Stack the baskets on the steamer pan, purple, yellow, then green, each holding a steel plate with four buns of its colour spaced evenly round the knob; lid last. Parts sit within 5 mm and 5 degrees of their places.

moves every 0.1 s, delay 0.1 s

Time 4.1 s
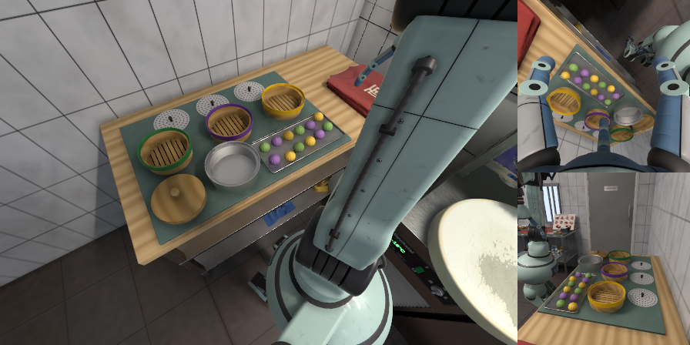C558 R585580367500600500429500429142t500418647i571541647m429541647e537506296

hold
B502497497
B508491489
B515483480
B521475472
B524470466
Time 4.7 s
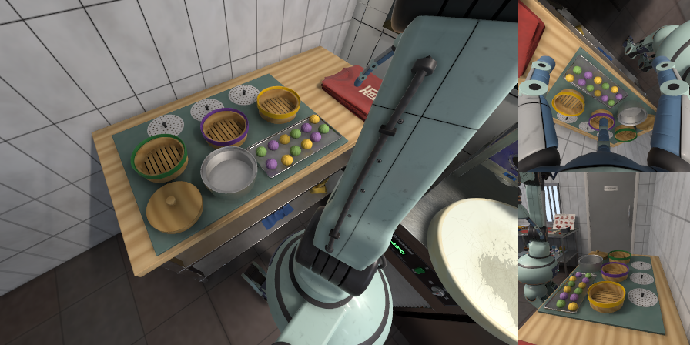C557 R585580367500600501429500429142t500418647i571541647m429541647e537506297

B525470465
B523472467
B519477473
B513484481
B506493491
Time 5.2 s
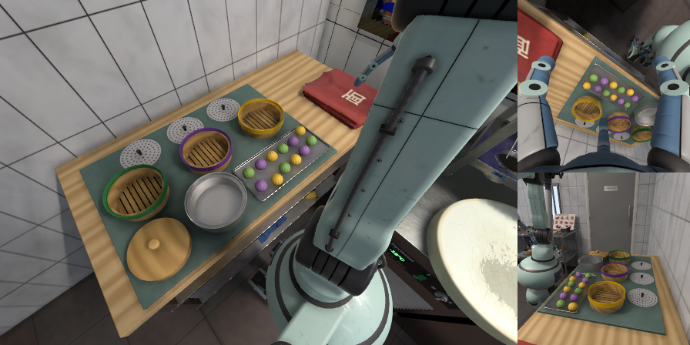C558 R586580367500600500429500429142t500418647i571541647m429541647e537506295

hold
hold
hold
hold
hold
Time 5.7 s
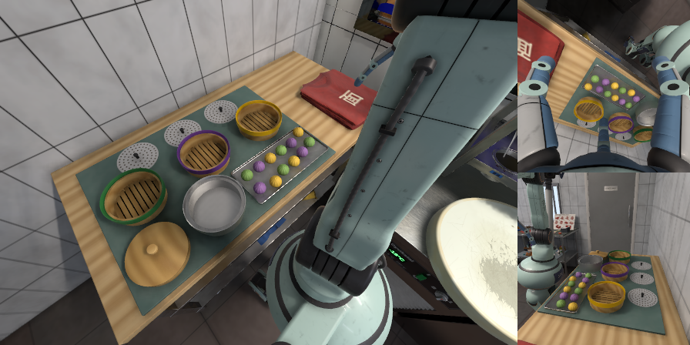C558 R585580367500600500429500429142t500418647i571541647m429541647e537506296

hold
hold
R489505496t500509500i492495500m508495500
R477510492t500512500i490494500m510494500
R464514487t500511500i491495500m509495500
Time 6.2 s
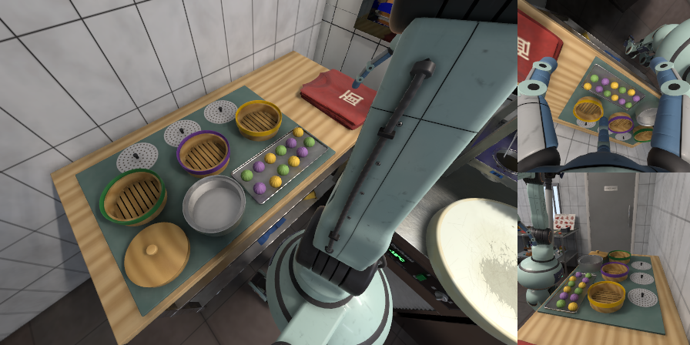C558 R582582366500600500429500429136t500424647i566538647m434538647e536506294

R457517484t500508499i491495499m509495499
R453519483t500506500i497498500m503498500
R453519484500501500500t500505500i497498500m503498500
R453519484t500496500i497498500m503498500
R453519483500501501500t500501501i488493500m512493500
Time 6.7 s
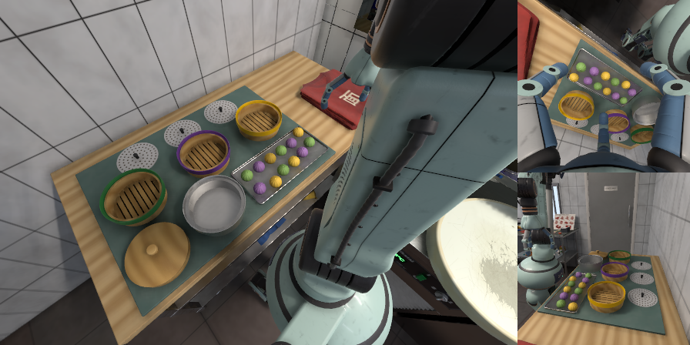C558 R558592358501600500429501430113t500436647i556532647m444532647e527504282

R452520483t500503500i498499500m502499500
R453520484500501501500t500506500i496498500m504498500
R453519484t500502500i504503500m496503500
R453519484499501501500
R453519483
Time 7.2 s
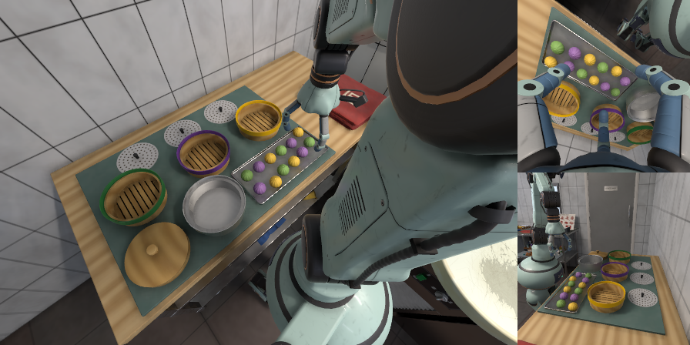C558 R535602350501600501428501431103t500438647i551529647m449529647e526504270

R453519484500501501500t500500499
R453520482
R455520480500501501500
R455520479
R455520479
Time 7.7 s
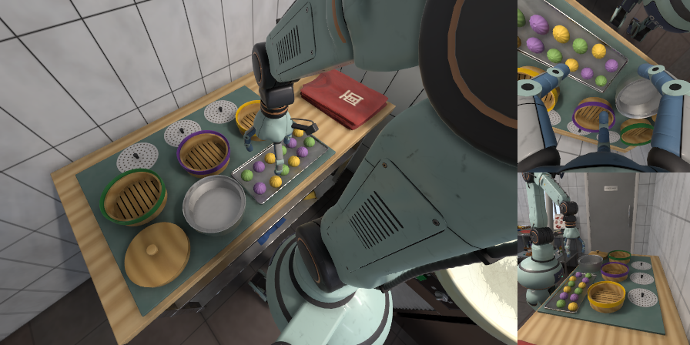C558 R507614339501600500426501432108t500438646i553531647m447531647e531503270

R455520479499501501500
R455521478
R456521479500501501500
R455520478
R454520478499501502500
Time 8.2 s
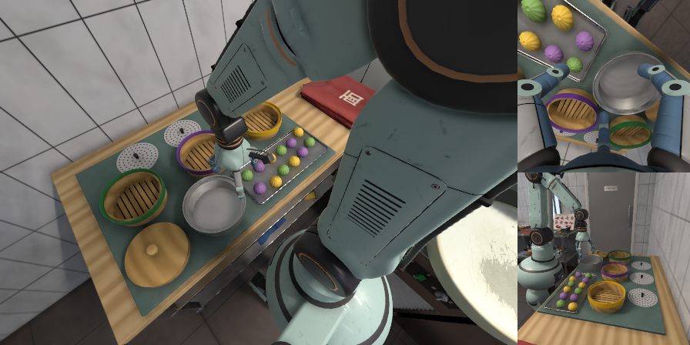C558 R485624328501600500426501433108t500438646i553531647m447531647e528504280

R456520480
R465516484
R475512488
R487506495
R495502499500500500500
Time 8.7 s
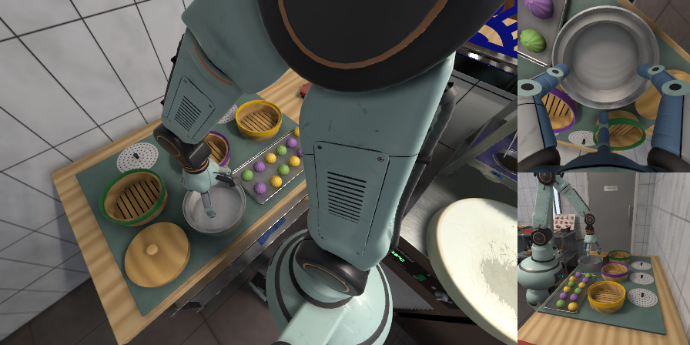C558 R465633318500600500425500434108t500438646i553531647m447531647e515507288

hold
hold
R498499511
R495499523
R491500535
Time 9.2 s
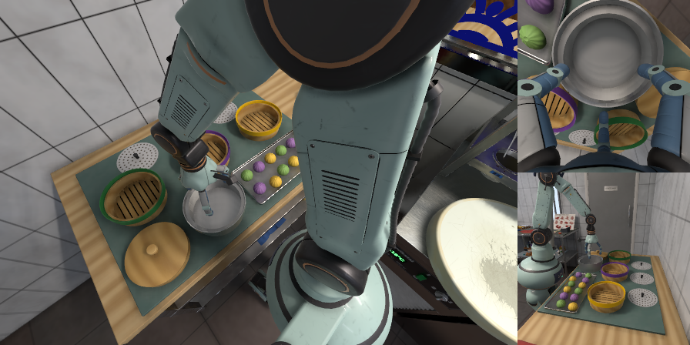C558 R463633321500600500425500434108t500438646i553531647m447531647e513507289

R488500543
R487499547
R488499548
R488500547501500501500
R488500548
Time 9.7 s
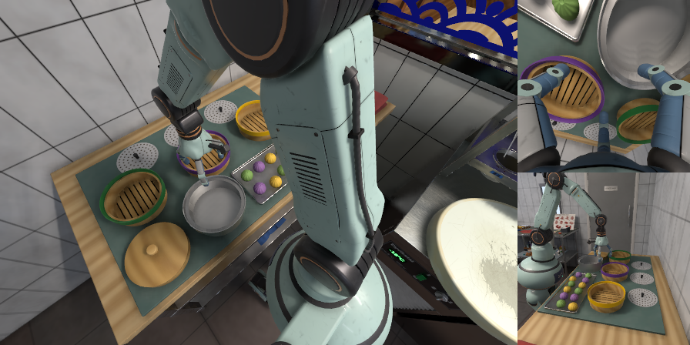C558 R457633343500600499425500434108t500438646i553531647m447531647e505513300

R488499547
R488500545
R491505534
R494508523
R497506511
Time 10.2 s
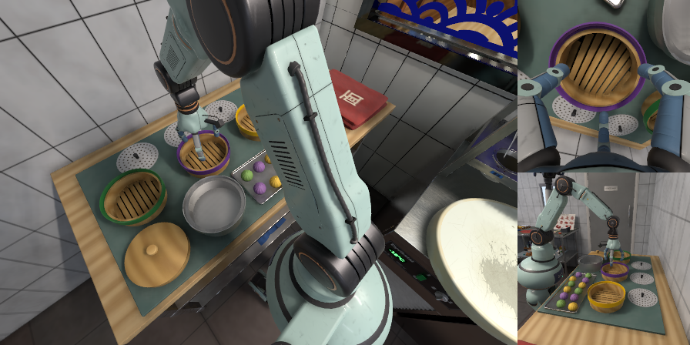C558 R451634368500600499425499434108t500438646i553531647m447531647e498521313

hold
hold
hold
hold
hold
R499512500500501500500
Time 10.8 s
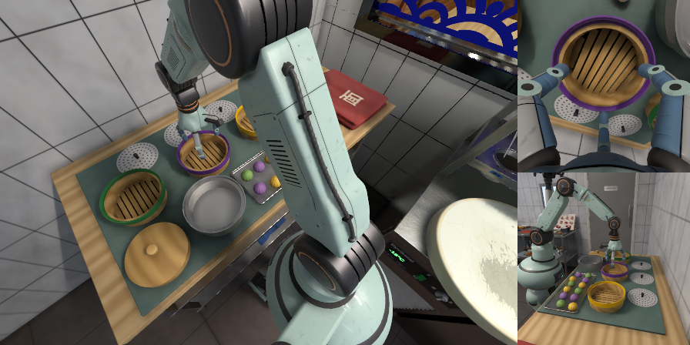C558 R451635369500600500425500434108t500438646i553531647m447531647e497523315

R498526500
R498536501
R499538500
R500531500
R500520500500500500500t500494501i505503500m495503500
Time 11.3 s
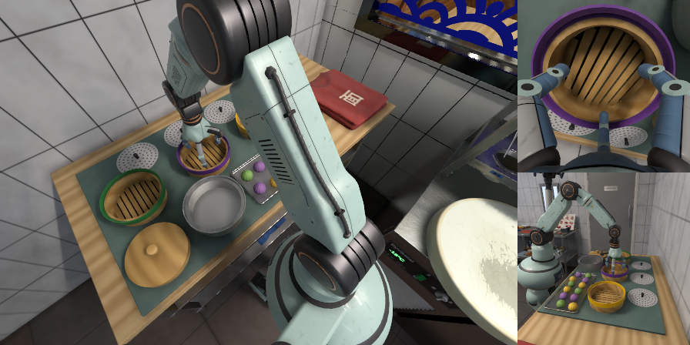C558 R450647370500600500424500435108t500438646i553531647m447531647e492529320

R500510500t500486501i512507500m488507500
Rt500489500
Rt500493499i508504499m493504499
Ri508503498m493503498
Rt500495499i508503498m492503498
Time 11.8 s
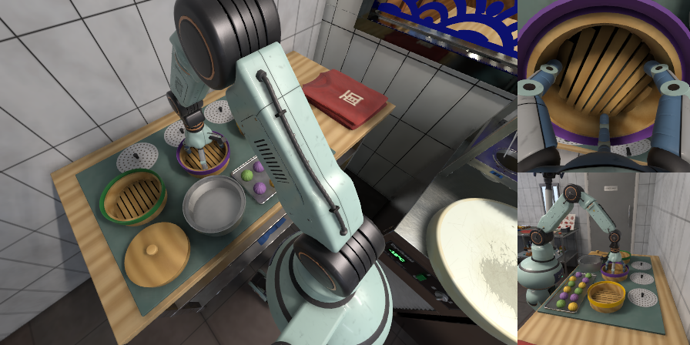C558 R450654370500600500424500435127t500427647i561536648m439536648e490532322

Ri509503497m491503497
Ri510504497m490503497
Rt500494498i510504496m490504496
Ri511504496m489504496
Rt500493497i511504495m488504495
Ri512505495m487505495
Rt500492497i513506494m486505494
R500499500t500491497i514506494m486506494
R500492500t500490497i515507493m485507493
R500483499t500490497i516507493m484508493
R501470498t500490497i517508493m483508493
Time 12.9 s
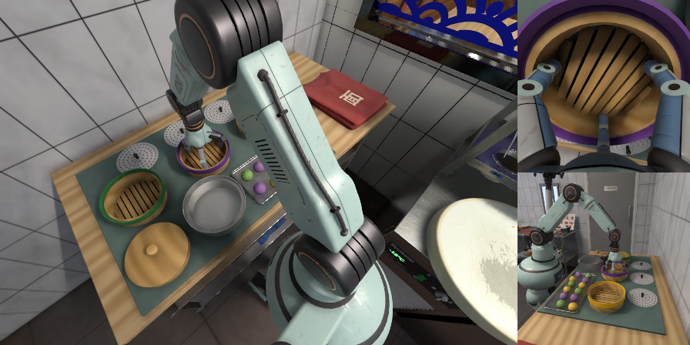C558 R450652370500600500424500435127t500426647i561535648m439535648e491531322

R502461494i518509492m482509492
R504459486i519509492m481509492
R507464476i520509491m481510491
R511476466i521510491m480510491
R514490457i521510490m479510490
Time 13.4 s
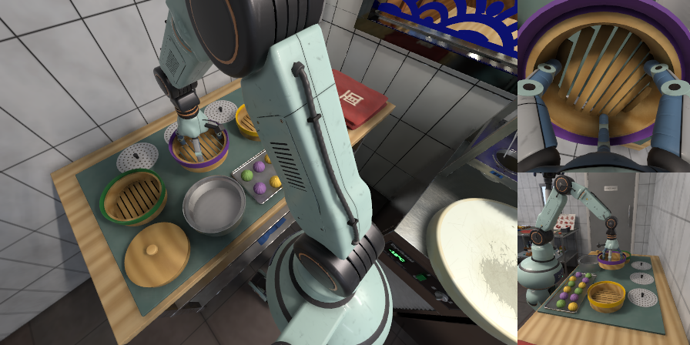C558 R452633362499600500424500435128t500426647i561536648m439536648e499520311

R515497453i522510490
R515498453i522510489m478510489
R515498453i523510489m477510489
R514498453m476511489
R515499453499499499500i524511488m475511488
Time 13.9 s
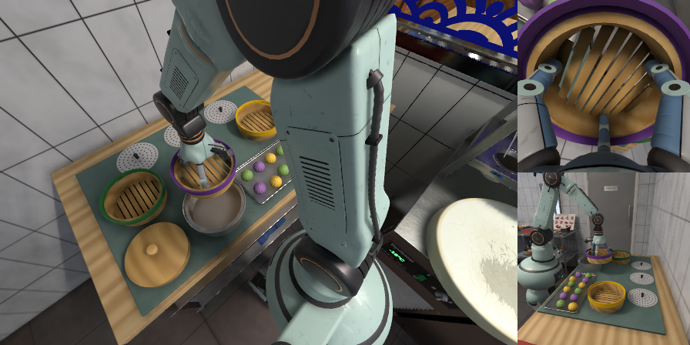C558 R460631336500600501424500435128t500427647i562537648m439537648e508511296

R514499456
R511499465t500488496i525510487m475511487
R507499476i526510487
R503499489i527510486m474511487
R501499496i527511486m474511486
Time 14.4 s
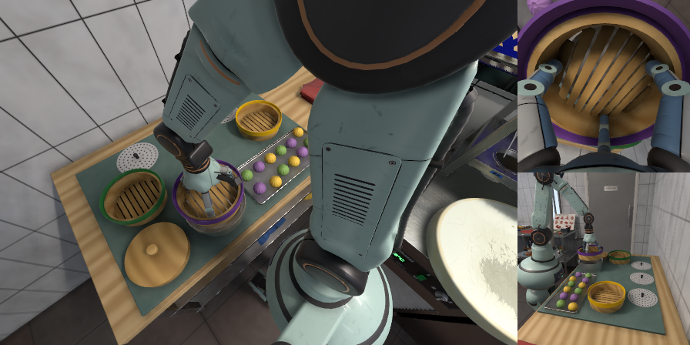C558 R466631318500600500425500434129t500427647i562537648m437537648e517506287

Rt500487496i528511486m473511486
Ri528511485
R500501501i529511484m472511485
R501510502t500486495
R501519502i530511484m471511484
R501520501
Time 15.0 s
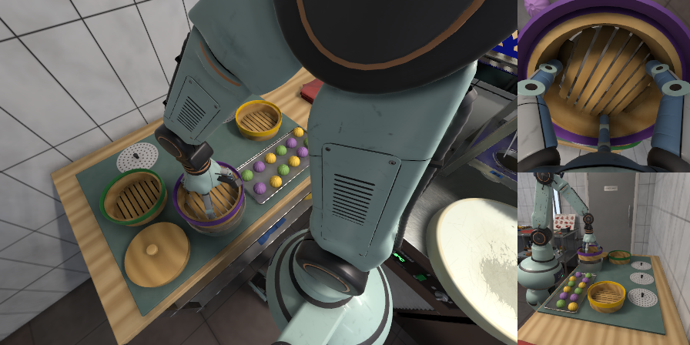C558 R466633317500600500425500434129t500427648i562537648m437538648e516506287

R501515500t500485494i531511483
R500508500i532511483m470511483
Rt500485494i532512482m469512483
Rm468512482
Rt500498498i514505492m485504492
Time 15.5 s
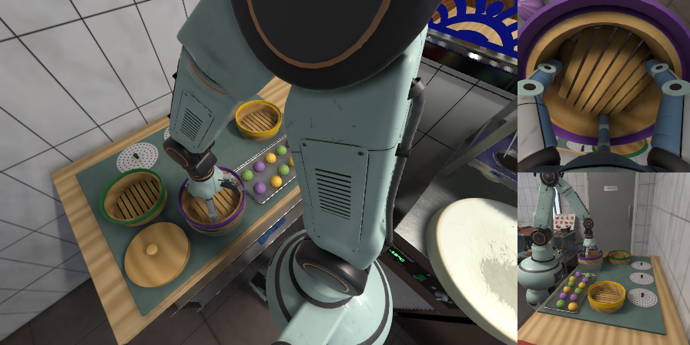C558 R466640317500600500425500434129t500427647i563536648m438537648e512508290

Rt500504499i503500497m497500497
Rt500505500i499499499m500498499
Ri498498499m502498499
Rt500503500
Rt500502501i496497501m504497501
Rt500510501i486492501m514492501
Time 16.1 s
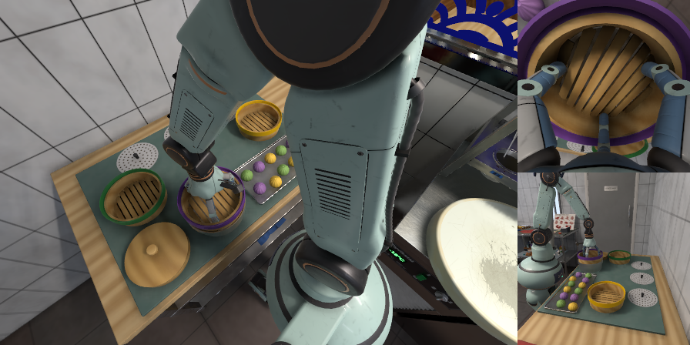C558 R466640317500600500425500434117t500433647i557533646m443533646e511508290

Rt500501500i501500500m499500500
Rt500498499i504502499m496502499
hold
hold
R500487500t500512500i490494500m510494500
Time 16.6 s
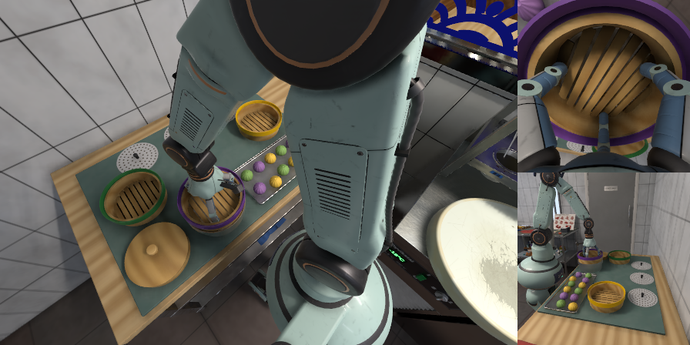C558 R466640317500600500425500434114t500434647i556532647m444532647e511508290

R499474501t500514500
R497464502i489494500m511494500
R491462506500500500500t500505500i490494500m510494500
R477473515i490494500m510494500
R463489523501500501500t500504500i490494500m510494500
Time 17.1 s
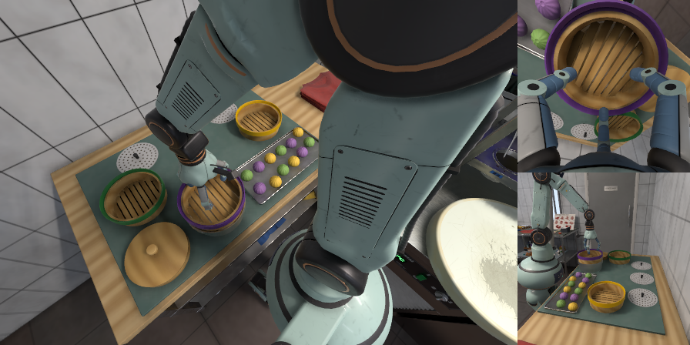C558 R463624320500600500425500434083t500448647i542524647m458524647e520505285

R455498529t500506500i490494500m510494500
R453501530t500511500i490494500m510494500
R454502530501500501500t500512500i489494500m511494500
R453503530501500502500t500512500i489494500m511494500
R454507529501500502500t500513500i489494500m511494500
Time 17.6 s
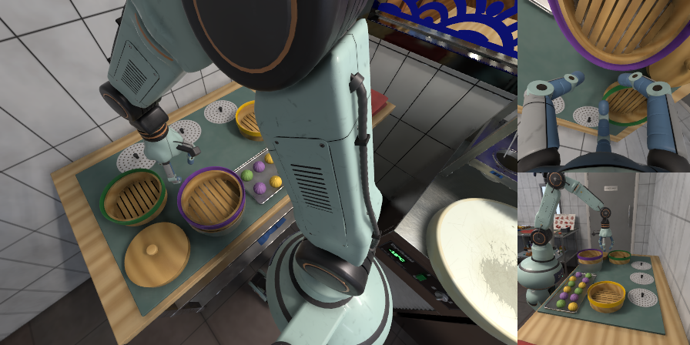C558 R439623335499600501425500434051t500462647i527515647m473515647e504512295

R455511528501500502500t500513500i495497500m505497500
R455513528t500513500i495497500m505497500
R455514529501500502500t500504499i494496498m506496498
R455514529502500502500t500504500i498499500m502499500
R455514529t500506498i494496497m506496497
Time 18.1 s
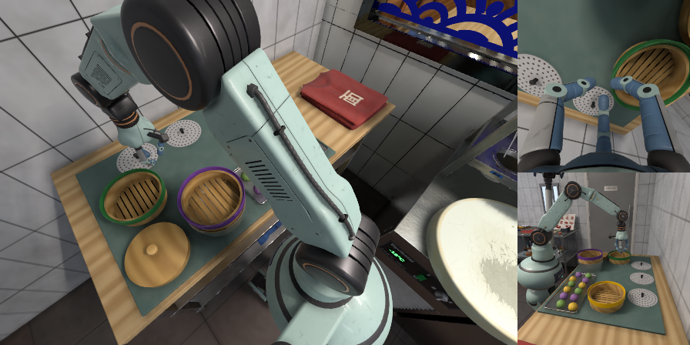C558 R414629351497600502425499434024t500478646i516509646m484509646e484527307

R455514528501501502500t500503500i501501501m499501501
R455515529501501502500
R456517528501500502500
R459520526501500502500
R470522519501500502500
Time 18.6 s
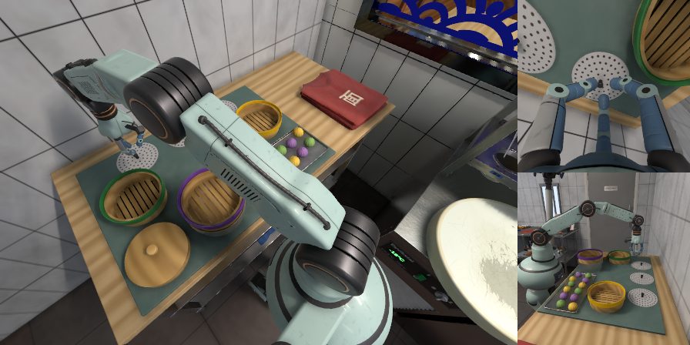C558 R390637367496600503425499434022t500481646i517510647m484510647e466553318

R482522512
R492513505
hold
hold
hold
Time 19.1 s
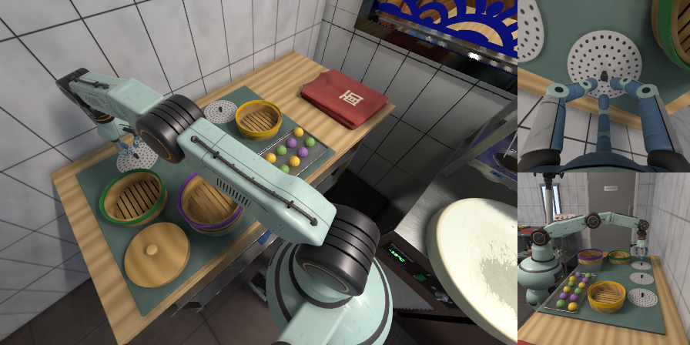C558 R384644371494600504425498434023t500481646i517510647m483510647e460572322

R498508501501500501500
R496517501502500502500
R497524501
R499526500501500502500t500505500i495497500m505497500
R500522500
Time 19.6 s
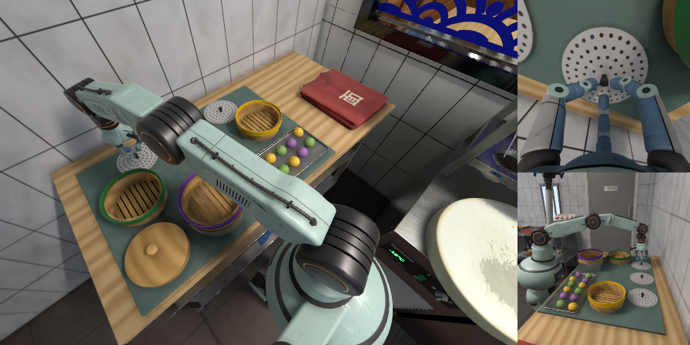C558 R382652372492600506425498434022t500481646i517510647m483510647e459573322

R500513500t500505500i495497499m505497499
R500506500t500505500i495497499m505497499
Rt500499500i495497500m501499500
R500500500t500501499i499499499m502499499
Rt500507496i492496495m509495495
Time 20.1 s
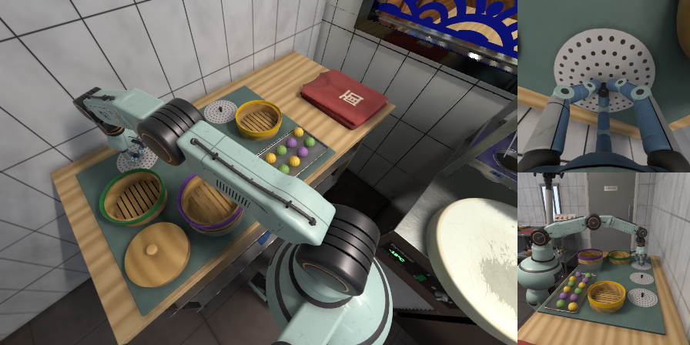C558 R382656372491599506425497434011t500486647i511506647m488507647e459574322

R500499500t500513494i487493491m516492490
R501489499
R503477498t500510495m513492492
R505462497
R509452495t500510495i487492492m514492492
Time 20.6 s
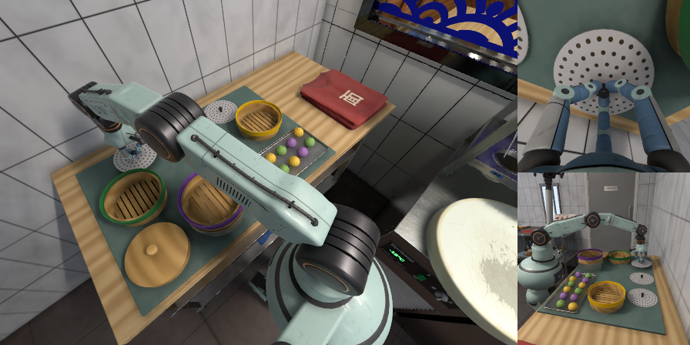C558 R383652371491599506425497434007t500489646i510506646m490506646e460571321

R519454488499500499500t500512494i485491490m516491490
R529463481499500498500t500513493i483490489m517490489
R538472476499500498500t500514493i482489488m518489488
R543480472499500498500
R545484471498500498500
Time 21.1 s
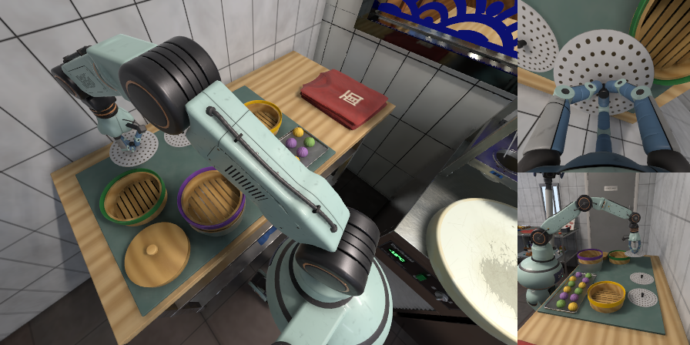C558 R398630362493600505425498434006t500489646i509506645m490506646e470545315

R545485472
R545484472499500498500
R544484472499500497500
R545486471498500497500
R545490471
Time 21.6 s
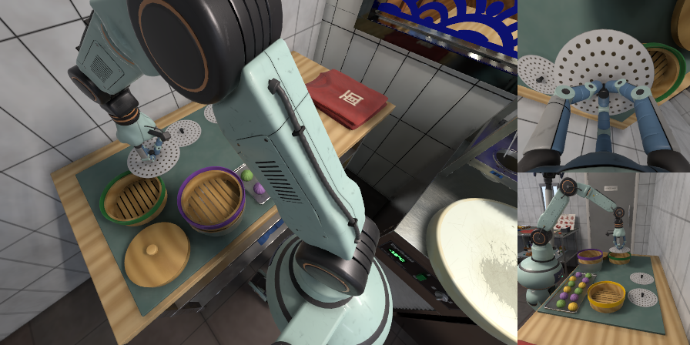C558 R420622347495600504425499434006t500489646i509506645m490506646e489522304

R545494471498500498500
R546497470
R546499471499499497500
R546500471499499497500
R546500471498500498500
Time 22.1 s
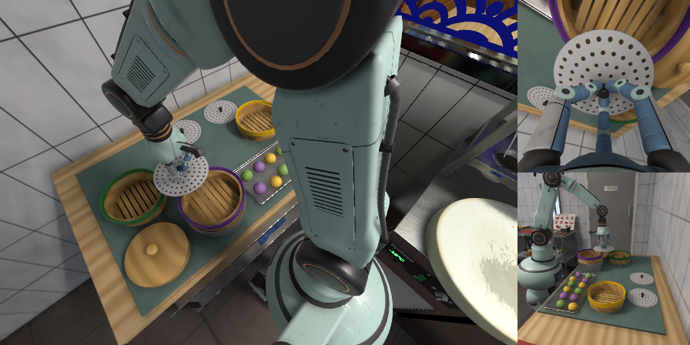C558 R447619329498600502425500434006t500489646i509506645m490506646e508509292

R545501472498500498500
R535505478
R523509485
R510507494
R503503499
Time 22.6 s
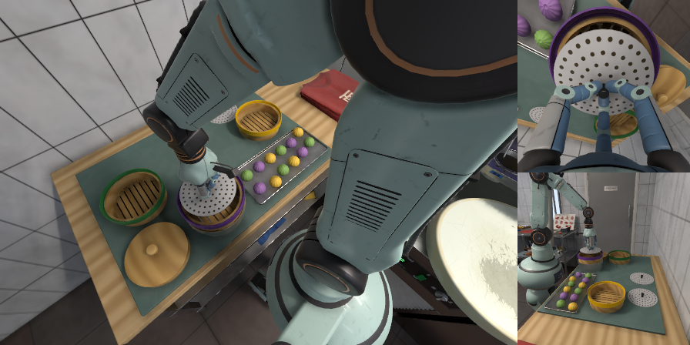C558 R465622318499600500425500434006t500489646i509506645m490506646e523505283

hold
hold
R500510499
R500522498501500500500
R500530499
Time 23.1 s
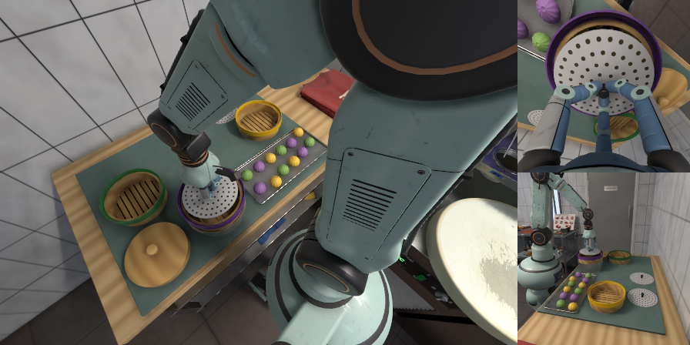C558 R466624317500600500425500434006t500489646i509506645m490506646e522505284

R501532499501500501500
R500526500
R500517500t500510494i487492491m514491491
R501508500t500504498i495497497m505497497
Rt500499500i501500500m499501500
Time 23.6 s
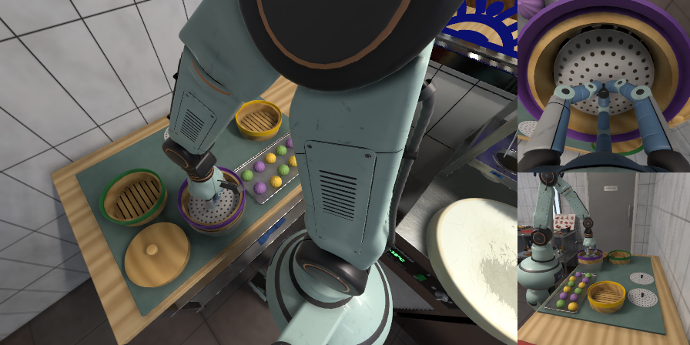C558 R466639317499600501425500434006t500489646i509506645m490506646e513508289

Rt500497500i502502500m497502500
Rt500496500i503502500m496502500
hold
Rt500498500i503501500
Rt500498500
Ri502501501m499501501
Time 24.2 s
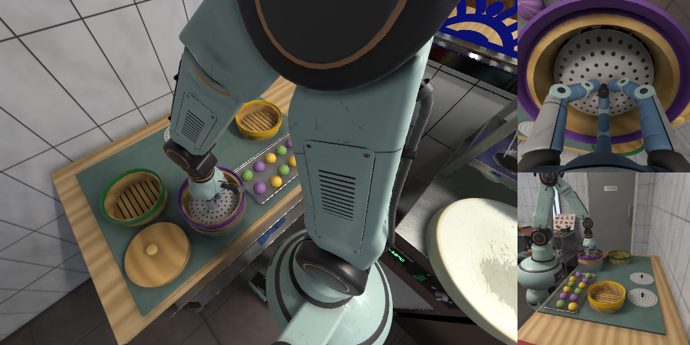C558 R466639317499600501425500434017t500484646i514508646m485509646e512508289

Rt500498501i502501501
hold
Rm499500500
hold
R499498500
R499488500
R501476500
R505467502
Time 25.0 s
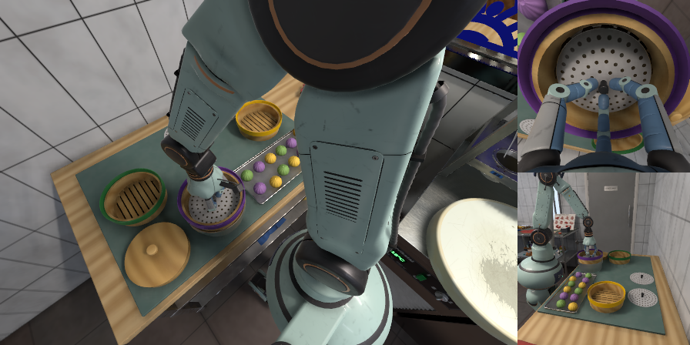C558 R466636317499600501425500434021t500482647i516509647m484509647e514507288

R510464506t500494500i505503500m495503500
R523475514499498500500t500486500i512507500m488507500
R536489521499497499500t500488500
R544498524499497499500m493504500
R546501526500496499500
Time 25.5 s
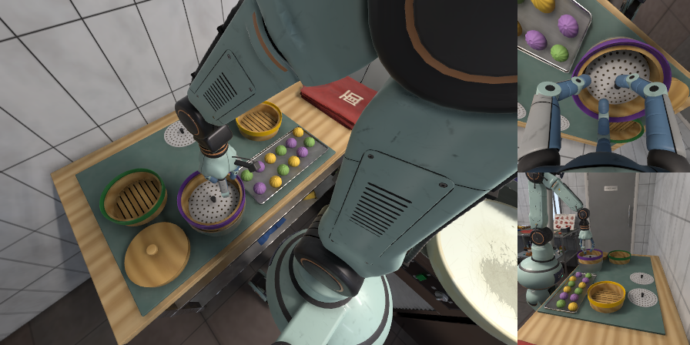C558 R476623322499600500427499432042t500470647i525514647m475514647e527504280

R545505525500496499500
R541512523500497499500
R531527517500497498500
R519539511
R510537506501499499500
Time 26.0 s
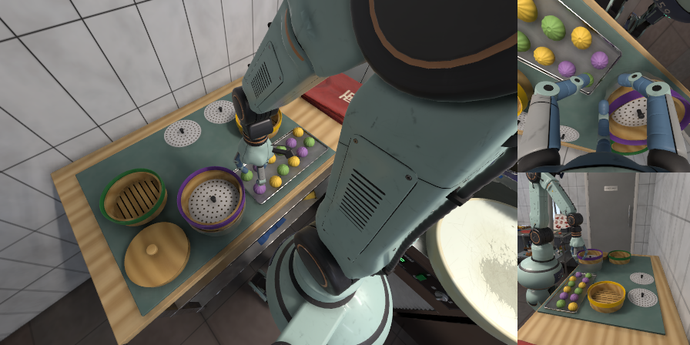C558 R499631335499600499431499427048t500468647i528516647m472516647e526504281

R505528503
R503515500
hold
hold
hold
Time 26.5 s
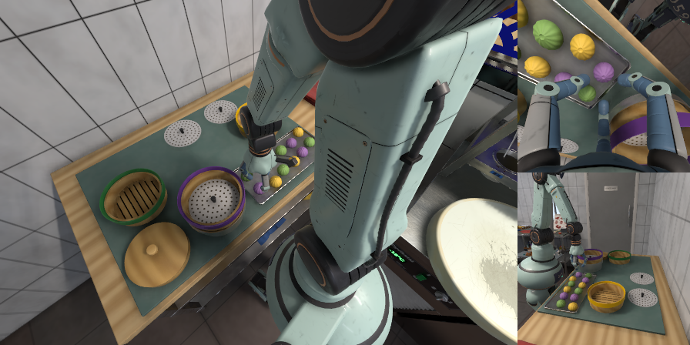C558 R501641336500600500432500427048t500468647i528516647m472516647e521507292

R499510500
R499522500
R499530500
R500531500
R501525499
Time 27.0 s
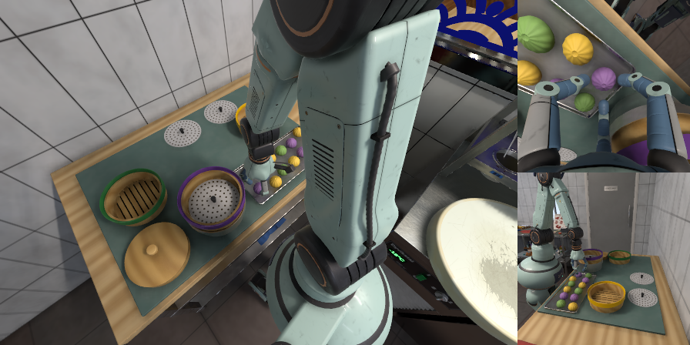C558 R501651336500600500432500427048t500468647i528516647m472516647e517509300

R500516499
R500508500
hold
Rt500505500i496497500m504498500
hold
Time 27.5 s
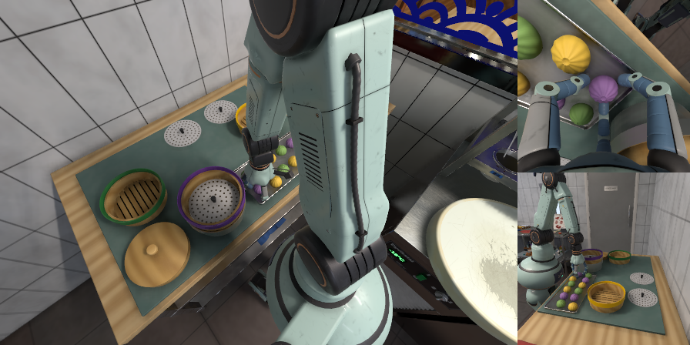C558 R501657336500600500432500427047t500468647i528516647m473516646e513513308

Rt500505500i496497500m504497500
Rt500502500i499499500m501499500
Rt500505498i494497498m505497498
Rt500506498i493496498m506496498
R500500500t500506498i492496498m507496498
R500495500i493496498
R500489500
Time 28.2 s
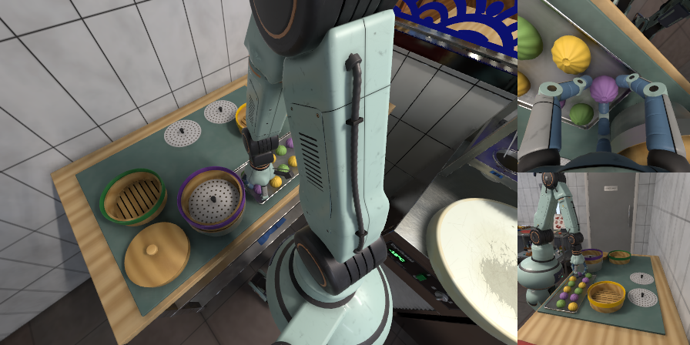C558 R501657336500600500432500427040t500473647i524514647m475515646e513513307

R500482500
R500480500
R500487500
hold
hold
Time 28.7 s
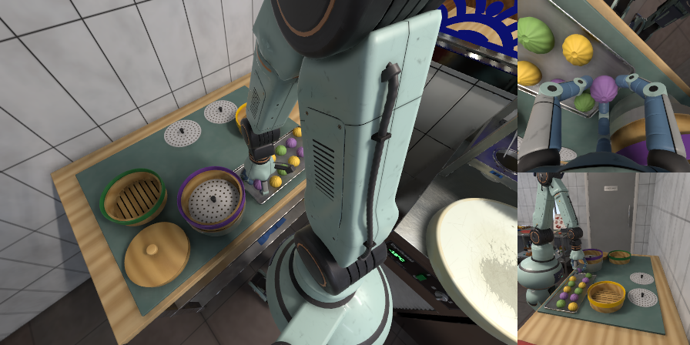C558 R501649336500600500432500427040t500473647i524514647m476514647e517509300

hold
R500487500
R499473500
R499460499503498498500
R497452498506497495500
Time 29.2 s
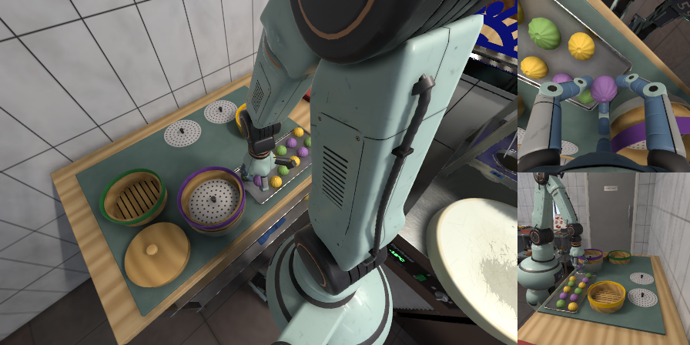C558 R501641336500600500432501427039t500473646i524514647m476514646e520507294

R487454496507497493500
R474461494507496493500
R460477491507496494500
R450490488507496494500
R446497487506496493500
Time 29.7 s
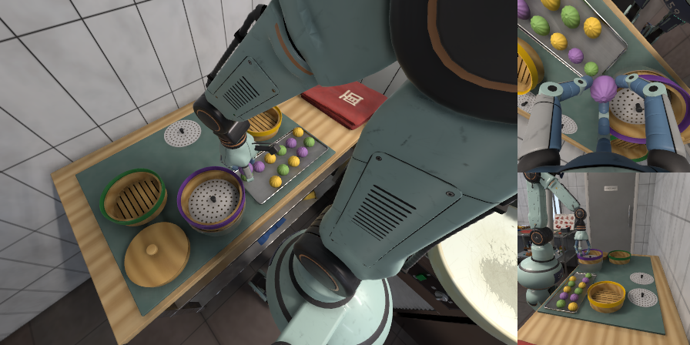C558 R488622333512598515438519424039t500473646i524514647m476514646e529504278

R448501487506497494500
R459512489505498496500
R473522492
R487530496501499500500
R497532499
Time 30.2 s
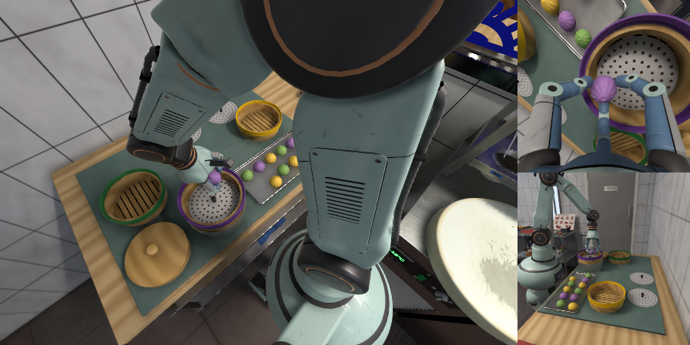C558 R466627328520595524444531423039t500474646i524514647m476514646e513507287

R500527500
R501519500t500503499i495498498m505498498
R501509500t500501500i498499500m502499500
Rt500499500i501501500m499501500
R500500500t500497500i503502500m497502500
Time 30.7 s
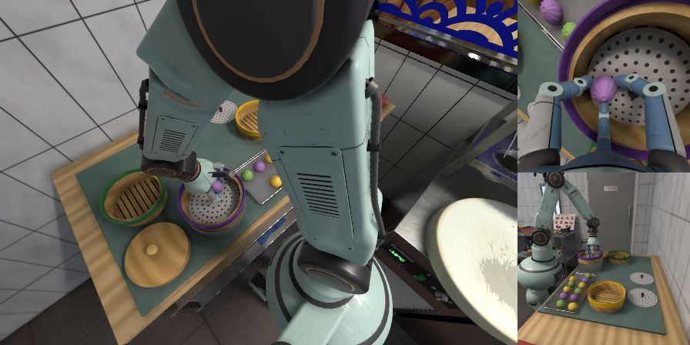C558 R466638328519595524444531423039t500473647i524514647m476514647e504511291

Rt500497500m497502500
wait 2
Rm498501500
hold
Rm497501501
hold
Rm498501501
hold
R500499500
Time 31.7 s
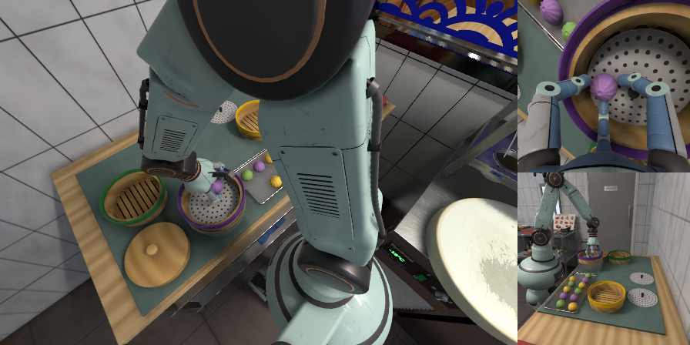C558 R466638328519595524444531423046t500470647i527516647m473516646e504511291

R500489500
R501476501t500499500m500501500
R504467503499499501500m501500500
R509465508497498501500
R521476519495496502500m501499500
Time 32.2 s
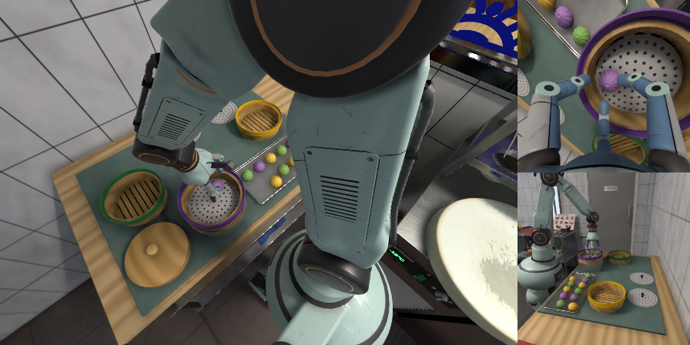C558 R467629328518595524444530422047t500469647i527516647m472517647e512508288

R531490530493494504500
R537500535491492505500
R539506536491491505500
R537516534491491505500
R534526531491491505500
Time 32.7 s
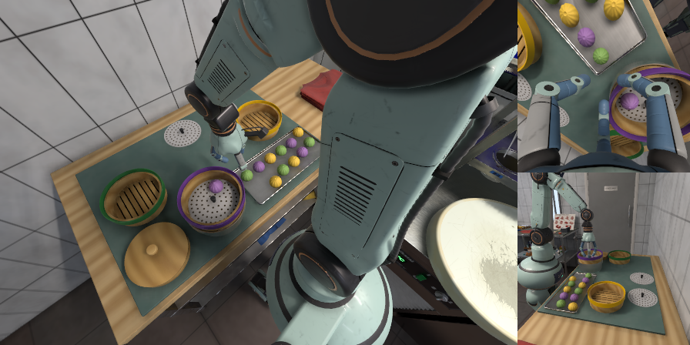C558 R485624345507599510454512412046t500469647i527516647m473516647e522505286

R531532530492493504500
R529533527495494503500
R522529519498496502500
R513522511500499500500
R506512505
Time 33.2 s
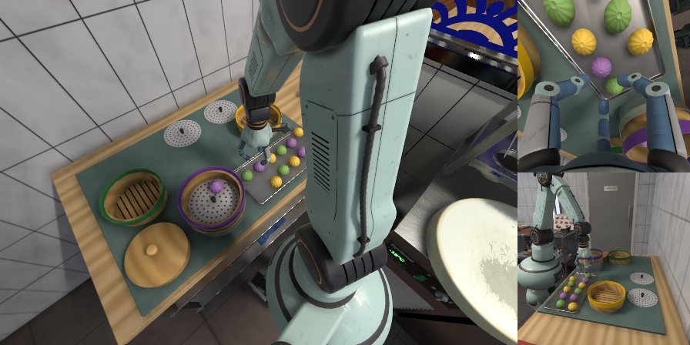C558 R499640357499600499463499407046t500469647i527516647m473516647e518511304

hold
hold
R500500500500500500500
hold
hold
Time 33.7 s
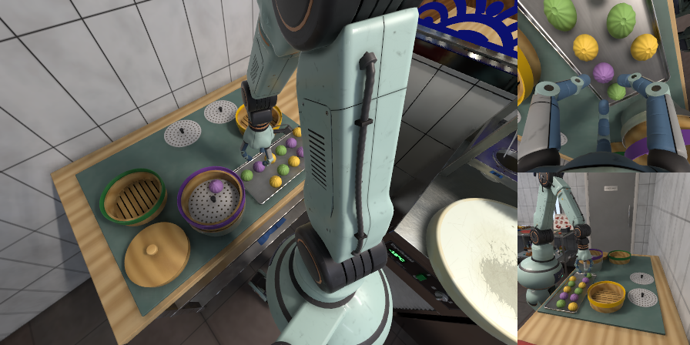C558 R501642358500600500463500407046t500469647i527516647m473516647e517512307

R500510500
R500520500
R499527500
R500529499
R500524499
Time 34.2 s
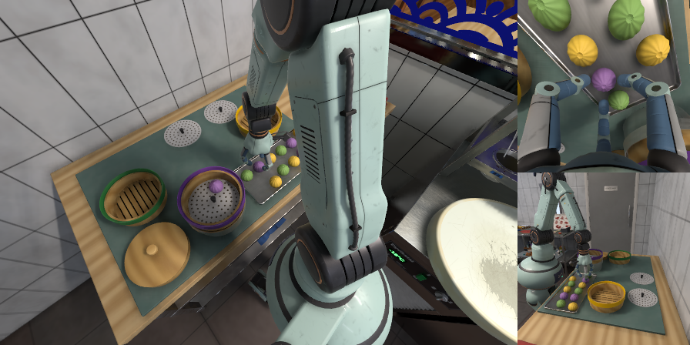C558 R500651358500600499462500407046t500469647i527516647m473516647e515515313

R500515500
R500507500
hold
hold
Rt500505500i496497500m504497500
hold
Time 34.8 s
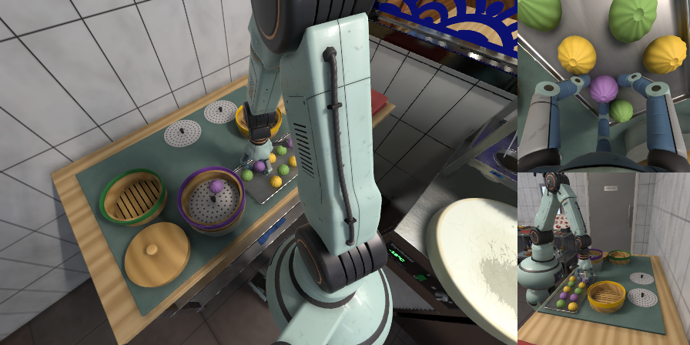C558 R500657359500600500463500407046t500469647i527516647m473516647e512519318

Rt500505500i496497500m505497500
Rt500502499i497498499m503499499
Rt500506498i493496497m507496497
hold
Rt500505498
R500495500
R500489500
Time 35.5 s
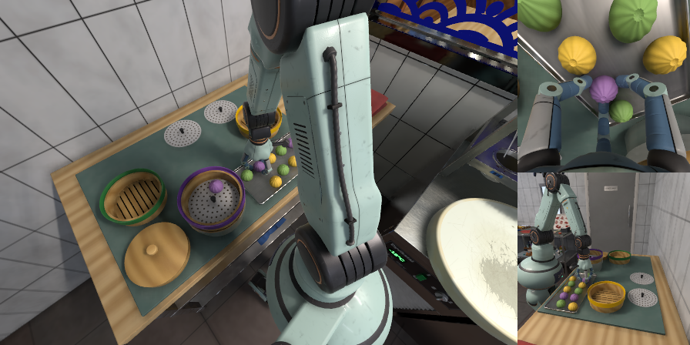C558 R500657358500600500463500407040t500472647i524514646m476514646e512519318

R500482500
R500480500
R500487500
hold
hold
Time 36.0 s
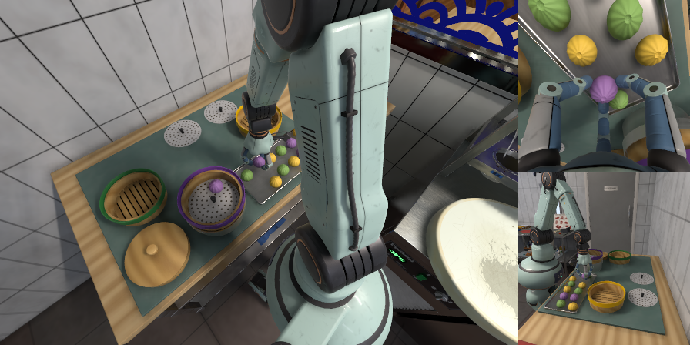C558 R500649358500600500463500407039t500473646i524514646m476514646e515515312

R500500500
R500498500
R499489498
R497478495
R491468486498501499500
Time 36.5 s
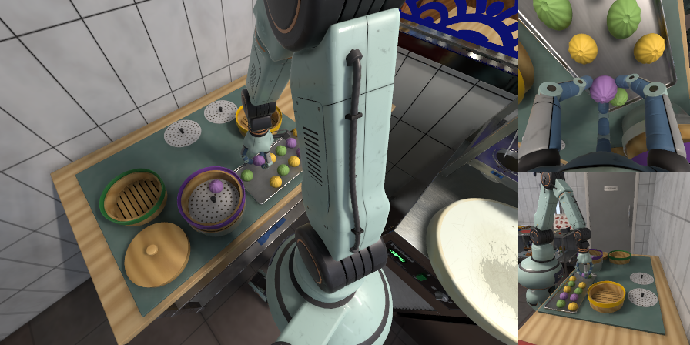C558 R500646358500600500463500407039t500473646i524514646m476514646e515514310

R484463478495503497500
R480461474493504496500
R479463472491505496500
R478469469491505496500
R475476465491505495500
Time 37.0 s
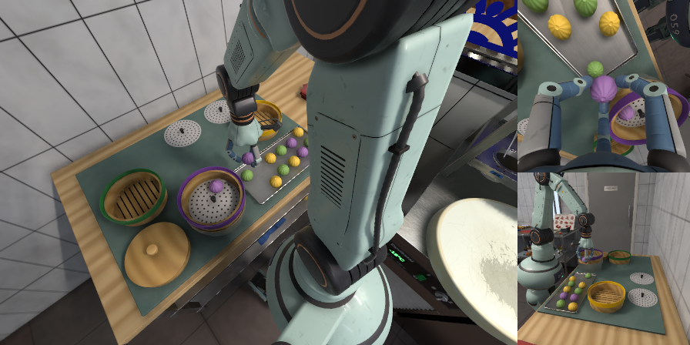C558 R492628346505599491457494410039t500473646i524514646m476514646e519508295

R472486461490506495500
R470495460490506496500
R470499459490505496500
R470500458490505496500
R471501458491506496500
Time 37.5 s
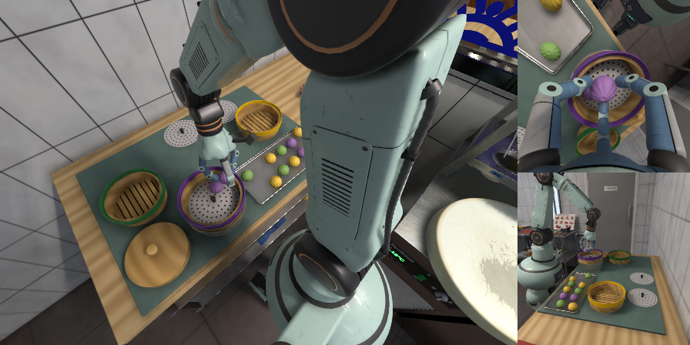C558 R477621325512596474448484416039t500473646i524514646m476514646e517507291

R473504461491505496500
R479514471494503498500
R487524482497502499500
R494530491
R498530497
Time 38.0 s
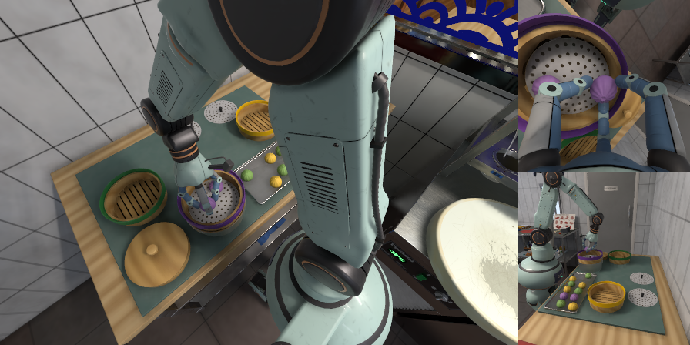C558 R465628307515591462441478423039t500473646i524514646m476513646e508510294

R500525500
R501518501t500503499i496497499m504498499
R501509500t500501500i499499500m501499500
Rt500499500i501501500m499501500
Rt500497500i502502500m498501500
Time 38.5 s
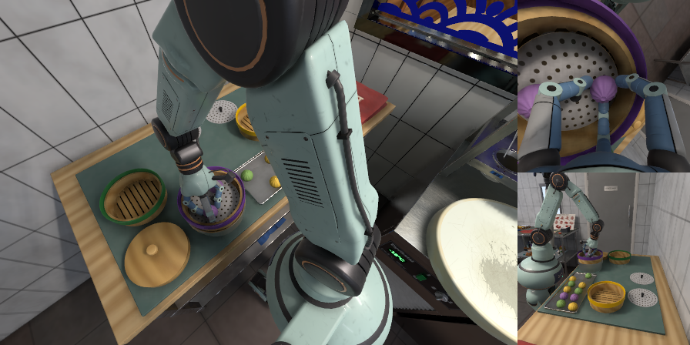C558 R465638307515591462441477423040t500473646i524514646m476514646e501514299

hold
hold
Ri501500500
hold
Rt500498501
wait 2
R500489500t500498500
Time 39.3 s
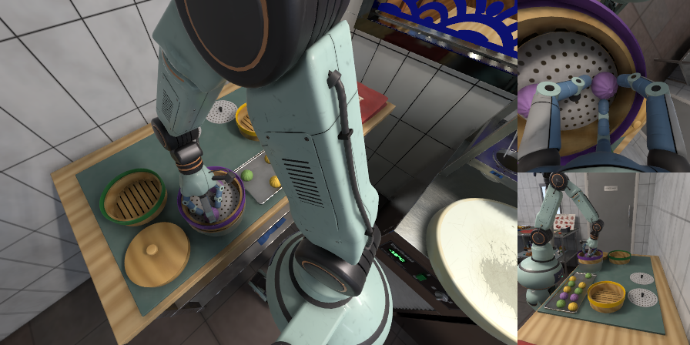C558 R465638307515591462441477423044t500471646i526515646m474515646e501514299

R500477501
R503467503
R507464508m499501500
R516474520502502501500
R526489531504503501500i501500500
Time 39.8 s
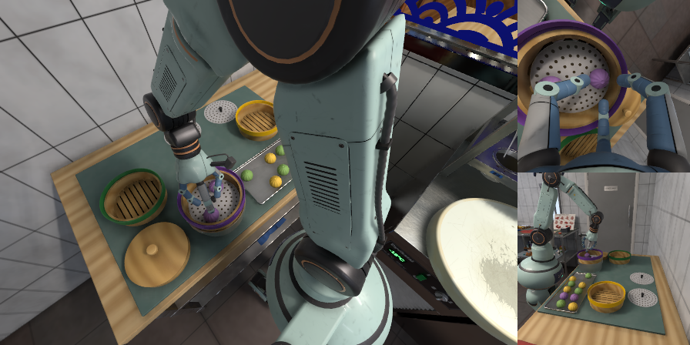C558 R467623310514592463441478423046t500469646i527515646m473515646e509510294

R532497536506503501500
R533499538506503501500
R534500540506503501500
R534502539507503501500
R534504539507503501500
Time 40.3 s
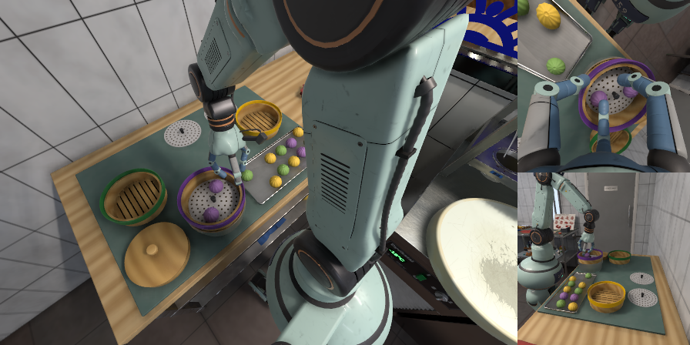C558 R485622330509595471436483425047t500469646i527515647m473516646e517507293

R533506539507503501500
R533509539507503501500
R533512538507503501500
R533514538506503501500
R532514538506504501500
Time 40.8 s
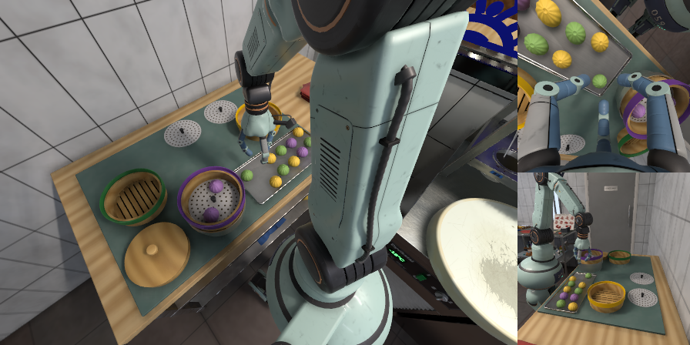C558 R501625349505598481432489427047t500469646i527515647m473516646e520508298

R532514539507504501500
R533514538507503501500
R533515538507503501500
R532515539507503501500
R532515538507503501500
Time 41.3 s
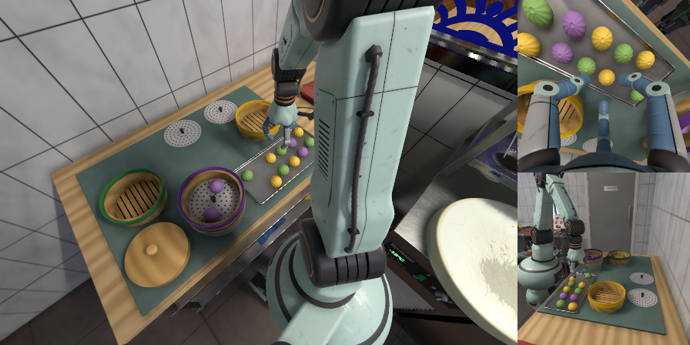C558 R521633372501600493427496432047t500469646i527515647m473516646e523512311

R531515536506503501500
R523515528504502500500
R514515518
R507510509
hold
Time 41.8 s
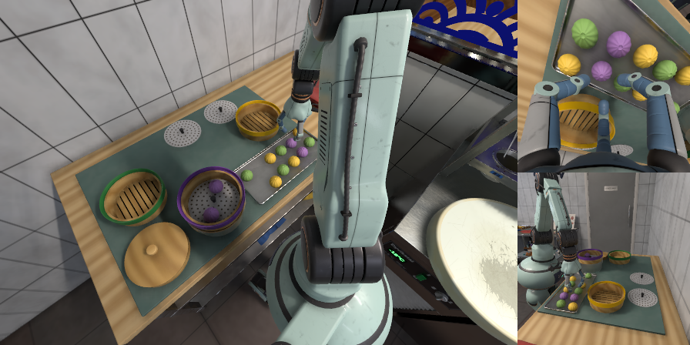C558 R533641387499600499425499434047t500469646i527515647m473516646e528519323

hold
hold
R500510500
R500521500
R500529500
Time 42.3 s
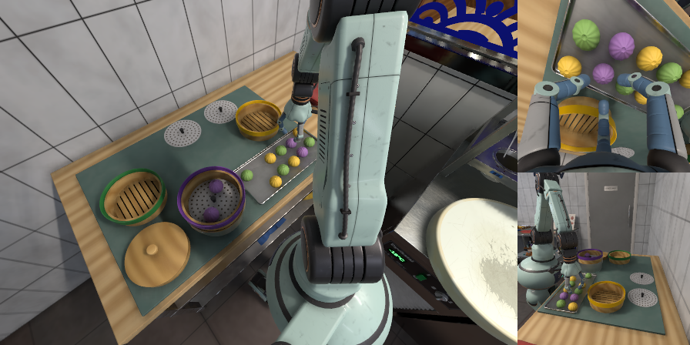C558 R534644387500600500425500434047t500469646i527515647m473516646e528520325

R500531500501501500500
R500525500
R500516500
R500508500
hold
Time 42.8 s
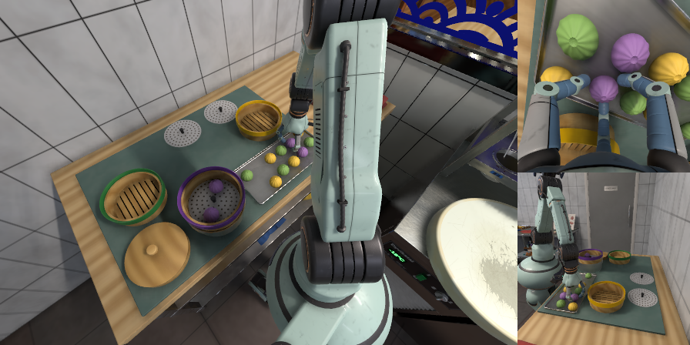C558 R534657387500600500424500435047t500469646i527515647m473516646e528526333

Rt500504500i496498500m504498500
hold
Rt500504500i496498500m504498500
Rt500501500i498499500m501499500
Rt500504499i494497498m506496498
Rt500504498
R500500500t500506498i493496497m507496497
R500495500i494496498m507496498
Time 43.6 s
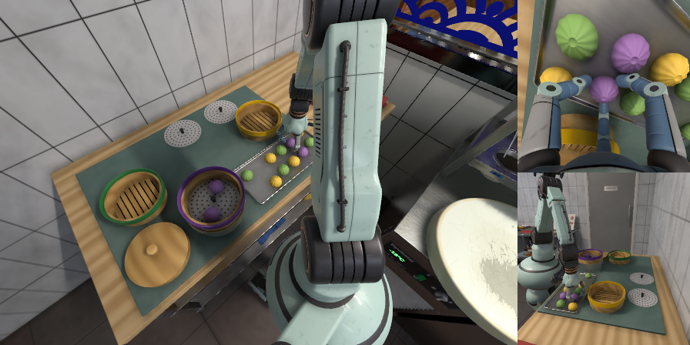C558 R534657387500600500424500435041t500472646i525514646m475514647e528526333

R500488500t500505499
R500482500
R500480500i494497498
R500487500
hold
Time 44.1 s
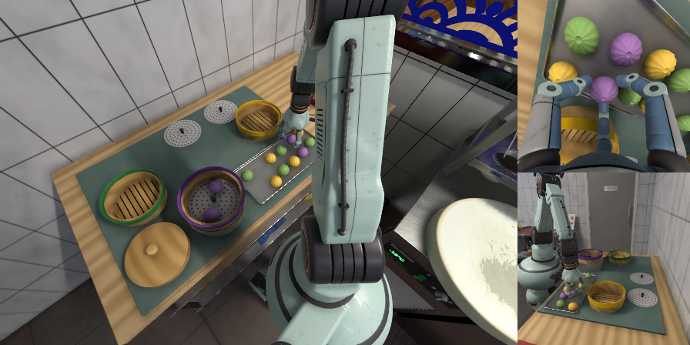C558 R534650387500600500424500435039t500472646i524513646m476514646e528523329

hold
R498489498
R495478494
R487474484501500499500
R478477472501501498500
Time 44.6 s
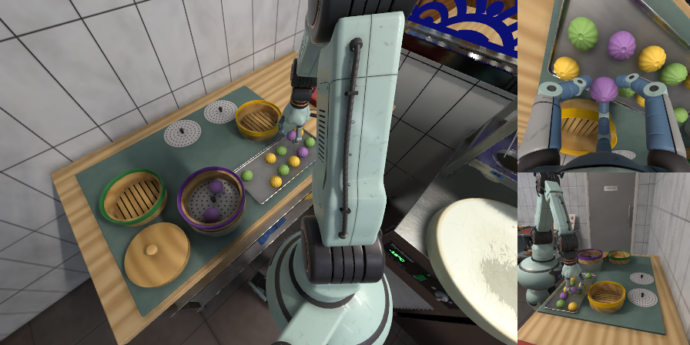C558 R533644386500600501424500435039t500473646i524514646m477514646e528520325

R472481465502503497500
R470484461502504496500
R469485460502504496500
R469485461503504496500
R469485461503504496500
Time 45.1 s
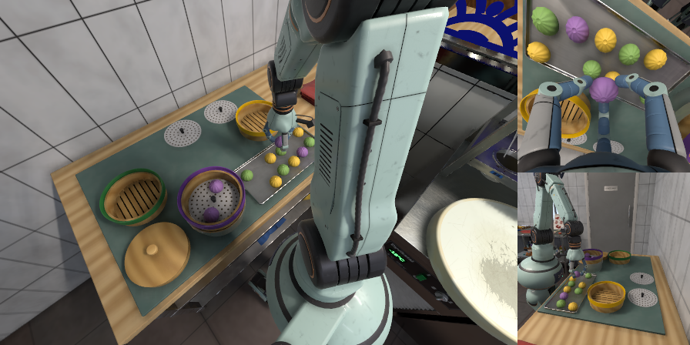C558 R518634367506600505421508439039t500473646i524513646m477514646e522510304

R469485460502504496500
R469486460502504496500
R469486461502504496500
R468486461502504496500
R468487461503504496500
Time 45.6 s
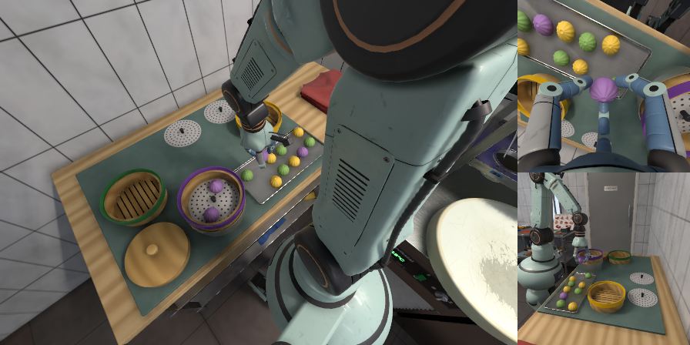C558 R501626346515598510418518446038t500473646i524513646m477514646e524505285

R468491460503504495500
R468495460502504496500
R467498460502504496500
R469502462501504496500
R477512471500502498500
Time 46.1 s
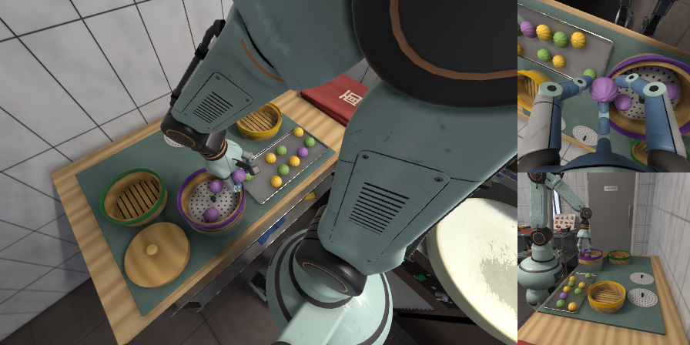C558 R484621324525596515416529454038t500473646i524513646m477514646e525504282

R485523482
R493530491
R498531497
R500525500
R500517500t500503499i496498499m503497499
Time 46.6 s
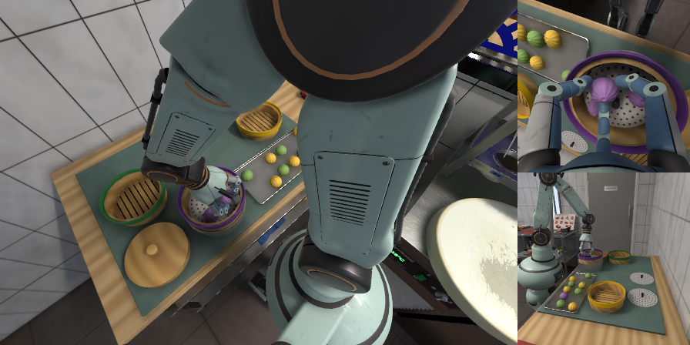C558 R477633315527595515416531455038t500473646i524513646m477514646e512507287

R500509500t500501500i499499500m501499500
R500502500500500500500t500499500i501501500m499501500
Rt500497500i503502500m497502500
hold
hold
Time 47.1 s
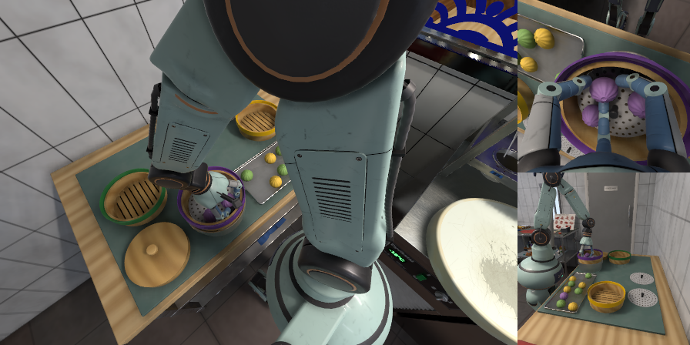C558 R477638315527595515416531456042t500471647i525514646m475515647e508509288

Rt500499500i500500499
Ri499500500
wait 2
R500488500
R501474501
R505466504i501500500m499500500
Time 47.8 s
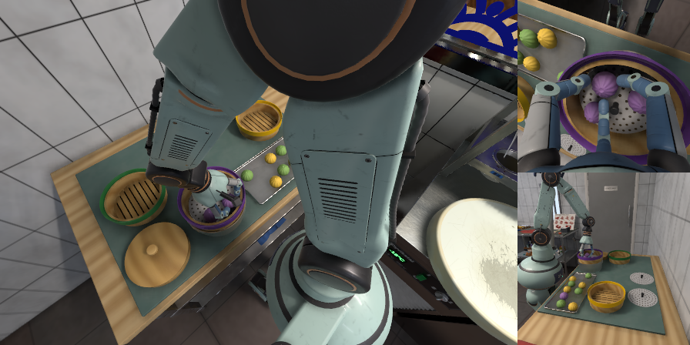C558 R477634315527595515416531455045t500469647i526515646m474515647e510508287

R510465509
R522476521499500501500t500499500
R534490531498501503500
R539500536498501504500
R541504537498501505500
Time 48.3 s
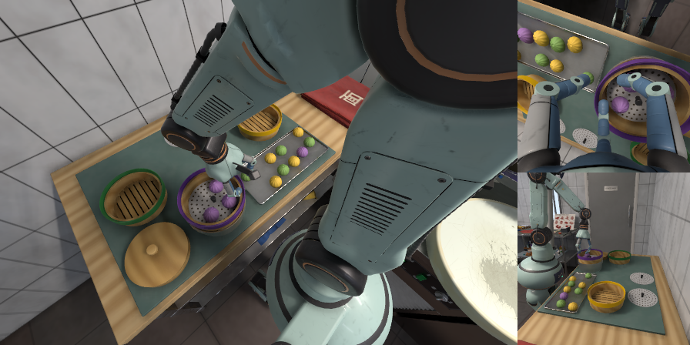C558 R486622324524596513415527455046t500469647i527515646m473515647e526504281

R541509537497501506500
R541512537497501506500
R541514538497500505500
R541515537498500505500
R540515537498501506500
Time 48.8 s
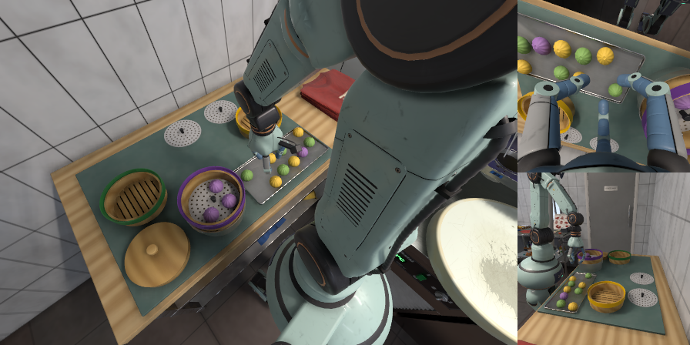C558 R510628346512599506412513455047t500468647i527515646m473515647e526504283

R540514537497501506500
R541514537497501505500
R541515537498501505500
R540515536499501503500
R538516534500500501500
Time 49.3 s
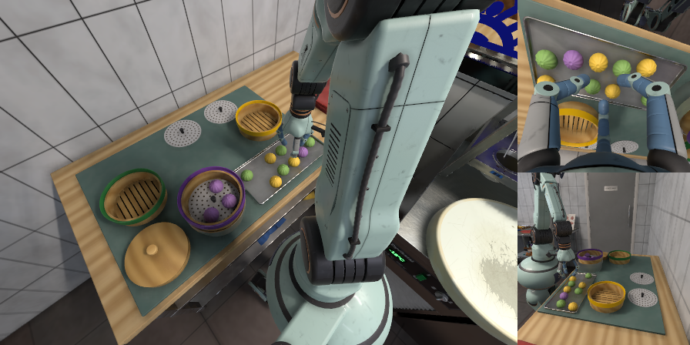C558 R532635365500600500410500456047t500468647i527515646m473515647e526509303

R530517527
R520516518
R509510509
R502504502
R500501500
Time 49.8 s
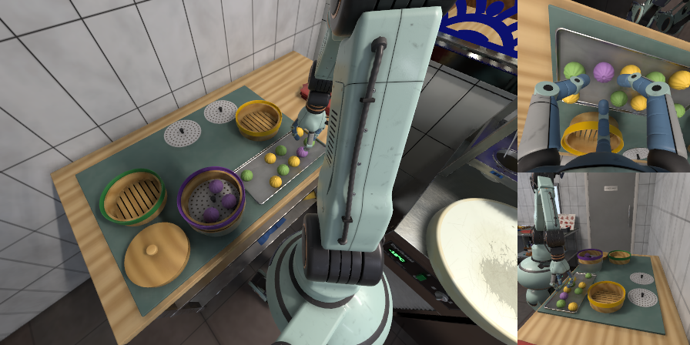C558 R543642375500600500410500456047t500468647i527515646m473515647e531515318

R500500500500500500500
hold
R500502500
R500510500
R499520500
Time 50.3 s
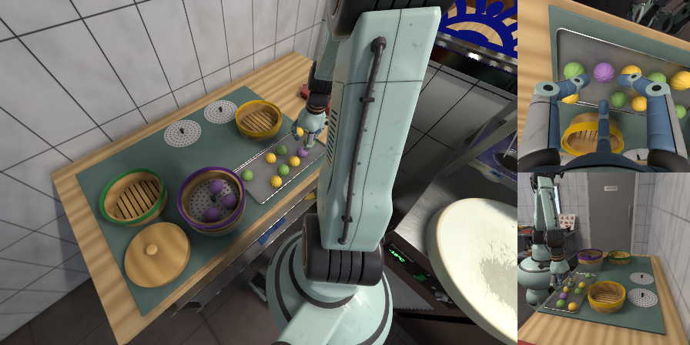C558 R543643376500600500410500456047t500468647i527515646m473515647e532515318

R499528500
R500530500
R500524500
R500515500500500500500
R500507499
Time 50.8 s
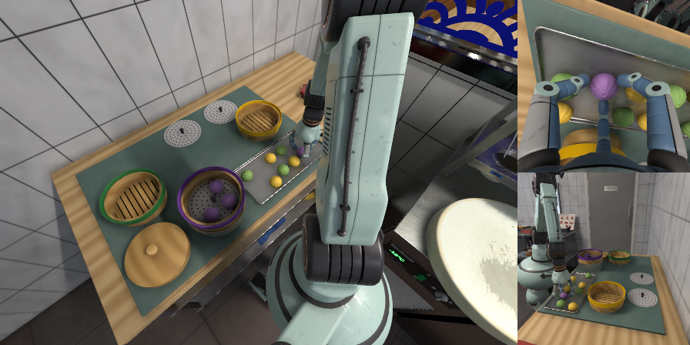C558 R543656375500600500410500456047t500468647i527515646m473515647e532521327

hold
R500501500
Rt500505500i496498500m504498500
hold
Rt500505500m504498500
Rt500502499i498499499m502499499
Rt500505498i494496498m506497498
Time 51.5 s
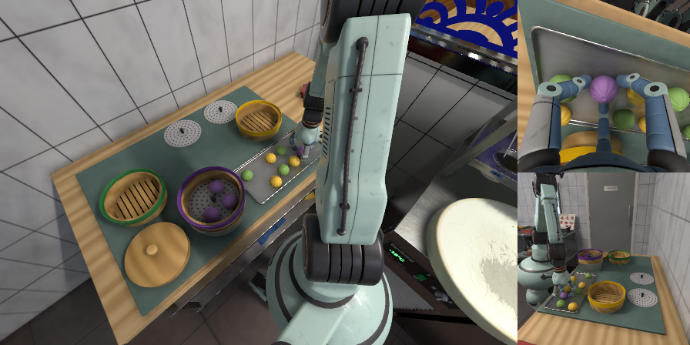C558 R543657376500600500410500456042t500471647i525515646m475514646e532522329

hold
R500500499
R500495500
R500489500
R500482500
R500480500
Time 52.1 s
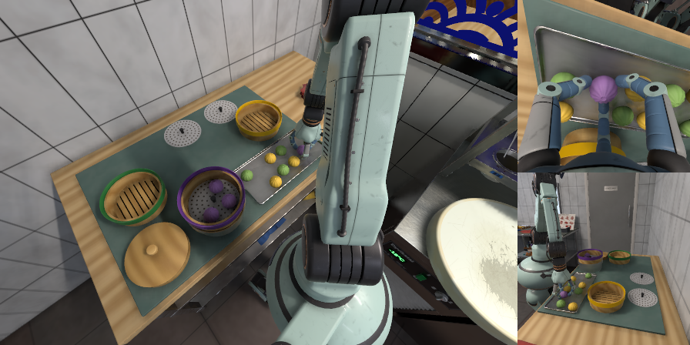C558 R543654375500600500410500456040t500472646i524514646m476514646e532521327

R500487500
hold
hold
hold
R496488497499502500500
R489477493498505501500
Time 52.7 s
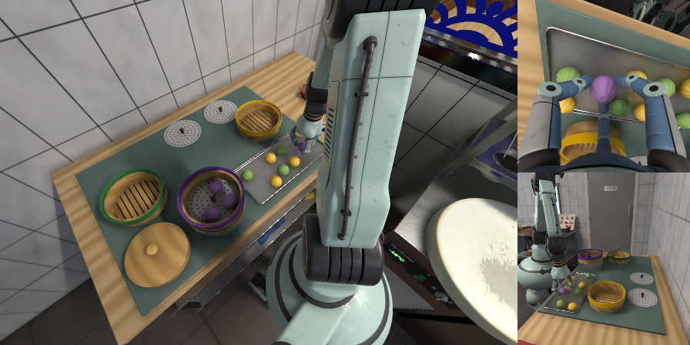C558 R543649375500600500410500456040t500472646i524514646m476514646e532518323

R476475484497509503500
R464478476495514504500
R458481472494516504500
R455482471494517504500
R455483471494517505500
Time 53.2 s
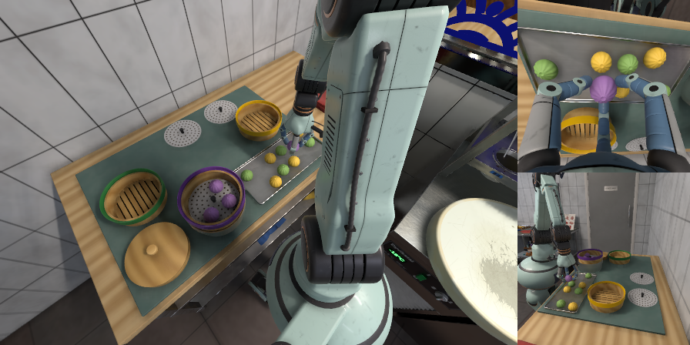C558 R531638367495600495404494472039t500472646i524513646m476514646e527512310

R456483470494516505500
R456483470494516505500
R456483470494517505500i494498498m505497498
R455483471494517505500
R455483470494517506500
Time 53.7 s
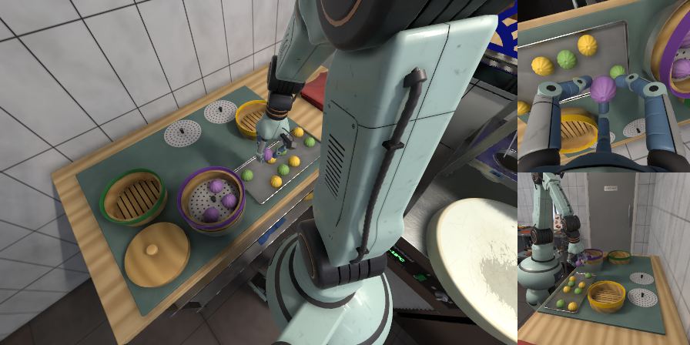C558 R504628350484598488401485507039t500473646i524514646m476514646e524507295

R455485470494517506500
R455489470494516505500
R454494470494516505500
R454497469494517505500
R453499468494517505500
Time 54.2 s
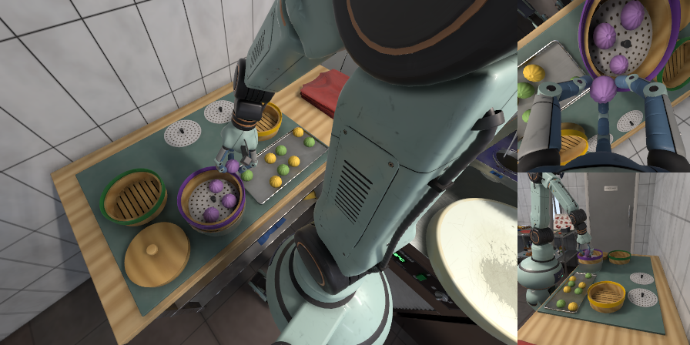C558 R478621333471595485410479538039t500473646i523514646m476513646e525505284

R454501469495516506500
R463510475496511504500
R473519482498505502500
R486528491
R496533497
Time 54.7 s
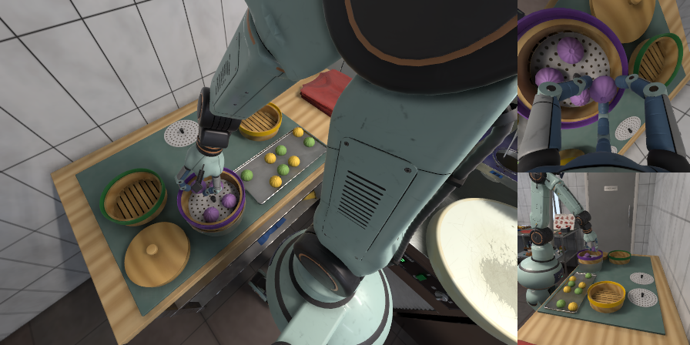C558 R457625319462592486423477559039t500473646i523514646m476513646e523505285

R500529500
R500520500t500502499i496498499m504498499
R501510500t500501500i499499500m501499500
Rt500499500i501501500m499501500
R500500500t500497500i502501500m498501500
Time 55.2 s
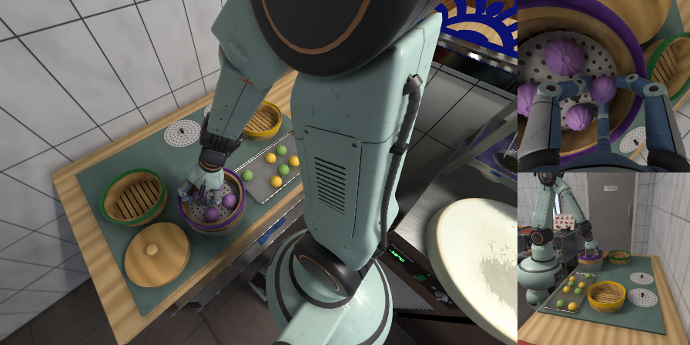C558 R456638318462591486423477559039t500472646i524514646m476513646e514508293

hold
Rt500498500
hold
hold
R500488500
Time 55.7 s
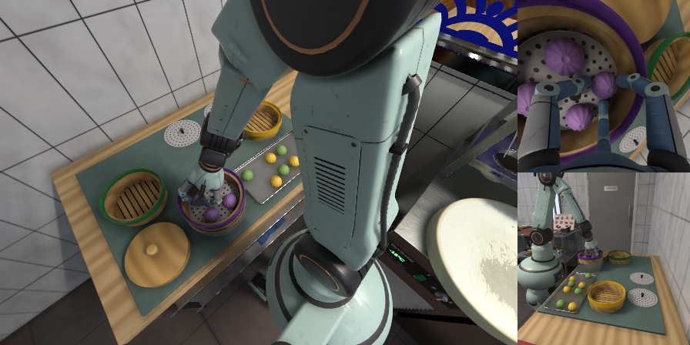C558 R456638318462591486423477559043t500471646i526515646m474514646e514508293

R500475501
R502466505500499500500i501501500m500501500
R505465510500497500500t500493500i506503500m494504500
R510476523502492499500t500481500i516509500m484510500
R515490535504486497500t500471500i525514500m475515500
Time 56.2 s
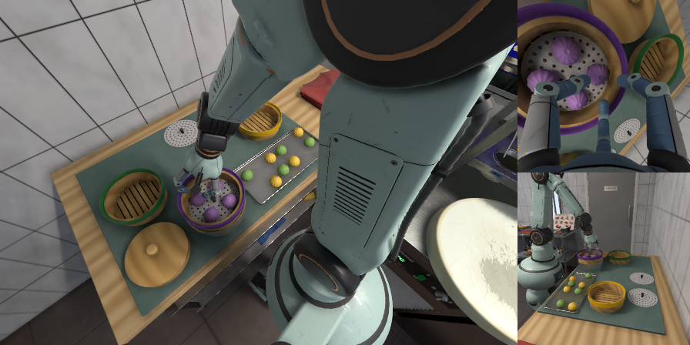C558 R457624321462591485422477558048t500468646i527516646m473516646e522505286

R517498540505483497500t500477500i522512500m479512500
R518500541505483497500t500487500
R519501541505483496500
R518501540506483496500
R517503540506483497500m499501500
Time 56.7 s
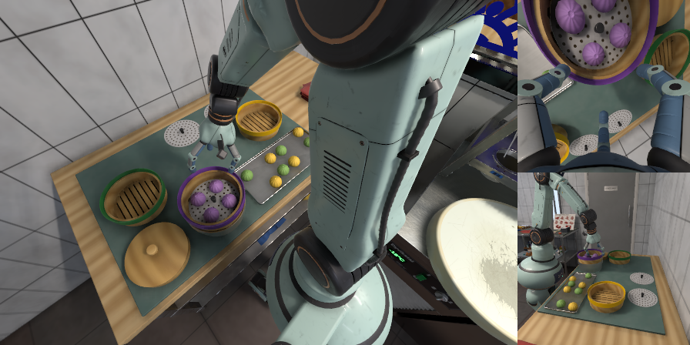C558 R467622341472594483407478530106t500439646i553530647m448530647e519507294

R518505540505483497500
R518506540505483497500
R517507540506484497500
R517507539506484497500
R518507539506483497500
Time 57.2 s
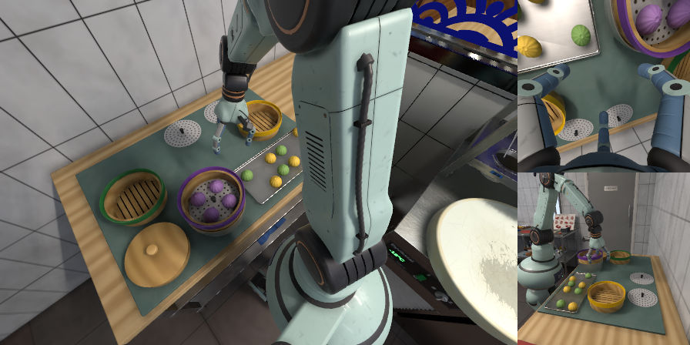C558 R476624361481597484402481500107t500438647i554530647m447531647e515513307

R518507540506483497500
R518507541506483496500
R518507540505483496500
R518507539505483497500
R518507539506484497500
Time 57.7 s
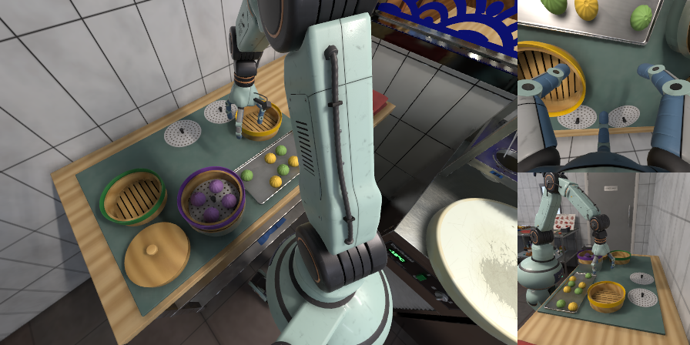C558 R488628385492599490407489464107t500438646i554530647m447531647e514520321

R518507539506484497500
R518507539506484497500
R517508538505485497500
R514510530504491498500
R510512521502497500500
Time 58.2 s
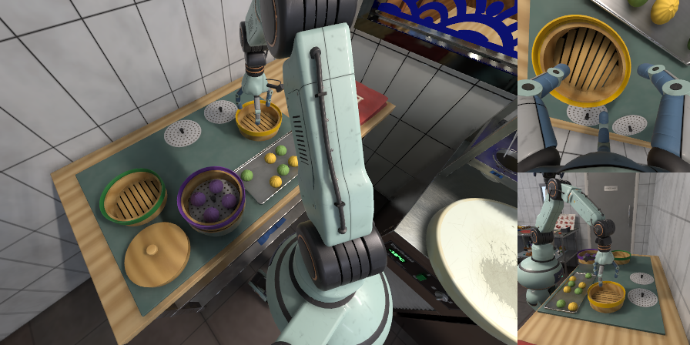C558 R498632407500600498423498437107t500438646i554530647m447531647e515529333

R505508511
hold
hold
hold
hold
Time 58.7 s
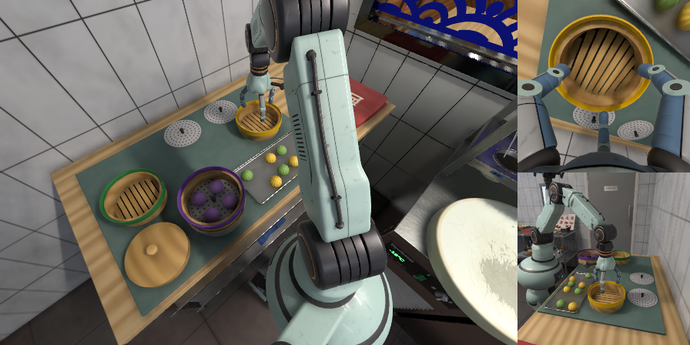C558 R501635413500600499424499435107t500438646i554530647m447531647e516533338

hold
R500512503
R500525504
R500535503500499500500
R500538501501499500500
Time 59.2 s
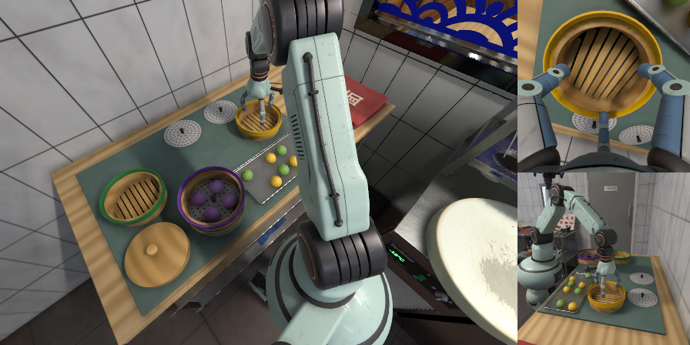C558 R501642414500600499424499435107t500438646i554530647m447531647e515535340

R500531500
R500520500t500495500i505503500m495503500
R500509500t500488500i512508500m487507500
R500503500t500488500i511507500
Rt500491500
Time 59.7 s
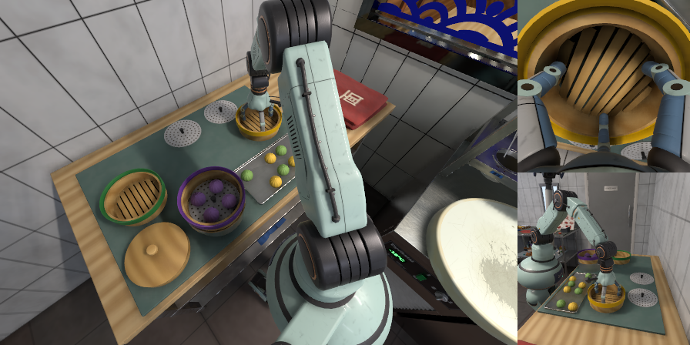C558 R501654414500600500425500434119t500433647i559534647m441534647e514541345

Ri507503499m493503499
Rt500495499i507503498m493503498
Rt500494498i508503497m492503497
Ri508503497m492503497
Rt500493498i509504497m491504497
Rt500492497i510505496m490505496
Rt500491497i510505496m490505496
Ri511505495m489505495
Rt500489497i512506495m488506495
Rt500489496i513506494
Rt500488496i513507494m487507494
R500500499t500488496i514508494m486508494
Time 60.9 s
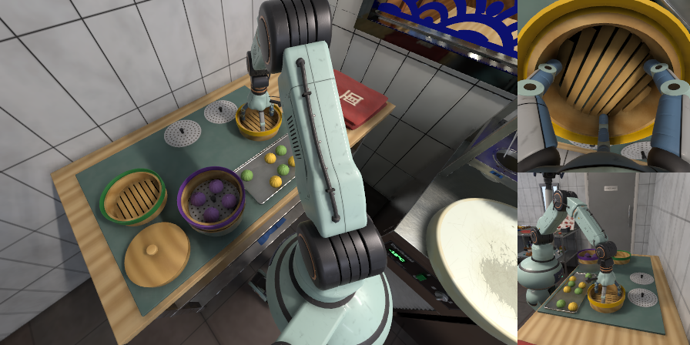C558 R501654414500600500425500434128t500427647i562535648m438535648e514541345

R498496493i515509493m485508493
R495490485t500488496i516509493m485509493
R490481475i517510493m484510493
R487474466i517511492m483510492
R486470460i518511492m482511492
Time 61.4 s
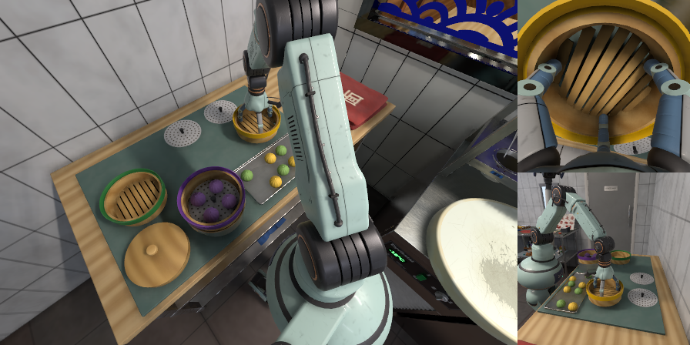C558 R498649406500600501425500434128t500427647i562535648m438535648e513536339

R486469458i518511491m482511491
R486470459i519511491m482511491
R485470459t500486495i519511490m481511490
R485470459i520511490
R485470458m480511490
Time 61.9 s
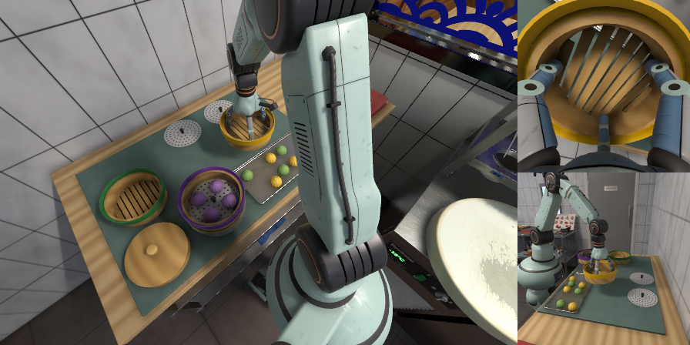C558 R490632383500600501425501434129t500428648i563536648m438536648e513519319

R485471458i521512489m479512489
R485472457t500485495m478512489
R484480455t500485494i522512488
R483489452m477512488
R482495450t500484494i523513488m477513488
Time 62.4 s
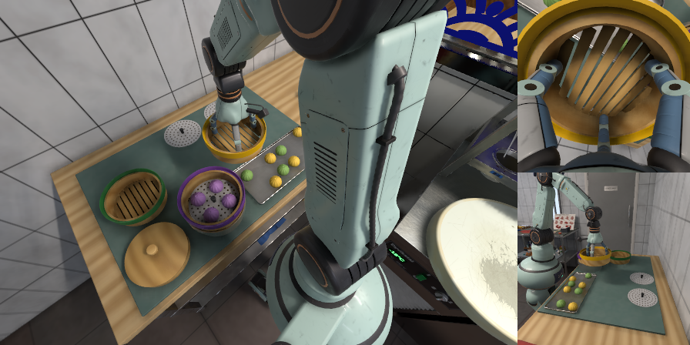C558 R481619360500600501425501434129t500428648i562536648m437536648e517509298

R482497450i524513487
R482498450m476513487
R482499450i525513487m476513487
R482499450499500500500i525514486m475513486
R483498452t500483494i526514486
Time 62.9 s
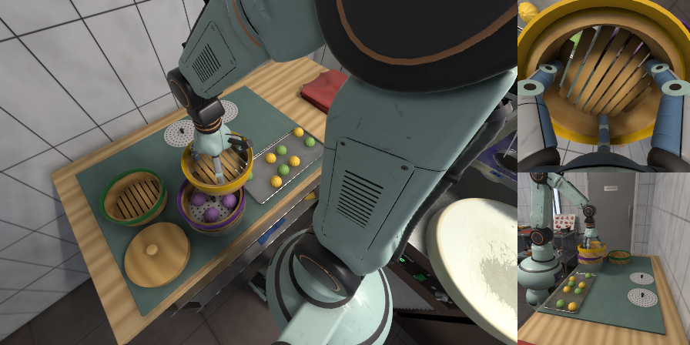C558 R472618332500600501425501434129t500428647i563537648m437537648e523505285

R486499462i526514485m474514485
R490499473i527514485
R494499486t500483493m473514485
Rt500482493i528514484
Ri528515484m472514484
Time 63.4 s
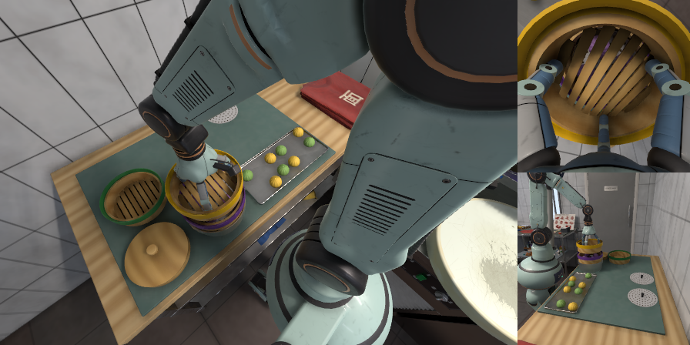C558 R466618317500600501425501434129t500428647i563537648m437537648e526504281

Ri528515483
R500502500i529515483m472515484
R501510500m471515483
R501518500t500481493i530515483
R501519500i530515482
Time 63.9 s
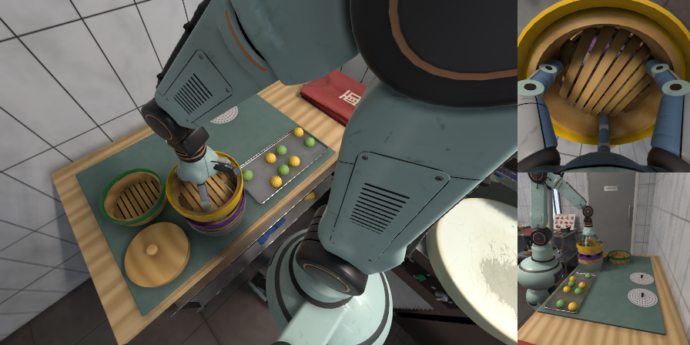C558 R466621317500600500425500434129t500428648i563537648m437537648e525504282

R501515500m470515482
R500508500t500481492i531516481
hold
Rt500480492m469515481
Rt500494497i514507492m486506492
Rt500502499i503501497m498501497
Rt500503499i499499498m501499498
Rt500503499i498498499m503498499
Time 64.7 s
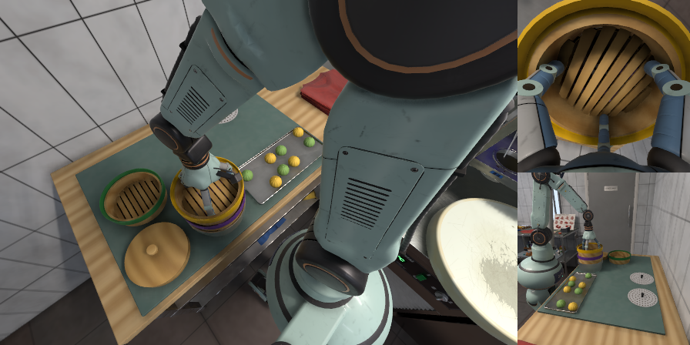C558 R466626317500600500425500434122t500431647i560536647m440536647e521505284

Rt500502500i498498500m502498500
Rt500502501i495496501m505496501
Rt500509501i485491501m515491501
Rt500516501i478487500m522487500
Rt500498499i505503499m495503499
Rm487507499
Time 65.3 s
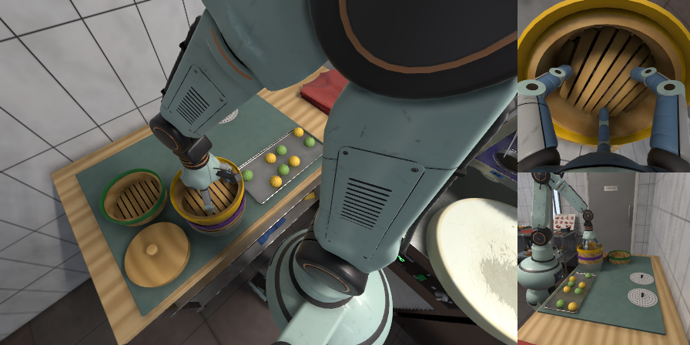C558 R466626317500600500425500434086t500445648i542524647m458524647e521505284

Ri514508499
hold
Rt500499500
hold
R500498500t500511500i495497500m506497500
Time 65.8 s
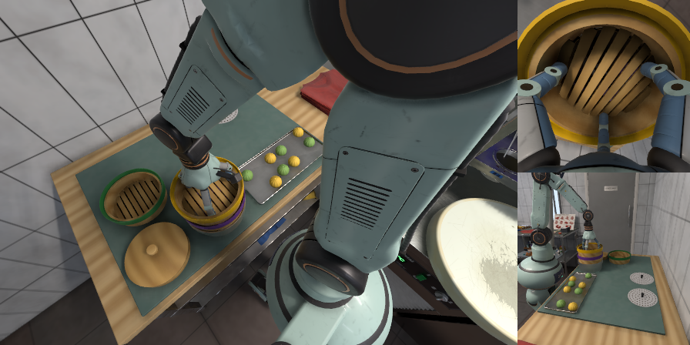C558 R466626317500600500425500434116t500434646i557533647m443533646e521505284

R500487500t500514500i490494500m511494500
R500474501i490494500m511494500
R497466506i490494500m511494500
R493464513t500502500i490494500m511494500
R485477528t500503500i490494500m511494500
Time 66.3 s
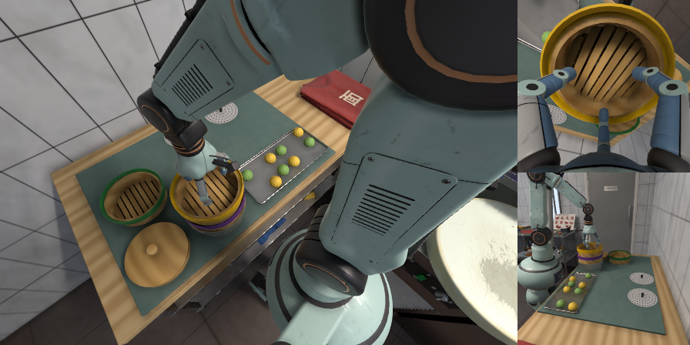C558 R465614319500600500425500434087t500448646i545526647m457525646e526504281

R478491541t500506500i490494500m510494500
R473499549t500511500i490494500m510494500
R473501550t500512500i490494500m510494500
R474501550t500512500i489494500m510494500
R474503549501500500500t500512500i489494500m510494500
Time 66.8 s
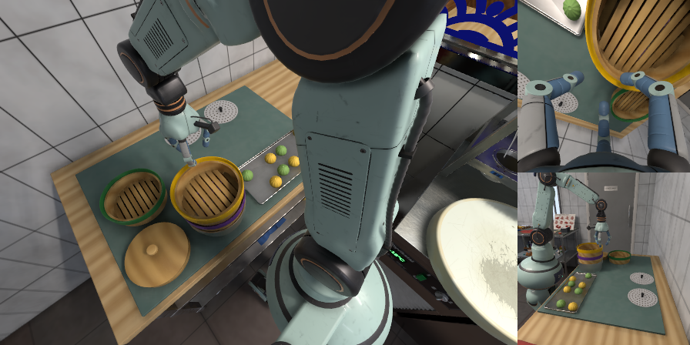C558 R453610342500600499425500434055t500461646i530517647m472516647e514508291

R474510548t500512500i489494500m510494500
R475518546t500512500i495497500m504497500
R476524546t500510500i496497500m504498500
R476527544t500503499i493496498m506496498
R476529543t500503500i498499500m502499500
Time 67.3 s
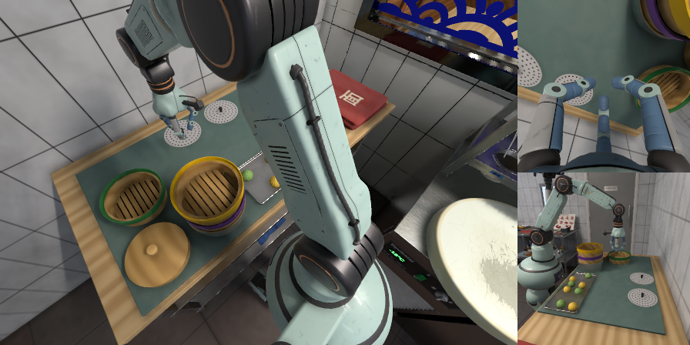C558 R440618368501600499425500434026t500479646i518510647m482510647e497520310

R477529542t500505498i494497497m506497497
R477528542t500502501i502501501m498501501
R477528543t500500501i502501501m498501501
R476529543
R477529541
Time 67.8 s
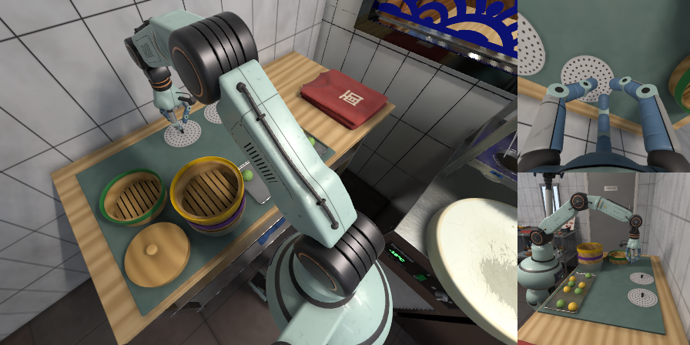C558 R428633392501600499425500434022t500481647i516509647m484509646e484542328

R483526531
R489522519
R494512509
hold
hold
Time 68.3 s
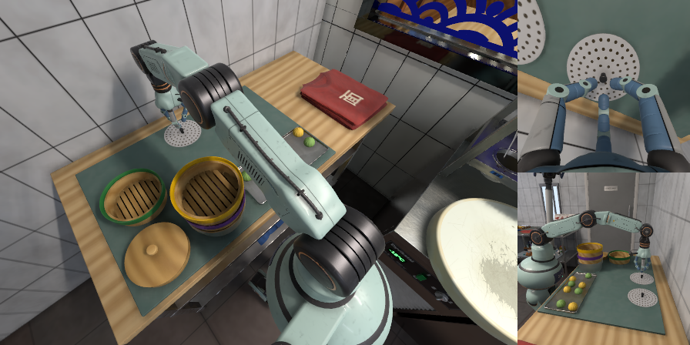C558 R421644404501600500425500434022t500481647i517510647m484509646e477567339

hold
R498509501
R497518501
R497525501
R498526501500500501500t500505500i496497500m504498500
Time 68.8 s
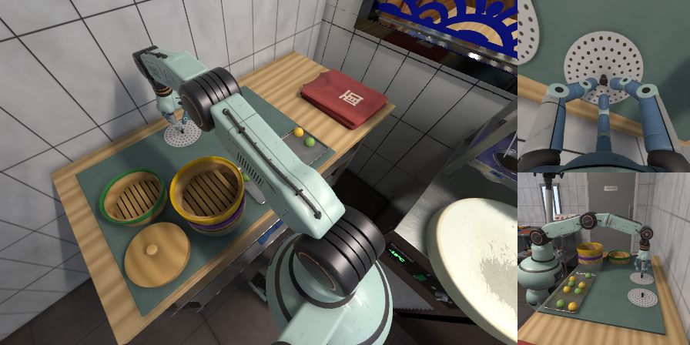C558 R420649404501600500425500434022t500481647i517510647m484509646e476569339

R499522500
R500514500t500506500i495497500m504497500
R500507500t500506500i495497500m504497500
Rt500500499i495497500m504497500
Ri497499500m505498500
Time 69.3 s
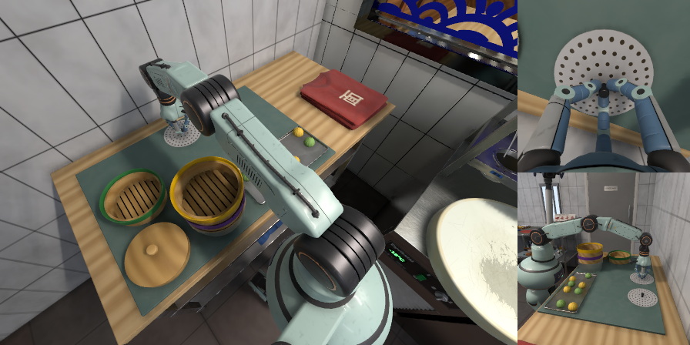C558 R420657404500600500425500434010t500487647i511506647m488506647e475574341

R500501500t500506498i494497497m505498497
R501500499t500513495i487493492m513493492
R504494494t500517492i480489486m519490486
R508485486t500516491i480488485m520488485
R513473476m520488486
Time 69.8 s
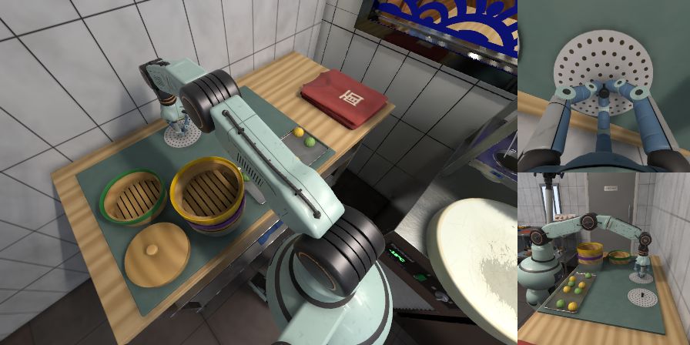C558 R421655402500600500425500434006t500489646i510505647m490506646e476571339

R516466469i480489486
R518463466m520489487
R519462465
R519461465
R519461465
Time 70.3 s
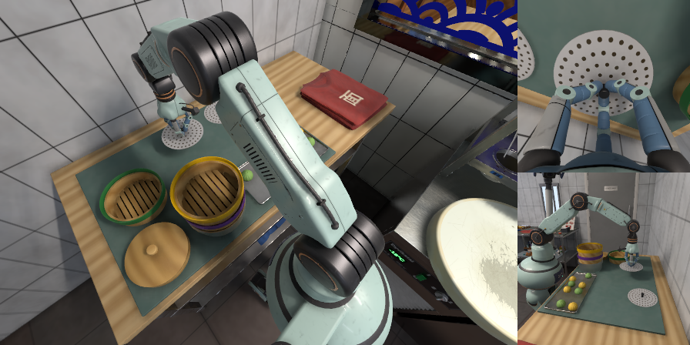C558 R430637385499600501425500434006t500490646i509506646m490506646e483542328

R519462465
R519462465
R518463465
R518464465
R520469462
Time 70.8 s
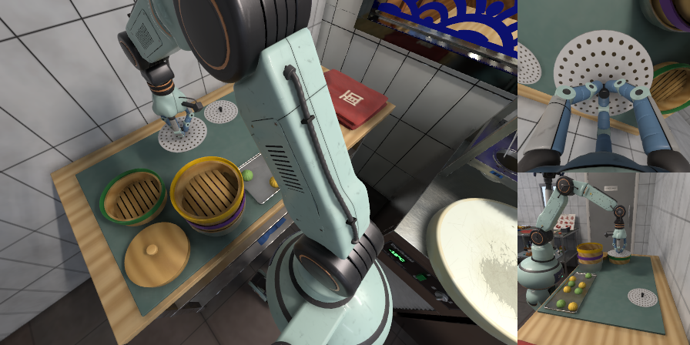C558 R439619368499600501425500434006t500490646i509506646m490506646e496521311

R522476459
R524487455
R525496454
R525499452499500499500
R525499452
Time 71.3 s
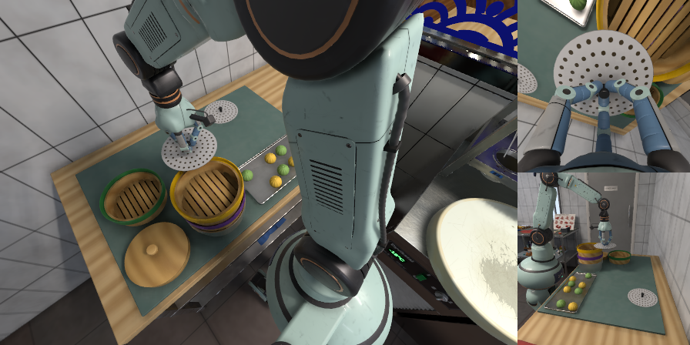C558 R453609342499600501425500434006t500490646i509506646m490506646e512509293

R525499453i480490487m520490487
R524499455
R519501463
R513503475
R506502488
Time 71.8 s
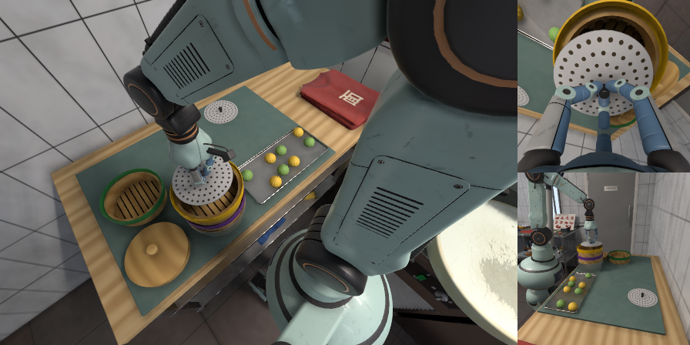C558 R465609319500600501425500434006t500490646i509506646m490506646e528504280

R501500497
hold
hold
R501510500499500500500
R502522500
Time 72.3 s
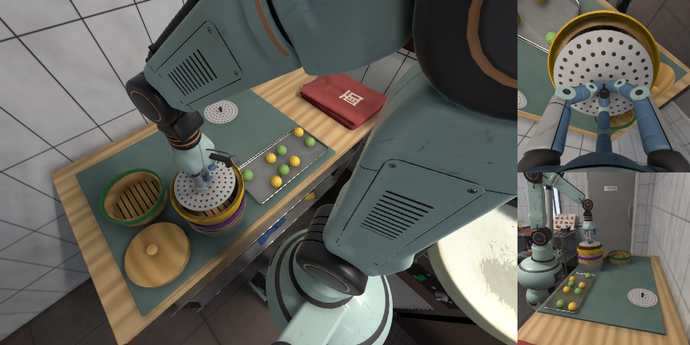C558 R466610317500600500425500434006t500490646i509506646m490506646e530504279

R501530501
R500531501
R500525500
R500517499500500501500t500512494i484493491m515492491
R500508499t500504498i494498497m505497497
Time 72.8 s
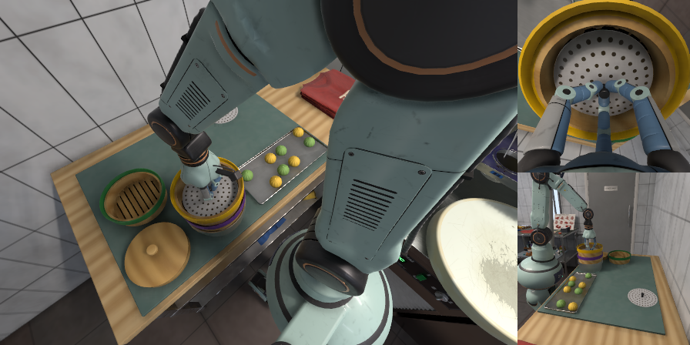C558 R466625317500600499425499434006t500490646i509506646m490506646e522505283

Rt500499500i501500500m499500500
Rt500497500i503501500m498501500
Rt500495500i504502500m496502500
Rt500494500i506503500m495503500
hold
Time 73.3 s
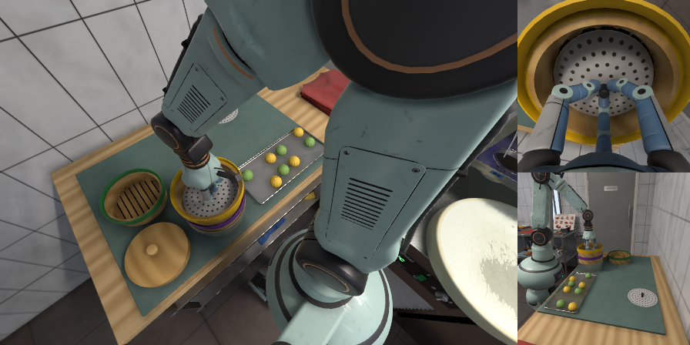C558 R466626317499600499425499434014t500485646i513508647m487508647e521505284

Ri503501500m498501500
Ri501500500
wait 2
R500488501
R501474501
R505466503
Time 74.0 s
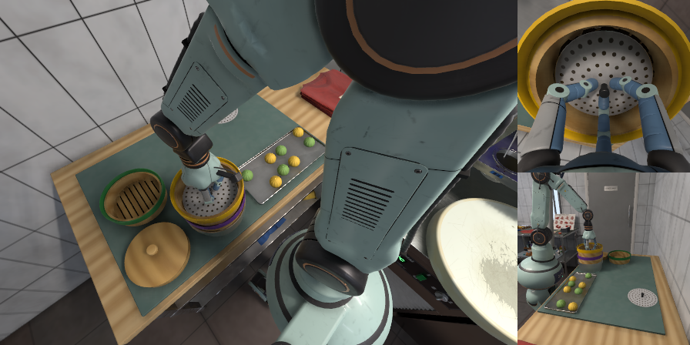C558 R466624317499600499425499434021t500482646i516509647m484510647e523505283

R511464508t500493500i505503500m495503500
R523475518t500486500i511507500m488506500
R536491526
R543498531m493504500
R545501532
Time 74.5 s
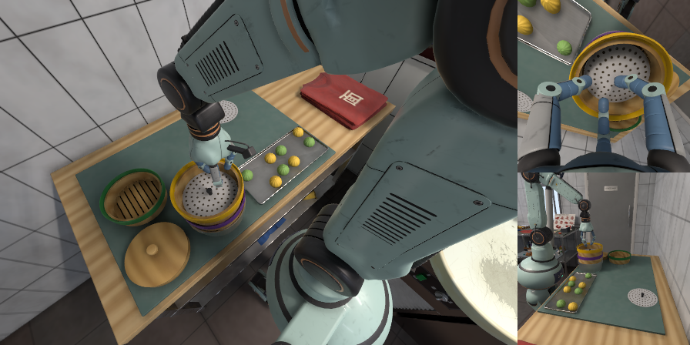C558 R474610322499600499425498434038t500472646i523513647m477513647e533503275

R544507531
R542514530
R541521530501500498500
R540525529
R540528528
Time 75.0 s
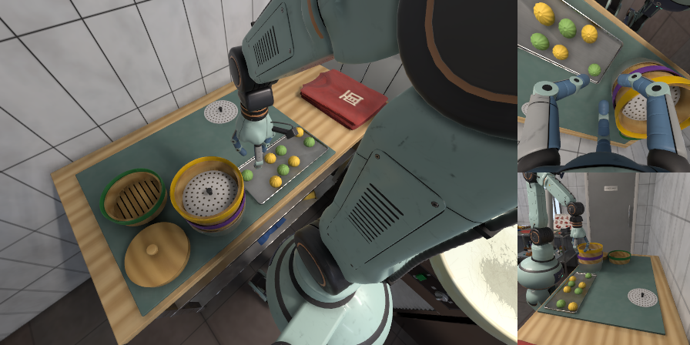C558 R497614339498600499425498434048t500468646i527516647m472516647e529504276

R540529528
R540529528
R539528527
R538528527
R537528527
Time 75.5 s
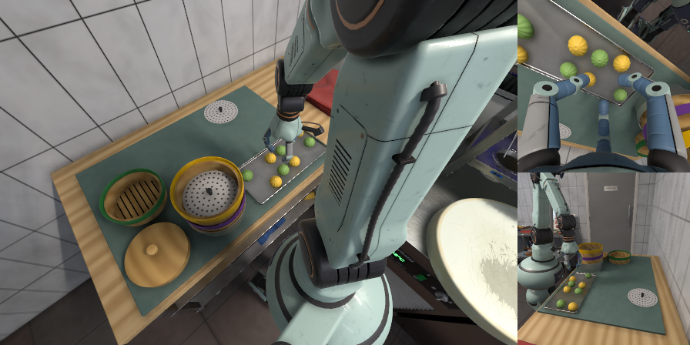C558 R521630355499600499425499434048t500468646i527516647m472516647e525506294

R529526520
R518522512
R508513505
hold
hold
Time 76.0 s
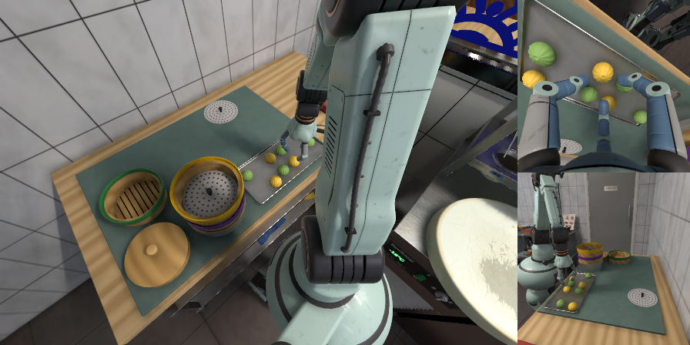C558 R534642364500600499425499434048t500468646i527516647m472516647e528512310

R500500500
R501502501
R501510501
R500520500
R500527500
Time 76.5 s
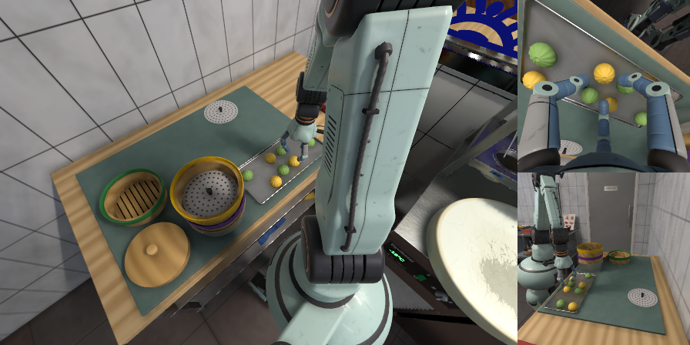C558 R534643365500600500425500434048t500468646i527516647m472516647e528512312

R500530500501500500500
R500524500
R500515500
R500507499
hold
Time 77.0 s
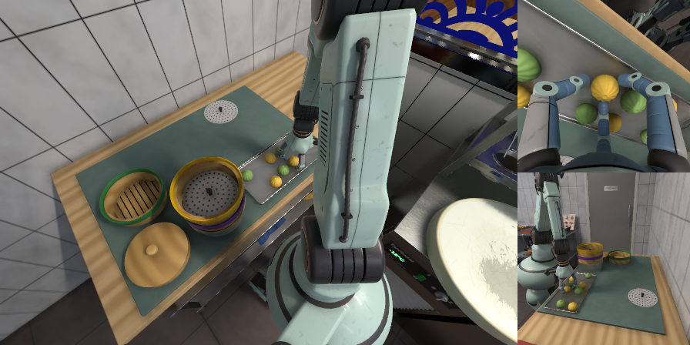C558 R534656364500600500425500434048t500468646i527516647m472516647e528518322

R500500500
Rt500504500i496497500m504497500
hold
Rt500504500i496497500m504498500
Rt500499500i499499499m501500499
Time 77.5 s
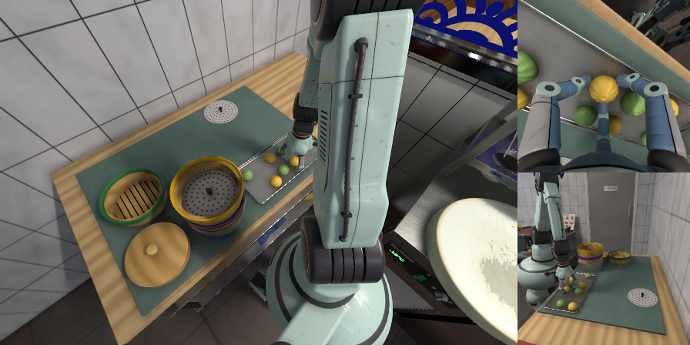C558 R534657364500600500425500434043t500471646i525515647m474514647e528518323

Rt500503499i494497498m506497498
Rt500505498i493496497m507496497
R500499500
R500494500i494497498m506497498
R500488500t500504499
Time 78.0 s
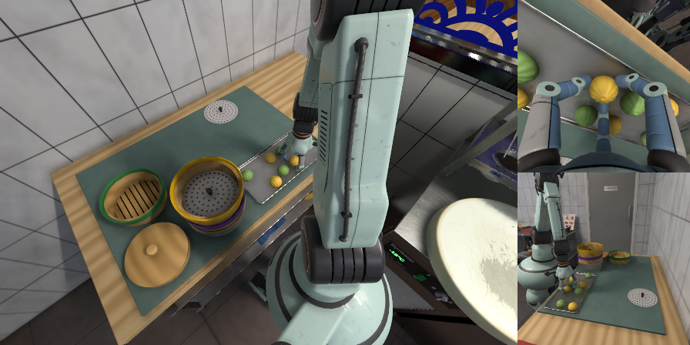C558 R534656364500600500425500434040t500471646i524513646m476514646e528518322

R500483500
R500481500
R500487500
hold
hold
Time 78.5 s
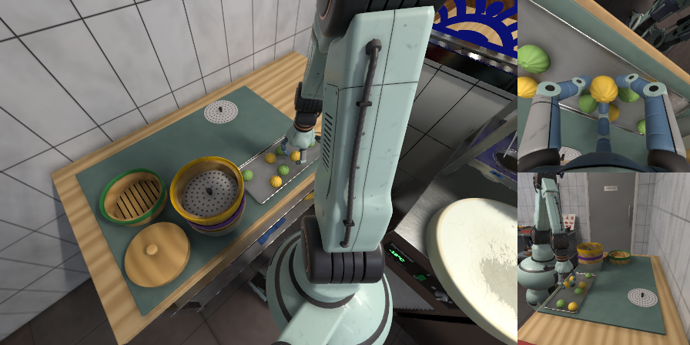C558 R534649364500600501425500434040t500472646i524513646m476514646e528514316

hold
R495489498
R489478494
R478472487501499499500
R468470482502498497500
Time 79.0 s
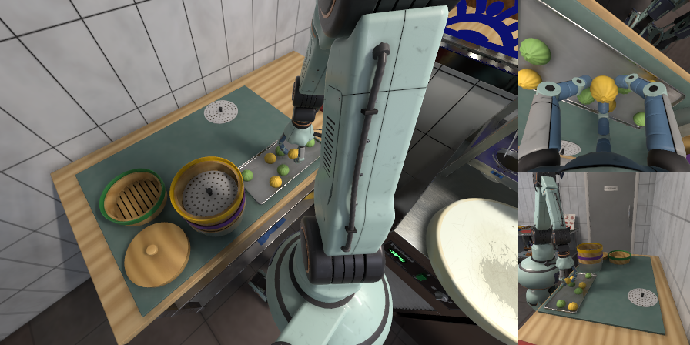C558 R532644363500600501425500434039t500472646i524513646m476513646e527512311

R462469479503497496500
R461469479504496496500
R462470479504495497500m504496499
R461470479504495497500
R461471479504496496500
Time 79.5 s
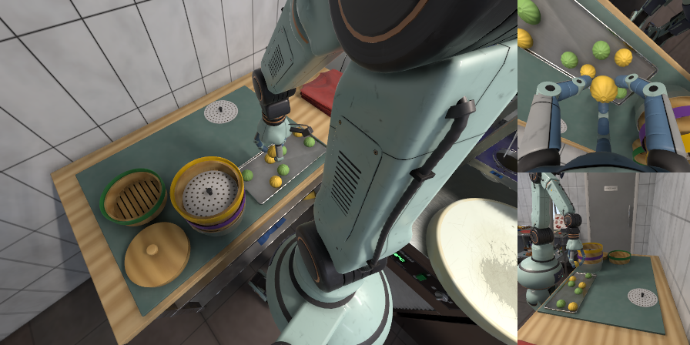C558 R510626352508599509430512430039t500472646i523513646m476513646e525505288

R461471479503496496500
R460471479503495496500
R460473479504495496500
R457480477504496496500
R455488475504496496500
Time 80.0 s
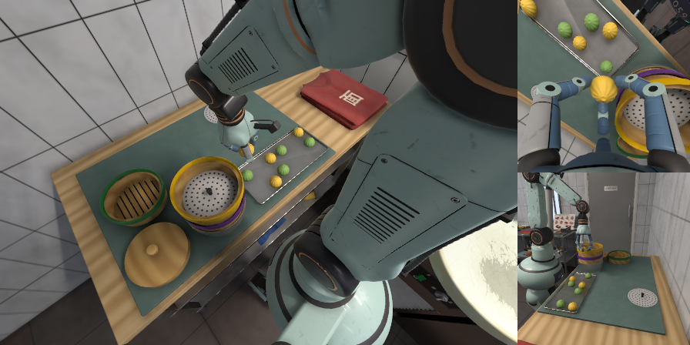C558 R489610340515597518437524426039t500472646i523513646m476513646e531504277

R453496475503496496500
R455502476503496497500t500504499i497497499m506498498
R466512482502497498500
R478522488
R490530495
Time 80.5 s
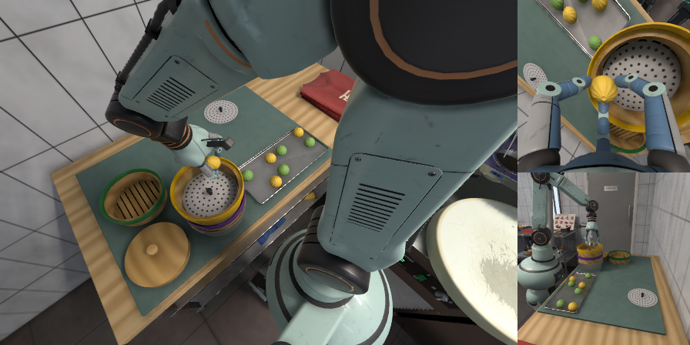C558 R468611329520595525444532424039t500472646i524513646m476513646e523505283

R498532498
R500526500
R500518500t500503499m503497499
R500509500t500501500i499499500m501499500
Rt500499500i501501500m499501500
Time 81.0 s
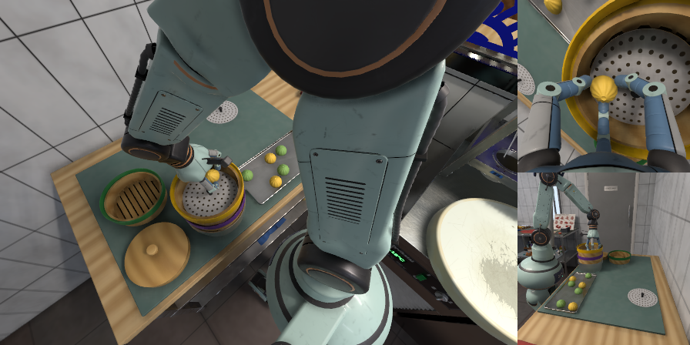C558 R466625328520595525444532424039t500472646i524513646m476513646e513507287

Rt500497500i502501500m498502500
Rt500498500
hold
hold
hold
R500487500t500499500
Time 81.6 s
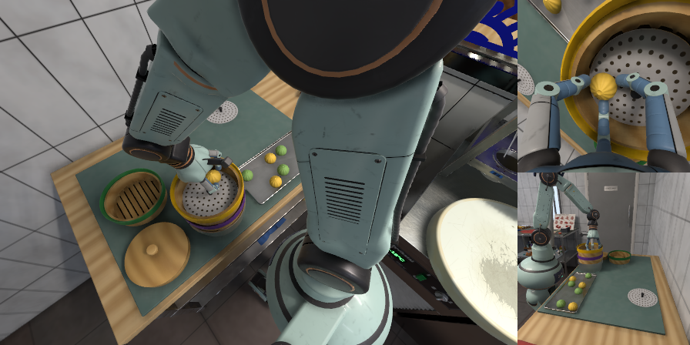C558 R466625328520595525444532424044t500470646i526514646m474515646e513507287

R501473501
R506465505i501501500m499500500
R512465511500501500500
R522477520498507503500i501502500m499501500
R531492528497514505500
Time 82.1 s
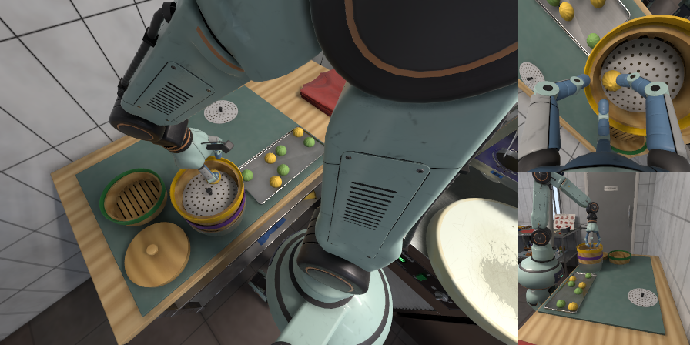C558 R469611330519595524443531424045t500469646i526514646m474515646e522505283

R535501532496517506500
R535504532496518506500
R534512530497518506500
R531520528497518506500
R529527526496518506500
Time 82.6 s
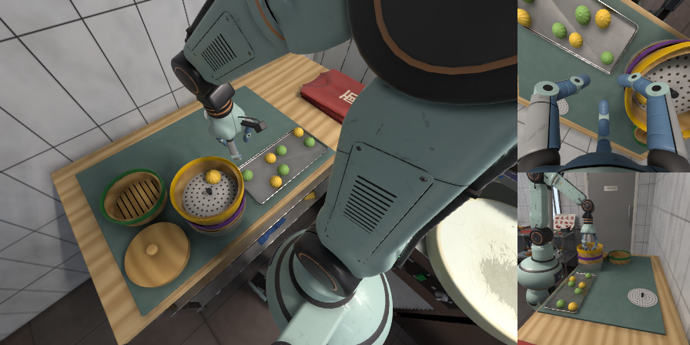C558 R487612346513598512420518443047t500469646i527516647m473516647e526504282

R528530525496518506500
R527531524497517507500
R527532524497517506500
R528532524498514505500
R527533524499509503500
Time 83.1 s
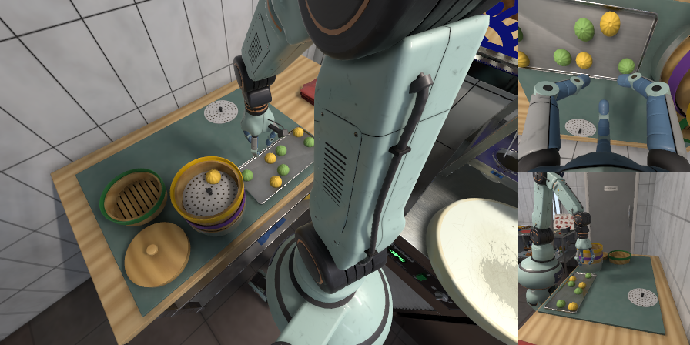C558 R502628360503600501404503472047t500469646i527516647m473516647e521508297

R521530518500504501500
R514524512
R506513506
hold
R500500499
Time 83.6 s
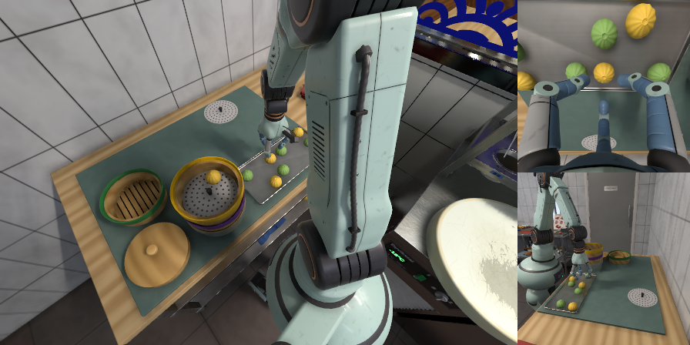C558 R512642368500600500402500480047t500469646i527516647m473516647e520514312

R500500499500500500500
hold
R500501500
R499509500
R499519500
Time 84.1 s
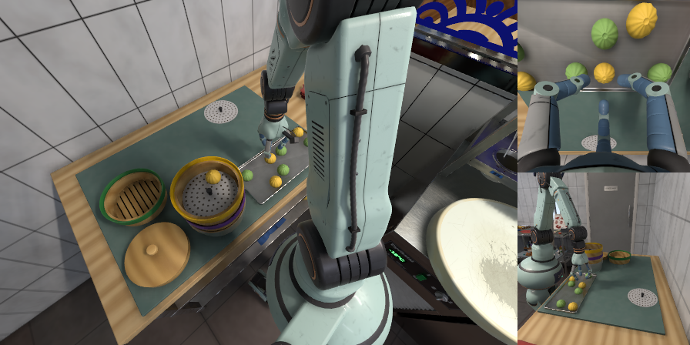C558 R512642368500600500402500480047t500469646i527516647m473516647e520514312

R499527500
R500529500
R500524500
R500515500
R500507500
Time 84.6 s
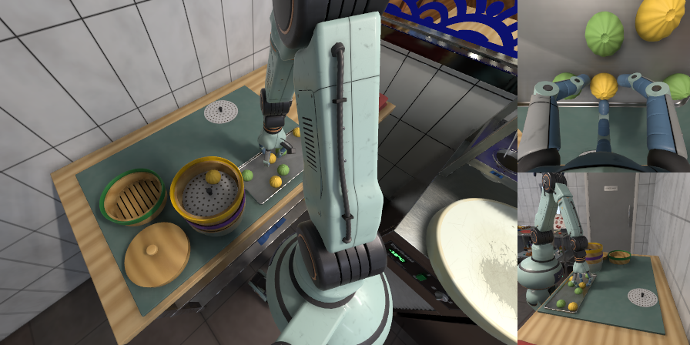C558 R512655368500600500402500480047t500469646i527516647m473516647e518519322

hold
hold
Rt500504500i496497500m504497500
hold
Rt500504500i496497500m504497500
Rt500501500i498499499m502499499
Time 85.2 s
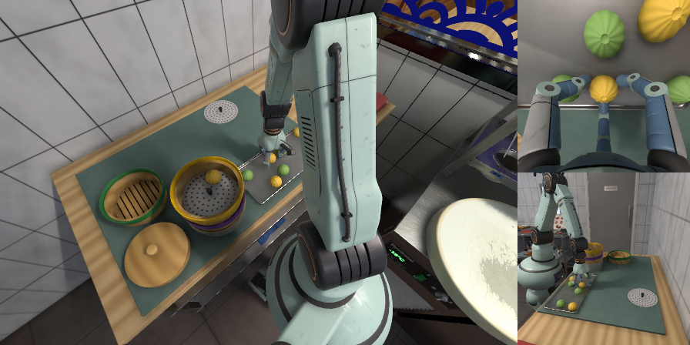C558 R511657368500600500402500480042t500471647i525515647m475514647e517520323

Rt500504498i493496497m506496497
hold
R500499499i494497498m506497498
R500494500
R500488500i495497498
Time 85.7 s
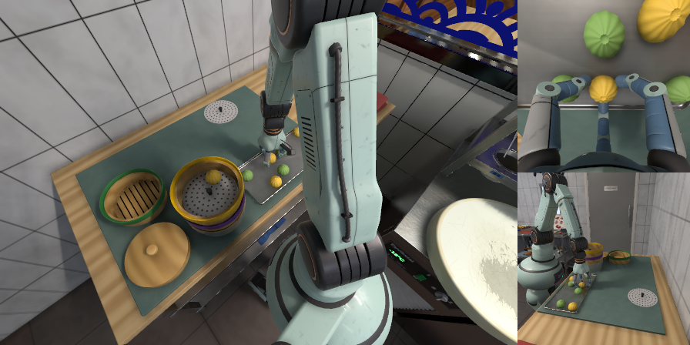C558 R511656368500600500402500480040t500471646i524514646m476514646e517520323

R500483500t500504499
R500480500
R500487500
hold
hold
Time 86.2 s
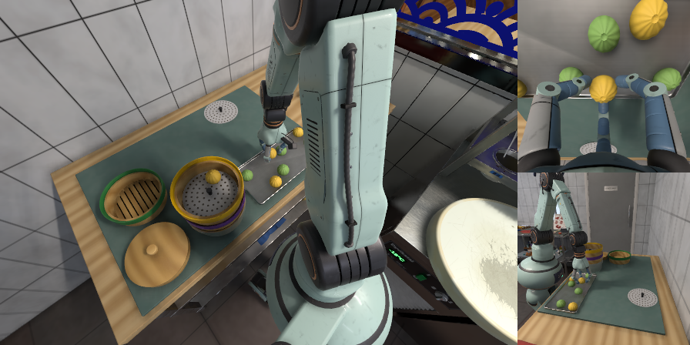C558 R511649368500600500402500480040t500472646i524514646m476514646e519516317

R498488499
R494475495
R486466486501499502500
R478462479502498503500
R474461475503496505500
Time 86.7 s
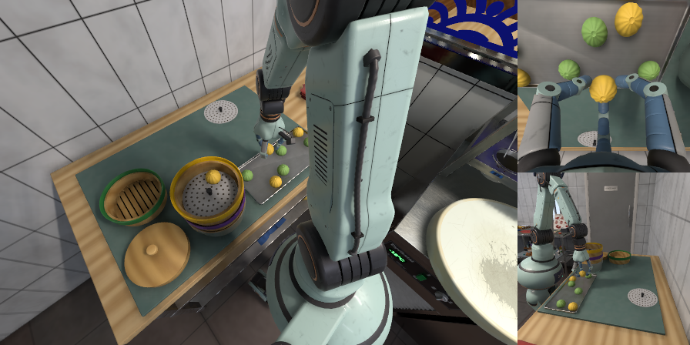C558 R507637364498600501402498479039t500472646i524514646m476514646e520512308

R473461474504495506500
R473461474504495507500
R473462474504495507500
R472464473504494507500
R469468471504494507500
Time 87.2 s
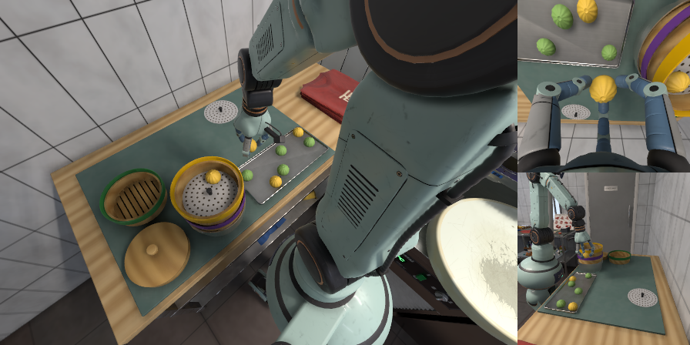C558 R493618352488599509405491471039t500472646i524513646m476514646e526504282

R465479468504495507500
R462490465504495507500
R461496463504494508500
R461499463505494508500
R460500463505495508500
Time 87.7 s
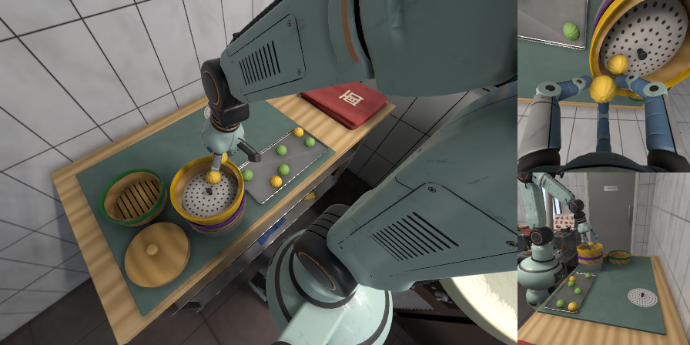C558 R472608332473595517410482460039t500472646i524513646m476514646e538503268

R462502464504495507500
R470511472502496505500
R479522481
R489530490
R496533496
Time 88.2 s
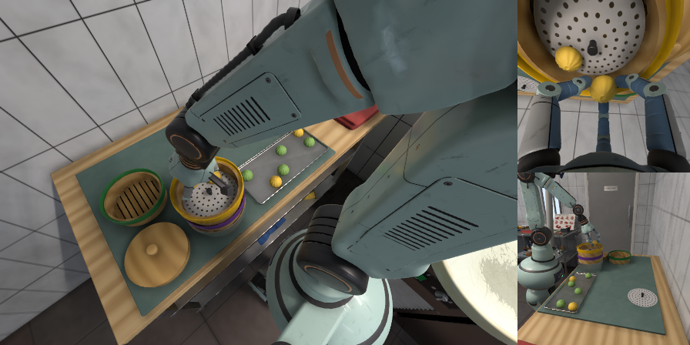C558 R456614318465592520414478453039t500472646i524513646m476514646e540503273

R500527499
R501518500t500503499i496498499m503498499
R501510499t500501500i499499500m501499500
R500503499t500499500i501501500m499501500
Rt500498500i502501500m498501500
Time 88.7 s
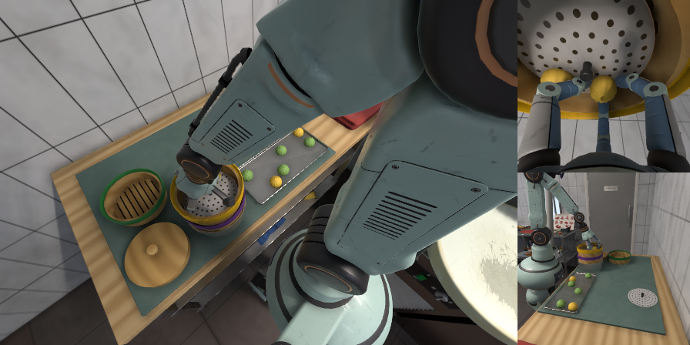C558 R456625317465591520415477453040t500472646i524514646m476514646e531504279

hold
hold
hold
hold
R500488500t500498501
R501474501
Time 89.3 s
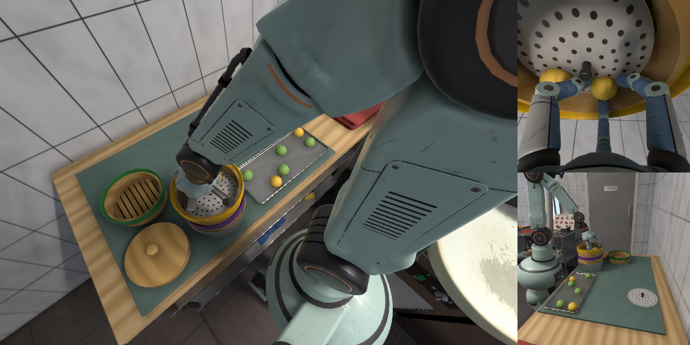C558 R456625317465592520415477453043t500471646i526515646m474515646e530504279

R505465505m499501500
R512465510i501501500
R525476518498502497500
R538490526496505494500t500499500
R544497530495506492500
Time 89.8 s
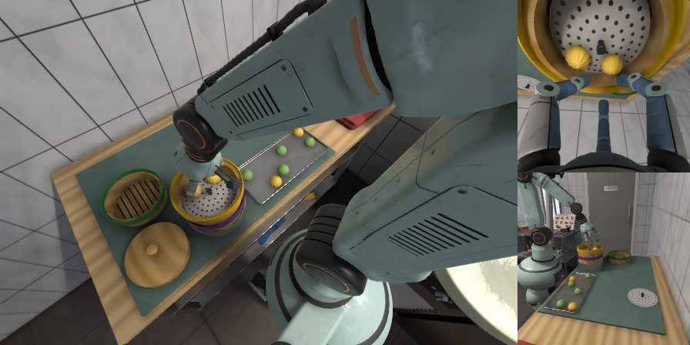C558 R462609322466592519414478454045t500469646i527515646m473515646e543504270

R546500530494506491500
R546503529494507490500
R546508528494508490500
R544519523494508490500
R541532515494507490500
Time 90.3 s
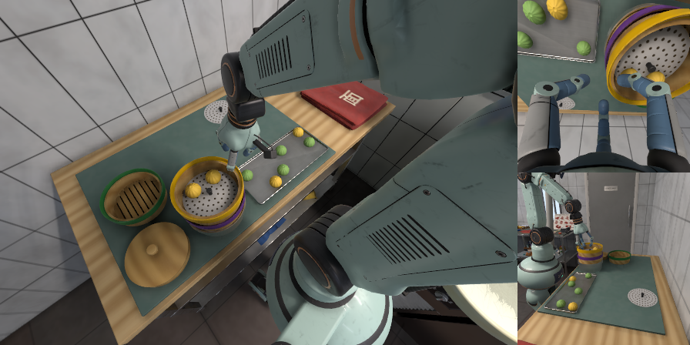C558 R484609335480597512407485466046t500468646i527515646m473516646e536503266

R538540509494507490500
R536543506494507490500
R535544505496505493500
R533543504498503495500
R526536502
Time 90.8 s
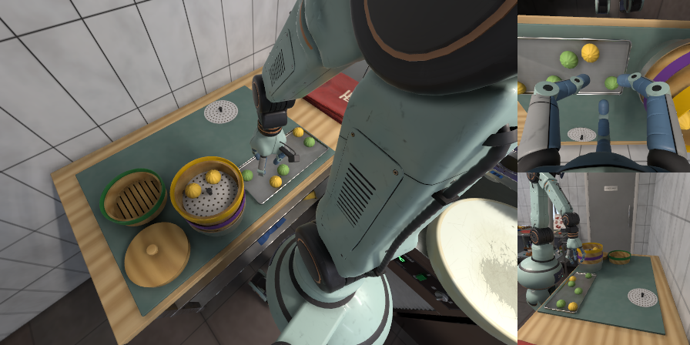C558 R506628341497600501402497479046t500468646i527515646m473516646e526504284

R516527501
R508515500
hold
hold
hold
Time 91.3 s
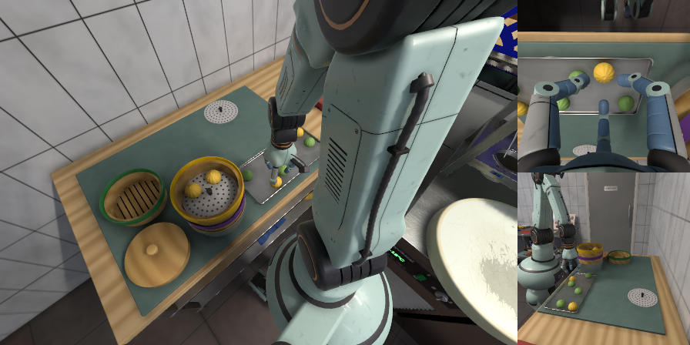C558 R516642342500600500402500481046t500468646i527515646m473516646e523507295

R500510500
R499520500
R499528500
R500530500
R501524500
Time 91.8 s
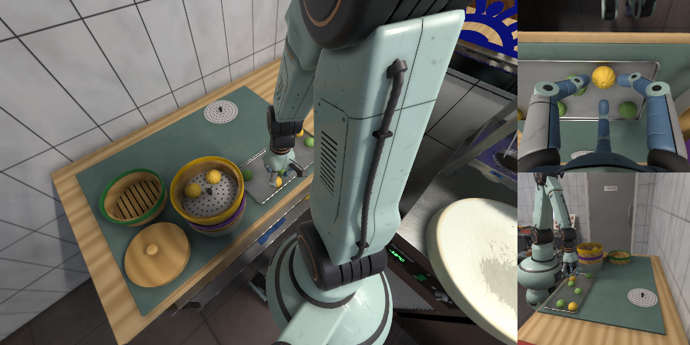C558 R515649342500600500402500481046t500468646i527515646m473516646e521510303

R500515500
R500507500
hold
R500500500
Rt500505500i496498500m504498500
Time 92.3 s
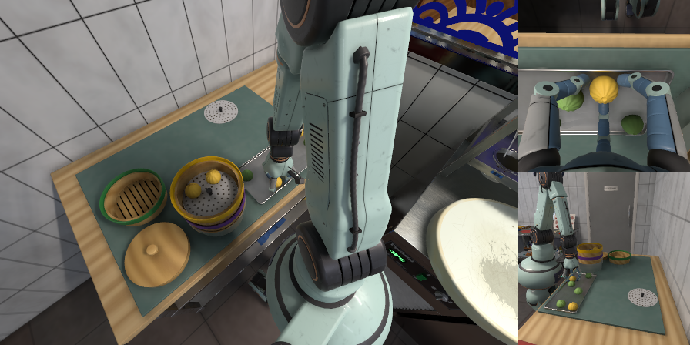C558 R515657342500600500402500481046t500468646i527515646m473516646e519513311

hold
Rt500505500m504498500
Rt500502499m502498499
Rt500504498i494496497m506496497
hold
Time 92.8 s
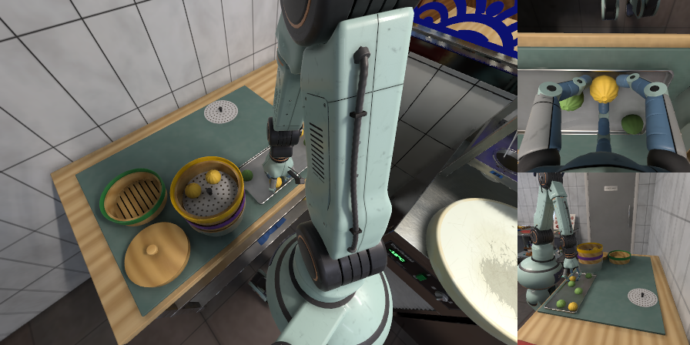C558 R515657342500600500402500481042t500472647i525515647m475514647e519513311

R500499500t500505499i493496498m507496498
R500494500m506497499
R500488500
R500483500t500505498i494497498
R500481500
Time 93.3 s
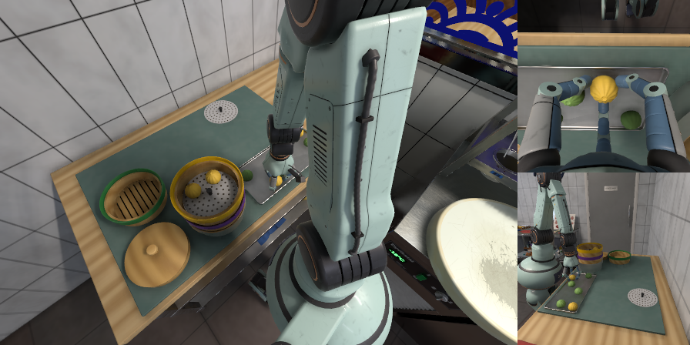C558 R515654342500600500402500481040t500472647i524514646m476514647e520512308

R500487500
hold
hold
hold
R498488498
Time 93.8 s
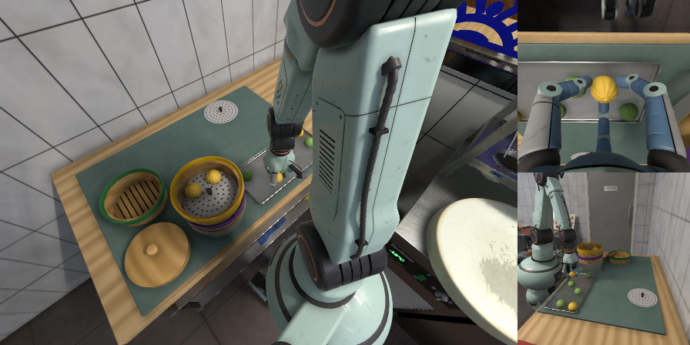C558 R515649342500600500402500481039t500473646i524514646m476514647e521509302

R495475496500499499500
R488464491501497497500
R480458487502495495500
R476456484502494493500
R475456483502493493500
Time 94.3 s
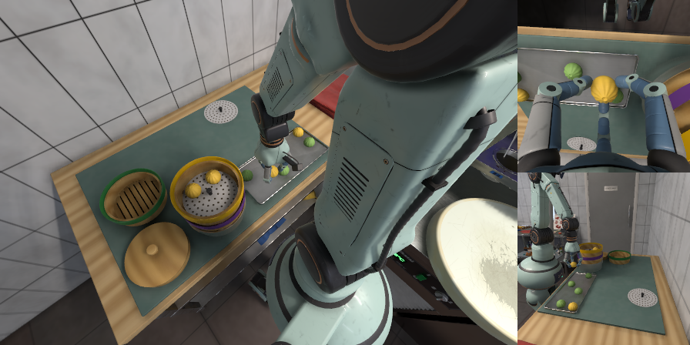C558 R509632338506600503403506476039t500473646i524514646m476514647e525505285

R474455483503492493500t500504499i495496498m506497497
R474458483502492492500
R468466479502493492500
R462476475502493492500
R457488471502492492500
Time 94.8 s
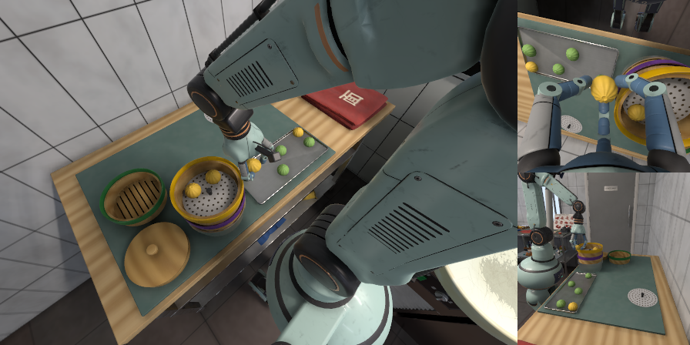C558 R494610328520597510410522463038t500473646i524513646m477514646e536503272

R458499471502493493500
R466511477501495496500
R478522484500497498500
R489531492
R497533497
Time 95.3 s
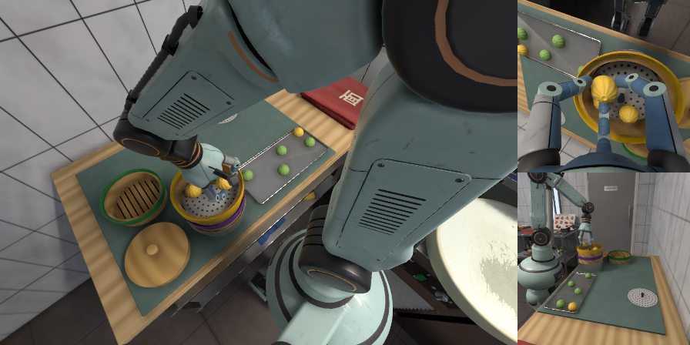C558 R478613316528595516416532456038t500473646i524513646m477514645e527504281

R500527500i494498498m504497499
R500519500t500503499i496498499m503497499
R500509500t500501500i499499500m501499500
Rt500499500i501500500m500501500
Rt500497500i502501500m498502500
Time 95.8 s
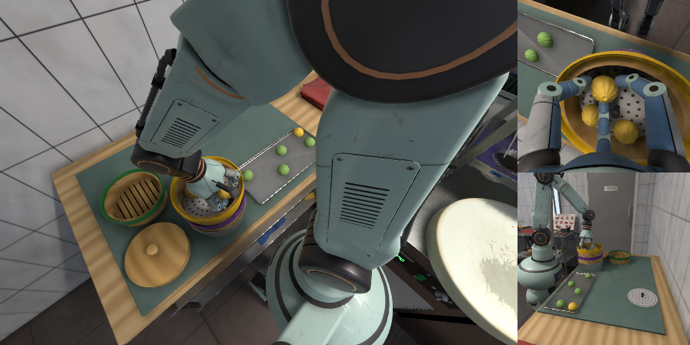C558 R477625316528595515416532456039t500472646i524514646m476514646e518506284

R500500499
hold
Ri501501500
hold
hold
R501497503494500504500
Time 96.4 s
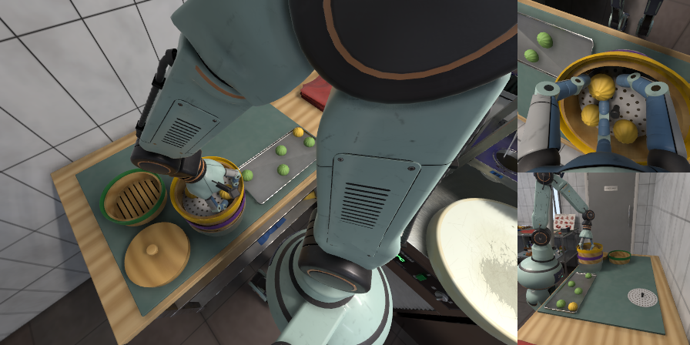C558 R477625316528595515416532456044t500470646i526515646m475516646e518506284

R502494505489499508500t500504500i496498500m503498500
R502495505492499506500
R501498502498500502500t500504500
Rt500504500i496498500m503498500
R499500499500500500500t500504500m503498500
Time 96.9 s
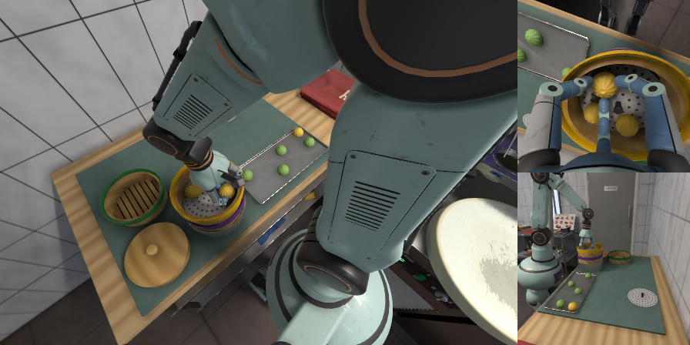C558 R477623317520598506414520453036t500474646i523513646m477514646e522505283

Rt500504500i496498500
Rt500499500i501500500m500499500
Rt500503499i496498498m503498499
Rt500505498i494496497m505496498
hold
Rm505497498
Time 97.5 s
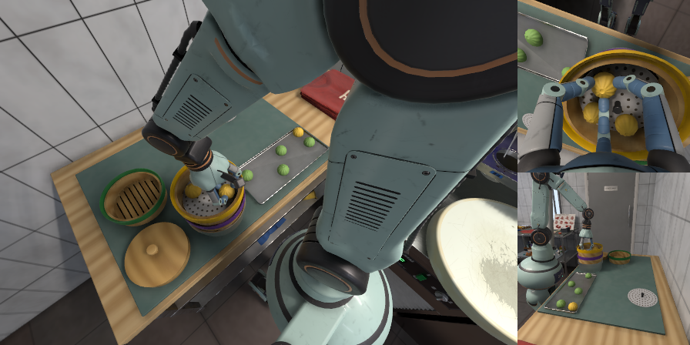C558 R477623317520598505414520453031t500477646i520512646m479512646e522505283

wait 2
R500500499
R500500497t500503499i496498499m504498499
Rt500501500i499499500m501499500
Rt500499500i501501500m499501500
Rt500498500i502501500m498501500
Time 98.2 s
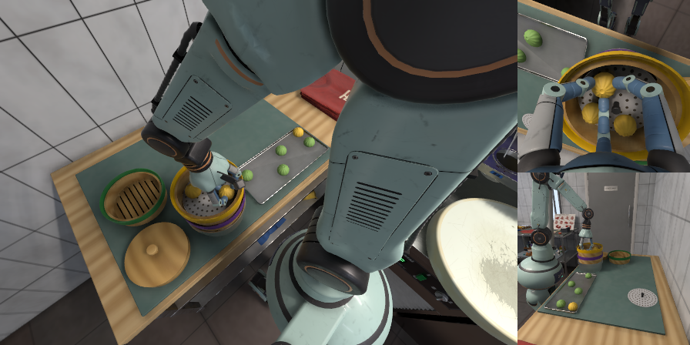C558 R477623316520598505414520453031t500477646i520512646m479512646e523505283

hold
hold
Rt500499500
Rt500498500i501500500
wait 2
Ri501501500m499500500
R500498500
R500488500
R501477501
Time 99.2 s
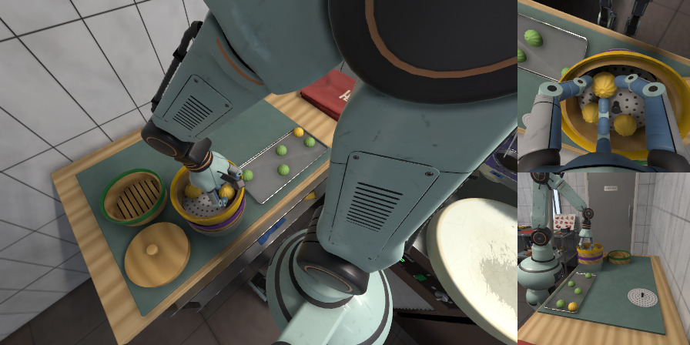C558 R477623316520598505414520453037t500473646i523513646m477513646e523505283

R505470506
R510469513500502500500t500495500i504502500m496503500
R519480526500507501500
R527493537501513502500
R531501542501516503500
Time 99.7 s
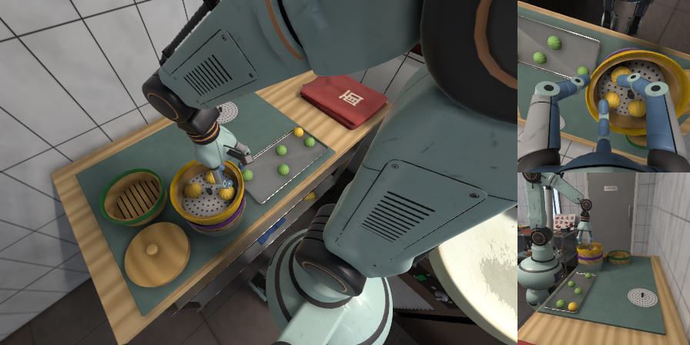C558 R483609324518598504411518459046t500469646i526515646m473515646e531504278

R532504543501516503500
R532509542502516502500
R531514541502516502500
R531518541502516502500
R531519541502516502500
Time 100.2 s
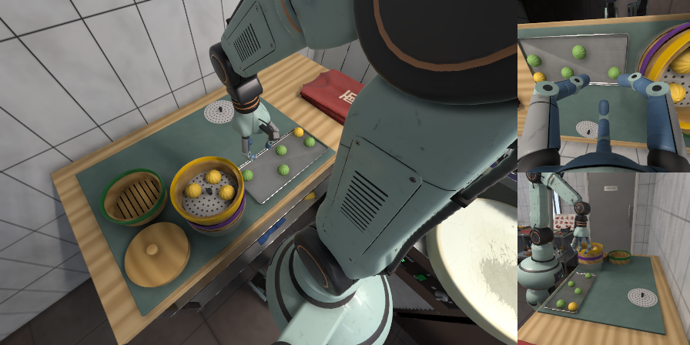C558 R501614347513599500402513488047t500468646i527516646m473516646e527504281

R530519541502516503500
R530520540502516503500
R531520540502516502500
R531520541502516502500
R530519540501516502500
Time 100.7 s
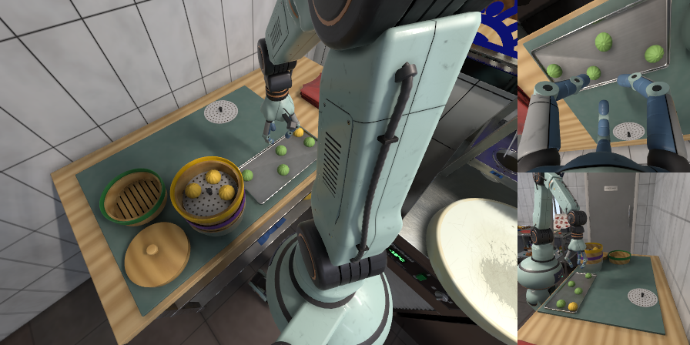C558 R516623366508600499402508515047t500468646i527516646m473516646e523508299

R531520540501516503500
R531520541502516503500
R530520540502516502500
R530520539502516502500
R529520537502514502500
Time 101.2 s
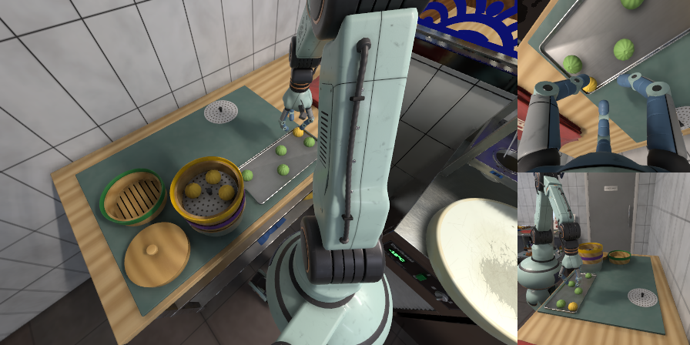C558 R534634390502600499412502547047t500468646i527516646m473516646e527517321

R522519529501508502500
R513517518
R506510509501501499500
hold
hold
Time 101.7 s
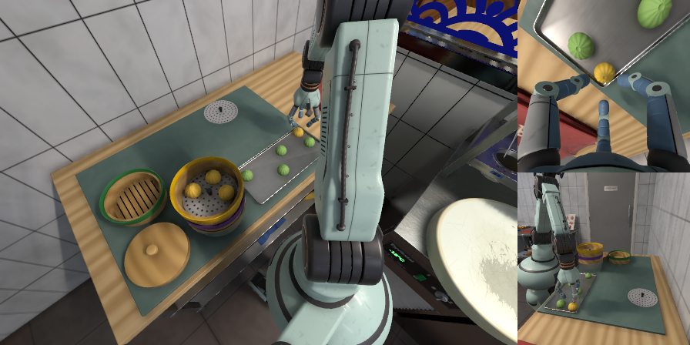C558 R543642401500600500417500556047t500468646i527516646m473516646e533526333

hold
hold
R499510500
R498520500500499501500
R499528501
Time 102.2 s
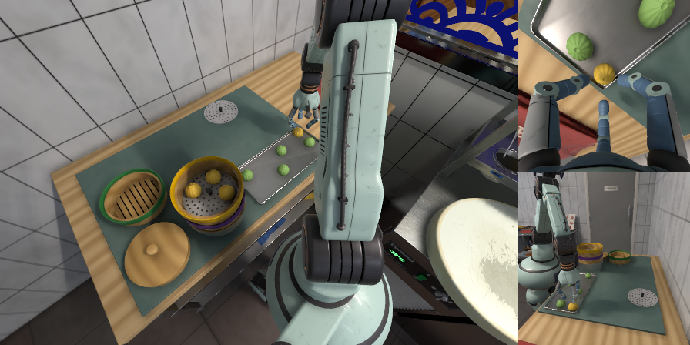C558 R542645401500600500417500556047t500468646i527516646m473516646e532527334

R500530501
R500524500
R499515499
R500507499
R500506498t500505500i496498500m501499501
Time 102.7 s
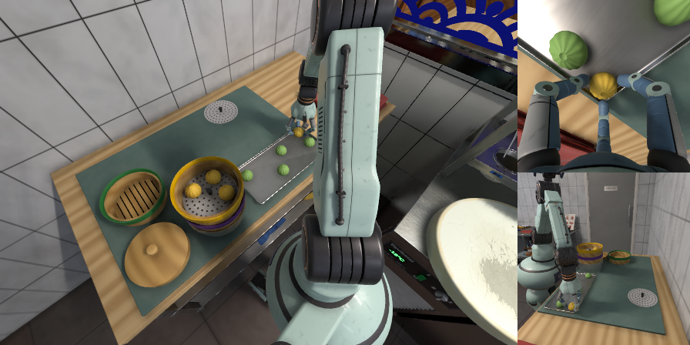C558 R542655402500600501417499555047t500468646i527516646m473515645e533532340

Rm501499502
Rt500505500m501499502
Rt500499500i501500500
Rt500499500i501500500m501499502
Rt500501500i499499500m498501502
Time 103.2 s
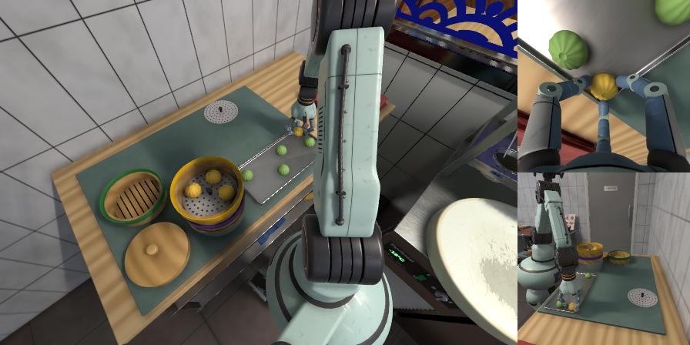C558 R542655402499600502417498555042t500472647i525515647m474515645e533532340

Rt500505498i495496498m502499500
Rt500506498i493496498m504498500
R500502498
R500496497
R500488499i497496499m503498500
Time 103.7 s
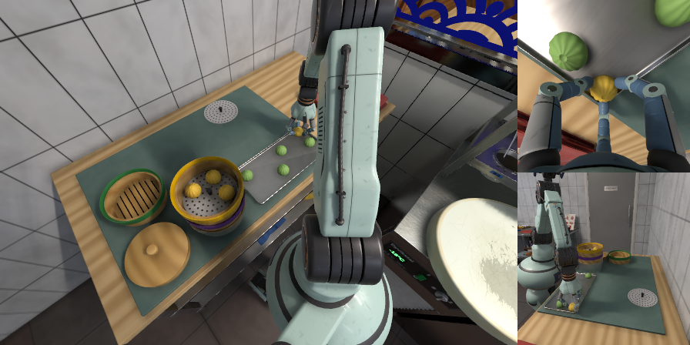C558 R542656402499600501417499555037t500475646i522514646m476514645e533532340

R500481500m503498499
R500483500
R500491500t500504499
Ri496497498
hold
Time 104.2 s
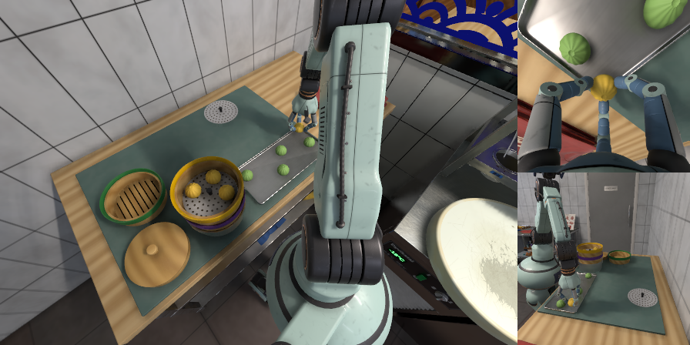C558 R542649401499600500417499555036t500475646i522513646m476514645e533529337

hold
R496489495499498500500
R490478489499496500500
R482476478498491501500
R475478469496485502500
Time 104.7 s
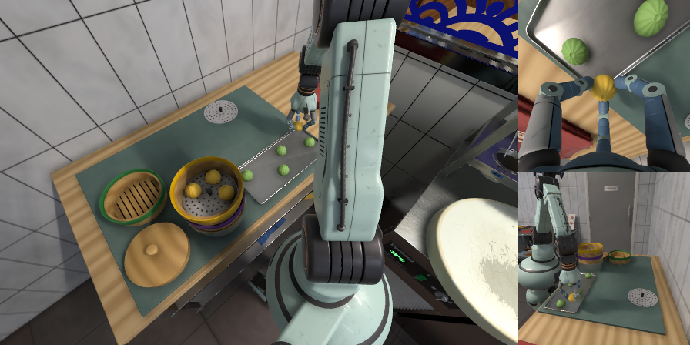C558 R539643398499600499414500551036t500475646i522513646m476514645e531526333

R472479465494482502500
R471479465494482502500
R471480465494482502500
R471480464494482503500
R471480464494482503500
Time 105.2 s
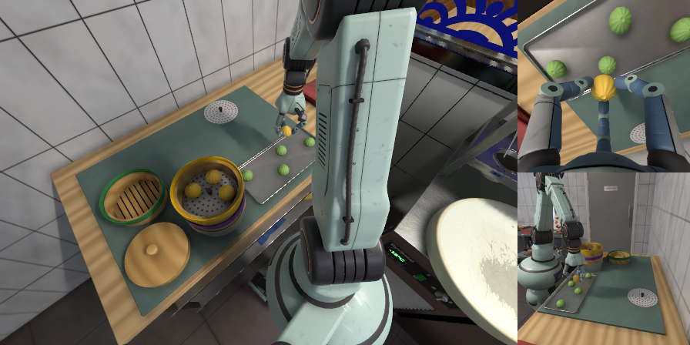C558 R523632379498599489402500521036t500475646i522513646m476514645e526516319

R471480465494482502500
R471480465494482502500
R471480465494482503500
R471480464494482503500i497497499m503498498
R471480465494483502500
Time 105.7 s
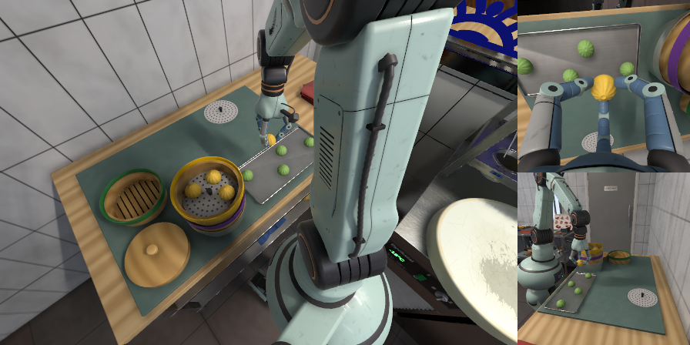C558 R507621359499598479401496487036t500475646i522513646m476514645e522510304

R470480464494482502500
R470481464494482503500
R470482464494482503500
R470484464494482502500
R468489463494482502500
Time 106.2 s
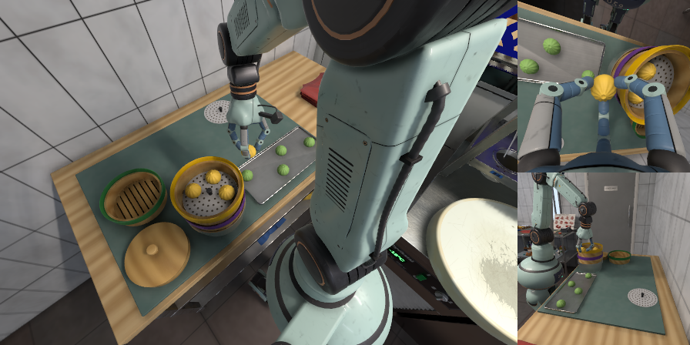C558 R493611342503596471410491458035t500475646i522513646m477514644e522506292

R468495462494483503500
R467498461494482503500
R467499461494482503500
R467500461494483502500
R469502463495485502500
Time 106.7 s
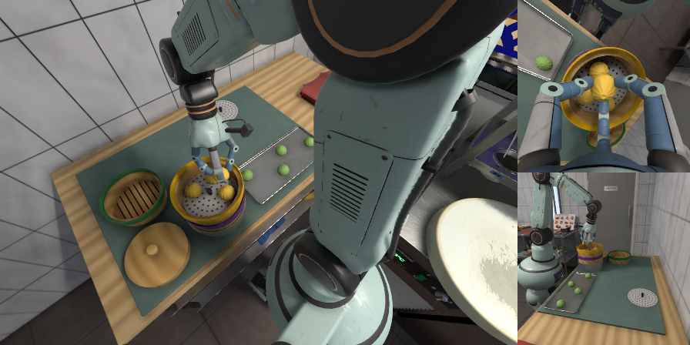C558 R474608319512593464431481430035t500475646i522513646m477513644e520506288

R474511470497490502500
R481521478
R491529489
R497532497
R499527500
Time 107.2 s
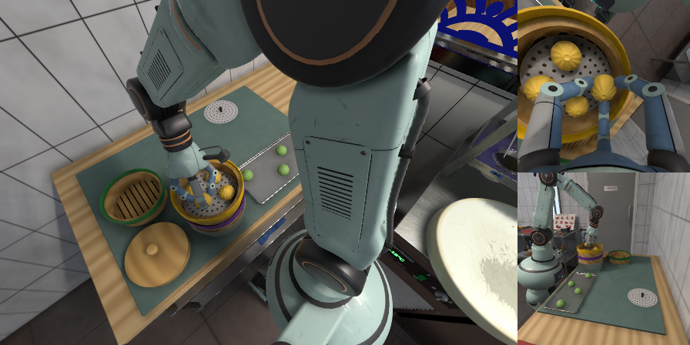C558 R464618307515592463441478423035t500475646i522513646m477513644e513508290

R500519500t500502500i498498500m502498500
R501510500t500501500i499499500m501499500
Rt500499500i501500500m499501500
Rt500497500i501501499m497501500
hold
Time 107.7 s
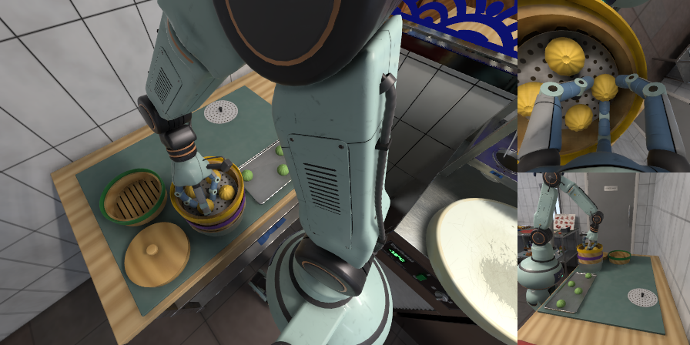C558 R464625307514592462440478423038t500474646i524514647m477515644e509510293

Rm498500500
hold
Rt500499500m500499500
Rm502498500
Rt500498500
Rm502499500
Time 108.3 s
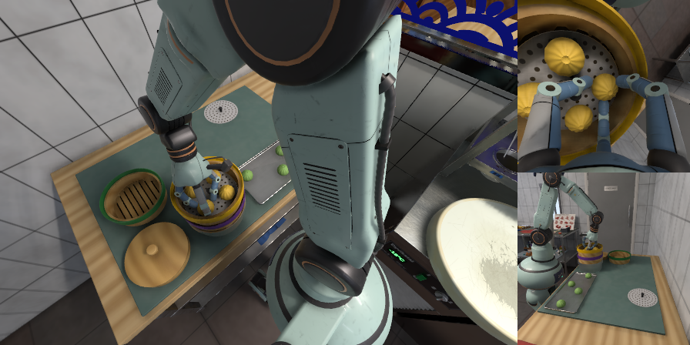C558 R464625307514592462440478423041t500473646i525515646m475514644e509510293

hold
R500498500
R500488500
R499477500t500499500i501500500m500501500
R495467501t500498500i502501500m498502501
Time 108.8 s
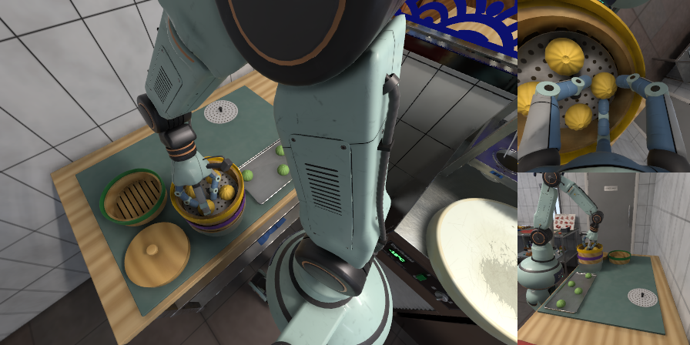C558 R464624307514592462440478423040t500471646i525515646m476513644e510509293

R488464503t500493501i507504501m492505502
R474475507503502501500t500481501i517510501m482510502
R460490511506504501500t500471500i526515500m473515501
R452497513508505502500t500476500
R449500513510506503500m486508500
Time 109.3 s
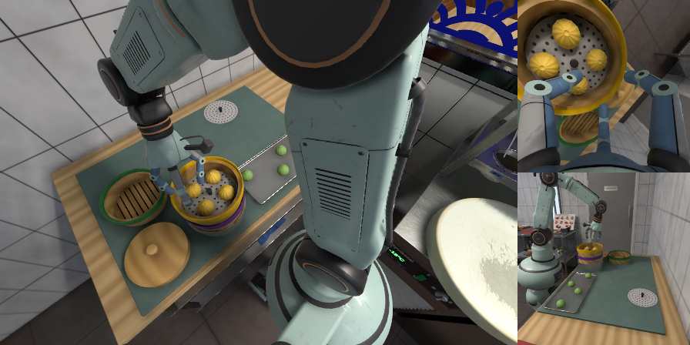C558 R453609310512593467438481424079t500451647i541524647m460523647e510509291

R449502513511506503500i505503500
R450506513511506504500
R453516512510506504500
R456525511510506504500
R458530511511506504500
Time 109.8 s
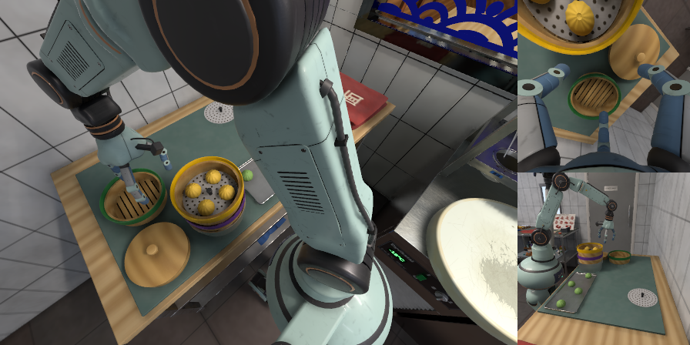C558 R429610317506598482432491428108t500438647i553531647m446531647e495515295

R459533511511506504500
R460534510508505503500
R462533510505503502500
R472529508
R483523505
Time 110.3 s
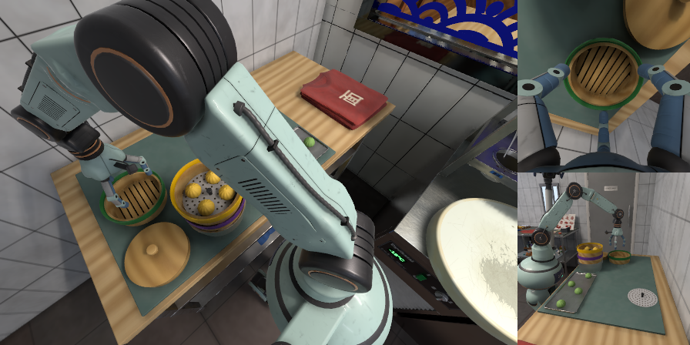C558 R404629324501600499425500434108t500438647i553531647m446531647e477528298

R493513502
hold
hold
hold
R498512501
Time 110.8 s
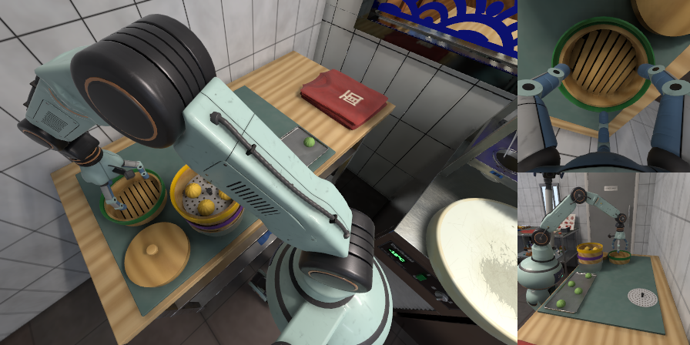C558 R400635325500600499425500434108t500438647i553531647m446531647e473533300

R497526502
R498535501
R499538500501500500500
R500532500
R500520500t500494500i505503500m495503500
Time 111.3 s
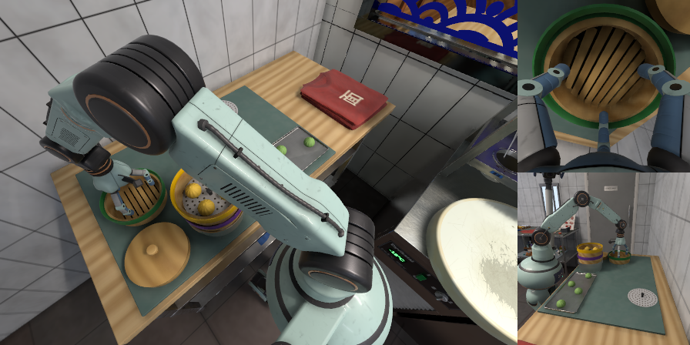C558 R399649326500600500425500434108t500438647i553531647m446531647e468539301

R501509500t500488501i512507500m488507500
R500503500t500488500
R500500500t500492499i508504499m493504499
Rt500494499i507503498m494503498
Ri507503498m493503498
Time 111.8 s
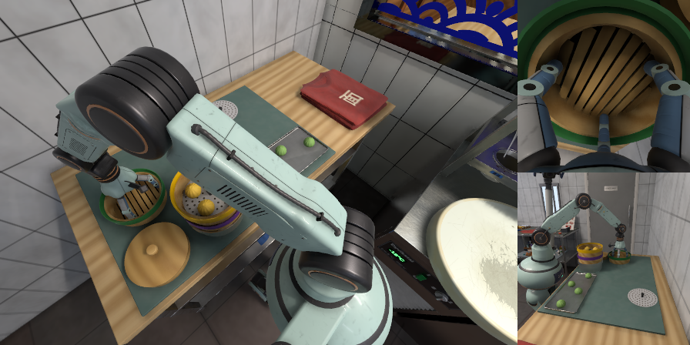C558 R399654326500600500425500434127t500428647i561536648m439536648e466542302

Ri508504497m492503497
Rt500494498i509504497m491504497
Rt500493497m491504496
Ri510505496m490505496
Rt500492497i511505496m489505496
Rt500491497i512506495m488506495
Rt500490497m487506495
R500499500t500489497i513507495m487507495
R501492500t500488496i514508494m486507494
R502482500t500488496m486508493
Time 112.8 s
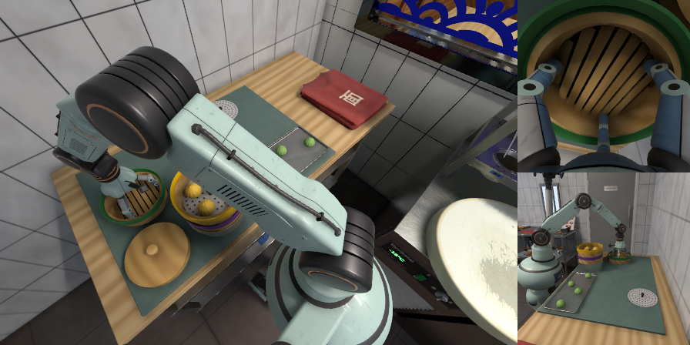C558 R399654326500600500425500434128t500427647i562535648m438535648e466542302

R505468499i515508493m485508493
R508457499i516509493m484509493
R513451498m483510493
R518451498t500487496i517510492m482510492
R520451498i518510491m482510491
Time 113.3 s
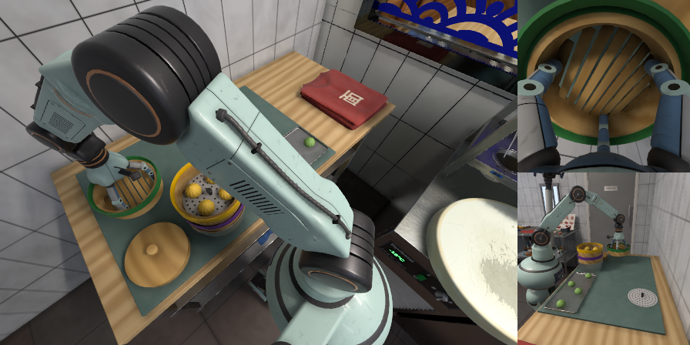C558 R404633325500600501425500434128t500427647i562536648m438536648e474531299

R522452498m482511491
R523453497i519510491m481511491
R525456497t500486495i520511490m480511490
R534468496m480511490
R544482495t500485494i521511489m479511489
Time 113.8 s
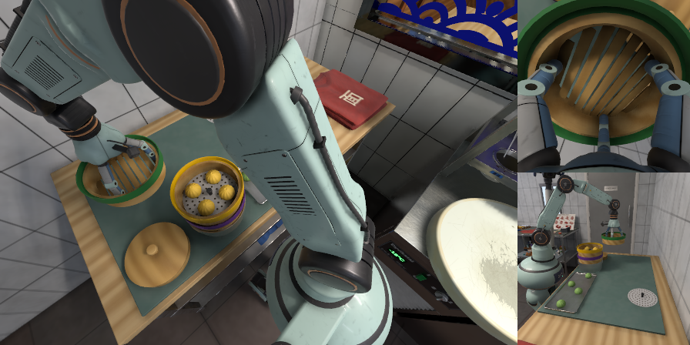C558 R417609324499600501425500434129t500428648i562537648m437536648e491517294

R550492494m479512489
R552497494t500484494i522511489m478512489
R552499493m478512488
R552499494i523512488m477512488
R552498494i524512488
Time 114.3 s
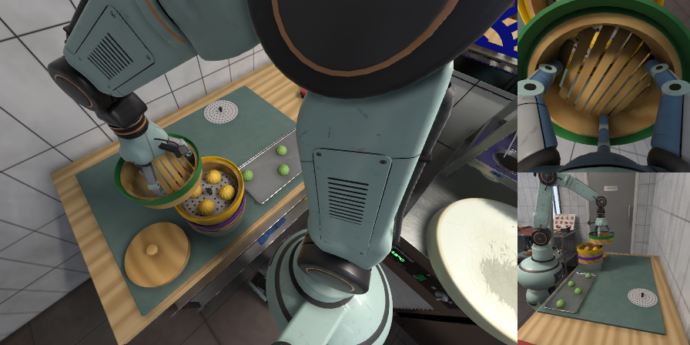C558 R444606320499600500425500434129t500428647i562536648m438536648e514507287

R550498494i524512487m476513487
R540499495t500483494i525513487m475513487
R528499496m475514486
R513499499i526513486m474514485
Rt500483493
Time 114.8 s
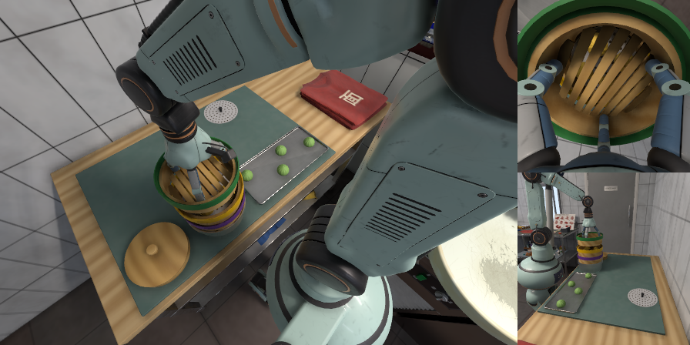C558 R465605317499600500425500434129t500428648i563537648m438537648e532504278

R500500500m473514485
Rt500482493i526513485m472514485
R500501500i527514485m471515484
R501510500i527514484
R502519501i528514484
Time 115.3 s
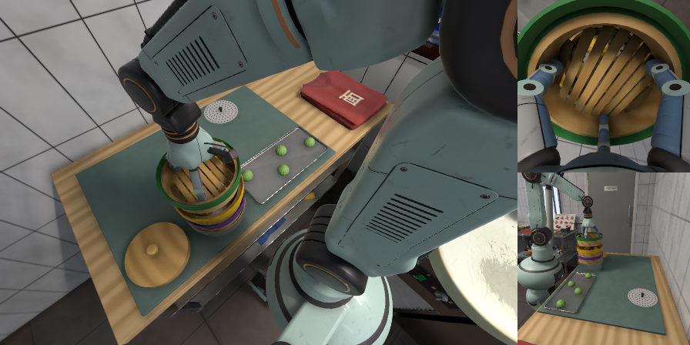C558 R466606317500600500425500434129t500428647i563537648m437537648e532503277

R501519501i529514484m471515483
R500515500i529514483
R501508499i530514483m470515483
Rm470515482
R500500500t500481493i530515482m469516482
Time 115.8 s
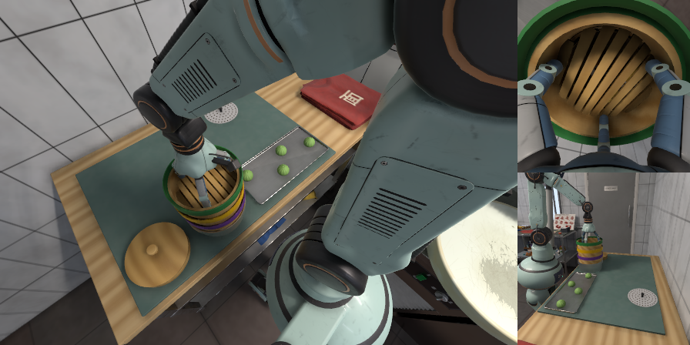C558 R466614317500600500425500434130t500428647i563537648m437537648e529504279

Rt500495498i514506493m486506493
Rt500503499i503500497m498501497
Rt500504499i500499498m500499498
Ri498498499m501498499
Rt500502500i498498500m502498500
Rt500498500i500499500m500499500
Rt500506501i490494501m510494501
Rt500514501i481489501m519489501
Rt500500499i501500500m499500500
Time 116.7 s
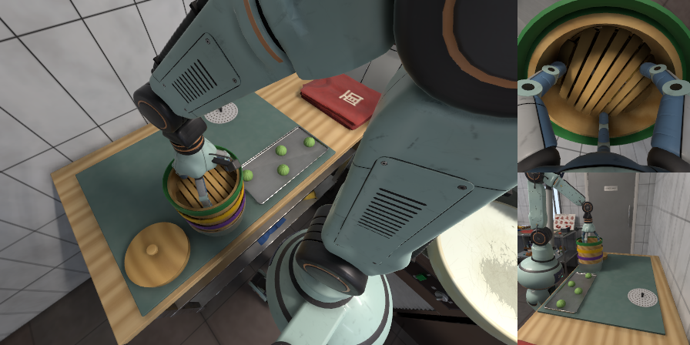C558 R466614317500600500425500434109t500435647i553531647m447531648e529504279

Rt500495499i508504499m492504499
hold
hold
hold
hold
hold
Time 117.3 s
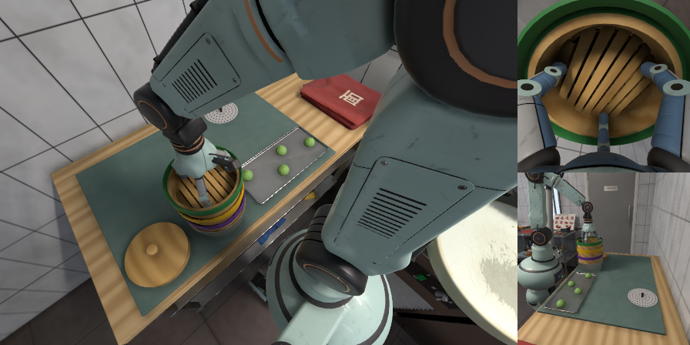C558 R466614317500600500425500434116t500434647i557533647m443533647e529504279

R500488500t500509500i495497500m505498500
R500475501t500515500i490494500m510495500
R500465503i490494500m510495500
R499462509t500506500i490494500m510494500
R498473524i490494500m510494500
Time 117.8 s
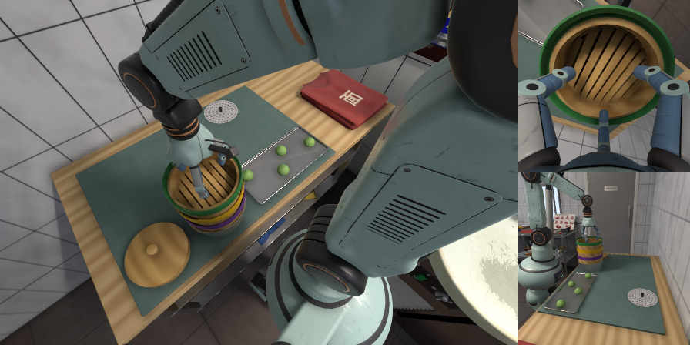C558 R466602318500600501425500434092t500448647i547527647m452528647e533503277

R497487539t500502500i490494500m510494500
R496496548500500500500t500505500i489494500m510494500
R496500552501500500500t500510500i489494500m510494500
R496501553t500512500i489494500m511494500
R496501553t500512500i489494500m511494500
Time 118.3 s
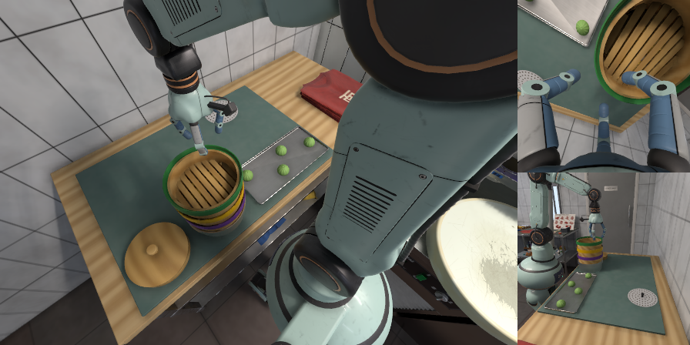C558 R465596341500600500425500434063t500456647i532518647m467519647e525504282

R496504553502500501500t500512500i489494500m511493500
R496508552t500512500i490494500m511493500
R496516549t500512500i495497500m505497500
R496523547502500500500t500507500i498499499m502499499
R496527546t500505498i492495497m508495497
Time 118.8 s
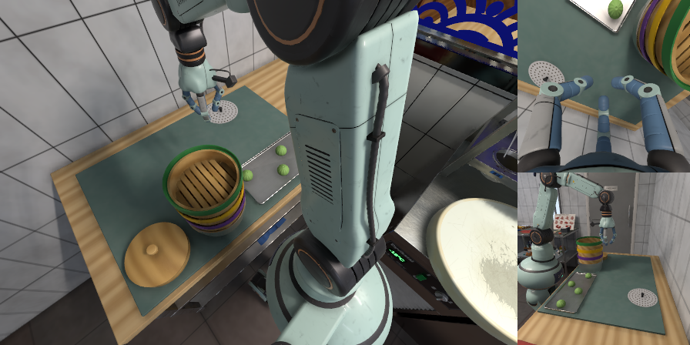C558 R463599366499600501425500434031t500473647i519511647m481511647e513510299

R496528545502500501500t500505500i498499500m502499500
R496529545t500505499i494497498m506497498
R496528545t500502501i502501501m498501501
R496529545502500500500
R496529545
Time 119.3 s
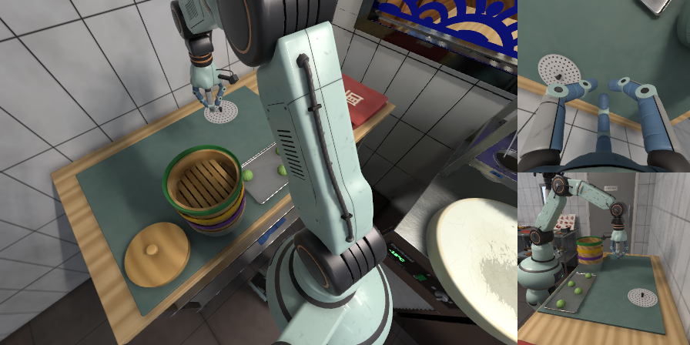C558 R462614392498600502425500434018t500481646i514508645m486508645e504522320

R496528545502500501500
R496528545
R496529546
R496529546502500501500
R496529544
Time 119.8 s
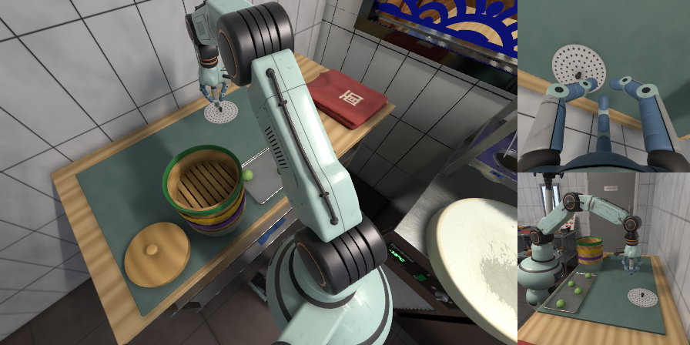C558 R460631419498600504425501434022t500480647i516509646m483509647e498543339

R496528542
R497526532
R497521520
R498512509
R499504503
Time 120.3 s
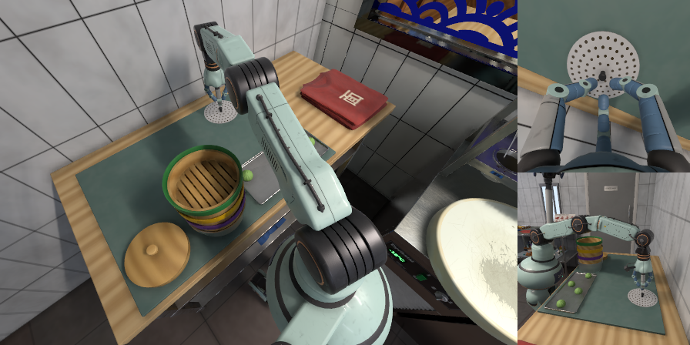C558 R459643436497600505425501434022t500480647i516509646m483509647e496571353

hold
hold
R498508501501500500500
R497517502
R498524502
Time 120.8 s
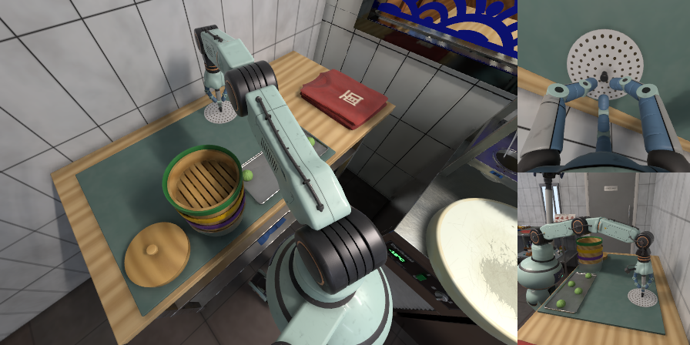C558 R458646437497600506425502434022t500480647i516509646m483509647e496574354

R499526501t500505500i496498500m504498500
R500522500
R500514500t500506500i496498500m505498500
Rt500505500i496498500m505498500
R500501500t500506500i496498500m504497500
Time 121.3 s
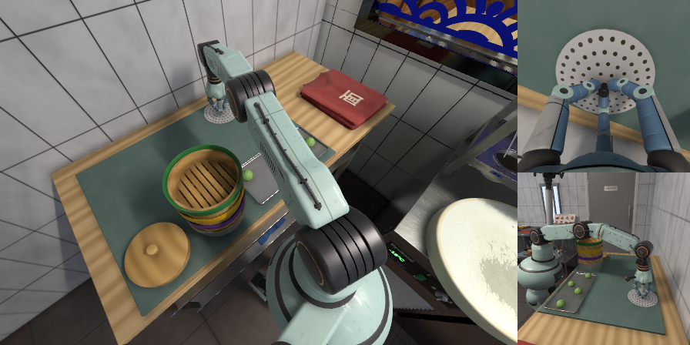C558 R458657437497600506425502434012t500486647i512507646m487508647e495579355

Rt500501500i496498500m505497500
Rt500504498i496498498m505497497
R500500499t500510494i489493493m512493492
R500494492t500516491i482490488m519489487
R501485483t500517491i481489487m520488486
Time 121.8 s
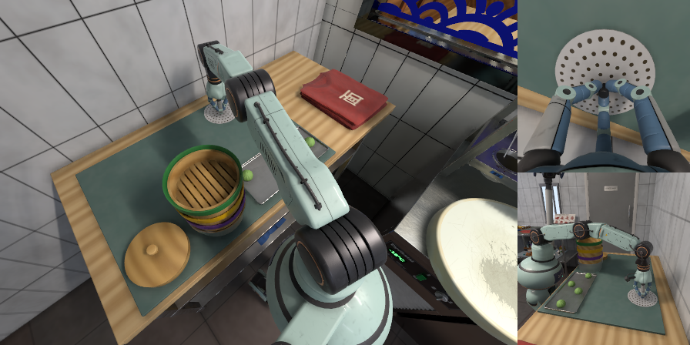C558 R458657436497600506425502434007t500489647i510506646m490506647e495579355

R502475471t500516491
R503468462
R504464459
R504464458
R503465458
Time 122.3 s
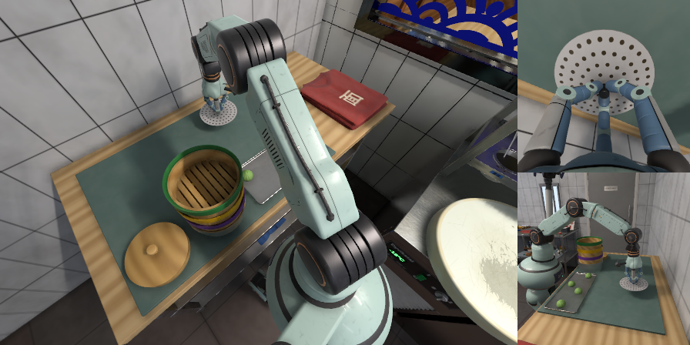C558 R459641418497600507425502434006t500490646i510506646m490506646e497550344

R503465458498501499500
R503464458
R503465458498500499500
R504465458
R503465459498500499500
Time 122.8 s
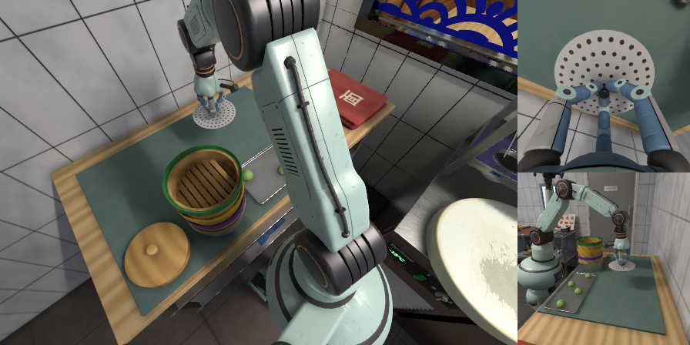C558 R461622395498600506424502435006t500490646i510506646m490506646e502527325

R503464459
R503464458498500499500
R503464458
R503465458498500499500
R503469456
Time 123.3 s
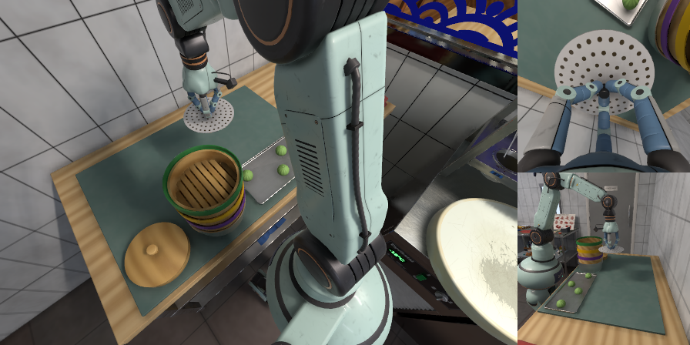C558 R463603372499600504424502435006t500490646i510506646m490506646e510513305

R503474453498500499500
R503484449
R503494447498500500500
R504498447498500500500
R504499445498500499500
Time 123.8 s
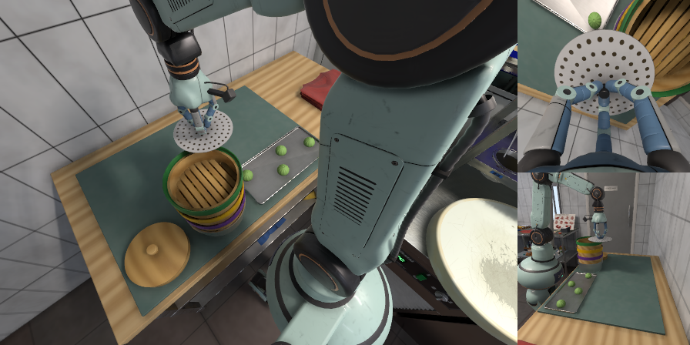C558 R464594345499600503424501435006t500490646i510506646m490506646e521505286

R503499445498500499500
R503500448
R503504460
R502507472
R500505486
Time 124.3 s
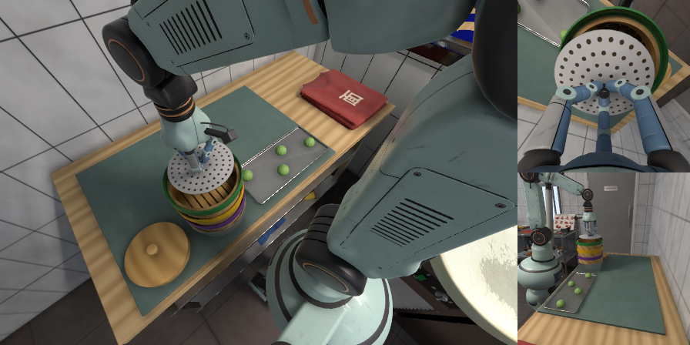C558 R466596319500600502424501435006t500490646i510506646m490506646e535503276

hold
Rt500514492i481489487
R500499501499500500500
hold
hold
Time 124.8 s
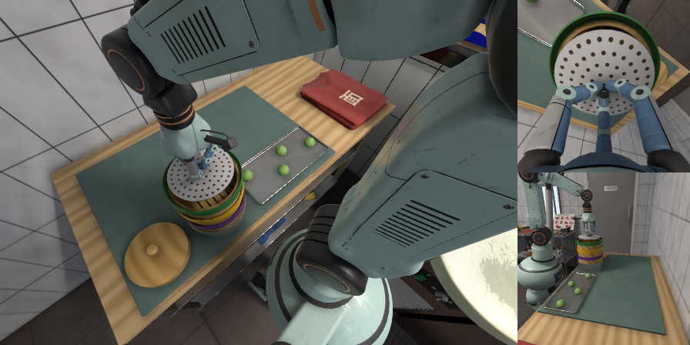C558 R466597317500600501424500435006t500490646i510506646m490506646e536503275

R499511499
R499522499
R500530500501500501500
R500532500
R501526500
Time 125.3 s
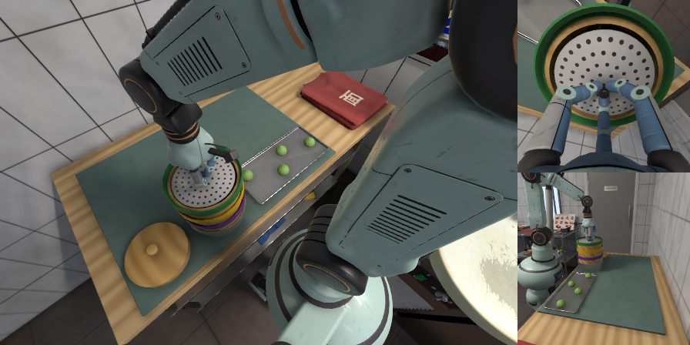C558 R466607317499600501424500435006t500490646i510506646m490506646e533503277

R500517500t500511494i485492490m515491490
R500508500t500504498i495497497m505497497
Rt500499500i501500500m499500500
Rt500497500i503501500m497501500
Rt500495500i504502500m496502500
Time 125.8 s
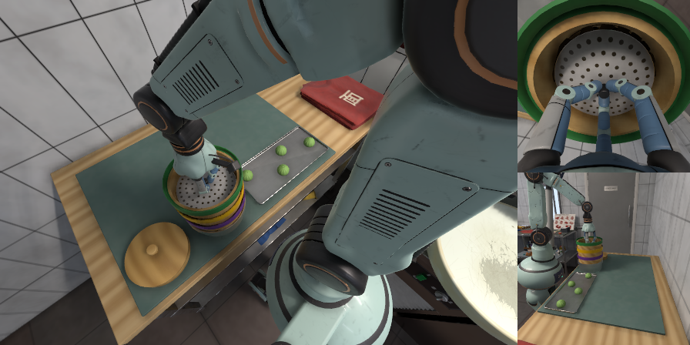C558 R466613317499600501424500435009t500488646i511506646m489507647e529504279

Rt500493500i505503500m495503500
Rt500493500m496502500
Rt500495500i502501500m498501500
hold
Rt500501500m501499500
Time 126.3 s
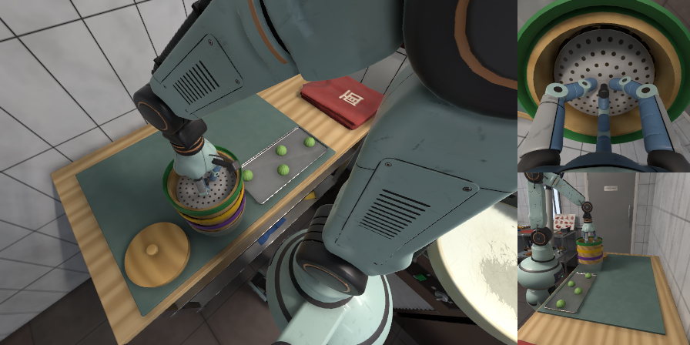C558 R466613317499600501424500435022t500480646i516509646m484509646e530504279

Rt500505499i495498498m505497498
Rt500508497i491495496m510494495
Rt500509496i489494494m511493494
R500498500t500497501i504502502m495503502
R500488500t500495503i507504503m493505503
R501476501t500494503i507505503m493505503
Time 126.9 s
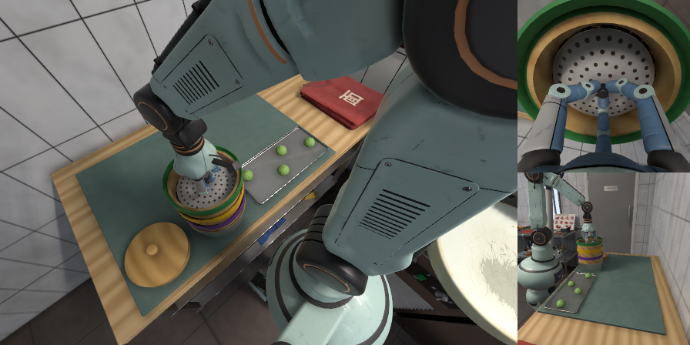C558 R466613317499600501424500435011t500485644i511506644m489506644e530504279

R504466504t500498501i503502501m497502501
R510464508t500494500i505503500m495503500
R523475517t500488500i511506500m489506500
R534489525
R541497530
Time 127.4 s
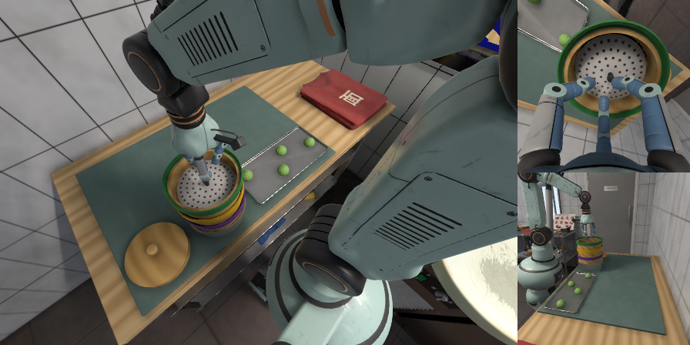C558 R471598321499600501424500435033t500475647i521512646m479512647e538503273

R542501532
R541508531500500499500
R540516529
R536528524
R532537521
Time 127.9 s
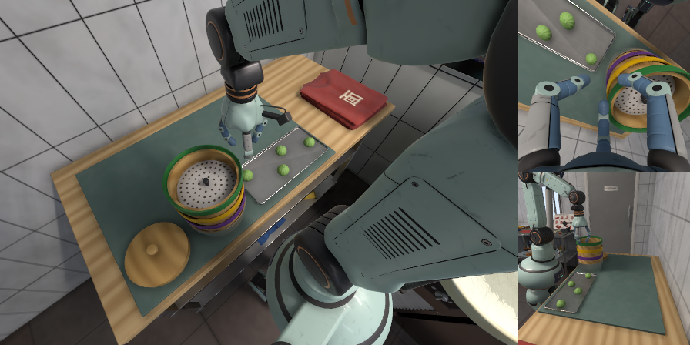C558 R494600337498600500424499435048t500469647i528516647m472516647e535503268

R530541519
R529542518500499498500
R529542518
R529542518
R529542517
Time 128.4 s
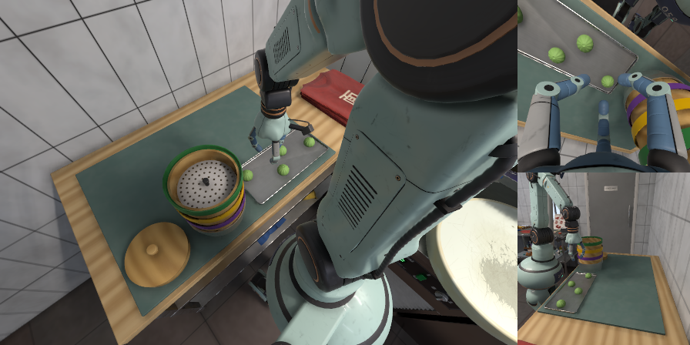C558 R510621347500600500425499434048t500468647i528516647m472516647e527504282

R528542516
R521535512
R512526507
R506514502
R502505500
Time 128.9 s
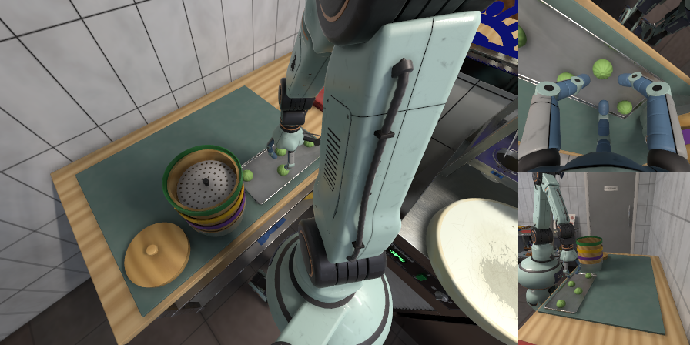C558 R522640354500600500425500434048t500468647i528516647m472516647e524509302

hold
hold
R500510500
R500520500
R500528501
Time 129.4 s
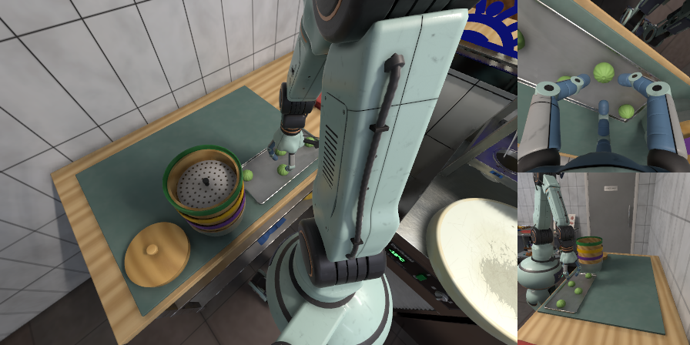C558 R523643355500600500425500434048t500468647i528516647m472516647e524510305

R500531500
R500525500
R500515500
R500507499
R500502499
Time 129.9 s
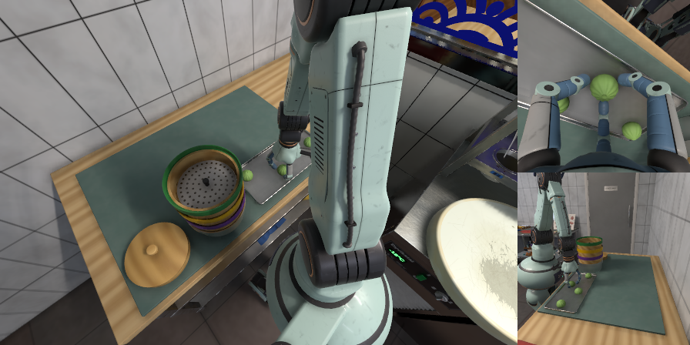C558 R523656355500600500425500434048t500468647i528516647m472516647e522516317

hold
Rt500506500i496498500m505498500
hold
Rt500506500i496498500
Rt500502499i498499499m502499499
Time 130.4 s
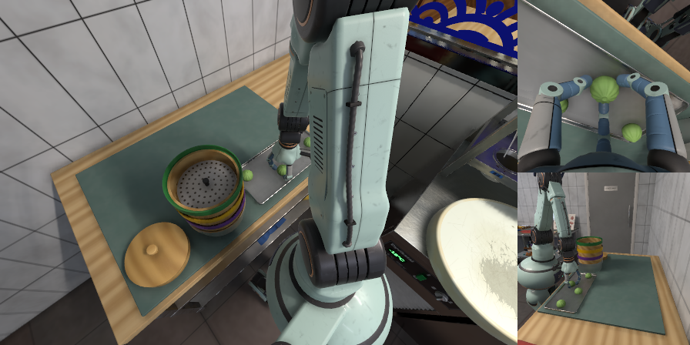C558 R523657355500600500425500434042t500473647i526515647m474515647e522516317

Rt500505498i494496498m506496498
Rt500506497i493496497m507495497
R500499500
R500494500t500505498
R500488500
R500483500m506496498
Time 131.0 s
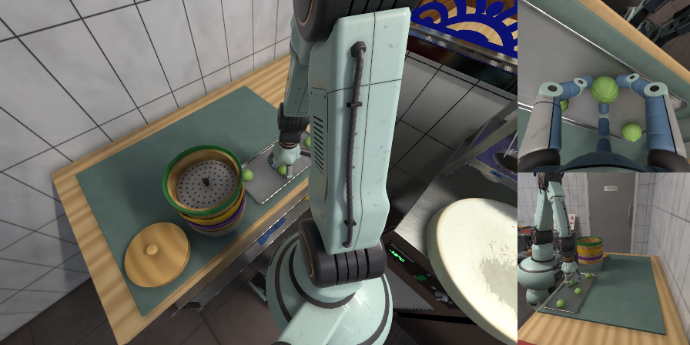C558 R523656355500600500425500434040t500474646i524514646m475515646e522515316

R500481500
R500487500
hold
hold
hold
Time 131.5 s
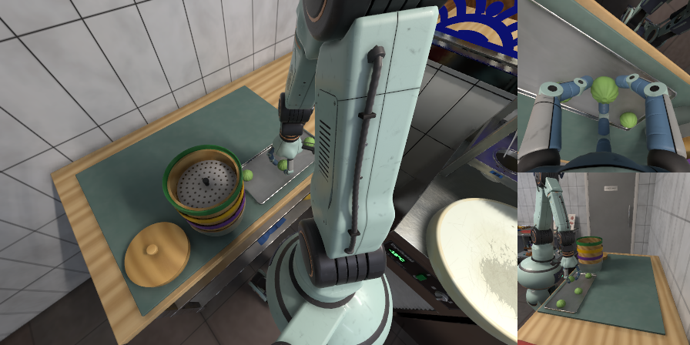C558 R523649355500600501425501434039t500474646i524514646m475515646e523512310

R495490497
R488479494i496497499
R481468491501499499500
R476461489502498498500
R474457487503497497500
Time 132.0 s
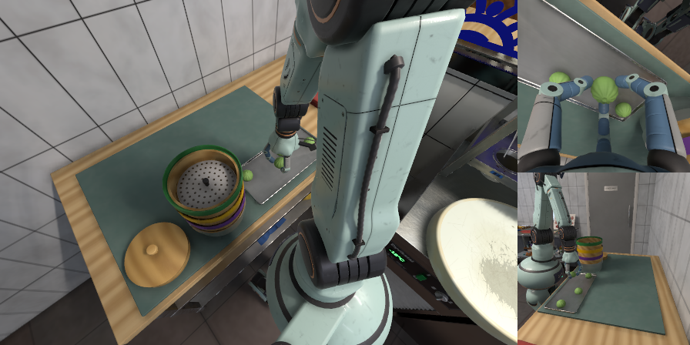C558 R519643353501600501425501434039t500474646i524514646m475515646e523508300

R474456487503496496500
R473456488504496496500
R473456488504496496500
R474457487504496496500
R473457487504496496500
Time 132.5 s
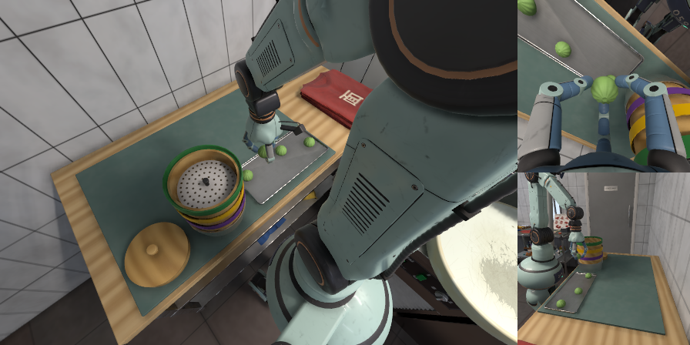C558 R504617346508599509430512429039t500474646i524514646m475515646e529504277

R471459487503495496500
R468464485503495496500
R461475482504496496500
R456487479504496496500
R453496478504496496500
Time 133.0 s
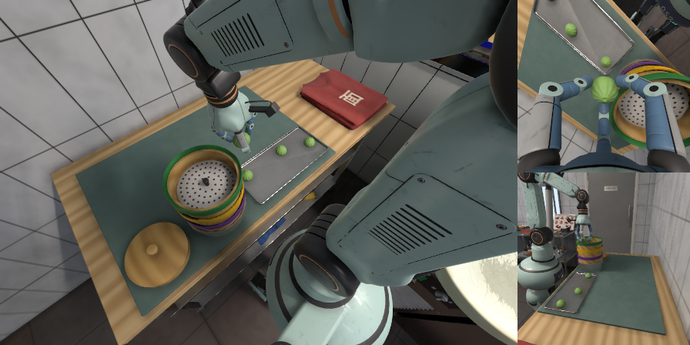C558 R489597339515597517437523426039t500474646i524514646m475515646e536503272

R455502479503496497500i496498499m506495498
R466513484502497498500
R480524490
R491530495t500504499i497498499m505495498
R497531499
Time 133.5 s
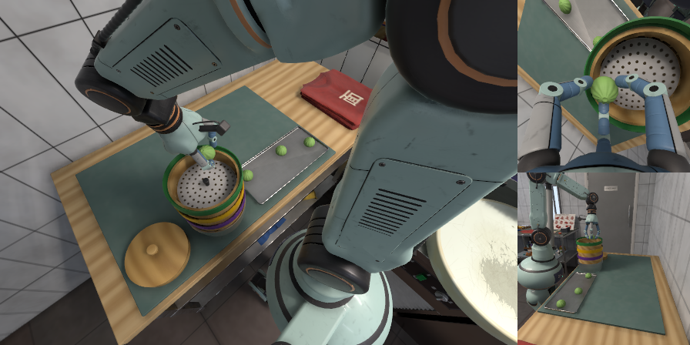C558 R467600328520595525444532424039t500474646i524514646m476514646e526504281

R500526500t500505499i496498499
R501518500t500504499i497498499m504496498
R501509500t500501500i499499500m502499500
R500502500t500499500i501500500m499501500
Rt500497500i503502500m497502500
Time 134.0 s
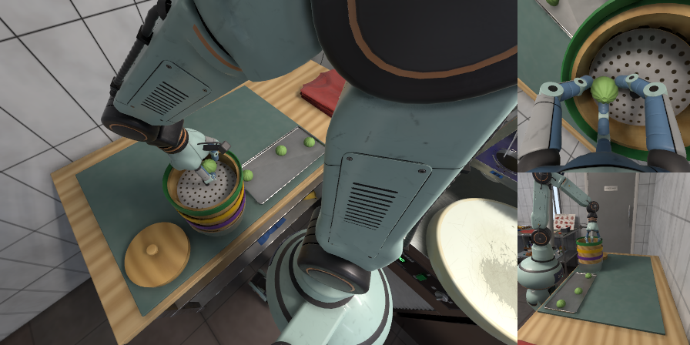C558 R467612328520595524444531424039t500473647i524514646m475514646e521505283

hold
hold
hold
hold
hold
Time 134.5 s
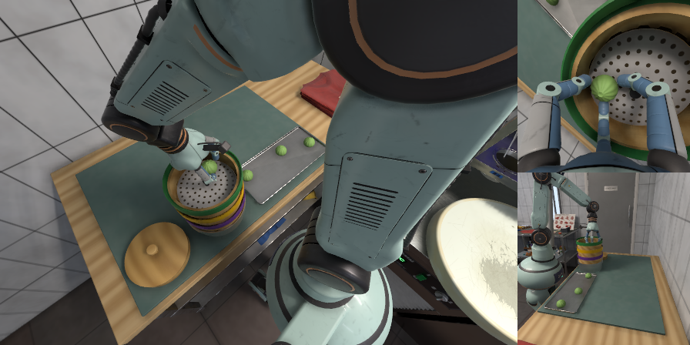C558 R466612328520595524444531424046t500470647i527516646m472516646e521505283

hold
R500488500i499500500
R501474501
R504466504t500498500i500499500m501500500
R510465509i501500500
R522476520498500501500
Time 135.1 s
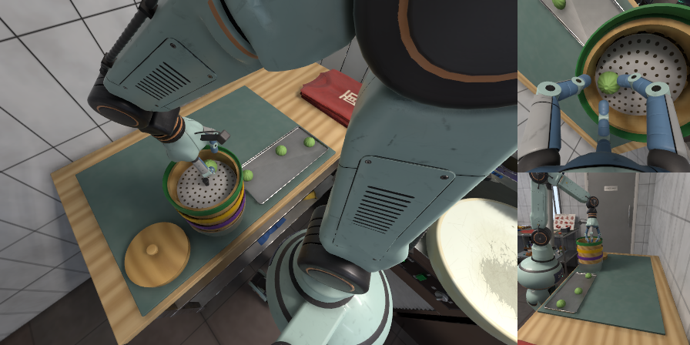C558 R467602329519595524444531424046t500470647i526516646m472516646e526504281

R534491530497500502500
R538504535496500503500
R538512535495500504500
R536522532495501504500
R534530530495501504500
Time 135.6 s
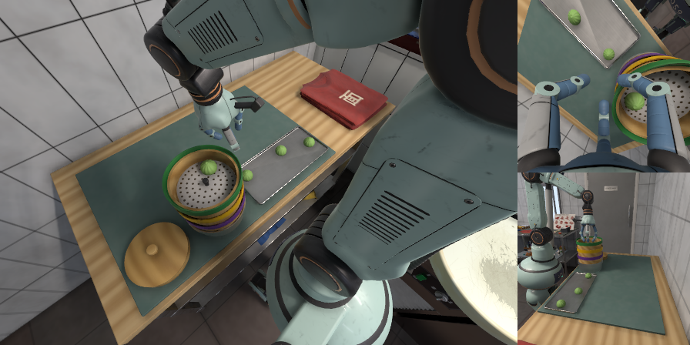C558 R484599344514597518442522422047t500468647i527516646m473516646e531503276

R532534528495500504500
R532536529495500504500
R532537529495500504500
R532537529495500504500
R532536529495500504500
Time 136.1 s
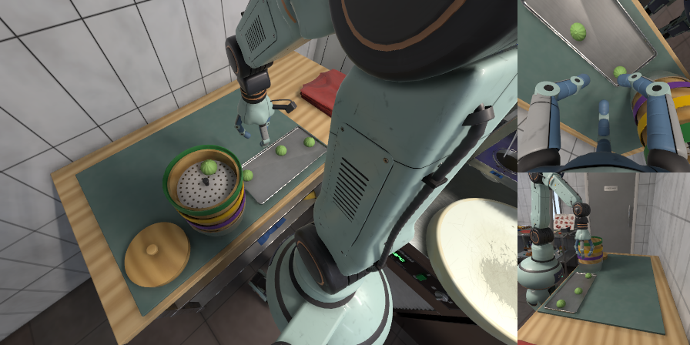C558 R502616359506600507440509420047t500468647i527516646m473516646e524505288

R532536528495500504500
R532536528497500502500
R529534525
R522530519500500500500
R513524512
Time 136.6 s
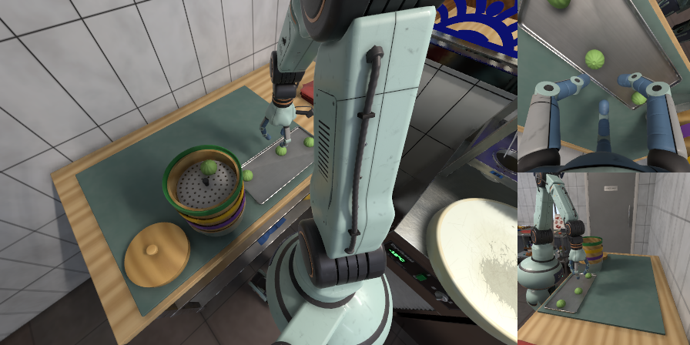C558 R519636374500600499440499420047t500468647i527516646m473516646e523513312

R506513505
hold
hold
hold
R499510501
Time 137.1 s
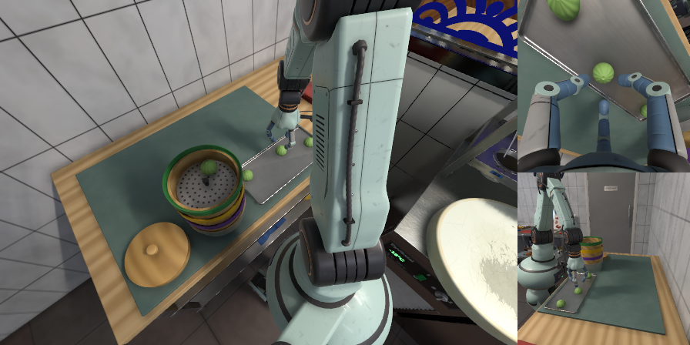C558 R523642377500600499440499420047t500468647i527516646m473516646e524516318

R500520501
R500527500501500500500
R500529500
R500523500
R500515500
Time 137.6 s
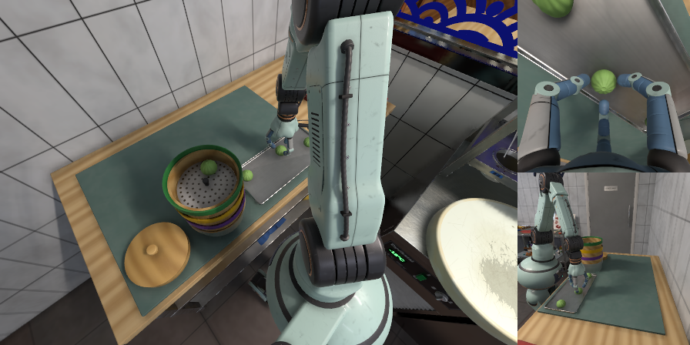C558 R523653377500600500440500420047t500468647i527516646m473516646e523521325

R500507500
R500502499
hold
Rt500506499i496498500m504497500
hold
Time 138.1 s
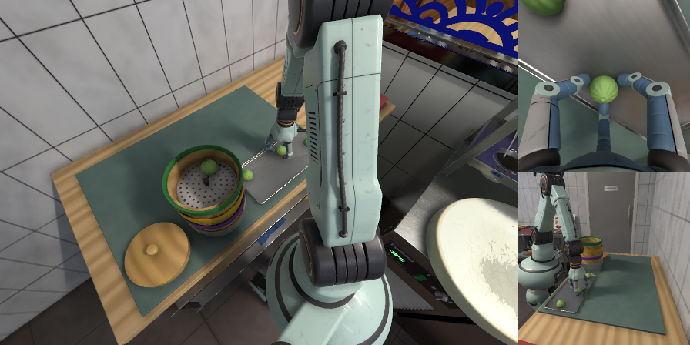C558 R523657377500600500440500420047t500468647i527516646m473516646e523523328

Rt500505500i496498500
Rt500501499i498499499
Rt500504498i494496497m506496497
Rt500505498i494496498m507496497
R500497500
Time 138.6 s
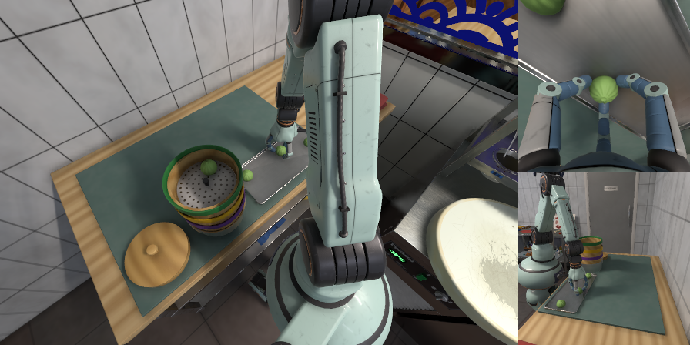C558 R523657377500600500440500420041t500472646i524514646m475514647e523523328

R500491500
R500485500m505497498
R500480500
R500484500500501499500
R500492501
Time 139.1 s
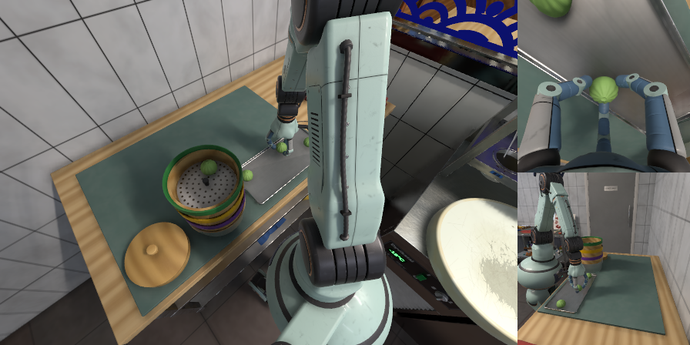C558 R523651377500600500440500420040t500472646i524514646m476514646e523520324

hold
hold
hold
R495491493
R489481486
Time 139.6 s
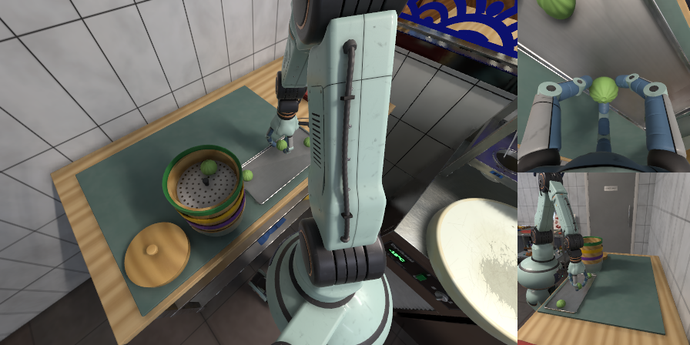C558 R523649377501600500440501420039t500472646i524514646m476514646e523519323

R483471479499499500500
R479465475498500500500
R478463473496500499500
R478462473494499498500
R477462473493499498500
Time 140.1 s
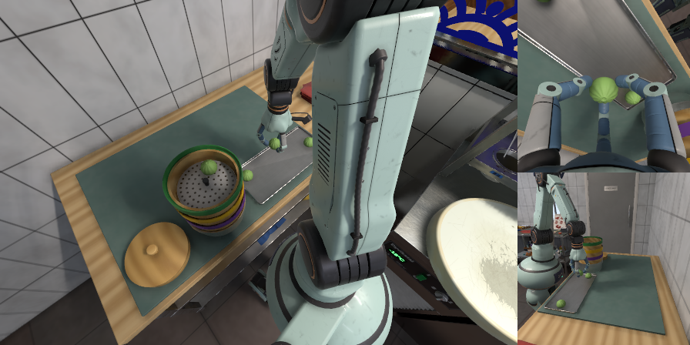C558 R513633366501600498440499420039t500473646i524514646m476514646e522510306

R477461473492500498500
R477461473492500498500
R477462473493499498500
R477462473493499498500
R477463473492500498500
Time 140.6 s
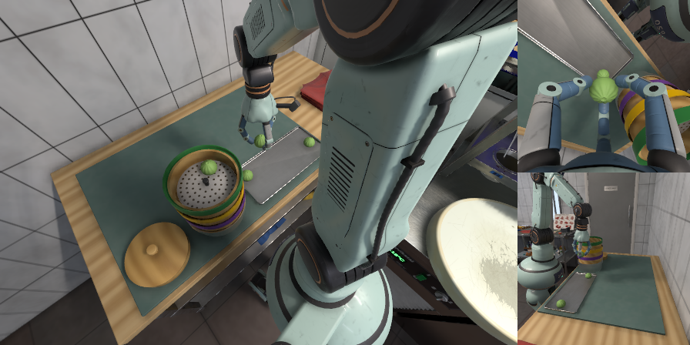C558 R502614352505599487441493420039t500473646i524514646m476514646e523506290

R475465471492500498500
R473470469493500498500
R470481465493500498500
R467492461492499498500
R466498460492499498500
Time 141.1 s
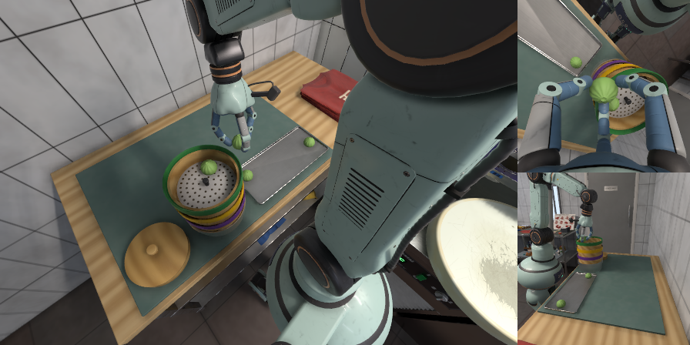C558 R489596336510597476440486421039t500473646i524514646m476514646e526504282

R466500460493500499500
R466500460493500499500
R468502462493500499500
R476512471
R485523482498500500500
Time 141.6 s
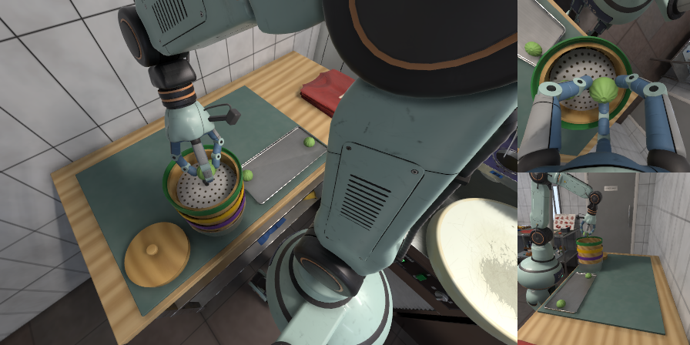C558 R470595314514592464441479422039t500473646i524514646m476514646e523505284

R492530491
R497532497
R500526500
R501517500t500503499i496497498m503498499
R500509500t500501500i499499500m501499500
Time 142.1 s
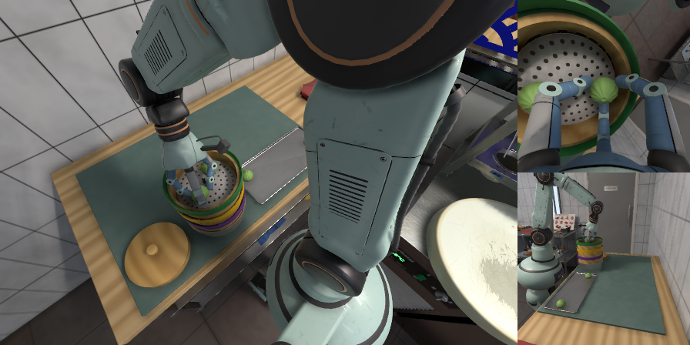C558 R465609307514591462441477423039t500473646i524514646m476514646e516507288

Rt500499500i501501500m499501500
Rt500497500i502501500m498501500
hold
Rt500498500
hold
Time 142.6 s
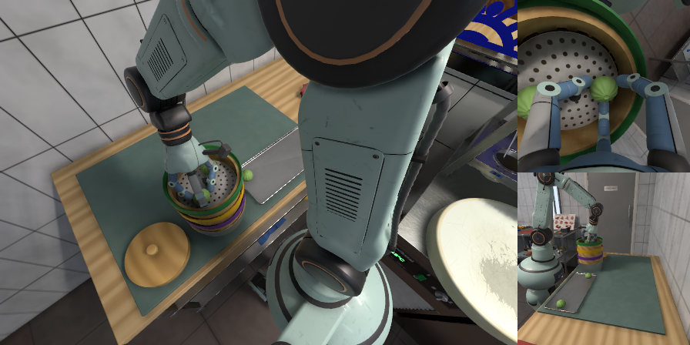C558 R465612307514591462441477423043t500471646i525515646m474515646e515507289

hold
R500487500
R501473501t500498501
R505465504i501501500
R511465510500501500500m499501500
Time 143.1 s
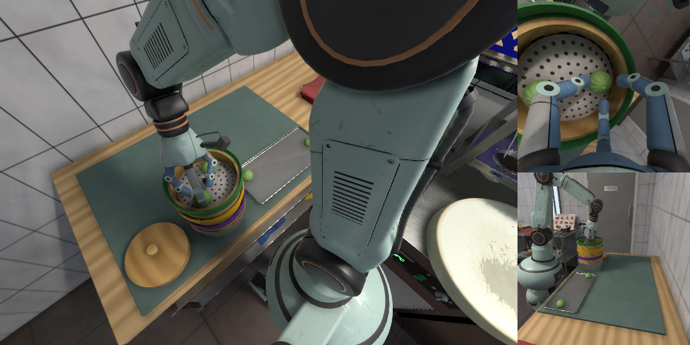C558 R465606307514591462441477423044t500470646i526515646m474515646e518506287

R523476522502504500500
R534491532504508499500m499501501
R540498537505510499500
R540500538506510499500
R541502539506511499500i501500500
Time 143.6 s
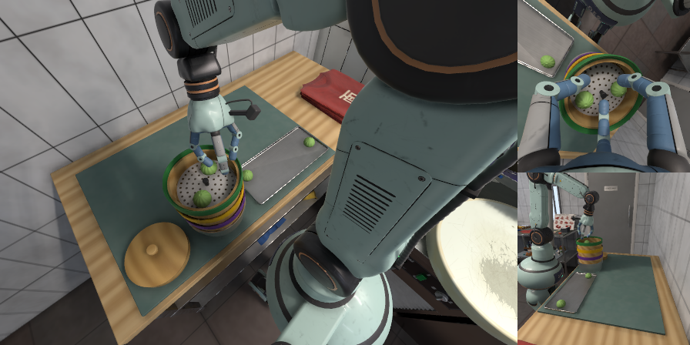C558 R481595322509594466432481430046t500469647i527516646m473516647e526504282

R541504538506511499500
R540511537506510499500
R539519536507510499500
R537525535507511498500
R536527534506511498500
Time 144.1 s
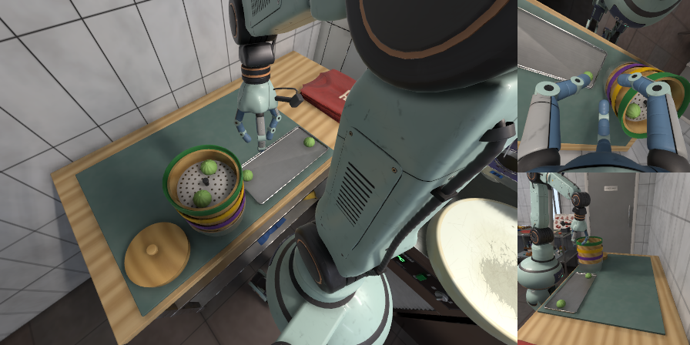C558 R503601342503597475418488444047t500469647i527516646m473516647e526504283

R535528533506510499500
R536529533507510499500
R536529533507511499500
R536529533507511499500
R535528533507510499500
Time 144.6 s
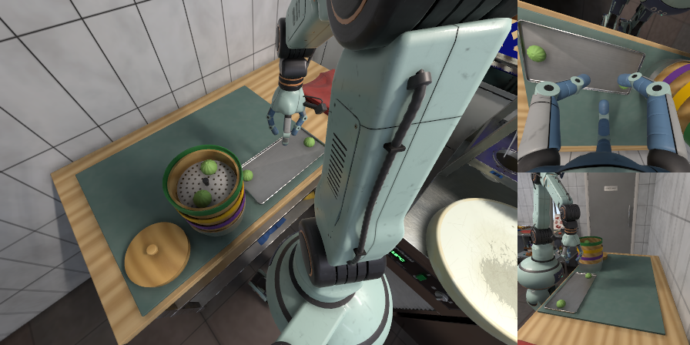C558 R522616360500599484408494461047t500469647i528516646m473516647e525507296

R535529534507511499500
R535529534507511499500
R536529534506511499500
R536529533506510499500
R534528532506509499500
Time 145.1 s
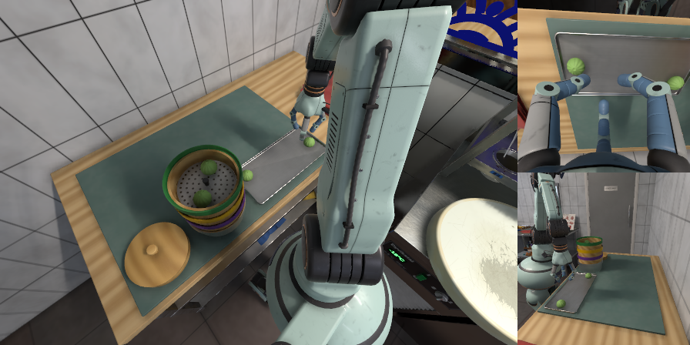C558 R540630377499600494403498477047t500469647i528516646m473516647e530513313

R525526524504506499500
R515522515
R508513508
R502504503
hold
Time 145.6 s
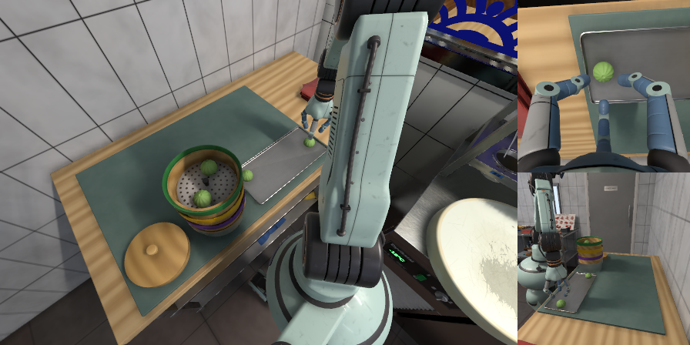C558 R552642388500600499401500486047t500469647i528516646m473516647e536520326

hold
R500510499501501500500
R501521499501503500500
R501528500500503500500
R500530500500503500500
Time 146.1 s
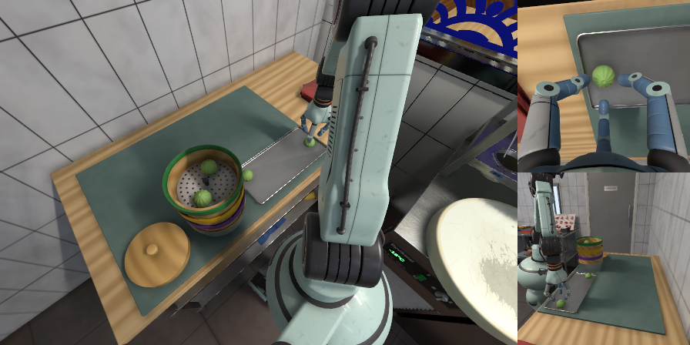C558 R552648388500600500401500489047t500469647i528516646m473516647e536522329

R500524500
R500515499
R500507499
hold
hold
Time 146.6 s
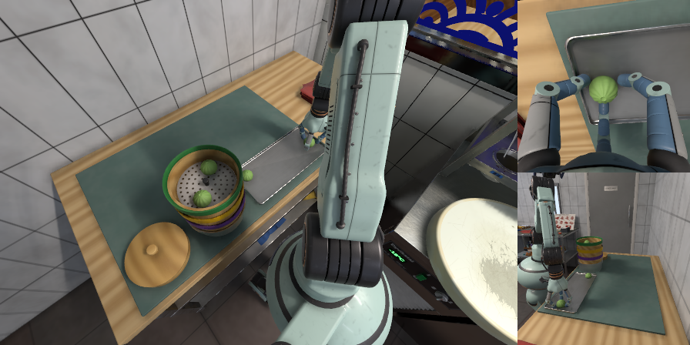C558 R552657388500600500400500491047t500469647i528516646m473516647e537527335

Rt500505500i496498500m505497500
hold
Rt500505500i496498500m505497500
R500501500t500502499i498499500m503498499
Rt500505498i494496498m507495497
Rt500506498
R500500500
R500495500t500505498
R500488500
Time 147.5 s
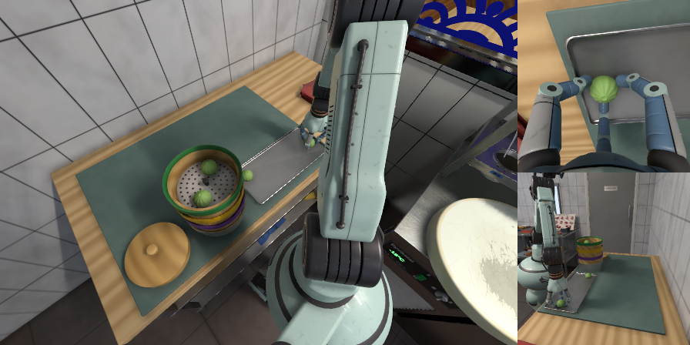C558 R552657388500600500400500491040t500472647i525514646m476514647e537527335

R500482500
R500480500
R500487500
hold
hold
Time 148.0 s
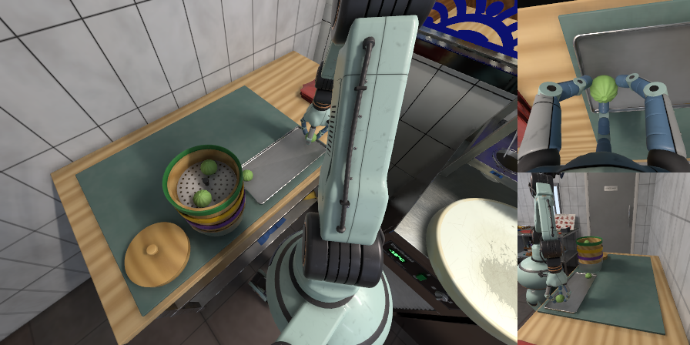C558 R552649388500600501400500491040t500473646i525514646m476514647e536523330

R490492495
R480484488
R469476482500499500500
R461471479501498501500
R459469478502497503500
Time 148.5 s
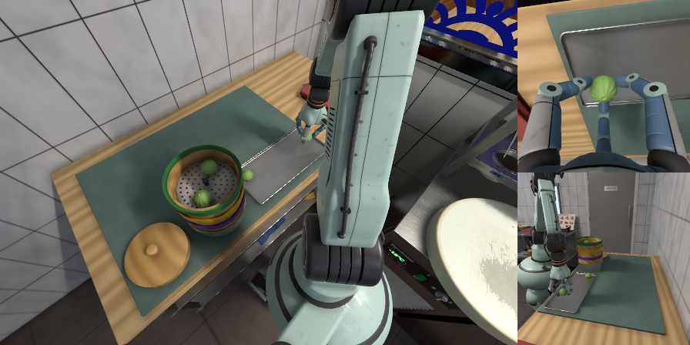C558 R546644384500600501400500491039t500473646i525514646m476514647e532518323

R459468478503496504500
R459469478503495505500
R458469478503495506500
R459469478503495506500
R458468478504494505500
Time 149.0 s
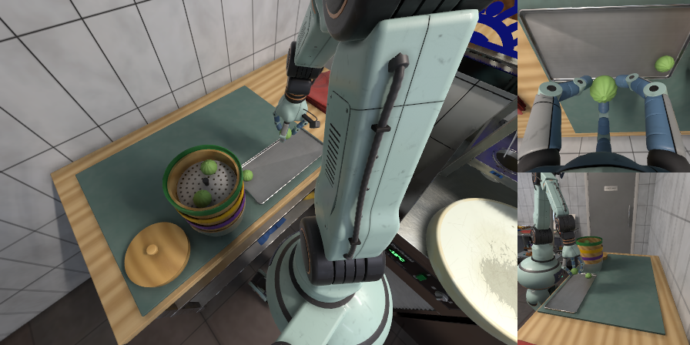C558 R521626372493600507402494483039t500473646i524514646m476514646e526508301

R459469478503494505500
R458468478503495506500
R458469478503495506500
R459469478504494506500
R459470478504494506500
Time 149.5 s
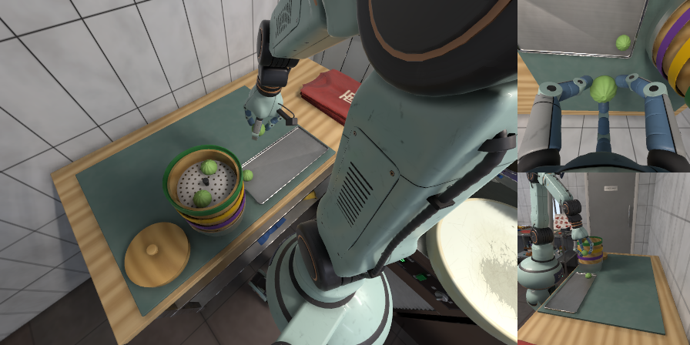C558 R498608360483598513405488472039t500473646i524514646m476514646e527504279

R457471477503495506500i494498498m506497498
R458478471503495505500
R460487465503494505500
R463493459504494506500
R467497455504494506500
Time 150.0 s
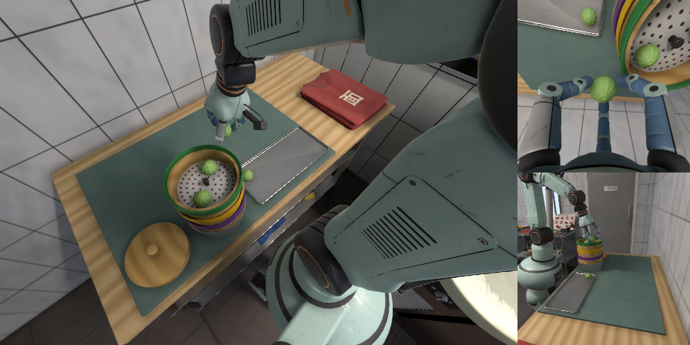C558 R475596345474595518409482462038t500473646i524514646m477514646e536503267

R467499453503494506500
R469502455502495505500
R475510462501497503500
R483519471500498502500
R491527483
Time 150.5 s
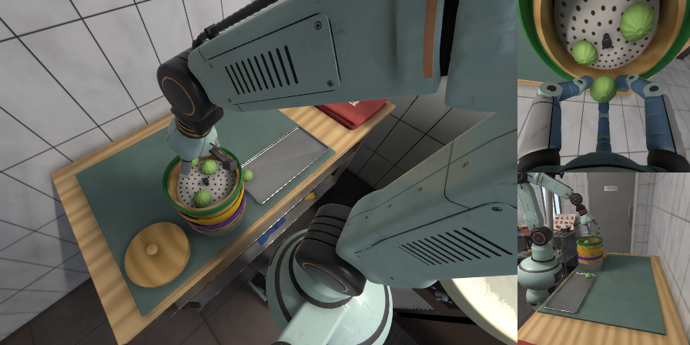C558 R458597322465591521415478453038t500473646i524514646m477514646e548504267

R496533493
R499528499
R500520500t500503499i496497498m504498498
R501510500t500501500i499499500m502499500
Rt500499500i501501500m499501500
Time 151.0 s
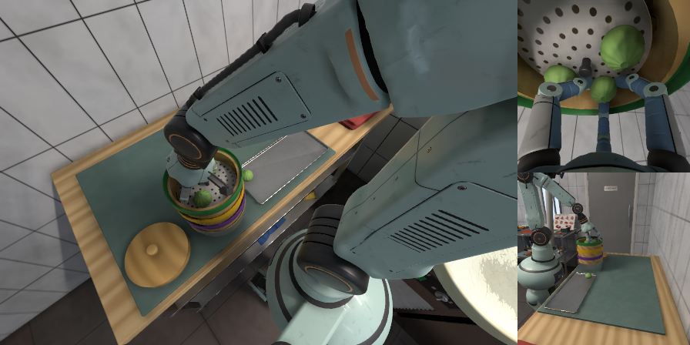C558 R456610317464591520415477452038t500473646i524514646m476514646e542504273

Rt500496500i503502500m497501500
hold
Ri501501500
hold
hold
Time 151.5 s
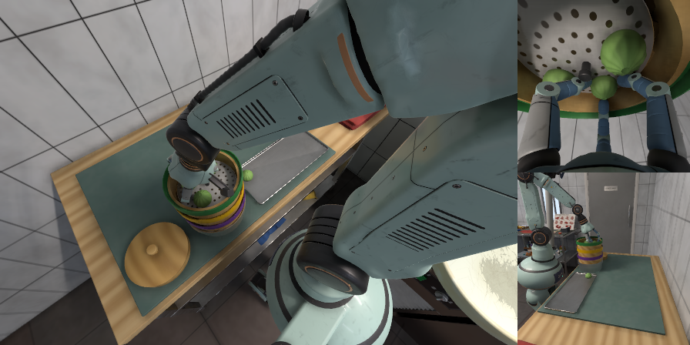C558 R456612317463591520415477452044t500471646i527516646m474515647e541503273

R500489500t500498501
R500476501
R503466504m499501500
R509464510
R519475521499500498500
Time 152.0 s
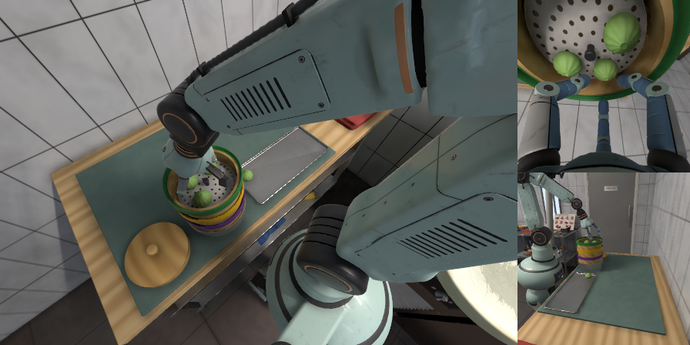C558 R457603318463591520415477452046t500469646i527516646m473515647e547504270

R529489531498501495500i501500500
R533497537497501493500
R535499539496500491500
R536501540495500490500
R536504539495501490500
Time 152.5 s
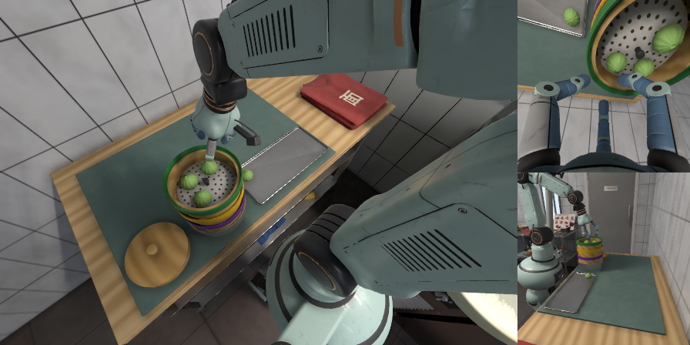C558 R474595336473595515413483454047t500469646i527516646m472516647e542504263

R533514534496501491500
R528526527496501491500
R518539516496501490500
R508549507496500490500
R502554501496500491500
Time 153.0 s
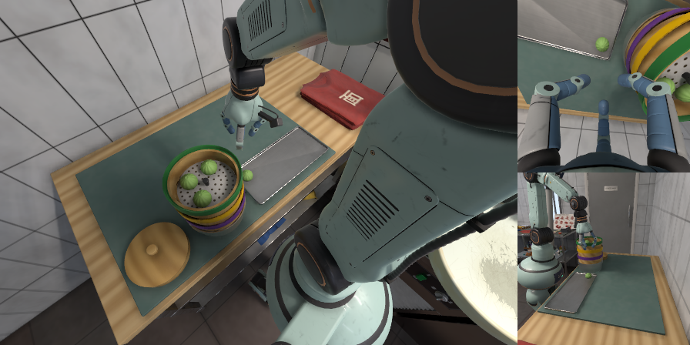C558 R488609349489599506411493456047t500469646i527516646m472516647e529504276

R501553500496500492500
R501552499497500494500
R501550498
R501540498
R501527499
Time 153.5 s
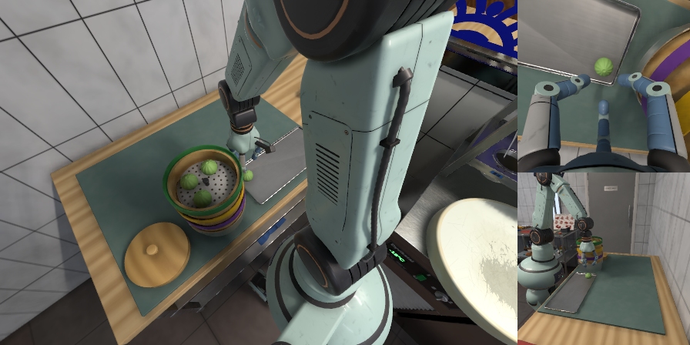C558 R489637349500600500410500456047t500469646i528516646m472516647e517509297

R501515499
hold
R500500500
hold
R500501500
R500509500500500499500
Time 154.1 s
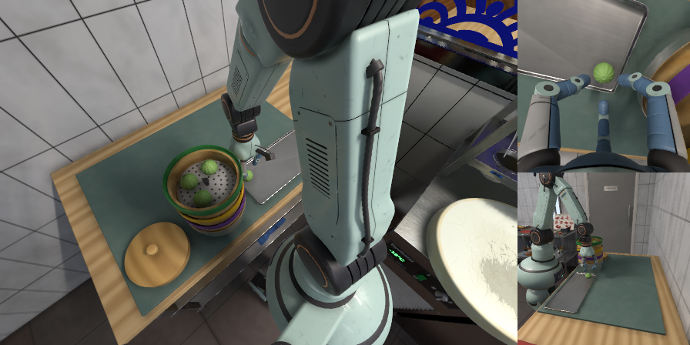C558 R490642349500600500410500456047t500469646i528516646m472516647e514511302

R499518500
R499526501
R500529500
R500523500
R500515500
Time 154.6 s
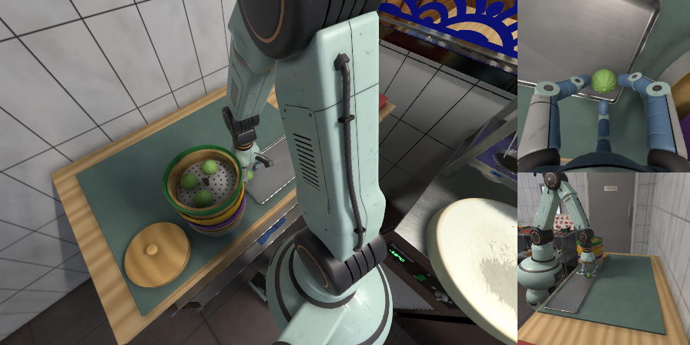C558 R489653349501600500410501456047t500469646i528516646m472516647e510515310

hold
R501502500
hold
R500500499t500505500i496498500m504498500
hold
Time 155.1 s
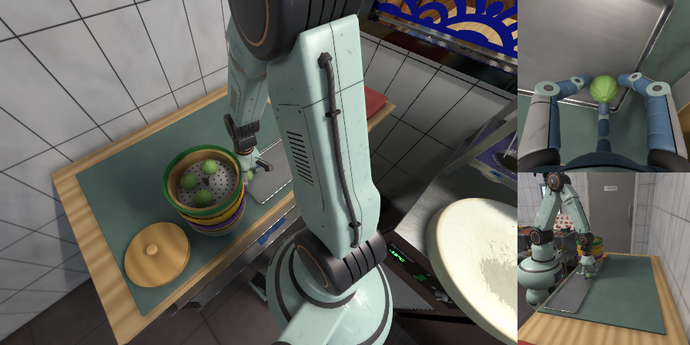C558 R490657349500600500410501456047t500469646i528516646m472516647e508517313

Rt500505500i496498500m504498500
Rt500501499i498499499
Rt500504498i494496497m506496497
Rt500505498m507496497
R500497500i495497498
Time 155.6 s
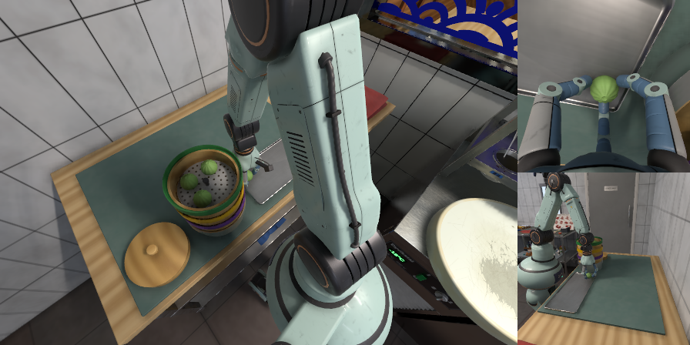C558 R489657349500600500410501456042t500472647i525515647m475515647e508517313

R500491500
R500485501
R500480501
R500484500
R500492500
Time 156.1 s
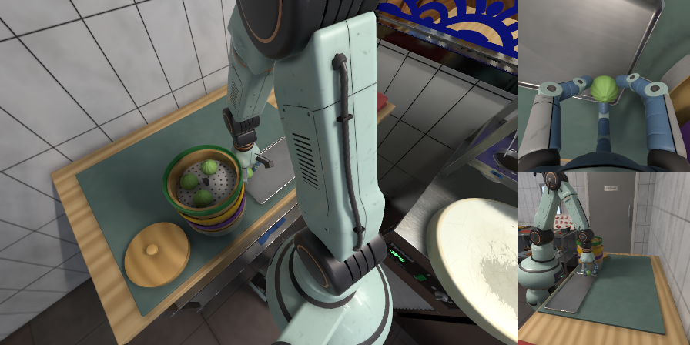C558 R490652349501600500410501456040t500473646i525514646m476514646e510514309

hold
hold
hold
R500487500
R500472500
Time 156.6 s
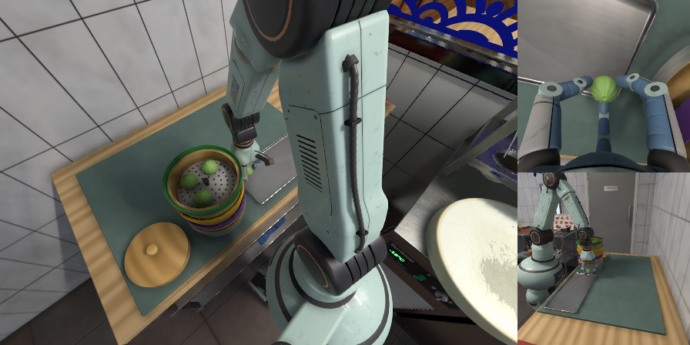C558 R490649349500600500410501456039t500473646i525514646m476514646e511513307

R500458500m504496499
R500450500
R500446500
R500445500
R499446500500500498500
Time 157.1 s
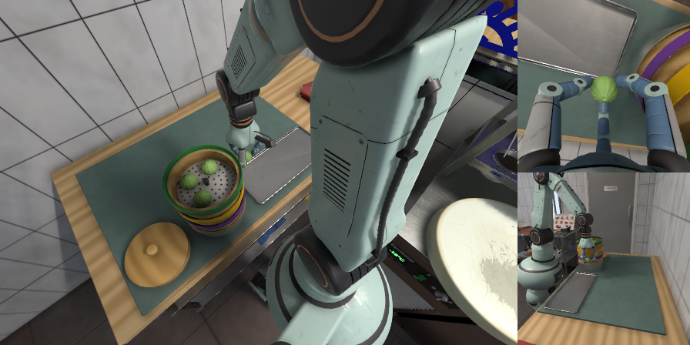C558 R490626349500600501410501456039t500473646i524514646m476514646e521506291

R498447499501500496500
R494451489503500493500
R490460477504499491500
R485474463505499490500
R482488453505499490500
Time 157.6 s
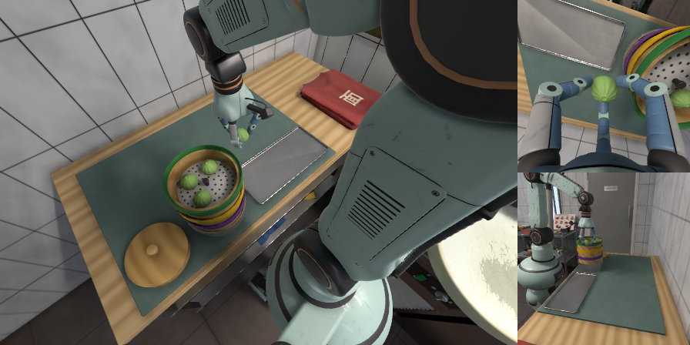C558 R487598344510599505411511456039t500473646i524514646m476514646e530504277

R480496449505499490500
R480501451505499491500
R484511460503499494500
R489522472501500497500
R494530485499500499500i496497499m505497498
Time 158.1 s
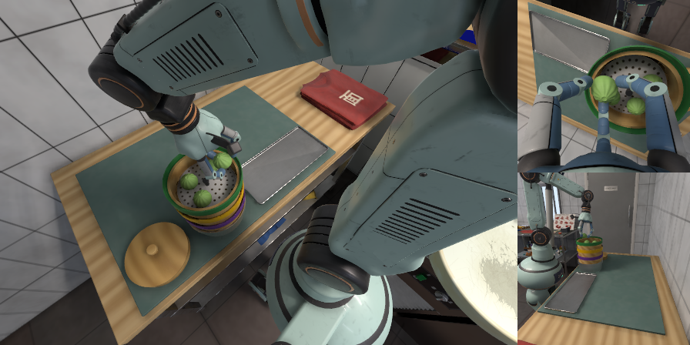C558 R478596320526595516415530456039t500473646i524514646m476514646e535503277

R498533494
R500528499
R500520500t500503499i497498499m504498498
R500510500t500501500i499499500m501499500
R500503500t500499500i501501500m499500500
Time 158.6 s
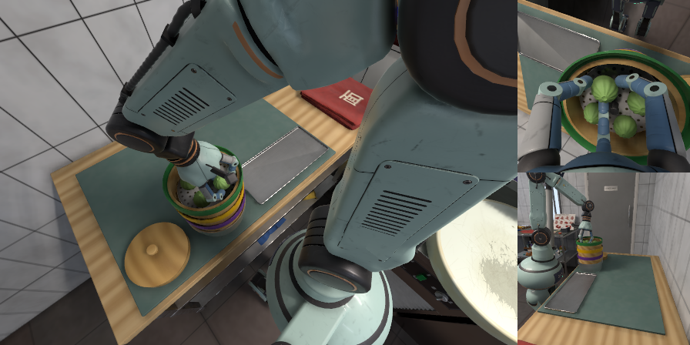C558 R477611315527595515416531456039t500473646i524514646m476514646e528504280

Rt500497500i502502500m497501500
Rm498501500
Rt500498500
Rm499501500
Rt500499500
Rt500499500i501500500
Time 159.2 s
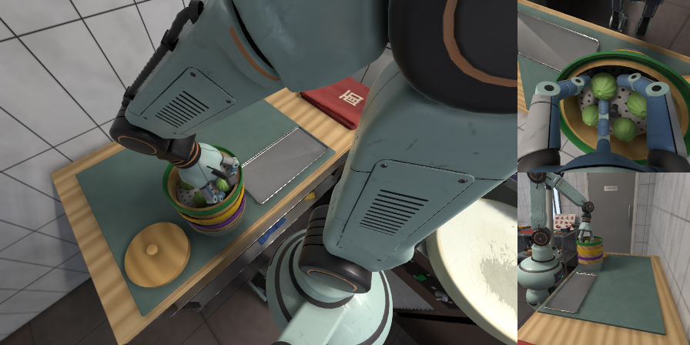C558 R477612316527595515416531456046t500469646i526516646m473515646e527504280

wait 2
R500489500t500502500i498499500m503499500
R500476500t500507498i491495497m509495497
R497467498t500503499i497498499m503498499
R491465494t500508498i491495497m509495497
R478475486499499501500t500497501i503502502m497502502
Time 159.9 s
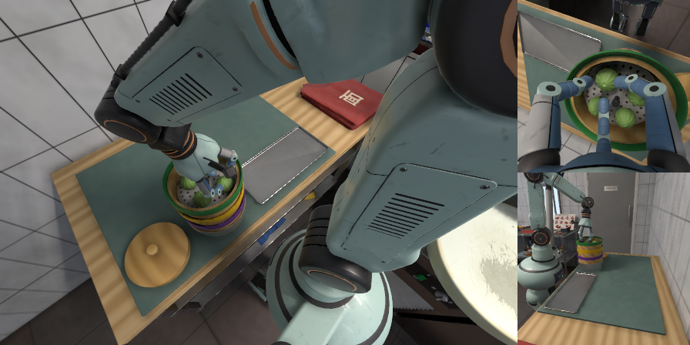C558 R476603315526595515415530456035t500474645i522513645m478513645e532504279

R466489478498497502500
R460498474497496504500
R457500472496495505500
R457501471495495506500
R457503471495495506500
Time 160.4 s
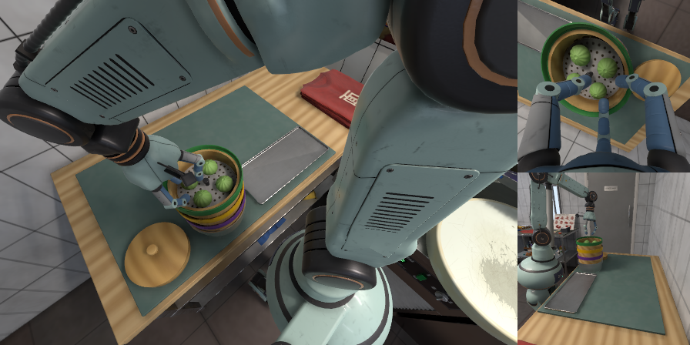C558 R458596304521597513417524450041t500471646i524514646m476514647e525504281

R459508473495495507500m499500500
R461515474495495507500
R468528479495494507500
R475540484495494507500
R481546488495495507500
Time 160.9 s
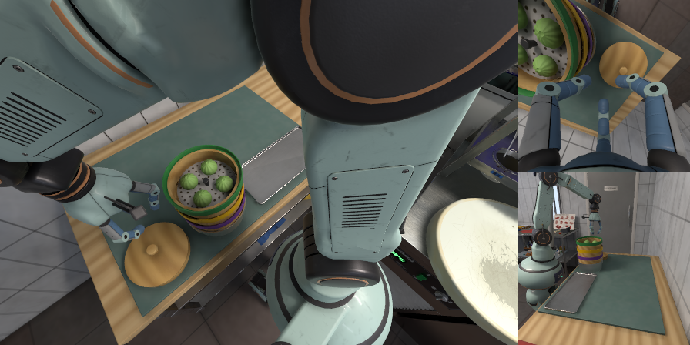C558 R437603290509599506421511440042t500471646i525514646m475514647e511507282

R485549490496495506500
R487549491497496504500
R488547492
R491539494
R495527497
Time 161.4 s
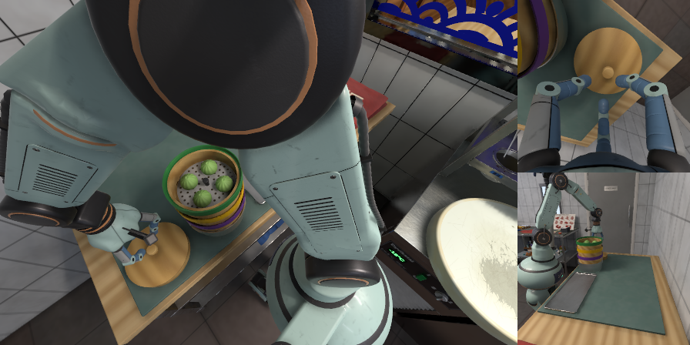C558 R428628284501600500425501434042t500471646i524514646m475514647e495513282

R499514499
R500505500500500501500
R500500500
hold
R500502500
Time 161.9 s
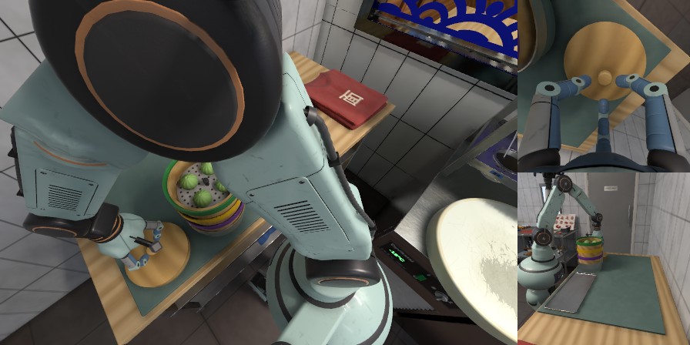C558 R426636283500600500425501434042t500471646i524514646m475514647e490515282

R500514499
R500526498499500501500
R500528499
R500522500
R500512500
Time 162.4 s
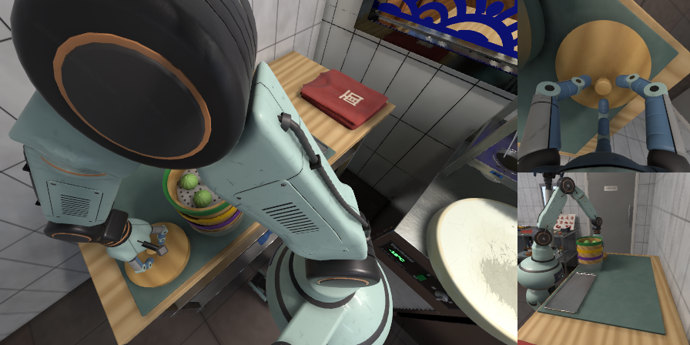C558 R426643282500600500425500434042t500471646i524514646m475514647e485518283

hold
R500500500
Rt500504500i496497500m505498500
hold
Rt500504500i496497500m505497500
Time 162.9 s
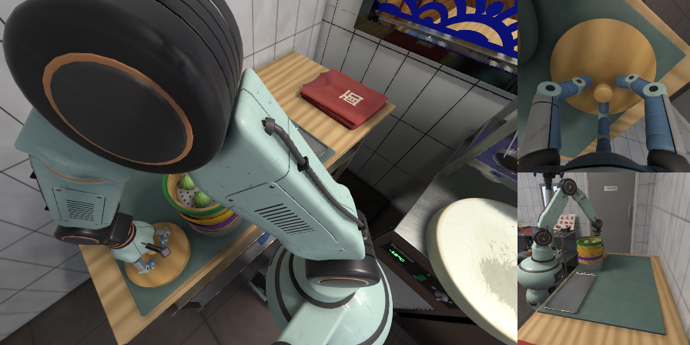C558 R426648282499600500425499434038t500473646i523513647m477513647e483520283

Rt500504500i496498500m505497500
Rt500504500i496498500m505497500
Rt500504500i496498500m505497500
Rt500504501i496498500m505497500
Rt500504501i496498500m505497500
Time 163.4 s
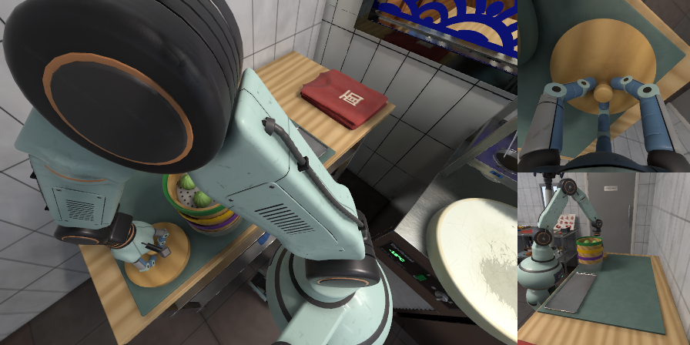C558 R426648282499600500425499434025t500478646i518510647m483510647e483520283

Rt500505500i496498500m503498499
Ri496497500m500500499
Rt500504498i495497498m506496497
Rt500510495i488493493m514491492
R500500500t500515492i482490488m521487487
Rt500516492i481489488m521487487
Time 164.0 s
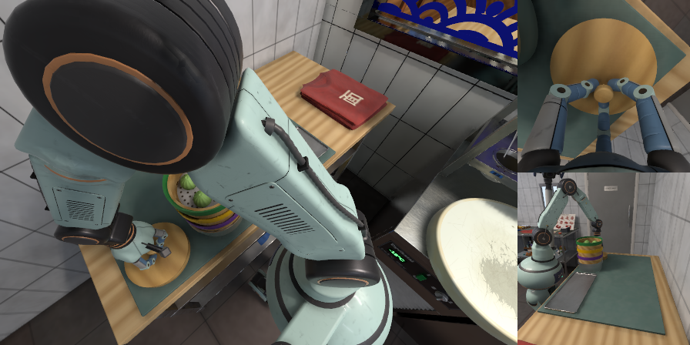C558 R426648282500600500425499434015t500483646i513508647m487508647e483520283

Ri482490488m520488487
hold
Rm519488488
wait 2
R501492500
R501482501
R501468501
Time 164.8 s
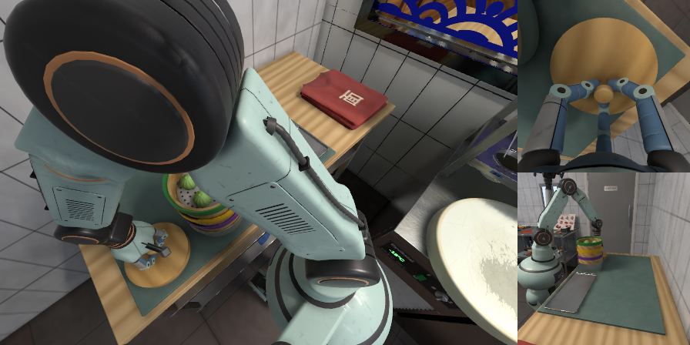C558 R426647282500600500425499434013t500484646i512507646m488507646e484519283

R501456502
R502450502
R502449502
R502449502
R501448502
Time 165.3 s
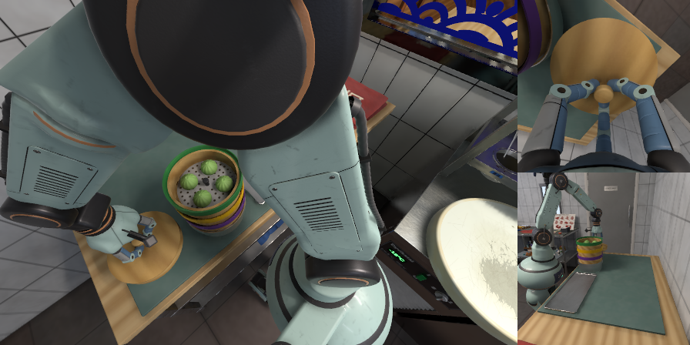C558 R427624283499600500425499434013t500484646i512507646m488507646e499511282

R502449501
R502449502
R503451503t500514493i481491488
R506454506501500499500
R515468514
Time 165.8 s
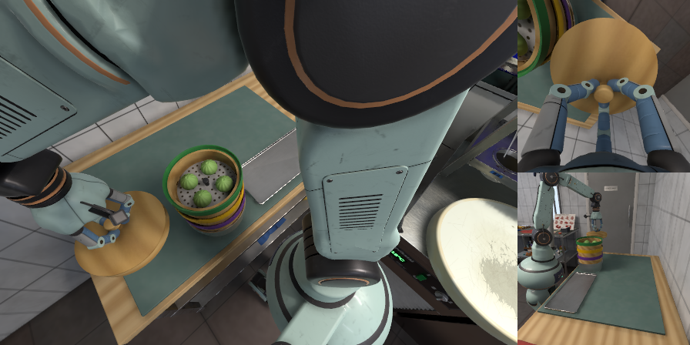C558 R429595285499600500425499434013t500484646i512507646m488507646e512507281

R526483523
R534492531
R537497534
R538499534
R539499533
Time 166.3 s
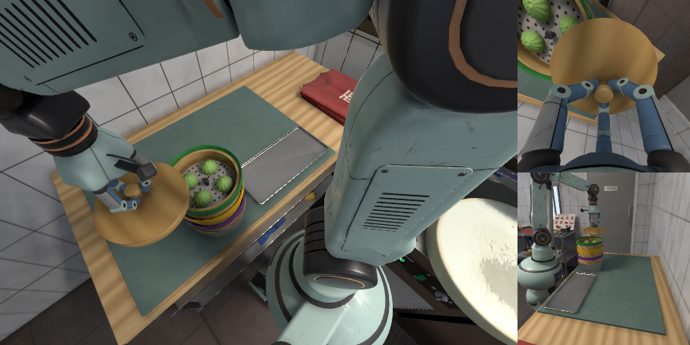C558 R443586297500600500425500434013t500484646i512507646m488507646e526504281

R539499534
R537499533
R529500526
R520500518
R510500510
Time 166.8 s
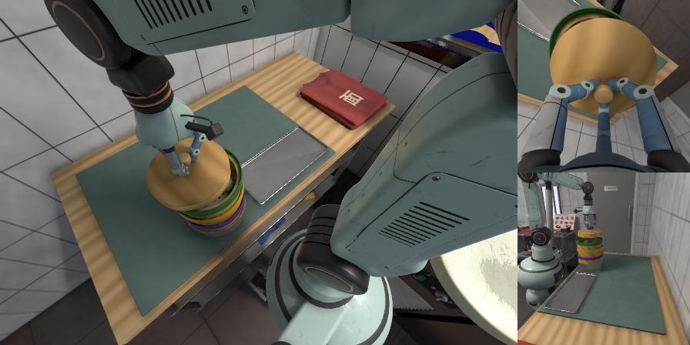C558 R463585314499600500425499434013t500484646i512507646m488507646e538503274

hold
hold
hold
R500511500
R500521501
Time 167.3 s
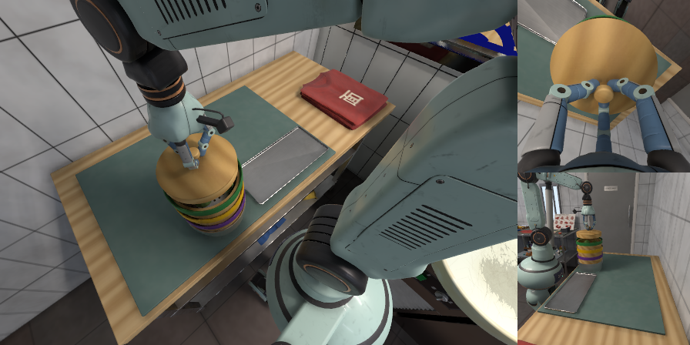C558 R466585317500600500425500434013t500484646i512507646m488507646e539503274

R501521501
R500516501t500511495i485493491m515490491
R500509500t500504499i495498498m505497498
Rt500499500i501500500m499500500
Rt500497500i502502500m497502500
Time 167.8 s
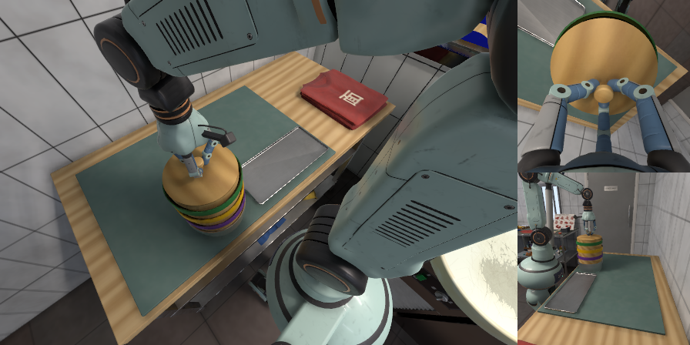C558 R466594317500600501425500434014t500484646i513507646m488507646e536503275

Rt500495500i504502500m496502500
Rt500484500i514508500m485508500
Rt500482500i516509500m483509500
Rt500490500i516509500m484509500
Rt500499500i505503500m494504500
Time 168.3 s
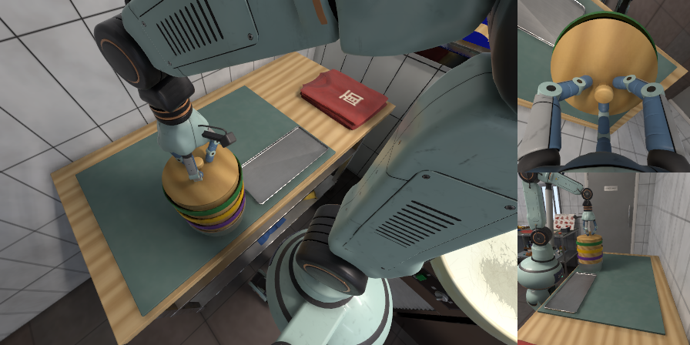C558 R466594317500600501425500434034t500472646i521512646m479512646e536503275

Rt500503501i499499501m501500501
Rm504498501
Rt500501500
Ri498499500
Ri498499500m502498500
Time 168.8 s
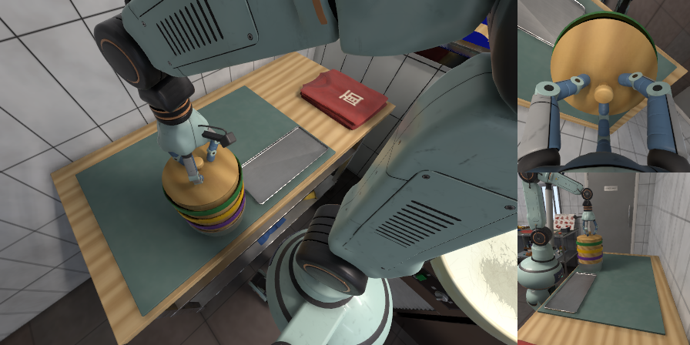C558 R466594317500600501425500434048t500469647i528516647m472516647e536503275

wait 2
R501491500
R500480500
R498469502
R496463505t500494500i505503500m495504500
R488467513t500483500i516509500m484510500
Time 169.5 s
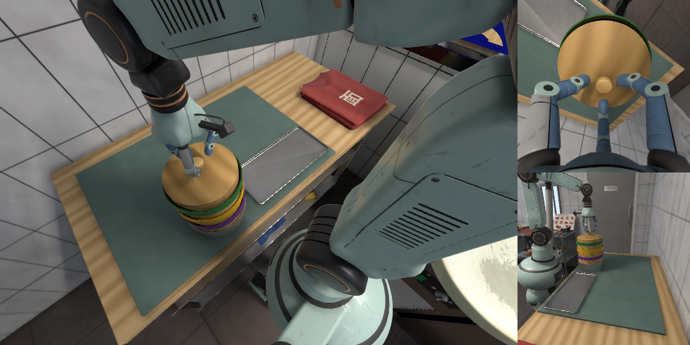C558 R466588317500600501425500434045t500469646i526515647m474515647e538503274

R481475521t500475500i523513500m477514500
R481483521
R486490516
R494496508
R499499502
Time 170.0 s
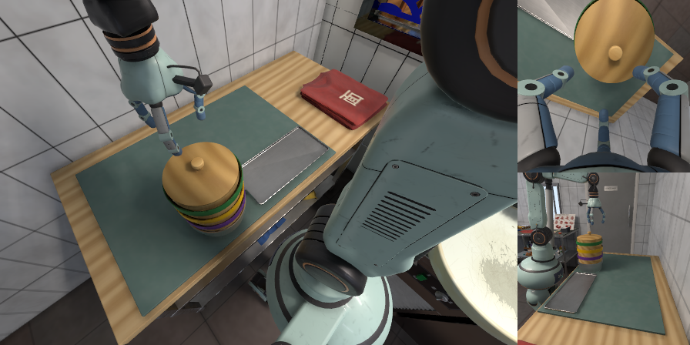C558 R458573326500600500425500434097t500443647i549528647m451528647e531504278

hold
hold
hold
hold
hold
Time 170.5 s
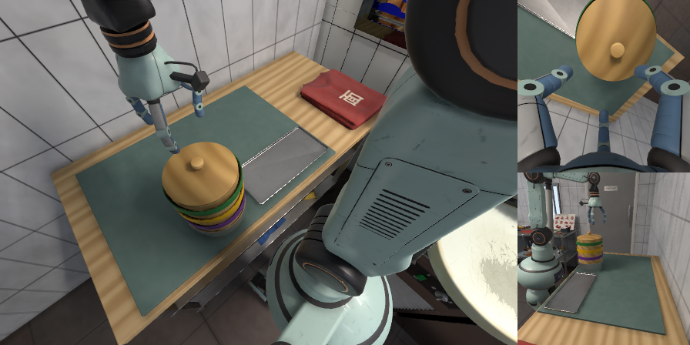C558 R458573327500600501425500434099t500442647i550529647m450529647e530504279

hold
hold
hold
hold
hold
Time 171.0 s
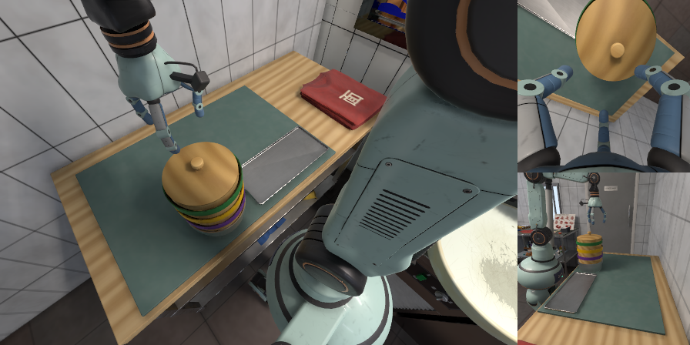C558 R458573327500600501425500434099t500442647i550529647m450529647e530504279

done
